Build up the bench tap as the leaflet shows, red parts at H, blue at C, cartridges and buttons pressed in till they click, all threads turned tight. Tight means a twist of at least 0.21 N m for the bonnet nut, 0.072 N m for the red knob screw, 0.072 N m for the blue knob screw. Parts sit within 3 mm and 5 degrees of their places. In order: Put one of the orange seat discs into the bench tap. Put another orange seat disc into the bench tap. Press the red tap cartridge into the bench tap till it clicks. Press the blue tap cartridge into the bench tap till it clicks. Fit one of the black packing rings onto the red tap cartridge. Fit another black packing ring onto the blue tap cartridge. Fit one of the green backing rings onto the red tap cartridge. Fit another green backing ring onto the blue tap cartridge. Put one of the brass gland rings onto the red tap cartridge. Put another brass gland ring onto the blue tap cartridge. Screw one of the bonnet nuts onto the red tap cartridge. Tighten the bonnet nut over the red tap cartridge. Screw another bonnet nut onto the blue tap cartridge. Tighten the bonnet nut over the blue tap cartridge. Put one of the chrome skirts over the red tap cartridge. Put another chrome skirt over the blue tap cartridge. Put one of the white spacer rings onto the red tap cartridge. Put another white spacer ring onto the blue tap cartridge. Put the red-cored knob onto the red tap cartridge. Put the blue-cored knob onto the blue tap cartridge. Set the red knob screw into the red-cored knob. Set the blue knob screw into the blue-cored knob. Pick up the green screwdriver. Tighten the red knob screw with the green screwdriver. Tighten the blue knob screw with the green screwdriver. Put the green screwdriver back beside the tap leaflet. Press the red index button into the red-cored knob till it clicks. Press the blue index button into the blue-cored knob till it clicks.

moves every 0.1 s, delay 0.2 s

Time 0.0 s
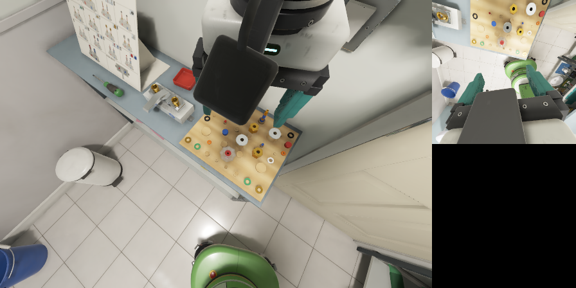C569 R512543282500600500598500479094e594496275

hold
B500501499
B499505498
B499510496
B499515494
B498520492
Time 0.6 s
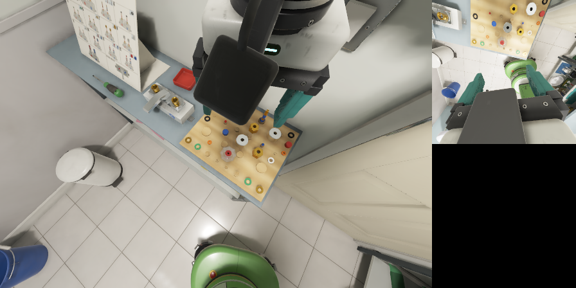C569 R512543282500600500598500479094e593496275

B497524490
B496528488
B496533487
B496538485
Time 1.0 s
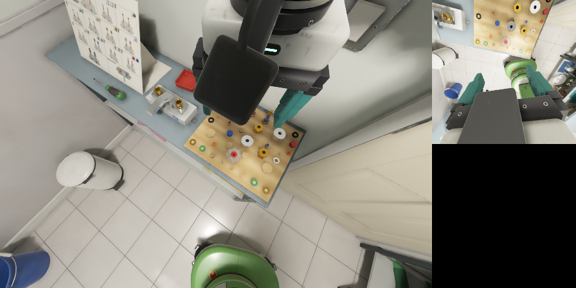C569 R512543282500600500598500479094e594496275

B496541483
B496544482
B495548481
B494551479
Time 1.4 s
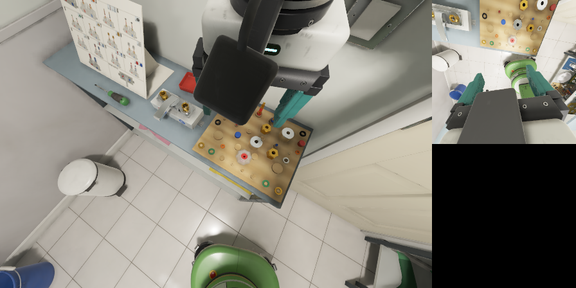C569 R512543282500600500598500479094e595496275

B494553478
B495555478
B495557477
B494558477
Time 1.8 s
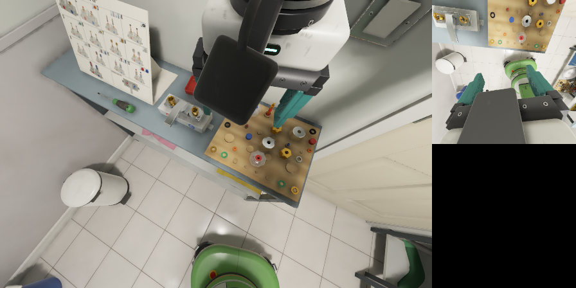C569 R512543282500600500598500479094e595496275

B494558477
B494558476
B494558476
B494558477
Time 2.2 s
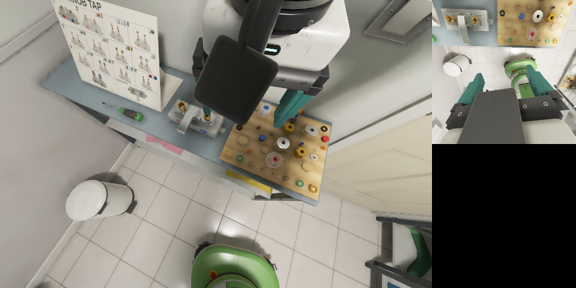C569 R512543282500600500598500479094e595496275

R500500500 B495557477
B495556477
B494554478
B494551479
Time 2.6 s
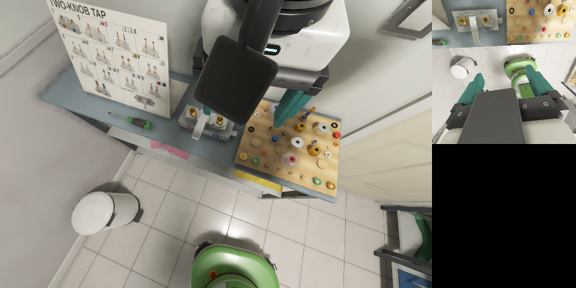C569 R512543282500600500598500479094e594496275

B495548481
B496545482
B496542483
B496538484
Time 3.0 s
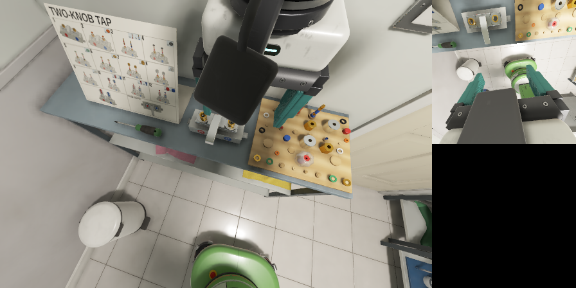C569 R512543282500600500598500479094e594496275

B496534486
B496530488
B497526489
B498521491
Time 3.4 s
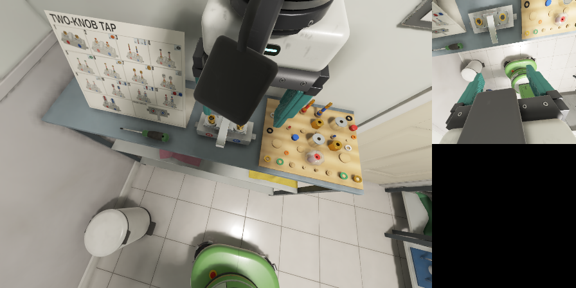C569 R512543282500600500598500479094e595496275

B498516494
B499511496
B500506497
hold
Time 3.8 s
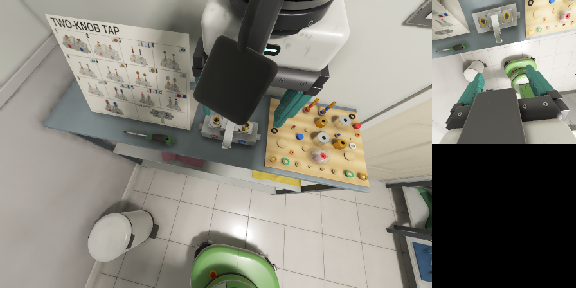C569 R512543282500600500598500479094e594496275

hold
hold
hold
R513501502500500500460
R528504504500500500460
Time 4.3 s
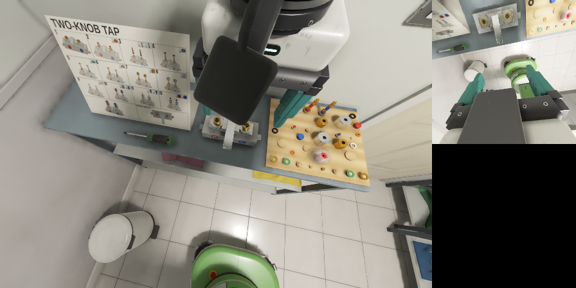C569 R512543282500600500598500479094e594496275

R542520506500500500460
R547537508
R549547508500500500460
R548548508500500500460
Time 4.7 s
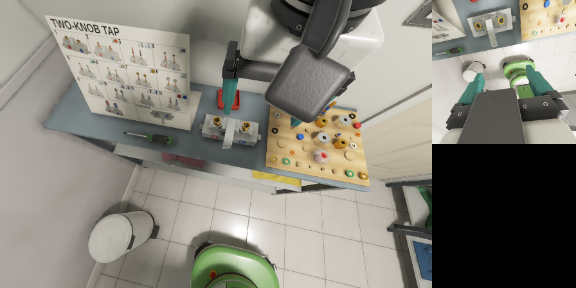C569 R522547283500600500598500480089e603500269

R548549508500500500460
R548550507500500499463
R547549507
R546548507
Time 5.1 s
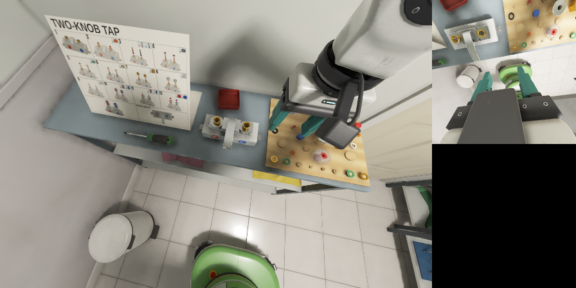C569 R540564287499600500598500480057e618515255

R542543507
R536538506
R528529505
R520521503
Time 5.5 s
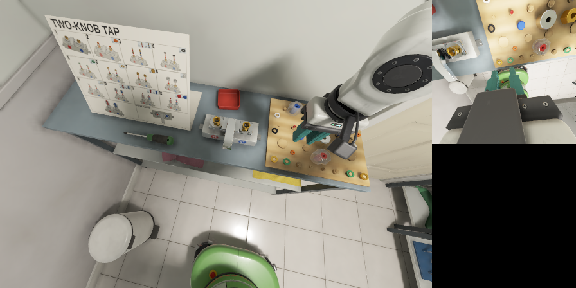C569 R561587290500600499598500480025e627527240

R511511501
hold
hold
hold
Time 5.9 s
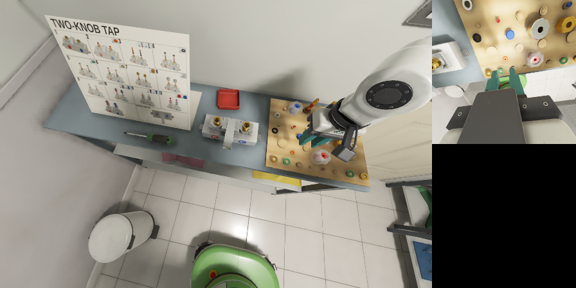C569 R570597291500600500598500480025e629531234

hold
hold
R499499500
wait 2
R500499500
hold
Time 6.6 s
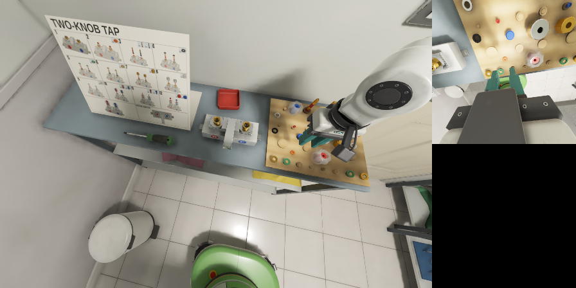C569 R570597291500600500598500480025e629531234

hold
R501514499500498500500
R501528499500495500500
R501535499500494500500
R501535499501493500500e497522496
R501535499501493501500
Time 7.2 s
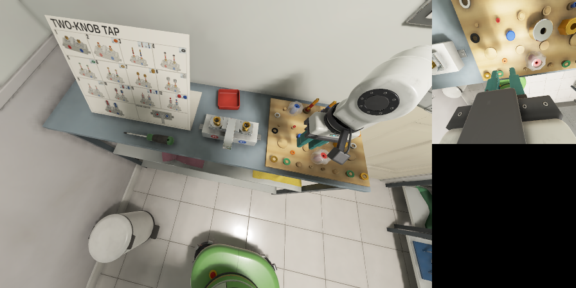C569 R571600291500600500598500482025e629534234

R501533499500494501500
R501524499
R500515500
R500506500
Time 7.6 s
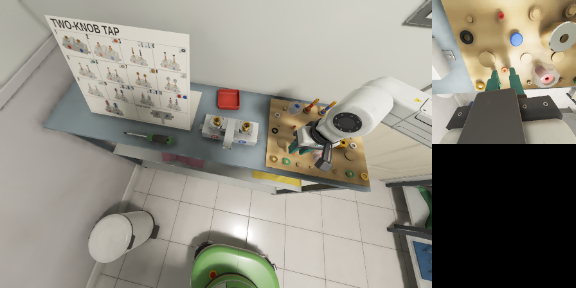C569 R571615291499600500600501491025e628542233

hold
hold
R500501500500500500488
hold
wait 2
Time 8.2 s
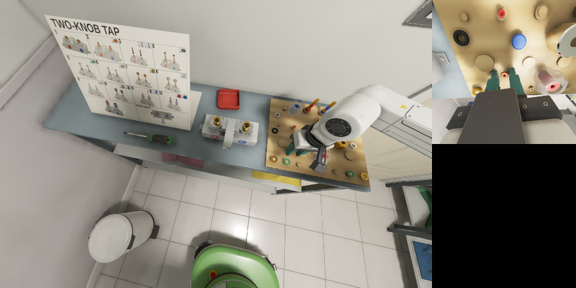C569 R571621291500600500600500493025e627544233

hold
R499501499
hold
hold
R493485501500500500500
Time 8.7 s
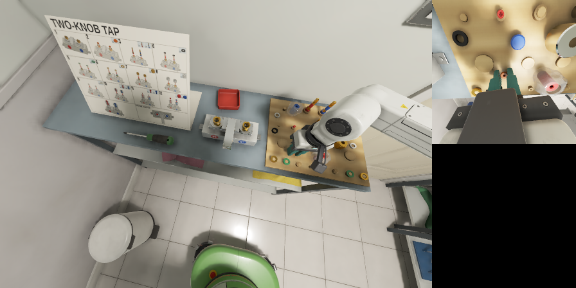C569 R571621291500600500600500493016e627544233

R484469504
R469460511
R455462516e481489542
R443469520
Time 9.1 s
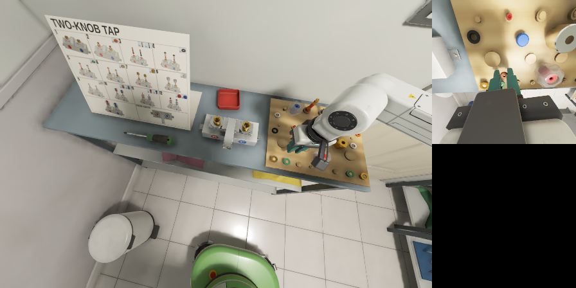C569 R568614292500600500600500493016e627540235

R439476521
R437482522
R436484523
R436486523e450498546
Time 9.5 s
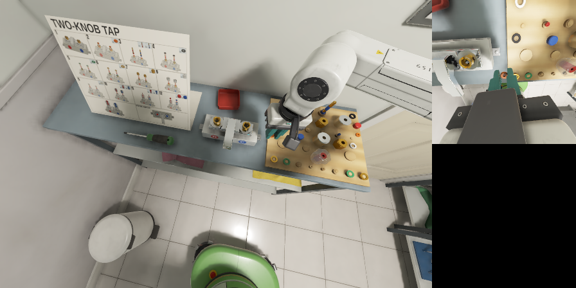C569 R543600301500600500600500493016e616536256

R437487522e447499541
R443489519
R451489517
R463491513
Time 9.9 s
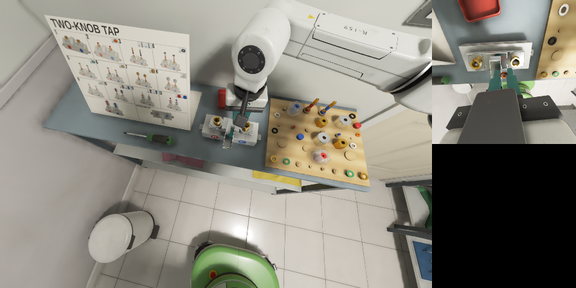C569 R520595309500600500600500493016e595535276

R473494509
R486497505
R495499502
hold
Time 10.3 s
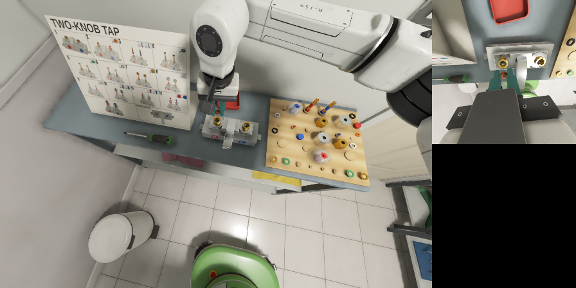C569 R502592315500600500600500493016e580532284

hold
hold
hold
R501500500
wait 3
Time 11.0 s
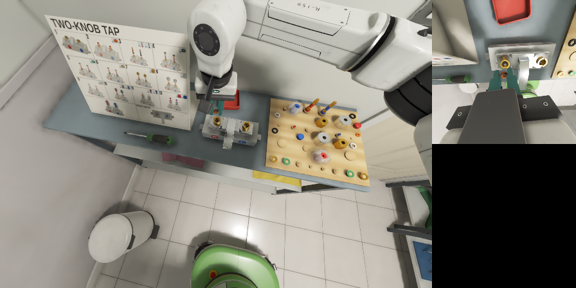C569 R502592315500600500600500493016e579532285

R501510500
R503520500
R503524500
R501522500
R500518500
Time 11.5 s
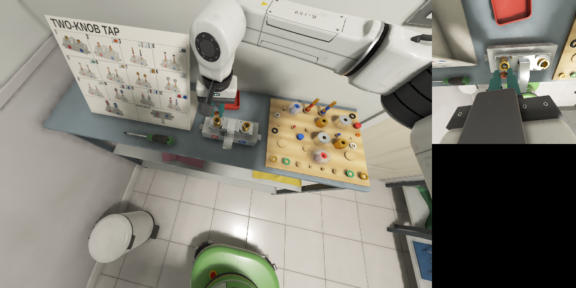C569 R503596316500600500600500493016e579534284

R500512499
R499505499
hold
R500501500
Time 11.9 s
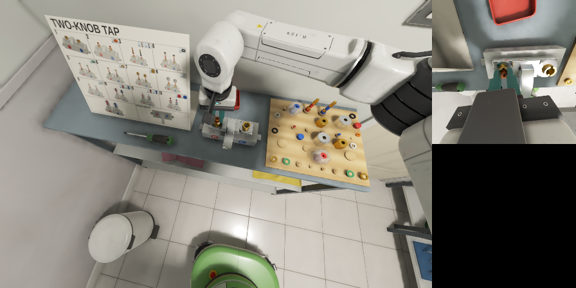C569 R503603316500600500600500493016e579538284

hold
hold
R500501500500500500510
R500501500500500500508
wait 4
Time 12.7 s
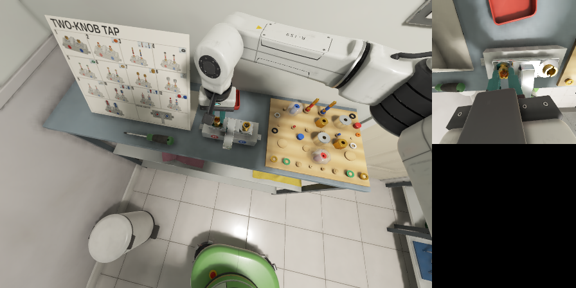C569 R503604316500600500600500493024e579538284

hold
hold
R504483500500501500500
R511466499500503500500e513487497
R530460498500504500500
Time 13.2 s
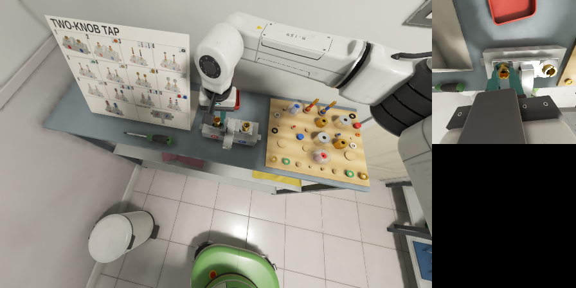C569 R503603315500600500600500493024e579538284

R550467498500505500500
R564480497500507500500
R569494496500507500500
R570505496499507500500
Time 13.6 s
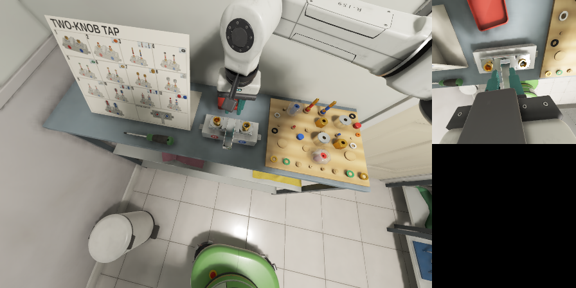C569 R518589315500600501599500487024e590532280

R570509496500507500500e543507459
R569512496500508500500
R570513496500508500500
R570513497500508499500
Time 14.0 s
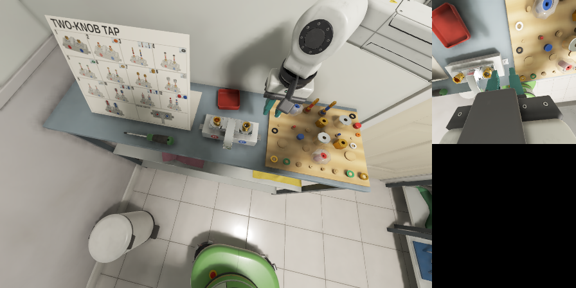C569 R548591313499600501597501476024e610531263

R570512496500508499500
R569512496500508500500e521505462
R570512496500507500500e517506465
R570512497500507500500e513505470
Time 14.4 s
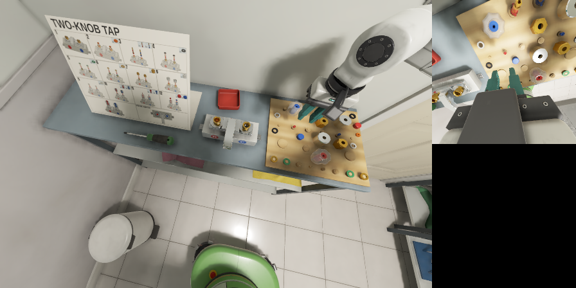C569 R577596312500600501594500465024e623533246

R570512497500507499500e510503475
R569512496500507499500e508503478
R568512496500507500500
R562511496500506500500
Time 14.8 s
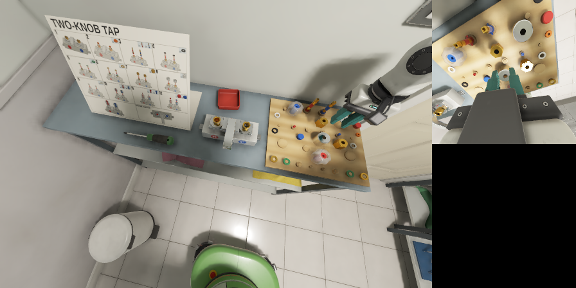C569 R606601310500600500590500455024e629535232

R553509497500505499500
R541507498500503499500
R530505499500502499500
R516502500
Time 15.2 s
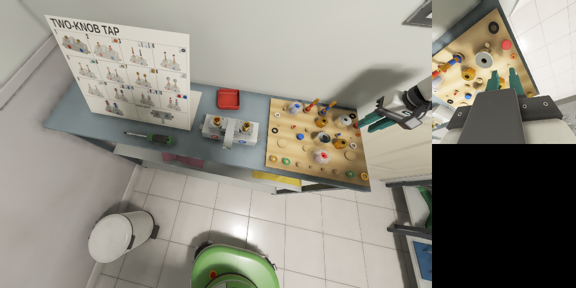C569 R631606309500600500586500448024e631536227

R505500500
hold
hold
hold
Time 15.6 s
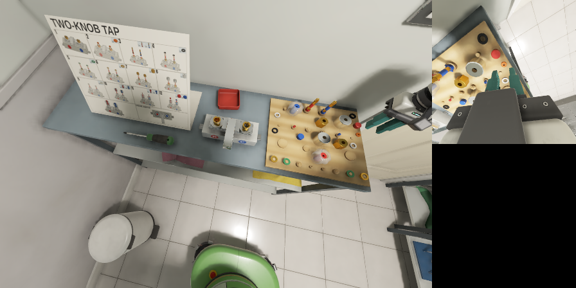C569 R637607308500600500585500447024e631536227

hold
hold
R499500500
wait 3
R500511500
R500522500
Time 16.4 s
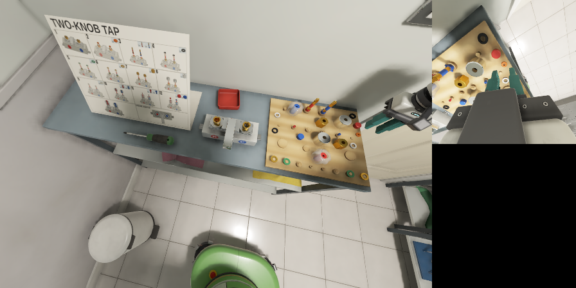C569 R637607308500600500585500447024e631536227

R499528499
R500526500
R500520500
R500514500
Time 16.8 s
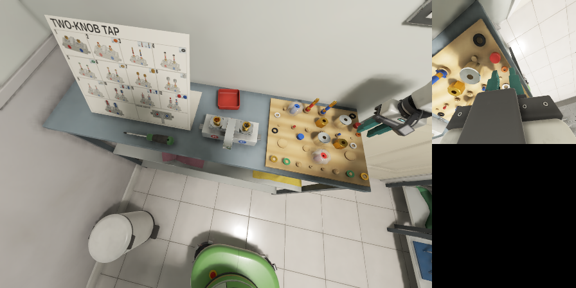C569 R637616308500600500585500447024e630540228

R500506499
hold
hold
R500500500500500500489
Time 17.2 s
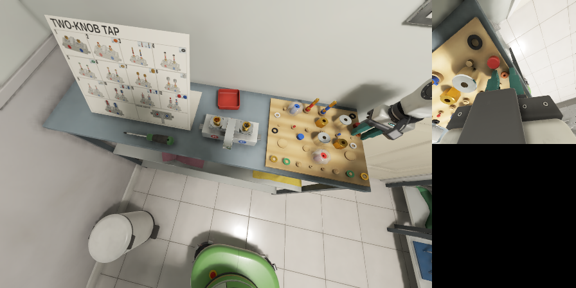C569 R637620308500600500585500447024e629543228

hold
hold
hold
hold
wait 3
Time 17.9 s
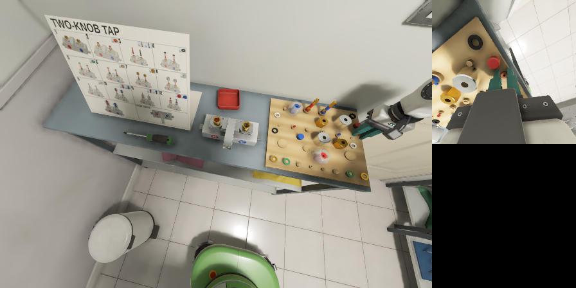C569 R637620308500600500585500447016e629543228

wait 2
R493484500
R482467500e505487494
R464460500
R447465500
R435473501500500501500
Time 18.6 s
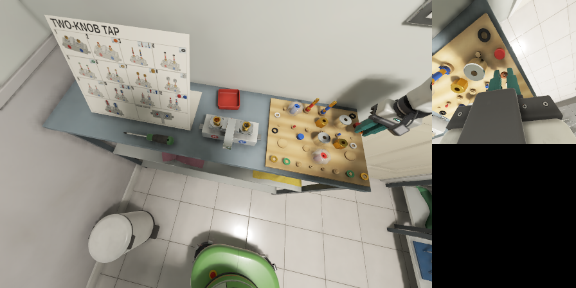C569 R632612308500600500585500447016e630541227

R430481501
R428487501
R428489501e490501525
R428490501e487503529
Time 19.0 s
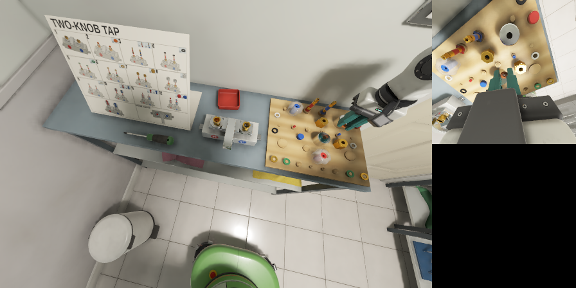C569 R605602309500600501585500447016e630536229

R428491501e484502533
R428490501e480499538
R428490501e475501541
R428490501
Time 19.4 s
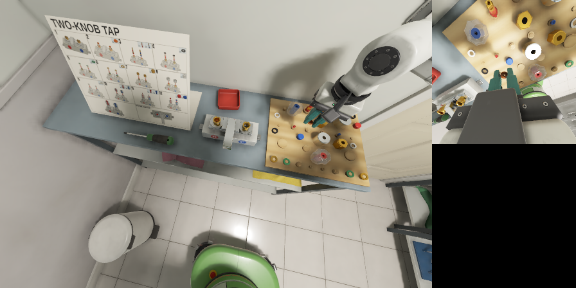C569 R578598309500600500585500447016e625536241

R430491501
R436491501
R444492501
R457494500
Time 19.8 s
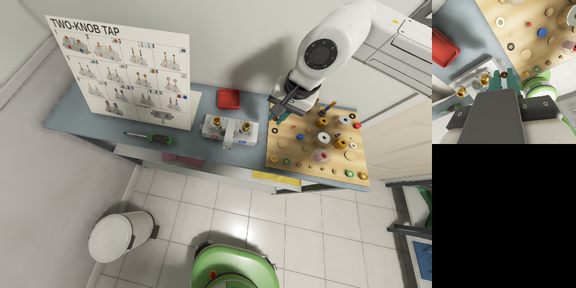C569 R545594310500600500585500447016e613535259

R469496500
R484498500e488503509
R494499500
hold
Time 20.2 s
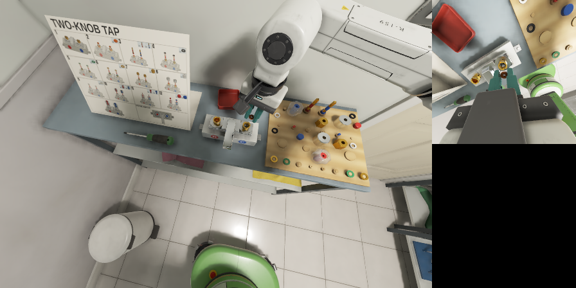C569 R528592310500600500585500447016e602534271

hold
R501510500
R501520500
R500524500
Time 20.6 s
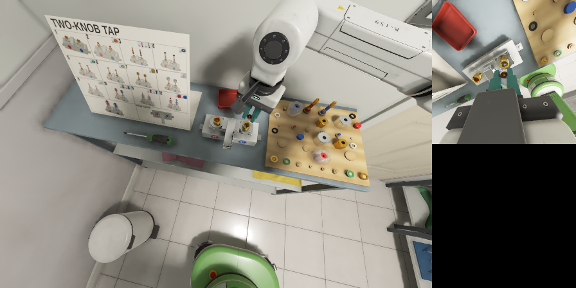C569 R528592310500600500585501447016e601535271

R500523499
R500518500
R500512500
R500505500
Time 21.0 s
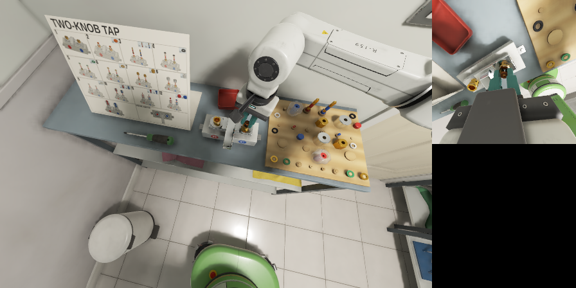C569 R528602310500600500585500447016e601539270

hold
hold
R500500500500500500508
hold
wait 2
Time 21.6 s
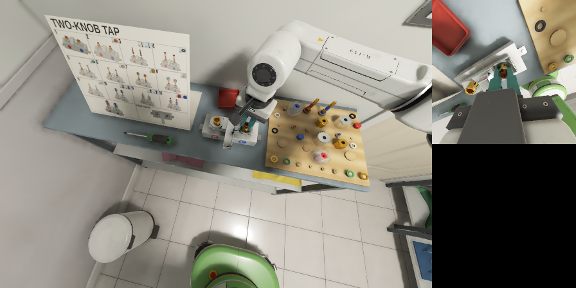C569 R528604310499600500585501447016e600541270

hold
hold
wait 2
R506486502501498499504
R515473505501496499500
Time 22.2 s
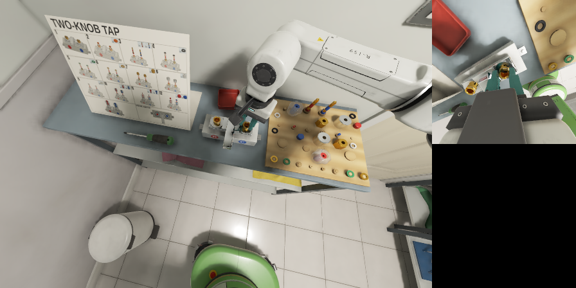C569 R528604310499600500585501447024e600541270

R532471512502494499500e518483489
R548479518502493499500
R557488522502492499500
R559496523503491499500
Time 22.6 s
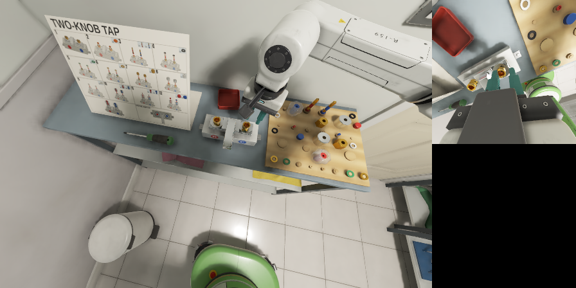C569 R535595313501600502588500452024e604536268

R560503522503490498500
R561506523503490498500
R560508523503491499500
R557508522503492499500e511505484
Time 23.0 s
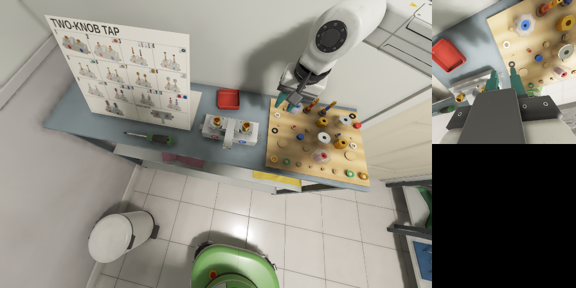C569 R556593321501600505592501462028e615532259

R551507519503493499500
R544505516503494499500
R534504513502495499500
R524503509501497499500
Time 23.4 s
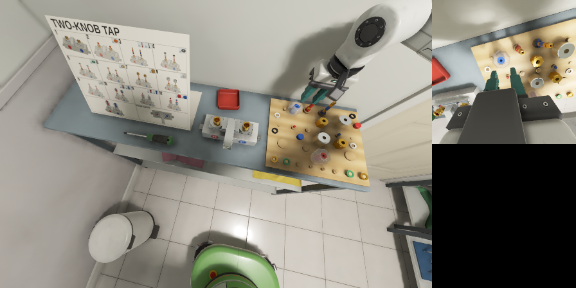C569 R583597331502600510597501475028e619533252

R513502505
R505500502501500500500
hold
hold
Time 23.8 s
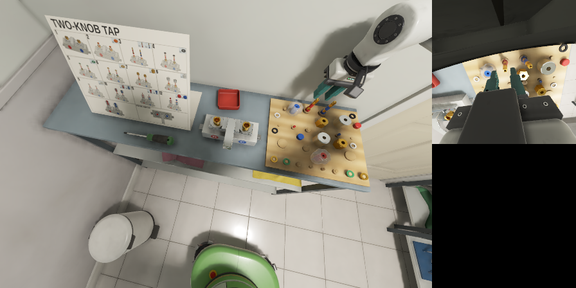C569 R594598335502599512598500480028e620533251

hold
R499511499
R499522499
R499528500
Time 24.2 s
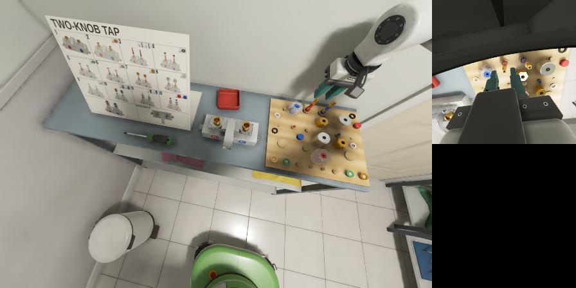C569 R594598336502599512598500480028e620533251

R500526500
R500521500
R500514500
hold
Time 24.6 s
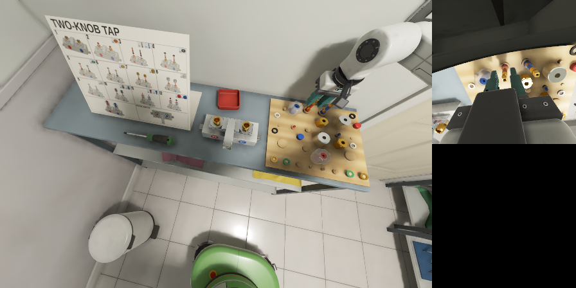C569 R594609335502599512598501480028e619538251

hold
R500500500
hold
hold
R500499499500500500472
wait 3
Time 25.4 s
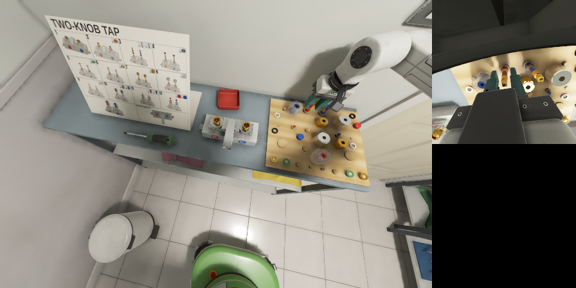C569 R594612335502599512598500480028e618540251

hold
hold
hold
hold
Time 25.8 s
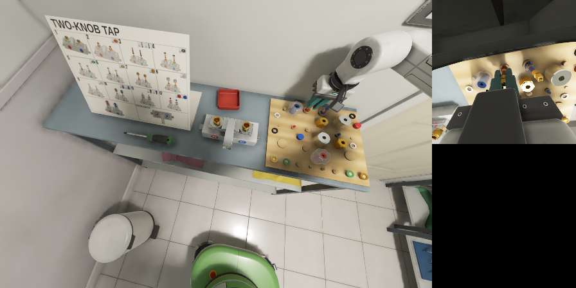C569 R594612335502599512598500480012e619540251

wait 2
R499482500
R497464500
R486450497e504477502
R473449494
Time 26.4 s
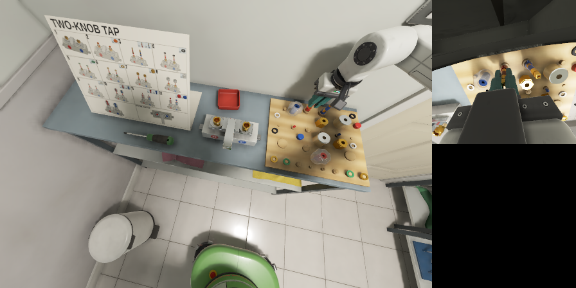C569 R593607335502599512598500480011e619539251

R456458490500499500500
R443471487
R436485486
R434493485499499500500e482499523
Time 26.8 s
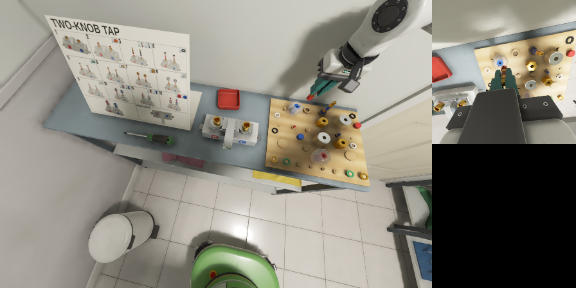C569 R580589332502599513598500480011e620529252

R433500485
R433502485
R433503485
R433503485
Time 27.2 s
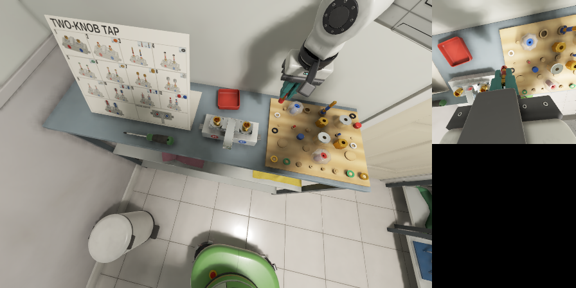C569 R552586326502599512598500481011e613527261

R434503485500499500500e462504530
R436503485e460506528
R442502487e460504525
R450502489e465502520
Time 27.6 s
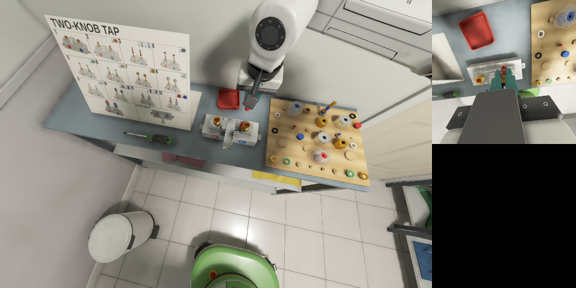C569 R528587321503599512598500482011e599528274

R462501491e470502515
R472501493
R485500497
hold
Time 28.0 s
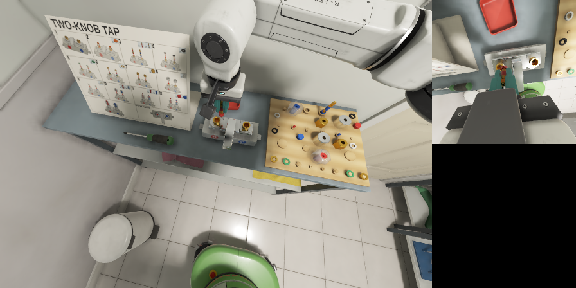C569 R505589316503599512598500482011e583529283

R500499500
hold
hold
R500510500
R500519500
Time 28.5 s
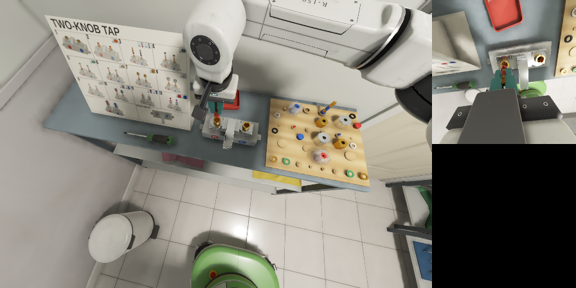C569 R503589315502599512598500482011e580530285

R500519499
R500513499
R500512500
R500515500
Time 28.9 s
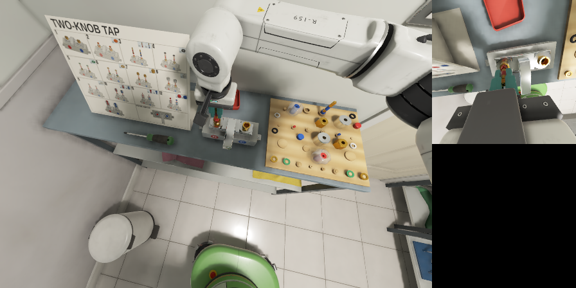C569 R502595315502599512598500482011e580533284

R500514499
R500513499
hold
hold
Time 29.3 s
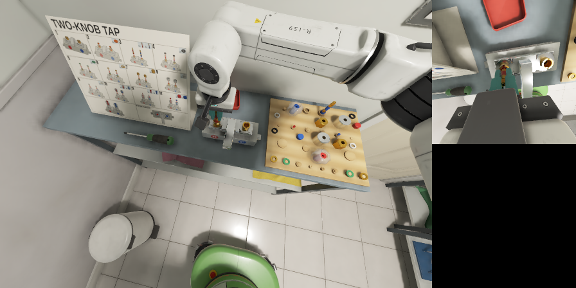C569 R503599315502599513598500482011e580534284

R500503499
R500499499
R500498499
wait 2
R500498499500500500517
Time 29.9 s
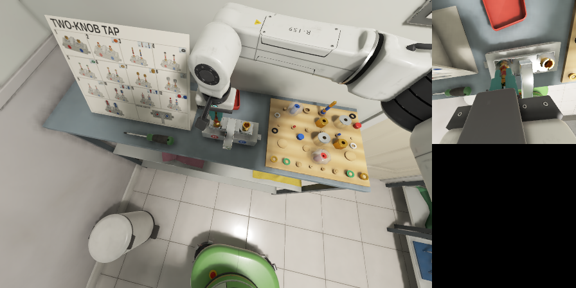C569 R503599315502599512598500482011e580535284

hold
hold
hold
hold
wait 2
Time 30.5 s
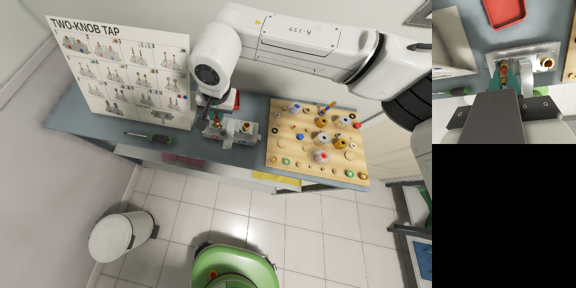C569 R503599315502599513598500482017e580534284

hold
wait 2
R500482500
R502462501e504484501
R511445502500501500500
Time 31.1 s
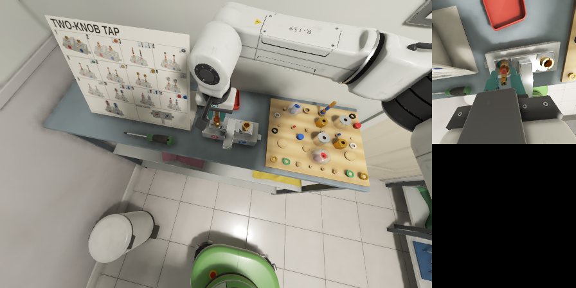C569 R503598315502599512598500482028e580534284

R523443503499502500500
R541454506500502500500
R557473509500502500500
R567493511500503500500
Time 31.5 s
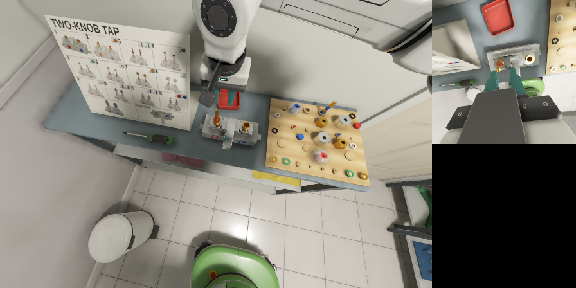C569 R509576316502599512598500480028e584524283

R568508511499503500500e545508467
R568517511499503500500e539514467
R567520511500503500500e534514467
R567521511501503499500
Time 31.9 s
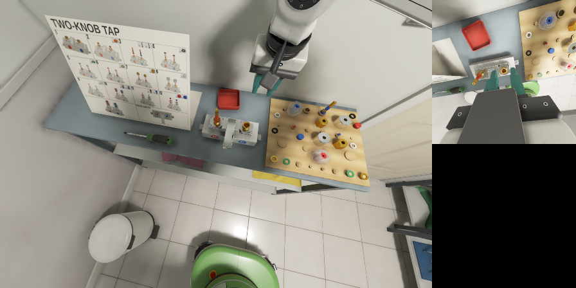C569 R537575321502599512597501477028e603522271

R567522511500503499500
R568522511500504500500
R567521510500504500500
R567520510e514512478
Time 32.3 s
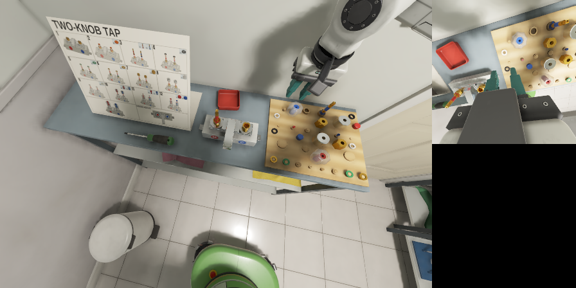C569 R561584325503599512596500473028e616528258

R565520511500502499500
R560519510500503500500
R552516509
R540513506501501499500
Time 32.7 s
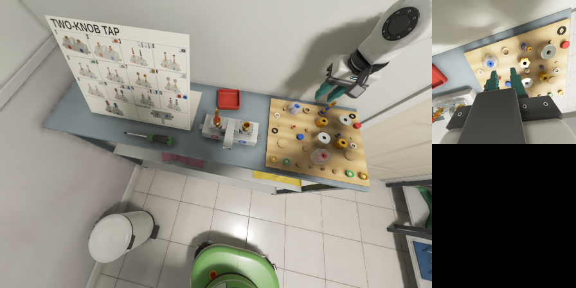C569 R593593330503599511595500468028e622532248

R528508505501501499500
R515504502
R505501501
hold
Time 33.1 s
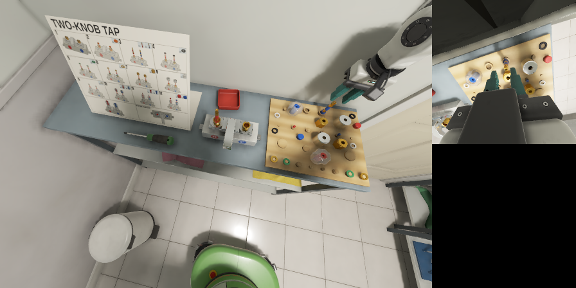C569 R608598332504599511594500466028e624534245

hold
R499511500
R499522500
R500528500
R500526500
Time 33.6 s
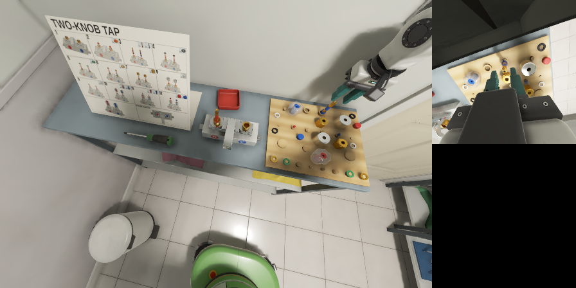C569 R609599332504599512594500466028e624535245

R500521500
R500513500
R500506499
hold
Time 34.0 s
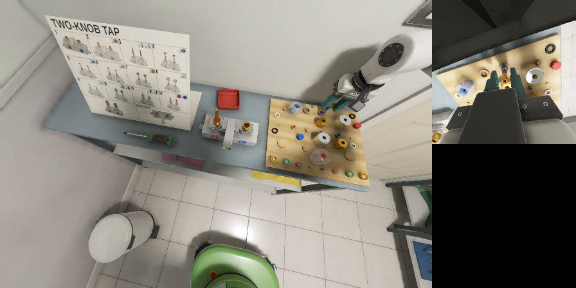C569 R608610332504599512594500467028e622540245

R500500500
hold
hold
R500499500500500500472
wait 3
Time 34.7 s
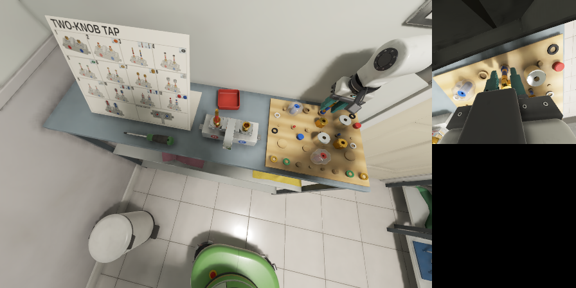C569 R608612332504599512594500466028e622541245

hold
hold
hold
hold
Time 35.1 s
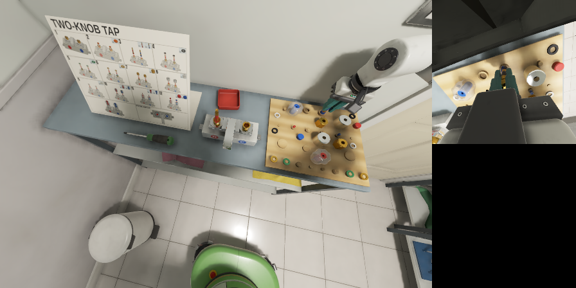C569 R609612332504599512594500466011e622541245

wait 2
R498483499e502495500
R494467498
R475462493
R455468488
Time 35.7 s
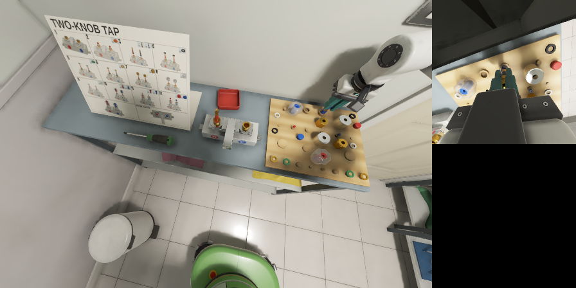C569 R608607332504599512594500466011e622540245

R442477484
R438484483500499500500
R436490482e492500513
R435492482
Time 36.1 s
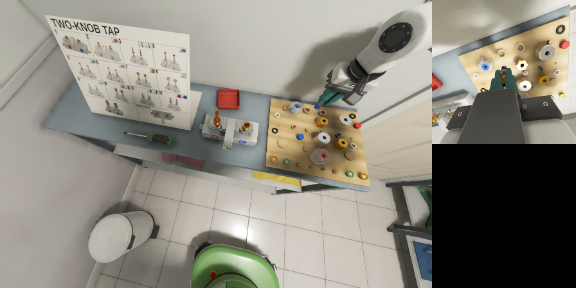C569 R589595327504599512594500467011e623533246

R435493482499499501500
R435493482
R436493482
R438494482e475502529
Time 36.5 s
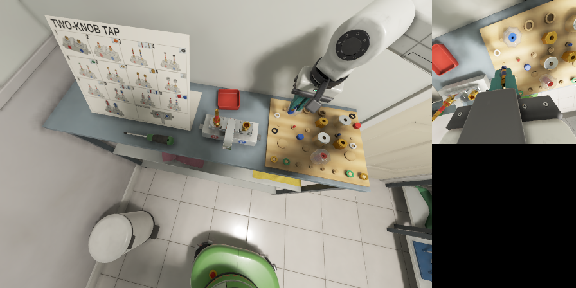C569 R562592320504599512595500468011e619533253

R444494484500499500500e473503528
R452495486e474502525
R463496490
R473497492
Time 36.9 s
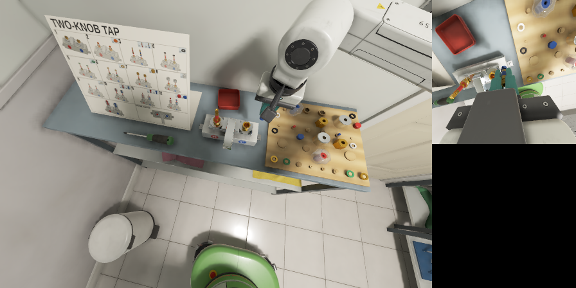C569 R540590313504599512595500468011e609533265

R485498496
hold
hold
hold
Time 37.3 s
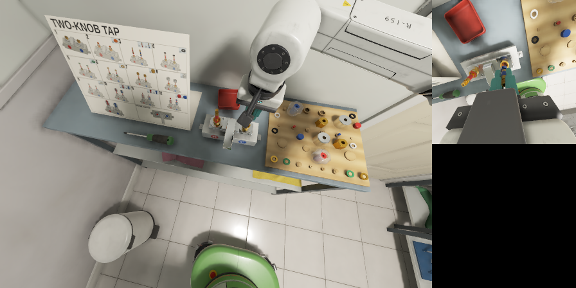C569 R528589310504599512595500469011e602532271

R500509500
R500518500
R500519500
R501513499
R500512500
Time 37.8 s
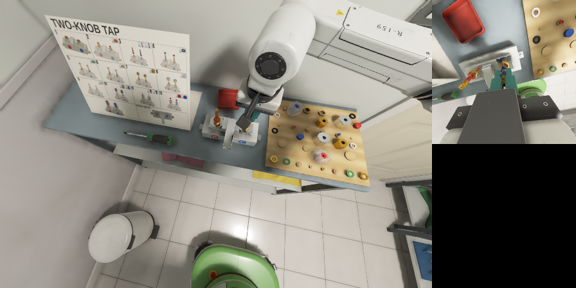C569 R528593310504599512595500469011e601534271

R500515500
R500514499
R500513499
hold
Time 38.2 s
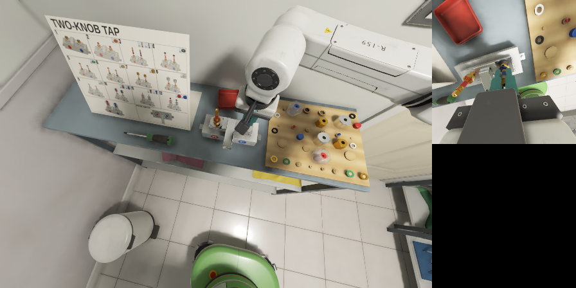C569 R528598310504599512595500469011e601537271

hold
R500503500
R500499500
R500498499
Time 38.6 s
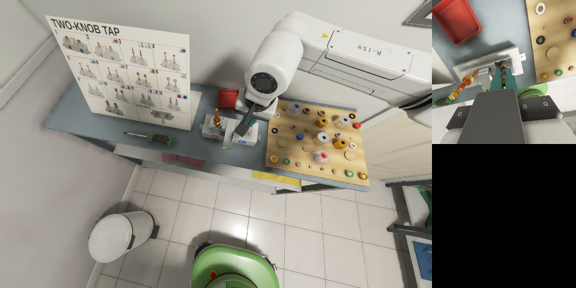C569 R528599310504599512595500469011e601538270

hold
hold
R500498499500500500517
hold
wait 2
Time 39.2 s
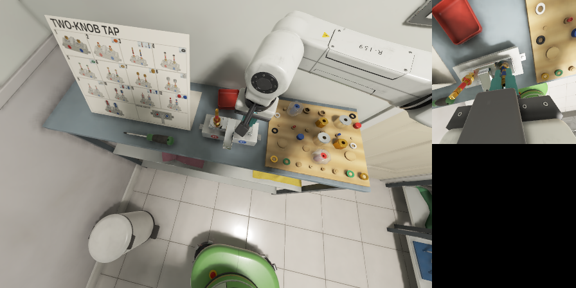C569 R528599310504599512595500469011e602537270

hold
hold
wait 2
R500484500500500500504e500495501
R501467500e501486502
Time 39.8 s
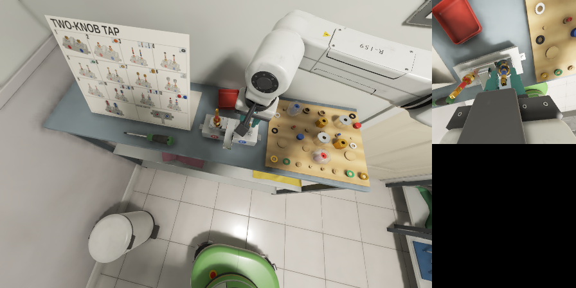C569 R528599310504599512595500469028e602537270

R507453501499499500500e504477501
R516452502497498500500
R532478503496497501500
R546511504496496501500
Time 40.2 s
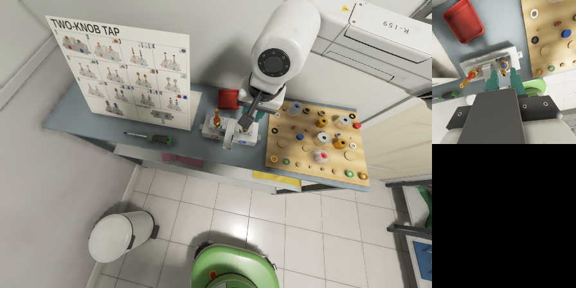C569 R529587310504599512595500469028e603532271

R551534504495495501500
R546541504495495501500
R536542503496496501500
R527539502497497501500e508521484
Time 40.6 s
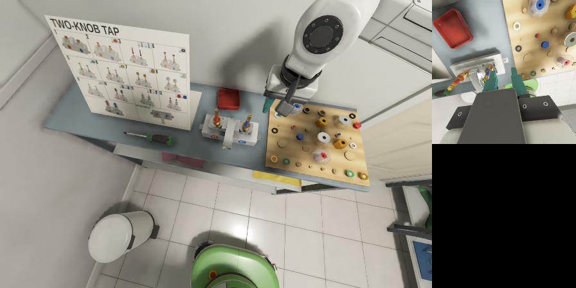C569 R543585312502600507596500474032e612531261

R517532501498498500500e503519490
R509524501499499500500
R503513500
hold
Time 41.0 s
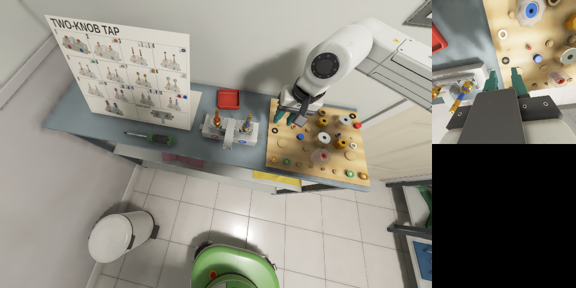C569 R558603313500600500598500479032e616540254

hold
hold
R500510500
R499522500
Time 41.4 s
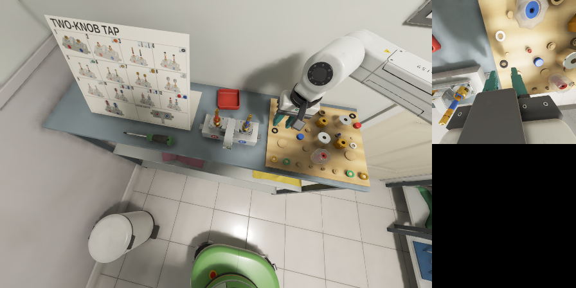C569 R559607313500600500598500480032e616542254

R499528500
R500527500
R500520500
R500514500
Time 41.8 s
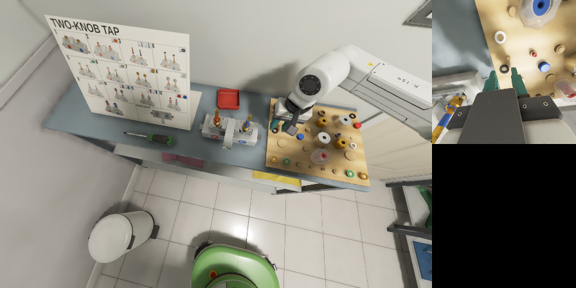C569 R558614313500600500598500480032e615545253

R500506500
hold
hold
R500500500500500500489
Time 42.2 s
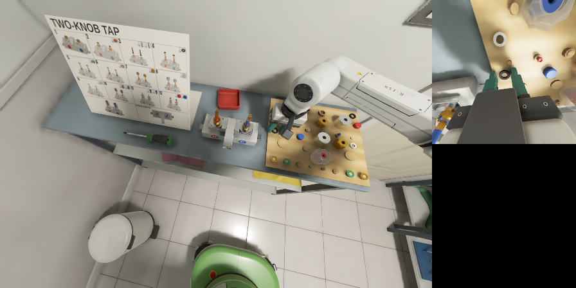C569 R558620313500600500598500480032e614548253

hold
hold
hold
hold
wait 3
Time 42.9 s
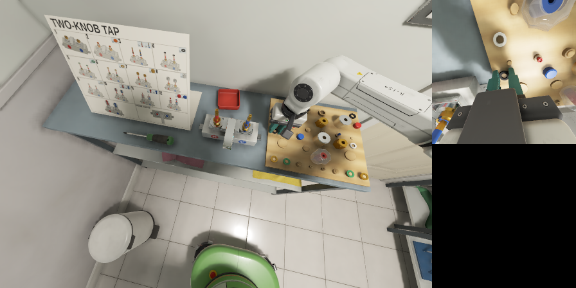C569 R558620313500600500598500480021e614548253

R498484499500497500500
R496466500500494500500e503484504
R490449501500490500500e501476509
R482443501499487500500
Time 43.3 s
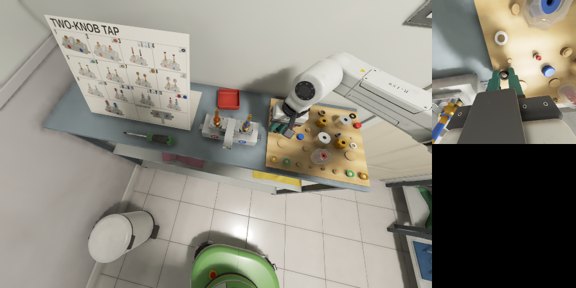C569 R558616313500600500598500482021e614547253

R470443501500485500500
R459450502500485500500
R448461502499484500500
R441471503499484500500
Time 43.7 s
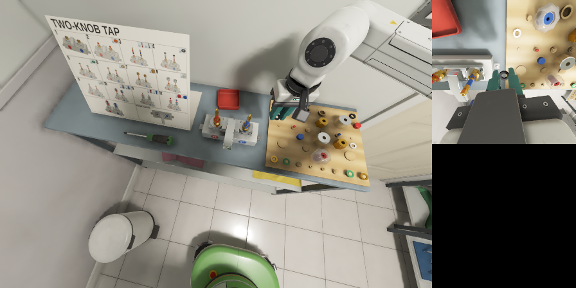C569 R548594314500600501600500501021e613536259

R437481503500484500500e458490536
R437487503500485500500e455496533
R443492502500488500500
R451494502500490500500
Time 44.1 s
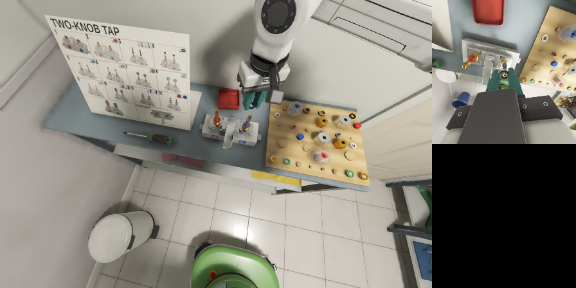C569 R524582315500600500597500524021e599527274

R462496502500493501500
R472497502501495501500
R485498501
hold
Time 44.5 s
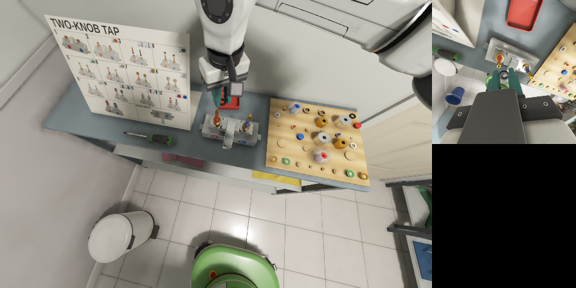C569 R506580316500600499593500536021e582526284

R500500500500500500500
hold
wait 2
R500512499
R500524498
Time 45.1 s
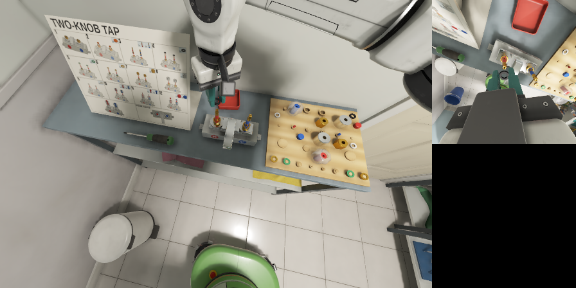C569 R502580316500600500592500538021e579526285

R500523498
R500514499500503500500
R500507500500519500500
R500504500500537500500e500507499
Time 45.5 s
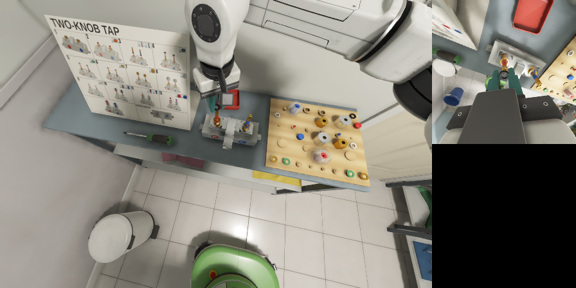C569 R502587316500600500592500538021e579529285

R500502500500546500500e499509499
R501501499500547500500
R501501500500544500500
R500502500500540500500
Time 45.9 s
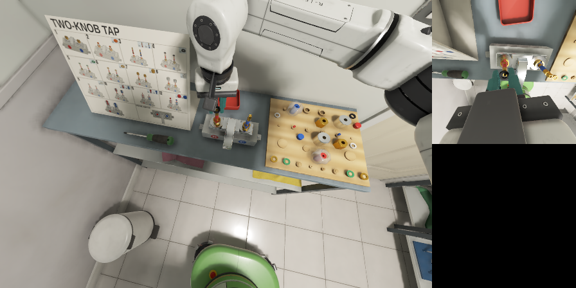C569 R502589316500600500600500495021e579532285

R500503500500533500500
R500503499500527500500
R500504499500521500500
R500505499500516500500
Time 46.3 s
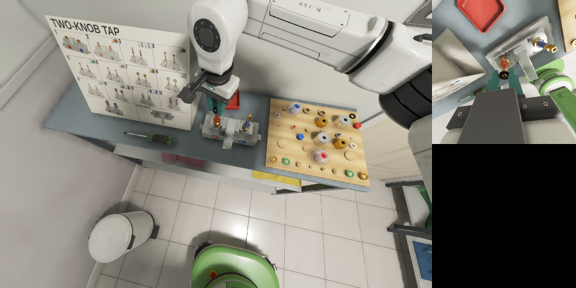C569 R503590316500600500581500441022e579534284

hold
R500501500500503500500
hold
hold
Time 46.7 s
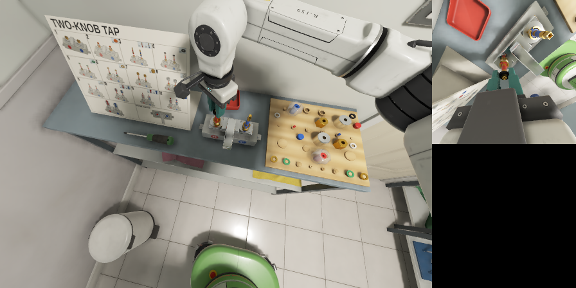C569 R503592315500600500565500424022e579536284

hold
R500509500e501508498
R501518500e500514497
R501523500
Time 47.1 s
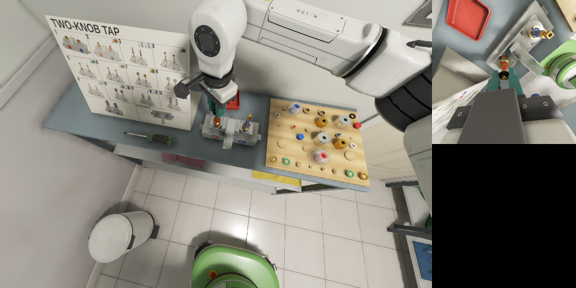C569 R503592316500600500564500424022e579536284

R500521500
R500517500
R500511500
R500505500
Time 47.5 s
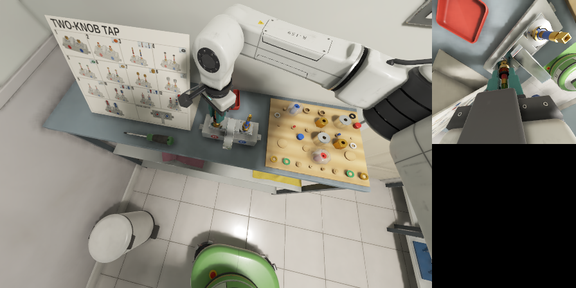C569 R503602316500600500564499424022e578541283

hold
hold
R500500499500500500510
hold
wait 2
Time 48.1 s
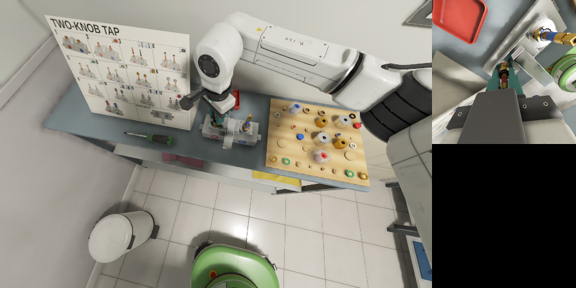C569 R503604316500600500565500424022e578542283

hold
hold
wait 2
R500483500
R501464500
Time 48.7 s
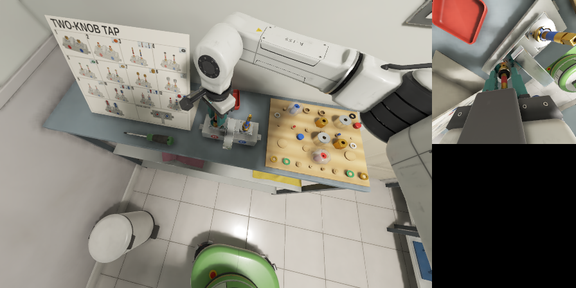C569 R503604315500600500565500424032e578542283

R504448501501499500500
R512443501502498499500
R530449503502498497500e520473495
R548464505502498496500e533480486
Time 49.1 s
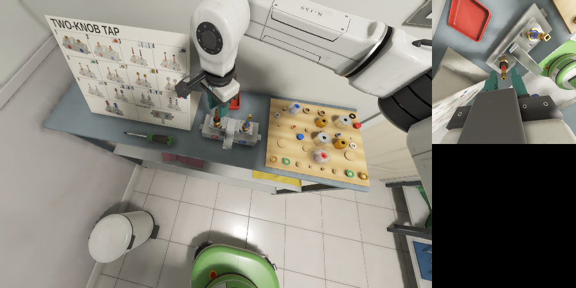C569 R503591316500600500565500424032e580535284

R560484507503497497500
R565498507503497497500
R567508507503497496500
R566513507503497495500
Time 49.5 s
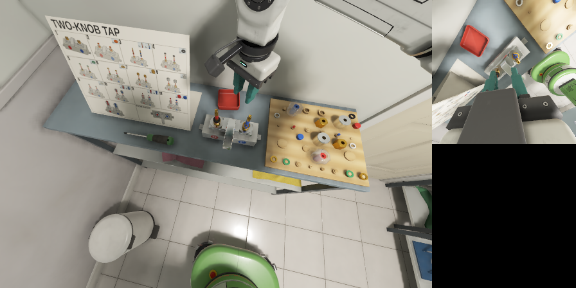C569 R525576318504600505568501427032e592526279

R565515507504497496500
R565516507504496496500e532506467
R565516507504496496500e530506466
R564516507504497496500e527505466
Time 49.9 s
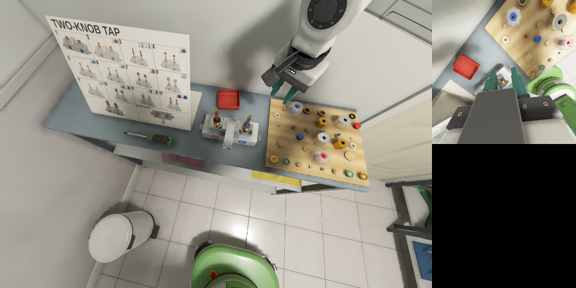C569 R552581321510599511571500430032e609526265

R565515507504497496500e524505466
R565516507504497496500e521506467
R565517507504497496500e518506469
R565516507505497496500e515507471
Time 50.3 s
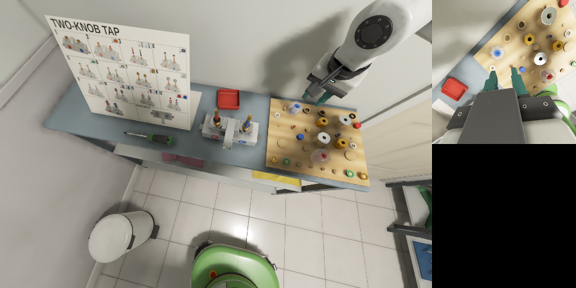C569 R580588324515598517575500434032e621528251

R565515507505496496500
R564516507504496497500
R563516507504497497500
R562517507504498497500
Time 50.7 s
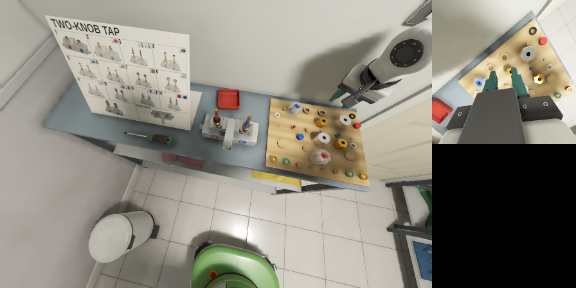C569 R607595327519595523578500438032e627531238

R556517506503498497500
R547516505503498498500e500514494
R533515504
R522513503502499499500
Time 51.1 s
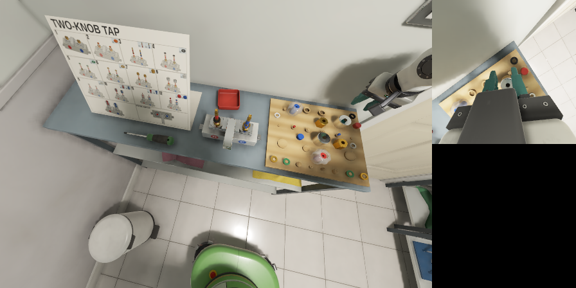C569 R632602330521594528581500441032e630535232

R510508502
hold
R500500500
hold
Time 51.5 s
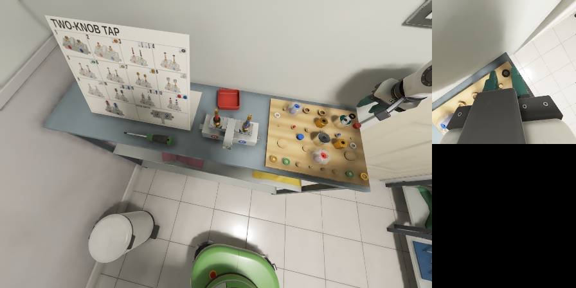C569 R640607330521593530581500442032e629539231

hold
R500509500
R500520500
R499525500
R499523500
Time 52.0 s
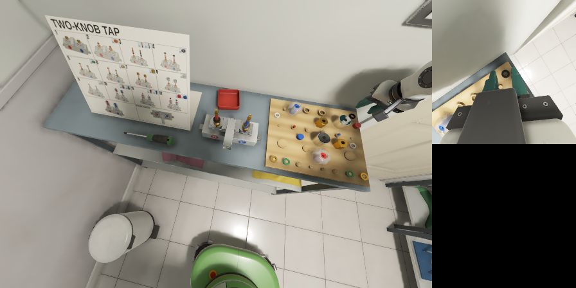C569 R640610331522593530581500442032e629540231

R500518500
R500513500
R500506500
hold
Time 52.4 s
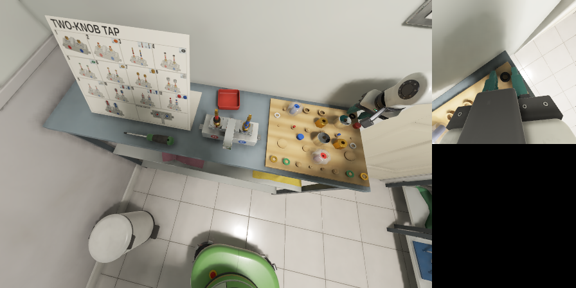C569 R640619331522593530581500442032e627544232

hold
R500500500500500500489
hold
hold
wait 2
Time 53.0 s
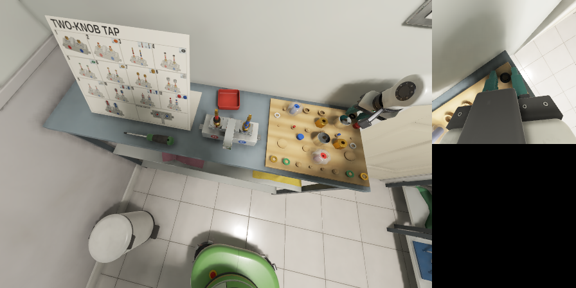C569 R640619331522593530581500442028e627545232

hold
hold
hold
R494484499500501500500
R486469497
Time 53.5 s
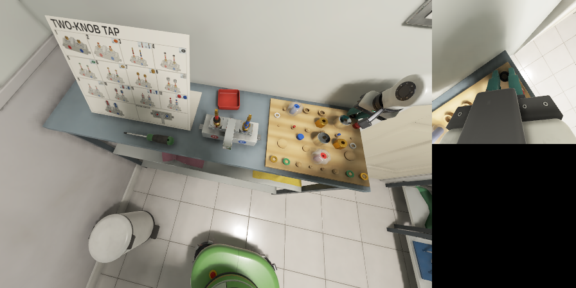C569 R640619331522593530581500442021e627545232

R470459495500502500500e508479493
R454462492500502500500e506481496
R443467490500503500500e503483502
R439473489500503500500e500486507
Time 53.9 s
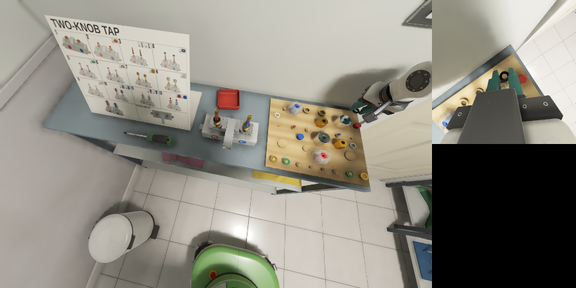C569 R631607329522593530580500440021e629539231

R436480489499503500500e496489515
R434483489499503500500e493493520
R433484489500503501500
R433484488500503501500
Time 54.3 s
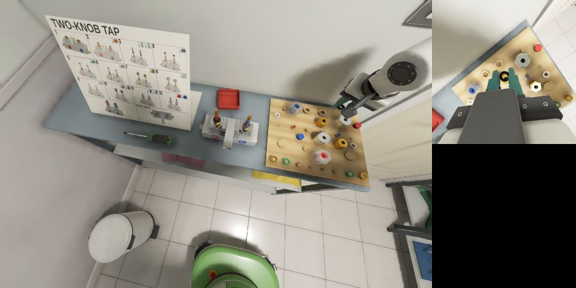C569 R606597325524593529578500437021e629533233

R434485488499503500500
R434485489499503500500e478497538
R434485489500503500500
R434485488500503500500
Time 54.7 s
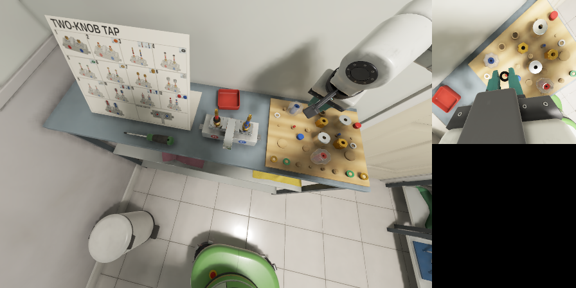C569 R578590320525593528575500434021e624530245

R435485488500503500500
R437485489500503500500e461478544
R443487490e461466540
R451488492499501500500e462472533
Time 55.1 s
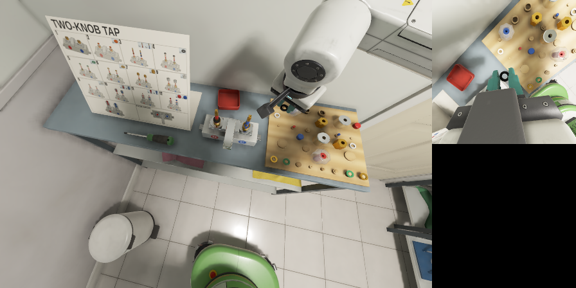C569 R550584315526593527572500430021e612529262

R462491493499501501500e469481523
R472494495500501501500e478483515
R486496497e486486508
R495498499e494494503
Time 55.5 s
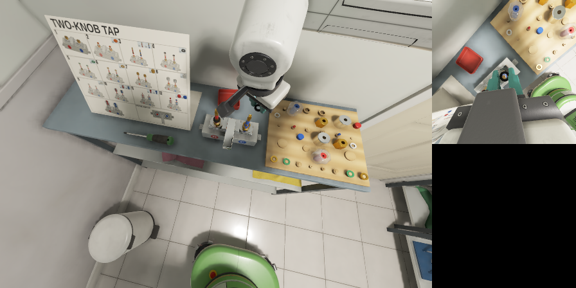C569 R531579312527593526570500429021e597517276

hold
hold
R500513500
R500524499
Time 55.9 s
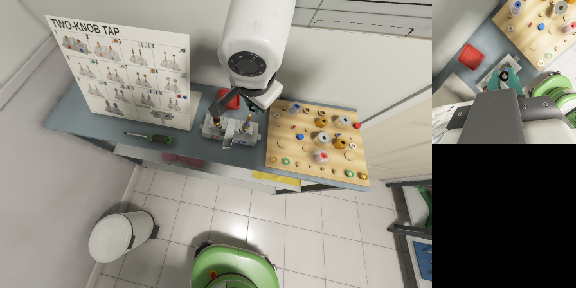C569 R529579311527593526570500429021e593514278

R500523499
R500514500500497500500
R499507501500481500500
R499503501500463500500
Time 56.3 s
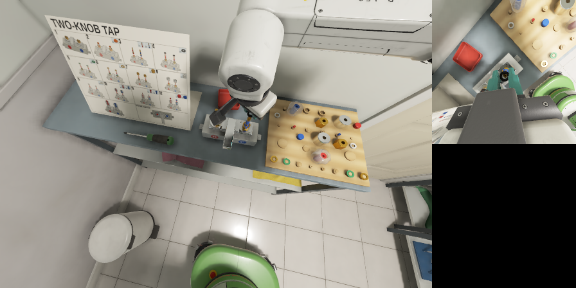C569 R529587311527593527570500429021e593518279

R498501501500454500500e527495481
R498502500500453500500
R497502500500456500500
R498503500500460500500
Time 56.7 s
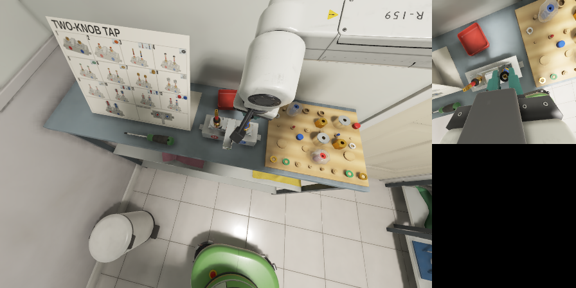C569 R528589312510593536596500473022e600518274

R498502500500467500500e517501484
R499503500500473500500
R499504500500479501500
R499504500500485501500
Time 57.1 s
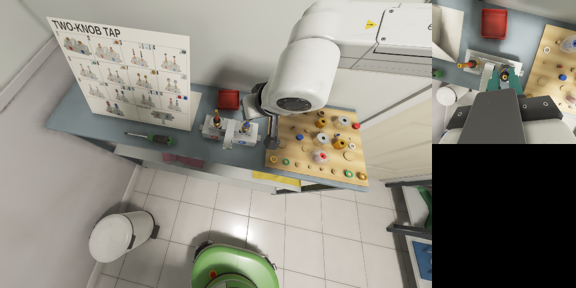C569 R527590312491593536596500526022e609515266

R499503499500491500500
hold
R500500500
hold
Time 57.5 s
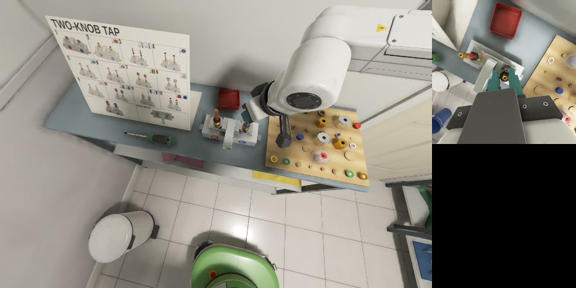C569 R527591312483593534589500545022e612517263

hold
R500509500
R500518500
R500523500
R500521500
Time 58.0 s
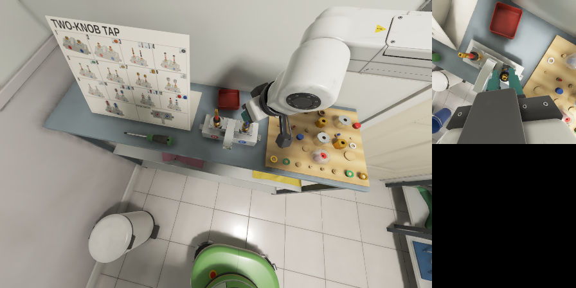C569 R527592312483593534590500545022e612517263

R500517500
R500511499
R500506499
hold
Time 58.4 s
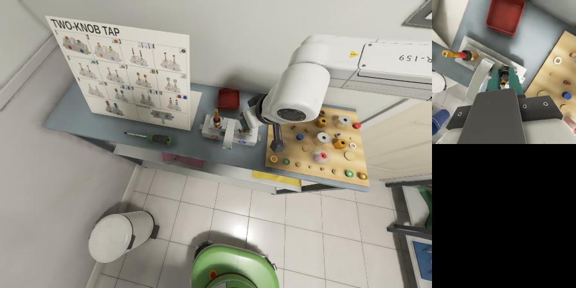C569 R527601312483593534590500544022e611523264

hold
R500500500500500500510
hold
hold
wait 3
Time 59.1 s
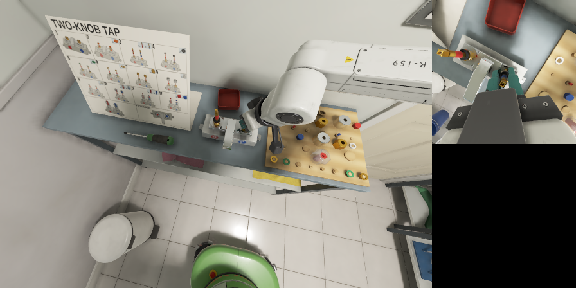C569 R527602312483593534590500545022e611523264

hold
hold
R500484500
R500466499499501500500e503482498
R503450497498505499500
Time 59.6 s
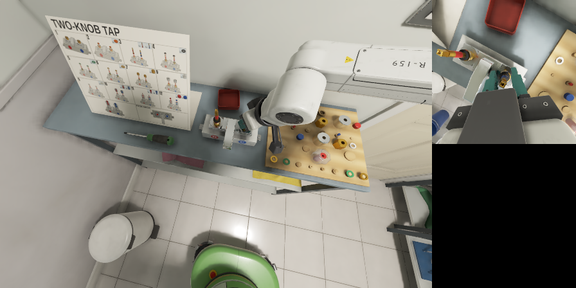C569 R527603312483593534590500544032e611523264

R509447493495509498500
R523464481492514497500
R537490470490518497500
R544515465488520497500
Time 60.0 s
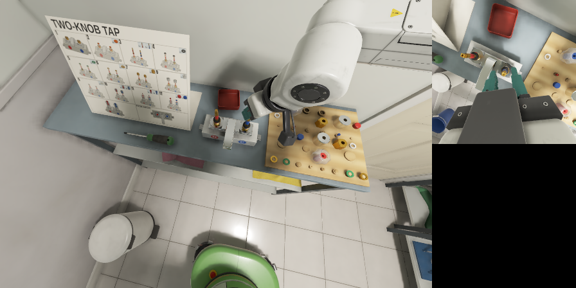C569 R529585310487594532592500538032e612512263

R543530465487521498500
R540538467487522499500
R538539469488521499500
R534536473490517499500
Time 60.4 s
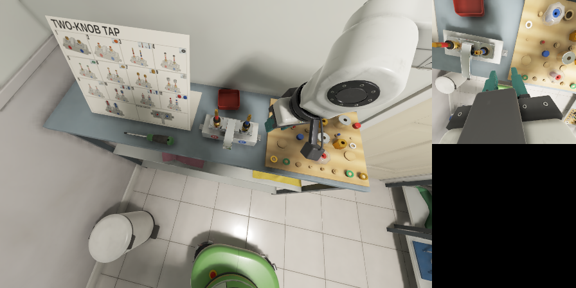C569 R545587297497598518599501512032e619510253

R528531476492513500500
R522523482494510501500
R516517487496507501500
R508509493
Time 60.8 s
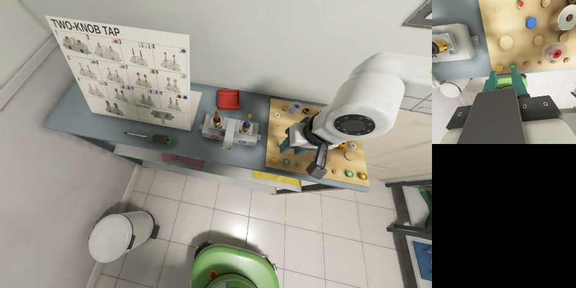C569 R558601287501600505599500488032e626517243

hold
hold
R500499500
hold
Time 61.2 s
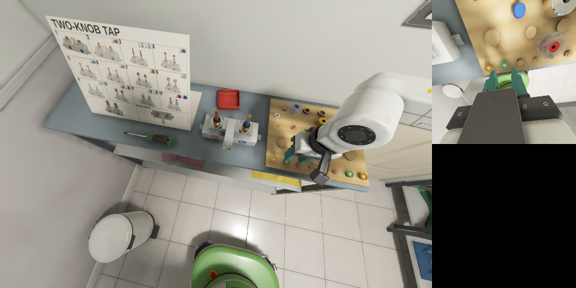C569 R563607282500600500598500480032e628520239

R500505500
R500514500
R500521500e499517501
R500522499
R500519499
R500515500
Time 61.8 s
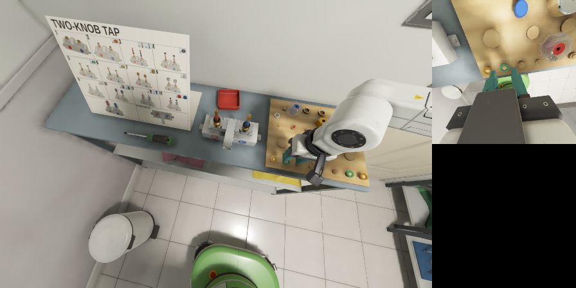C569 R563612282500600500598500480032e628523239

R499510500
hold
hold
hold
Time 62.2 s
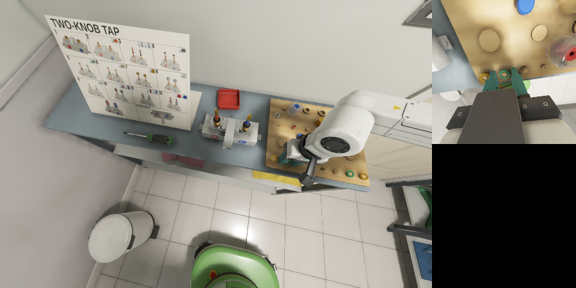C569 R563619282500600500598500480032e627528240

R501499500500500500484
hold
R500500500
hold
hold
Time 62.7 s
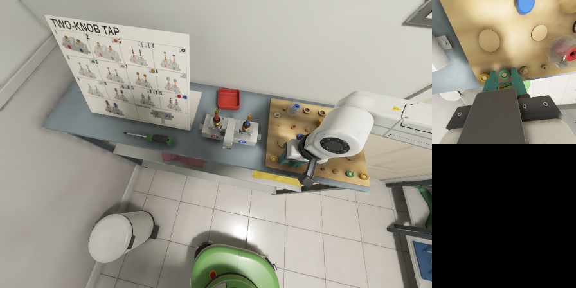C569 R563619282500600500598500480027e627528240

hold
hold
R500500500500500500504
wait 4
R497482502
R491464505
R479452511
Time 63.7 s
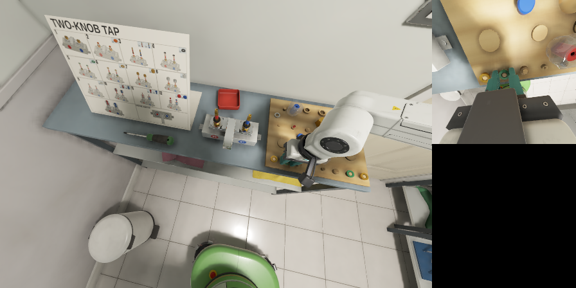C569 R563618282500600500598500480023e627528240

R466450518
R454456525e471484544
R447465529
R442473531
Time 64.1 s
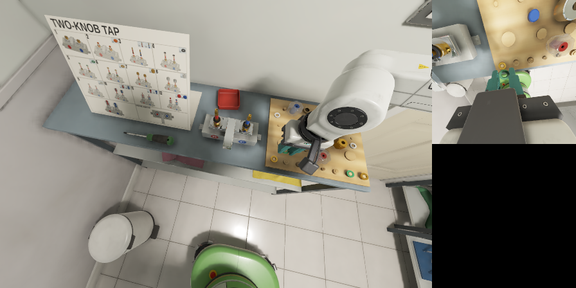C569 R553598288500600501598500480023e624518247

R441477532500500500500
R440481533
R441483533
R446485529
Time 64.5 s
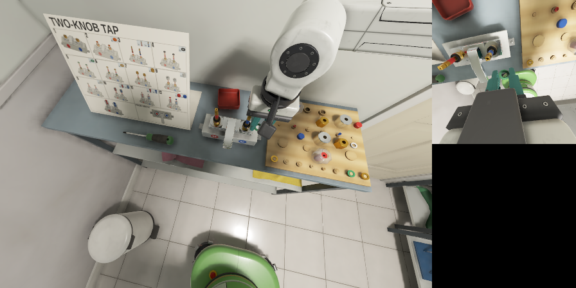C569 R529587301500600500598500480023e607513268

R453487525
R464489520
R474492514
R487496507
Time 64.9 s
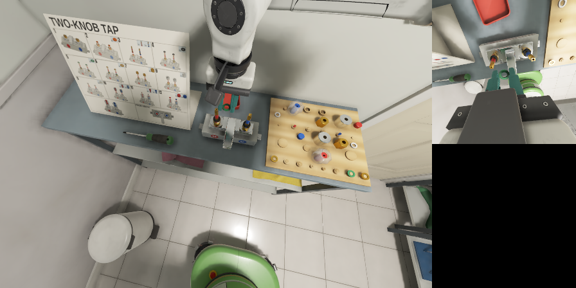C569 R507581313500600500598500480023e586511282

hold
R500500500
hold
hold
R500513499
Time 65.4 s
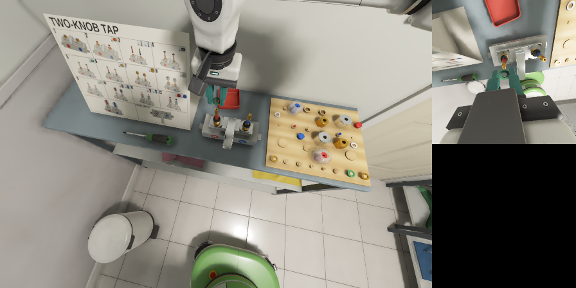C569 R502579316500600500598500480023e579511285

R500524499
R499523499
R499513499
R500510499
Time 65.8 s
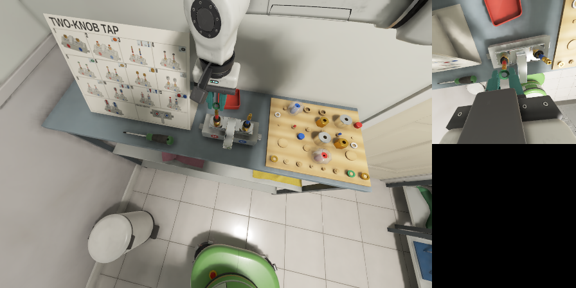C569 R502586315500600500598500480023e578513286

R501509500
R500506500
hold
hold
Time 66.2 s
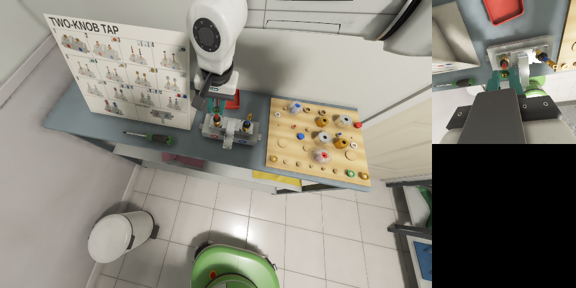C569 R502590315500600500598500480023e578516286

hold
R501508500
R502518501
R501523500
R500521500
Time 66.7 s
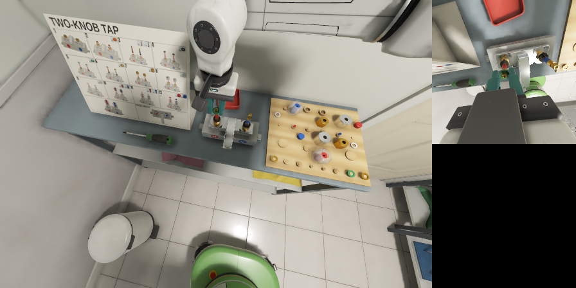C569 R502591315500600500598500480023e578517286

R500516500
R501511500
R500506500
hold
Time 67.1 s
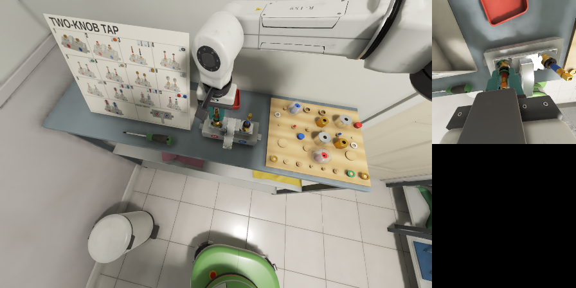C569 R503600315500600500598500480023e577522286

hold
hold
R500499500500500500510
R500499500500500500509
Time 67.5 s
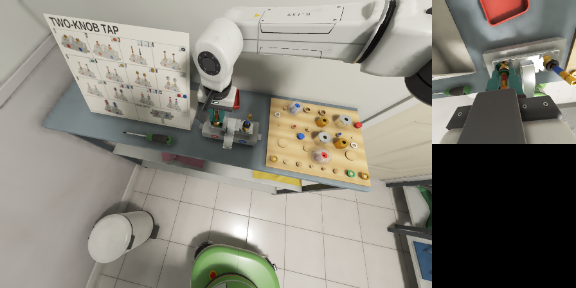C569 R503602315500600500598500480023e577523286

hold
hold
hold
R500500499
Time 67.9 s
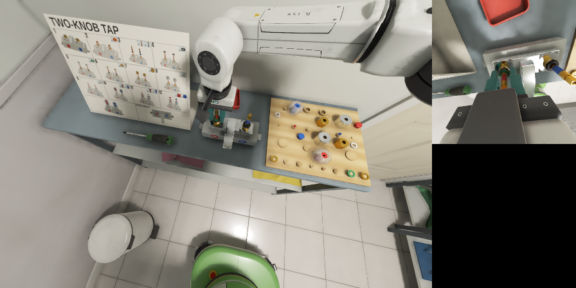C569 R503601315500600500598500480032e577523286

hold
hold
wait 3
R500481500
R501461500
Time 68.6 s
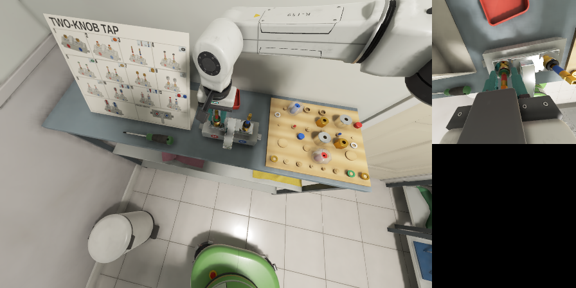C569 R503602315500600500598500480032e577523286

R506446498
R514445495
R534464487500501500500
R554489479
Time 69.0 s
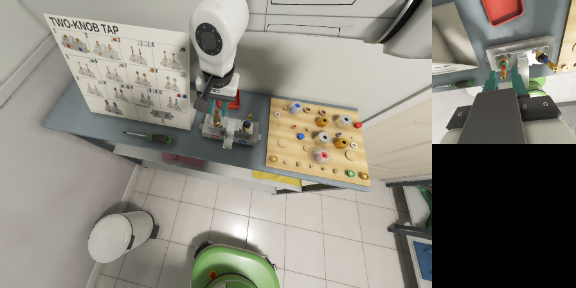C569 R504588315500600500598500480032e579515285

R565507474499501500500
R565514474499501500500
R565518474
R565518474500502500500
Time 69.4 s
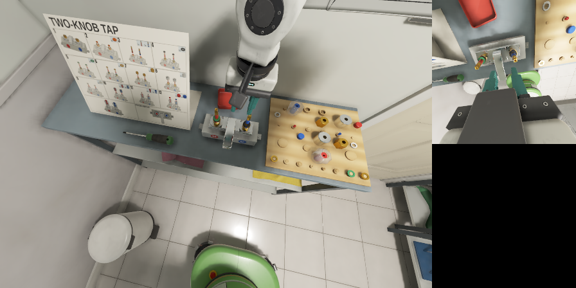C569 R523580308500600501598500479032e598509275

R565518474
R565518475
R564518475499501499500e535509443
R564518475499502499500
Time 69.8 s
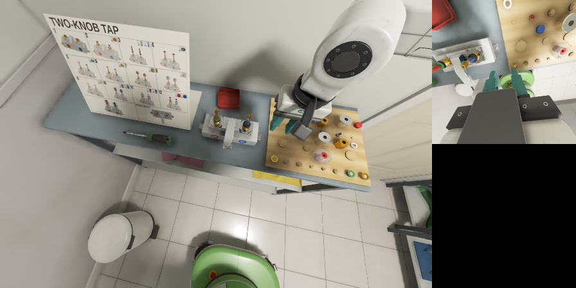C569 R550588297500600501597501477032e619512254

R564518475
R564518475500501500500
R564517475500502500500
R563517475
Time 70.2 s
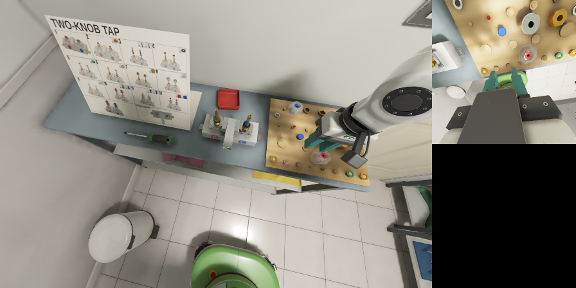C569 R577596286500600500597500475032e632516229

R557516477
R549514481
R538510486
R528507489500501500500
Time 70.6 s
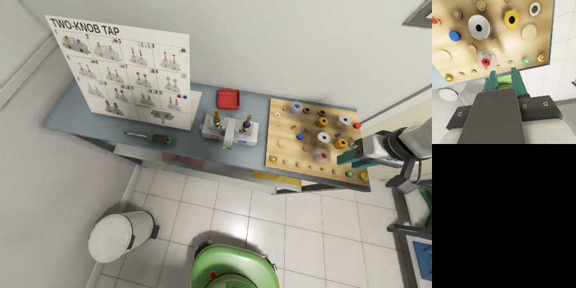C569 R603603276500600500596500474032e637517206

R515504494
R505501498
R500499500500500499500
R500499500
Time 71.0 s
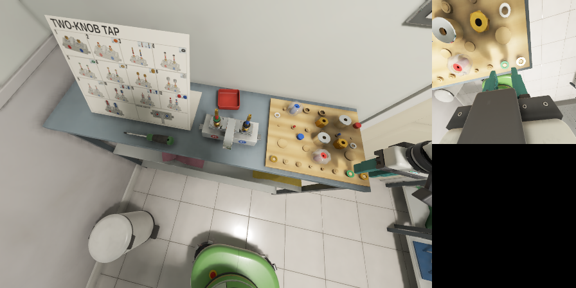C569 R615607271499600500596501473032e637518197

hold
R500505500
R500514500
R499521500
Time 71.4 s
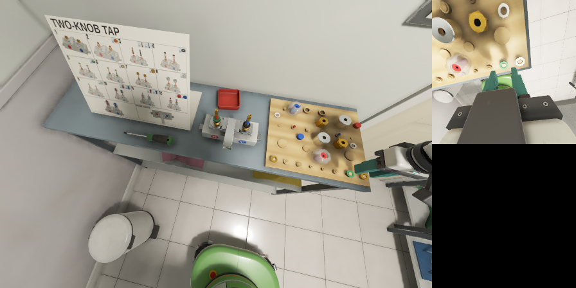C569 R615607271500600500596500473032e637518197

R499523500e500517501
R499520500e499517502
R500515500
R501509500
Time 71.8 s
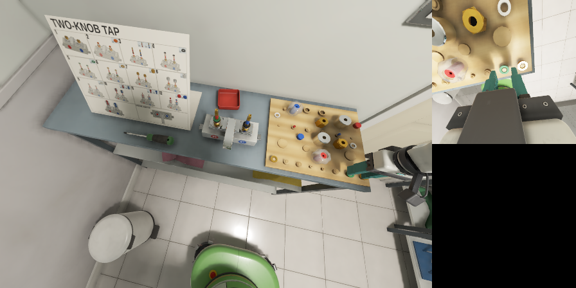C569 R615614271500600500596500473032e637523198

hold
hold
hold
R499499500500500500484
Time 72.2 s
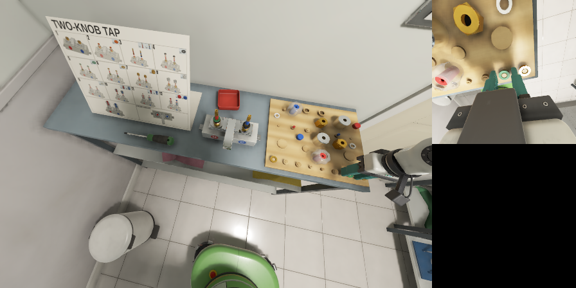C569 R615619271500600500596500473032e637527199

hold
hold
hold
hold
hold
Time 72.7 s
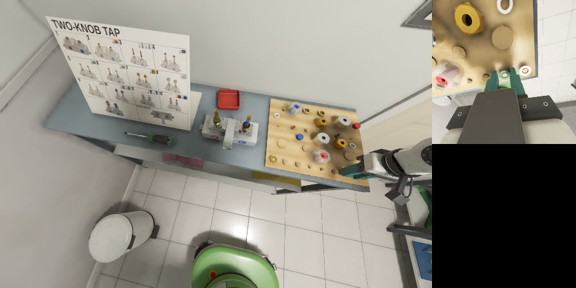C569 R615619271500600500596500473024e637527199

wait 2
R497483501500500500504
R492466503
R479454509
R465453516
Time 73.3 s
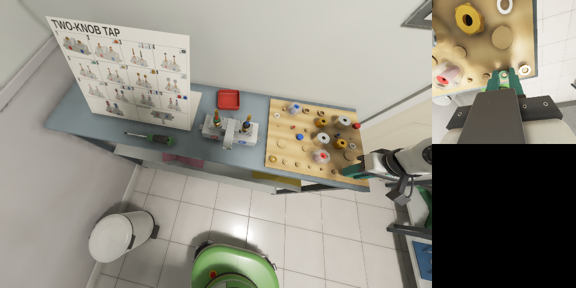C569 R615617271500600500596500473023e637525199

R453459521
R446469524
R442477526
R440482527
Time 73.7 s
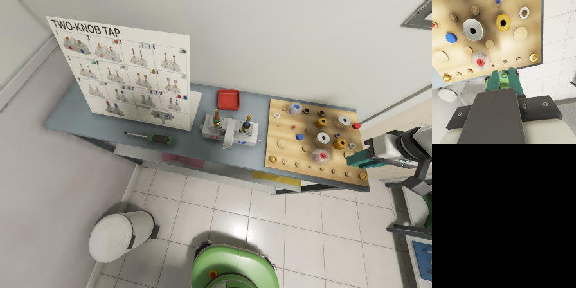C569 R602599277500600500596500473023e636514207

R439486528
R438488528
R438488527
R439487527
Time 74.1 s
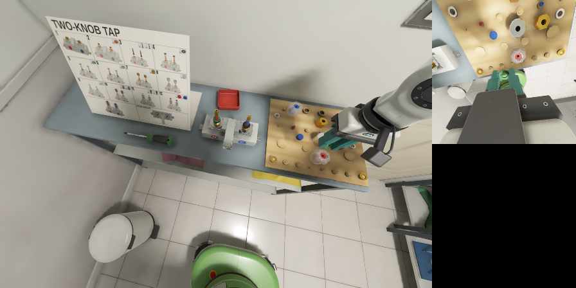C569 R577590289500600500596500473023e631511231

R439487527
R440488527
R446489525
R454491521
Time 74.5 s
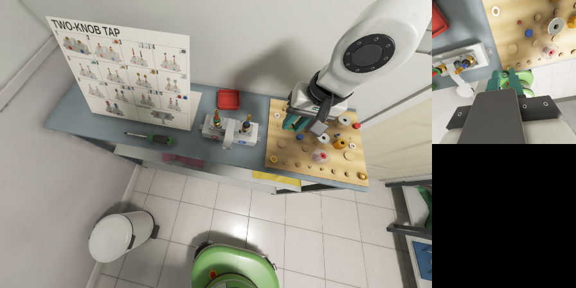C569 R551585300500600500596499473023e618510255

R465493516
R474495511
R486496506
hold
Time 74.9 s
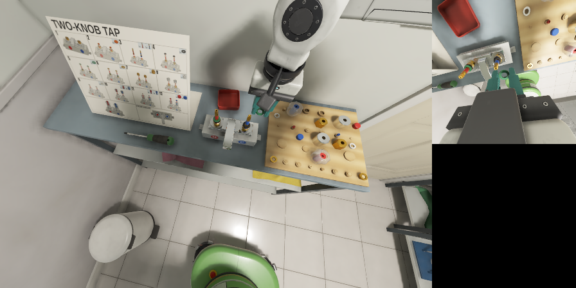C569 R531582309500600500596499473023e603509271

hold
R500500499
hold
R500507499
R500520499
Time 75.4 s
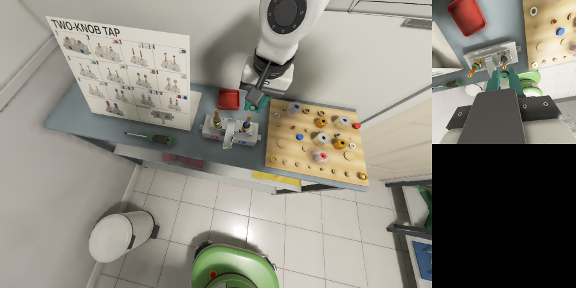C569 R528581311500600500596500473023e600509273

R500524499
R500517499
R500510499
R500510500
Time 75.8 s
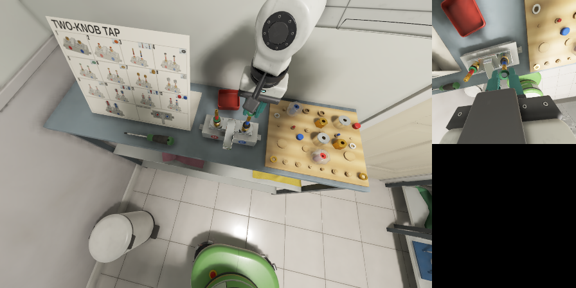C569 R528587311500600500596500473023e600512274

R500508500
R500504500
hold
hold
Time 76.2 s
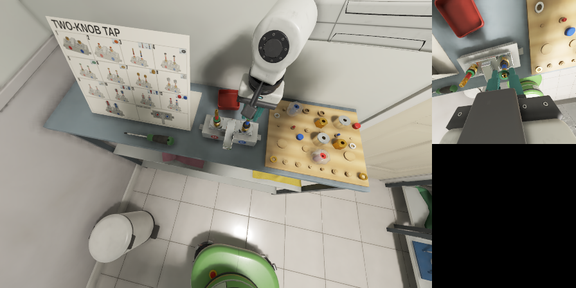C569 R528591311500600500596500473023e599515274

hold
R500508499
R501518499
R501523499e500518501
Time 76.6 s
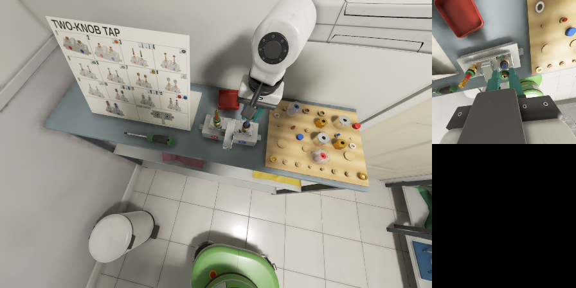C569 R528592311500600500596500473023e599515274

R500521500
R500516500
R500510500
R500506500
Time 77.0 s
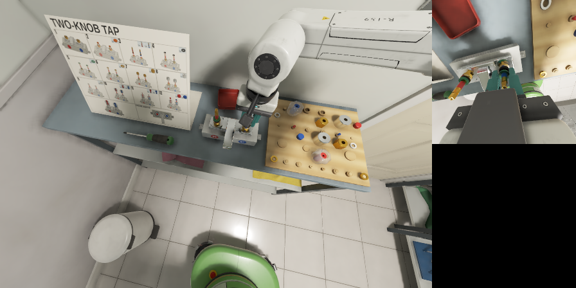C569 R528599310500600500596500473023e599520274

R500502500
hold
hold
R500499500500500500510
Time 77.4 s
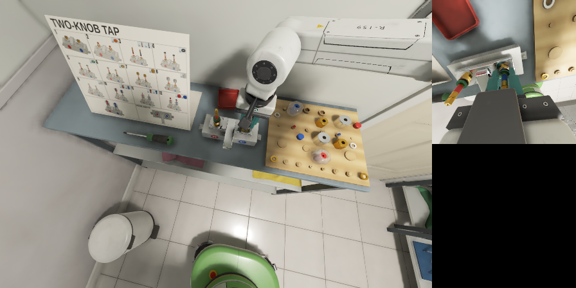C569 R528602310500600500596500473023e599522275

R500499500500500500509
hold
R500500499
hold
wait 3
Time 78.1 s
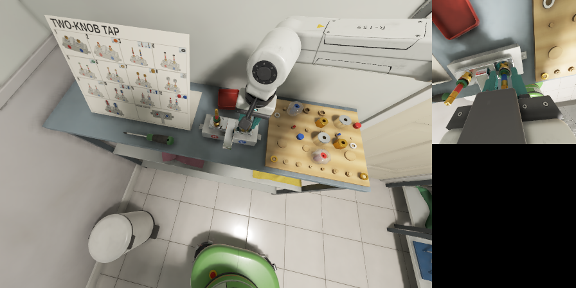C569 R528602310500600500596500473032e599522274

R500482500
R500463500
R503447498
R507447492
R520475478500499500500
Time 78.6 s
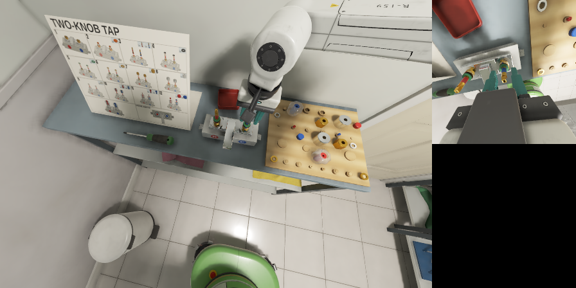C569 R528592310500600500596500473032e600517274

R533510465500497500500
R539533460499497500500
R537539460499497500500
R532539465500497500500
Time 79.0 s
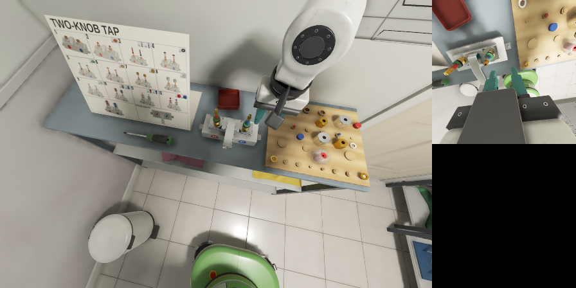C569 R538586300500600501597500476032e608510266

R526535472
R518529480500499500500
R512522487499499500500
R506512494
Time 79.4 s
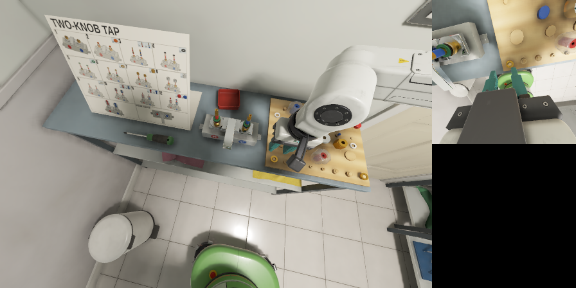C569 R549601288500600501598500479032e620517253

R502504498
hold
hold
R500509500
R500518500
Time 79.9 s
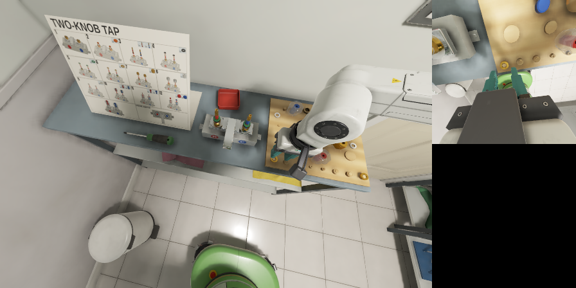C569 R553607284500600500598500479032e622521249

R500523500
R500522500
R500518501
R500512500
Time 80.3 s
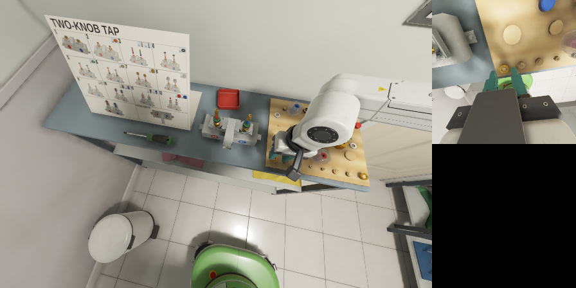C569 R553613284500600499598500479032e622524250

R500506500
hold
hold
hold
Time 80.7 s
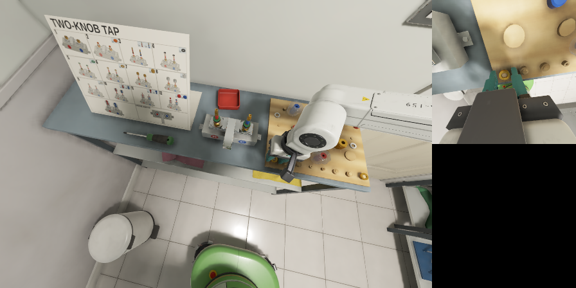C569 R553619284500600500598500479032e621528251

R500499500500500500484
hold
hold
hold
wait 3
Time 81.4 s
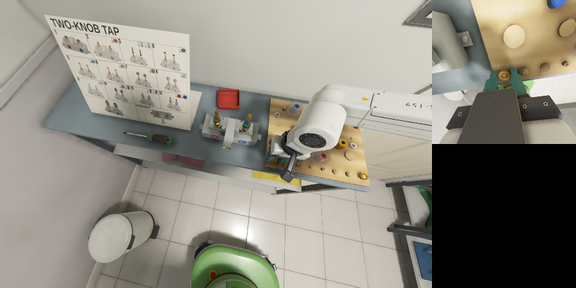C569 R553619284500600500598500479026e621528251

hold
hold
R500500499500500500504
hold
hold
R500500500
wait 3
R497484502e502494499
R494468504
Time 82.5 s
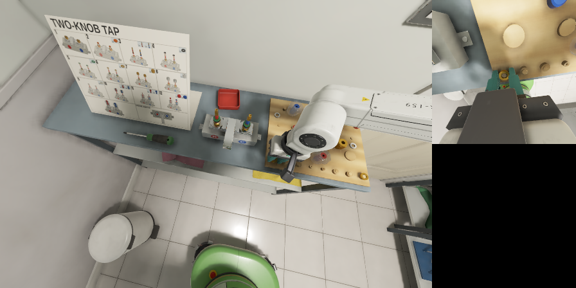C569 R553619284500600500598500479023e621528251

R484456510
R473453516
R463455522
R457462526
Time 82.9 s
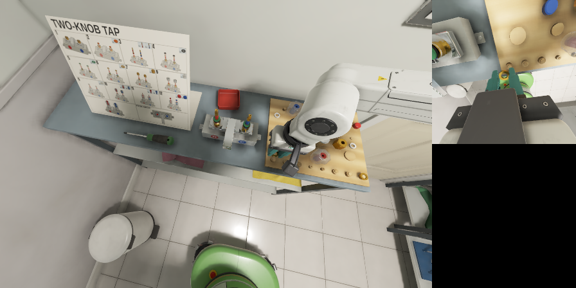C569 R548605287500600500598500479023e620523253

R452470530
R449475532
R449479531
R450482530
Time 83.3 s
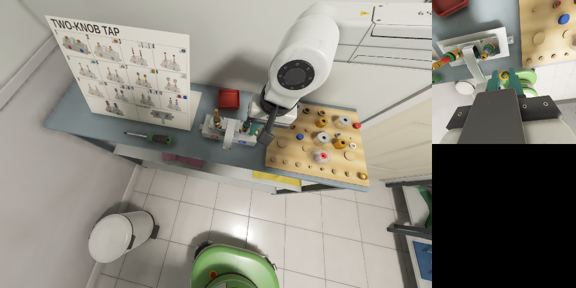C569 R530590299500600499598500479023e607515268

R455484528
R462487524
R471490518
R478492513
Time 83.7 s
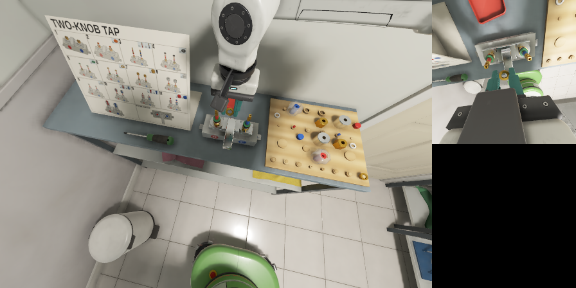C569 R510583311500600499598500479023e588512281

R488495507
hold
hold
hold
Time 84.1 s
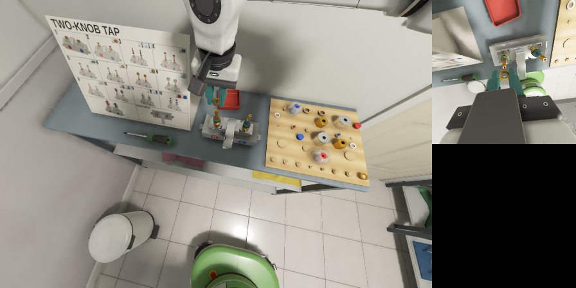C569 R502580316500600499598500479023e578511286

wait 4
R501500500
hold
hold
hold
R500513499
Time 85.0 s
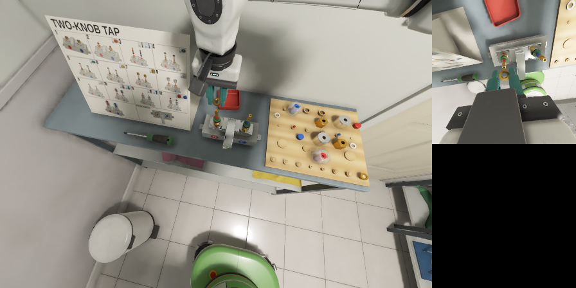C569 R503580316500600500598500479023e579511285

R500525498
R499524499
R500513500
R500509500
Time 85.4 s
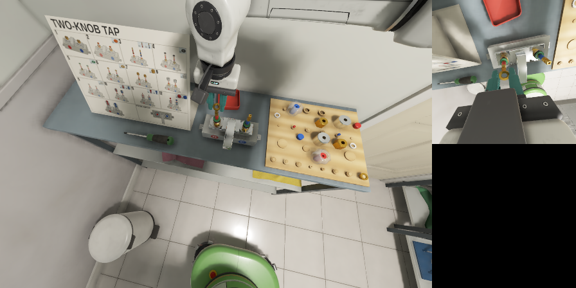C569 R503587315500600499598500479023e578514286

R500509500
R500506500
hold
hold
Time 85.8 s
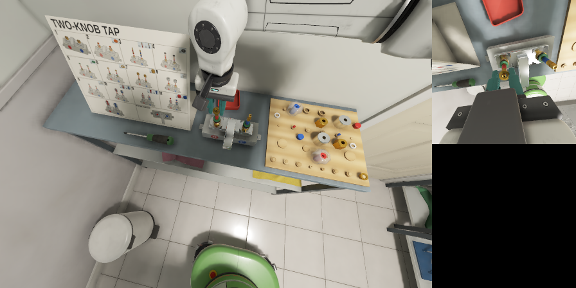C569 R502591315500600500598500479023e578517286

hold
R500516500
R501530500
R501528500
R500515500
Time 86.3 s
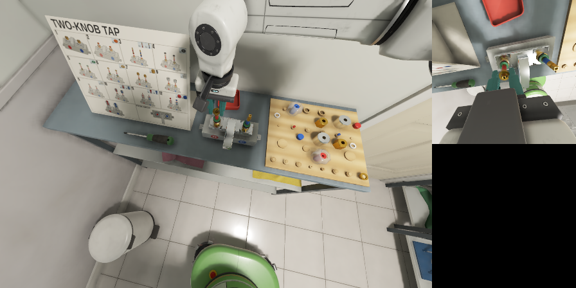C569 R503594316500600500598500479023e578519286

hold
R500501500
R500500500
hold
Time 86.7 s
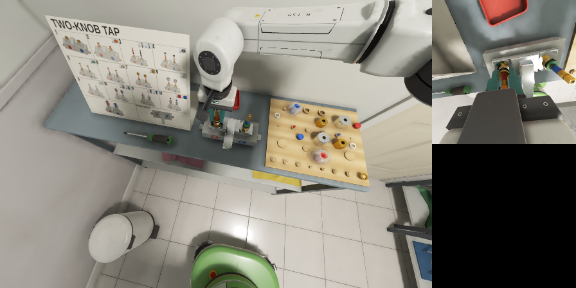C569 R503602316500600499598500479023e577523286

hold
R500500500500500500510
R500500500500500500509
hold
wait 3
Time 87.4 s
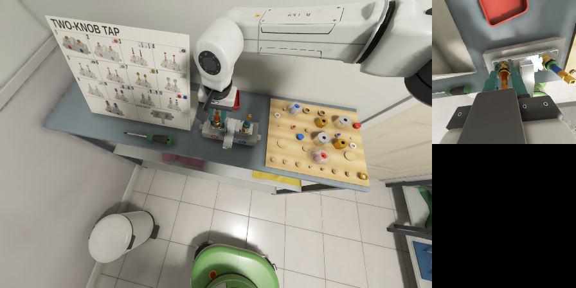C569 R503602316500600499598500479032e577523286

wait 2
R500482500
R501462499
R506445497
R515441494500501500500
R533452488500502500500
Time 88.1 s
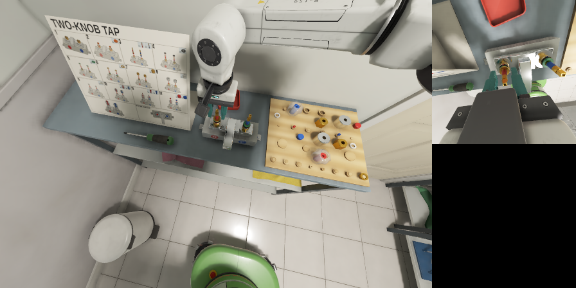C569 R503594316500600500598500479032e578519286

R551470481500503500500e548484472
R562491477500503500500
R565506475500503500500
R564515475499503499500
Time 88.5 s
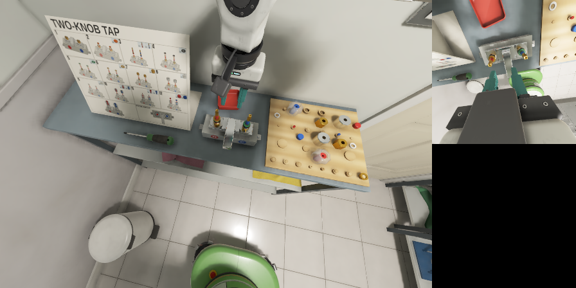C569 R516575311500600500597500477032e591507279

R564519476499503499500
R563521476499503500500
R563521476500504500500
R563520476500504500500
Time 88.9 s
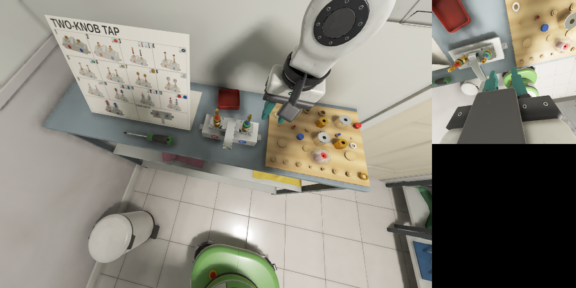C569 R539578302500600500596500473032e614509260

R563520476500503500500
R563520475499503500500
R563520476499503500500
R564520476500503499500
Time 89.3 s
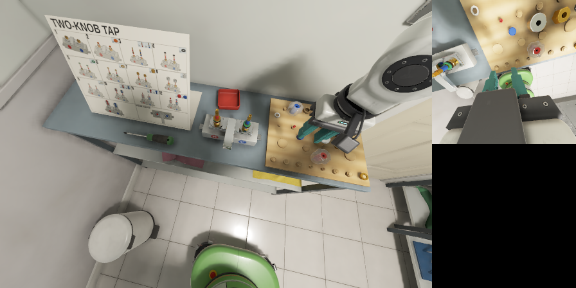C569 R569588291500600501595501468032e629513236

R563520476500503499500
R562520476500503500500
R561520477500503500500
R556518479500503499500
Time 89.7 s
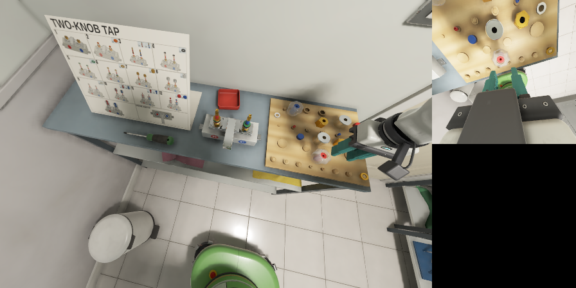C569 R595597280500600500593500464032e636516212

R548515482500502499500e500509470
R537511486
R527508489500501500500
R514504495
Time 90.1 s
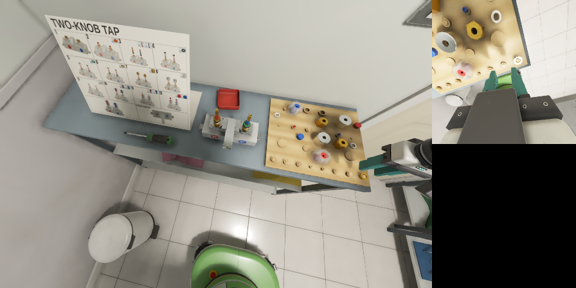C569 R619604272500600500592500461032e637519195

R505502498
hold
hold
hold
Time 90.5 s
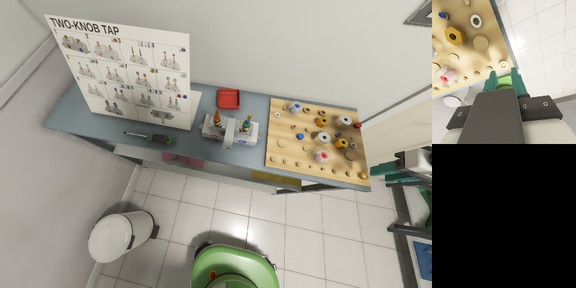C569 R626607269500600500592500460032e637520191

hold
hold
R499499501
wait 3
R500509500
R500518500
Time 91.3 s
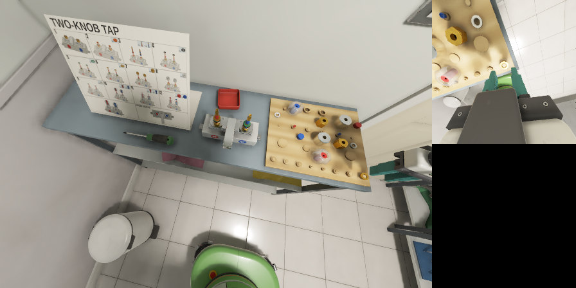C569 R626606269500600500592500460032e637520192

R499523500
R500522500
R500518500
R500512499
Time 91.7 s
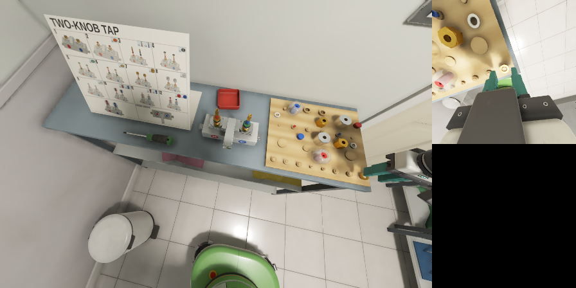C569 R626613269500600500592500460032e636524193

R500506499
R500502500
hold
hold
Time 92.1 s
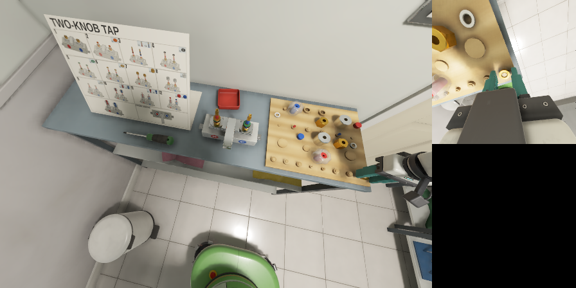C569 R626618269500600500592500460032e636527193

R500499500500500500484
hold
hold
hold
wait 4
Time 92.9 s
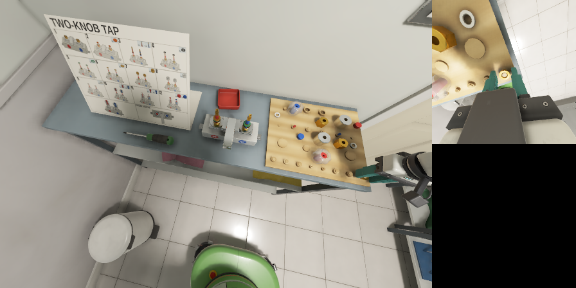C569 R626618269500600500592500460032e636527194

hold
hold
R497484501
R492467503
R480455508
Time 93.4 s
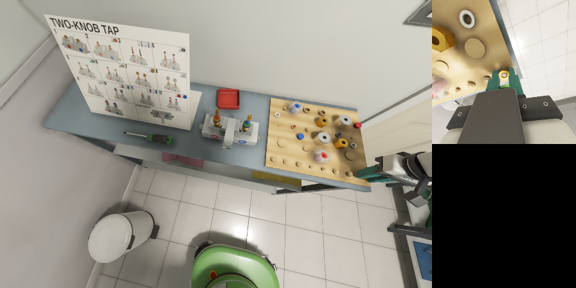C569 R626618269500600500592500460022e636527194

R467454514
R454460519e500480527
R447469522e499487535
R442478525e497492544
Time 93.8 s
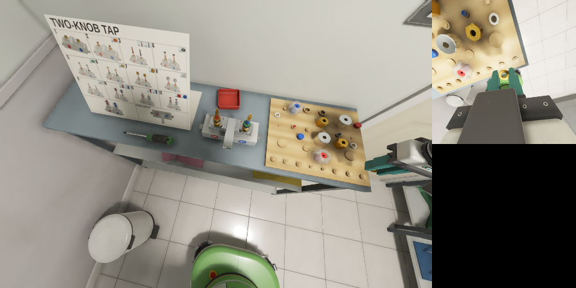C569 R616600273500600500592500460022e637517196

R441484525
R440487525
R440489525
R439489526
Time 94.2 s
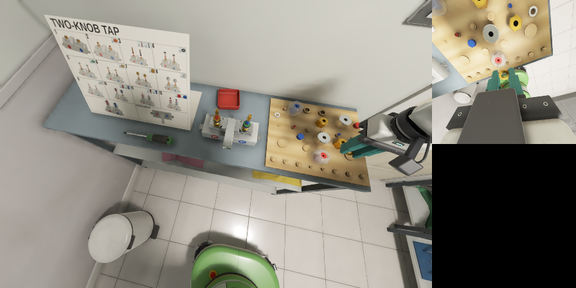C569 R592591284500600500592500460022e636513214

R439489526
R440489526
R440489525
R440489525
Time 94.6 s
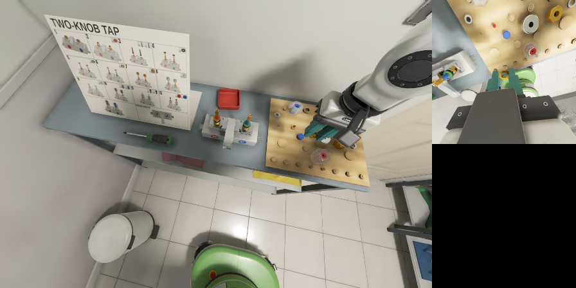C569 R566587295500600500592500460022e628511238

R442490524
R448491522
R455491519
R465493515
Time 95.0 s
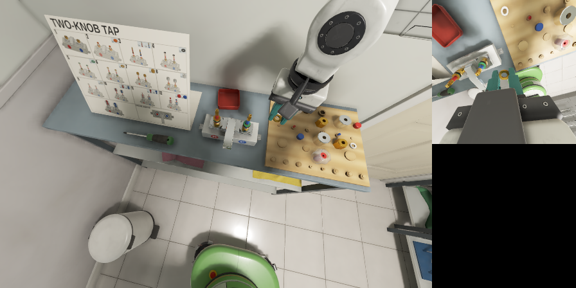C569 R542583305500600500592500460022e613510261

R475495510
R487497505
hold
R500500500
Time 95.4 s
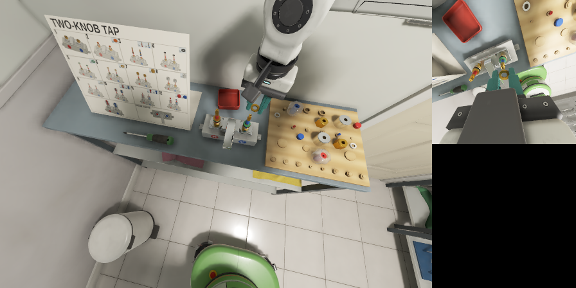C569 R528580311500600500592500460022e601509272

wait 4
R501500500
hold
hold
hold
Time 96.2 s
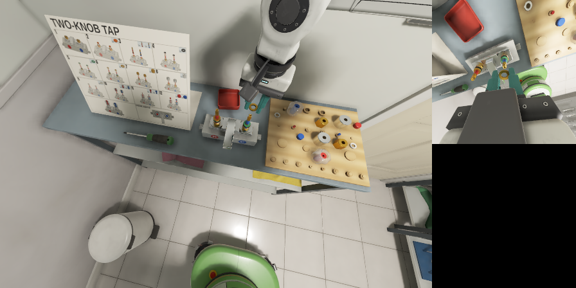C569 R528580311500600500592500460022e600509273

R500513498
R500525498
R500523499
R499513499
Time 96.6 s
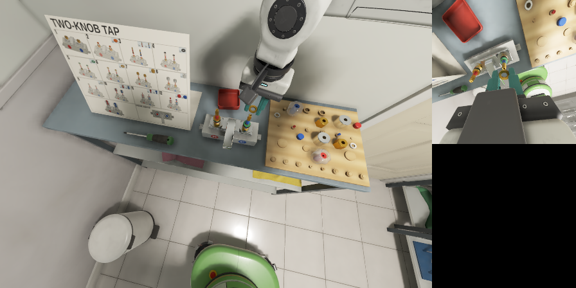C569 R528584310500600500592500460022e600510273

R500509500
R500509500
R500506500
hold
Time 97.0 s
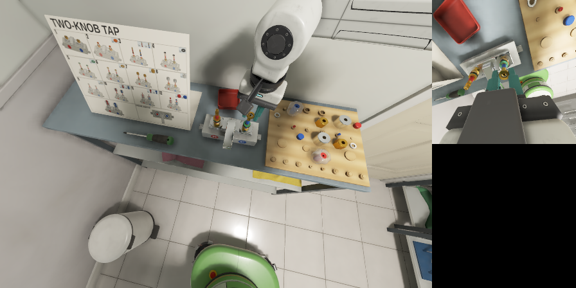C569 R528590310500600500592500460022e600515273

hold
hold
R500516499
R500531499
R500528499
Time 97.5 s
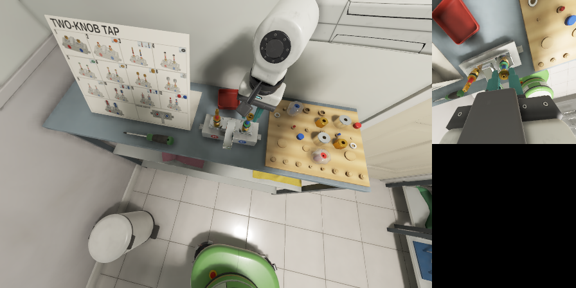C569 R528591310500600500592500460022e600516274

R500515500
hold
hold
hold
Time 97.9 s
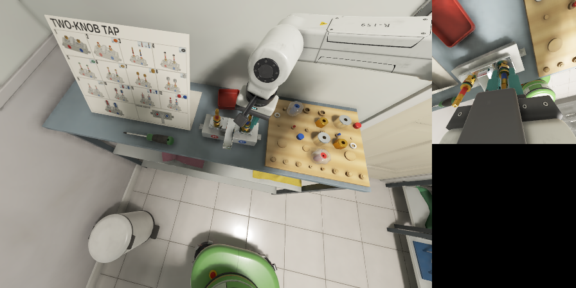C569 R528601310500600500592500460022e599521274

hold
R500500500500500500510
hold
hold
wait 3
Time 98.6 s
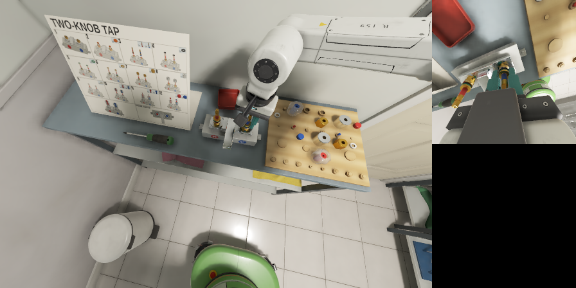C569 R528601310500600500592500460023e599521274

hold
hold
R500481499500500500511
R502461499
R508444499500501500500e509472492
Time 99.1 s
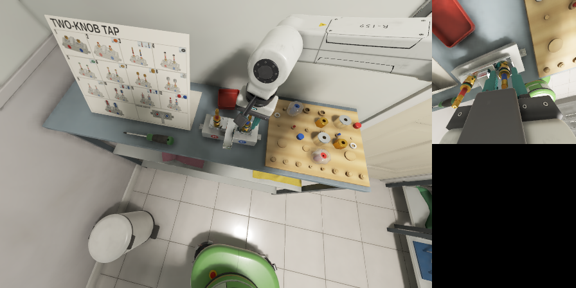C569 R528601310500600500592500460032e599521274

R517442497500503500500
R538457495500504500500
R557479492500504500500
R567500491499504500500
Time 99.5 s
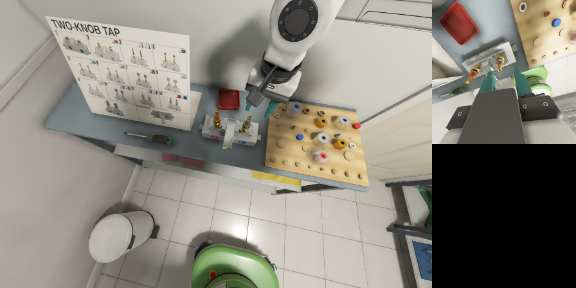C569 R533580309500600501590501457043e603511271

R567514490499505500500
R567523490500505500500
R566526491500505499500
R566527491500505499500
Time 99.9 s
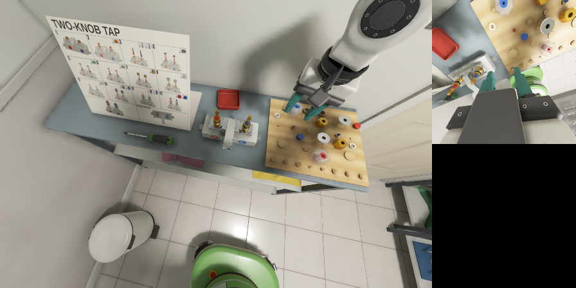C569 R560581306499600500587501451043e619510253

R565528491500505500500
R565528490500505500500
R563528491500504500500
R557526492500504499500
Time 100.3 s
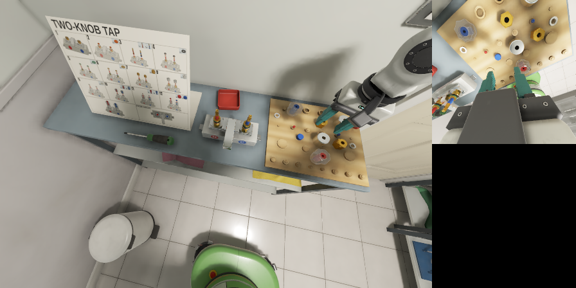C569 R588592302499600500584500445043e630516235

R549525493500503499500
R536522495500502499500
R524518497500502500500
R511510499
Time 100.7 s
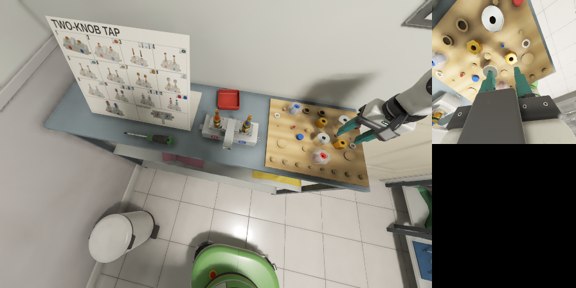C569 R611604298500600500581500441043e634522223

R504503499
hold
hold
R499500500
hold
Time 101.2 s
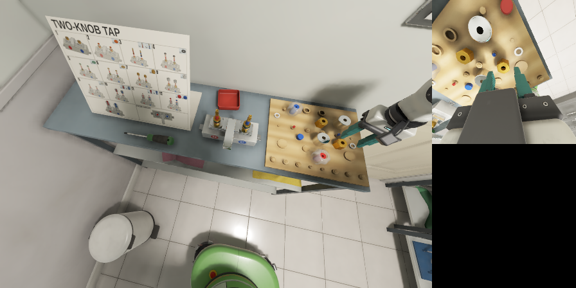C569 R615607298500600500580500440043e634525221

hold
R499500500
hold
R499500500
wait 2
R500499500
R500508500500502500500
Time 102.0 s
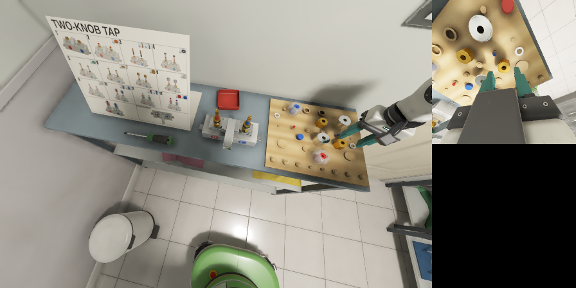C569 R615608298500600500580500440043e634525221

R499525500500505500500
R499532500500506500500
R500523500
R500511500
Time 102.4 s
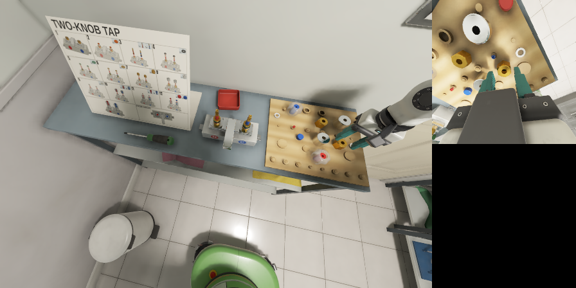C569 R615612298500600500578500438043e634528222

hold
hold
hold
hold
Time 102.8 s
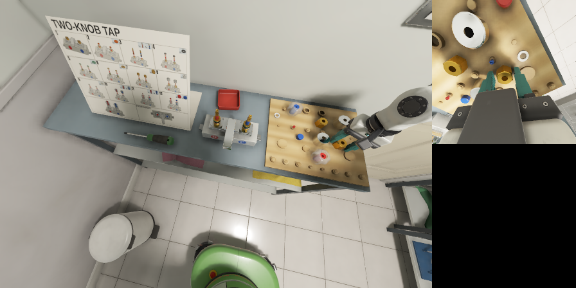C569 R615619298500600500576500435043e633531223

hold
R501499500
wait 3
R500500499500500500460
R500500499500500500460
R500500500500500500460
R500499500500500500460
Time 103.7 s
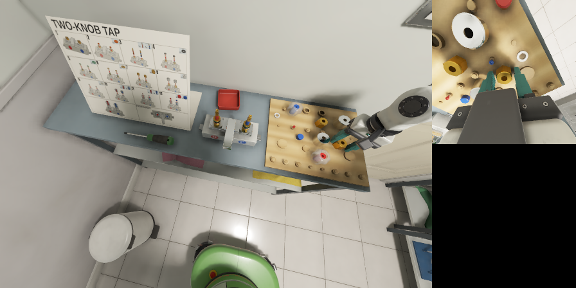C569 R615619298500600500576500435043e633531223

hold
hold
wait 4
R496482501500498500500
R490464502500496500500e502483500
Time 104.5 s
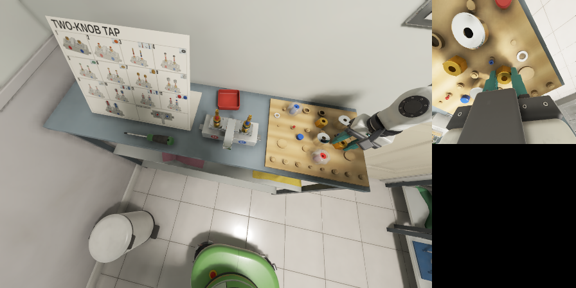C569 R615618298500600500576500435031e633531223

R476453504500494500500
R461453506500492500500
R447458509500491500500
R439468510500490500500
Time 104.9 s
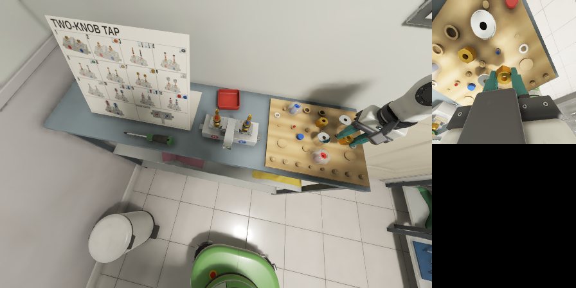C569 R610606299500600500579500439031e634525223

R435477511500489500500
R433482511499489500500
R432485511500489500500
R432487511500489501500
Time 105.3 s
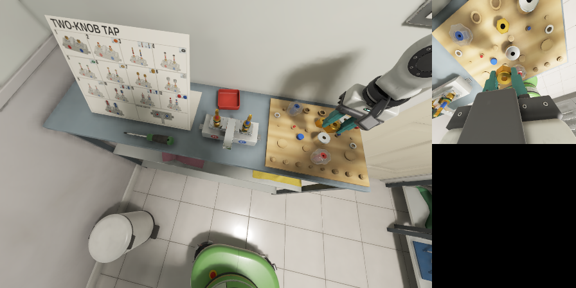C569 R589593302500600500586500450031e630516235

R432487511500489501500
R432487511500489500500
R432487511500489500500
R432487512500489500500
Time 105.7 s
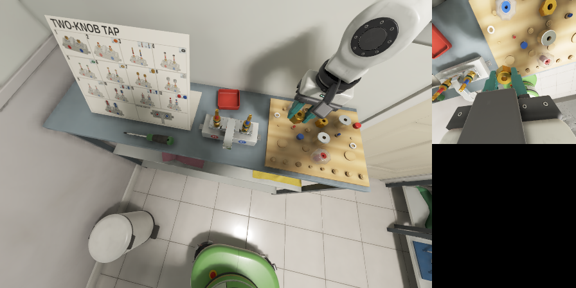C569 R557586308500600500594500466031e619513254

R432487512500489501500
R434487511500490501500
R441488510501492500500
R448489508501494500500
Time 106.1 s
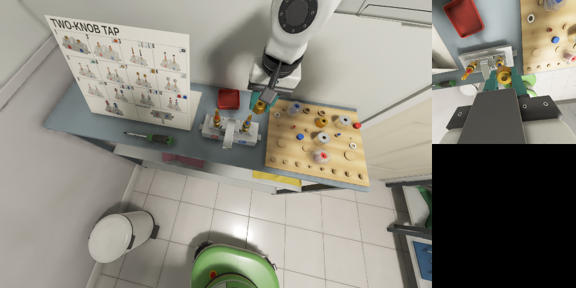C569 R532581312500600500598499480031e600511273

R459492506500495500500
R471494505
R485497503500498501500
hold
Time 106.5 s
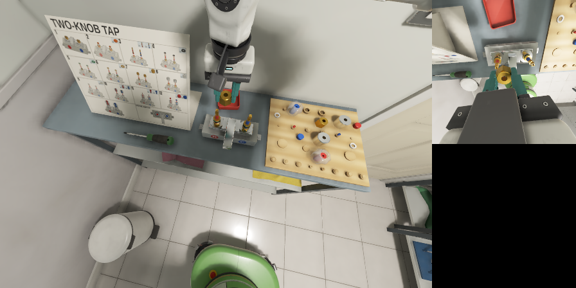C569 R509577316500600500600500491031e582510284

hold
hold
hold
R500516496
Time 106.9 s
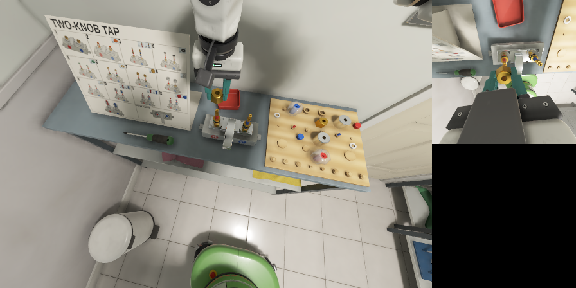C569 R503576317500600500600500493031e579510285

R499532492
R499531493
R500519497
R500513499
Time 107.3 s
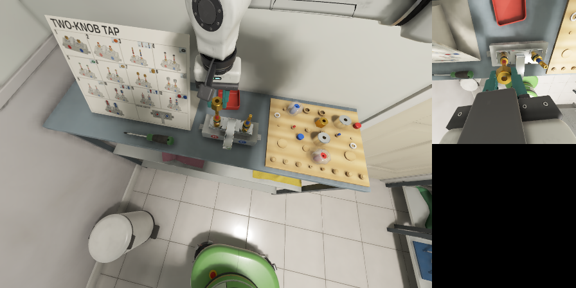C569 R503584315500600499600500493031e579513285

R500513500
R500510500
R500507500
R500506500
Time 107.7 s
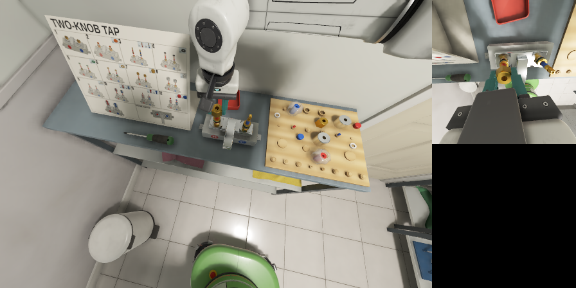C569 R503591315500600500600500493031e579517286

R500507500
R500515500
R500522500
R500519500
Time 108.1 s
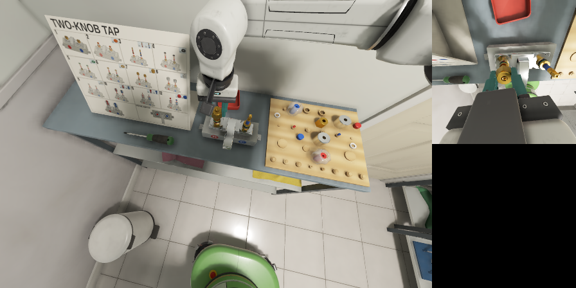C569 R503594315500600500600500493031e579519286

R500511500
R500508500
R500507500
R500506500
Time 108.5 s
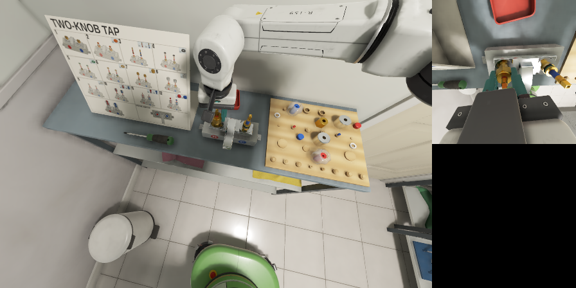C569 R503601315500600500600500493031e578523286

R500506500500500500500
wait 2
R500503501
R500500502
R499500501
R498500499
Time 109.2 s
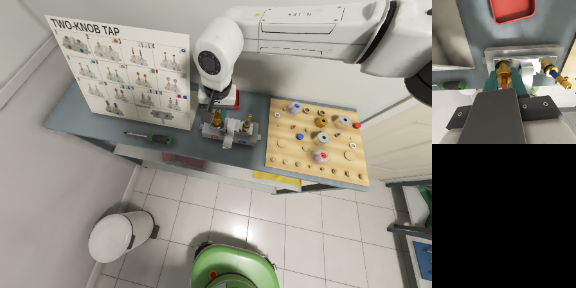C569 R503601315500600500600500493031e578523286

R498500498
R499499497
R500499497
R501499497
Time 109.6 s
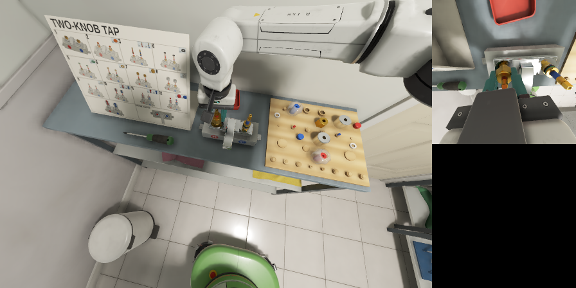C569 R503601315500600500600500493031e577523286

R501499498
R502499499
R501499500
R501500501
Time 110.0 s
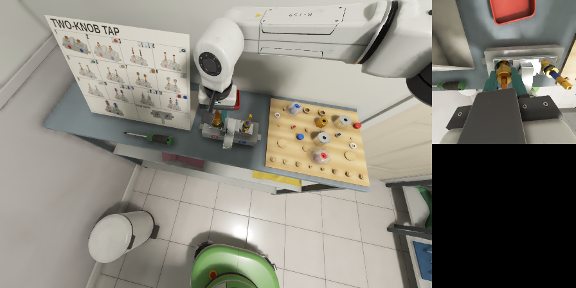C569 R503601315500600501600500493031e578523286

hold
hold
hold
R500502500
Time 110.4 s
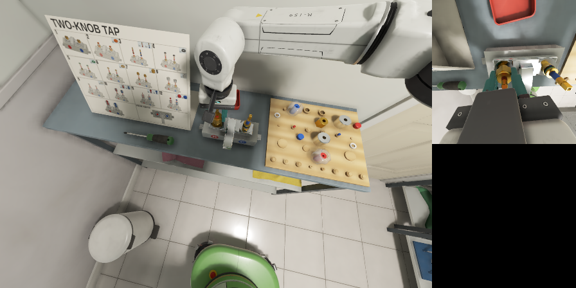C569 R503602316500600500600500493031e578524286

R500504499
hold
hold
R500500499
hold
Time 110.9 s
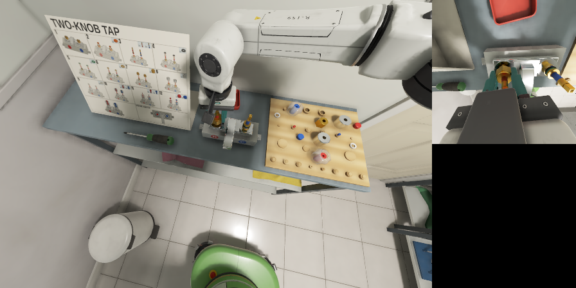C569 R503603316500600500600500493031e578524286

hold
R500500499500523500500
R500500499500546500500e499506500
R500500499500558500500
R500500499500560500500
R500500499500561500500
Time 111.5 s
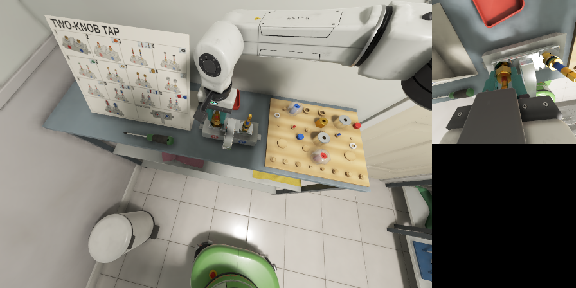C569 R503603316500600500593500462031e578525286

R499500499500561500500
R499500499500561500500
R499500499500561500500
R499500500500561500500
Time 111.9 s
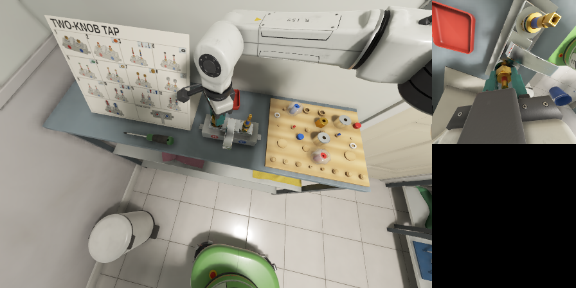C569 R503603315500600500531500405031e578526286

R499500500500561500500
R499500500500561500500
R499500500500562500500
R499500500500562500500e501506499
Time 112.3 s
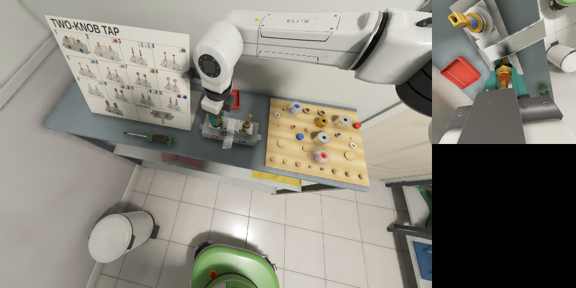C569 R503603315500600500455500411031e578527286

R499500501500561500500
R499500501500561501500
R499500501500561501500
R499500501500561500500
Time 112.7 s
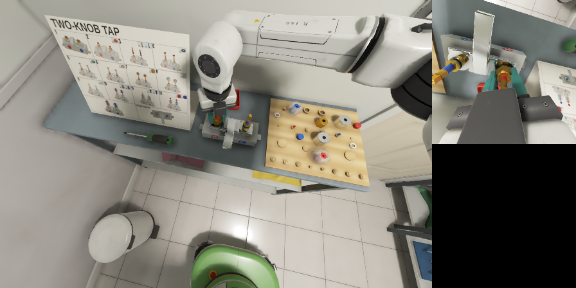C569 R503603315500600500401500489031e578529286

R499500501500561500500
R500500501500562501500
R500500501500561500500e502508498
R500500501500559500500
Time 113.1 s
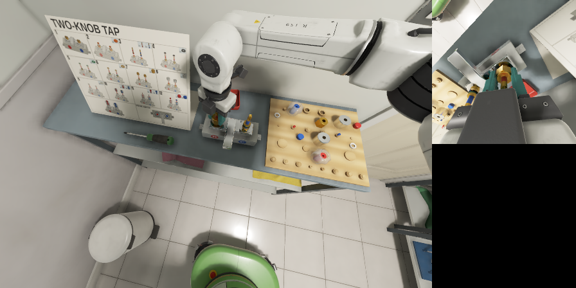C569 R503603315500600500428500570031e578530285

R500500501500554500500
R500500501500535500500
hold
hold
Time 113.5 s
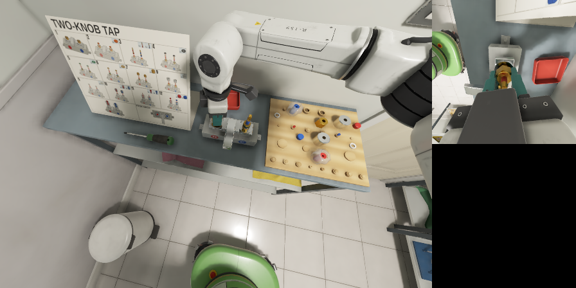C569 R503603315500600500505500600031e578533285

hold
R500500501500500500512
hold
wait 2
R500500500
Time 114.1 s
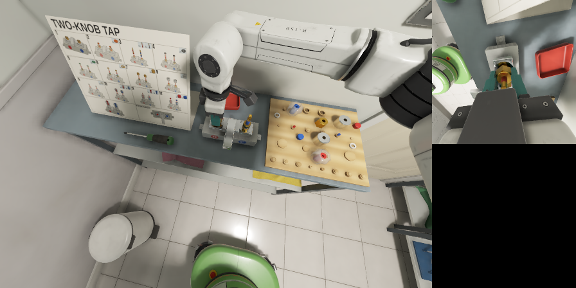C569 R503603315500600500517500599031e578533285

hold
hold
hold
R500499500501477500500
R500499499501455500500
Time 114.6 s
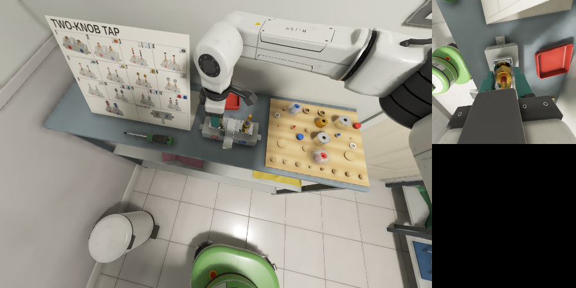C569 R503603316500600500517500599043e578533285

R500499499500443500500
R500500499499440500500
R500500500500439500500
R500499500500439500500
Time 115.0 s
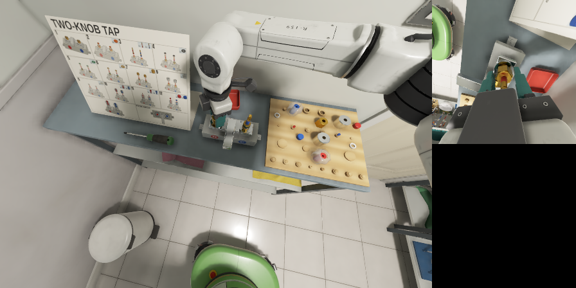C569 R503603315500600500455500589043e578531285

R500499500500439500500
R500500500500439500500
R500500500500439500500
R500499500500439500500
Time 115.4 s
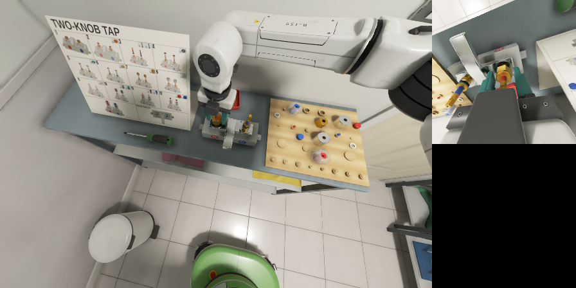C569 R503603316500600500402500522043e578529286

R500499500500439500500e500500500
R500500499500439500500
R500500499500439500500
R500499500500439500500
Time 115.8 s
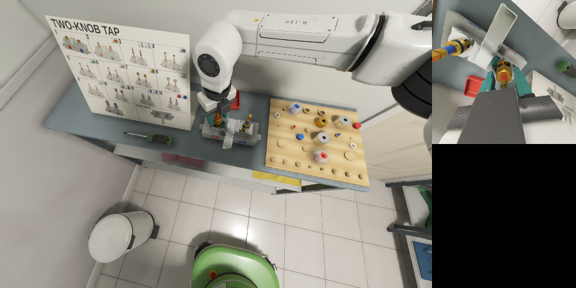C569 R503603316500600500415500447043e578528286

R500500500500439500500
R500500500500439500500
R500499500500438500500
R500499500499438500500
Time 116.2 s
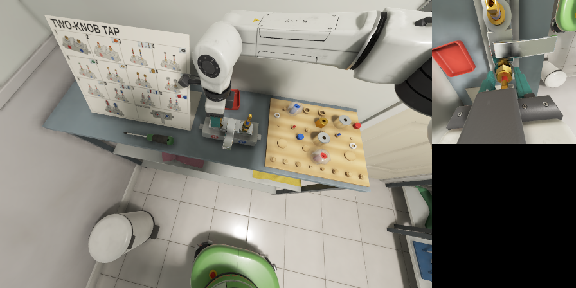C569 R503603316501600500498500400043e577526286

R500500499499439500500
R500500500500439500500
R500500500500439500500
R500499500500439500500
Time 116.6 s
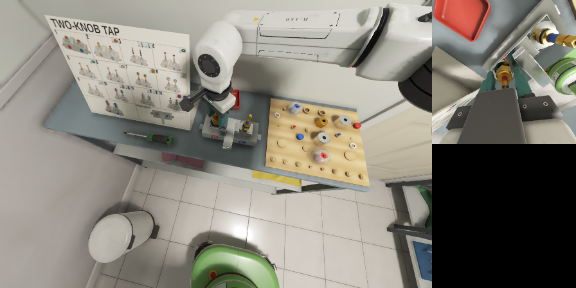C569 R503603315500600500576500435043e577525286

R500499499500441500500
R500500499500447500500
R500500500500467500500
R500500500500487500500
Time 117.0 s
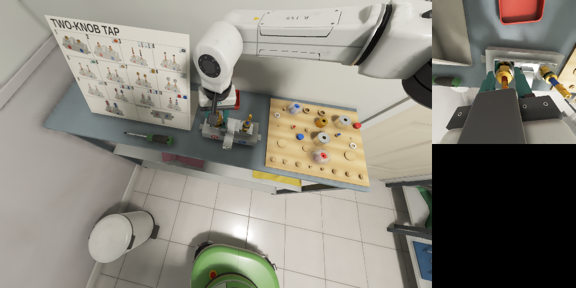C569 R503603315500600500599500516043e577524286

R500499500
hold
hold
R500500500500501500460
R500500500500500500460
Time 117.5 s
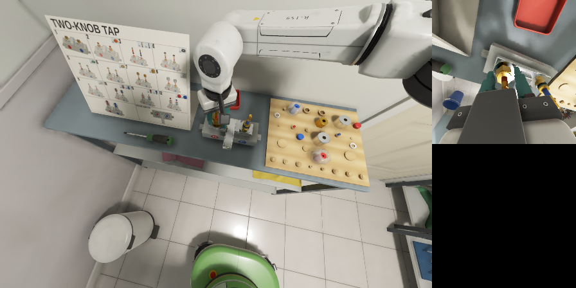C569 R503603315500600500594500535043e577524286

R500500500500500500460
hold
hold
hold
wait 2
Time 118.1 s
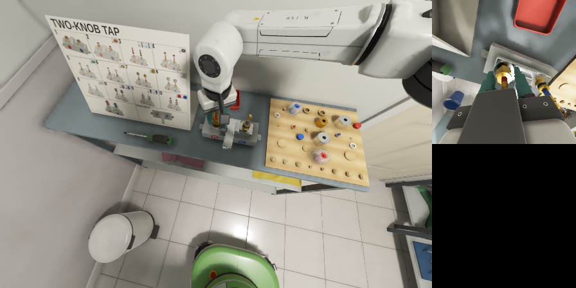C569 R503603316500600500594500535043e577524286

R500499499500500500464
hold
hold
hold
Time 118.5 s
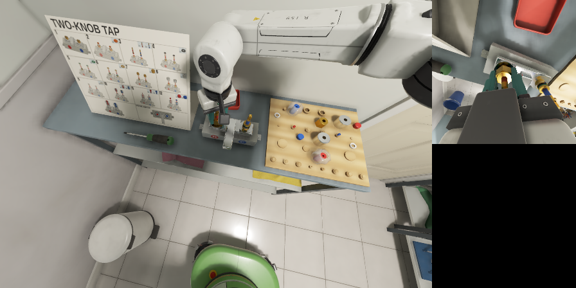C569 R503603316500600500594500535032e577524286

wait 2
R500500499500522500500e502504499
R500500499500545500500
R500500499500557500500
R500500499500560500500
R500500499500561500500
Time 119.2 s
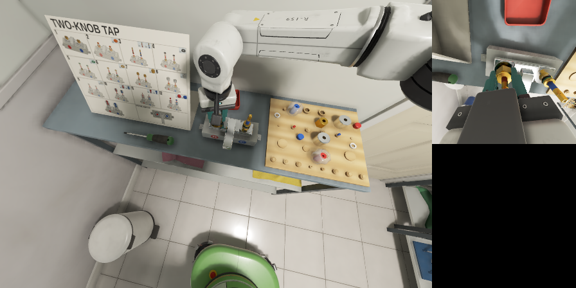C569 R503603316500600500600500505031e577525286

R500500499500562500500
R499500499500562500500
R499500500500562500500
R499500500500562500500e501507499
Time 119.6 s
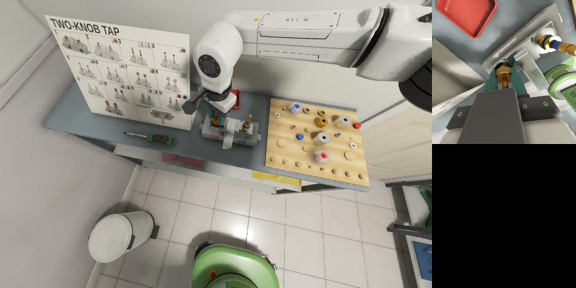C569 R503603316500600500569500427031e577525286

R499500500500562500500
R499500500500562500500
R499500500500562500500
R499500500500562500500
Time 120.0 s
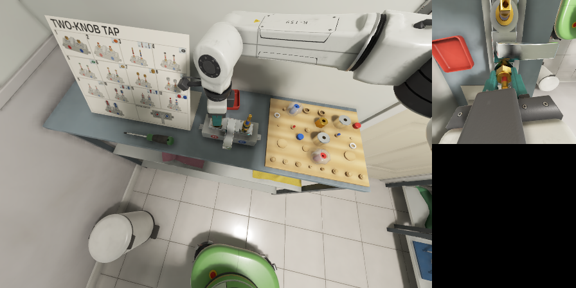C569 R503603315500600500487500401031e578527286

R499500500500562500500
R499500500500562500500
R499500501500562500500
R499500501500562500500
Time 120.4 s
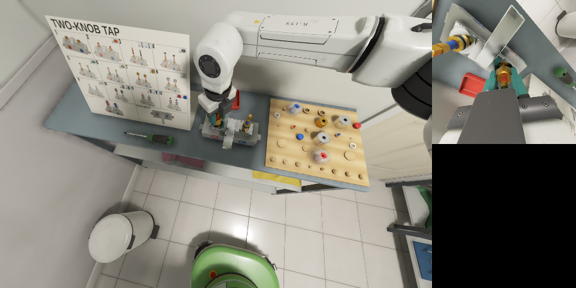C569 R503603315500600500415500447031e578528286

R500500501500562500500
R500500501500562500500
R500500501500562500500e500508499
R500500501500562500500
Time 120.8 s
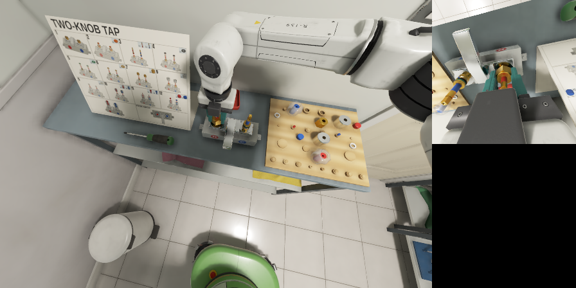C569 R503603315500600500402500522031e578529285

R500500501500561500500
R500500500500559500500
R500500500500553500500
R500500500500533500500
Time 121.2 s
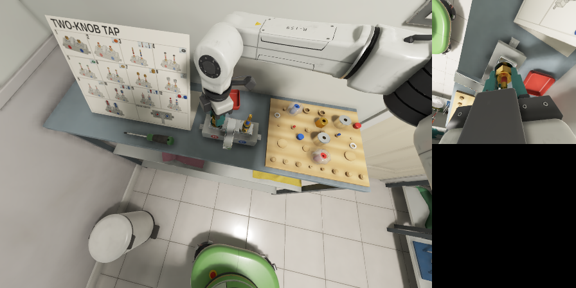C569 R503603315500600500466500594031e579532285

R500500500500513500500
hold
hold
R500500500500500500512
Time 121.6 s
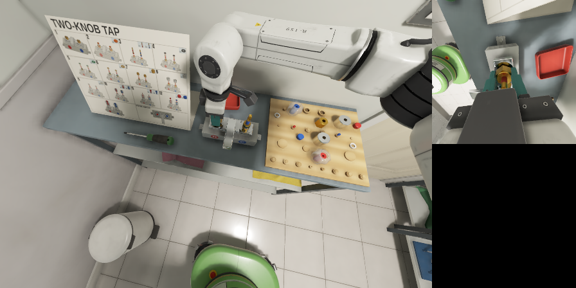C569 R503603315500600500516500599031e579533285

hold
hold
hold
hold
hold
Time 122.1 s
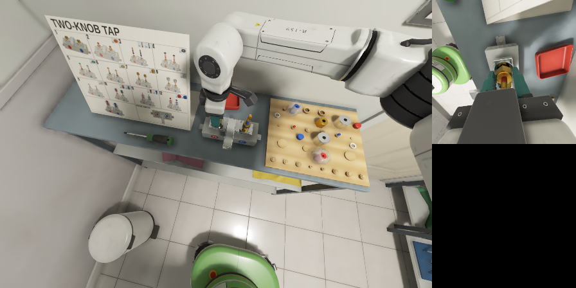C569 R503603316500600500516500599043e579533285

R500499500500478500500
R500499500500455500500
R500499500500443500500
R500500499500440500500
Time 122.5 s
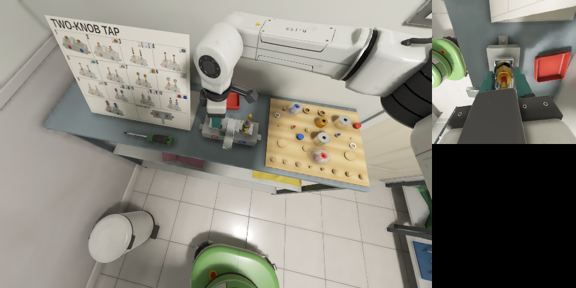C569 R503603316500600500495500600043e579533285

R500499500500439500500
R500499500500439500500
R500500500500439500500
R500500499500439500500
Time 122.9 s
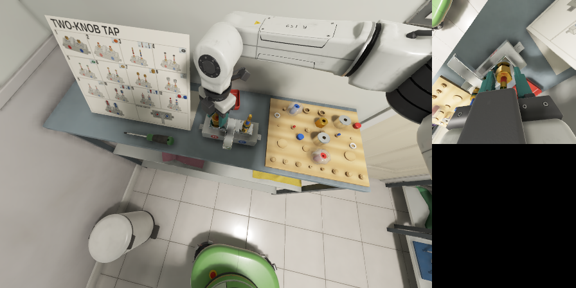C569 R503603316500600500421500561043e578530285

R500499500500439500500
R500499500500439500500
R501500500500439500500e500500500
R500500500500439500500
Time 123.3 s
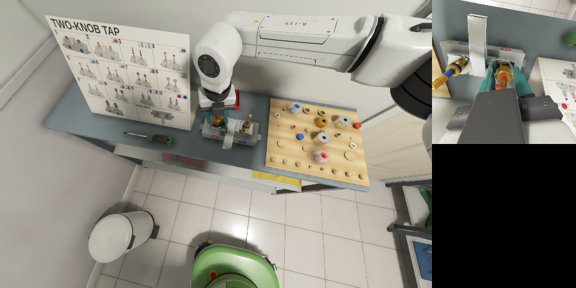C569 R503603316500600500403500478043e578528286

R500500500500438501500
R500499500500438501500
R501500499500439500500
R500500499500439500500
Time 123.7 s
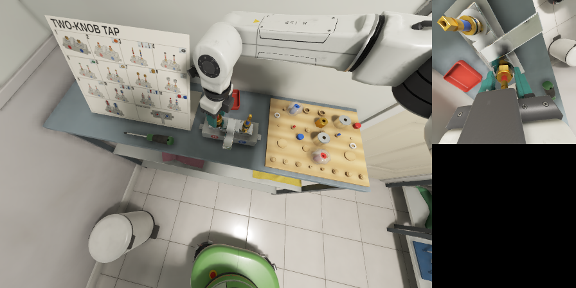C569 R503603316500600500456500410043e578527286

R499499500500439500500
R500499500500439500500
R500500500500439500500
R500500500500439500500
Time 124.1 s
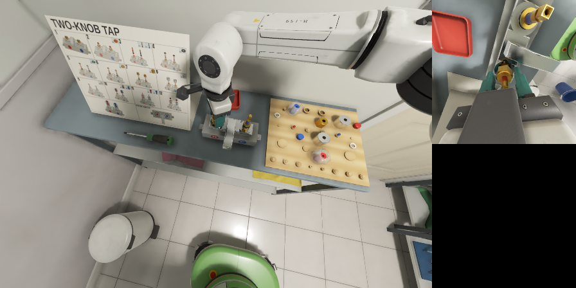C569 R503603316500600500542500409043e577526286

R500499500500439500500
R500499500500439500500
R500500500500441500500
R500500499500447500500
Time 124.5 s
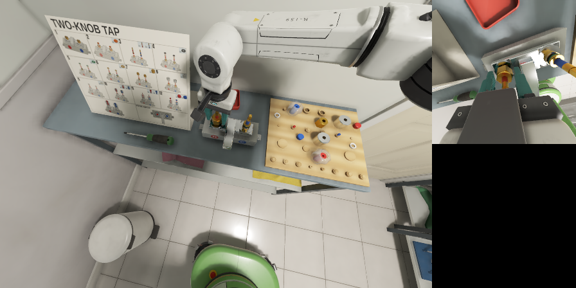C569 R503603316500600500597500475043e577525286

R500500499500467500500
R500499500500487500500
hold
hold
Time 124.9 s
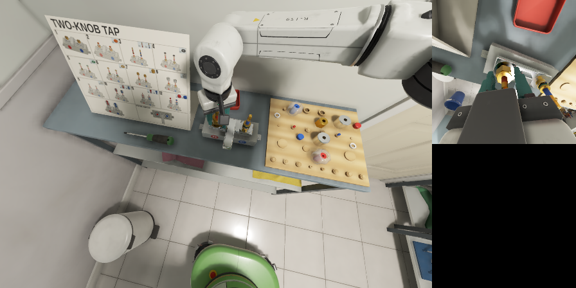C569 R503603315500600500594500535043e577524286

hold
R500500499500500500460
R500500499500500500460
R500500500500500500460
hold
R500500500500500500461
hold
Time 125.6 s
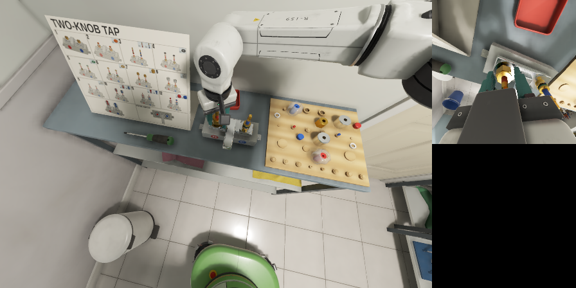C569 R503603315500600500593500536039e577524286

hold
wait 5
R500500499500523500500e502504499
R500500499500546500500
R500500499500557500500
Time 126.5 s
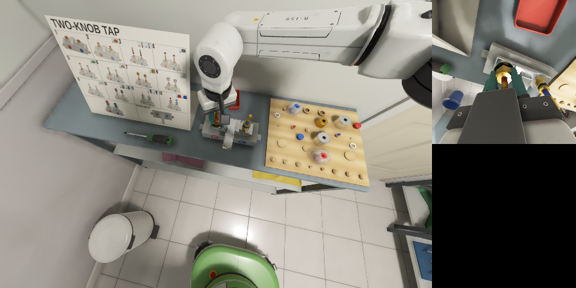C569 R503603316500600500593500536031e577524286

R500500499500560500500
R500500499500561500500
R500500500500561500500
R499500500500561500500
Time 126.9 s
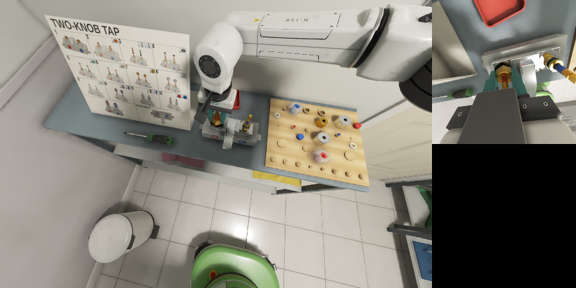C569 R503603316500600500593500463031e577525286

R499500500500561500500
R499500500500561500500e501507499
R499500500500562500500
R499500500500562500500
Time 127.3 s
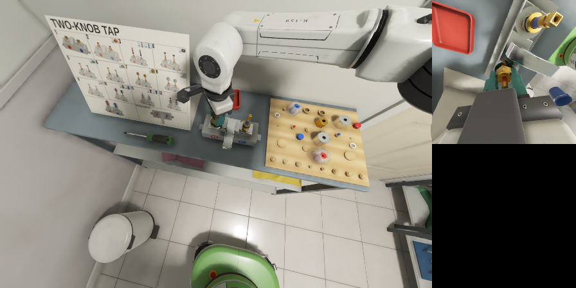C569 R503603315500600500530500405031e577526286

R499500500500561500500
R499500500500561500500
R499500500500561500500
R499500500500561500500
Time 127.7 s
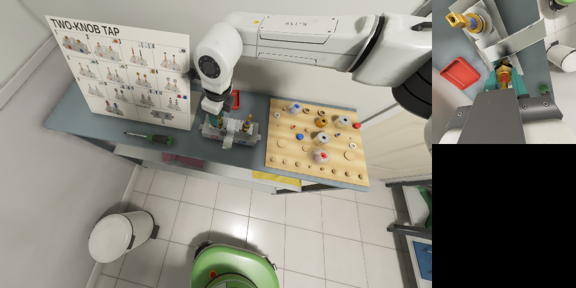C569 R503604315500600500445500416031e578528286

R499500501500561500500
R499500501500562500500
R500500501500562500500
R500500501500561500500
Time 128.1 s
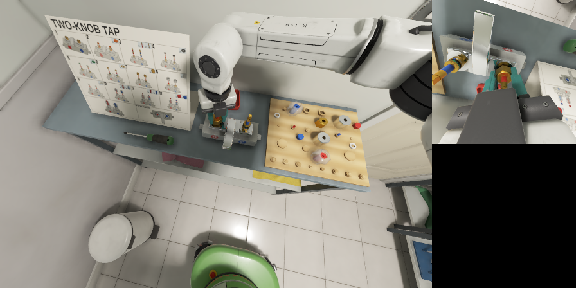C569 R503604315500600500401500489031e578529286

R500500501500561500500
R500500501500561500500e500508499
R500500500500561500500
R500500500500560500500
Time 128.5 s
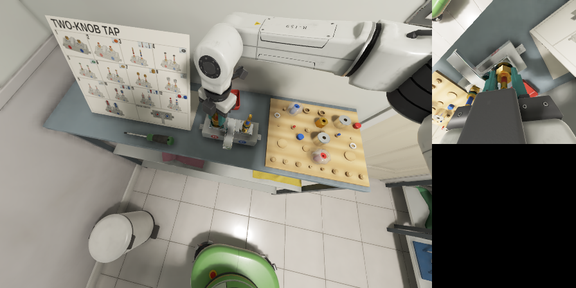C569 R503604315500600500429500570031e578530285

R500500500500554500500
R500500500500534500500
hold
hold
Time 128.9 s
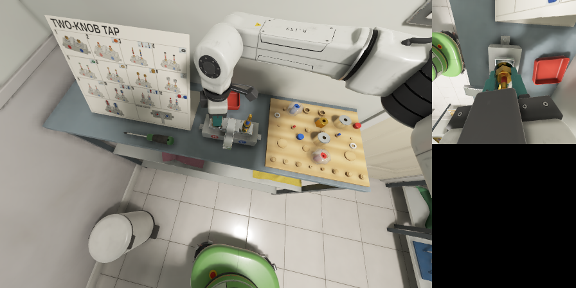C569 R503604315500600500505500600031e579533285

hold
R500500500500500500512
hold
hold
hold
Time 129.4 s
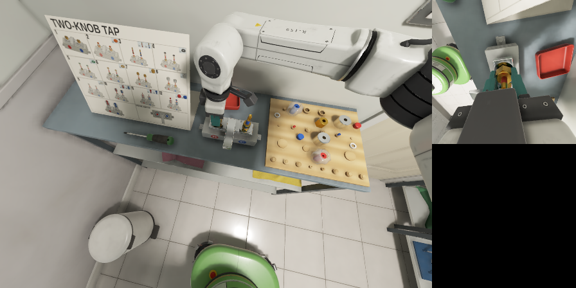C569 R503604315500600500516500599031e579533285

hold
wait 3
R500500500500478500500
R500499500500455500500
R500499500500443500500
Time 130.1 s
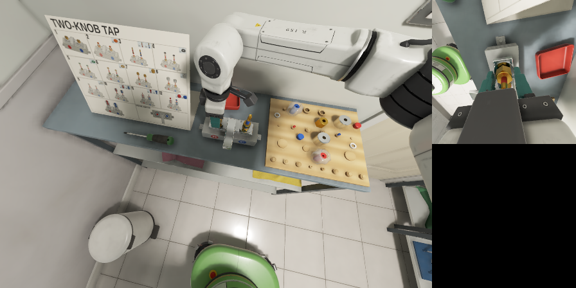C569 R503604315500600500516500599043e579533285

R500499499500440500500
R500500500500439500500
R500500500501439500500
R500500500500439500500
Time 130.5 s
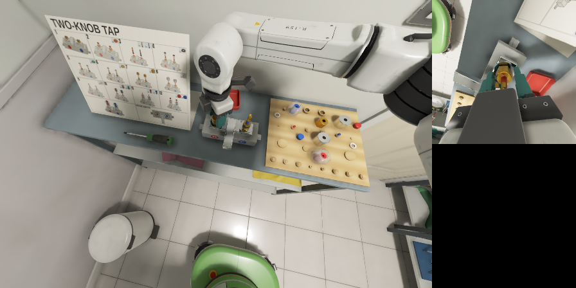C569 R503604315500600500445500584043e578531285

R500499499500439500500
R500499500500439500500
R500499500500439500500
R500500500500439500500e500500500
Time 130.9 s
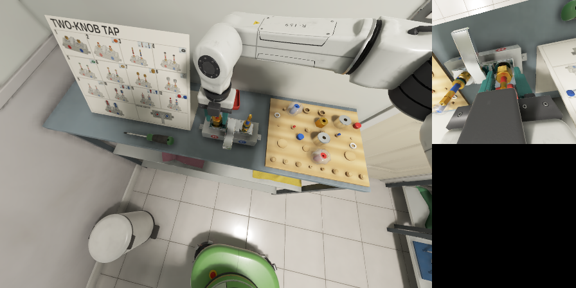C569 R503604315500600500401500511043e578529286

R500500500500439500500
R501500500500439500500
R500499500500439500500
R500499499500438500500
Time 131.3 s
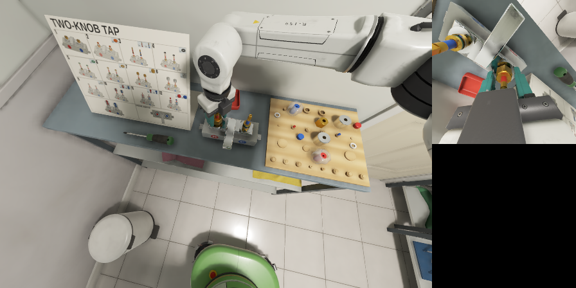C569 R503603315500600500429500430043e578528286

R500499499500438500500
R500500500500439500500
R500500500499439500500
R500500500499439500500
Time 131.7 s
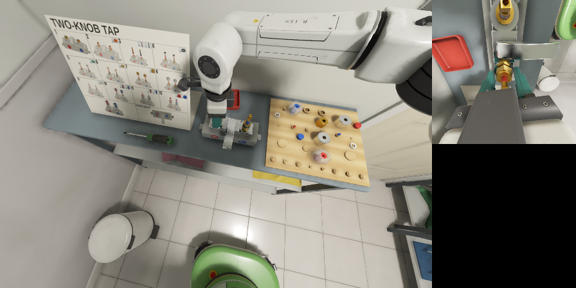C569 R503603315500600500510500400043e578526286

R500499500500439500500
R500499500500439500500
R500500500500439500500
R500500500500441500500
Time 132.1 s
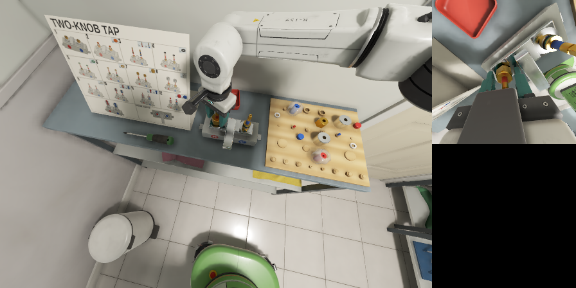C569 R503603316500600500583500444043e577525286

R500500499500447500500
R499499499500467500500
R500500500500487500500
R500500500
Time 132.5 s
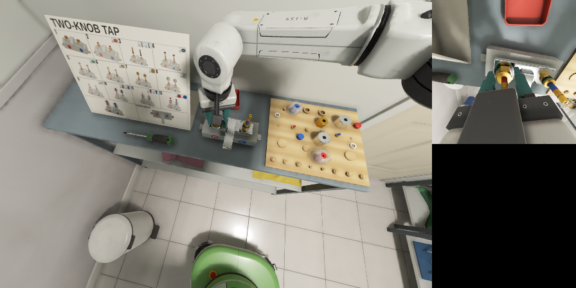C569 R503603316500600500597500524043e577524286

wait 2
R500499500500500500460
R500499500500500500460
R500499500500500500460
hold
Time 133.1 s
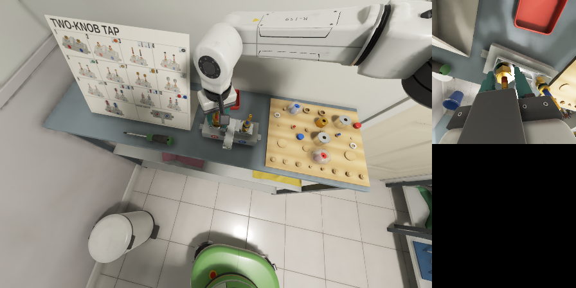C569 R503603315500600500593500536043e577524286

R500500500500500500465
hold
hold
hold
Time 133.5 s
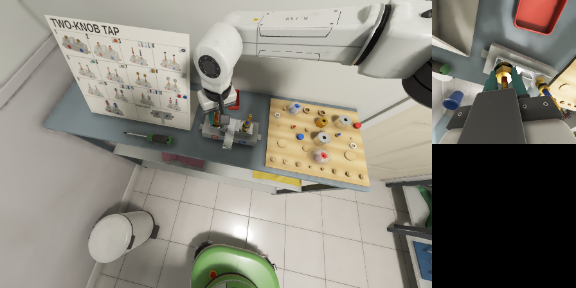C569 R503603316500600500593500536031e577524286

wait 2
R500500500500516500500
R500500500500534500500e502504499
R500500499500548500500
R500500499500556500500
R500500499500560500500
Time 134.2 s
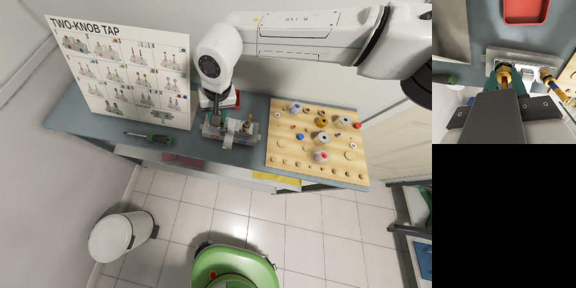C569 R503603316500600500600500504031e577524286

R499500500500561500500
R499500500500561500500
R499500500500561500500
R500500500500561500500e501506499
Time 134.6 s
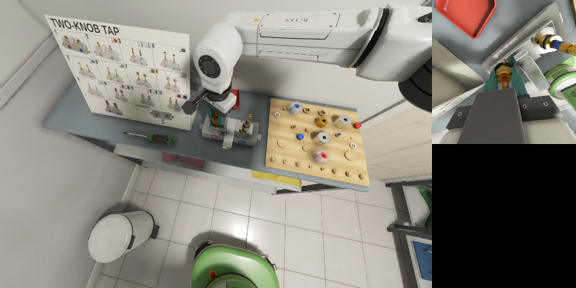C569 R503603316500600500568500427031e577525286

R499500500500561500500
R499500500500562500500
R499500500500562500500
R499500500500561500500
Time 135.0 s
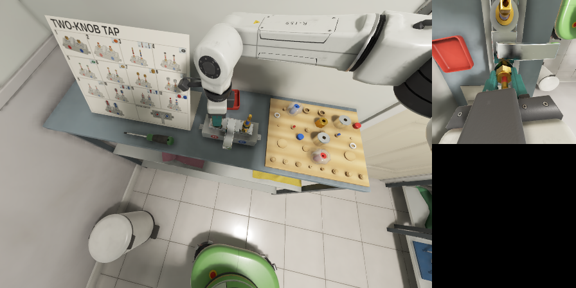C569 R503604315500600500487500401031e578527286

R499500500500561500500
R499500500500561500500
R499500500500560500500
R499500501500553500500
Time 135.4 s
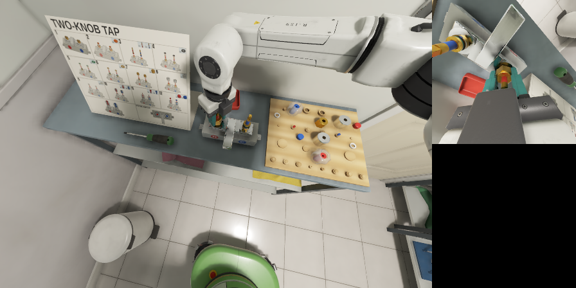C569 R503604315500600500415500448031e578528286

R500500501500544500500e501506499
R500500501500537500500
R500500501500532500500
R500500501500526500500
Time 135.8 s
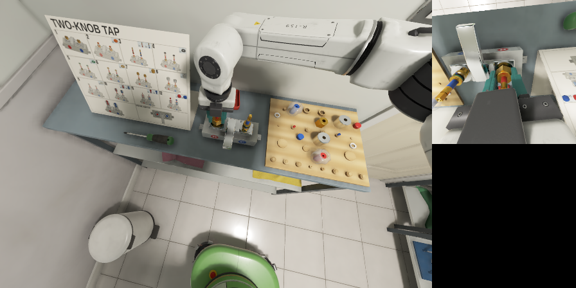C569 R503604315500600500401500517031e578529285

R500500500500521500500
R500500500500513500500
hold
hold
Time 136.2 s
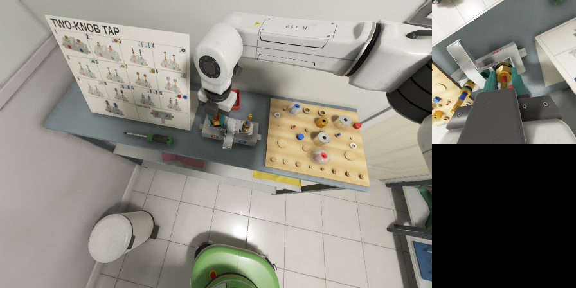C569 R503604315500600500412500547031e578530285

R500500500500503500511
hold
hold
hold
hold
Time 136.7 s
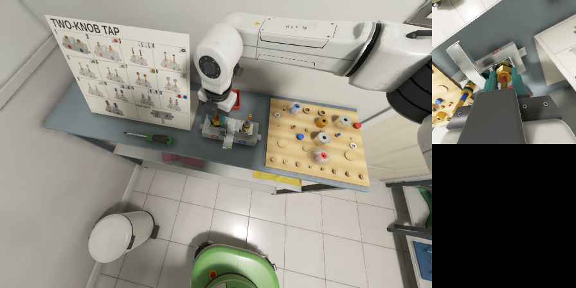C569 R503604315500600500412500548031e578530285

hold
hold
hold
R500483500
R500464500500499500500
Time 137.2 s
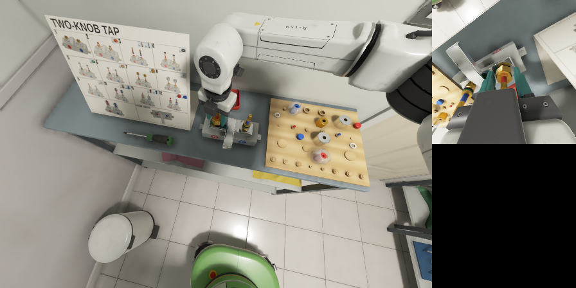C569 R503604315500600500413500550042e578530285

R504448500500490500500
R512443501500480500500
R530449502500470500500
R548463502500463500500
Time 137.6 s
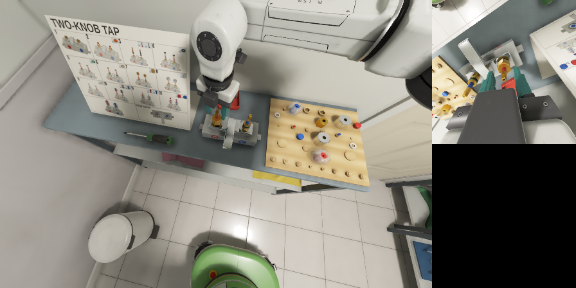C569 R503591315500600500411500545042e580523285

R560482502500458500500
R564496503500456500500
R565506503499454499500
R565511503500453499500e540511467
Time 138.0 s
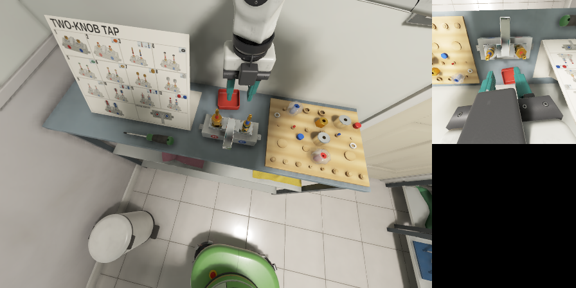C569 R521575316500600501400500496042e594514278

R563514503500452500500
R562514503500452500500
R561514503500453500500
R560513503500454500500
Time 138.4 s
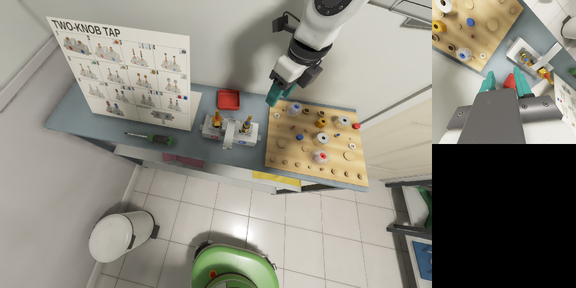C569 R548580318500600500424500435042e611519264

R559515503500454499500
R560517503500455499500
R560521503500456500500
R559525503500458500500
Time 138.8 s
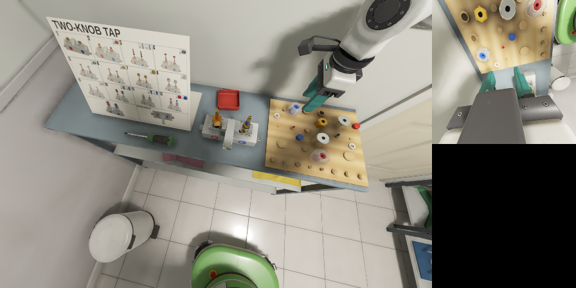C569 R570585319499600500473500404042e621521252

R549530502500463500500
R538533501501469500500e504521490
R523531501501477499500
R512526501500484499500
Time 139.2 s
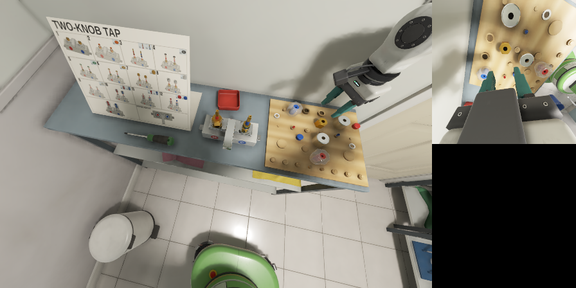C569 R597597320500600500539500408042e625526243

R504515500500491500500
hold
hold
R499500500
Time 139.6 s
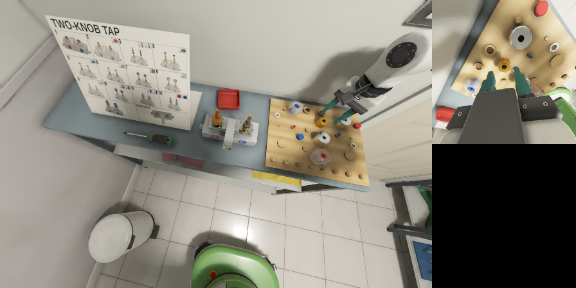C569 R604606320500600500561500420042e626532242

hold
hold
R500517500500499499500
R500532500
R499530500
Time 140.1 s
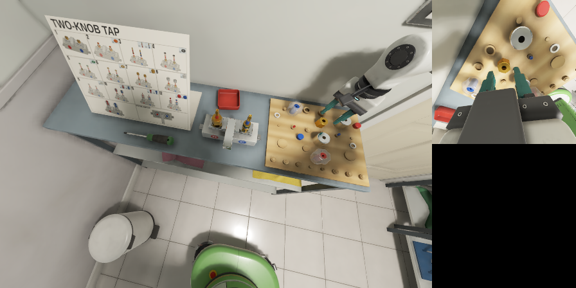C569 R604607320500600500561500421042e626532242

R500516500
R500506499
hold
hold
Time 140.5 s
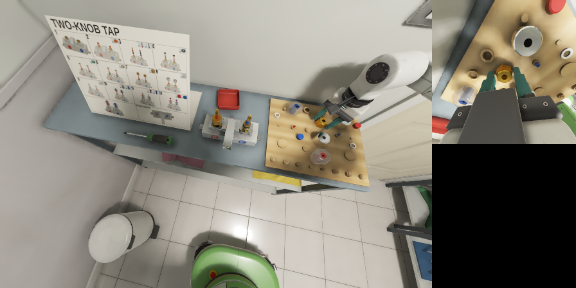C569 R604618320500600500562500422042e624538243

hold
R500500500500500500460
R500500500500500500460
R500500500500500500460
hold
R500499500500500500461
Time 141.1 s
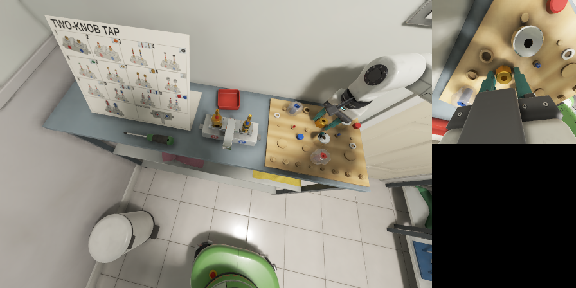C569 R604618320500600500562500422042e624538243

hold
hold
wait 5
R495484500500497500500
R488469499500494500500
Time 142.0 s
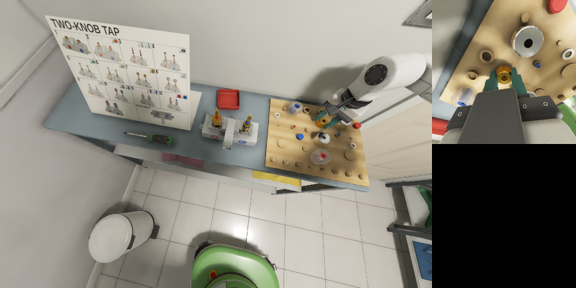C569 R604618320500600500562500422031e624538243

R474459497500490500500
R461459495500487501500
R450461495500485501500
R445466494499484500500e493485515
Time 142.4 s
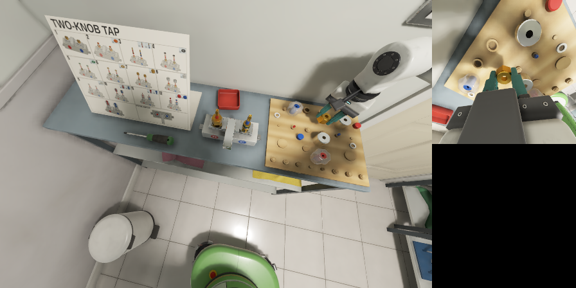C569 R599608320501600500568500427031e625532243

R441472493499483500500
R440476493500483500500
R439477494500483500500
R439478493499484500500
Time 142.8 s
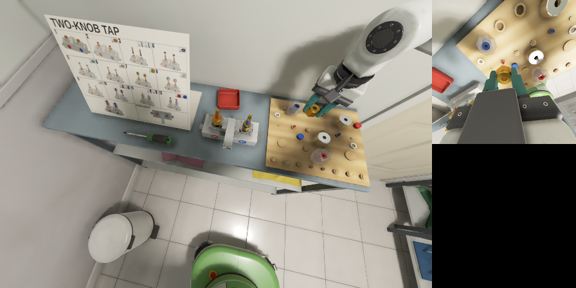C569 R579594318500600500581500442031e622524249

R440478493499484500500
R442478494500485501500
R448481494500488501500
R455484495500490500500
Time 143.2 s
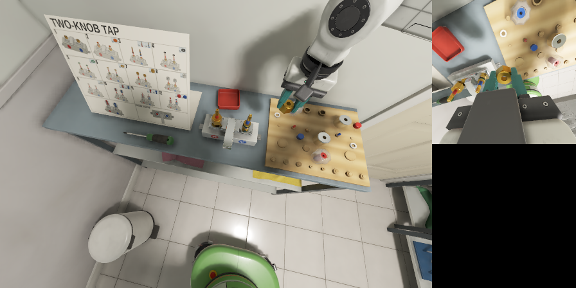C569 R551584315501600500594499466031e613519261

R465487496500493500500
R475490497500495500500
R487495498
hold
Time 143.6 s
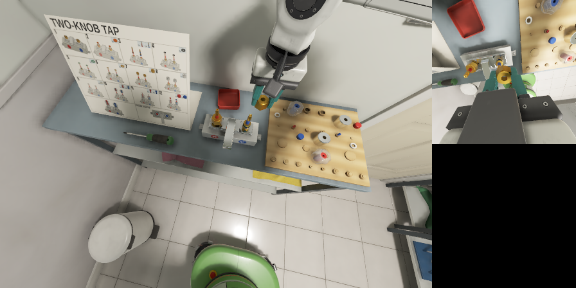C569 R532577313500600500598500481031e603515271

R500500500500500501500
hold
hold
R500516496
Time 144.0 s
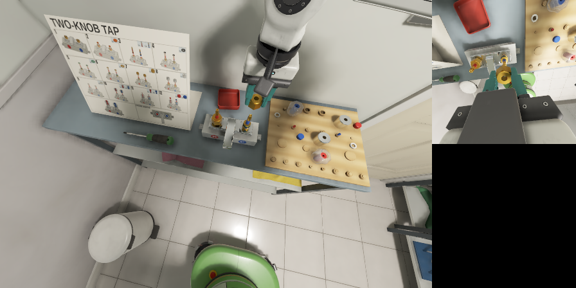C569 R528576312500600500599500483031e601514273

R499532492
R499531493
R500519497
R500513500
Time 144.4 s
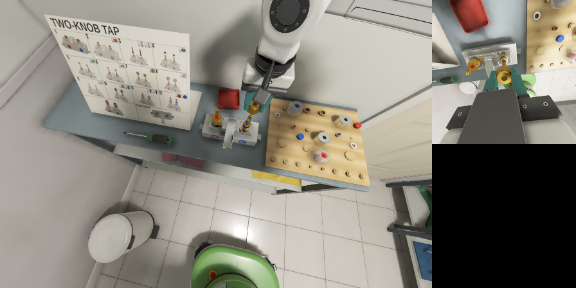C569 R528582311500600500599500483031e601518273

R500513500
R500510500
R500507500
R500505500
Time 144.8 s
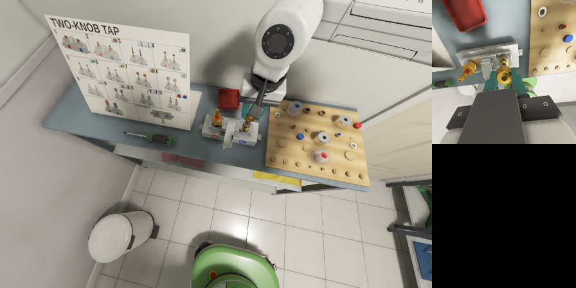C569 R528590310500600500599500483031e601522273

R500507500
R500515500
R500522500e498515500
R500519499e498513500
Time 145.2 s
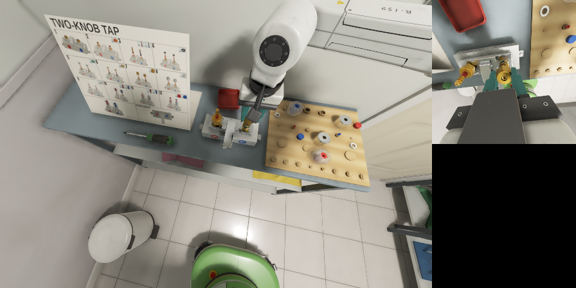C569 R528593310500600500599500483031e601524273

R499512499e498510500
R500508500
R500507500
hold
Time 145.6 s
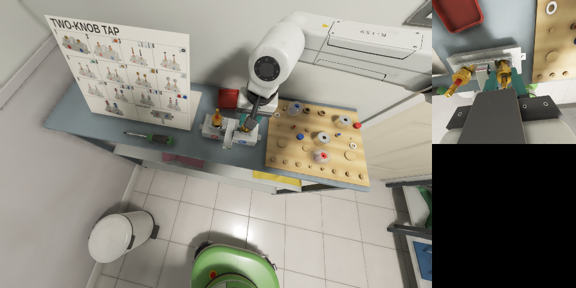C569 R528601310500600500599500483031e601529273

hold
R500503501
R500501502
R499500502
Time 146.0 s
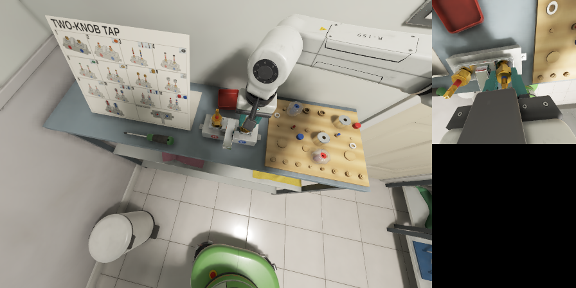C569 R528601310500600500599500483031e600530273

R498499500
R498498499
R499499498
R500499497
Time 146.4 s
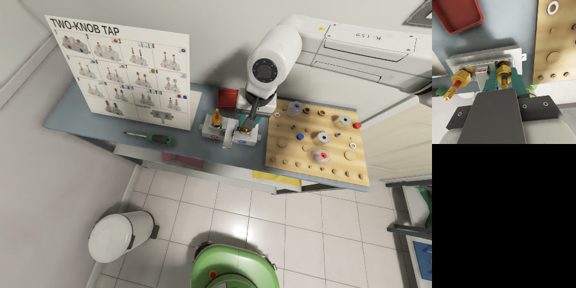C569 R528602310500600500599500483031e600530273

hold
R501499498
R502499499
R502499500
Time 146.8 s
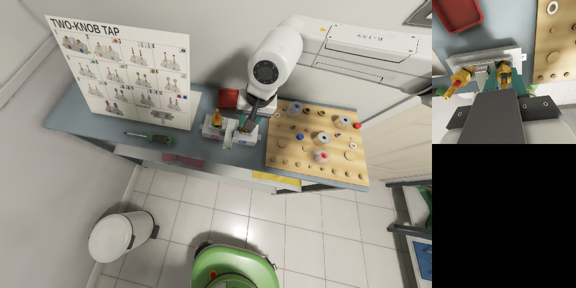C569 R528602310500600501599500483031e601529273

R501499501
hold
hold
hold
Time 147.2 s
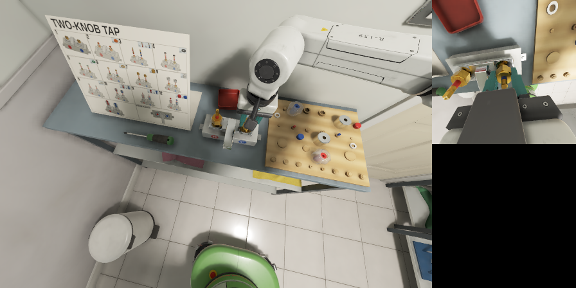C569 R528602310499600500599501483031e601530272

R500502500
R499504500
R499504499
R500501499
hold
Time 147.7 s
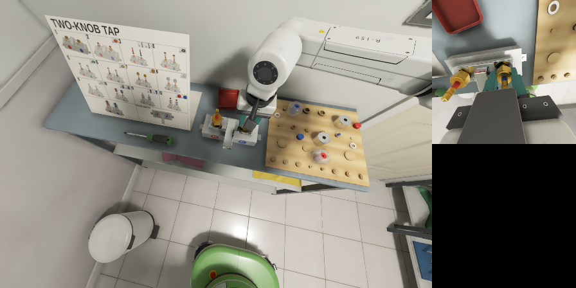C569 R528603310500600500599500483031e600530273

hold
R500500500500523500500
R500500500500546500500
R500500499500557500500
R500500499500559500500e500510498
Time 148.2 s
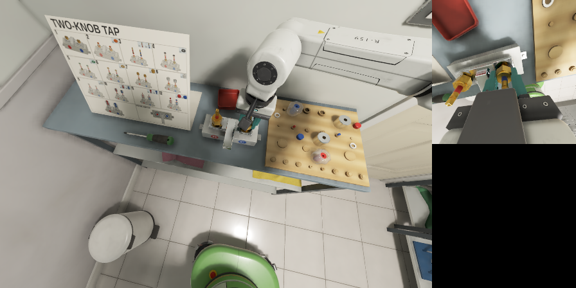C569 R528603310500600500593500462031e600530273

R500500499500561500500
R499500499500562500500
R499500500500561500500
R499500500500561500500
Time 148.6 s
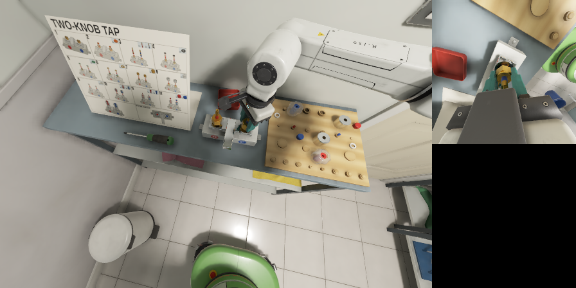C569 R528603310500600500531500405031e601534272

R499500500500561500500e499513498
R499500500500561500500
R499500500500561500500
R499500500500561500500
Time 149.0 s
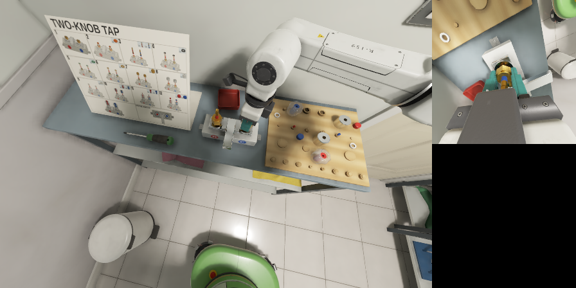C569 R528603310500600500446500416031e600537271

R499500500500561500500
R499500501500561500500e498516496
R499500501500562500500
R499500501500562500500
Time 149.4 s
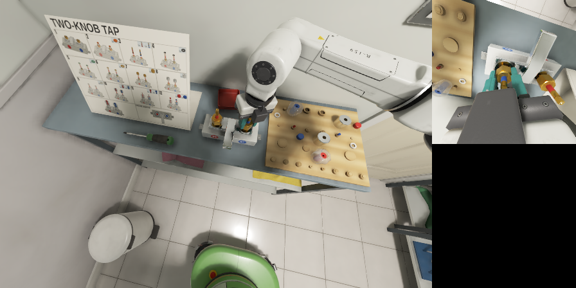C569 R528603310500600500403500477031e600542270

R500500501500561500500
R500500501500561500500
R500500501500561500500e496518495
R500500501500561500500
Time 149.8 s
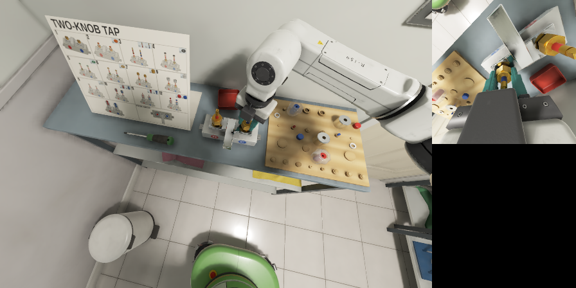C569 R528603310500600500428500569031e599548269

R500500501500560500500
R500500501500554500500
R500500501500534500500
hold
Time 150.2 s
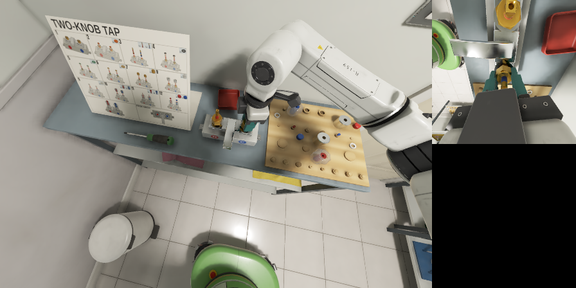C569 R528603310500600500506500600031e597555267

R500500501500502500500
hold
hold
R500500501500500500512
hold
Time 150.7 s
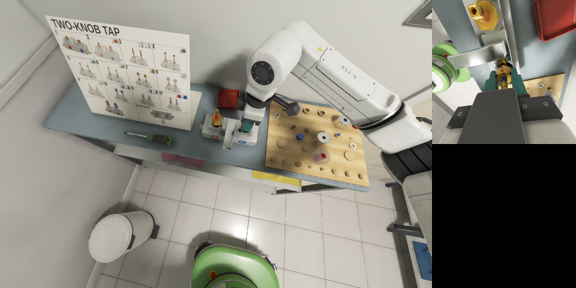C569 R528603310500600500527500596031e596558266

hold
hold
R500500500500499500500
hold
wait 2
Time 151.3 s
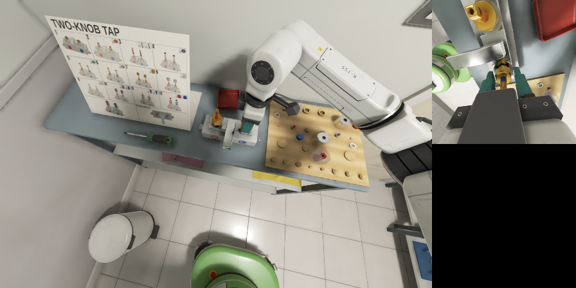C569 R528603310500600500527500596043e596558266

R500499500500477500500
R500499500500455500500
R500499500500443500500
R500500499500441500500e504486504
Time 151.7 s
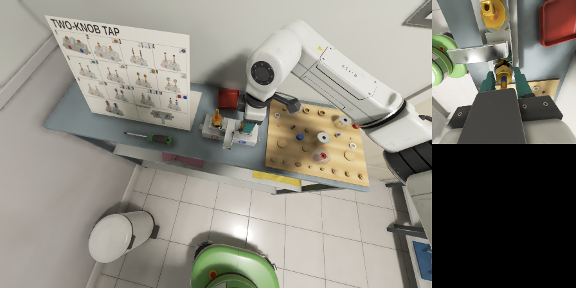C569 R528603310500600500505500600043e597557266

R500499499500439500500
R499499500500439500500
R500499500500439500500
R500500500500439500500
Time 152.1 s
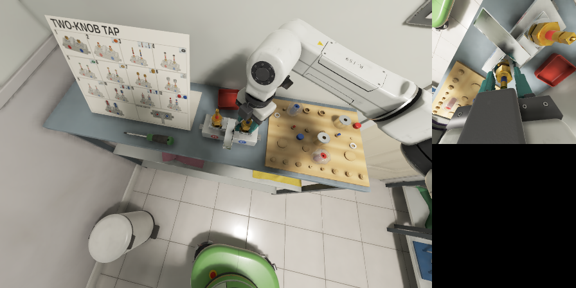C569 R528603310500600500428500569043e599550268

R500500500500439501500e503489502
R500500499500439501500
R501499500500439500500
R500499500500439500500
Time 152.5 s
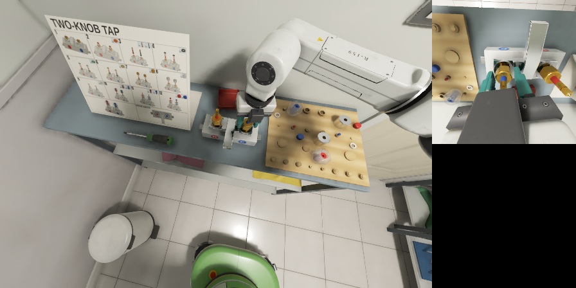C569 R528603310500600500401500488043e600543270

R499500500500439500500e500492502
R500500499500439500500
R500499500500439500500
R500499500500439500500
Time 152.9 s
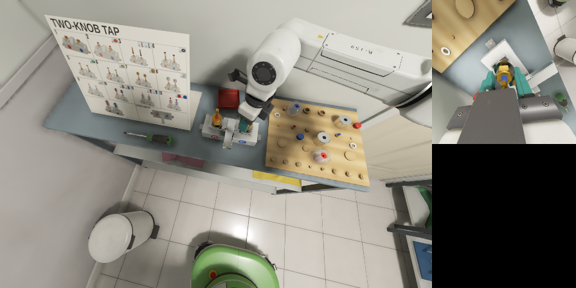C569 R528603310500600500446500416043e600538271

R500500500500438500500
R500500500500438500500
R500500500500439500500e500495501
R500499500500439500500
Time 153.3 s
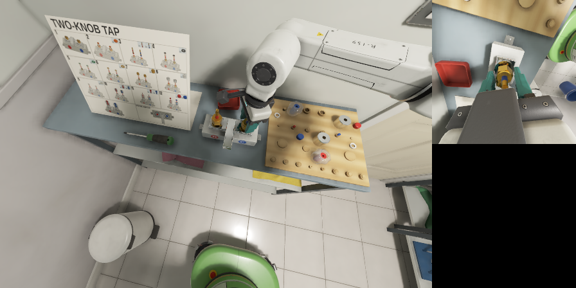C569 R528603310500600500532500405043e600534272

R500499499500439500500
R500499500500439500500
R500500500500441500500
R500500500500447500500
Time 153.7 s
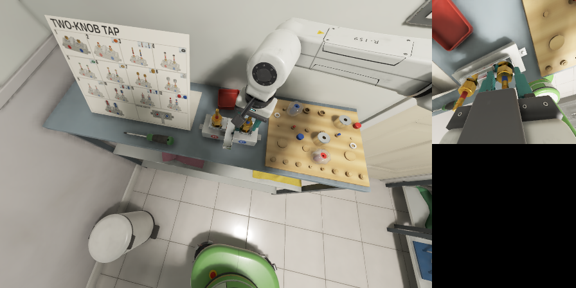C569 R528603310500600500594500465043e600531273

R500500500500467500500e500500500
hold
R500499500500498500500
R500499500
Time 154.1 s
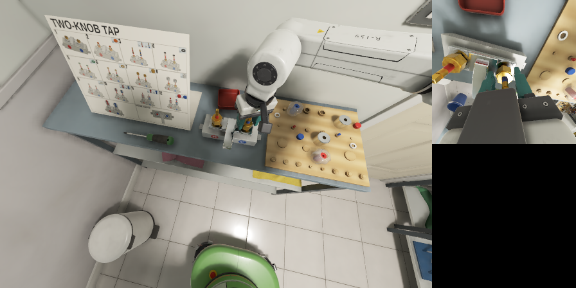C569 R528603310500600500597500525043e600528273

hold
R500500499500501500460
R500500499500500500460
R500500500500500500460
hold
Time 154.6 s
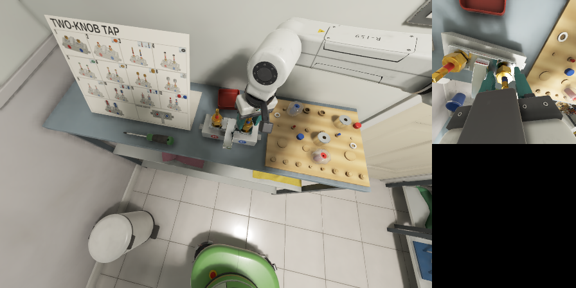C569 R528603310500600500597500525043e600529273

hold
R500499500500500500464
hold
hold
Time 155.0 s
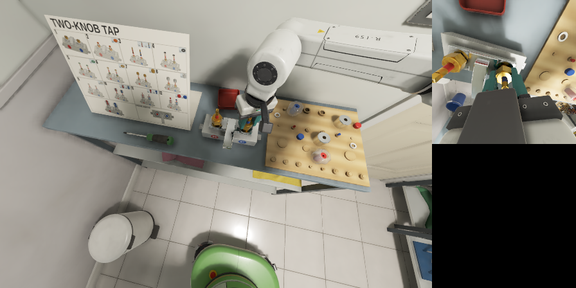C569 R528603310500600500597500525032e600529273

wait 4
R500500499500522500500
R500500499500545500500
R500500499500557500500
R500500499500559500500
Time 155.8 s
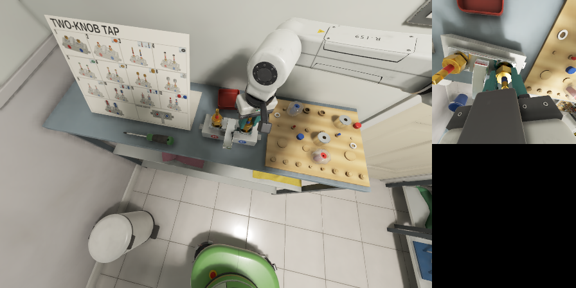C569 R528603310500600500599500514031e600529273

R500500499499561500500e500511498
R499500500500561500500
R499500500500561500500
R499500500500561500500
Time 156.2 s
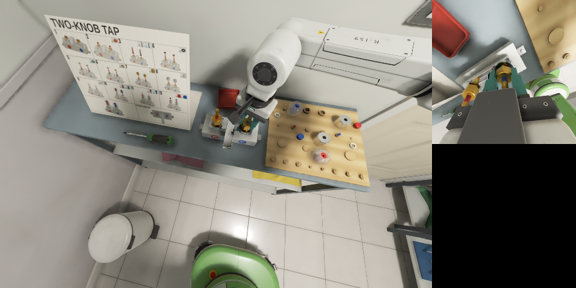C569 R528603310500600500576500435031e600531272

R499500500500561500500
R499500500500562501500e500513497
R499500500500562501500
R499500500500561500500
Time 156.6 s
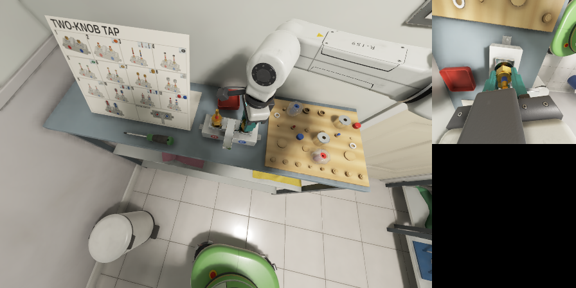C569 R528603310501600500499500400031e600535272

R499500500500561500500
R499500501500561501500e499513497
R499500501500561500500
R499500501500561500500
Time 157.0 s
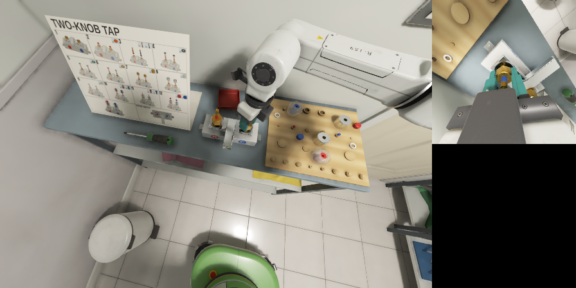C569 R528603310501600500429500430031e600539271

R499500501501562500500e498516496
R500500501501562500500
R500500501501561500500
R500500501501561500500
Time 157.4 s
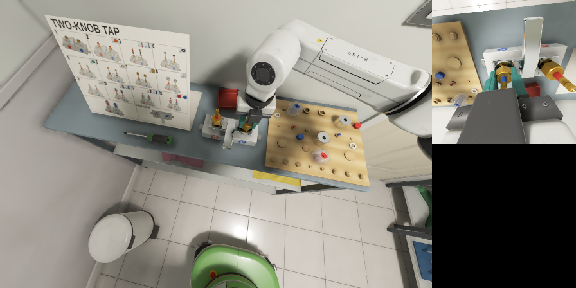C569 R528603310500600500402500522031e600545269

R500500501501561500500
R500500501500561500500e495519495
R500500501500559500500
R500500500500553500500
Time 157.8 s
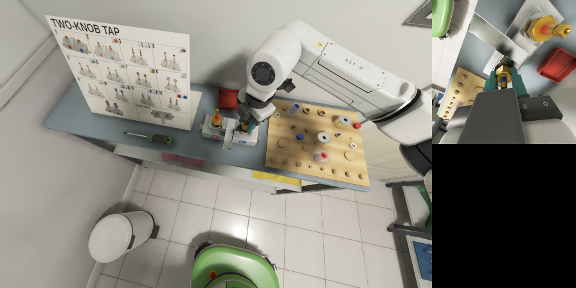C569 R528603310500600500455500589031e599551268

R500500500500534500500
hold
hold
hold
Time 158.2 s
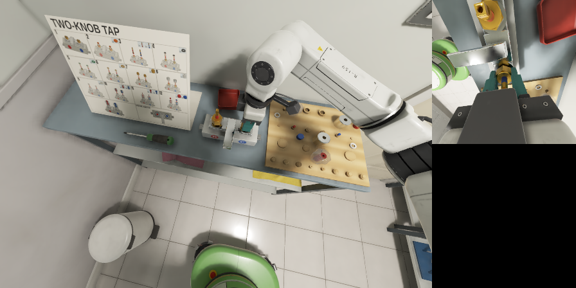C569 R528603310500600500524500597031e597557266

R501500500500500500512
hold
hold
R500500500
hold
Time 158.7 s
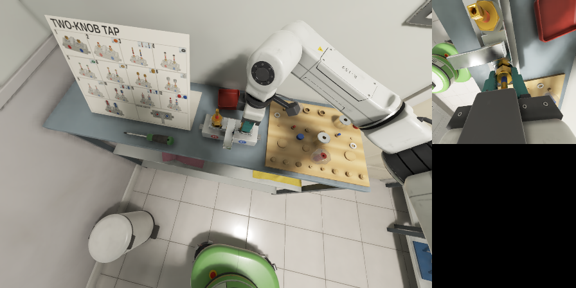C569 R528603310500600500526500596038e597558266

hold
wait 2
R500499500500478500500
R500499500500455500500
R500499500500443500500
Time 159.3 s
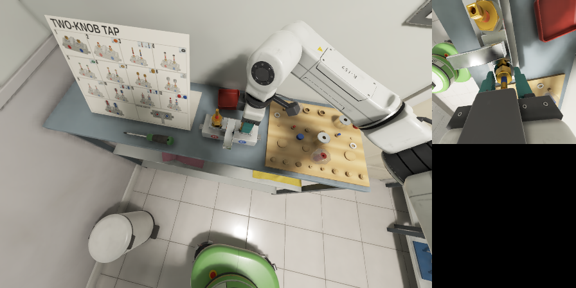C569 R528603310500600500523500597043e597558266

R500500499500440500500
R500500500501439500500e504486503
R500499500501439500500
R500499500500439500500
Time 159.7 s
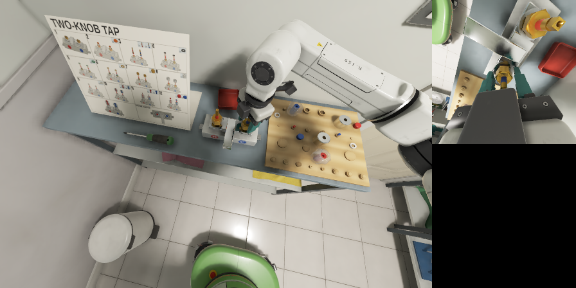C569 R528603310500600500444500583043e598551268

R500499499500439500500
R500500500500439500500
R500500500500439500500e501490503
R500499500500439500500
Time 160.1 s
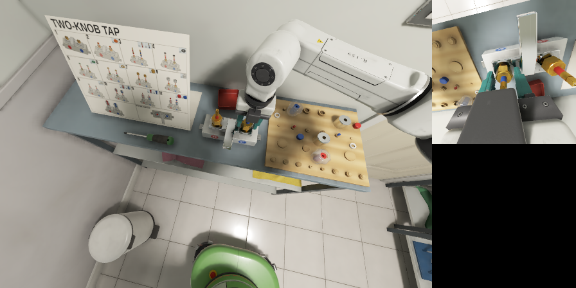C569 R528603310500600500400500510043e600544269

R500499499500439500500
R500499500500439500500
R500500500500439500500
R500500500500439500500e501492501
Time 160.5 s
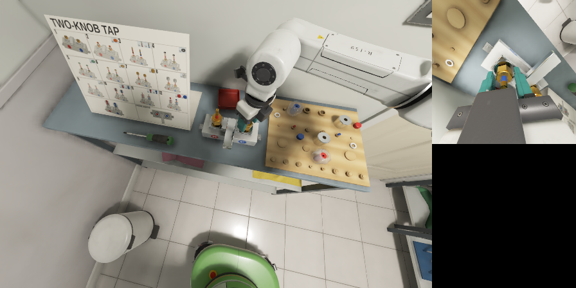C569 R528603310500600500430500429043e600539271

R500500500500439500500
R500499500500439500500
R500499500500439500500
R500500500500438500500e500495501
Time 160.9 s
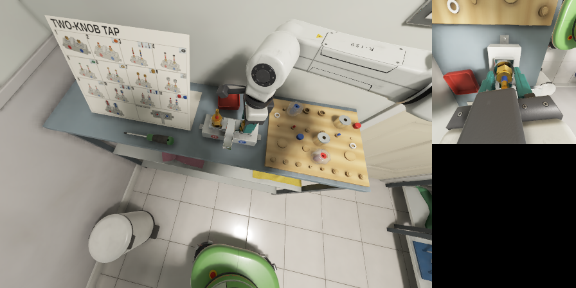C569 R528603310500600500510500401043e600535272

R500500500499438500500
R501500499499439500500
R500499500500440500500
R500499500501441500500
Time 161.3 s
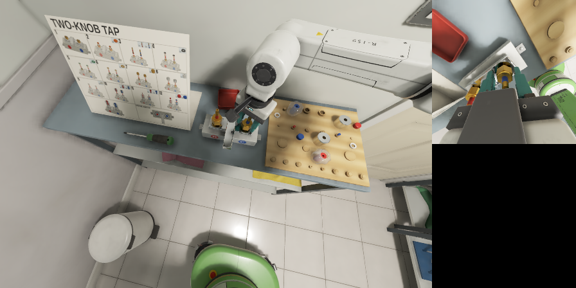C569 R528603310500600500584500446043e600532272

R500499500500447500500
R500500500500467500500
R500500500500487500500
hold
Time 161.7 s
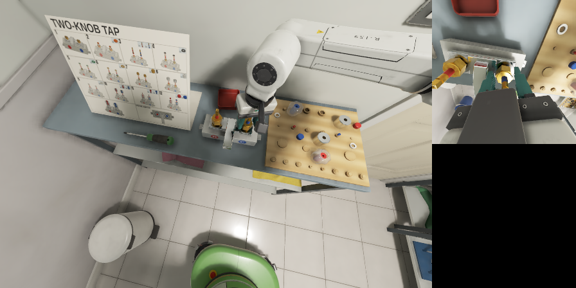C569 R528603310500600500598500521043e600528273

hold
R500499500500501500460
R500499500500500500460
R500500500500500500460
R500500500500500500460
R500500500500500500467
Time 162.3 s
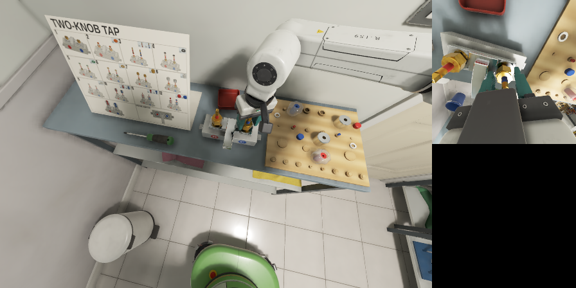C569 R528603310500600500597500526042e600528273

hold
hold
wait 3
R500500500500523500500e500506499
R500500500500545500500
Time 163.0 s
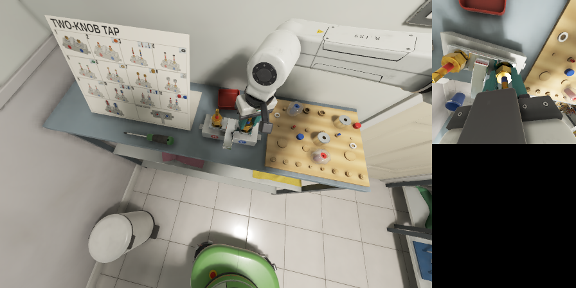C569 R528603310500600500597500526031e600528273

R500500500500557500500
R500500500500560500500
R500500500500561500500
R500500500500561500500e501509498
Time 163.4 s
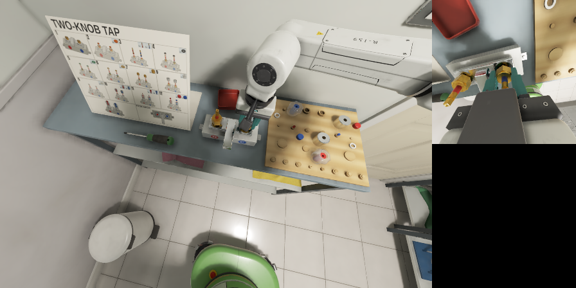C569 R528604310500600500593500464031e600530273

R499500500500561500500
R499500500500561500500
R499500500500561500500e500510498
R499500500500562500500
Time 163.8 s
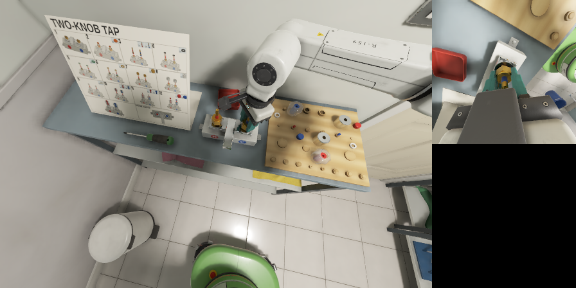C569 R528603310500600500531500405031e600533272

R499500500500562500500
R499500500500561500500
R499500500500561500500e499514497
R499500501500561500500
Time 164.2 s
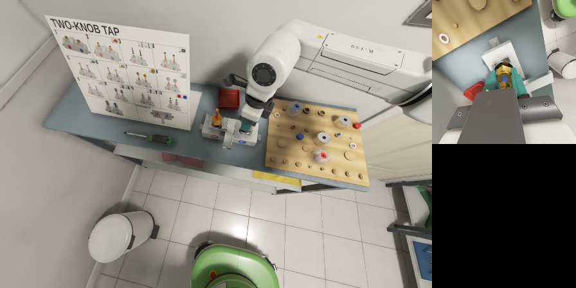C569 R528603310500600500446500416031e600537271

R499500501500561500500
R499500501500561500500
R500500501500562500500
R500500501500562500500e498516496
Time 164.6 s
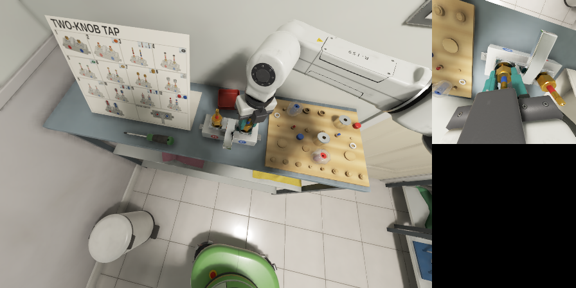C569 R528604310500600500401500488031e600542270

R500500501500561500500
R500500501500561500500
R500500501500561500500
R500500501500561500500e495519495
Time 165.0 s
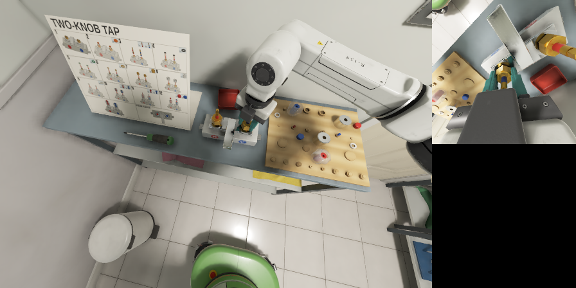C569 R528603310500600500428500570031e599548269

R500500501500559500500
R500500500500554500500
R500500500500534500500
R500500500500513500500
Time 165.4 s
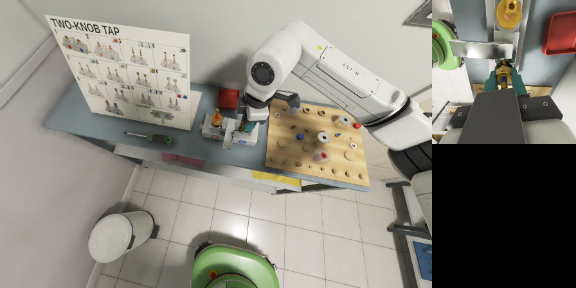C569 R528603310500600500506500600031e597555267

hold
hold
R500500500500500500512
hold
hold
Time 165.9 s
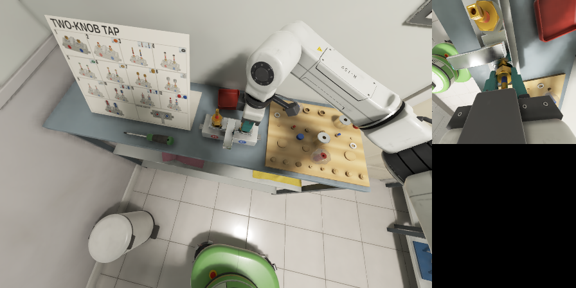C569 R528603310500600500527500596031e597557266

hold
hold
hold
R500500500500477500500
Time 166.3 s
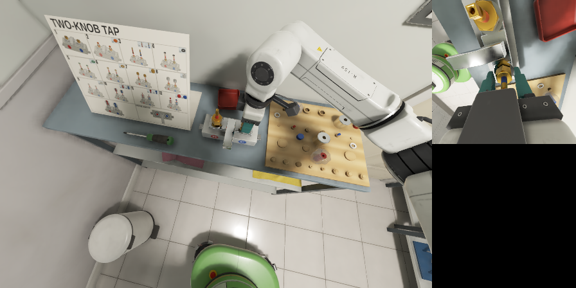C569 R528604310500600500527500596043e597557266

R500500500500455500500
R501499500500443500500
R500499500500440500500
R500499500501439500500
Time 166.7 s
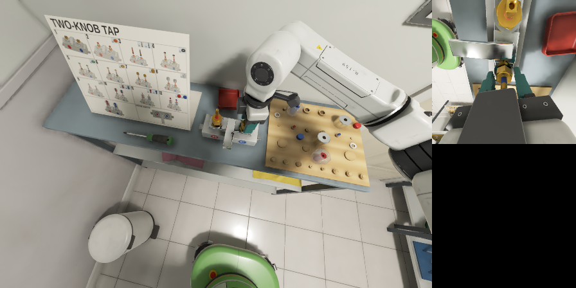C569 R528604310500600500496500600043e597554267

R500499499500439500500e503487503
R500499499500439500500
R500500500500439500500
R500500500500439500500
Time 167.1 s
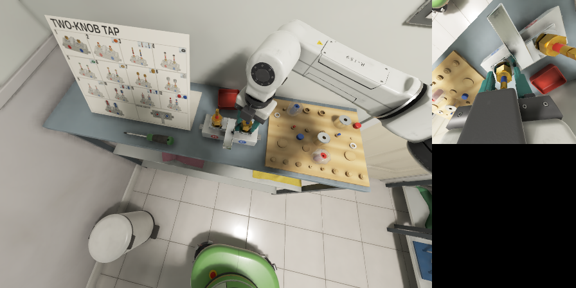C569 R528603310500600500414500551043e599548269

R500500500500439500500
R500499500500439500500e500490503
R500499500500439500500
R500500500500439500500
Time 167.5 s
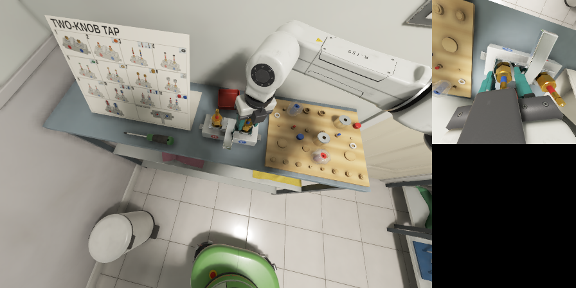C569 R528604310500600500406500466043e600541270

R500500500500439500500
R500499500499439500500
R500500500499439500500
R500499500500439501500e500494501
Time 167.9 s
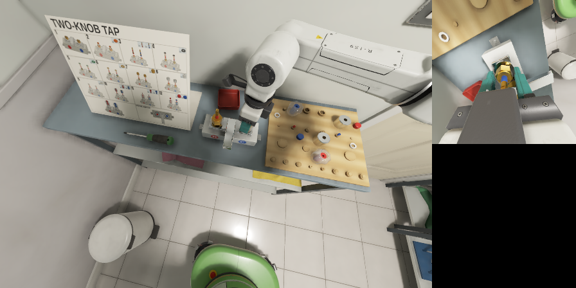C569 R528604310500600500467500406043e600537272

R501500499500439500500
R500499500500439500500
R500499500500439500500
R500500500500439500500
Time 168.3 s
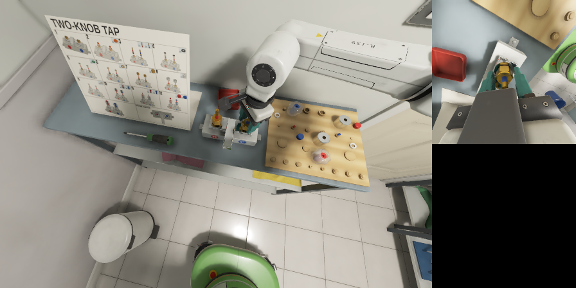C569 R528604310500600500552500414043e600533272

R500500500500439500500e499497501
R500500499500441500500
R500500499500447500500
R500499500500466500500
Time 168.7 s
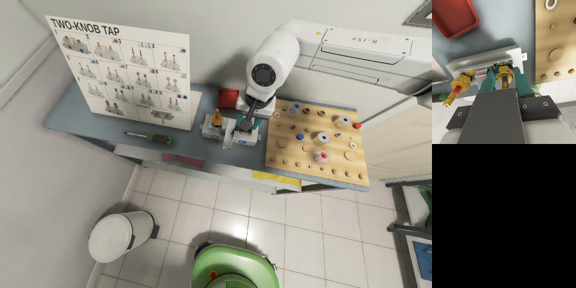C569 R528604310500600500599500486043e600530273

hold
hold
hold
R500500500500500500460
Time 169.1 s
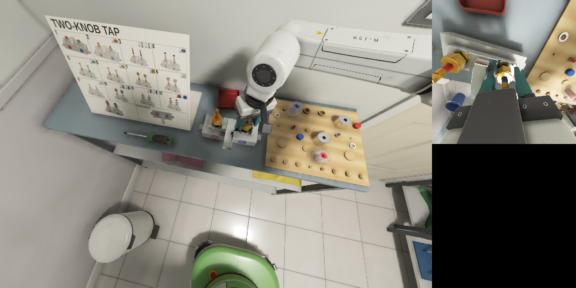C569 R528604310500600500597500526043e600528273

R500500500500500500460
R500500499500500500460
hold
R500499500500500500460
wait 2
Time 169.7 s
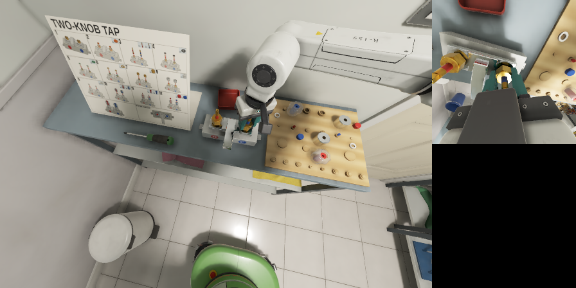C569 R528604310500600500597500526032e600528273

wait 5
R500499500500516500500
R500500500500533500500
R500500500500548500500
R500500500500556500500
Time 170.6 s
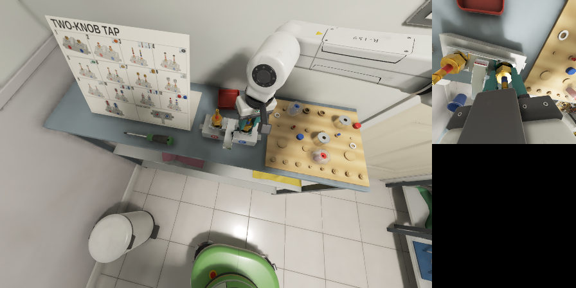C569 R528604310500600500598500518031e600529273

R500500500500560500500e499510499
R500500500500561500500
R500500500500561500500
R500500500500562500500
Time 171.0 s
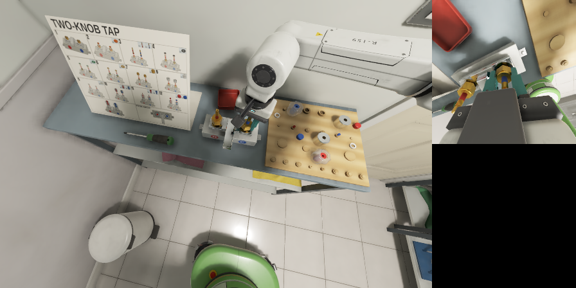C569 R528604310500600500583500445031e600531273

R500500500500562500500
R500500500500561500500e499512498
R500500500500561500500
R500500500500561500500
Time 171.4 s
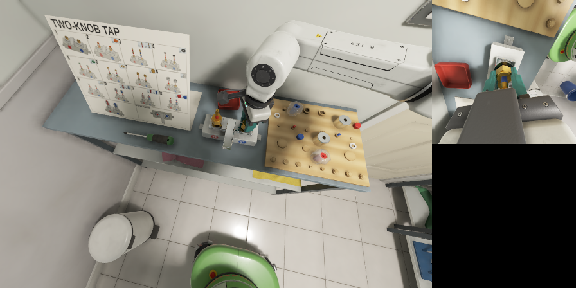C569 R528604310500600500509500400031e600534272

R500500500500561500500
R500500500500561500500e501513496
R500500500500562500500
R500500500500560500500
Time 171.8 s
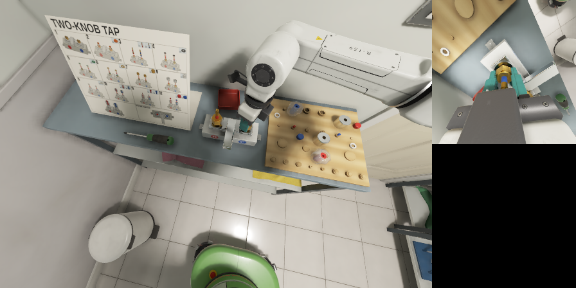C569 R528604310500600500429500429031e600539271

R500500500500552500500
R500500500500544500500
R500500500500537500500e499511497
R500500500500532500500
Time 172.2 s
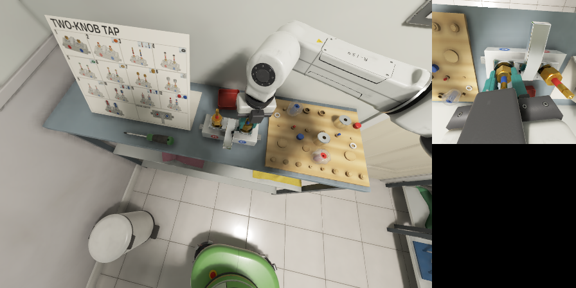C569 R528604310500600500400500505031e600543270

R500500500500526500500
R500500500500521500500
R500500500500513500500
hold
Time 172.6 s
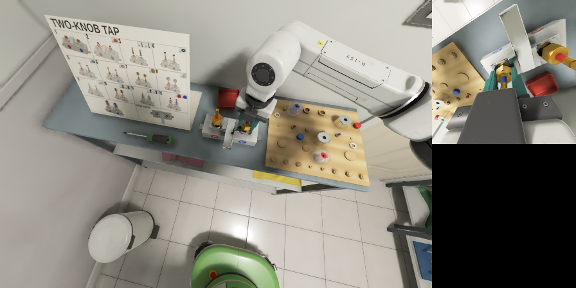C569 R528604310500600500413500549031e599547269

hold
R500500500500503500511
hold
hold
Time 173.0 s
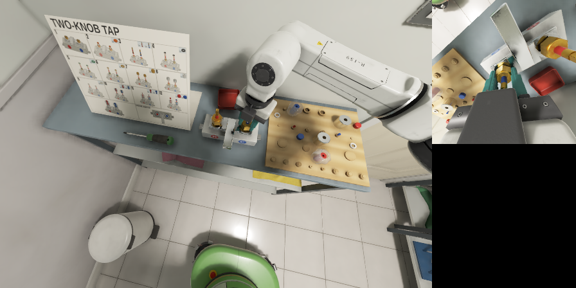C569 R528604310500600500418500557031e599547269

hold
hold
hold
hold
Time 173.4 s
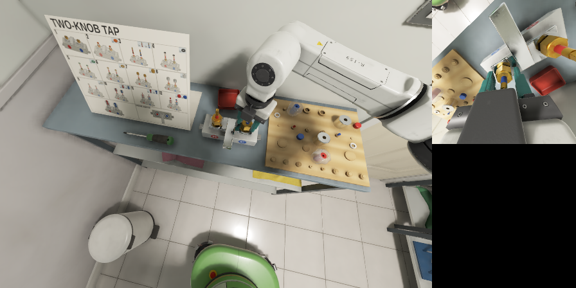C569 R528604310500600500419500558042e599547269

hold
R500482500
R500464500500498500500
R502451499501486500500
R507450498500471500500
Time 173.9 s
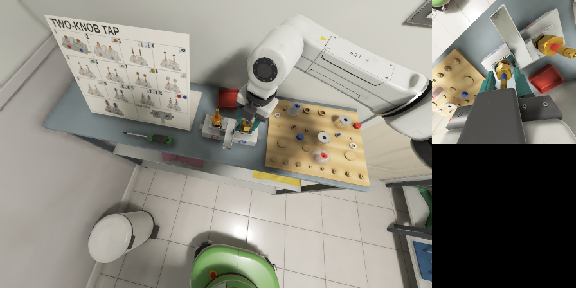C569 R528599310500600500419500558042e599546269

R518458498500460500500e514474495
R528472497500455500500
R535487496500453500500
R537499496500452500500
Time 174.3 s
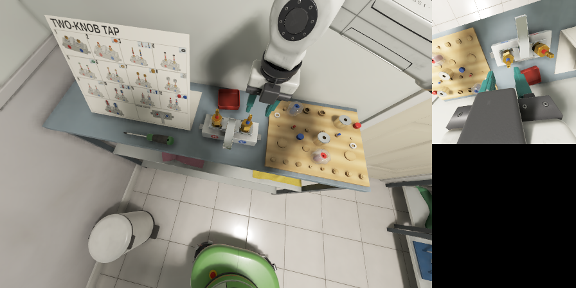C569 R533581310500600500402500518042e603534270

R537507496500451499500
R535511496500451499500
R533513496500452500500e518503477
R532515496499452500500e517505477
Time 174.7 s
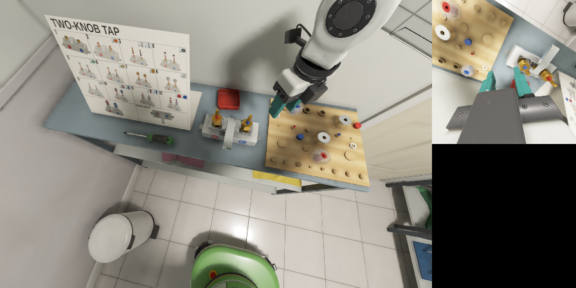C569 R546580308500600500409500458042e613531260

R531515496500452500500e515506477
R531516496500452500500
R531516497500452500500
R531517497500451500500
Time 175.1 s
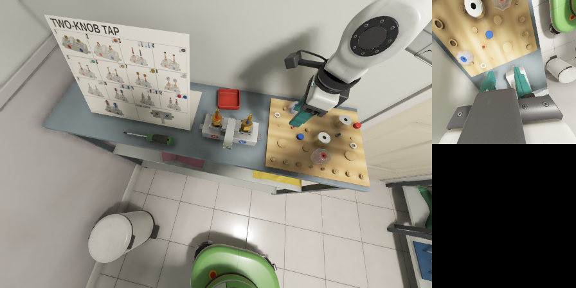C569 R562587306500600500465500406042e621532251

R531516496500451500500
R532517496500452500500
R534517496500452500500
R535518496500452500500e509503479
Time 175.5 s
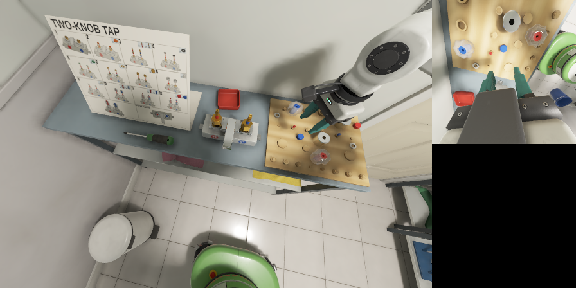C569 R575594305500600500534500406042e626533242

R536519496500452500500e507505481
R535519496500455500500
R531516496501463500500
R524513497501473499500
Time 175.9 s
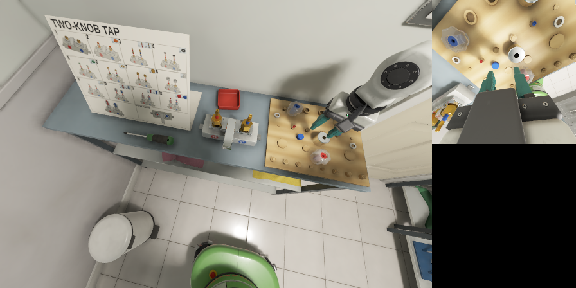C569 R590602303500600499586500449042e629534233

R514507498500485499500
hold
hold
hold
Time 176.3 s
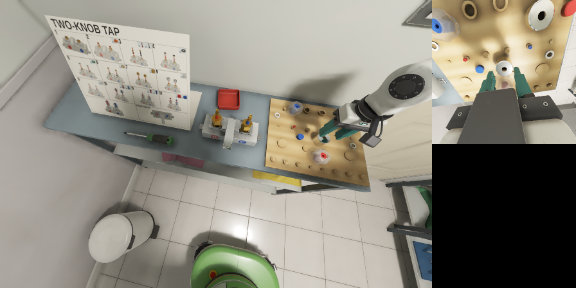C569 R598607302500600500598500480042e631534228

R499515500500500500511
R499529500
R499527500
R500515500
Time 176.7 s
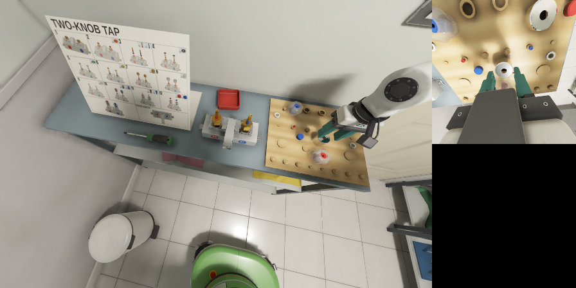C569 R598611302500600500598500480042e631535228

R500510500
hold
hold
hold
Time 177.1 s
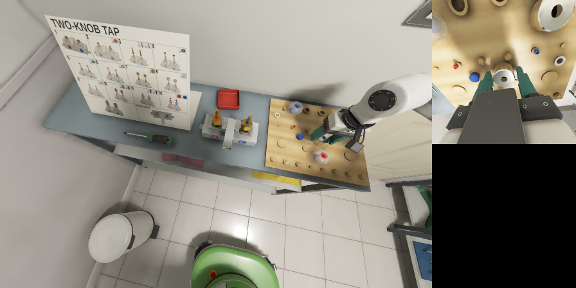C569 R598617302500600500598500480053e630539229

hold
hold
R500500500500500500486
hold
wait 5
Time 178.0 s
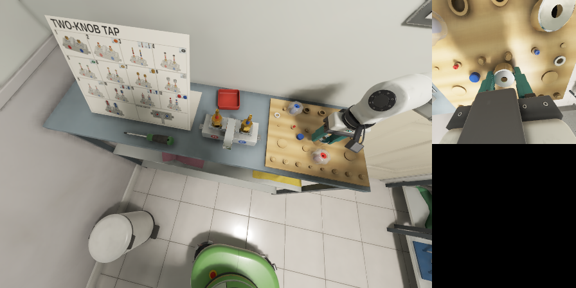C569 R598617302500600500598500480043e630539229

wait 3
R496482500500498500500
R490464501500495500500e503483502
R476452504500492500500e501479509
R462452506500490500500e496478520
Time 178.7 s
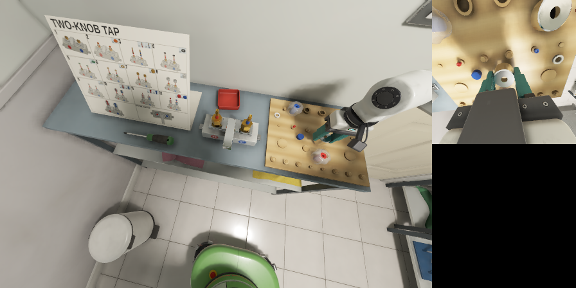C569 R597613302500600500598500482043e630538229

R449457509500488500500e490476532
R441466510500487500500e485482538
R435475510500486500500
R433481510500486500500
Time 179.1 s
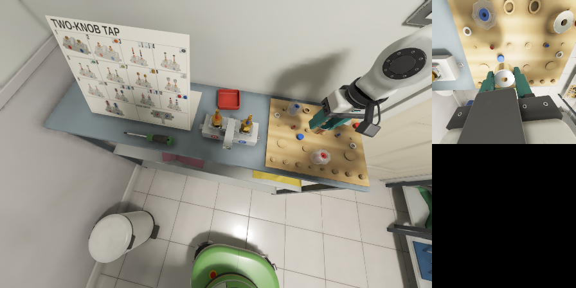C569 R580594305500600500600500497043e629529237

R432484511499486501500
R433485511500486501500
R433485511500486500500
R433485511500486500500
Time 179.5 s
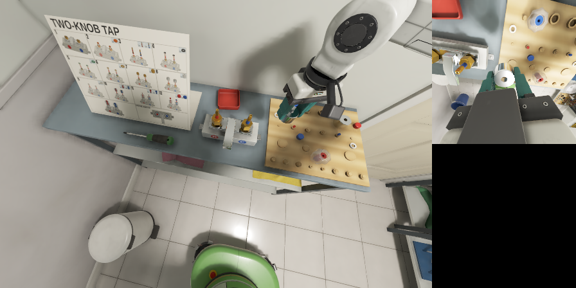C569 R552586310500600500599500517043e618524256

R432486511500487500500e451495541
R434486511501488501500e450495536
R440487510500490501500e452495531
R449488508500492500500e458496523
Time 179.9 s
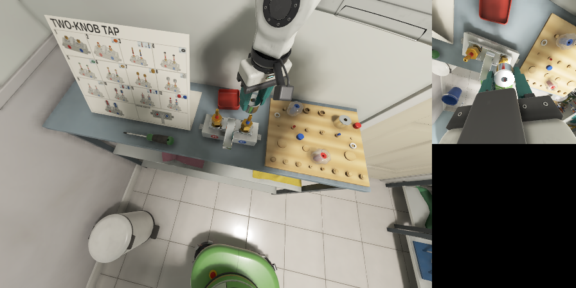C569 R527581314501600500594500534043e599520274

R460491506500494500500e464497517
R471493504501496500500
R485496502
R495499501500499501500
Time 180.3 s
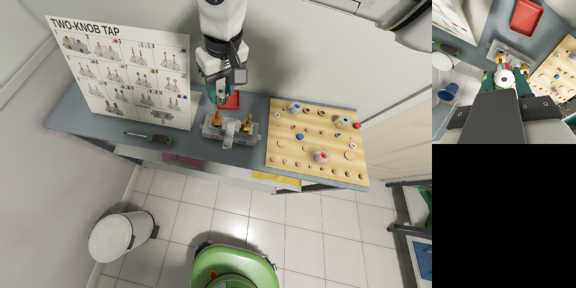C569 R504576318501600499589500546043e581519285

hold
R500500500500500500500
hold
hold
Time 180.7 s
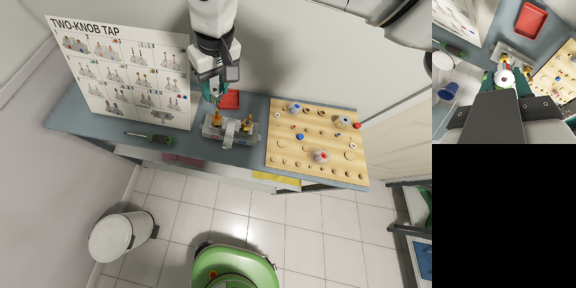C569 R501575318500600500588500547043e577518286

R504517494
R506532489
R504533491
R502523497
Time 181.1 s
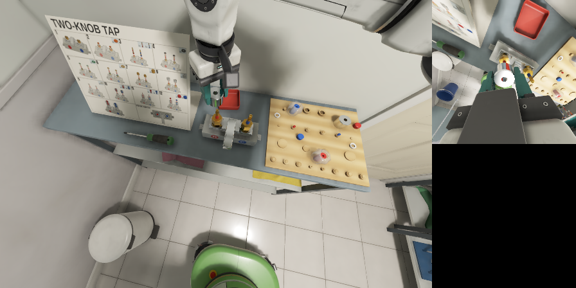C569 R502580317500600500588500547043e578519286

R500518499
R500516500
R499512500
R500508500
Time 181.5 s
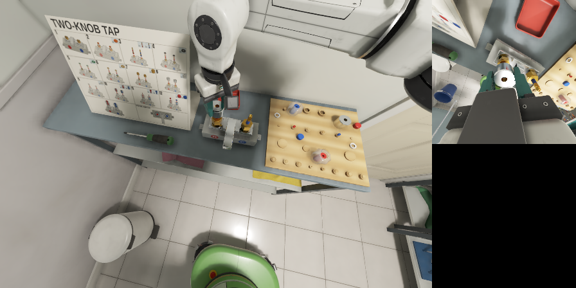C569 R503590315500600500588500547043e579526285

R501506500
R500508500
R500518500
R500527500
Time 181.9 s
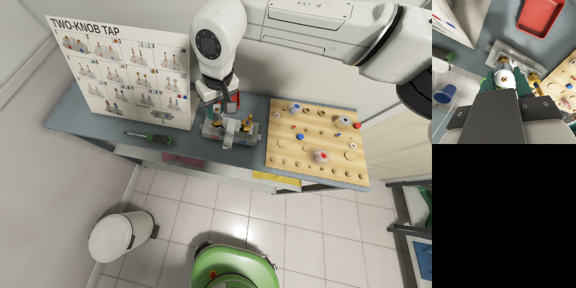C569 R503594316500600500588500547043e579528285

R500524500
R500514500
hold
hold
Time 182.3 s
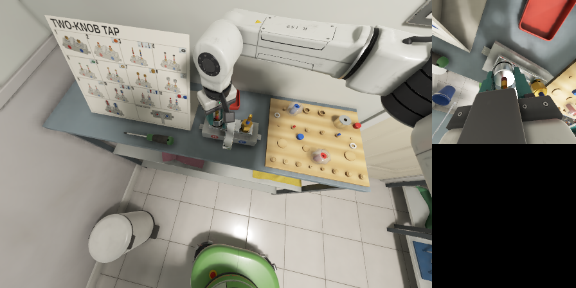C569 R503603316500600500588500547043e578533285

hold
R500500500500500500510
R500500500500500500508
hold
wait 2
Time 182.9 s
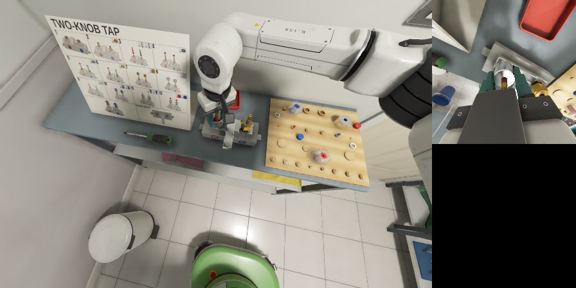C569 R503604316500600500588500547045e578533285

hold
hold
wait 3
R500481500500500500503
R501461500
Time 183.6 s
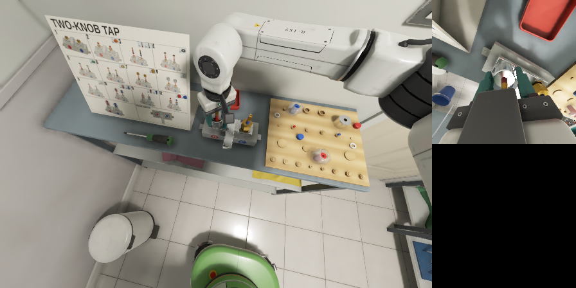C569 R503604316500600500588500547051e578533285

R507444500500503500500
R517441500500507500500e516472495
R537453501500510500500
R556473502500512500500
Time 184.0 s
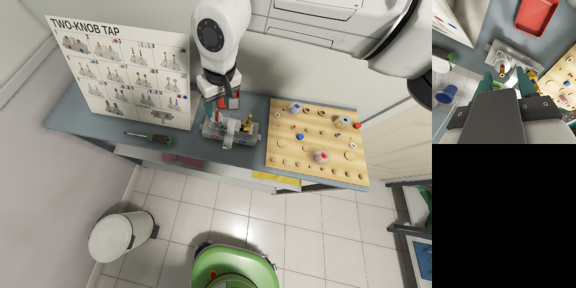C569 R505587316500600500590500545054e580525285

R568493503499514500500
R570507503499515500500
R570517502500515500500
R569520502500515500500
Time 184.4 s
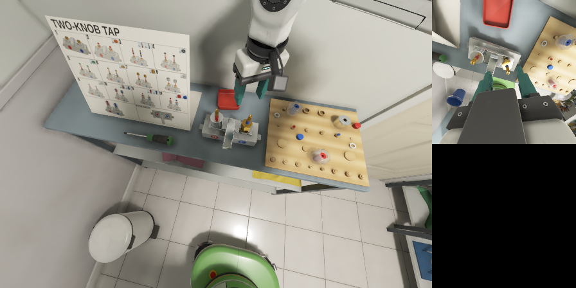C569 R528578317500600500596500528054e597519276

R568521503500516499500
R568521503500516499500
R568522502500516500500e526513466
R568521503500516500500e522514468
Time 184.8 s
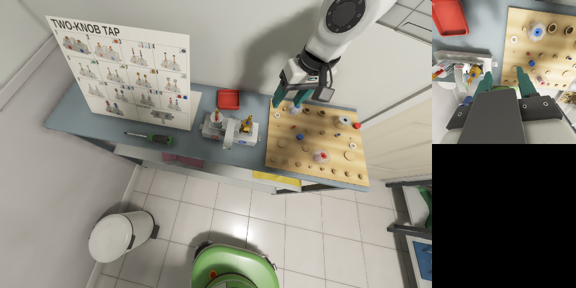C569 R557586318500600500600500505054e614523261

R568521503500515500500e518512471
R568521503500515499500e514510475
R568521502500514499500e511510478
R566521503500513500500e508512481
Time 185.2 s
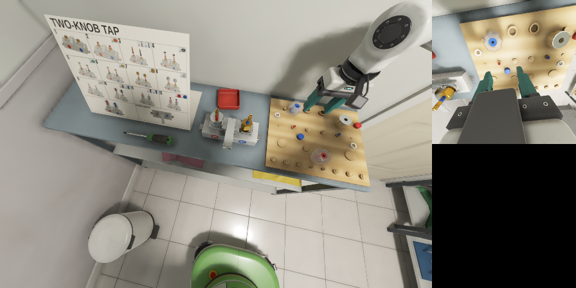C569 R586595319500600500598500483054e623528248

R561519502500511500500
R553516502501509499500
R541512502501507499500
R529509501500505499500
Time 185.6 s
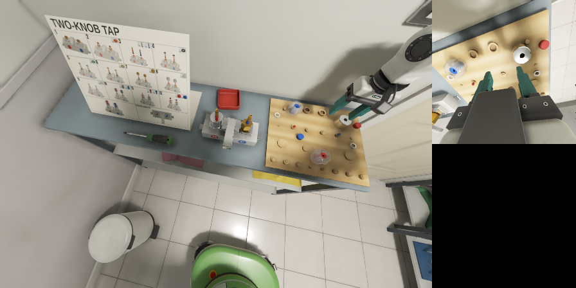C569 R612604320499600499594500465054e626533240

R515505501
R505501500
hold
hold
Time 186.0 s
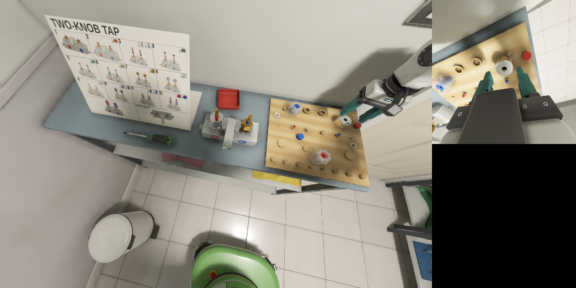C569 R623607320500600500592500460054e627534239

hold
R500515500
R500529500
R499528500
R499515500
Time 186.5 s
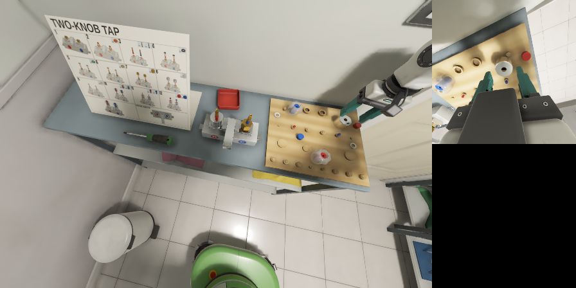C569 R623609320501600500592499460054e626535239

R499506500
hold
hold
hold
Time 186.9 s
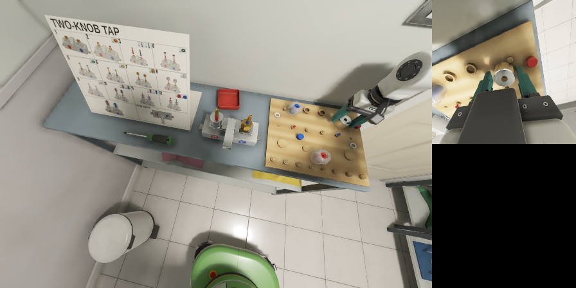C569 R623617320500600500592500460054e625540240

R500499499500500500485
hold
R500500500
hold
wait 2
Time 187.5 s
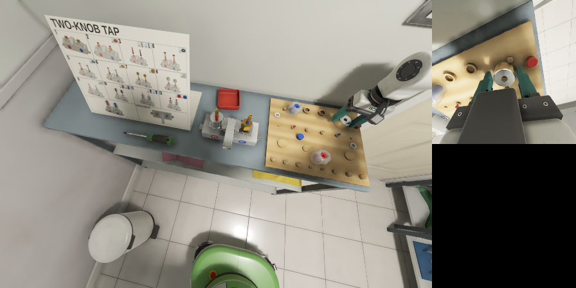C569 R623617320500600500592499460054e625540240

hold
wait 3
R485489498500502500500
R469478497500505500500
R452471496500507500500
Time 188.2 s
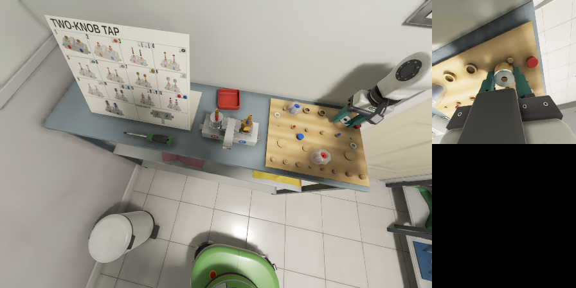C569 R623617320500600500592500460043e625540240

R441470494500509501500
R435470494500510501500e497489510
R434471494500510501500e494492514
R434471494499511501500
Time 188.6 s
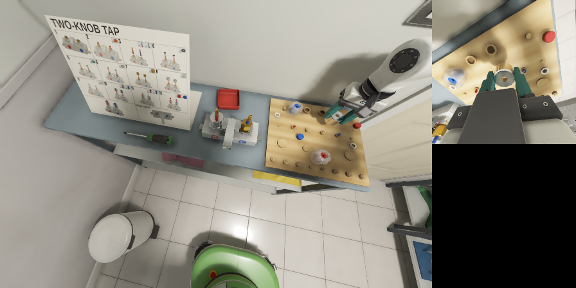C569 R605607319501600500587500451043e626534240

R434471494499511500500
R433472494500511500500
R433472494500511500500
R434472494500511501500
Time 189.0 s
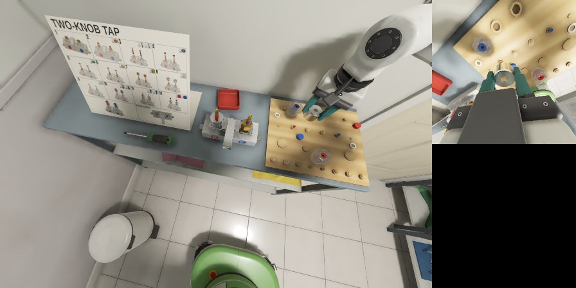C569 R577595316500600500579500438043e623530248

R436472494500510501500
R442475494500509500500e471492532
R449478495500507500500e471493529
R460483496500505501500
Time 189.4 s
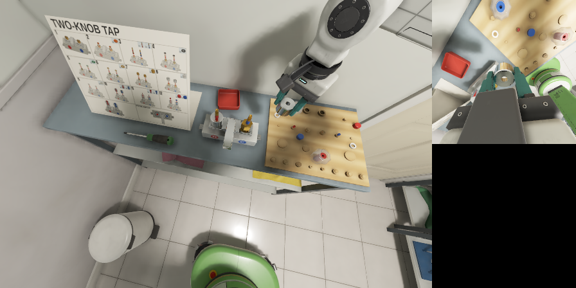C569 R549583314500600500568500427043e613524261

R471488497500503501500
R485493498
hold
R500499500
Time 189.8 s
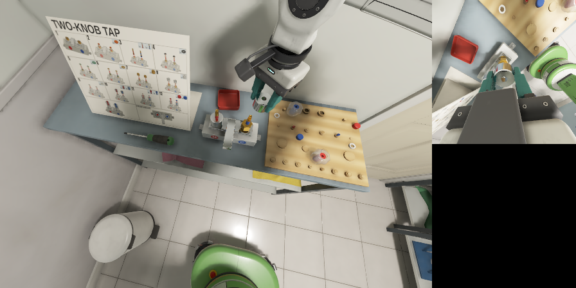C569 R532576312500600500562500422043e603522271

R500500500
hold
hold
R495517496
R491533492
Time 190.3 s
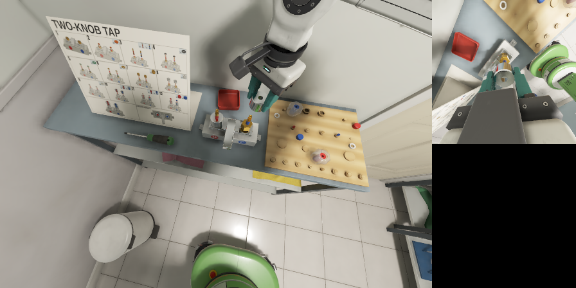C569 R531576312500600500562500422043e603521272

R493533493
R498522497
R500517500
R500516500
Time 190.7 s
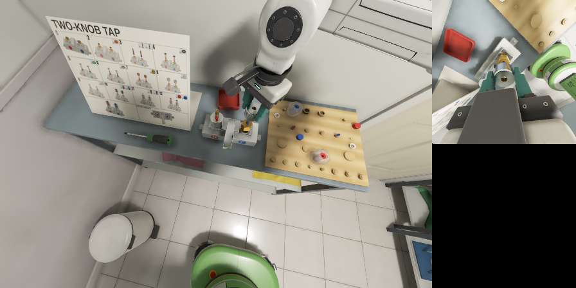C569 R528586310500600500562500422043e602527272

R500513500
R500508500
R500505500
R500507500
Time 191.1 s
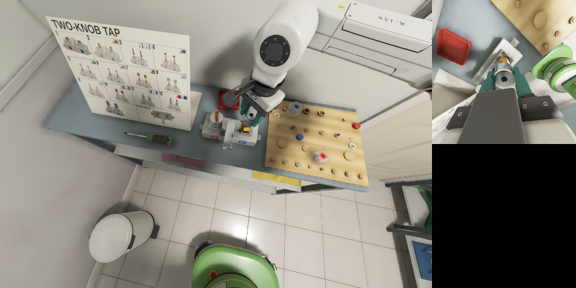C569 R528592310500600500562500422043e602530272

R499518500
R499528500
R499524500
R500514500
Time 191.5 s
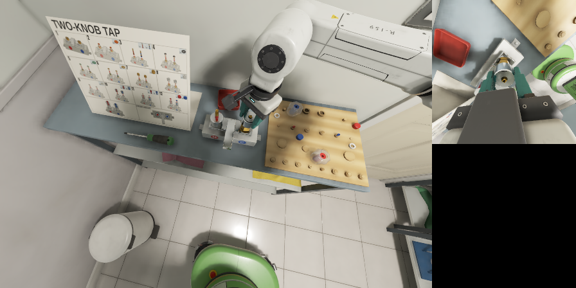C569 R528596310500600500562500422043e601533272

hold
hold
hold
R500500500500500500510
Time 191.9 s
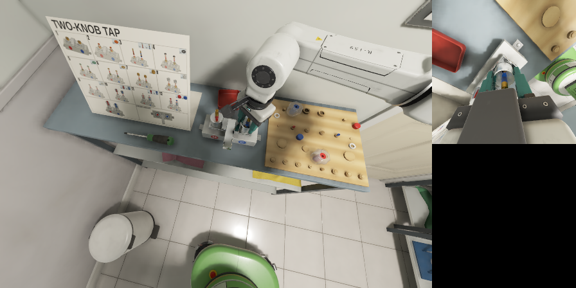C569 R528604310500600500562500422043e600536271

R500500500500500500508
hold
hold
hold
hold
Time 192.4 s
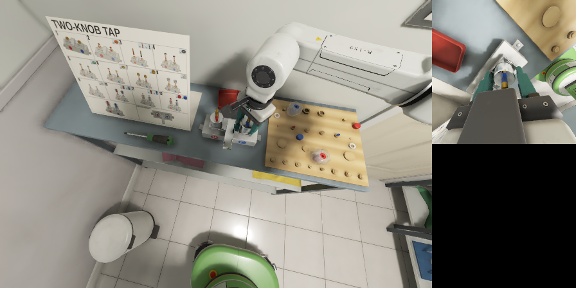C569 R528604310500600500562500422053e600536271

hold
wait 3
R502482501500499500500
R507466504500495500500e505483500
R526468515500486500500e513483493
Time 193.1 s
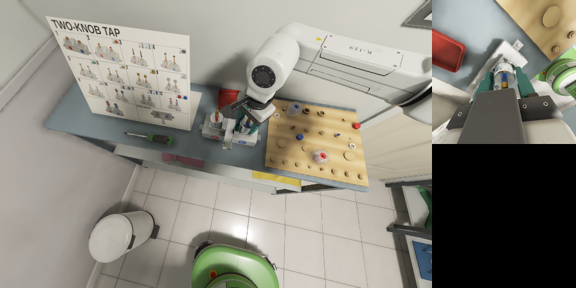C569 R528604310500600500562500422051e600536271

R546484525500477500500
R558500532500471500500
R557512533500469500500
R550521529500472499500
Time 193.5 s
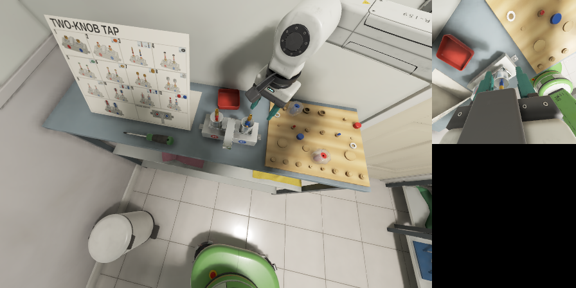C569 R541593318500600500579500439051e606529268

R541525522500476499500
R527526515500483500500
R515524508500489500500
R505514503501494500500
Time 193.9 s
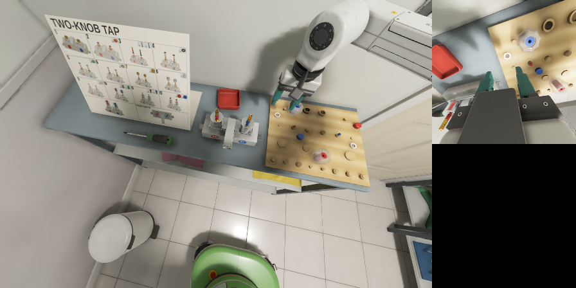C569 R561601329500600500596500472051e610531264

R501505501
R500500500
hold
hold
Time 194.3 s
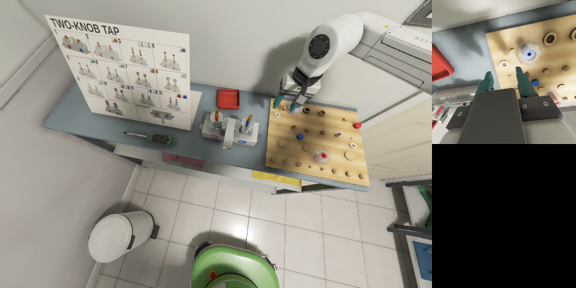C569 R563607330500600500598500480051e610534263

R500499499500500499479
hold
R500500500500500500500
hold
hold
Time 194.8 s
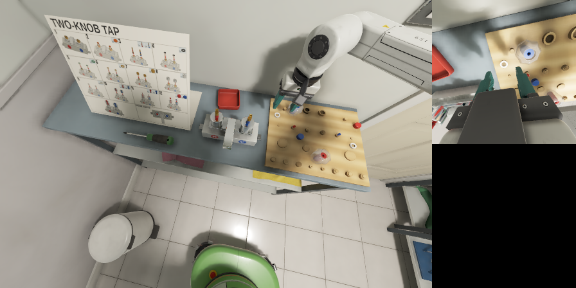C569 R563607330500600500598500480050e610534263

hold
hold
hold
R499505500
R499516500
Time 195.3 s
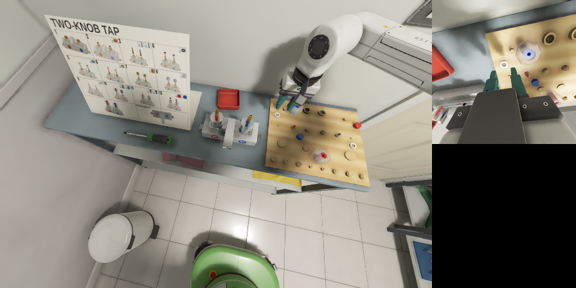C569 R563607330500600500598500480030e610534263

R500525499
R500528499
R500524500
R500517500
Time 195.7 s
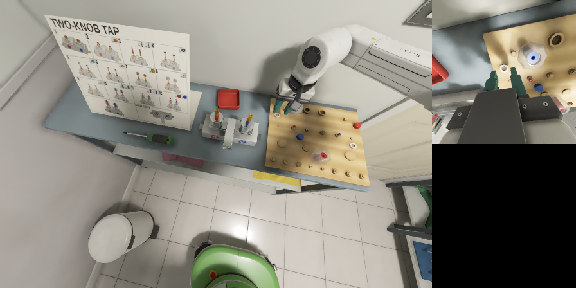C569 R563614330500600500598500480030e609537263

R500509500
hold
R500501500
hold
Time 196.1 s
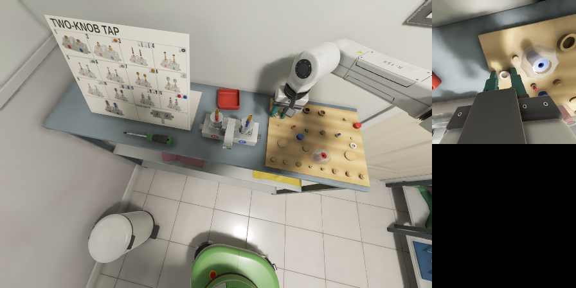C569 R563620330500600500598500480030e608541263

hold
R500500500500500500485
hold
hold
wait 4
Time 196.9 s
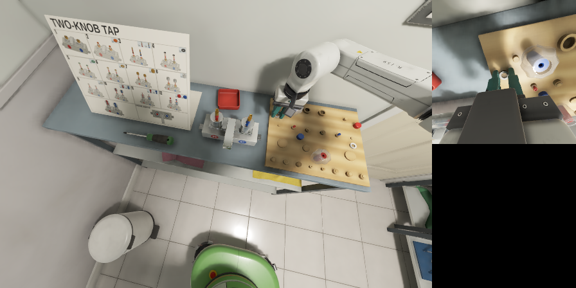C569 R563620330500600500598500480021e608541264

hold
R486488496
R471474493e496490507
R455463489e490487513
R445460487e485483518
R439460485
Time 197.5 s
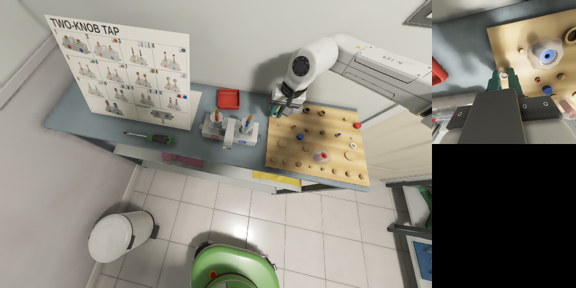C569 R557615329500600500598500480021e607539265

R439461485
R439461485
R439462484
R444465486
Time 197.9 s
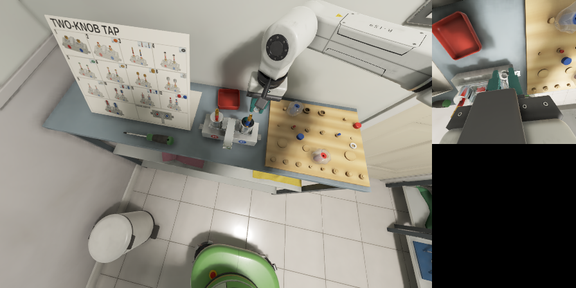C569 R533599323500600501598500480021e599531273

R451470488
R463477491
R473483493
R486490496
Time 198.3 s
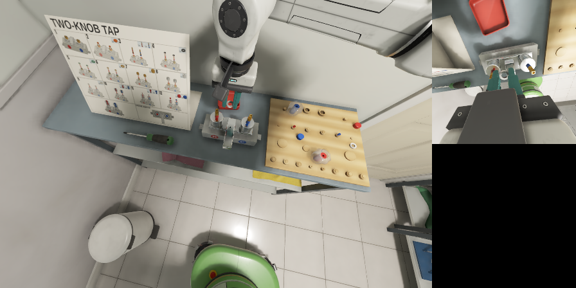C569 R510584317500600500598500480021e585524283

hold
hold
R500500500
hold
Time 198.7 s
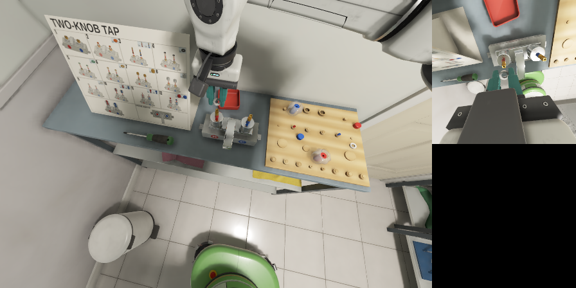C569 R503580315500600500598500480021e580521285

R500507500
R500519500e498516500
R500524500e500518499
R500518500
R500511500
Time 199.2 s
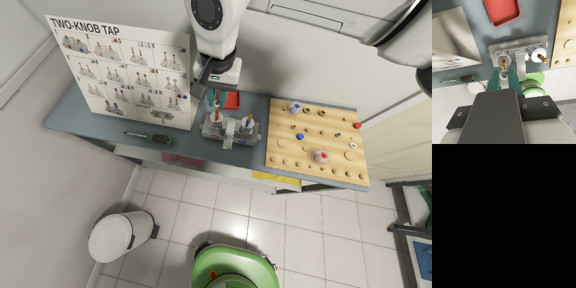C569 R503583316500600500598500480021e580524285

R500509500
R500508499
hold
hold
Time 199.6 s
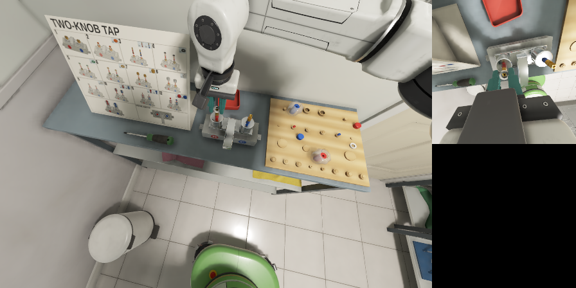C569 R503590316500600500598500480021e579528285

hold
R500512500
R500523501
R500522501
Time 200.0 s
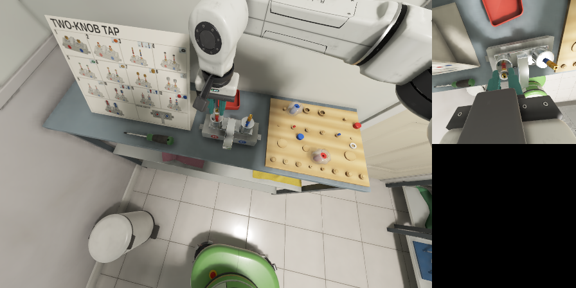C569 R503591315500600500598500480021e579528285

R500512500
R500505500
R500502500
hold
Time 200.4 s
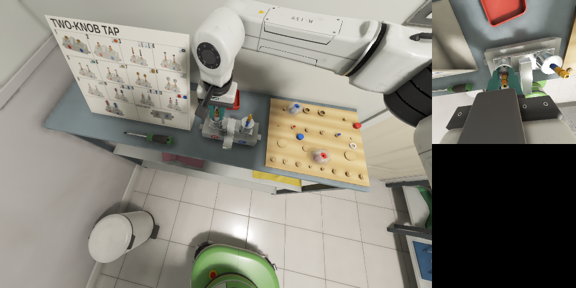C569 R503598316500600500598500480021e579532285

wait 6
R500501500500500500510
R500501500500500500509
hold
hold
hold
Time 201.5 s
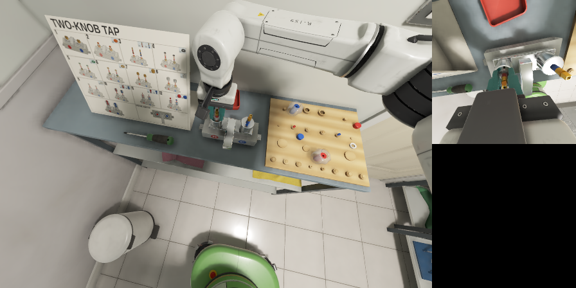C569 R503599316500600500598500480023e579533285

hold
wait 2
R500483500
R501464500
R505447499500501500500
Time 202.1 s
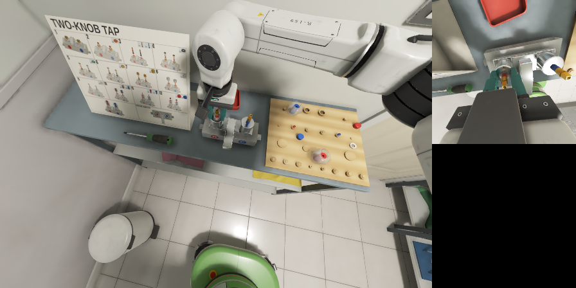C569 R503599316500600500598500480030e579533285

R513442498500502500500
R533452495500502500500
R552470492500502500500e544488477
R563491490499503500500
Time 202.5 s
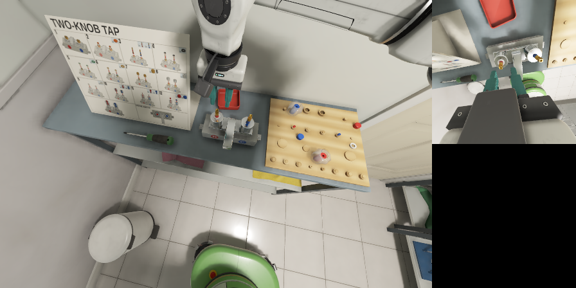C569 R505580315500600500598500478030e582522284

R565506490499503500500
R566516490499503500500
R565520490500503500500
R564521491500503500500
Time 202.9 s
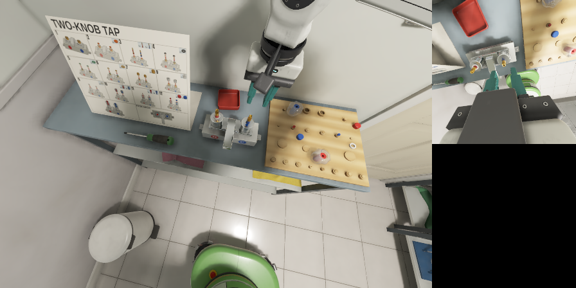C569 R533575311500600500597500474030e602520272

R564522491500503499500
R565522491500504499500
R565521490500504500500e526513456
R564521490500503500500e524513454
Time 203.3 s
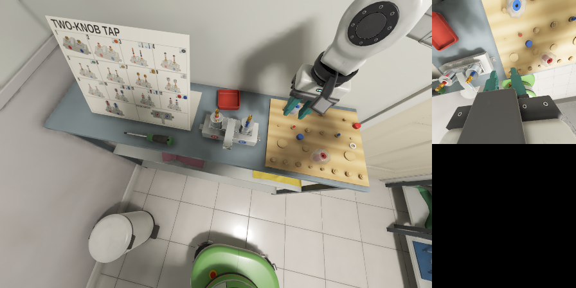C569 R560584307500600500595500470030e619524254

R564522491500503500500e518511459
R564521491500503499500e515508461
R564522490500503499500e512508464
R564521490500503500500e509508468
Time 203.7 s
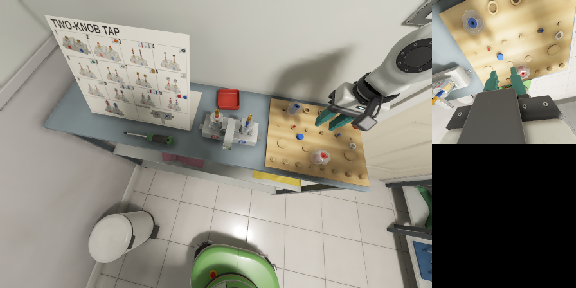C569 R587593303499600500594501465030e629529235

R562520491500503500500e506510473
R556519492500503500500
R548516493500502499500
R538512494
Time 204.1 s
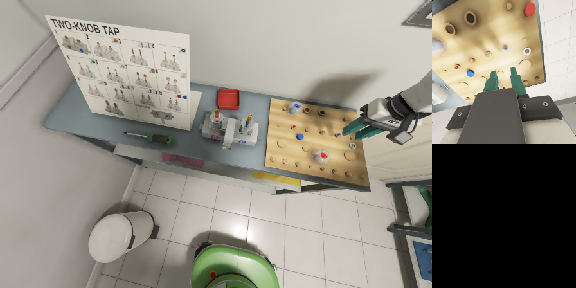C569 R613602299499600500592501461030e633533221

R527509496500501499500
R515505498
hold
hold
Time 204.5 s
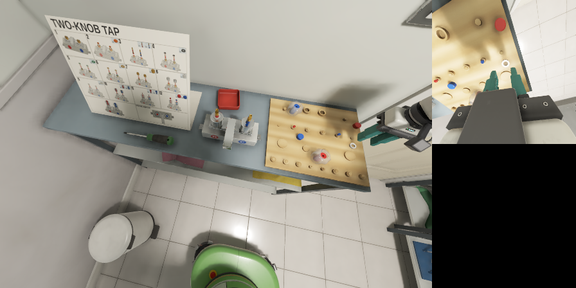C569 R628607297500600500591500460030e634535216

hold
hold
R499511500
R500522500
R500528500
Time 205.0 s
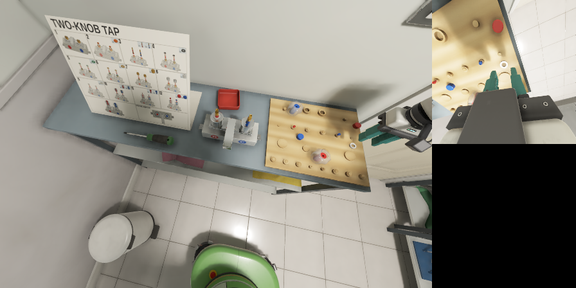C569 R628607297500600500591500459030e634535216

R500526500
R499521500
R499513500
R500506500
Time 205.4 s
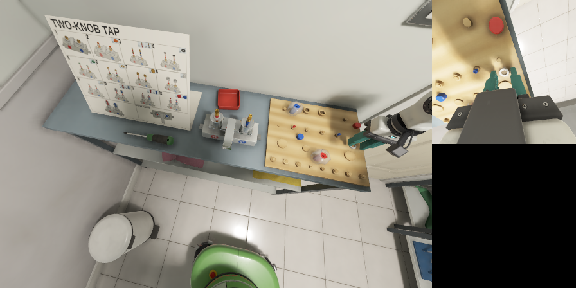C569 R628619297500600500591500459030e633540217

hold
hold
R500501499500500500485
hold
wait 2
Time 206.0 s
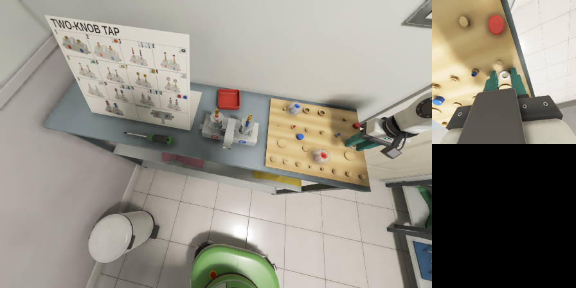C569 R628621297500600500591500459030e632542217

hold
hold
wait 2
R487492502
R471482504
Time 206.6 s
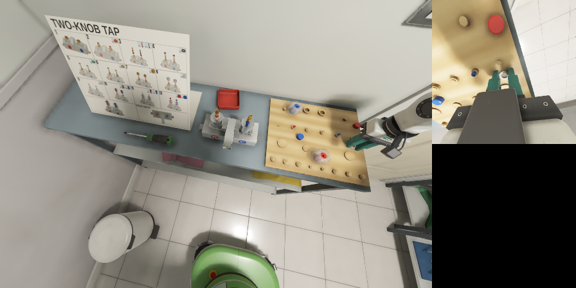C569 R628621297500600500591500459021e632542217

R454475506e500492509
R444474507e498493515
R439474508e496492522
R438474508e494491527
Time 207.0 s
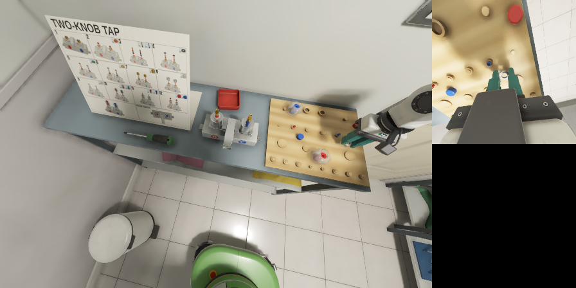C569 R617615299500600500591500459021e632539219

R437476508
R437476508
R437476508
R437476508
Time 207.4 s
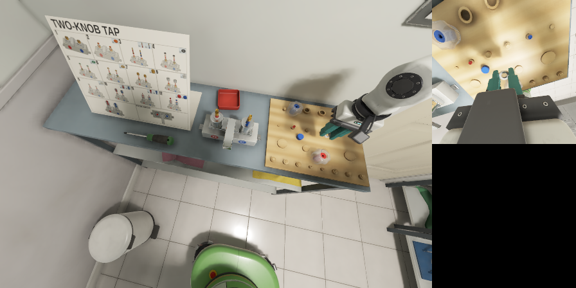C569 R591604302500600500591500459021e630536230

R437477507e478495542
R437476507
R438476508
R440477508
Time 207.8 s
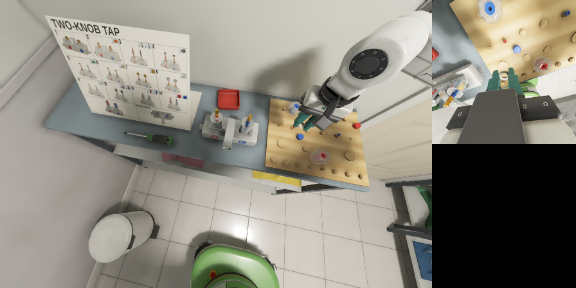C569 R565594306500600500591500459021e623532247

R445479507
R453482506
R464486504
R474490503
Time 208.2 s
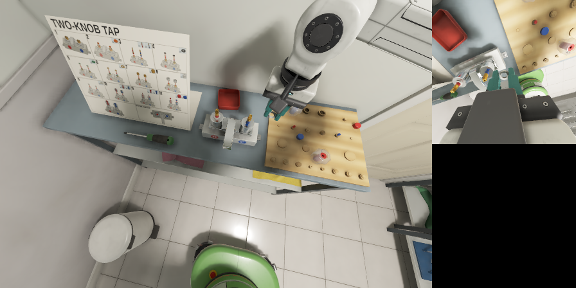C569 R542586308500600500591500459021e609528265

R486495501
R495498501
hold
hold
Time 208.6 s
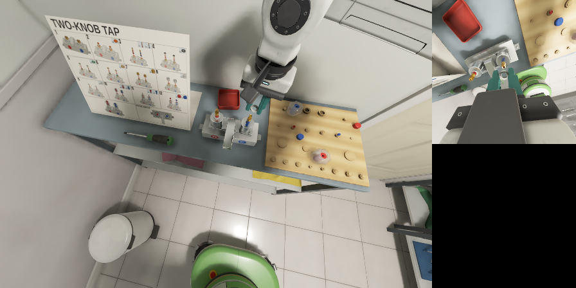C569 R528580310500600500591500460021e601525272

hold
R500513499e500511499
R501524499e500518498
R501523500
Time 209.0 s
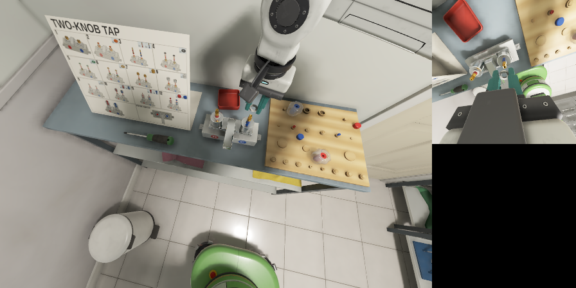C569 R528581310500600500591500459021e601525273

R500513500
R500509500
R500509499
R500507499
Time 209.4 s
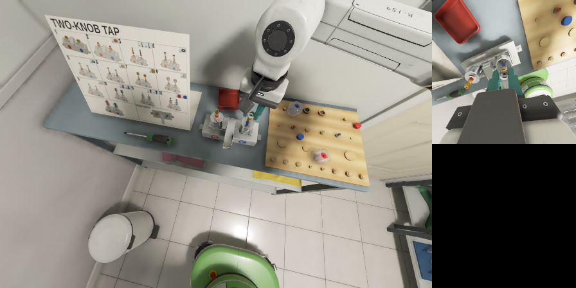C569 R528589310500600500591500459021e601530272

hold
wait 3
R500499500
R500498500
hold
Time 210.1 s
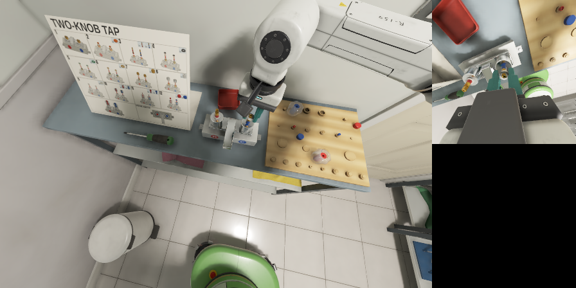C569 R528591310500600500591500459021e601532272

hold
R500500500
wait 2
R499512500
R499523500
R500522500
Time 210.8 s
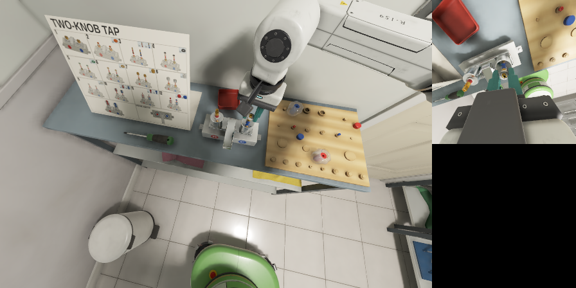C569 R528591310500600500591500459021e601532272

R500513500
hold
hold
hold
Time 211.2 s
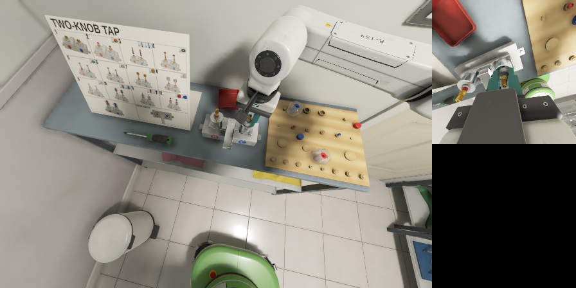C569 R528599310500600500591500459021e601536271

hold
R500500500500500500510
hold
hold
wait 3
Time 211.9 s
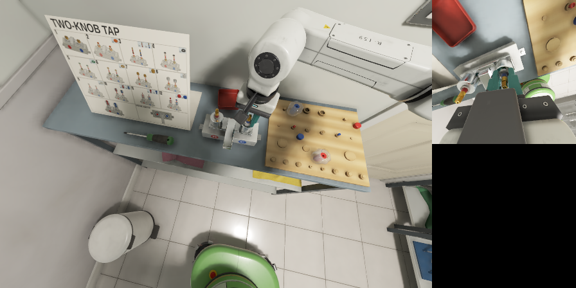C569 R528599310500600500591500460025e601536271

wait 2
R500482499500500500517
R501463499
R506447498500499500500
R514444495500497500500e513472493
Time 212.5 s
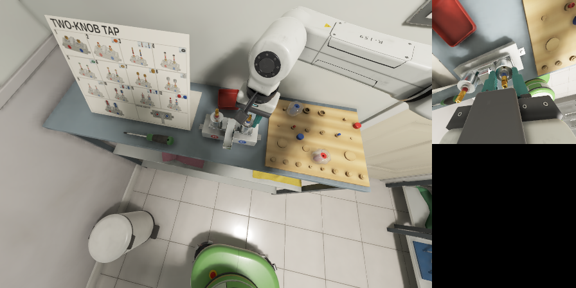C569 R528599310500600500591500460035e601535272

R533461487500496500500
R551486479500495500500
R559510477500494500500
R558524477500494500500
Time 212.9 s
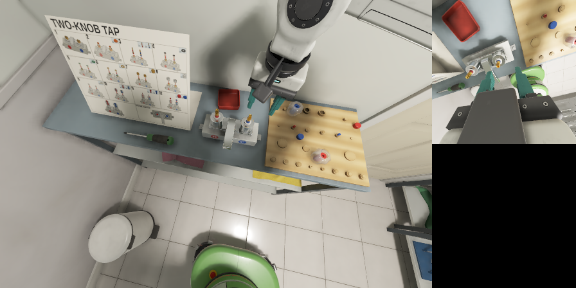C569 R535577308500600500593500463048e607524268

R557532477499494500500
R556534477499494500500e529519446
R554535478500494500500e524520445
R553535479500494499500e519518447
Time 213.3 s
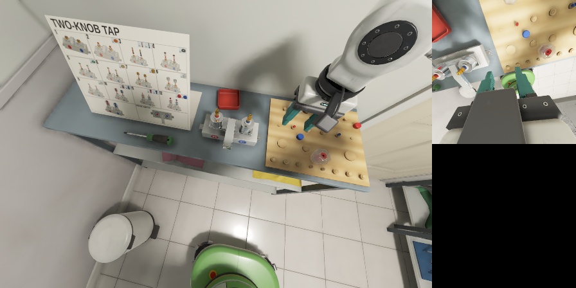C569 R559584298500600500596500471048e624528246

R548531481500495499500
R542527484500496500500
R533521487
R524515490500499499500
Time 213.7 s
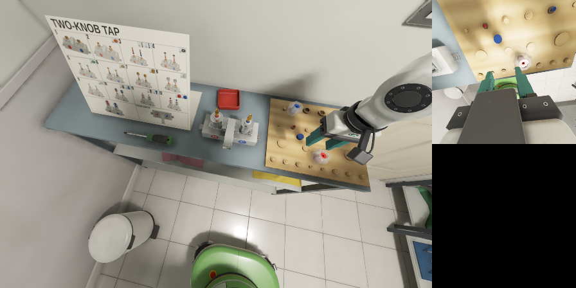C569 R581599289500600500598500479048e632535224

R512507495500499499500
hold
hold
hold
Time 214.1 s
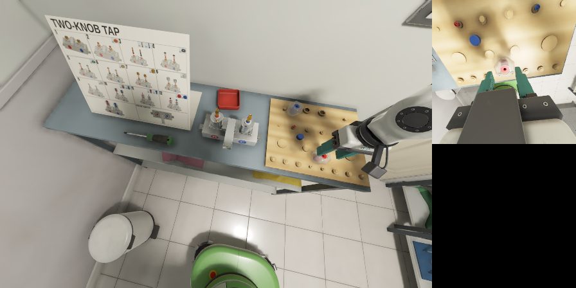C569 R591606285500600500598500482048e634537215

R500500500500500500514
hold
hold
hold
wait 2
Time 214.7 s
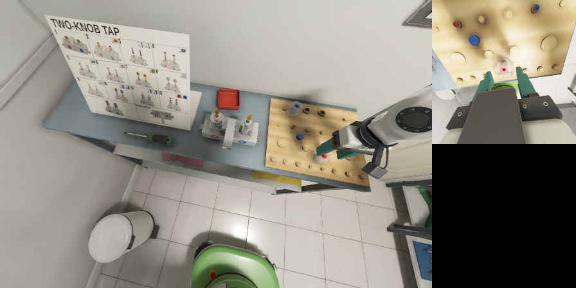C569 R591606285500600500598500482052e634537215

R500509500
R499526500
R499532500
R499523499
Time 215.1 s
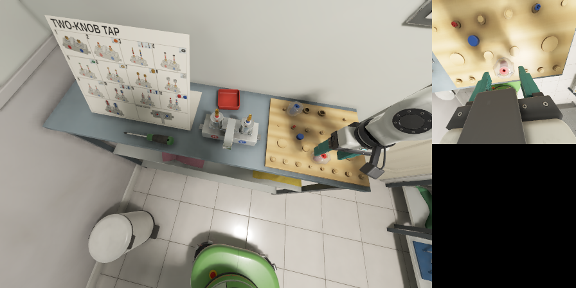C569 R592609285500600500598500482062e634538215

R500511499
hold
hold
hold
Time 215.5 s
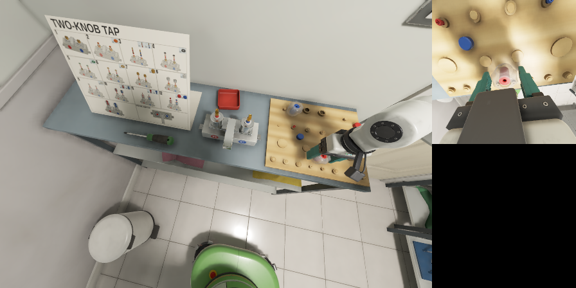C569 R591617285500600500598500482062e633543215

R500499500500500500482
Re499503500
hold
hold
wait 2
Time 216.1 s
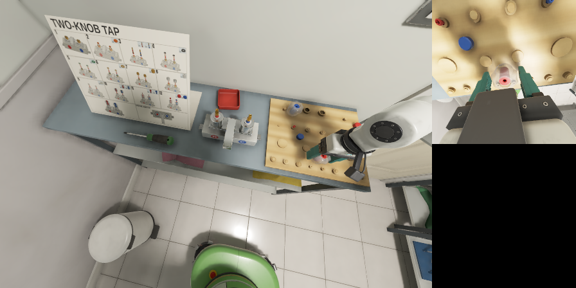C569 R591617285500600500598500482062e632543215

R500500500
hold
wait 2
R497483501500501500500
R492466503500503500500
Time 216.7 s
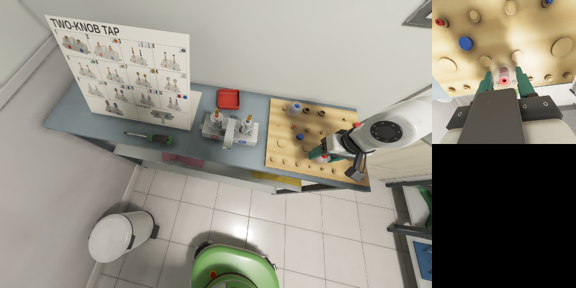C569 R591617285500600500598500482050e632543215

R480454508500504500500
R467452513500505500500e496483531
R454457517499506500500
R447466520499507500500
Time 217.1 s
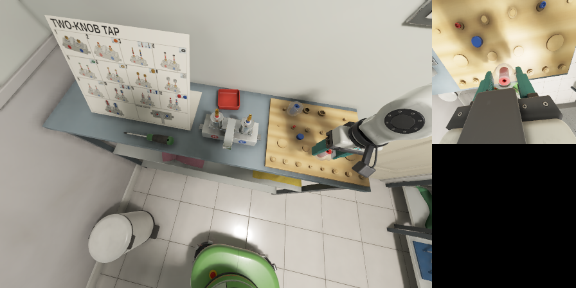C569 R587605287500600501598500478050e633537218

R442474522500507500500
R440479522500507500500
R439483523500507500500
R438485524500507501500e463497554
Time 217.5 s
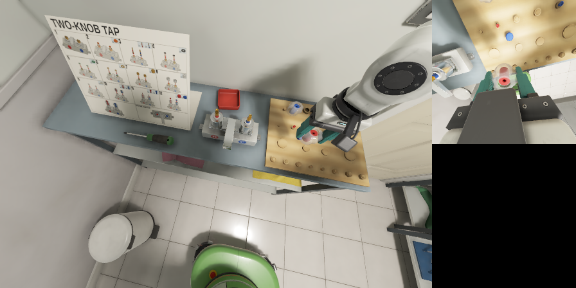C569 R566590295500600500595500469050e627532239

R438485523501507501500e458497551
R438485523501507500500e453495549
R439485523501507500500
R441485522500506500500
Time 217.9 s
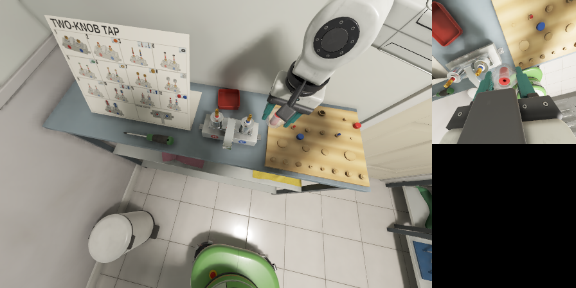C569 R540583305500600500591500459050e611529263

R447486520500505500500
R454489517501504501500
R465491513501503501500
R475493510500502500500
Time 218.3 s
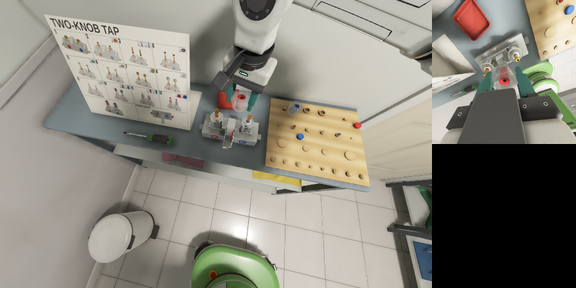C569 R516577314501600499587499451050e590525280

R486496506500501500500
hold
hold
hold
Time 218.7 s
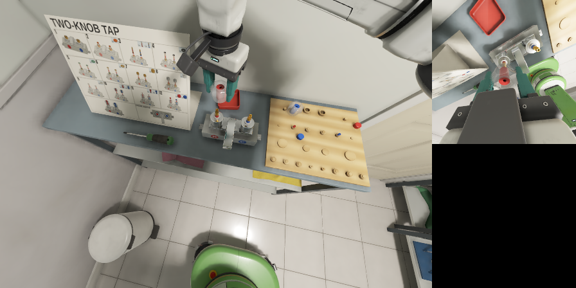C569 R505575318500600499586499448050e579523285

hold
R499509496500499500500
R497518493500498500500
R495523492500497500500
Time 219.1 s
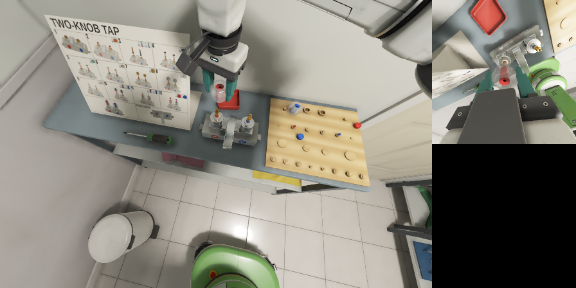C569 R504575318500600500586500448050e580523285

R495522493500497500500
R497523495
R499523498500499500500e500516498
R500517500
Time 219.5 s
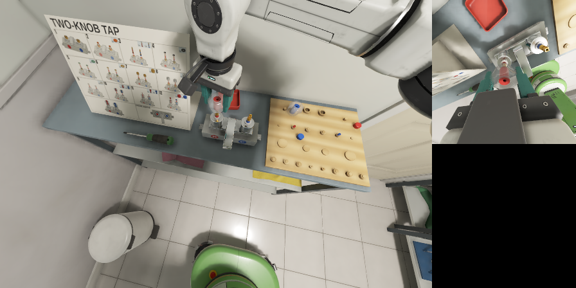C569 R503584316500600500588500452050e579527285

R500510500
R500506500
R500505500
hold
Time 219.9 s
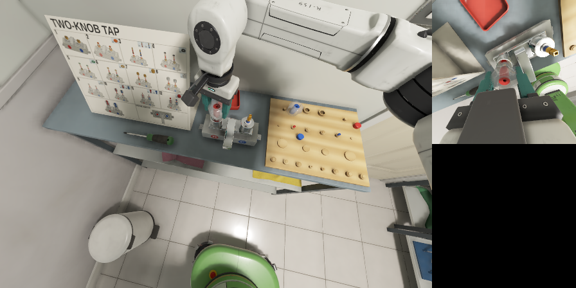C569 R503591315500600500588500452050e579532285

R500501500
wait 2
R500504500
R500507500
R500506500
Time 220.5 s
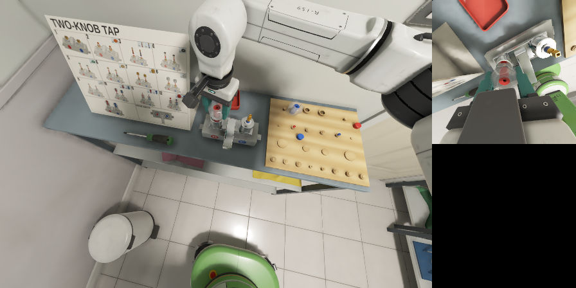C569 R503592315500600500588500452050e579533285

hold
hold
R500501500500500500511
hold
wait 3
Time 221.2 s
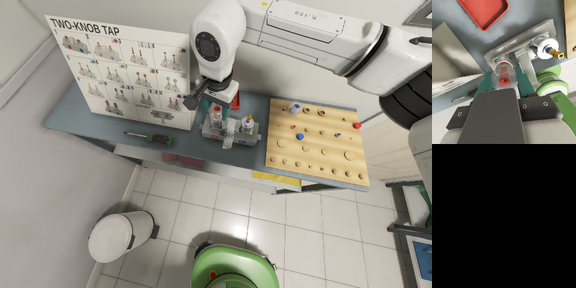C569 R503594315500600500588500452050e579534284

hold
hold
hold
R500482500
R501464500
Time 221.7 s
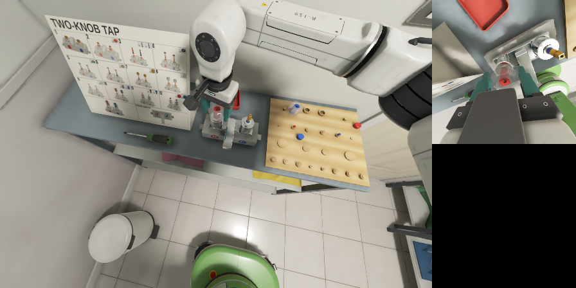C569 R503595315500600500588500452061e579534284

R505447501501505500500
R514444503501510499500
R533458508501514499500e522480491
R552480512501518499500
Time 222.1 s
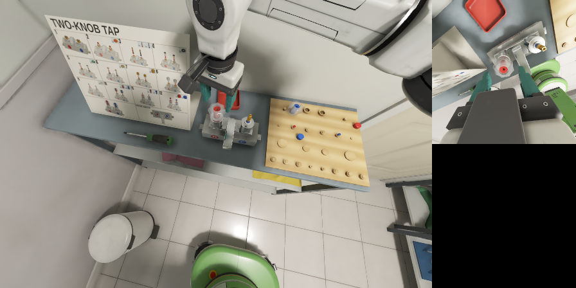C569 R504578316500600501586500448061e580527285

R561503515502521499500
R561518515502522498500
R560528515501522497500
R560531515502522497500
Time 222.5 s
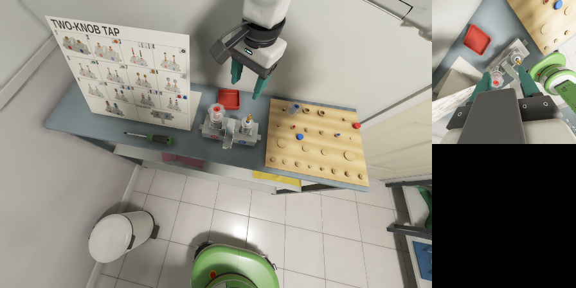C569 R525573321502600503569501427061e593522279

R559532514502522497500
R558532514501522497500
R557532515501522498500e516517483
R555533514501520498500e513519484
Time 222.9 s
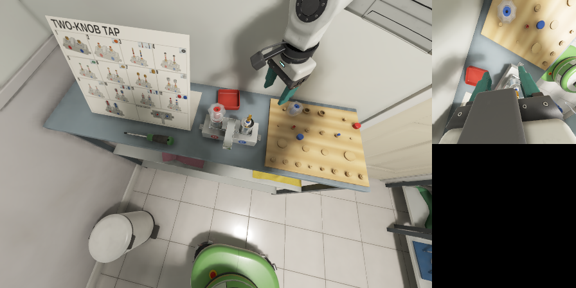C569 R550586327507600503542500409061e605527269

R549530512501517498500
R541527510501514498500
R530523507501510498500
R521518505500506498500
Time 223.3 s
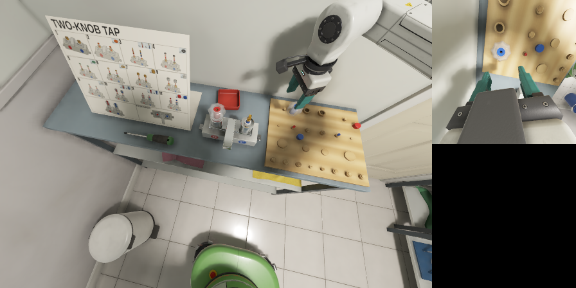C569 R572599333510599501516500401061e610534263

R510510503500503499500
hold
hold
hold
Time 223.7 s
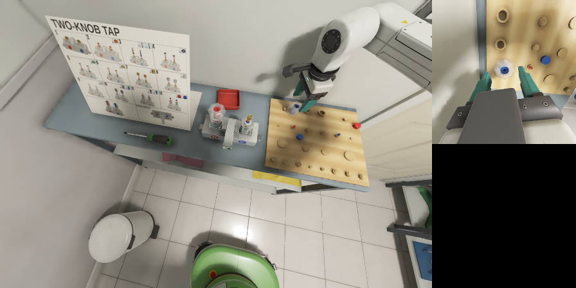C569 R579606334512599500508499400061e611537262

R500517499501490498500
R500533499501481497500
R499531499500485497500
R500516500500494499500
R499506500
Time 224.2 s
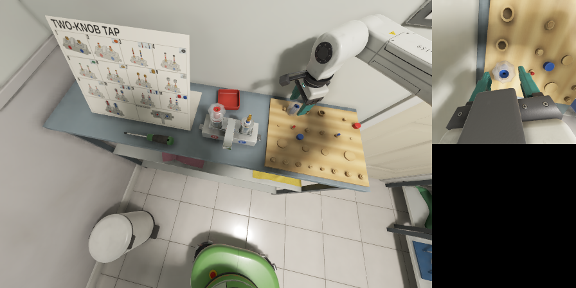C569 R579613334514599503521500402061e610540261

hold
R500500500
hold
hold
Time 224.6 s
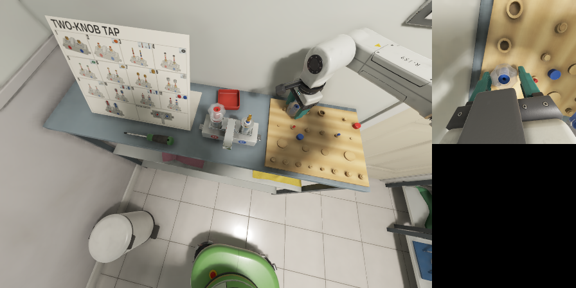C569 R579617334515599504526500403061e610542261

R500499500500500500483
hold
hold
hold
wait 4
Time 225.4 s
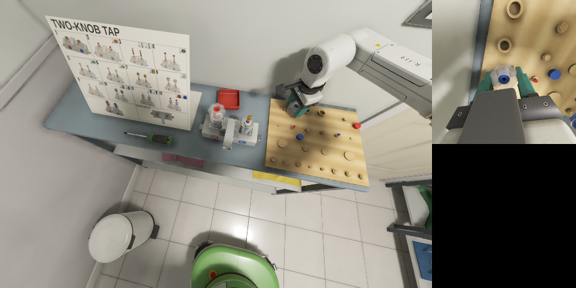C569 R579617334515599504526500403051e610542261

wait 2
R499484499500496500500
R496467498501492500500
R488451494501488500500e509476498
R478447490500484500500e507474499
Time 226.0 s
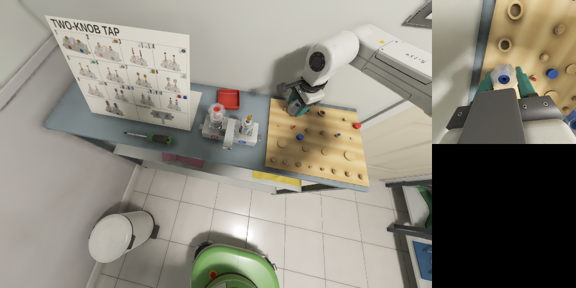C569 R579615334515599504528500404050e610541261

R468448485499481500500e503474502
R460454482499480500500
R452463478499479500500
R448470476500479500500
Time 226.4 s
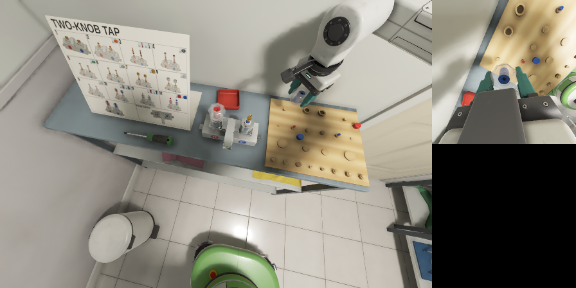C569 R571594330514599508548501412050e613530261

R446477475500480500500
R446481475500481500500
R451485477499484500500
R458488481499487500500e481497517
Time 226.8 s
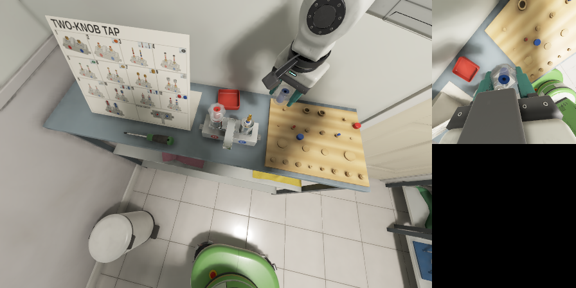C569 R547580320511599512574500433050e610522265

R468490486500491500500
R476493489500494501500
R487496494
R495499498500499500500
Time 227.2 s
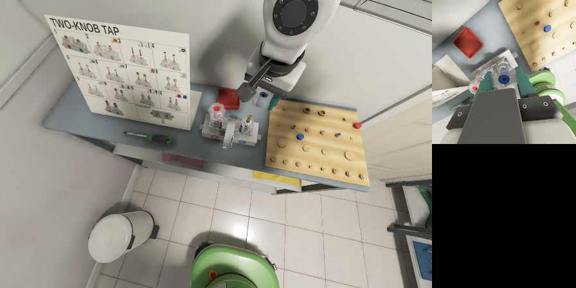C569 R531575312509599514584500446050e603519272

hold
hold
R499518498500497500500
R497535495500495500500
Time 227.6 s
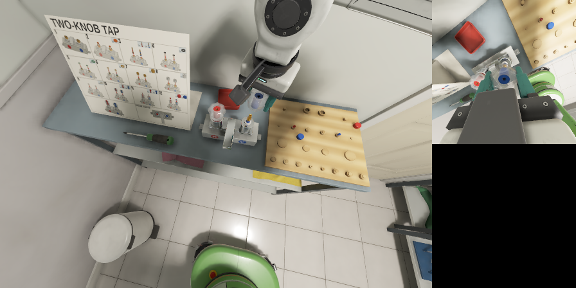C569 R529575311508599514585500448050e601519273

R497537496500496500500
R499528498
R500518499
R500510500
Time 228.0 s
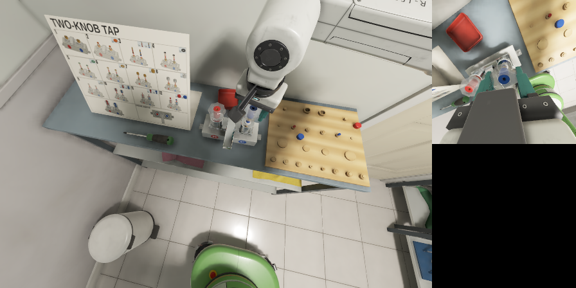C569 R528587310508599514588500452050e601525273

R500505500
R500504500
R500503500
hold
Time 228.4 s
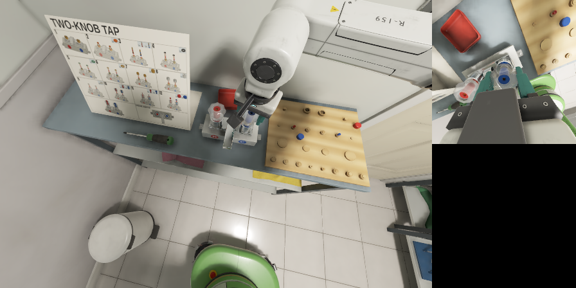C569 R528591310508599514588500452050e601528273

hold
R500503499499486500500
R501503500499471500500e509502493
R501503500500464500500
R501503500500464500500
R501503500500469500500
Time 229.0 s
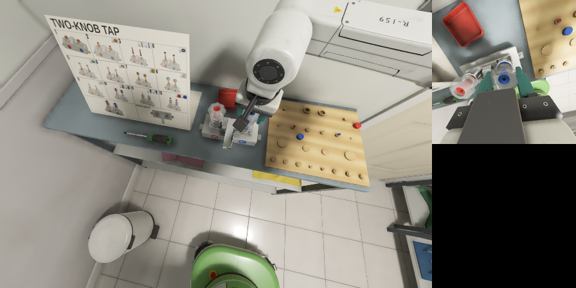C569 R528592310505599515596500470050e602527272

R501502500500476500500
R500502500500483500500
R500502500500487500500
R500499500500491500500
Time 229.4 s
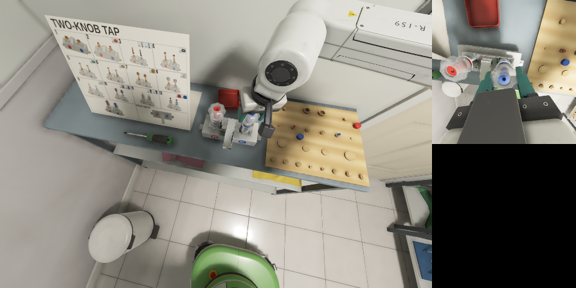C569 R528592310497599516599500514050e605527269

R500499500500495500500
R500499500500497500500
hold
hold
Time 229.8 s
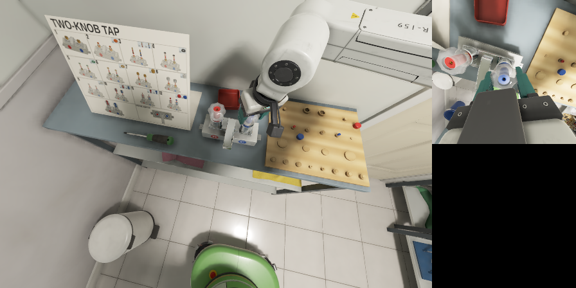C569 R528593310495599515596500527050e606527268

R500504500
R500507499
R500506499
hold
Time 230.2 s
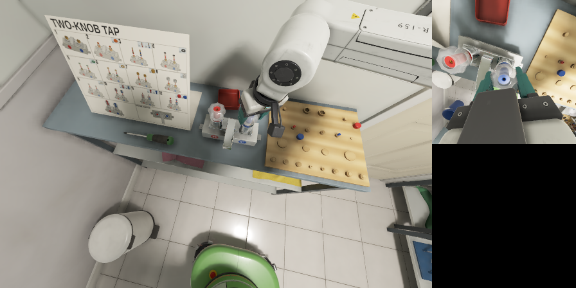C569 R528593310495599515596500529050e606527268

hold
R500501500499500500511
hold
hold
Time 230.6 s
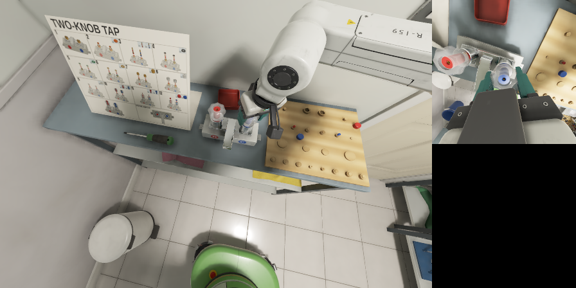C569 R528594310495599515596500529050e606528268

hold
hold
hold
hold
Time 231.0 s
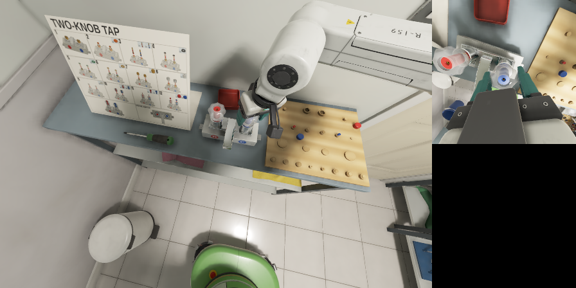C569 R528595310495599515596501529061e606528268

hold
R500483499
R501466500500501499500e503482500
R507451501500503499500e504474498
R516448502499505499500
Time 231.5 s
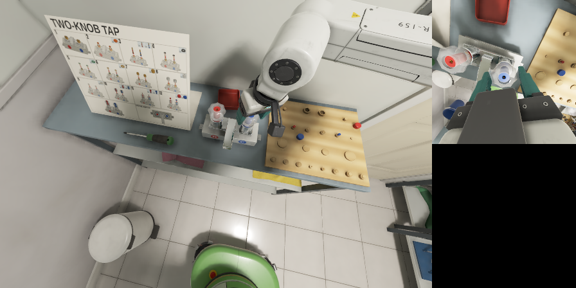C569 R528590310495599515596500529061e606526268

R534459504497508500500
R552476506496511500500
R562495508496513499500
R563507508496513499500
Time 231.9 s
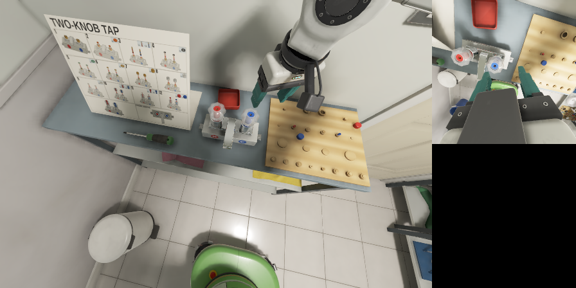C569 R538572311497599513598500520061e610515265

R560521507496513500500
R554532506496514500500
R543544505496513499500e509526486
R532551504496512499500e503531493
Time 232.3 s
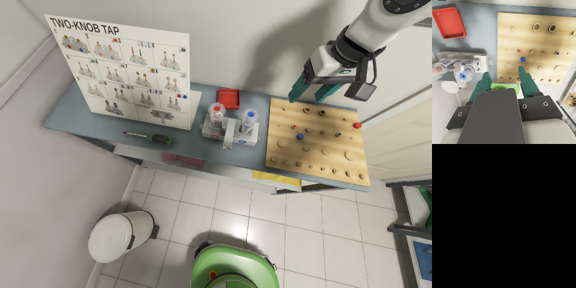C569 R564576314499600507600501501061e620516252

R520551502497510500500
R511546501498508500500
R504537500498506500500
R501526500499504500500
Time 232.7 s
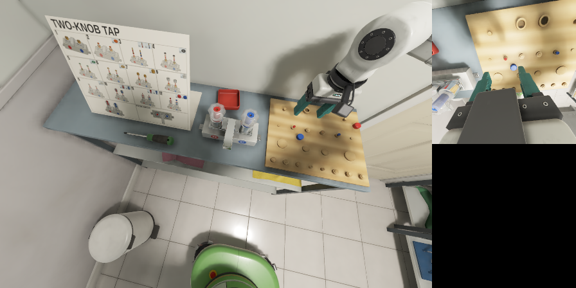C569 R576597316500600502599500484061e623528248

R500514500
hold
hold
hold
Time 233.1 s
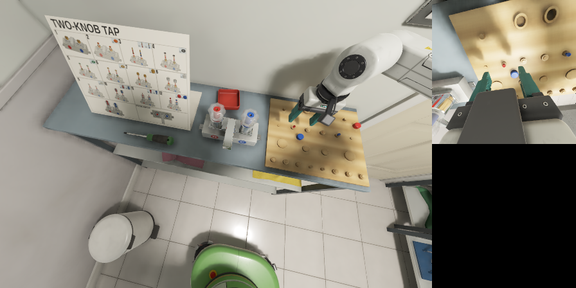C569 R576607316500600500598500480061e622535248

R500499500500500500460
R500499500500500500460
R500499500500500500460
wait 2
R500500500500500500463
hold
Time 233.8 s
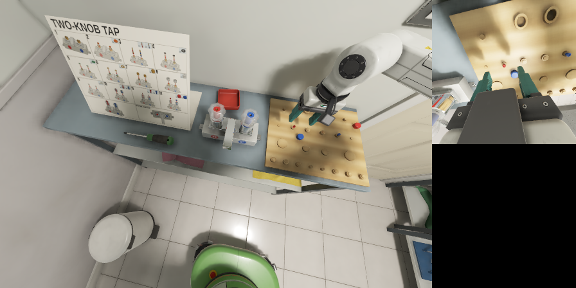C569 R576607316500600500598500480058e622535248

hold
hold
hold
R500508499
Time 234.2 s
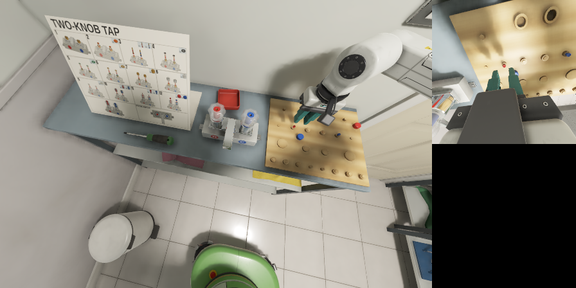C569 R576607316500600500598500480018e622535248

R500524499
R500531500
R500523500
R500511500
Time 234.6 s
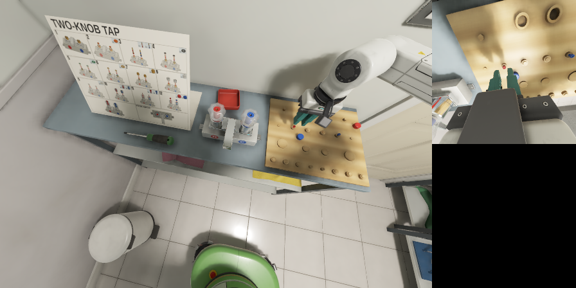C569 R576609316500600500598500480017e621537248

hold
hold
hold
R500499500500500500491
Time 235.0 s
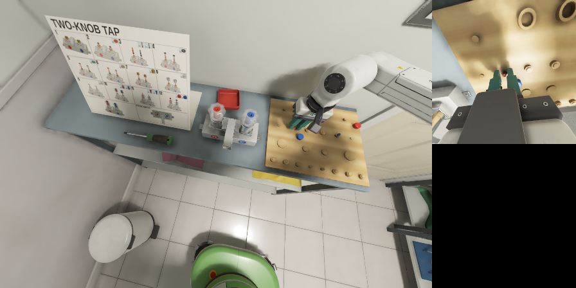C569 R576618316500600500598500480017e620540248

hold
hold
hold
hold
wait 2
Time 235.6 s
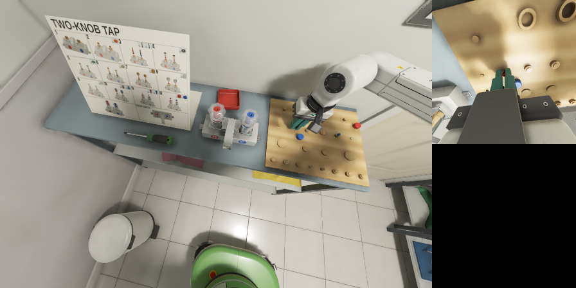C569 R576618316500600500598500480008e620540249

hold
R498482499
R496464499
R489448500e503475504
R480442500
R466443500
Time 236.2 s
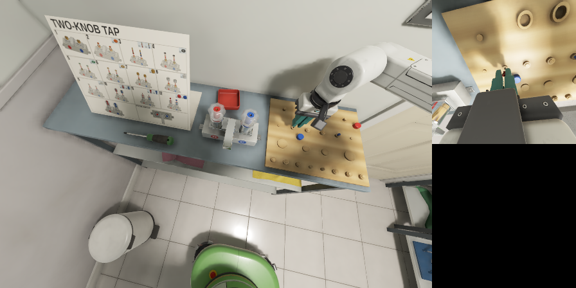C569 R576613316500600500598500480008e621536249

R455450499
R445463499
R438473499
R434484500
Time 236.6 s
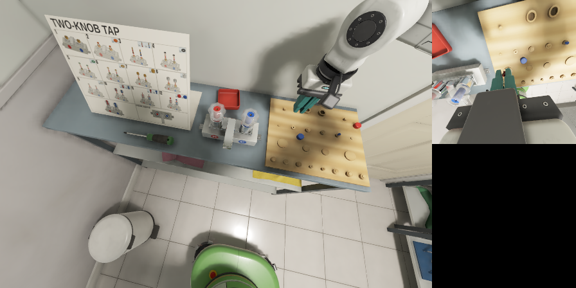C569 R563587316500600500598500480008e618524255

R432490500
R432493499e456500536
R433494499
R440496499
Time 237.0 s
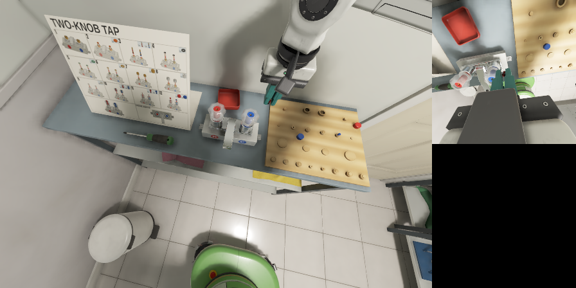C569 R536579316500600500598500480008e604519270

R448496500
R460496499
R471497499
R485498500
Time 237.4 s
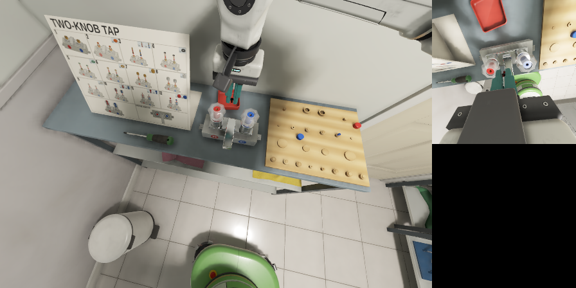C569 R511577316501600500598499480008e586519283

R494499500
hold
hold
hold
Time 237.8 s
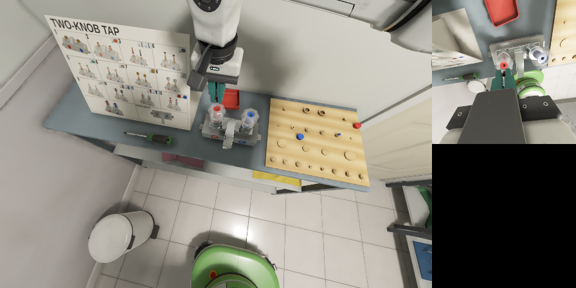C569 R503577316500600500598500479008e579518286

R501515500
R500528500
R500525500
R500512500
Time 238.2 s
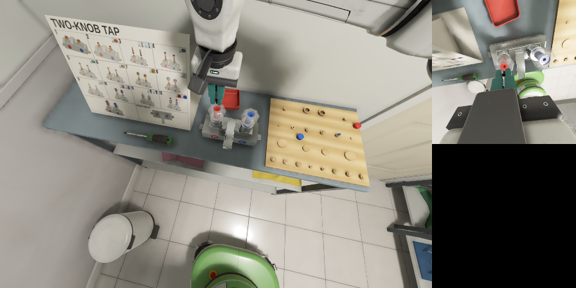C569 R503581316500600500598500480008e579519286

R500506499
R500505499
R500503500
hold
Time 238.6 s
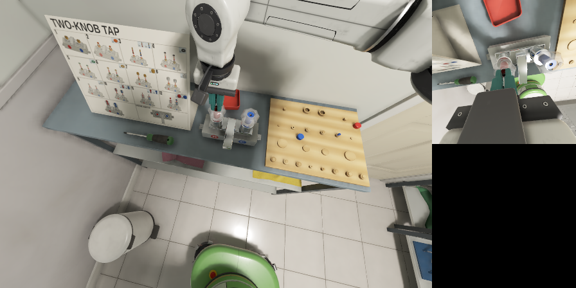C569 R503586316500600500598500480008e579523285

hold
R500500500500500500508
hold
hold
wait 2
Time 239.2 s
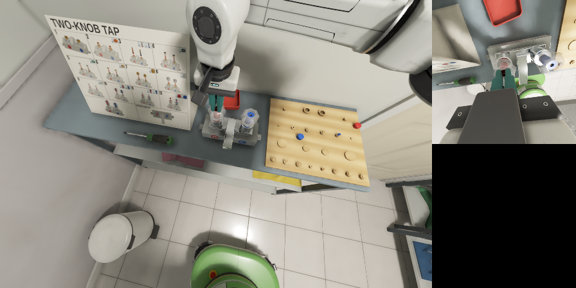C569 R503587316500600500598500480009e579524286

hold
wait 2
R508485499500501500500
R519473498
R539476497500501500500
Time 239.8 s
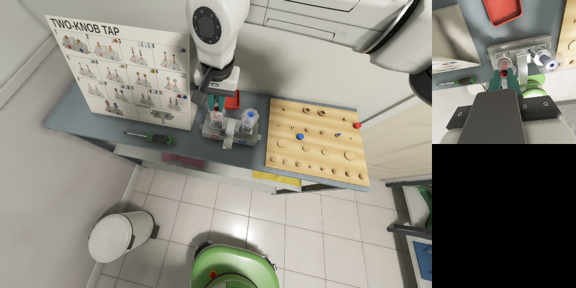C569 R503587316500600500598500480016e579524285

R555489497500502500500e545497475
R565502496500503500500e550505469
R566511495
R566517495500502500500
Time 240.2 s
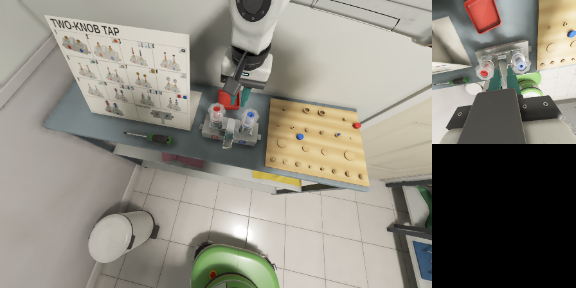C569 R517579315500600500597500478016e592520279

R565518495500503500500
R564519496
R564519495499502500500
R565519496500503500500
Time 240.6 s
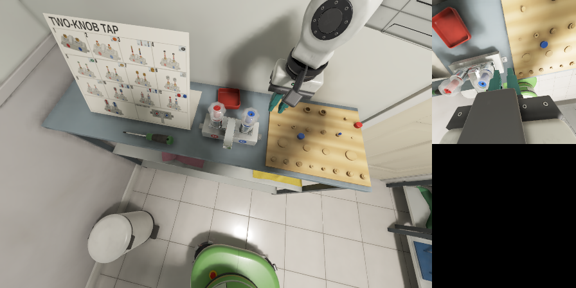C569 R548585312500600501596501474016e611522263

R565520496500503499500
R565519495500503499500
R564519495e517510465
R564519495500502500500e514511467
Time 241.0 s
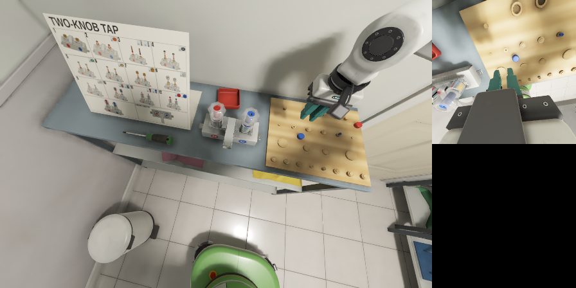C569 R572592311500600500596500471016e624525247

R562519496500502500500e510510473
R556517496500502500500e507510479
R548514497500502499500e505507484
R537511497
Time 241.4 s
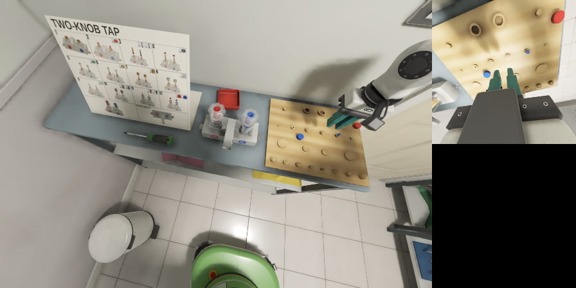C569 R602602309499600500595501468016e630531233

R527508498
R514504499
R505501500
hold
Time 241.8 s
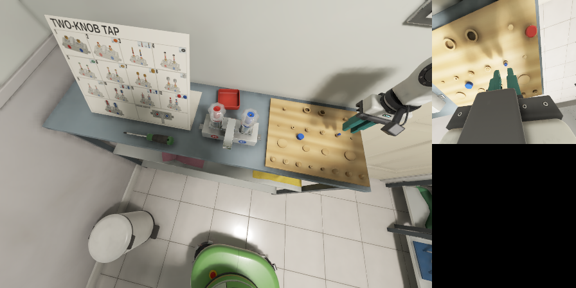C569 R616607308500600500594500466016e631533228

hold
hold
R500516500
R500531500
R499529500
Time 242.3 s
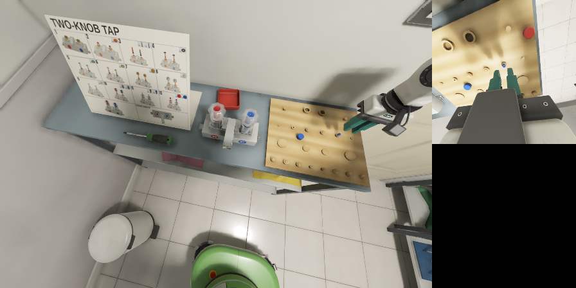C569 R617607308500600500594500466016e631533228

R499516499
R500506500
hold
R499500500
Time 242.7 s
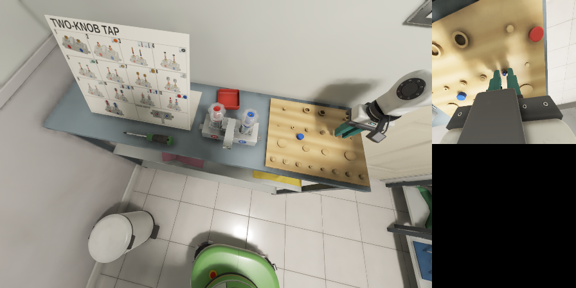C569 R617617308500600500594500466016e630538229

hold
hold
R500499500500500500492
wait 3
R500500499
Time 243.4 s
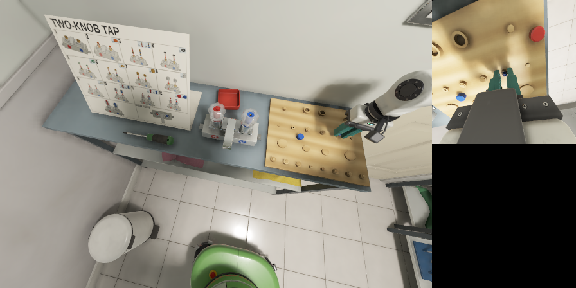C569 R616617308500600500594500466016e630539229

hold
hold
R500500500
hold
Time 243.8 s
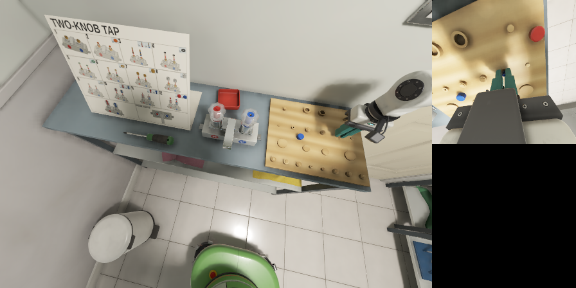C569 R617617308500600500594500466008e630539229

hold
R496482500
R489462500
R474450501
R459450501
R444457502
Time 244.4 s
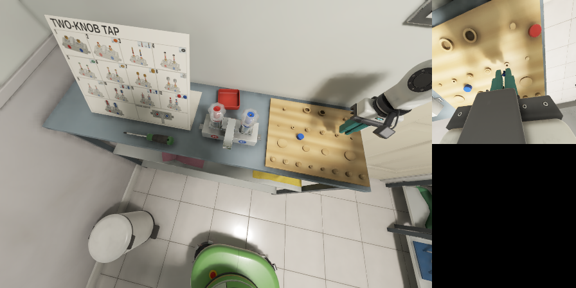C569 R613607308500600500594500466009e631535228

R436466502e492485524
R431475502e489492528
R429480501
R428482502
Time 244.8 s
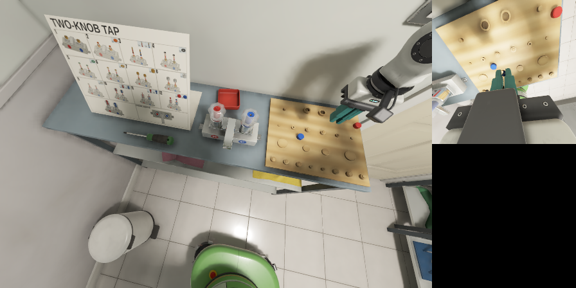C569 R590591308501600500594500466008e630525235

R429484502
R429484502
R430484501
R435486501
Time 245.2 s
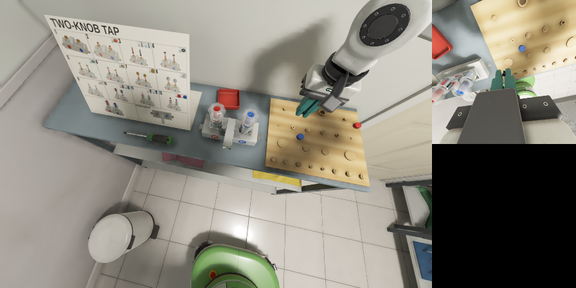C569 R560584309501600500594499466008e621521251

R444488501e467498534
R457490501
R469493501
R483496500
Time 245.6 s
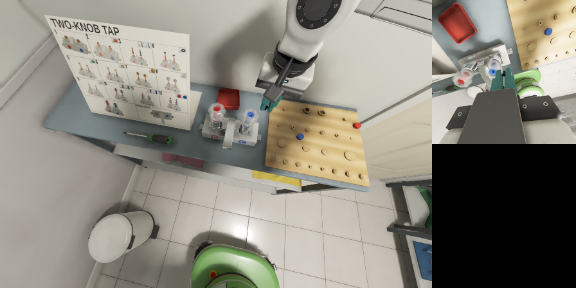C569 R534578310500600500594500466008e607519268

R494498500
hold
hold
hold
R500515500
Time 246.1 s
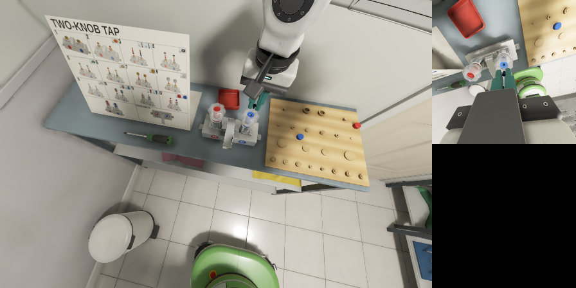C569 R528577310500600500594500466008e601518273

R500528500
R499525500
R499512500
R500506500
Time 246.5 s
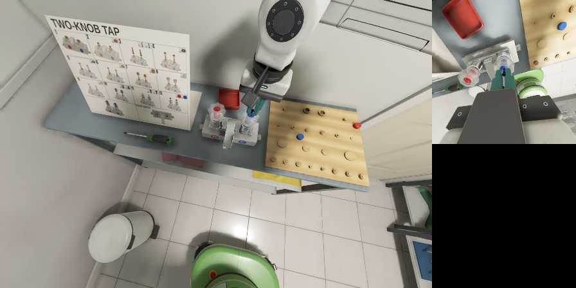C569 R528584310500600500594500466008e601521273

R501505500
hold
hold
hold
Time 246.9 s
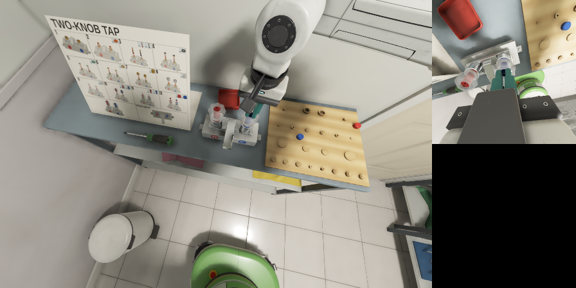C569 R528587310500600500594500466008e601524273

hold
R500500500500500500507
hold
hold
hold
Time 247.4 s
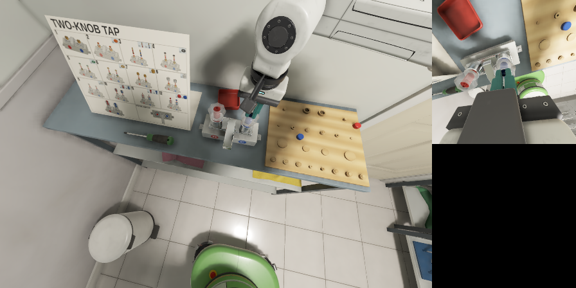C569 R528587310500600500594500466008e601524273

hold
hold
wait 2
R495481499500513500530
R488464498500528500500
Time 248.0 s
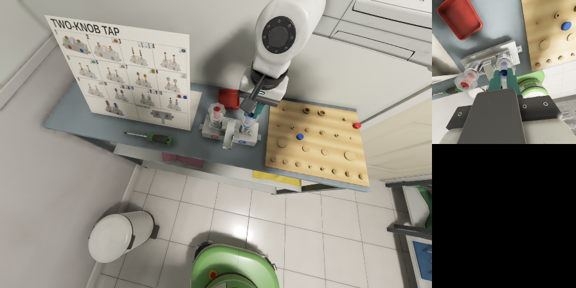C569 R528587310500600500594500466015e601524273

R472460497500540500500
R458469496500547500500
R448481495500551500500
R445491494500551500500
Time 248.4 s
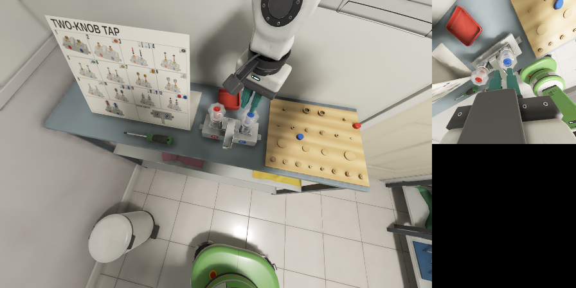C569 R522576310500600500577500436015e597518276

R445500494500549500500
R448504494500544500500e456502518
R457506495500534500500e464504513
R468505496501523500500e471503509
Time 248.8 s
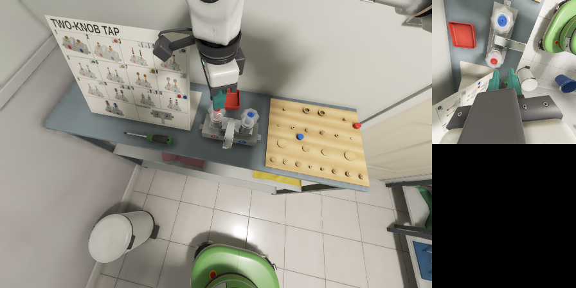C569 R500571308500600500516500401023e579513285

R483502498501512501500
hold
R501500500
hold
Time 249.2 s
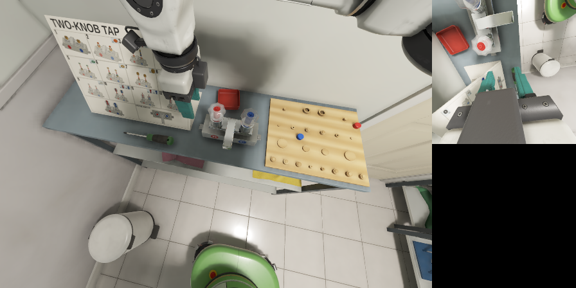C569 R486573306500600500479500402045e567514290

hold
B500504500
B500514500
B500526500
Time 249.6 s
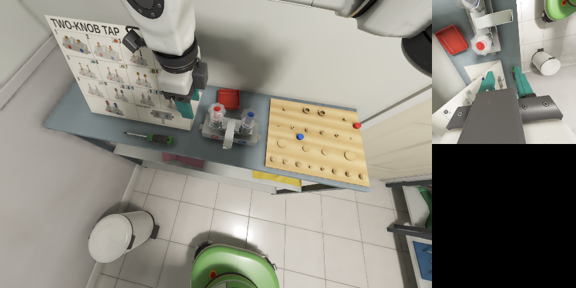C569 R486573306500600500479500402045e567515290

B500536499
B500539499
B500536500
B500528500
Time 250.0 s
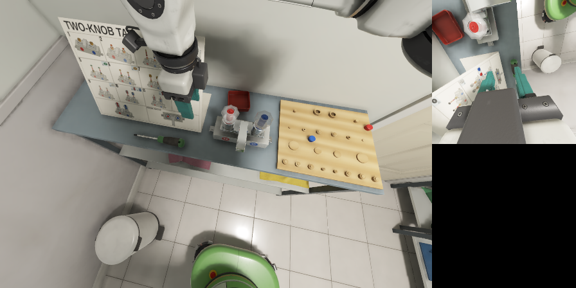C569 R486573306499600500479500402045e567515290

B500515500
hold
hold
hold
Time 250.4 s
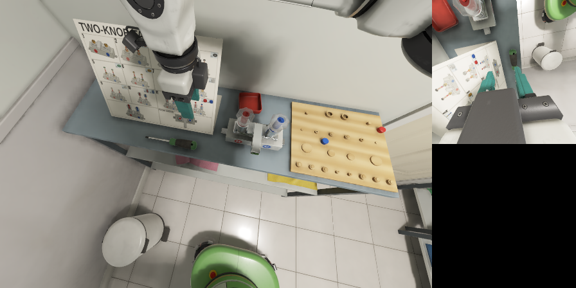C569 R486573306500600500479500402045e567515289

hold
hold
R489499493501500505500
R479503487502500511500
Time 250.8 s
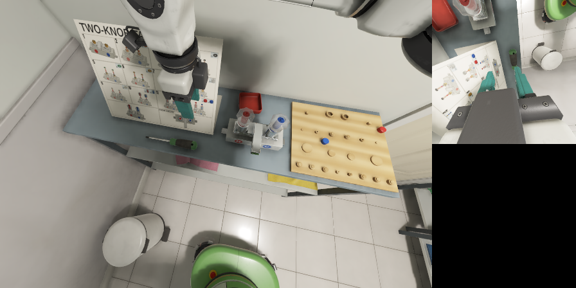C569 R486573306500600500479500402045e567515290

R476519485504500517500
R480537488504500521500
R486548491504500524500
R492550495505500524500
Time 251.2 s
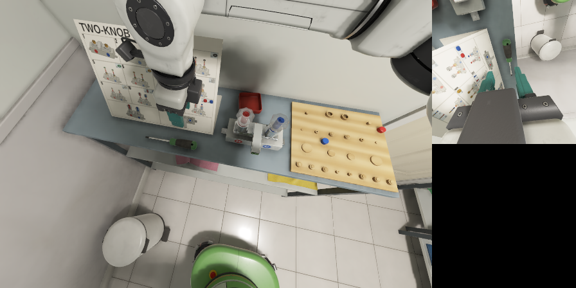C569 R478578301482598504479500402045e569520289

R496547497505500522500
R497542498504500519500
R499533498503500514500
R500524499502500509500
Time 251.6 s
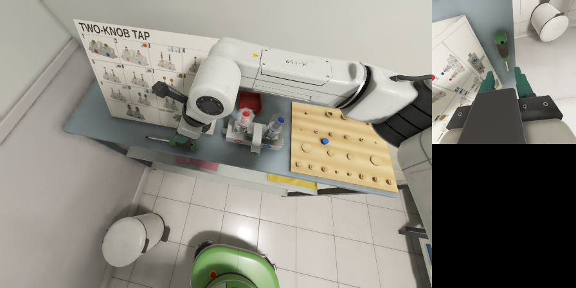C569 R475598300452587510479500402045e583543281

R500513500
R500505500501500502500
hold
R501500500500500500500
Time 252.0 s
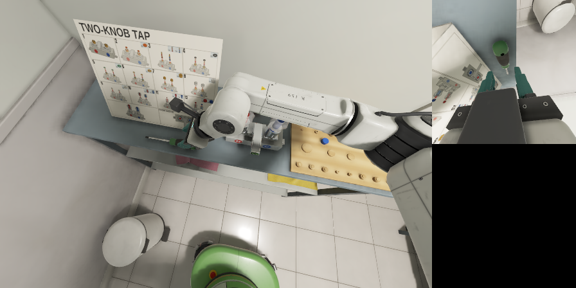C569 R475607299443581512479500402045e589556273

hold
hold
hold
R500511499
R500522499
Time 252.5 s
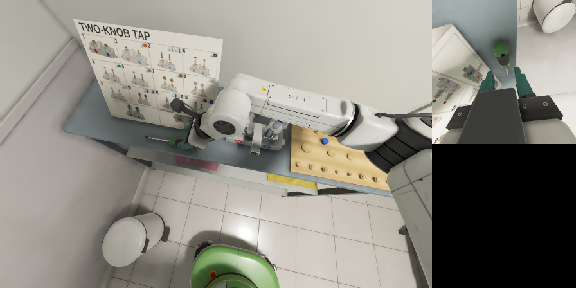C569 R475607299442581512479500402045e589556272

R501527498
R501525498
R501520499
R500514499
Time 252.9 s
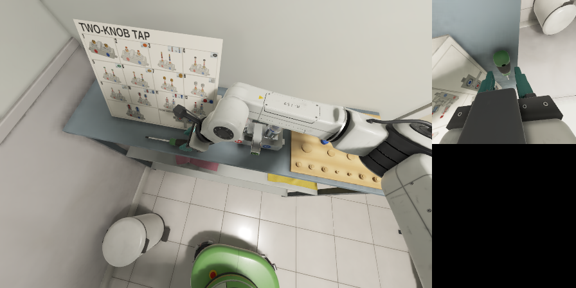C569 R475613299442581512479500402045e588560270

R500507500
hold
hold
hold
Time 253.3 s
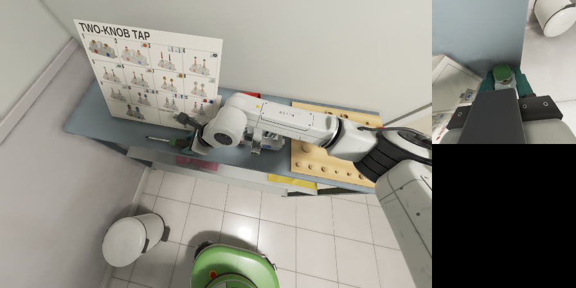C569 R475621299442581512479500402045e588563269

hold
R500499500500499500497
hold
hold
hold
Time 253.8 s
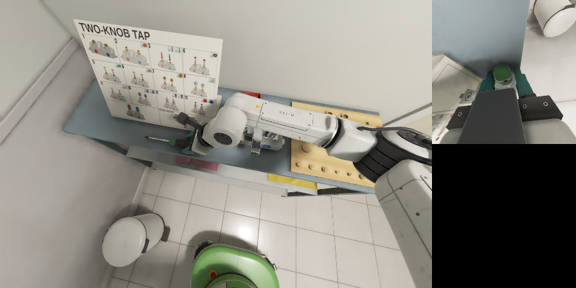C569 R475621299442581512480500402045e588563269

R500500500500501500497
hold
R500500499500500500497
hold
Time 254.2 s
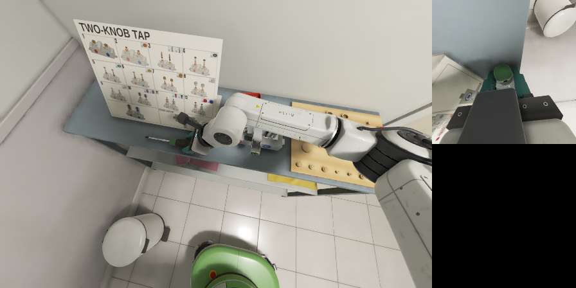C569 R475621299442581512479500402039e588563269

R500499500500500500497
R500499500
R500500500500500500497
hold
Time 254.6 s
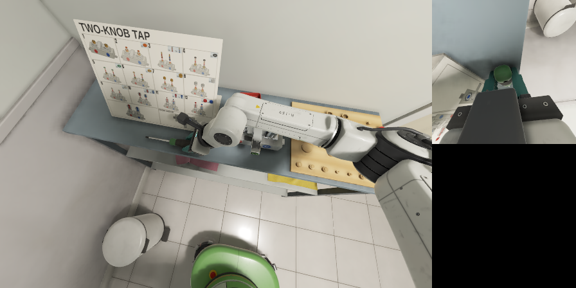C569 R475621299442581512479500402034e588563269

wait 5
R499501500
hold
hold
R513487497498500492500
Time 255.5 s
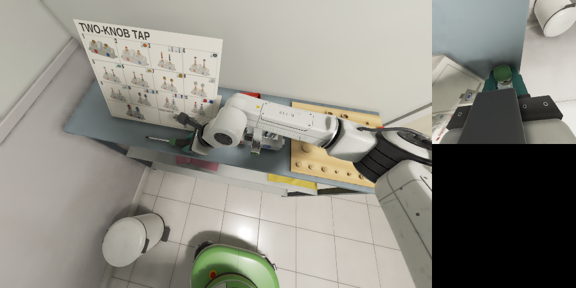C569 R475621299442581512479500402033e588563269

R526473495497500484500
R535461494496500478500
R538457493495500475500
R540455492494500472500
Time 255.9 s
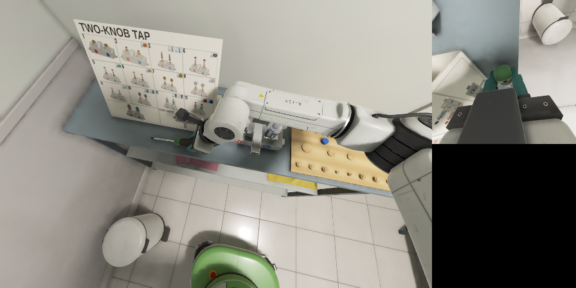C569 R482614297454588510479500402033e589556272

R539455492493500470500
R537457493493500468500e471445521
R534460494493500466500e465452519
R530464494493500465500e459455516
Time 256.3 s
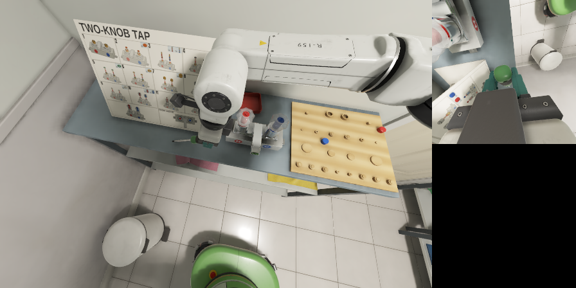C569 R498596294493600501479500402033e585531282

R526468495493500466500e451449513
R522474496493500467500e444449509
R518478497493500468500e442454505
R515486498494500470500e446471502
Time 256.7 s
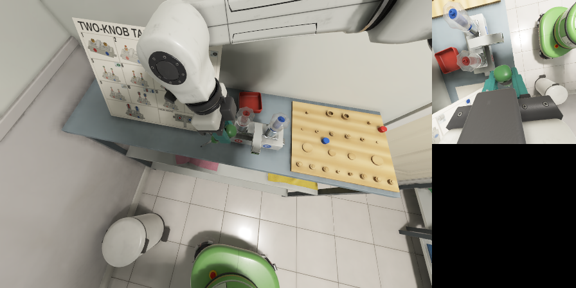C569 R511582292540591491480500402033e569511289

R513491498495500473500e451486501
R511498498495500477500e461502502
R509505499496500481500e470511502
R506511499498500489500e482514502
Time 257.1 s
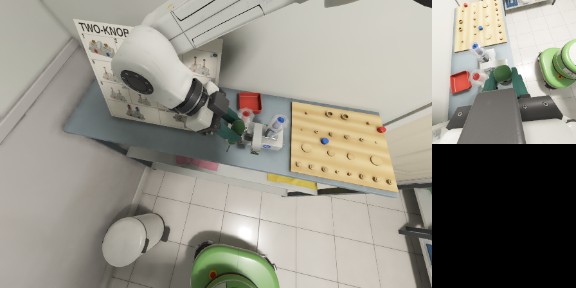C569 R517578291573566484479500402033e547498290

R502511500e492512502
R500509500
R500506500500500502500
R500507500502500512500
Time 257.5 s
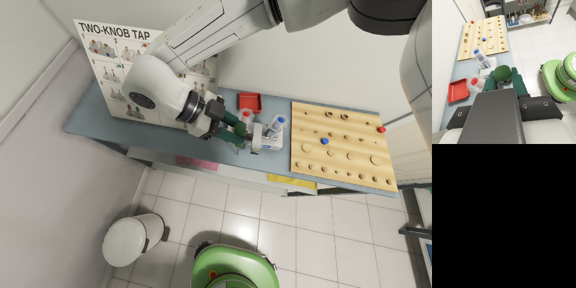C569 R519581291582555482479500402033e539503291

R500508500505500523500
R500508499506500530500
R499507500506500532500e564490491
R499507500506500533500e569497487
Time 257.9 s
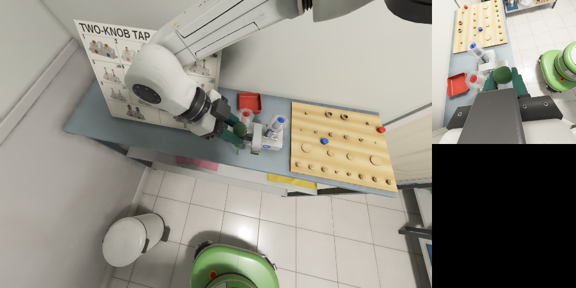C569 R518583291569570485479500402033e545500291

R499506500507500533500
R498505500507500532500
R498504500506500529500
R499503500503500519500
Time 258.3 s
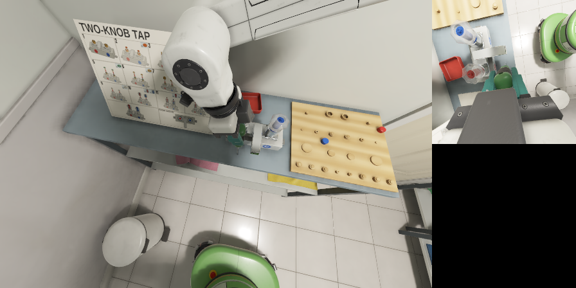C569 R518584291532594494480500402033e571497286

R500502500501500509497
R499502500
hold
hold
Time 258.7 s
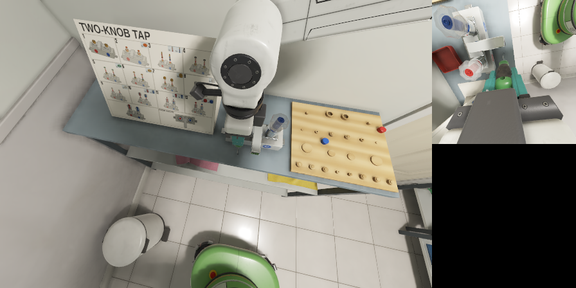C569 R517584291511599498480500402032e588499279

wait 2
R500488499500485501490
R500473500500470502490
R500463500500460502490
R500462501500456502500
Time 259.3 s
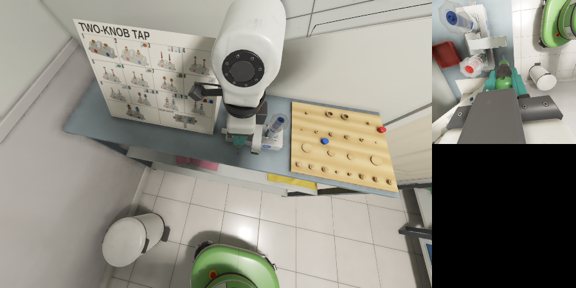C569 R517581291510599499494500400031e588498278

R500464501499455502500
R501466502499455501500
R502468504499454501500
R502468506498454501500
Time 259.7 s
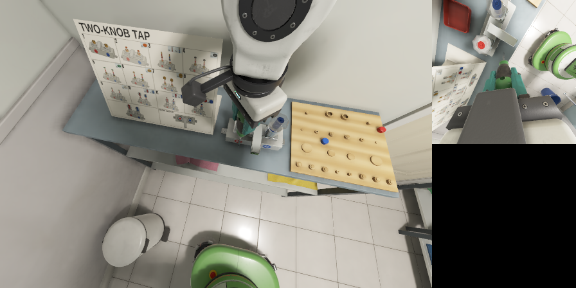C569 R517566291506600504554500416031e593492274

R503469509498454501500
R503470511498454501500
R505472514498454500500
R506474519498454500500
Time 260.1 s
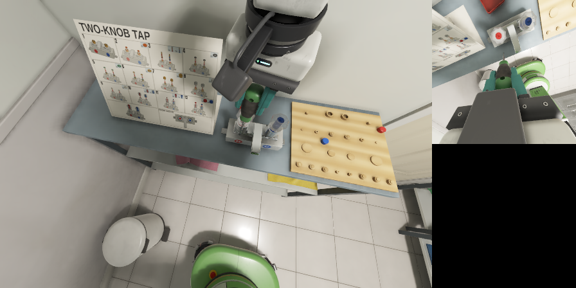C569 R519553294501600504594500467031e597491271

R508477525498455500500
R510482528499457499500
R509489527499464499500
R507495523499473499500
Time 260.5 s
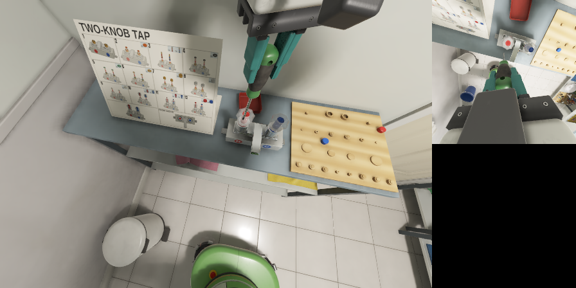C569 R522542303499600501595500532031e598494271

R505498514500485499500
hold
hold
hold
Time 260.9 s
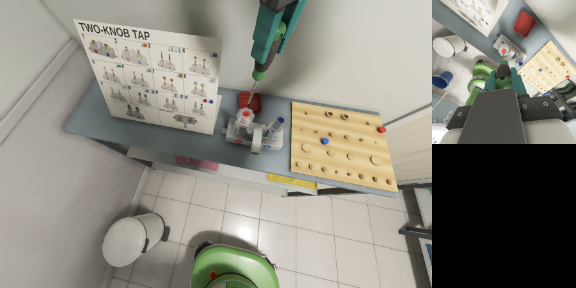C569 R524540311500600500580500560031e596496273

hold
R500508500
R500515500
R500516500
R500511500
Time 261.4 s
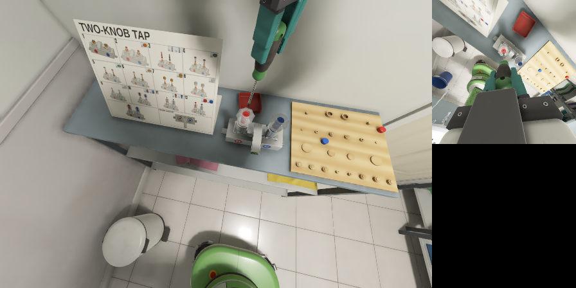C569 R524540311500600500580500560031e596496273

R500508499
R500506499
R500505500
R500504500500503500500
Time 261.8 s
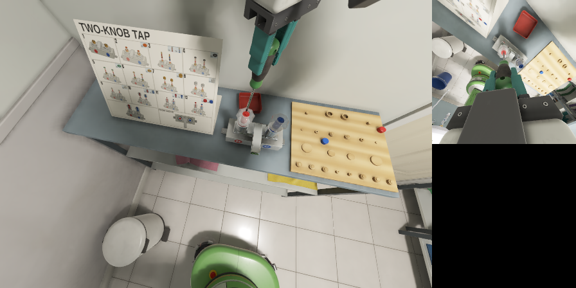C569 R524547311500600500580500560031e597499273

R500504500500519500500
R501504500500538500500
R501504500500551501500
R501504499500554500500
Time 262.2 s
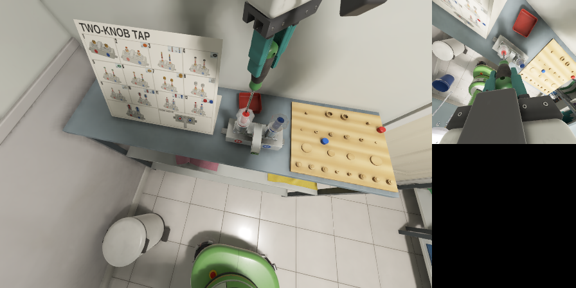C569 R524548311500600500586500552031e597499273

R500503499500536500500
hold
R500503500499503500500
hold
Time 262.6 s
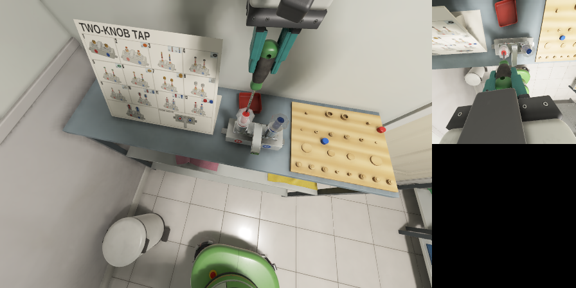C569 R524548311500600501599500489031e597496272

hold
R500503499500514500500
R500503499500530500500
R500503499500545501500
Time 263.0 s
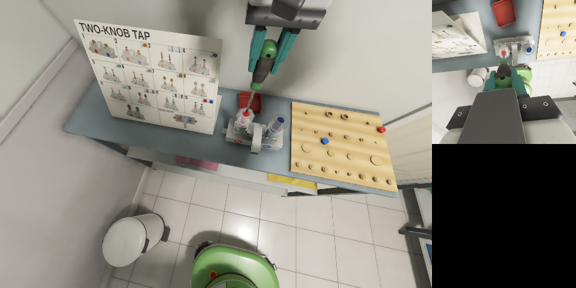C569 R524548311500600500599500487031e597496272

R500503499499555501500
R500503499499560500500e498485496
R499503499499562500500
R499503499500562500500
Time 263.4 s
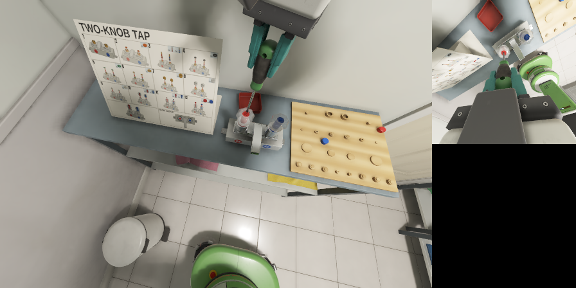C569 R524548311500600501575500434031e597492271

R499503499500562501500
R499503500500562501500
R499503500499562501500
R499503500500561501500
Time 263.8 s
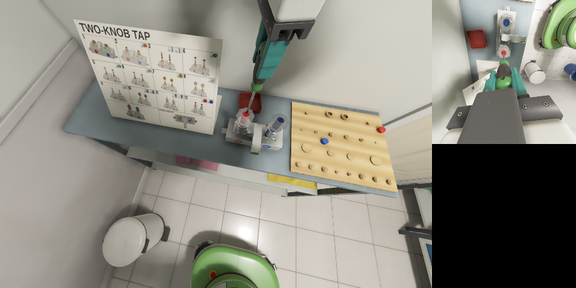C569 R524548311501600501496501400031e595485269

R499503499500561501500
R499503500500560500500
R499503500500558500500e496492498
R499503500500556501500
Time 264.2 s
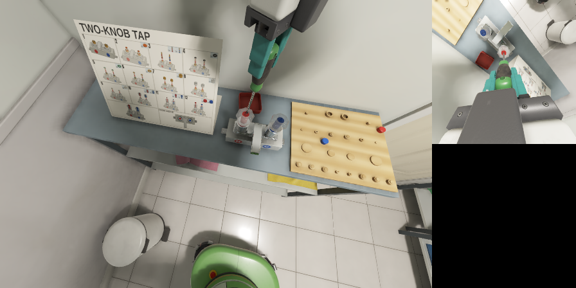C569 R524548311500600500420500439031e593479267

R500503500500556501500e501502500
R499503500500556501500e501504501
R499503500500556500500e502506502
R500503500500556500500
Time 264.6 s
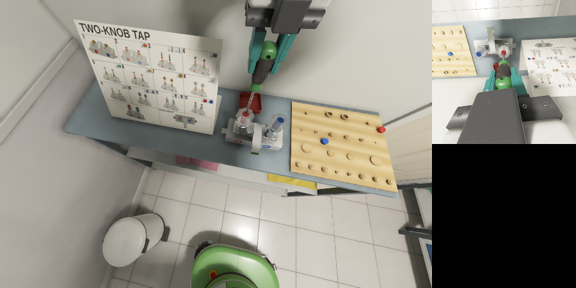C569 R524548311500600500401500517031e592475266

R500503501500556501500e502503501
R500503500500556501500e502502500
R500503500500556500500e502504501
R500503500500555500500e500500500
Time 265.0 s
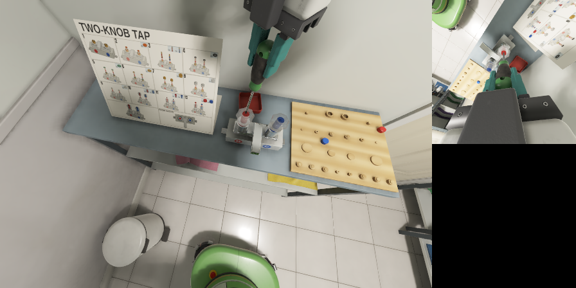C569 R524548311500600500444500583031e592475266

R500503500500548500500e504507502
R500503500500538500500e507516505
R500503500500523500500
hold
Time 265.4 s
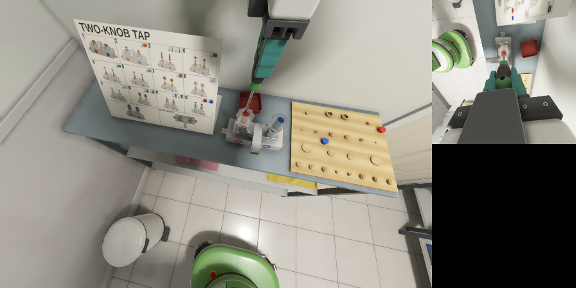C569 R524548311500600500516500599031e592476266

hold
hold
R500500500e503507502
R500498500500496500500e506514504
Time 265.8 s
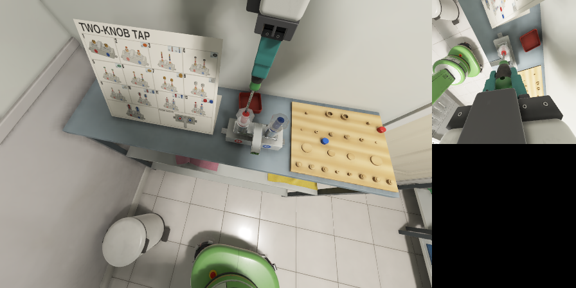C569 R524548311500600500535500594031e593479267

R500498500500478500500e507520506
R500498500500457500500
R499499500500444500500
R499499500500440500500
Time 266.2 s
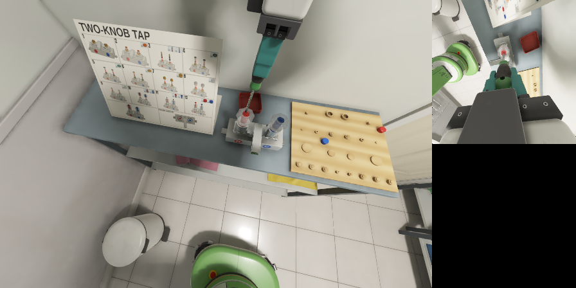C569 R524547311500600500523500597031e595484269

R499500500500439500500
R500500499500440500500
R500500499500441500500
R500499499500441500500
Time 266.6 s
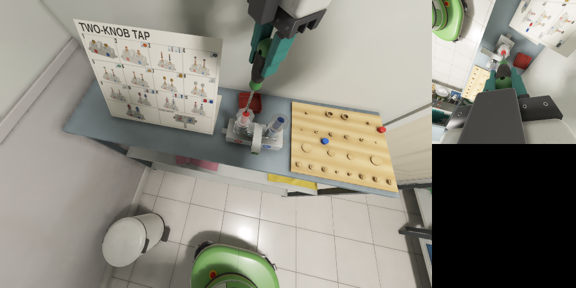C569 R524547311500600500443500582031e596490271

R499500499500440500500e501508502
R499499499500440500500
R500499500500439500500
R501500500500439500500
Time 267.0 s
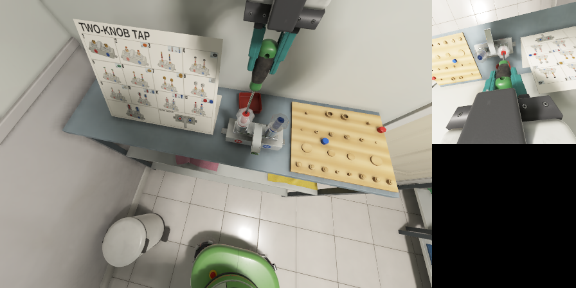C569 R524547311500600500401500510031e597495272

R501500499500439501500
R500500499500439500500
R500499500500439500500
R500499500500439500500
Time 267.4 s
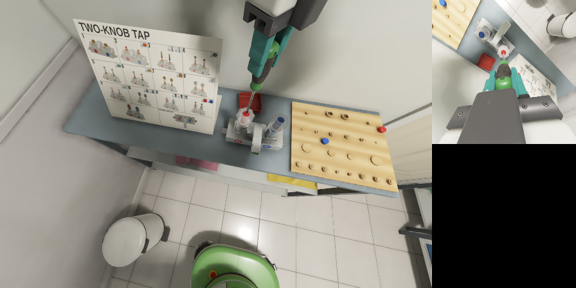C569 R524547311500600500429500430031e597499273

R501500500500439500500
R500500499500439500500
R500500499500439500500
R500499500500439500500e499512503
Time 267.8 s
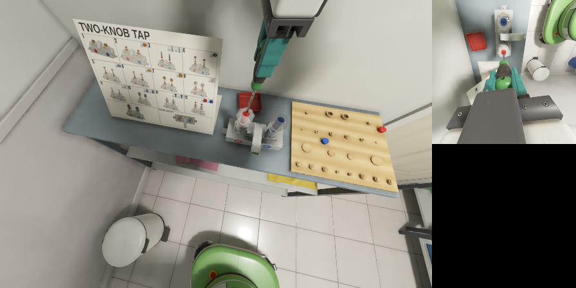C569 R524547311500600500510500400031e597503274

R500499500500441500500e496515505
R500500500500445500500
R501502500500464499500
R501503500500488499500
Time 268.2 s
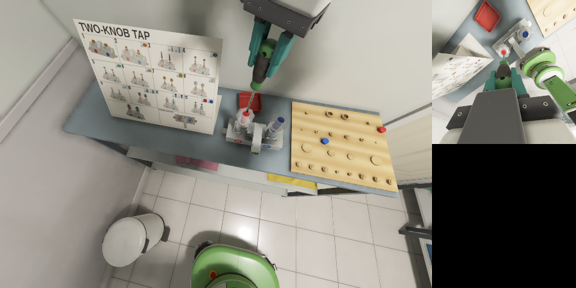C569 R524547311500600500583500444031e597508275

R500503500500517500500
R500501500500541500500
R500500500501555500500e501497499
R500500499501560499500
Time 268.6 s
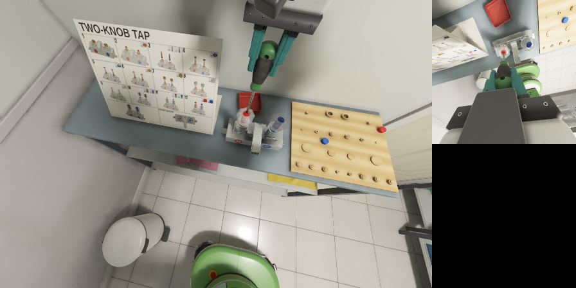C569 R524548311500600500595500469031e596509276

R500501500500561500500
R500501500500561500500
R499500500500561500500
R499500499500561500500
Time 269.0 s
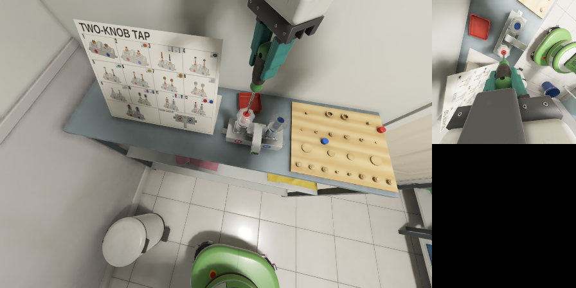C569 R524549311500600500534500406031e597508275

R499500499500561500500
R500500499499561500500e500495499
R500500500499561500500
R500500500499561500500
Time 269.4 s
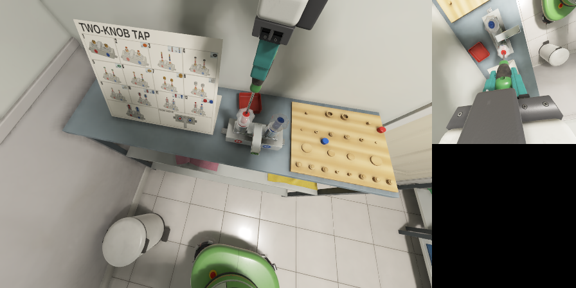C569 R524549311500600501449501414031e597504274

R499500500499562500500
R499500499500562500500
R500500499500561501500
R500500500500561501500
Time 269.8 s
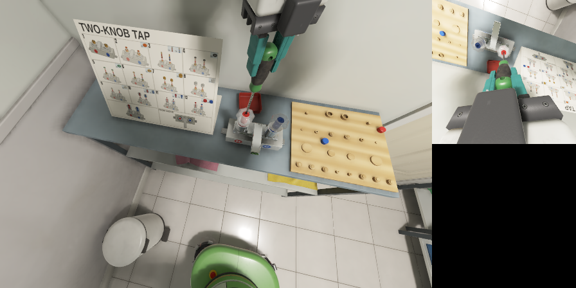C569 R524549311501600500401501485031e597500274

R500500500500561501500e499492498
R499500500500561501500
R500500500500561501500
R500500501500561501500
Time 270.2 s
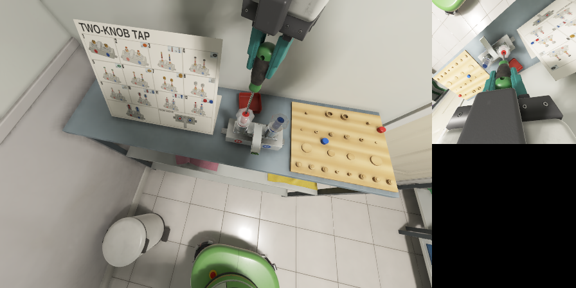C569 R524549311501600500426501567031e597495272

R500500501500559501500
R500500500501555501500
R500500500501536501500
R499500500501515500500
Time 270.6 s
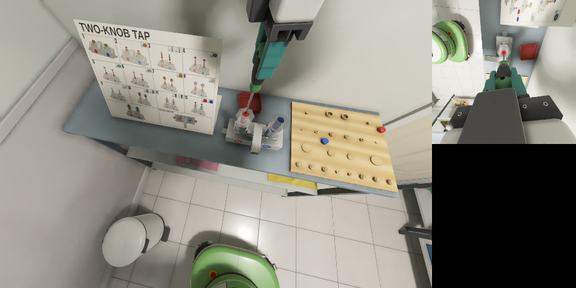C569 R524549311501600499504501600031e596490271

hold
hold
hold
R500501500
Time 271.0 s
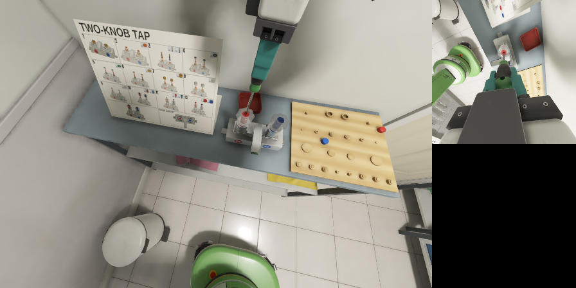C569 R524549311501600499536500593031e595487270

R500502500
R500503500
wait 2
R500500500
R500498500500496501500
R500498500500477501500e503509502
R500498500500457500500
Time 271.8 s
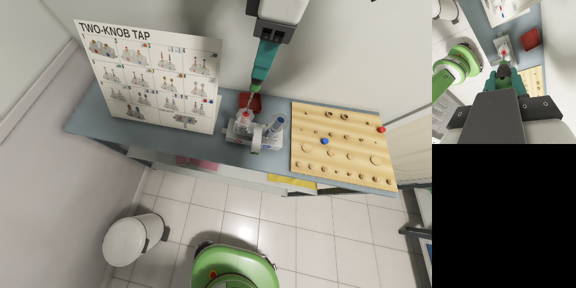C569 R524549311501600500536500593031e596487270

R500499500500444500500
R499499500500440500500
R500500500500439500500
R500500500500439500500
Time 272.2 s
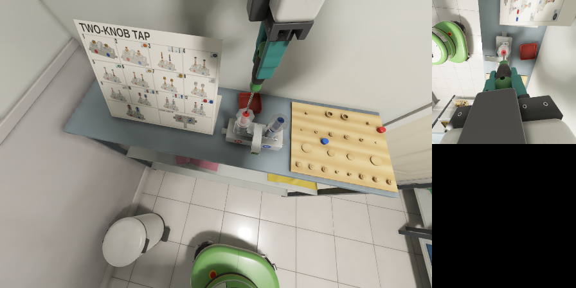C569 R524548311500600500484500599031e596491271

R500500499500439500500
R499499499500439501500e501516504
R500500499500439500500
R500500500500439500500
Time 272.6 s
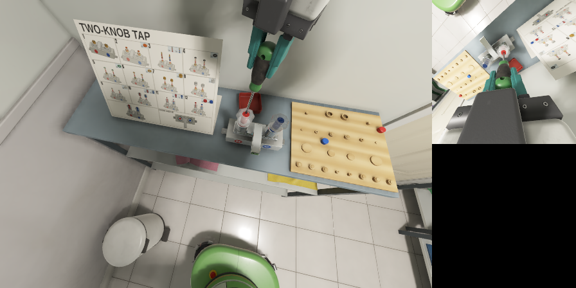C569 R524548311500600500413500550031e597496272

R500500500500439500500
R500499500499439500500
R500499499500439500500
R499499499500439500500
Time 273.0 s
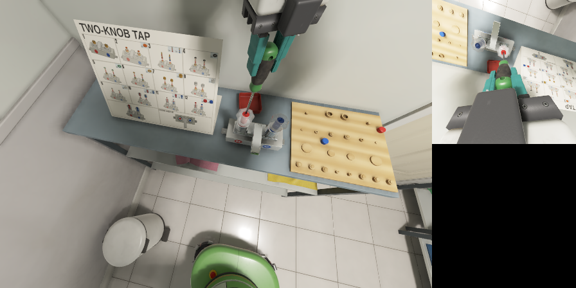C569 R524548311500600500406500465031e597502274

R500500500500439500500
R500500500500439500500
R500499499500440500500
R500499499500441500500e500496499
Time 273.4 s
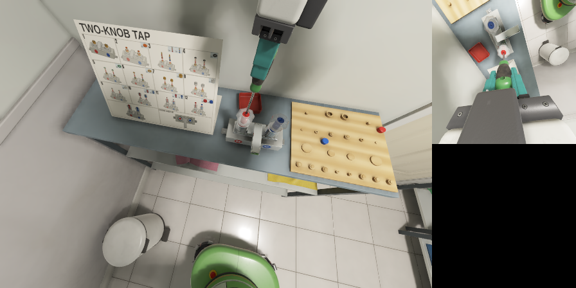C569 R524548311500600500468500405031e597505275

R500500500500441500500
R500499500500440500500
R500499500500441500500e499492499
R500500500500445500500
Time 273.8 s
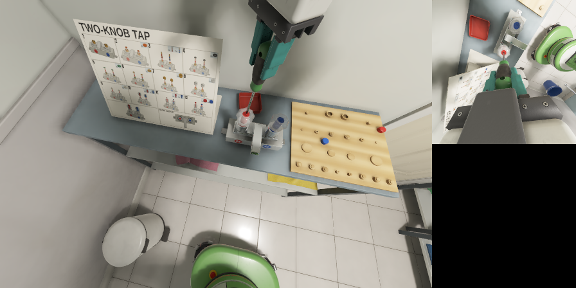C569 R524548311500600500551500414031e597505275

R501502500500464500500
R500504500500488500500
R500503500501518500500
R500502500501541500500
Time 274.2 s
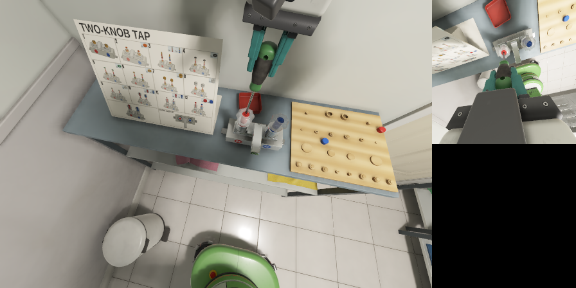C569 R524549311500600499595500470031e597505274

R500502500500555500500
R500502500500561500500
R500502500500562500500
R500502500500562500500
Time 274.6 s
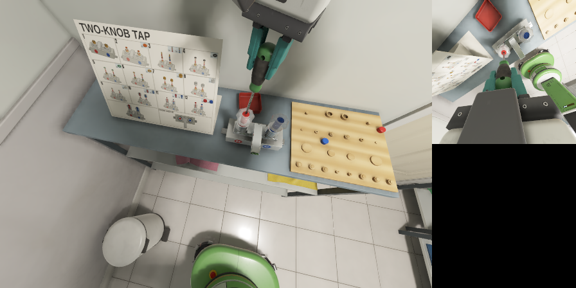C569 R524549311500600500572500431031e597503274

R500502500500563500500
R500502500500563500500
R500502500500561500500
R500502500500560500500e500494498
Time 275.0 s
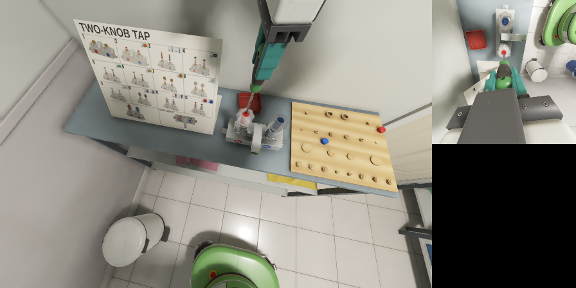C569 R524549311500600500492500400031e597498273

R500502499500561500500
R500502499500562500500
R500502499499562501500
R500502500499562501500
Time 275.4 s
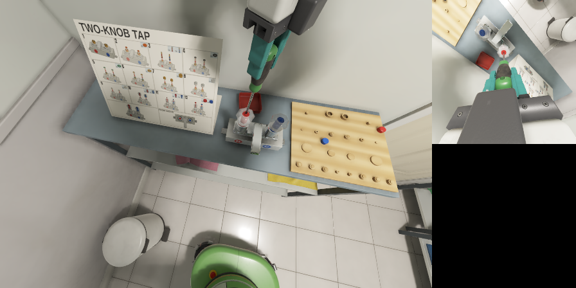C569 R524549311500600501419501442031e597494272

R500502499499562501500
R500502499500563500500
R500502499500563500500
R500502499500562501500e497488496
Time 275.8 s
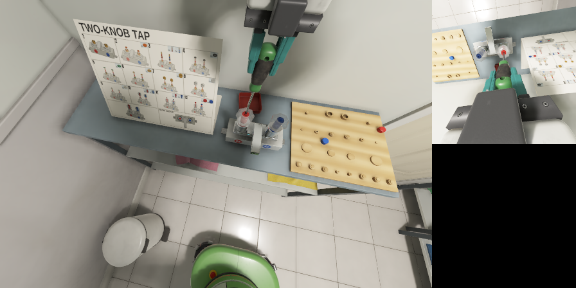C569 R524549311500600500403500526031e596488270

R500502499500562501500
R500502500500562501500
R499502500500561500500e500501501
R499502500500557500500e505519507
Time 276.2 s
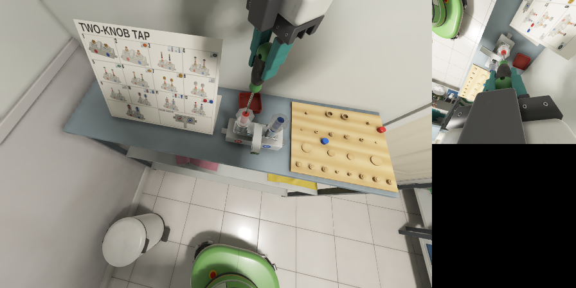C569 R524549311500600500459500591031e594481268

R499502500500539501500
R500502500500518501500e503509502
hold
hold
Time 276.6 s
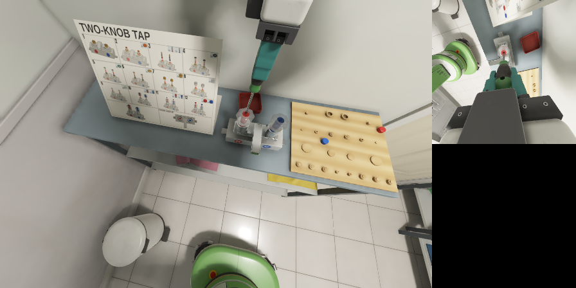C569 R524549311501600500532500595031e595484269

hold
R500500500
R500498500500497501500
R499498500500478500500
R499498500501457500500
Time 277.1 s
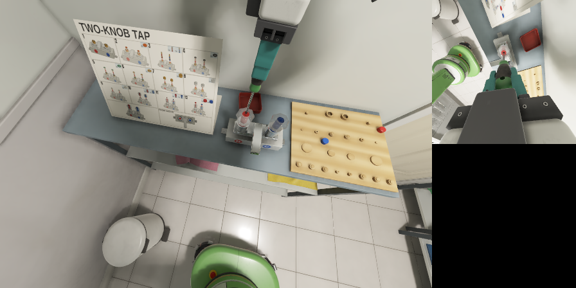C569 R524549311500600500535500594031e595484269

R499499500500445501500
R500500500500441501500
R500500500500439500500
R500500499500439500500
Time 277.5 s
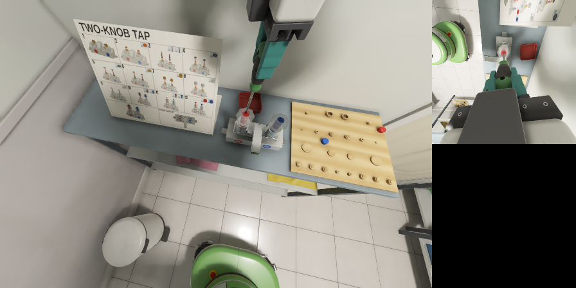C569 R524548311501600500495500600031e596488270

R499500499500439500500
R499499499500439500500
R499500500500439500500
R500500500499439501500
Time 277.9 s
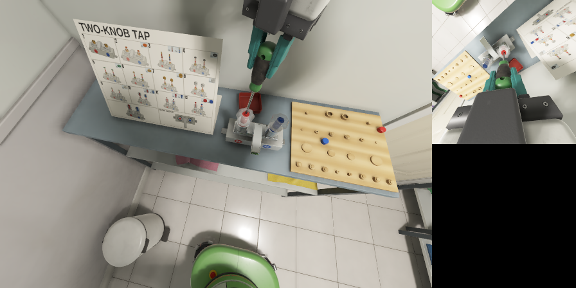C569 R524548311500600500414500551031e597494272

R500500500499439500500e501516504
R500499499500439500500
R500500499500439500500
R500500499500438500500
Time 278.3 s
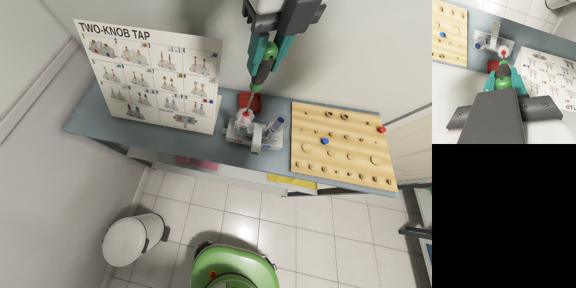C569 R524548311500600500403500476031e597499273

R500500500500438500500
R500499500500439500500
R500499500500439500500
R500500500500439500500
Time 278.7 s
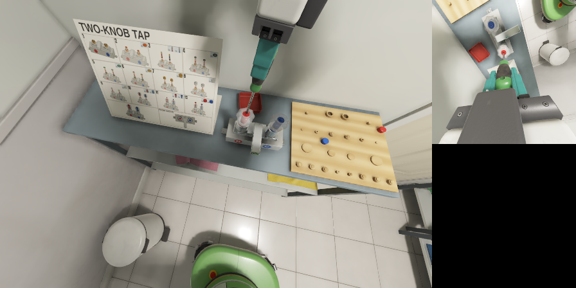C569 R524548311500600500468500405031e597503274

R500499499500440500500
R500499499500441500500e499497500
R500500500500443500500
R501500500500446499500
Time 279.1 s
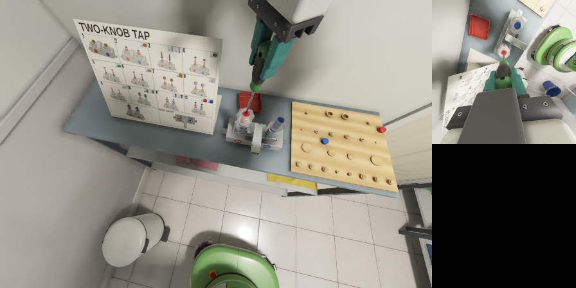C569 R524548311500600500553500415031e597506275

R500502500500464500500e500511502
R500503500500488500500
R500503500500518500500
R500502500500542500500
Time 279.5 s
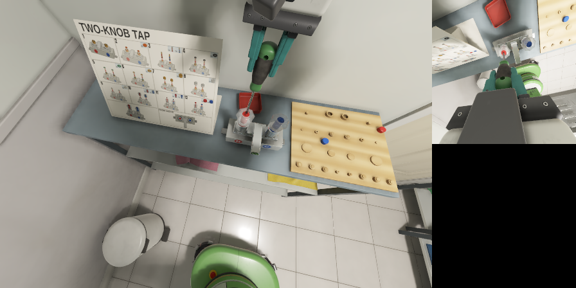C569 R524549311500600500596500471031e597508275

R500502500500555500500
R500502500500560499500
R500502500500562499500
R500502500500563500500
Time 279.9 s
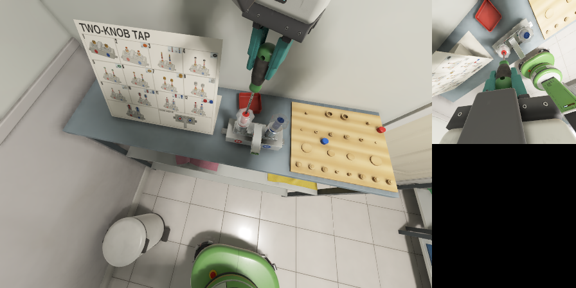C569 R524549311500600500579500438031e597507275

R500502499500563500500
R500502499500562500500
R500502499500562500500
R500502500499562500500e499494499
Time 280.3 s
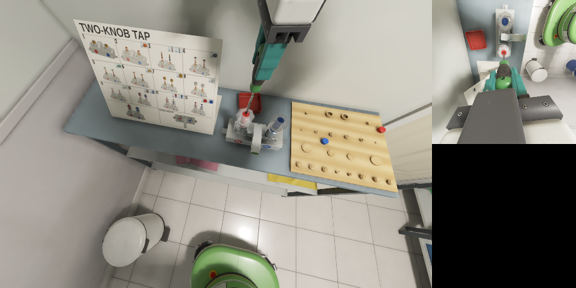C569 R524549311500600500492500400031e597503274

R500502500499563500500
R500502499499563500500
R501502499500562501500
R500502499500562501500
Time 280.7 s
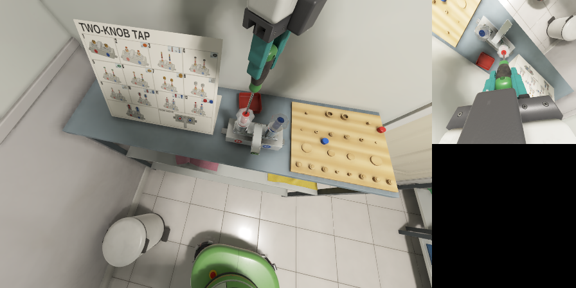C569 R524549311500600500418500443031e597499273

R500502499499563500500
R500502499499563500500
R500502499500562501500
R500502499500562501500
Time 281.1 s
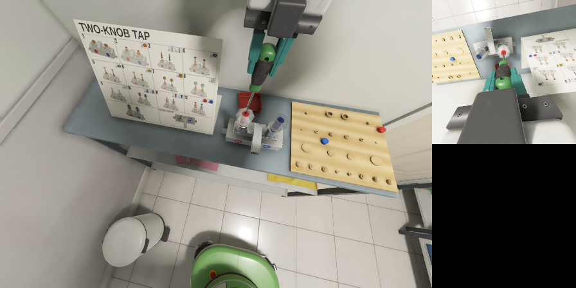C569 R524549311500600500404500528031e597493272

R499502500500562500500e498489497
R499502500500562500500
R500502500500561501500e499494498
R500502500500556501500
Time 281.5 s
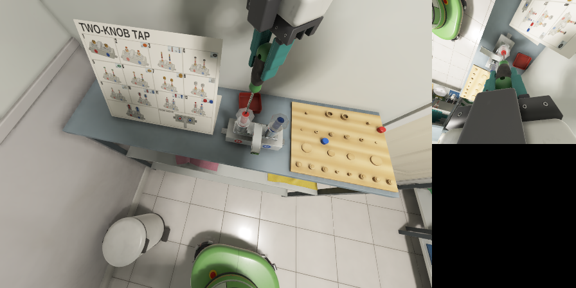C569 R524549311501600500461500592031e596487270

R500502500500537501500
R500502500500516500500
hold
hold
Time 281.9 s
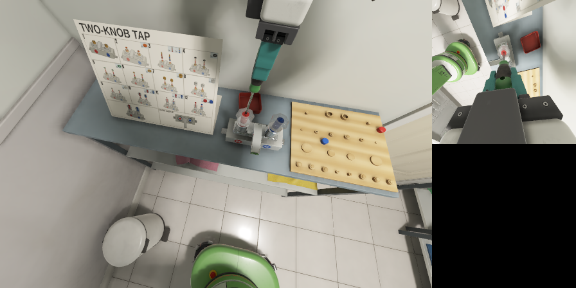C569 R524549311500600499532500595031e595484269

R500500500
R500498500501497500500
R500498500501478501500
R500498500501457501500
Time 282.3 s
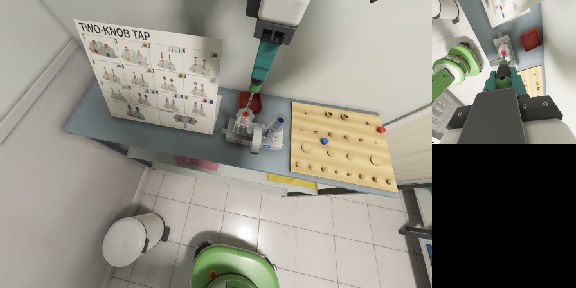C569 R524549311501600499535500594031e595483269

R500499500500445500500
R499499500500441500500
R499500500500439500500e502518506
R500500500500439500500
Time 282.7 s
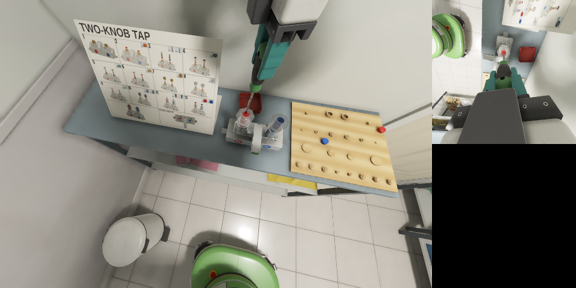C569 R524549311500600500474500596031e596487270

R500500499500439500500
R499499499500439500500
R499500500500439500500
R500500500500439500500
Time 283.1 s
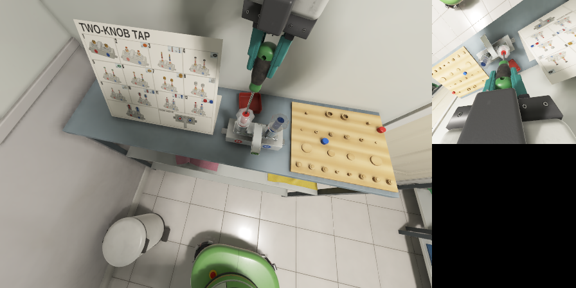C569 R524549311500600500409500541031e597494272

R500500500500439500500
R500499499500439500500
R500499499499439500500
R500500499500439500500
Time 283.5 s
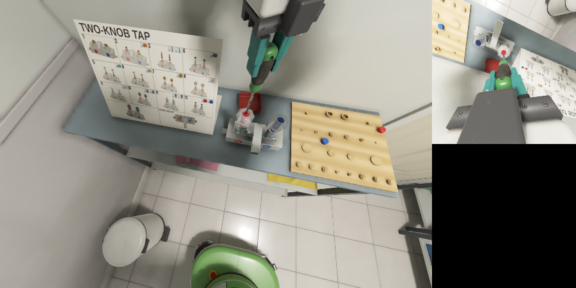C569 R524549311500600501411500455031e597498273

R500500500500439500500e500513503
R500500500500438500500
R500499500499438500500
R500499499500439500500
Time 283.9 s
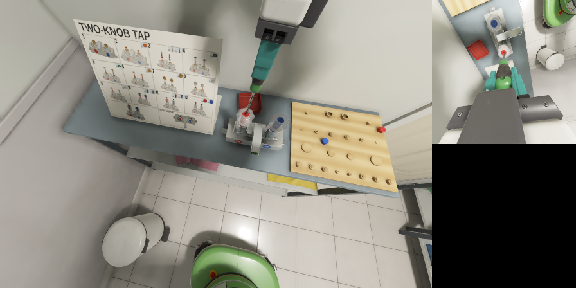C569 R524549311500600500479500402031e597503274

R500499499500439500500
R500500500500439500500
R500500500500441500500e500495499
R500500500500447500500e500500500
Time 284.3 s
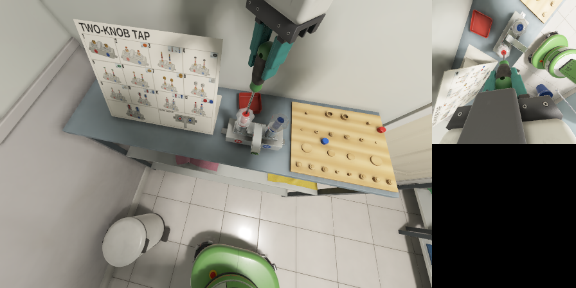C569 R524548311500600500562500422031e597506275

R501501500500467500500
R500504500500491500500
R500503500501520499500
R500502500501543499500
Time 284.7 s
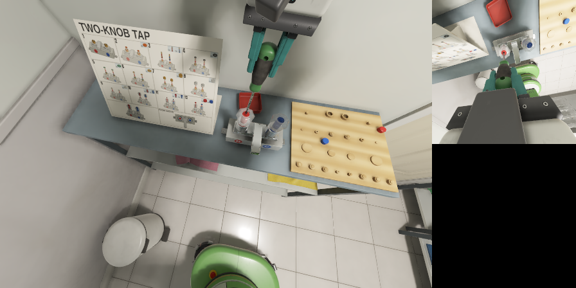C569 R524549311500600499596500471031e597507275

R500502500500556500500
R500502500500561500500
R500502500500562500500
R500502500500562500500
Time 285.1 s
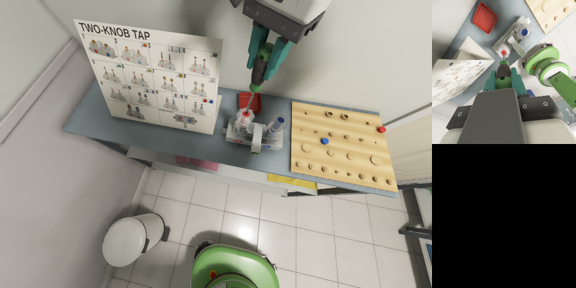C569 R524549311500600500570500429031e597506275

R500502499500562500500e501494498
R500502499500563500500
R500502499500563500500
R500502500499562500500
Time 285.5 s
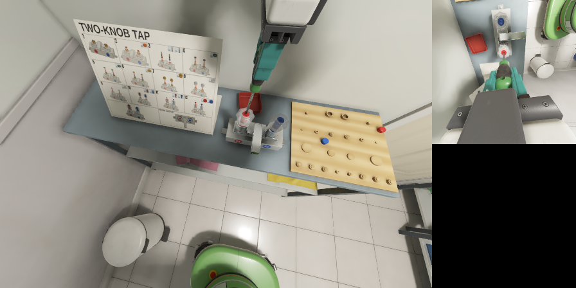C569 R524549311500600501479501402031e597502274

R500502500499562500500
R500502499500562500500
R500502499500563500500e501492497
R501502499500563501500
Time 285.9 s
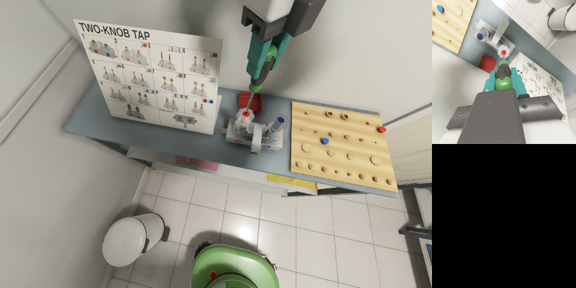C569 R524549311500600500411501455031e597497273

R500502500500562501500
R500502500500562501500
R500502500499562500500
R500502499500563501500
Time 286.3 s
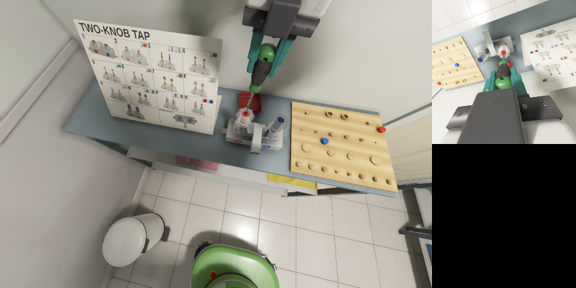C569 R524549311500600501408500540031e597493271

R500502499500563500500
R500502500500562500500e498490497
R499502500500560500500
R500502500500554501500e499493497
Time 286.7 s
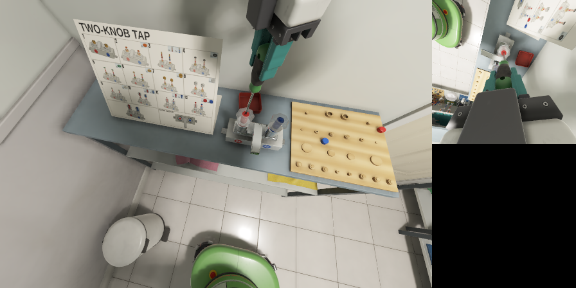C569 R524549311501600500474500597031e596486270

R500502500501535501500
hold
hold
R499502500500501500500
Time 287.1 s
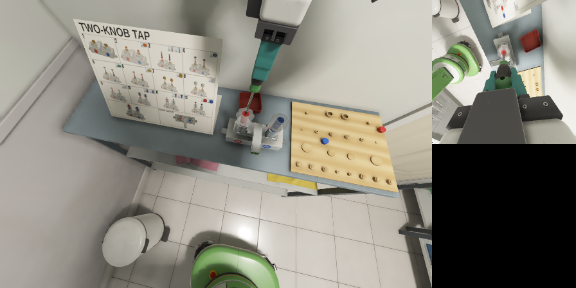C569 R524549311500600500534500594031e595483268

hold
hold
R500500500
R500498500501497501500
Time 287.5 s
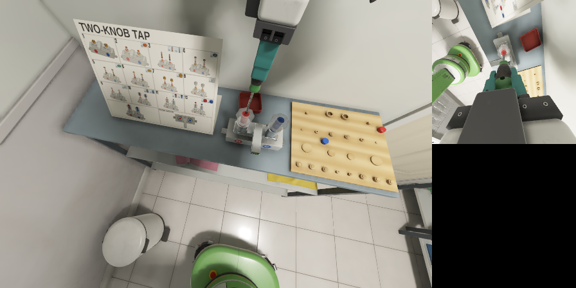C569 R524549311501600499535500594031e594482269

R500498500501478501500
R500498500500457500500
R500499500500445500500
R499499500500441500500
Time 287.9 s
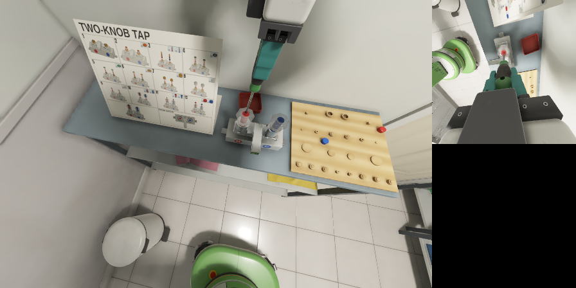C569 R524549311500600500514500599031e595483269

R500500500500439500500
R500500500500439500500
R500500500500439500500e503518505
R499499499500439500500
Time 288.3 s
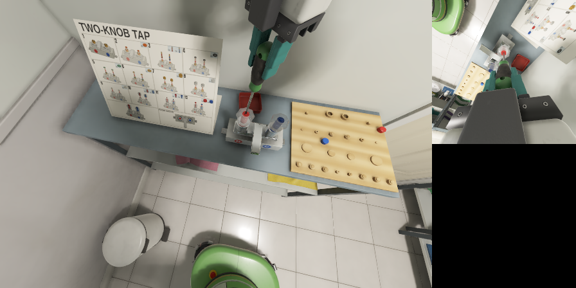C569 R524549311501600500435500576031e596489270

R499499499500439500500
R500500499500439500500
R500500500500439500500
R500500500500439500500
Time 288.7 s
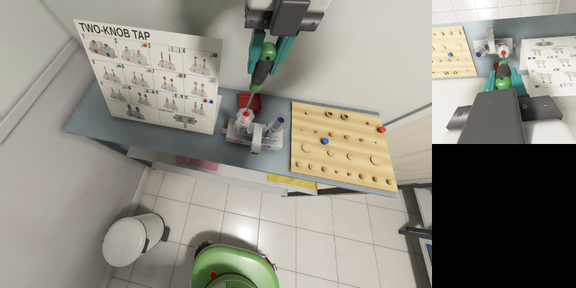C569 R524549311500600500400500497031e597496272

R500499500499439500500
R500500499499439500500
R500500499500439500500
R500500499500438500500
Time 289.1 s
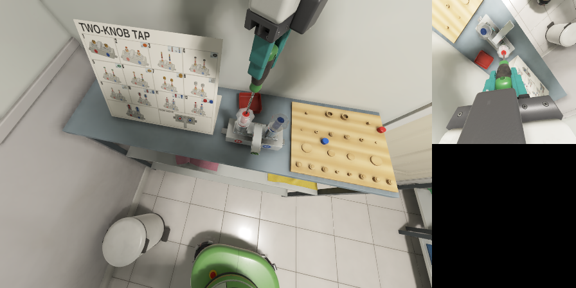C569 R524549311500600500439500421031e597500273

R500499500499438500500
R500499500499439500500
R500500500500439500500
R500500499500439500500
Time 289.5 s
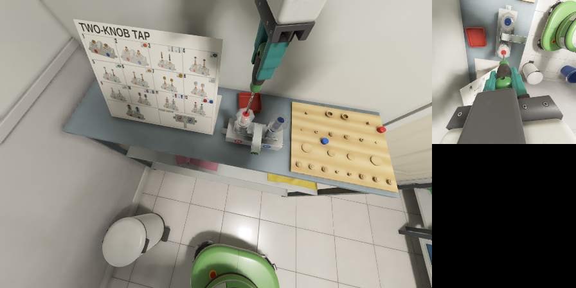C569 R524549311500600500523500403031e597504274

R500499499500441500500e500495499
R500499500500447500500
R500501500500467500500
R500504500500490500500
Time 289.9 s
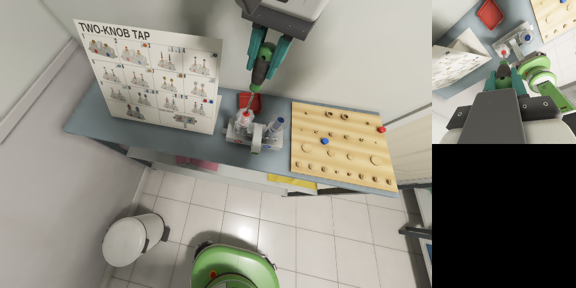C569 R524549311500600500589500454031e597506275

R500503500500517500500
R500502500500538500500
R500502500500553500500
R500502499500559500500
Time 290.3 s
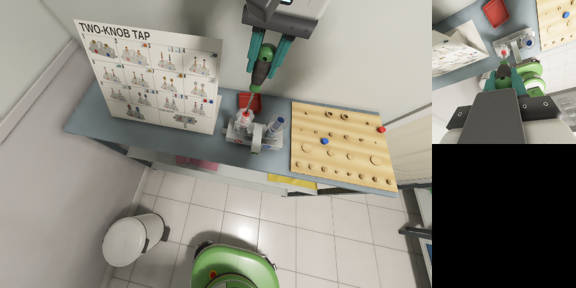C569 R524549311500600500590500456031e597505275

R500502499500562500500
R500502500500562500500
R500502500500562500500
R500502500500562500500
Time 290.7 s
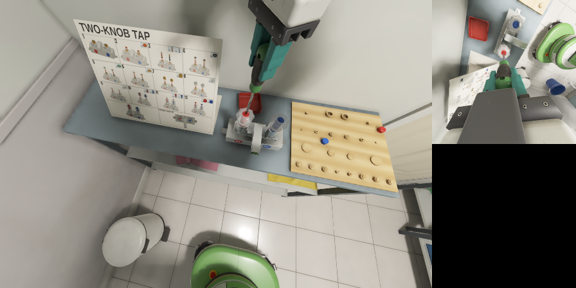C569 R524549311500600500527500404031e597502274

R500502499500558500500
R501502499500550500500
R501502500499531501500
R500502500499513501500
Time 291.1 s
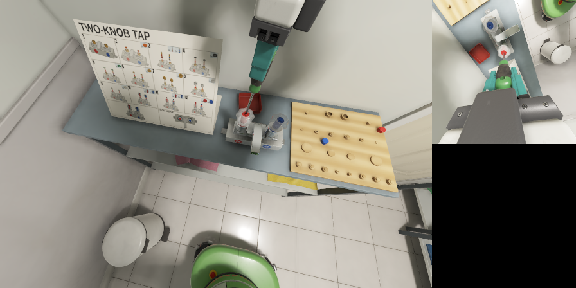C569 R524549311500600501447501415031e597497273

hold
hold
hold
R500502499500518500500
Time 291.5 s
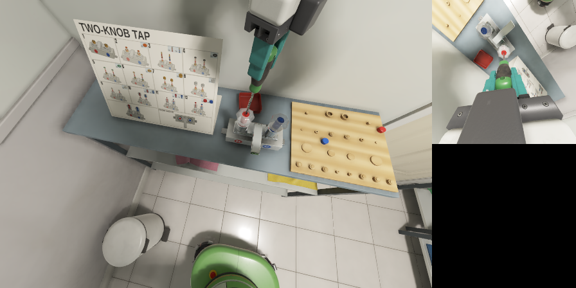C569 R524549311500600500432500426031e597495272

R500502499500535500500
R500502500500543501500
R500502500499540501500
R500502500500526501500
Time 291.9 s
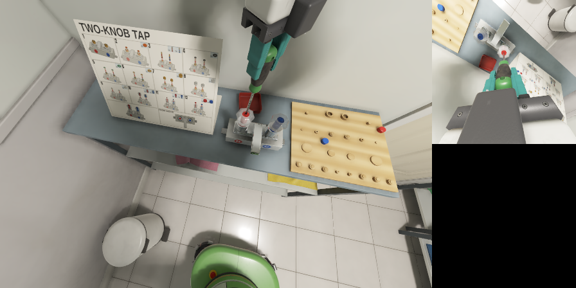C569 R524549311501600501413501450031e597494272

R500502499500510500500
R500502500500493501500
R500502500499482501500
R500502500499479500500
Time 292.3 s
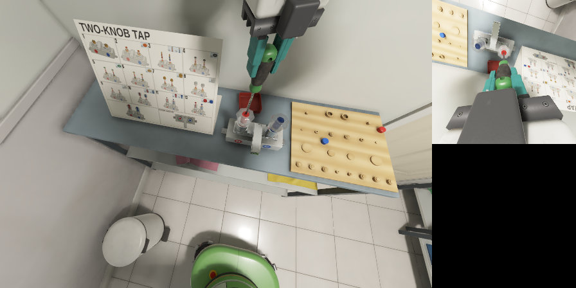C569 R524549311501600501403501475031e596491271

R499502499500482500500
R500502499500489500500
hold
hold
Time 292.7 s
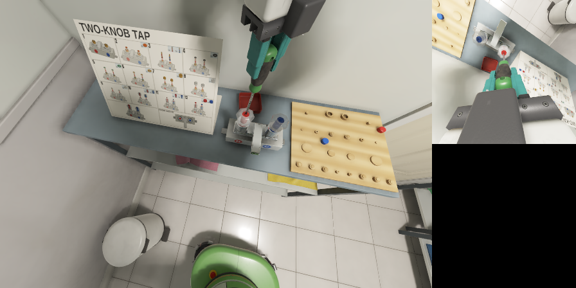C569 R524549311501600500413501451031e596493272

hold
R500488499500495500500
R500474499500489500500
R501468499500475500500
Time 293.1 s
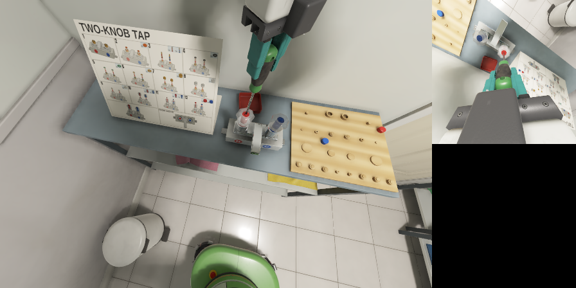C569 R524549311500600500414501449031e597493272

R503474500499462500500
R506480499499455500500
R508483498500454500500
R512486497500453500500
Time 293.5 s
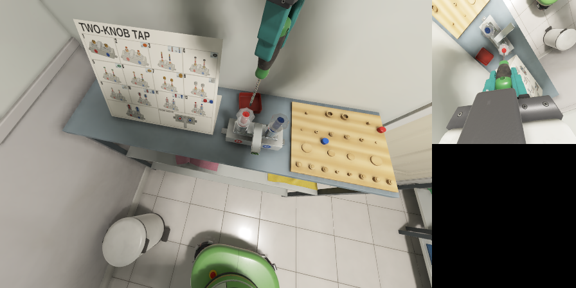C569 R525538311500600500442500419031e596490271

R514490497500453500500
R516496497500453500500e511502492
R516500496500454500500e512500490
R516502496500454500500e512505492
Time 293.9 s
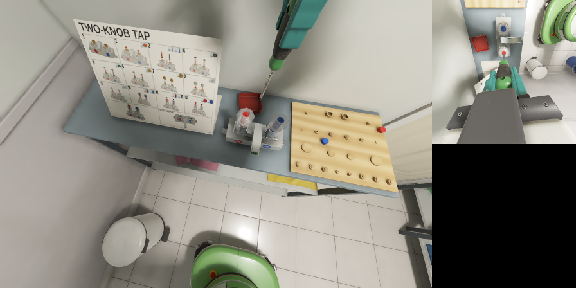C569 R530533310500600500506500400031e599492269

R516503497500453500500e512502490
R516505497500453500500e512503490
R516506496500453500500e511505491
R516507497500453500500e512502489
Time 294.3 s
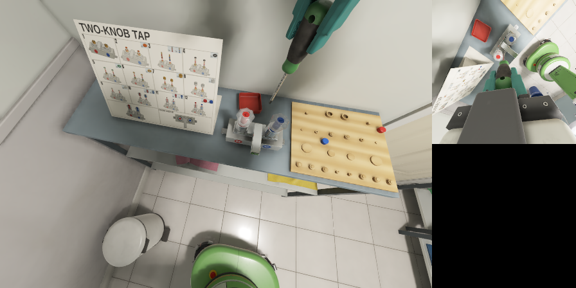C569 R537534308500600500567500426031e604493265

R516507496500454499500e511501489
R516508496500454499500e512509491
R516510497500454500500e512505489
R515513497499456500500e511504489
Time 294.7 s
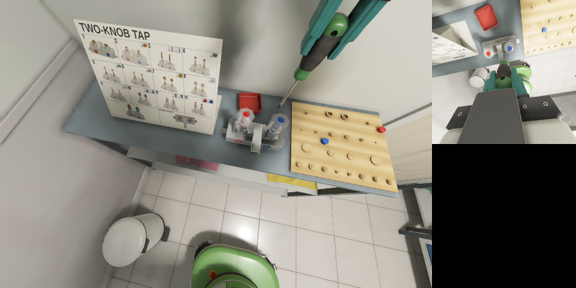C569 R544537307500600500599500484031e609494261

R512514497500461500500e510510492
R507510498500475500500
hold
hold
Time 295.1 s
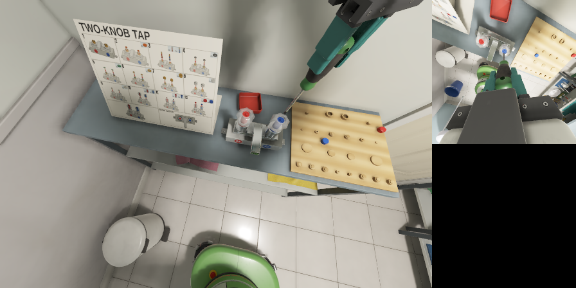C569 R549543306500600500591500542031e614498257

hold
R499503500
R499508500
R500511500
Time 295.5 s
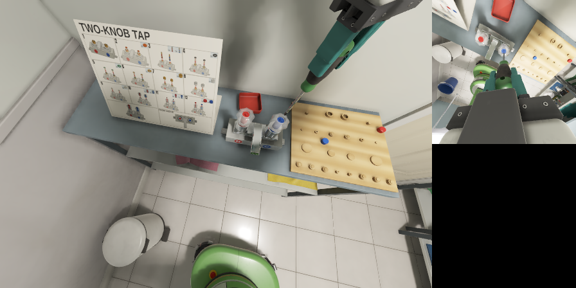C569 R550543306500600500589500545031e614499257

R500510500
R500508500
R500506500
R500504500
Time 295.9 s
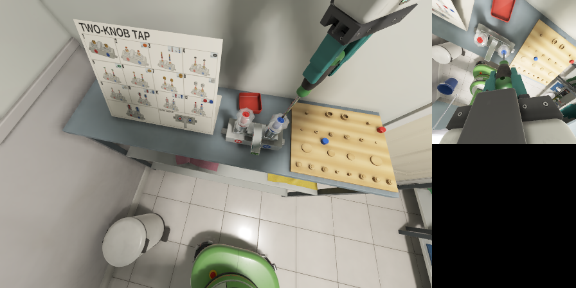C569 R549547306500600500589500545031e615501257

R500504500500503500500
R500504500500519500500
R500504500500537500500
R500504500500551500500
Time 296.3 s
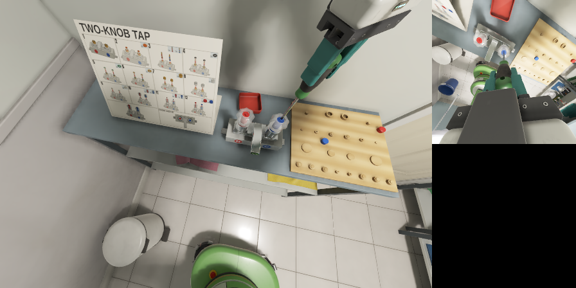C569 R549548306500600499591500541031e615502257

R500504500500554500500
R500503500500536500500
R500503500500515500500
hold
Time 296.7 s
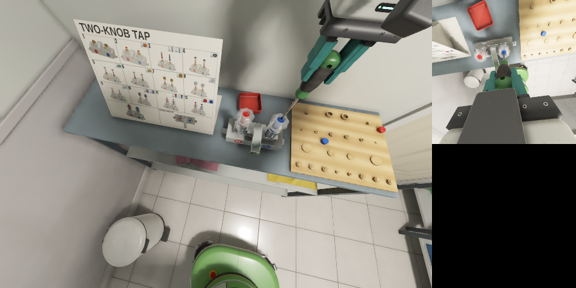C569 R549549306500600499597500475031e615499256

hold
R500503500500514500500
R500503500500529500500
R500503500500545500500
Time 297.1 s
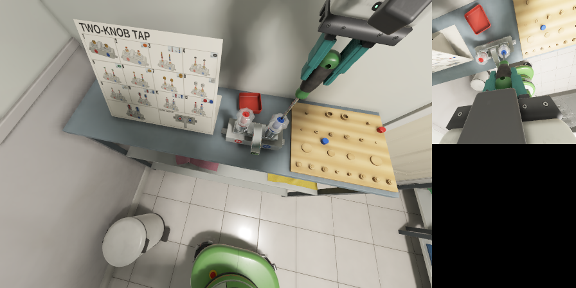C569 R549549306500600500594500467031e615498256

R500503500500555500500
R500503500500560500500
R500503500500562500500
R500503500500562500500e497482494
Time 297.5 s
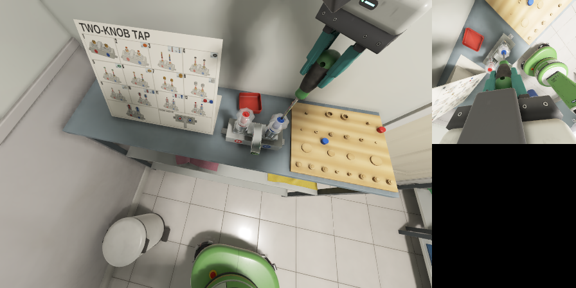C569 R549549306500600500553500415031e614494255

R501503500500562500500
R501503499500562500500
R501503499500562500500
R500503500500562500500
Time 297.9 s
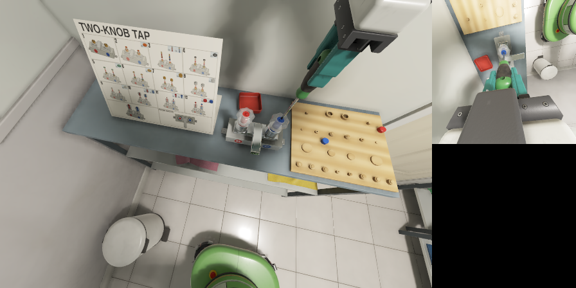C569 R549548306500600500468500405031e613486253

R500503500500561500500
R500503499500559500500
R500503499500557500500e497492498
R500503499500556500500
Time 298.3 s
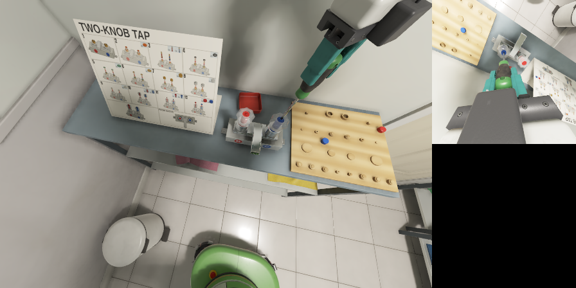C569 R549548306500600500407500464031e610479251

R500503500499556500500e500501501
R500503500500556500500e500501501
R500503500500556501500e502504501
R500503499500556501500e501501500
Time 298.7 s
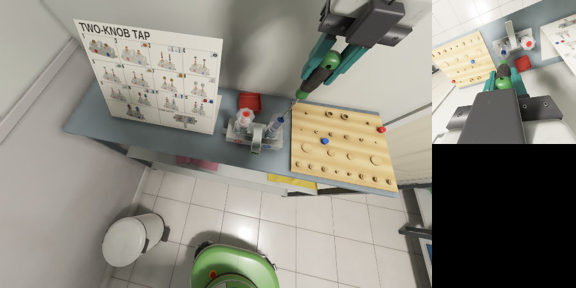C569 R550548306500600500406500534031e609475250

R500503499500556500500e502504501
R499503499500557500500e501501500
R499503500500556500500e501503501
R500503500500555501500e500500500
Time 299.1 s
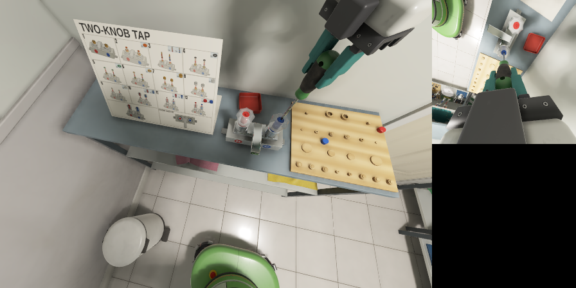C569 R550549306501600500459500591031e609476250

R500503500500548501500e504507501
R500503500500538500500e508517504
R499503500500522500500
hold
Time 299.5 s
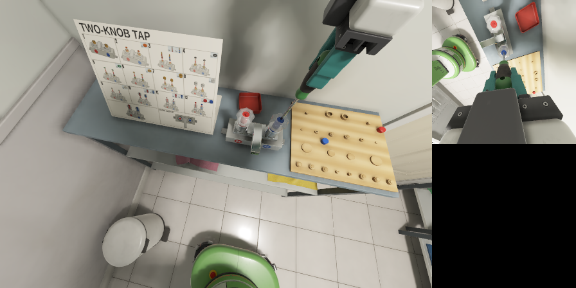C569 R550549306500600500540500592031e609476250

hold
hold
R500500500e504508501
R500498500500497501500e507514502
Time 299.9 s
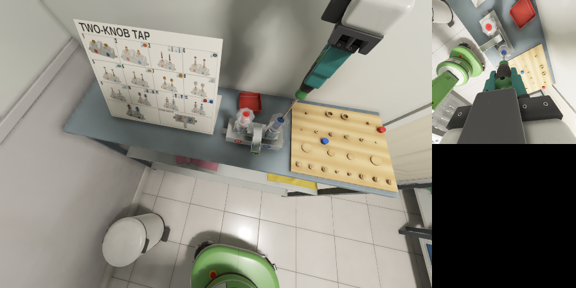C569 R549549306501600500551500586031e610479251

R500498500500478501500e508520504
R500498500501457500500
R500499500501444500500
R500499500500440500500e505520505
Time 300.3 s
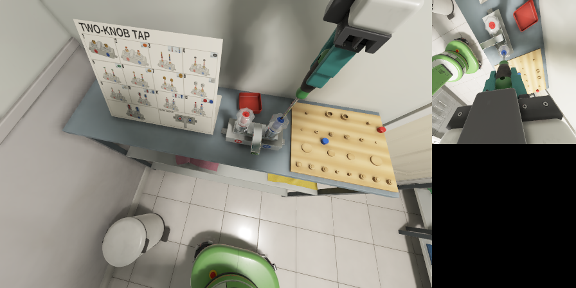C569 R550548306500600500532500595031e612484252

R500500500500439500500
R500500500500439500500
R500499500500440500500
R500500500500441500500e500507503
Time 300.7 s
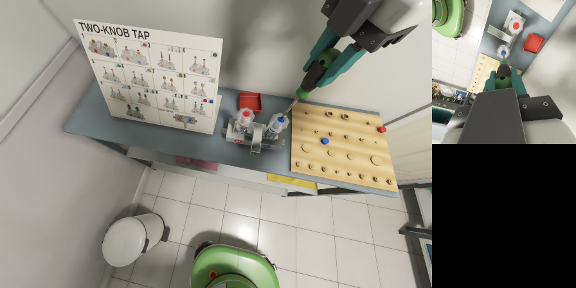C569 R550548306500600500449500586031e614492254

R499500500500441500500
R499500500500440500500
R500500500500439500500
R500499500500439500500
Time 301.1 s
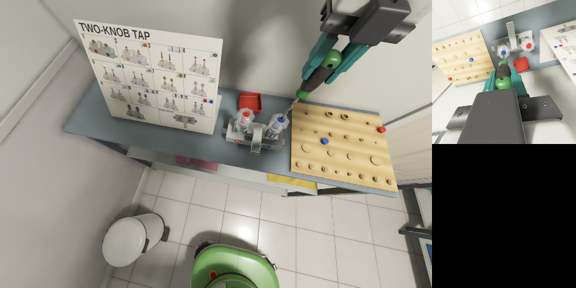C569 R549548306500600500401500517031e615496255

R500499499500439500500
R499500500500439500500
R499500499500439500500
R500499500500439500500
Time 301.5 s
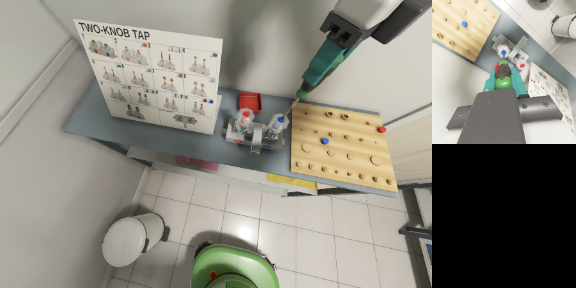C569 R549548306500600500425500434031e615501257

R500499500500439500500
R500499500500439500500
R500500499500440500500
R500500499500441500500e500504501
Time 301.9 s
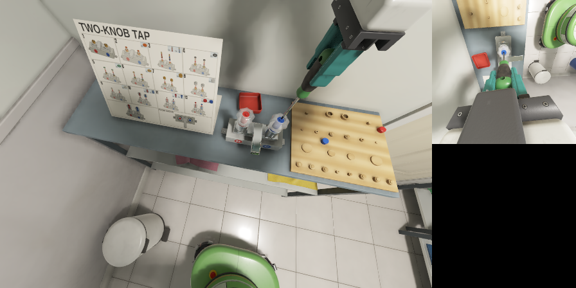C569 R549548306500600500503500400031e615505258

R500500500500443500500e499488498
R500500500500445500500e500496499
R501501499500462500500
R500503499500485500500
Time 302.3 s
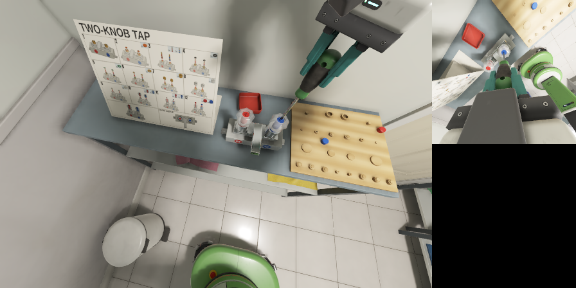C569 R549548306500600500577500436031e615506258

R500502500500515499500
R500502500500540500500
R500502500500555500500
R500502500500560500500
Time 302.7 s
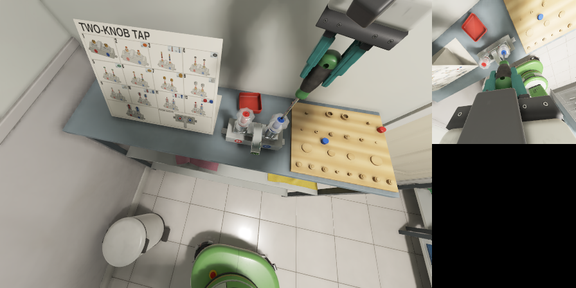C569 R549548306500600500581500441031e615506258

R500502500500562500500e500493498
R500502500500562500500
R500502500500562500500
R500502500500562500500
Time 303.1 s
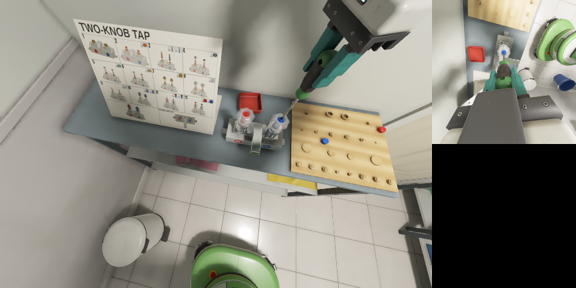C569 R549549306500600500520500402031e615503257

R500502500500563500500
R500502500500563500500
R500502500500562500500
R501502499500562500500
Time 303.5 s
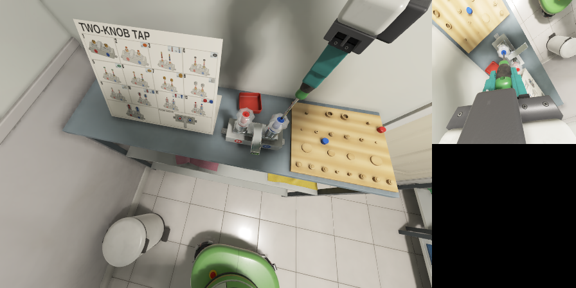C569 R549549306500600500429500430031e615498256

R500502499500562500500
R500502499500563500500
R500502499500563500500
R500502499500562501500e498488496
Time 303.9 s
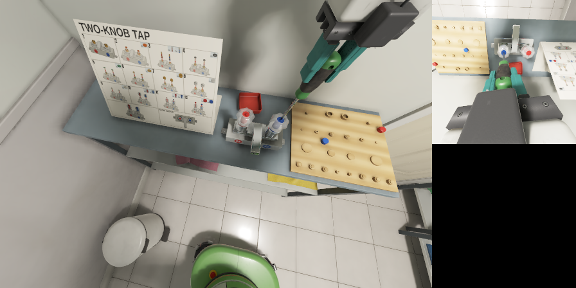C569 R549549306500600500401500511031e614491254

R500502500500562501500
R500502500500562500500
R499502500500562500500
R499502500500562500500
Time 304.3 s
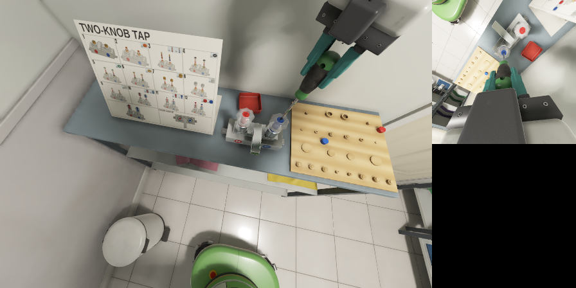C569 R550549306500600500446500584031e613485252

R500502499500561500500e501502500
R500502499501557500500e508520504
R500502500500539501500
R500502500500518500500
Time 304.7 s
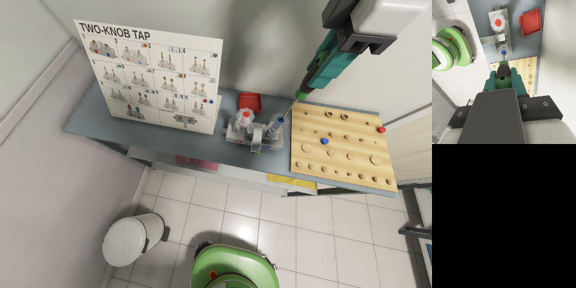C569 R550549306501600500529500596031e610480251

hold
hold
R500500500
R500498500500497500500
R500498500500478500500e503509502
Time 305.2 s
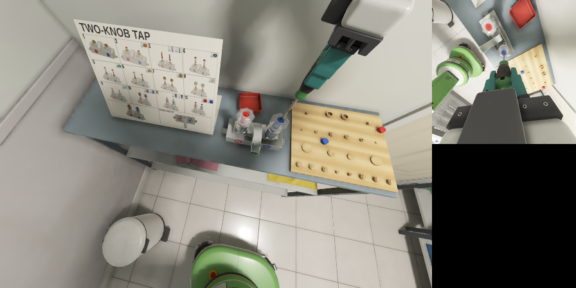C569 R550549306501600500551500586031e612483252

R500498500500457500500
R500499500500445500500
R499499500500440500500
R500500500500439500500
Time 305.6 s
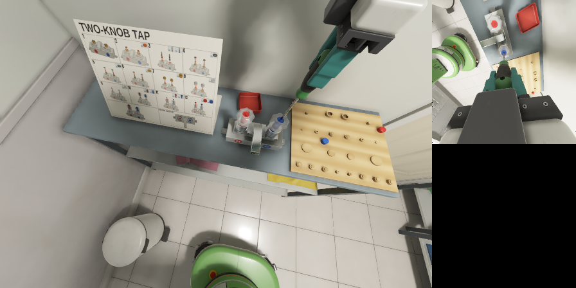C569 R550548306500600500523500597031e613486253

R500500500500439500500
R500500500500439500500
R500499500500439500500e502518505
R500499500500439500500
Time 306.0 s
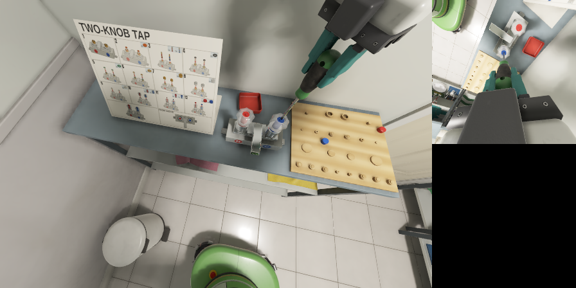C569 R550548306500600500440500580031e614493254

R500500500500439500500
R499500500500439500500
R499500500500439500500
R499499500500439500500
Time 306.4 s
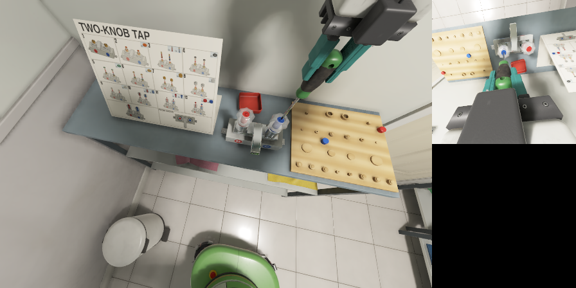C569 R550548306500600500400500504031e615499256

R500499500500439500500
R500500499500439500500
R500500499500439500500
R500499500500440500500
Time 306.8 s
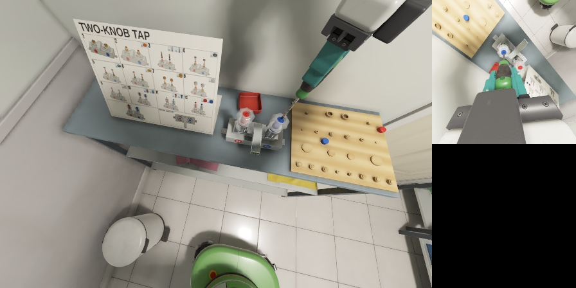C569 R549548306500600500434500425031e615504258

R500499500499441500500e499503502
R500499499500442500500e500496499
R500499499500442500500
R500500500500442500500e499510503
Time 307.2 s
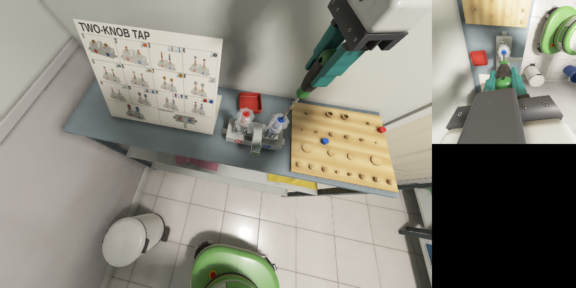C569 R549548306500600500514500401031e615507258

R500500500500445500500
R500501500500462500500
R500503499500485500500
R500503500500515500500
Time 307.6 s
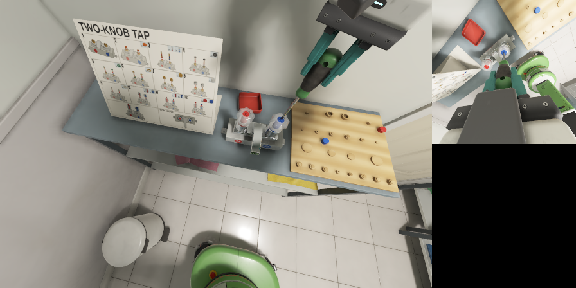C569 R549548306500600500583500444031e615509259

R500502500500540500500e500500500
R500502500500555500500
R500502500500560500500
R500502500500562500500
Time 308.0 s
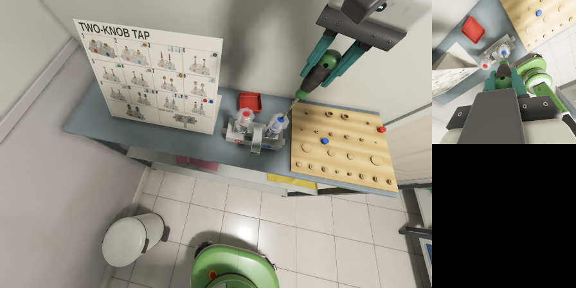C569 R549549306500600500575500434031e615509259

R500502500500562500500
R500502500500562500500
R500502500500562500500
R500502500500562500500
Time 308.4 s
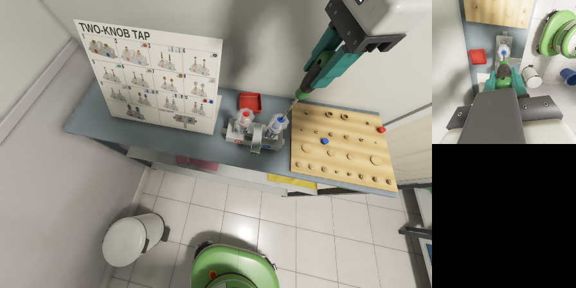C569 R549549306500600500498500400031e615506258

R500502500500563500500
R500502499500563500500
R500502499500562500500e500491497
R500502499500562500500
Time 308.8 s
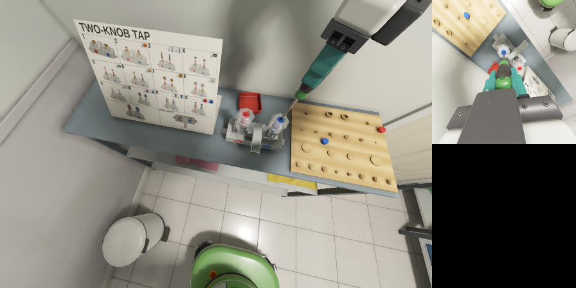C569 R549549306500600500421500438031e615501257

R500502500500562501500
R500502500500562501500
R500502500500563500500
R500502500500563500500
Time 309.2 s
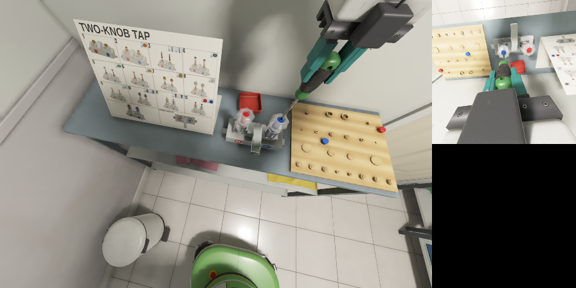C569 R549549306500600501402500521031e615496255

R500502499500562501500
R500502499500562501500e498488496
R500502500500562500500
R499502500500561500500
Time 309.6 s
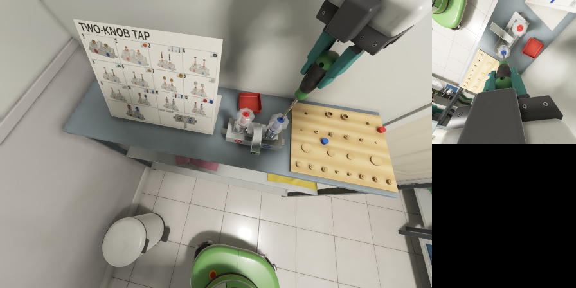C569 R550549306500600500455500589031e613490254

R500502500500558500500
R500502500501539500500
R500502500501517500500
hold
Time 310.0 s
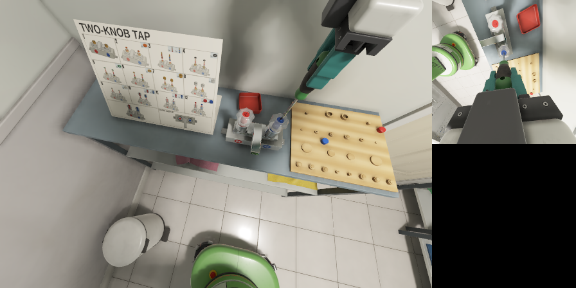C569 R549549306501600500538500592031e611483252

hold
R500500500
R500498500500497500500
R500498500500479500500
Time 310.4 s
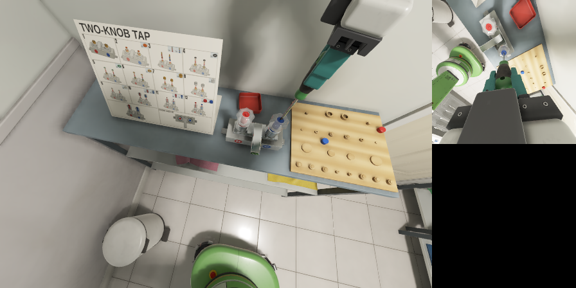C569 R549549306501600500551500586031e611481252

R500498500500457500500
R500499500500444500500e507520504
R500499500500441500500
R500500500500440500500
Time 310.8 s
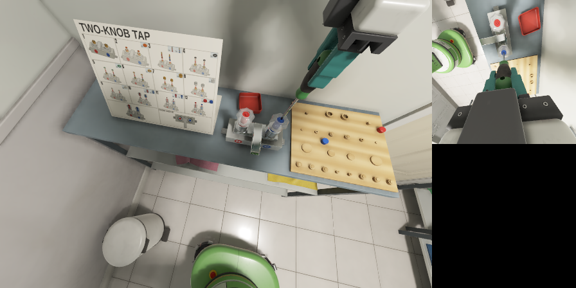C569 R550548306500600500512500599031e612484252

R500500500500439500500
R500500500500439500500
R500499500500439500500
R500499500500439500500
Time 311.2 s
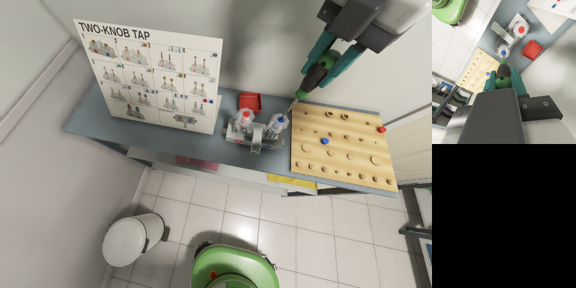C569 R550548306500600500431500573031e614491254

R500500500500439500500
R500500500500439500500
R499499500500439500500
R499499500500439500500
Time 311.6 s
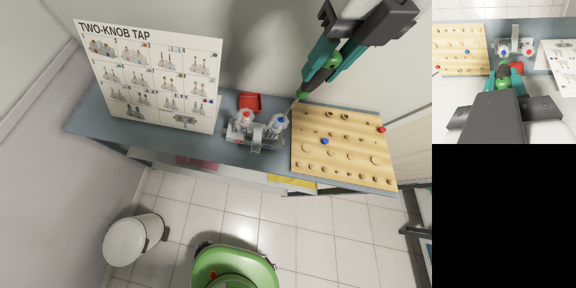C569 R550548306500600500400500493031e615497256

R500500500500439500500
R500500499500439500500e500515504
R500500499500439500500
R499500499500438500500
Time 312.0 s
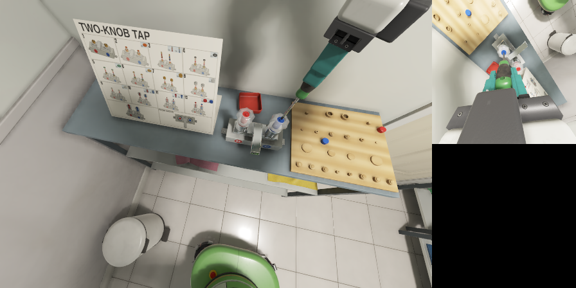C569 R550548306500600500442500418031e615502257

R500499500500439500500
R500499500500440500500e500499500
R500499500500441500500
R500499499500443500500
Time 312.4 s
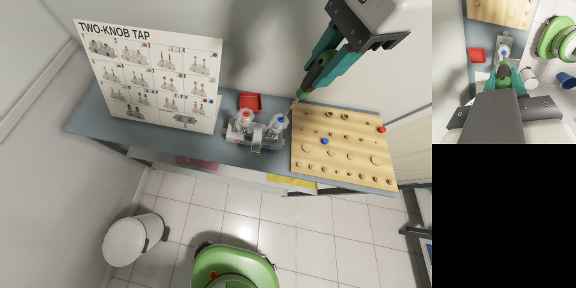C569 R549548306500600500527500404031e615507258

R500500499500446500500
R500502500500464500500
R500504500500488499500
R500503500500518499500
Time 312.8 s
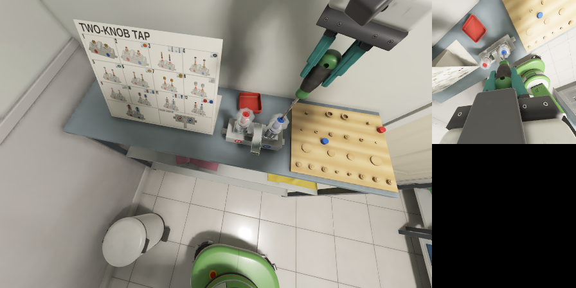C569 R549549306499600500587500451031e615509259

R500502500500541500500
R500502500500555500500e501496498
R500502500500561500500
R500502500500562500500
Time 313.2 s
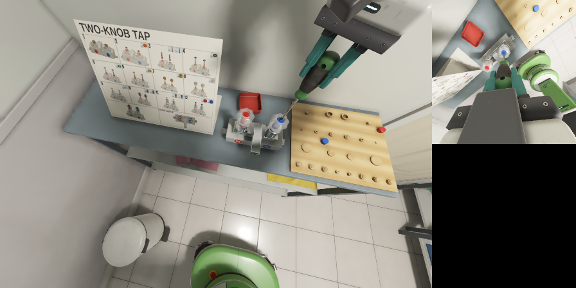C569 R549549306500600500567500426031e615508259

R501502500500562500500
R500502500500562500500
R500502500500563500500
R500502499500563500500e501493497
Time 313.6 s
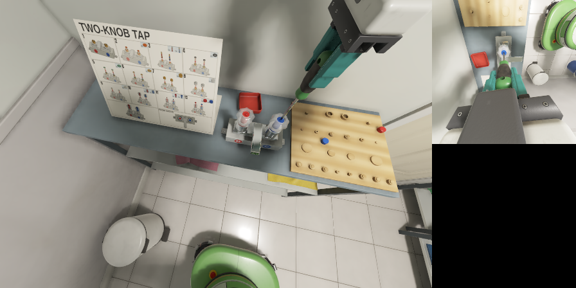C569 R549549306500600500485500401031e615504258

R500502499500562500500
R500502500500562500500
R500502500500563500500
R500502500500563500500
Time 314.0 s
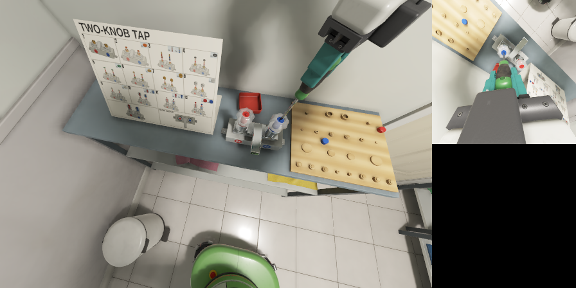C569 R549549306500600501420500440031e615500256

R500502499500562500500
R500502499500562501500
R500502499500562501500
R500502500500563500500
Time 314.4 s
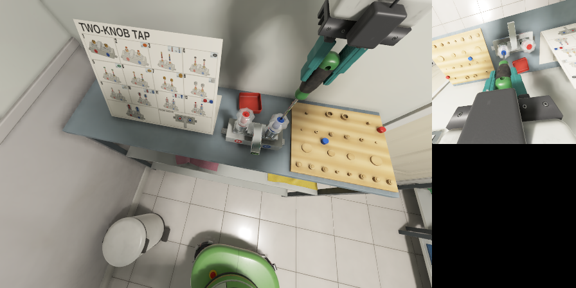C569 R549549306500600500406500534031e614494255

R500502500500563500500e497487497
R500502500500562500500
R500502500500562500500
R500502499500561500500e498491497
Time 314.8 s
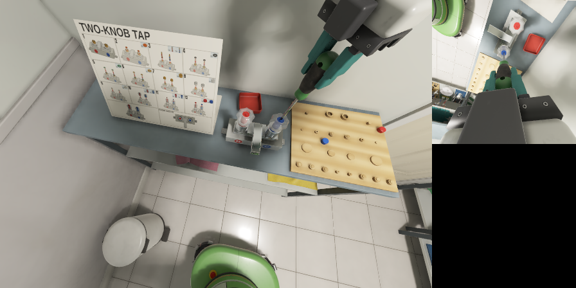C569 R550549306501600500457500590031e613488253

R500502499501556500500
R500502500501537500500
R500502500500516500500
hold
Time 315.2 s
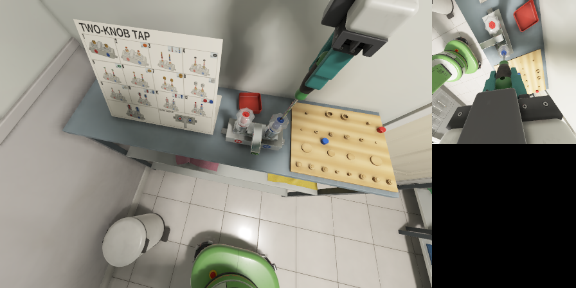C569 R550549306500600500539500592031e612483252

hold
R500500500
R500498500500497500500
R500498500500478500500
R500498500501457500500
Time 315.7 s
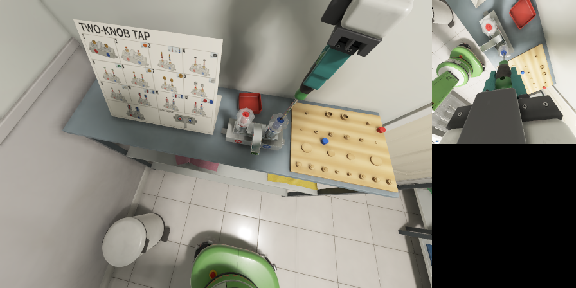C569 R550549306500600500551500586031e611482252

R500499500500444500500
R500499500500440500500
R499500500500439500500
R500500500500439500500
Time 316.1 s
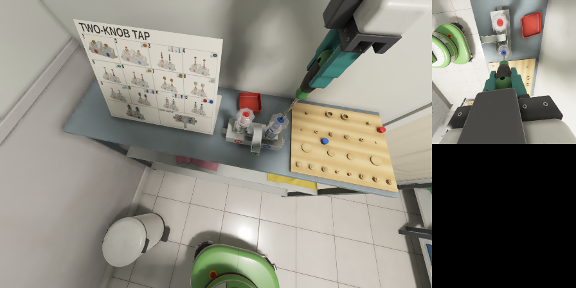C569 R550548306500600500502500600031e613486253

R500499500500439500500
R500500500500439500500e503519505
R500500500500439500500
R500500500500439500500
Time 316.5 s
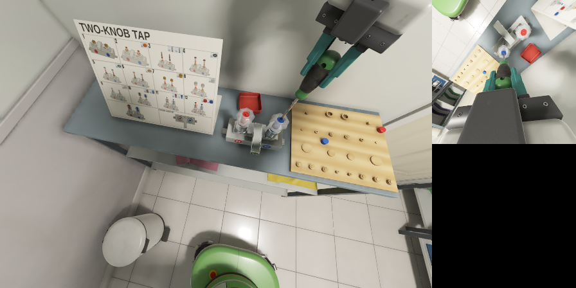C569 R550549306500600500431500573031e614493254

R500499500500439500500
R499499500500439500500
R499499500500439500500
R499500499500439500500
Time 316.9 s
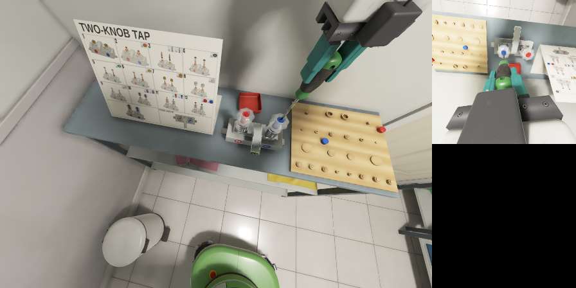C569 R550549306500600500402500482031e615499256

R500500499500439500500
R500500500500439500500
R500499500500439500500
R500499500500439500500
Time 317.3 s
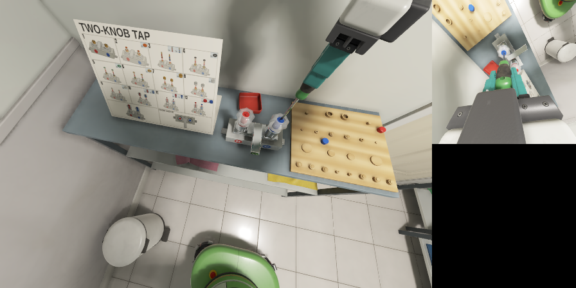C569 R549549306500600500452500412031e615504258

R500500499500440500500
R500500499499441500500e500499500
R500499499500443500500e499502501
R500499500500446500500
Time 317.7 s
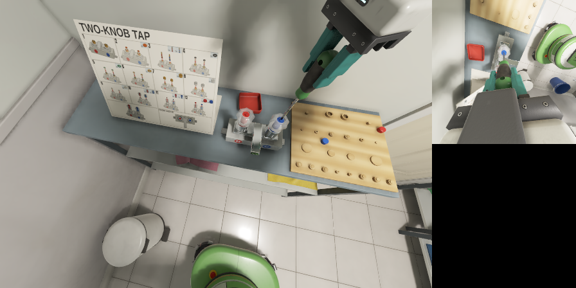C569 R549549306500600500537500407031e615508258

R500502500500464500500
R500504500500488500500
R500503500500518500500
R500502500500541500500
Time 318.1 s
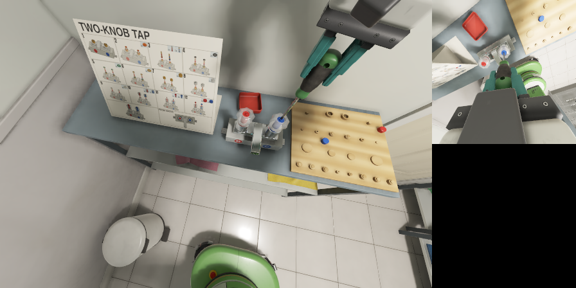C569 R549548306500600500589500454031e615509259

R500502500500555500500
R500502500500561500500
R500502500500562500500e501495498
R500502500500562500500
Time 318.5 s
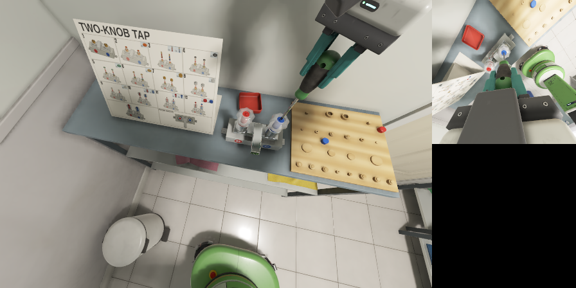C569 R549549306500600500559500419031e615507258

R500502500500562500500
R500502500500563500500
R500502500500563500500
R500502499500562500500
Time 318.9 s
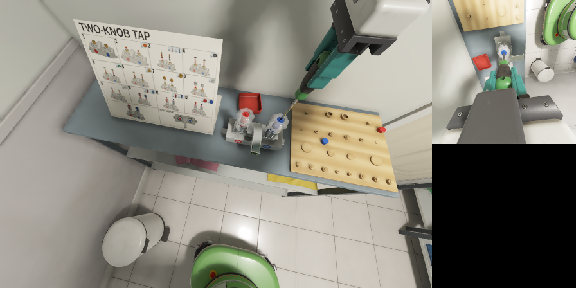C569 R549549306500600500475500403031e615504258

R500502499500562500500
R500502499500562500500
R500502500500563500500
R500502500500563501500
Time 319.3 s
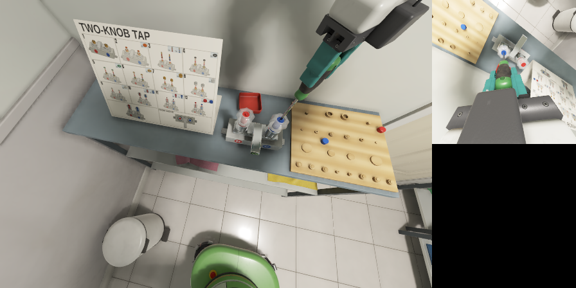C569 R549549306500600501409500459031e615499256

R500502500500562501500
R500502499500562500500e499489496
R500502499500562500500
R500502500500562500500
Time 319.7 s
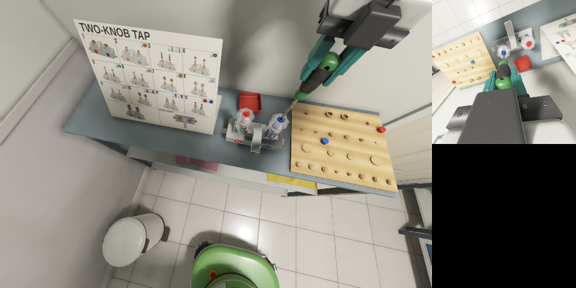C569 R550549306500600500411500545031e614492254

R500502500500563501500
R500502500500563500500
R500502500500560500500e498491497
R500502500500556500500
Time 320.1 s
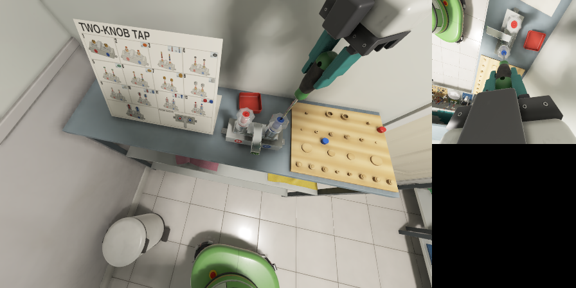C569 R550549306500600500478500598031e613486253

R500502500501537500500
R500502499501516500500
R500502500
hold
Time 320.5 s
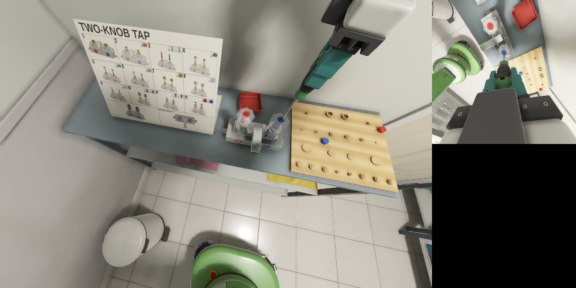C569 R550549306500600500549500587031e611481252

hold
R500500500
R500498500500497500500
R500498500500478500500
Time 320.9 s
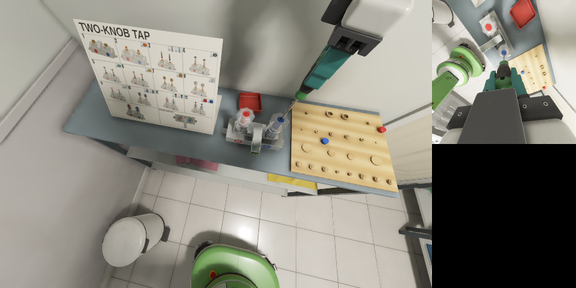C569 R550549306500600500551500586031e611481251

R499498500500457500500
R500499500500444500500
R500499500501440500500
R500500500501440500500
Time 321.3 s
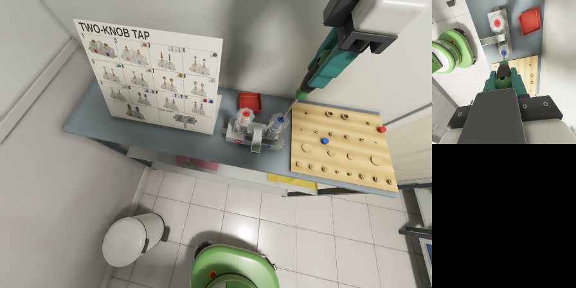C569 R549548306500600500512500599031e612484252

R500500500500439500500e504520506
R500500500500439500500
R500500500500439500500
R499499500500439500500
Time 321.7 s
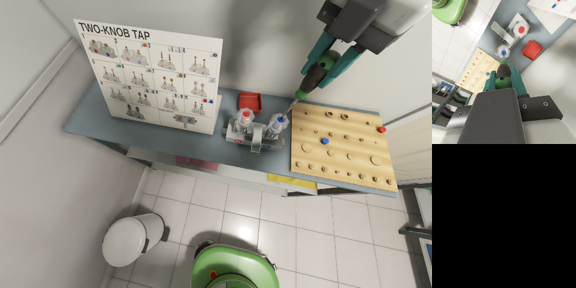C569 R550549306500600500431500573031e614491254

R500499500500439500500
R500500500500439500500
R500500499500439500500
R499500500500439500500
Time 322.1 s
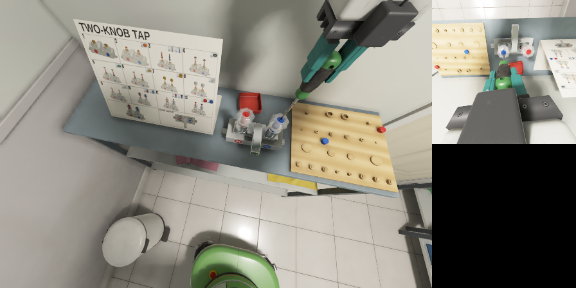C569 R550549306500600500400500493031e615497256

R499499500500439500500
R499499500500439500500
R500500499500439500500
R500500499500439500500
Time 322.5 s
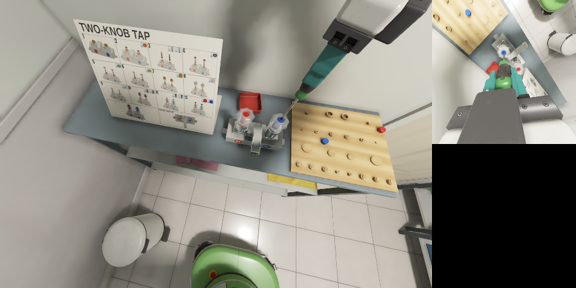C569 R549549306500600500442500418031e615502257

R500499500500439500500e499513504
R500499500500440500500
R500500500500441500500e500492498
R500500499500442500500e500476494
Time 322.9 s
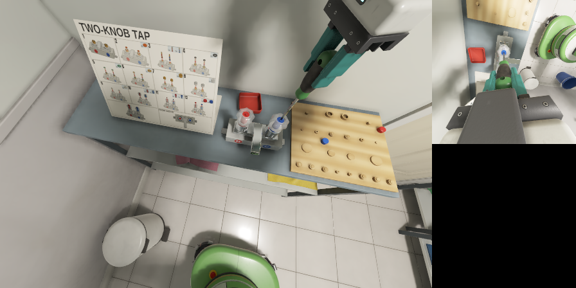C569 R549549306500600500526500404031e615507258

R500499499500446500500
R500501499500465500500
R500504500500488500500
R500503500500515500500
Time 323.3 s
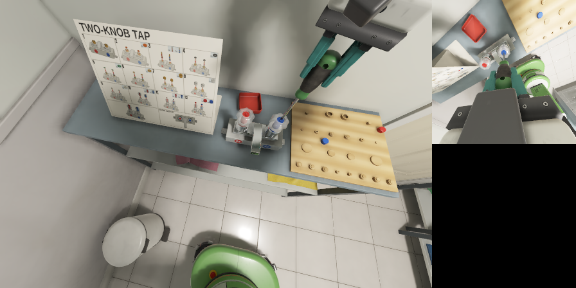C569 R549549306500600500587500451031e615503257

R500502500500536500500
R500502500500551500500
R500502500500559500500
R500502500500562500500
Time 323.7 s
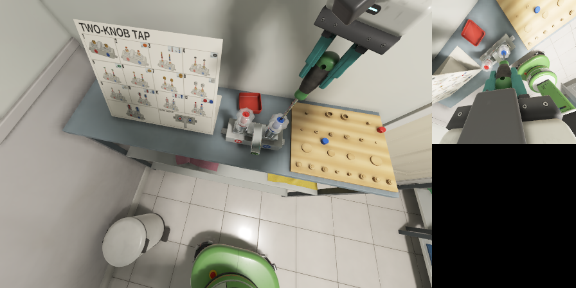C569 R549549306500600500570500428031e615503257

R500502500500562500500
R500502500500562500500
R501502500500562500500
R500502500500558500500e500494498
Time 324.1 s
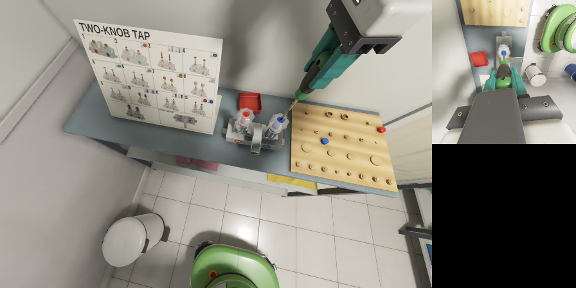C569 R549549306500600500490500400031e615497256

R500502500500552500500
R500502500500534500500
R500502499500515501500
hold
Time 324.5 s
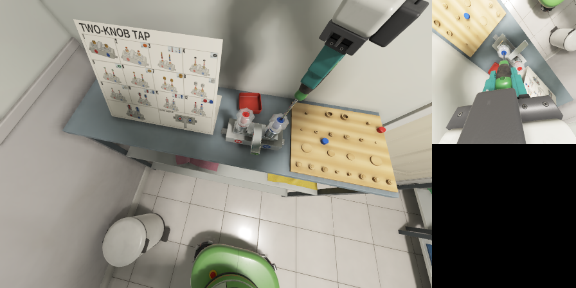C569 R549549306500600500429500430031e614494255

R500502500
hold
R500502500500509500500
R500502499500525500500
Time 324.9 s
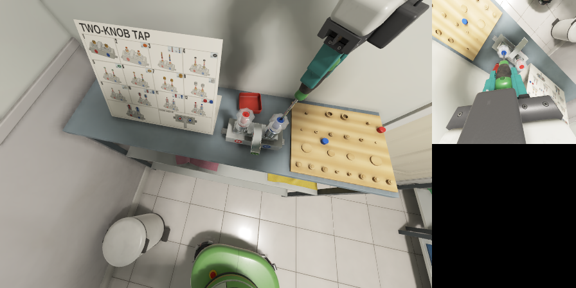C569 R549549306500600500421500439031e614493254

R500502500500538500500
R500502500500544501500
R500502500500537501500
R500502499500521500500
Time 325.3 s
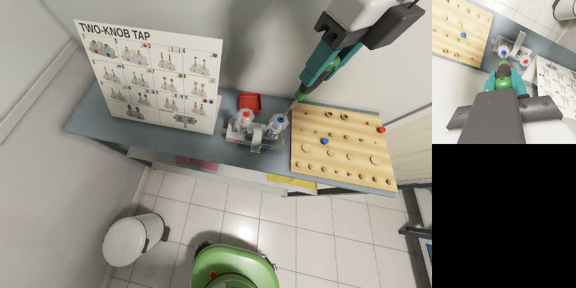C569 R549549306500600500404500471031e614491254

R500502500500503500500
R500502500500488501500
R500502500500480501500
R500502500500479500500
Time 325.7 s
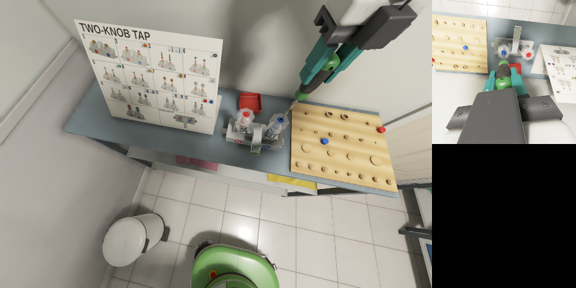C569 R550549306500600500400500491031e613488253

R499502500500484500500
hold
R500502499
R500502499500499501500
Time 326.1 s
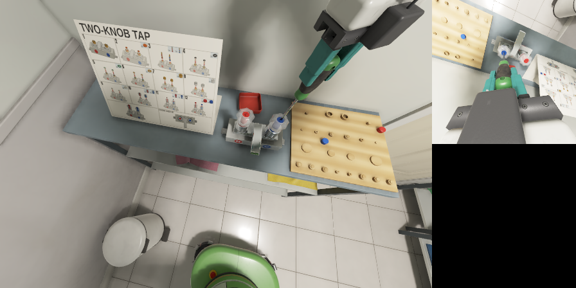C569 R549549306500600500405500467031e614490254

hold
hold
R499485500500499500500
R494468500500497501500
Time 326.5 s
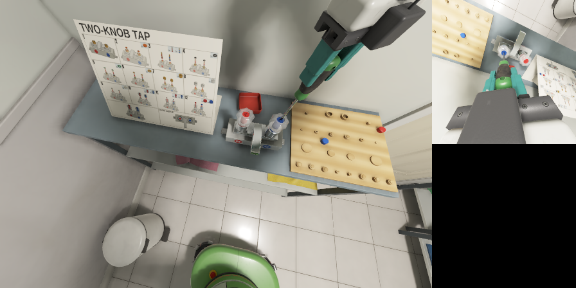C569 R550549306500600500406500465031e614491254

R474465499501493501500
R452478499502489501500
R438498499503486501500
R435513499504484502500
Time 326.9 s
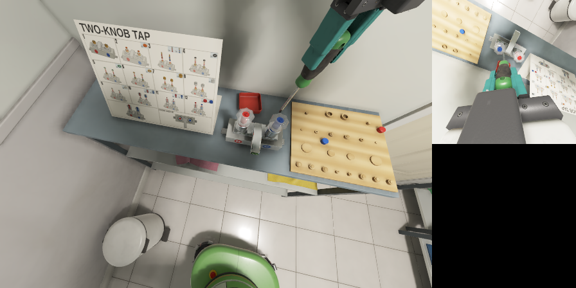C569 R542539306499600501409500458031e611486255

R436524499504483503500
R436528499504482503500
R437530500503482503500
R437530500503481504500
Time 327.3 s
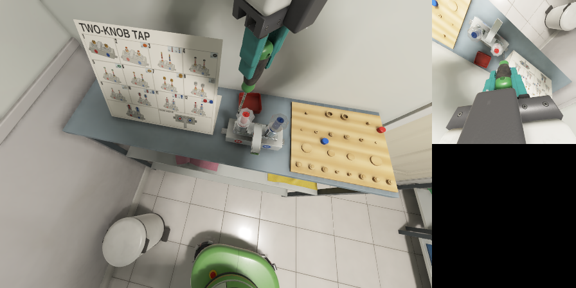C569 R516545306496600506421500438031e597487269

R437530499503481504500
R437530499503481504500
R437530500503482505500
R437530500503482505500
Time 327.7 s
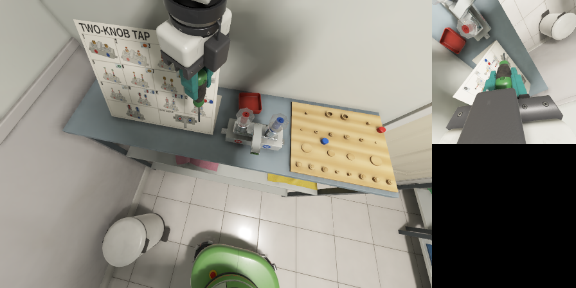C569 R492556305490599507438500421031e579495282

R437530500502483504500
R439530500502484504500
R446530500502486504500
R455527500502489503500
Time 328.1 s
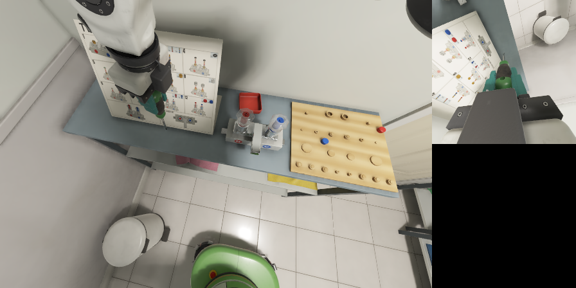C569 R463570305482598506464499407031e558505291

R467523500501492502500
R479520501501495502500
R490515501500497502500
R499512500
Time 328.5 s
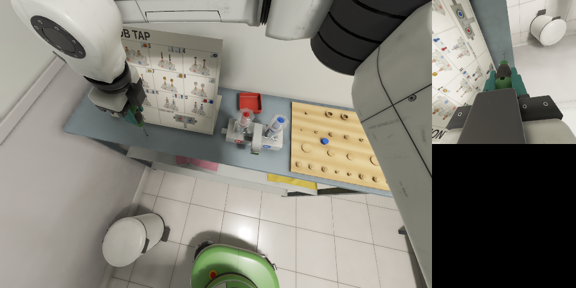C569 R445581305478597505478500402031e541515292

R514512497500500500500
R529514494
R539519493
R541527493499500494500
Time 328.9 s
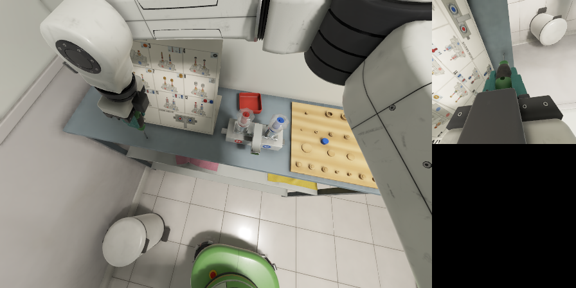C569 R447586304474596506480500402031e541518293

R540536493498500491500
R536540493
R529534494499500497500
R528536494499500496500
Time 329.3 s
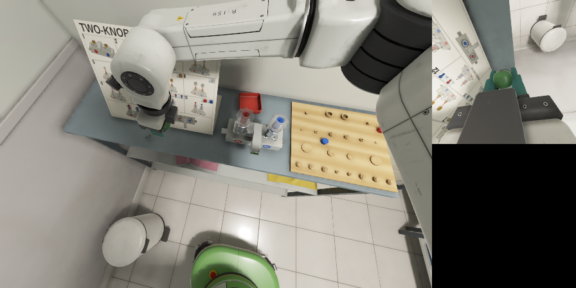C569 R461595301475597505480500402032e556521292

R524538495e511520496
R520538496
R516538497
R512534498499500496500
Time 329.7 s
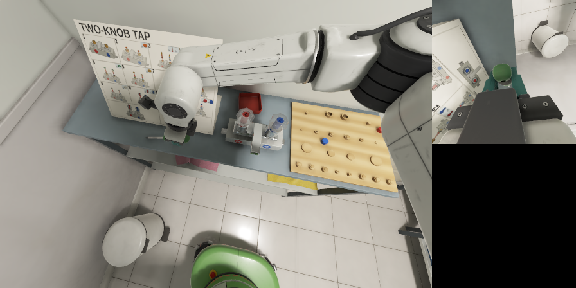C569 R471610299476597505480500402031e564529290

R507524498
R504514499
hold
R502505500
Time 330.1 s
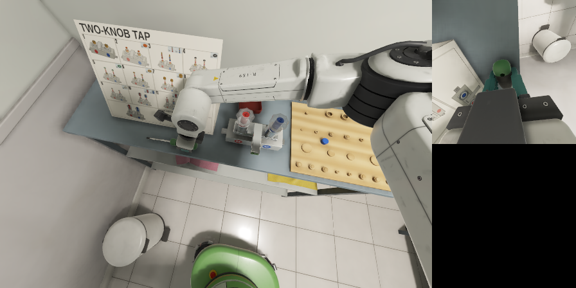C569 R475621299477597504480500402032e566536288

hold
hold
R502505500500500496513
hold
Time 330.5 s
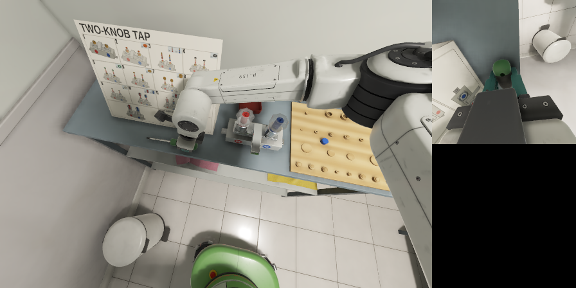C569 R475621299477597504480500402031e566537288

hold
hold
hold
hold
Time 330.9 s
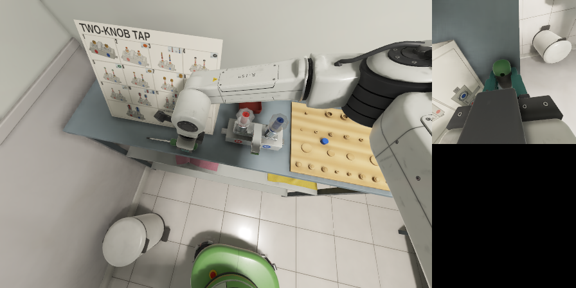C569 R475622299478597505480500402034e566536288

hold
hold
R500499500
hold
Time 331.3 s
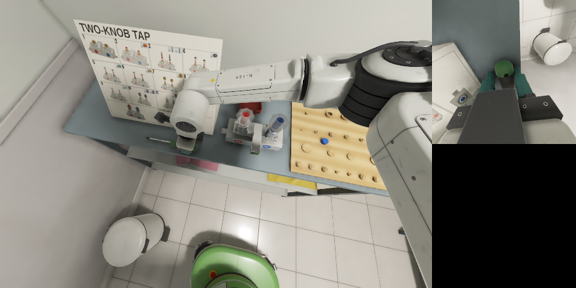C569 R475623299480598504480500402044e564537289

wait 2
R500481500500499500500
R501461500500497500500
R504442500500494499500
R510435500499492498500
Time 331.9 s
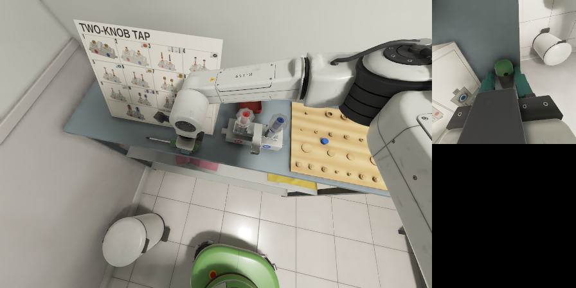C569 R475620299480598504480500402044e565535289

R521434501499492498500
R535441502499492498500
R550455504500491498500
R562470505500490498500
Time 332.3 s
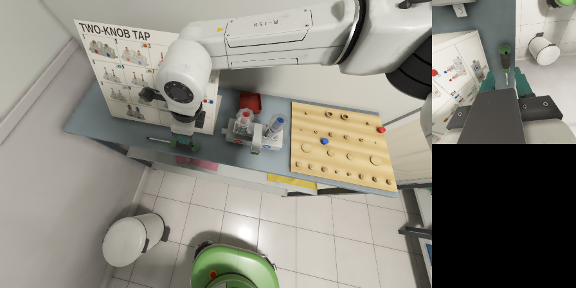C569 R480594299482598502490500400044e571519289

R569485506499490498500
R571496506499490498500
R573503506500490497500
R573505505500490497500
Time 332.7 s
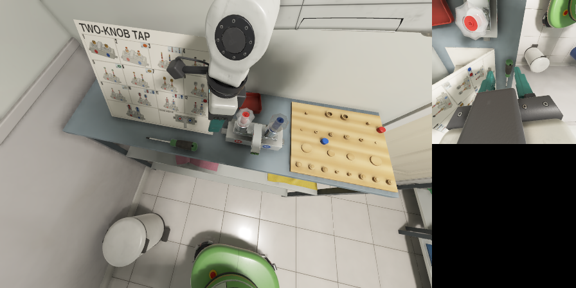C569 R504580301484599500504501400044e592511279

R572506505500489498500
R571506506500489498500
R571506506500489497500
R572505505500490497500
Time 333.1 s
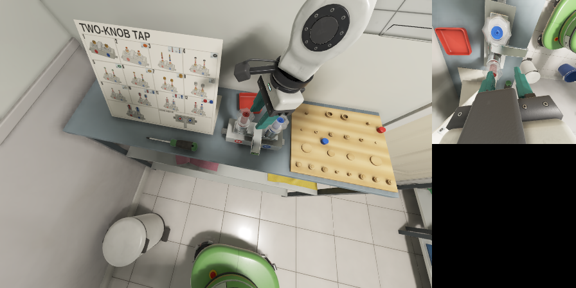C569 R530582303487599498517500401044e612511263

R572506505501490497500
R572506505501489498500
R571505506501489498500
R572505506501489497500
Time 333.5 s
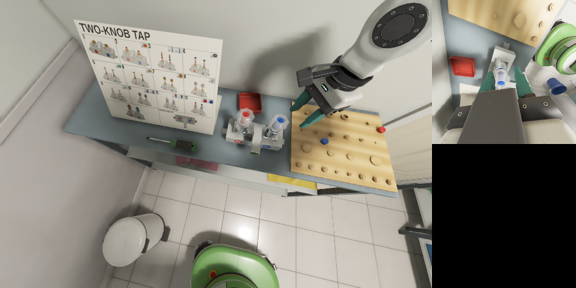C569 R564585305491600497533500406044e624513246

R571505506501489497500
R571506506501490498500
R572506506501490498500
R572506505501490498500
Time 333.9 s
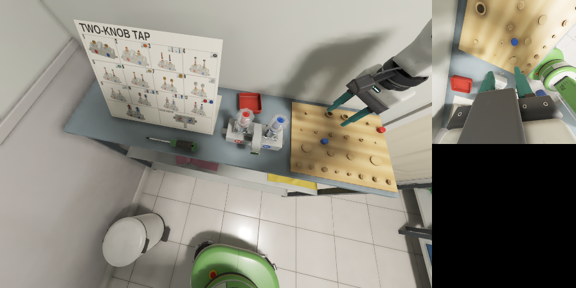C569 R594587308494600497548500412044e630514235

R571506505502490498500
R571507506502491497500
R570512506501491497500
R566517506501492498500
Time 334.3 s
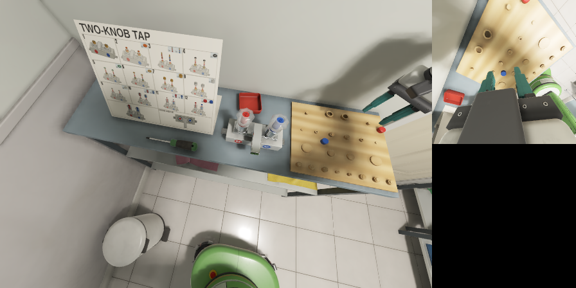C569 R625590310496600498560500420044e632517230

R556525505501493499500
R544529505502494498500
R527530504501495498500
R513526502501497498500
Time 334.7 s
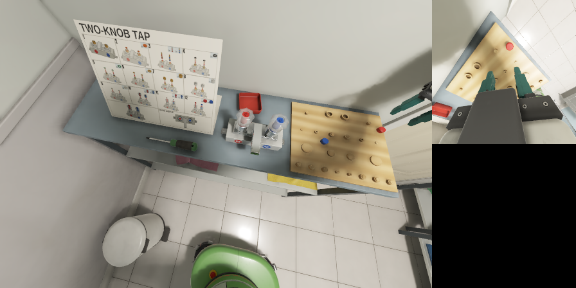C569 R652597312498600499569500427044e630524235

R503516502
R501506501
hold
hold
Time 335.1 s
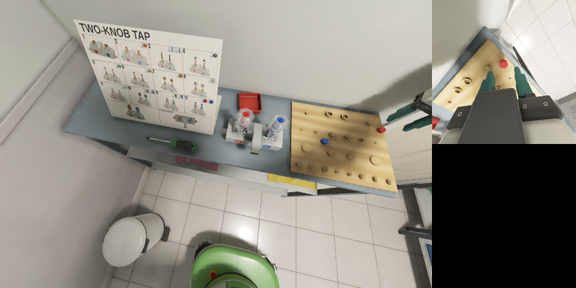C569 R660607313500600500572500431044e627531239

hold
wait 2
R500499501
hold
hold
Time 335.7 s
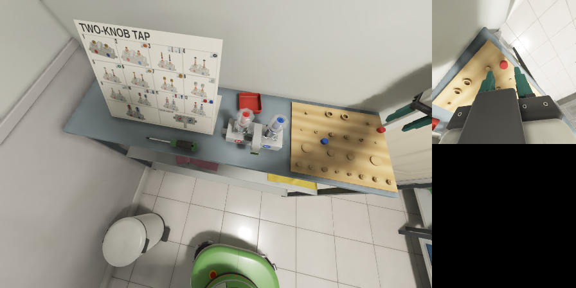C569 R660607313500600500572500431044e627531239

hold
R499499500500500500487
hold
hold
hold
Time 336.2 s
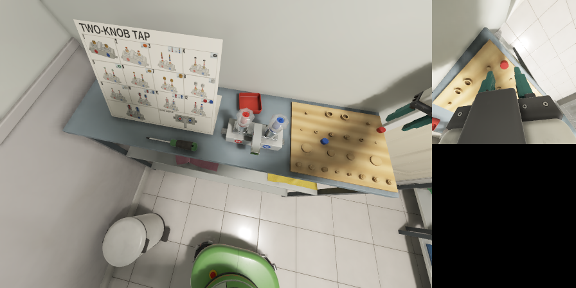C569 R660607313500600500572500431044e627531239

hold
hold
R500505500
R500514500
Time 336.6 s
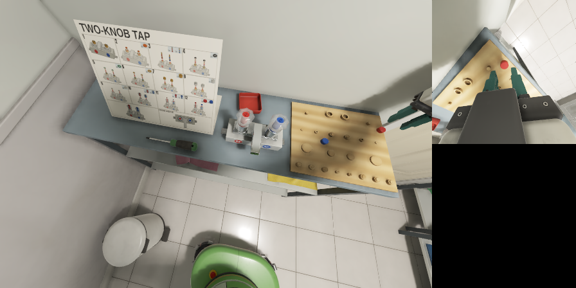C569 R660607313500600500572500431031e627531239

R500521500
R500522500
R499520499
R500515499
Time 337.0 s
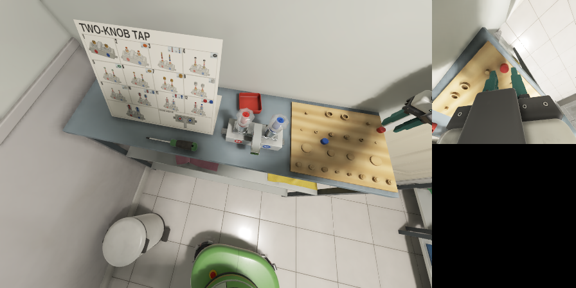C569 R660612313500600500572500431031e626534240

R500509500
hold
hold
hold
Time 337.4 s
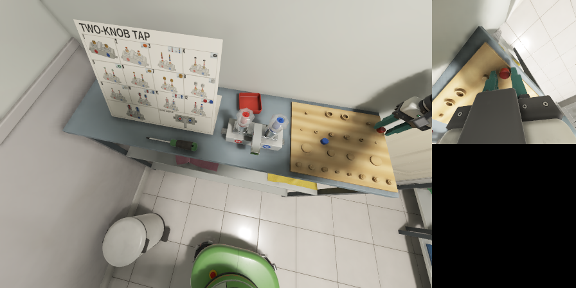C569 R660619313500600500572500431031e625538242

R500499500500500500469
hold
hold
R500500500
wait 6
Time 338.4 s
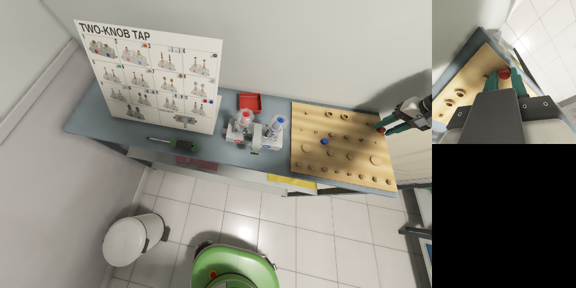C569 R660619313500600500572500431027e625538242

hold
hold
R497483499500499500500
R491466499
R478454499500498500500
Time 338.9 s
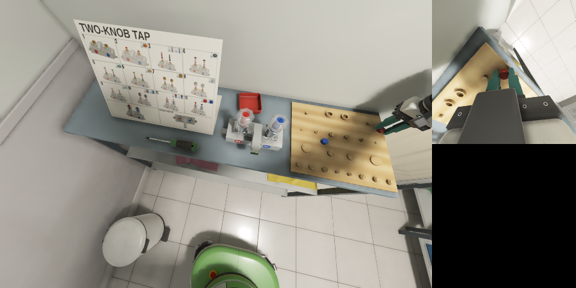C569 R660619313500600500572500431021e625538242

R463454500500498501500
R450460499500497501500
R442469498
R437478498499497501500
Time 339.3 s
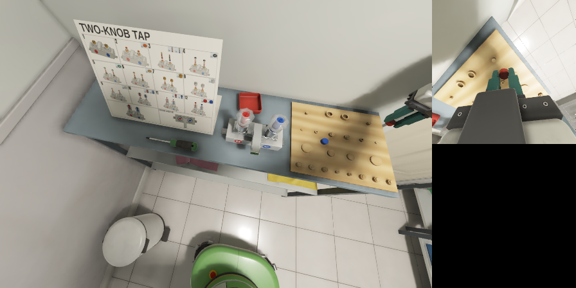C569 R651603313501600500574500433021e630527235

R434484499499497501500
R433488499500497501500
R433489499500497501500
R433489499500497501500
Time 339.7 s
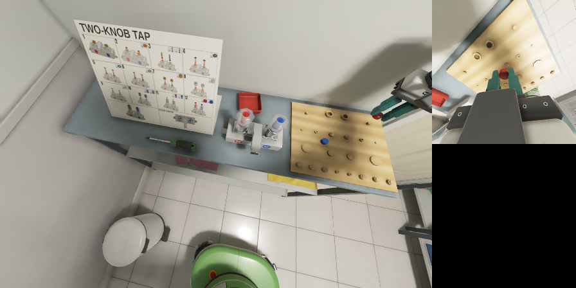C569 R626592312501600500577500436021e631518231

R432489499500497500500
R433489499500497500500
R433489499499497501500
R433490499499497501500e483497531
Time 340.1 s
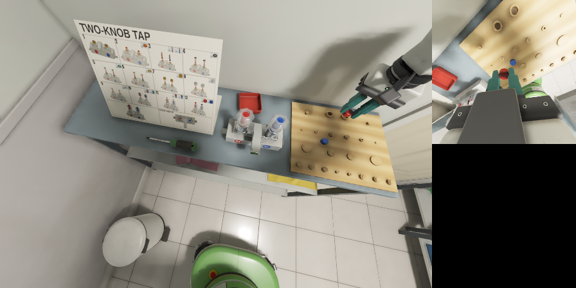C569 R598588312501600501579500439021e629513237

R433489499500497500500e480497533
R434489499500497500500
R434489498500497501500
R435489499500497501500
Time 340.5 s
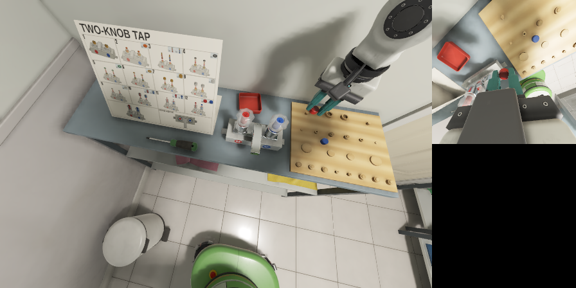C569 R570583312501600500582500443021e622511249

R436490499500497500500
R442491499500498500500
R450492498
R462493499500499501500
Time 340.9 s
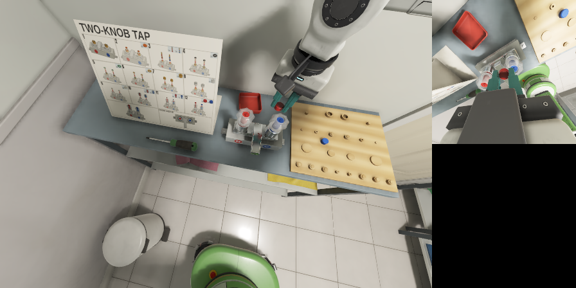C569 R543579311500600500584500446021e609508265

R473495500
R486497500
hold
hold
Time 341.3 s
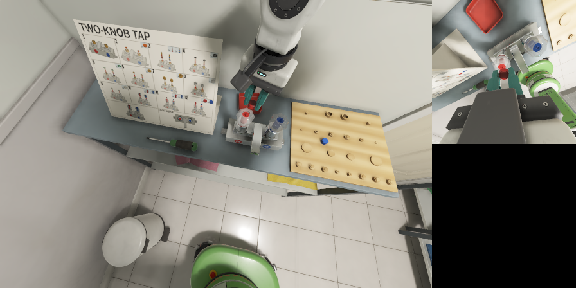C569 R526576311500600500585500447021e599507274

hold
hold
hold
R500500499
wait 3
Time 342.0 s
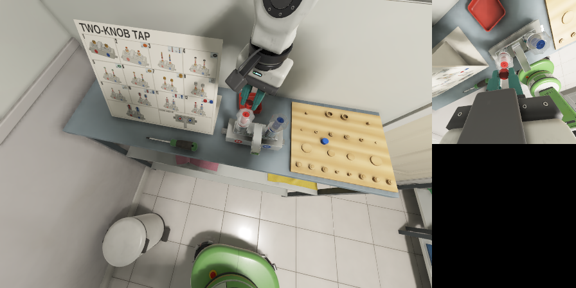C569 R524576311500600500585500447021e598507274

R500515499
R500529498
R500528499
R500516499
R500510500
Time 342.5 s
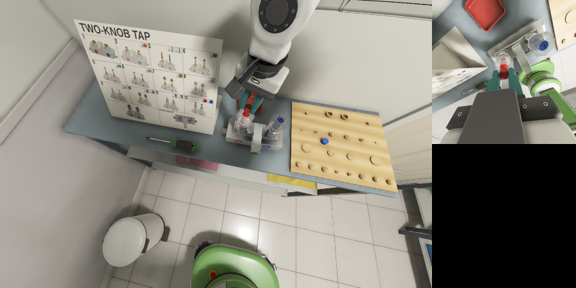C569 R524582310500600500585500447021e598510275

R499509500
hold
R500506499
hold
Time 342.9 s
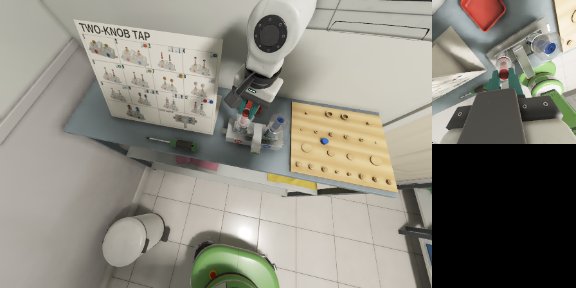C569 R524587311500600500585500447021e598513275

hold
R501502499
R501498499
hold
R500497500
hold
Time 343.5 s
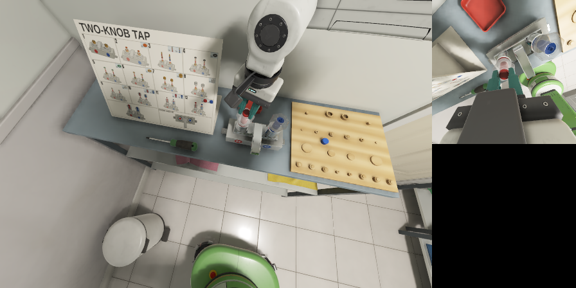C569 R524586310500600500585501447021e598513275

hold
R500497499500499500510
hold
hold
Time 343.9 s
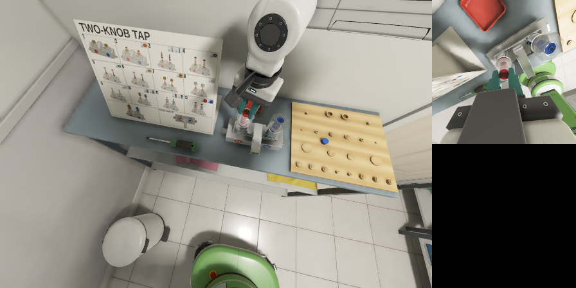C569 R524586311500600500585500447021e598513275

hold
hold
hold
hold
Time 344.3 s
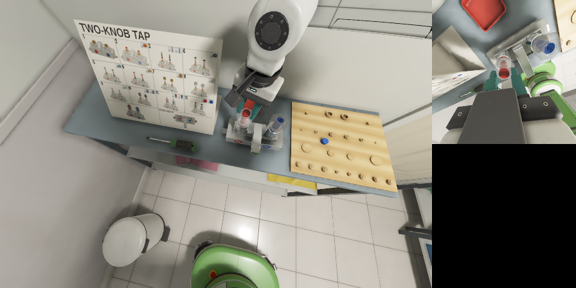C569 R524586310500600500585500448031e598513275

hold
R504484500500499499500
R511469499500497499500
R531469496500495500500
R550481494500494500500
R562499493500494500500
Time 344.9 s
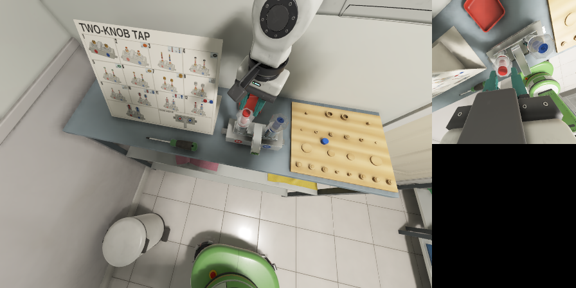C569 R526580310500600500586500450031e599509274

R563514492500493500500
R562524492500492500500
R561527493500492500500
R561530493499492500500
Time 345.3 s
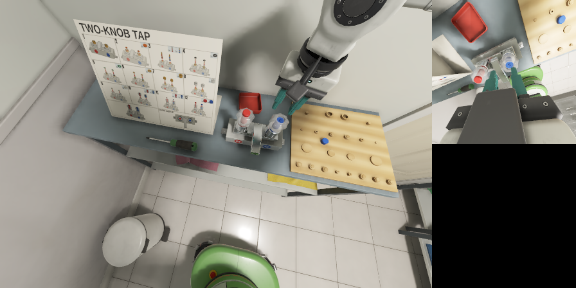C569 R550578307500600500591500458031e615508258

R561530493500492500500
R559530493500492499500
R557530493500493499500
R551528494500494500500
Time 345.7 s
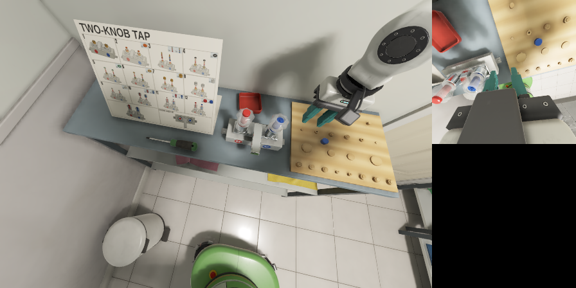C569 R572588305499600500595500468031e627515242

R544525495500495500500
R531522496
R520518497500498499500
R510510499
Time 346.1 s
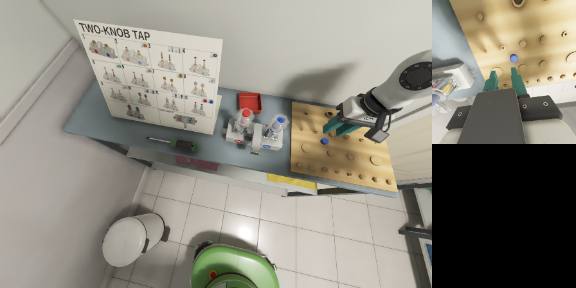C569 R597602302499600500598500478031e632521230

hold
R500500500
hold
hold
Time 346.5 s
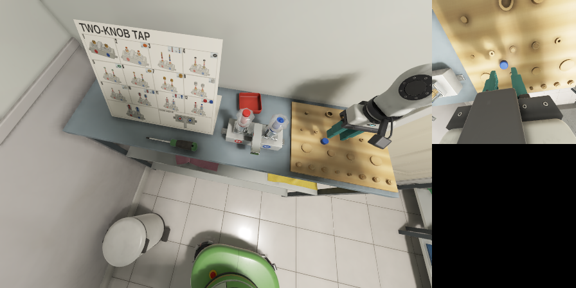C569 R603607301500600500598500480031e632524228

hold
R500509500
R500518500
R499523500
R499522500
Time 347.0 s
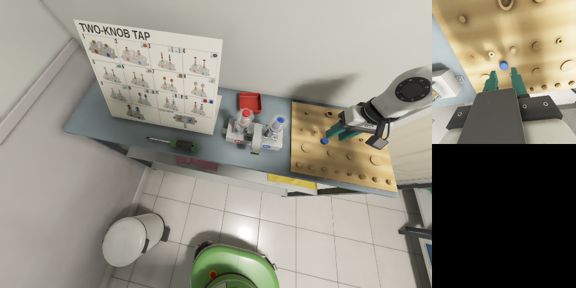C569 R603608301500600500598500480031e632525229

R500518499
R500512500
R500505500
hold
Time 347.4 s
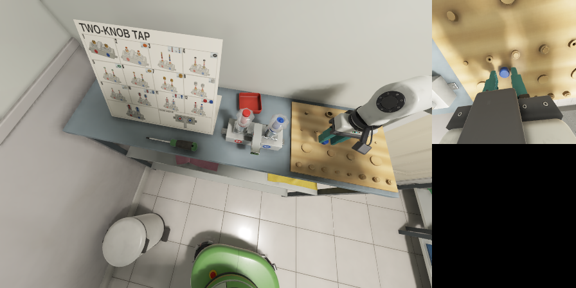C569 R602618301500600500598500480031e631530230

hold
R501500500500500500469
hold
hold
hold
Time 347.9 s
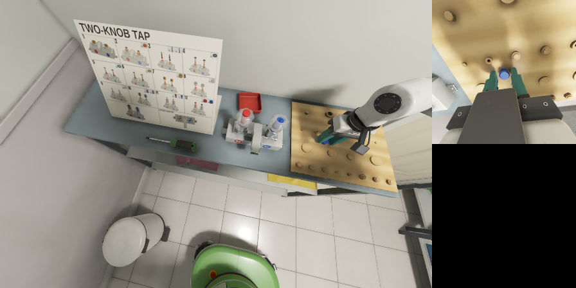C569 R603619301500600500598500480031e631531230

hold
hold
hold
hold
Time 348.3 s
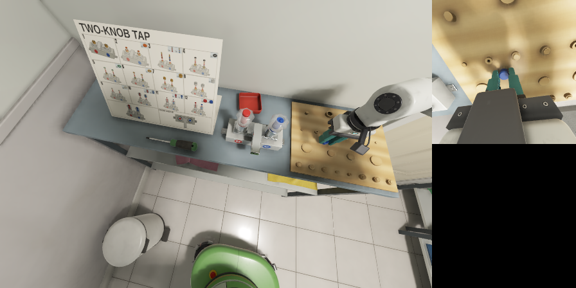C569 R603619301500600500598500480022e631531230

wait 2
R494482500
R487464500e502482500
R473453502
R459452503
R448453504
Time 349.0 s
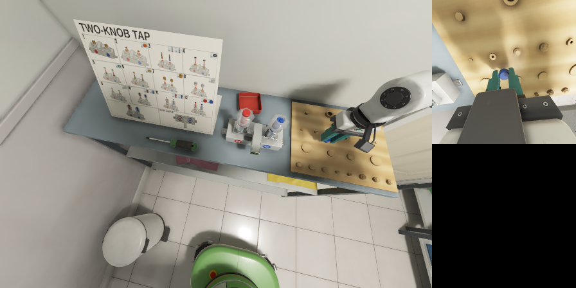C569 R600612302500600500598500480022e631527230

R443458504
R440463505500500501500
R439466505
R445470504
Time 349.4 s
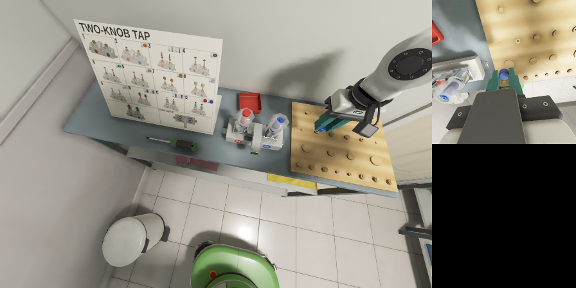C569 R580593303501600500598499480022e628516239

R452474504
R463480503
R473486502
R485492501
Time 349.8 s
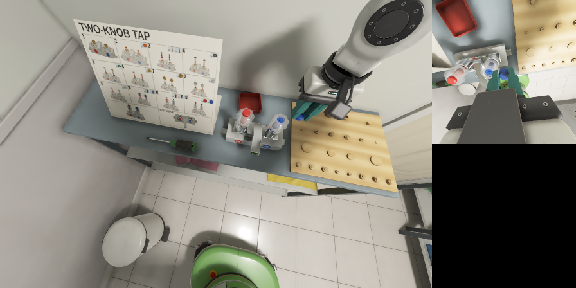C569 R557580305500600500598500480022e620509252

hold
hold
hold
R500516500
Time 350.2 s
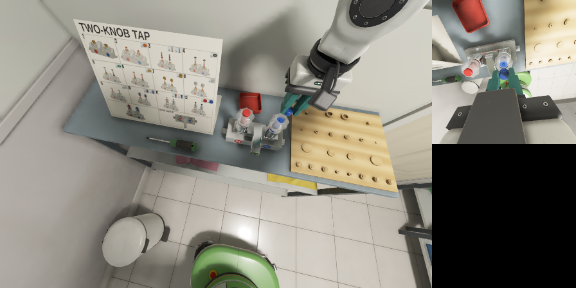C569 R550576306500600500598500480022e616507257

R499530500
R498528500
R499516499
R500509499
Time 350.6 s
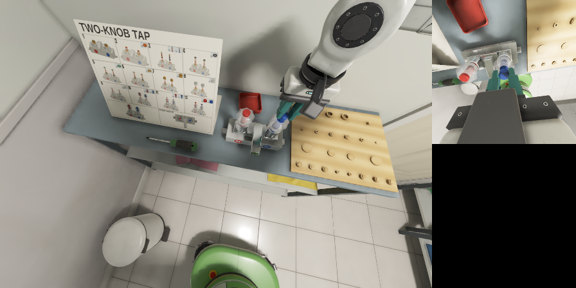C569 R549584306500600500598500480022e616510258

R501509499
R500509499
R500506499
hold
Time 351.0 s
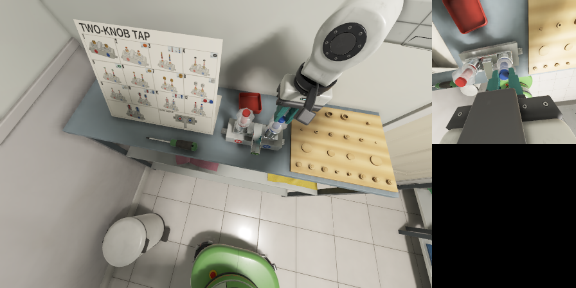C569 R549587306500600500598500480022e616513259

hold
R500502499
R501498499
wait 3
R500498500500500500510
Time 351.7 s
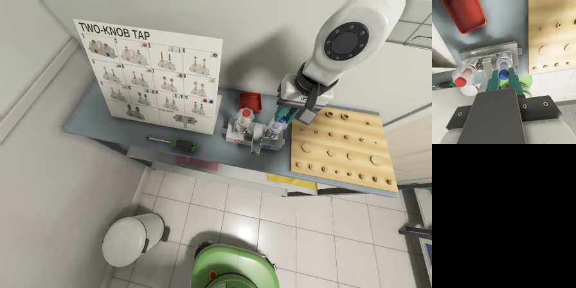C569 R550586306500600500598500480022e616513258

hold
hold
hold
hold
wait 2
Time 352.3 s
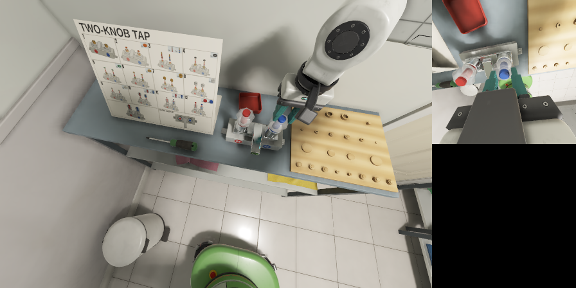C569 R550586306500600500598500480032e616512258

hold
R498481492500500500528
R496463483
R495455472
R493458465
R493467467
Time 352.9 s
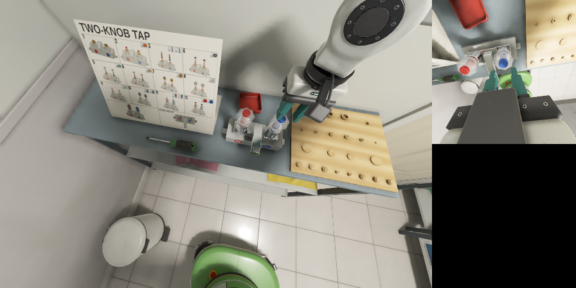C569 R549576301500600501598500480032e617508256

R495477475
R497488486
hold
hold
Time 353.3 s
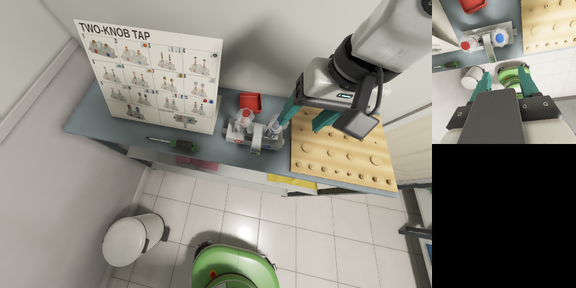C569 R546565290500600501598500480060e619498250

hold
hold
hold
hold
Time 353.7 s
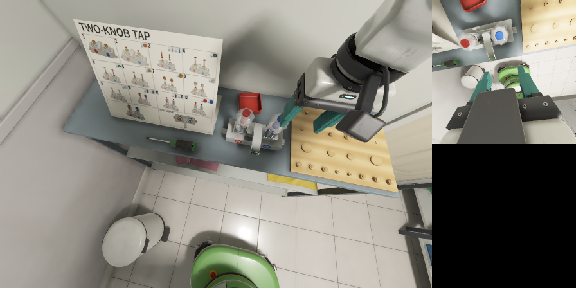C569 R546564288500600500598500480060e619498250

hold
hold
hold
hold
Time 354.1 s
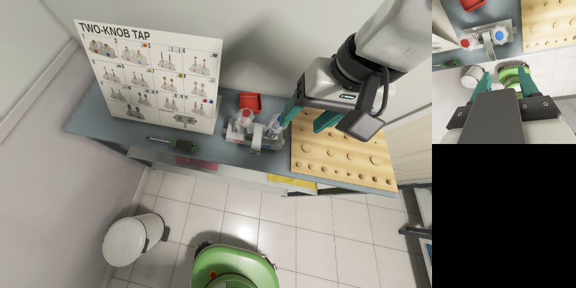C569 R546564289500600500598500480060e619498250

hold
hold
hold
hold
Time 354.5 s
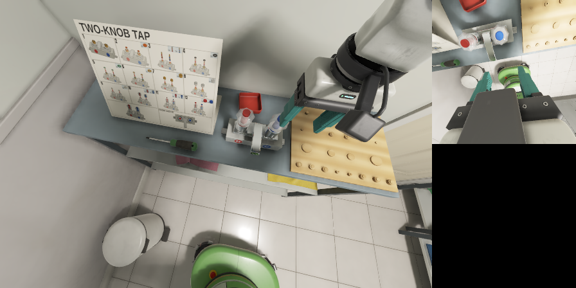C569 R546564289500600500598500480060e619498250

done
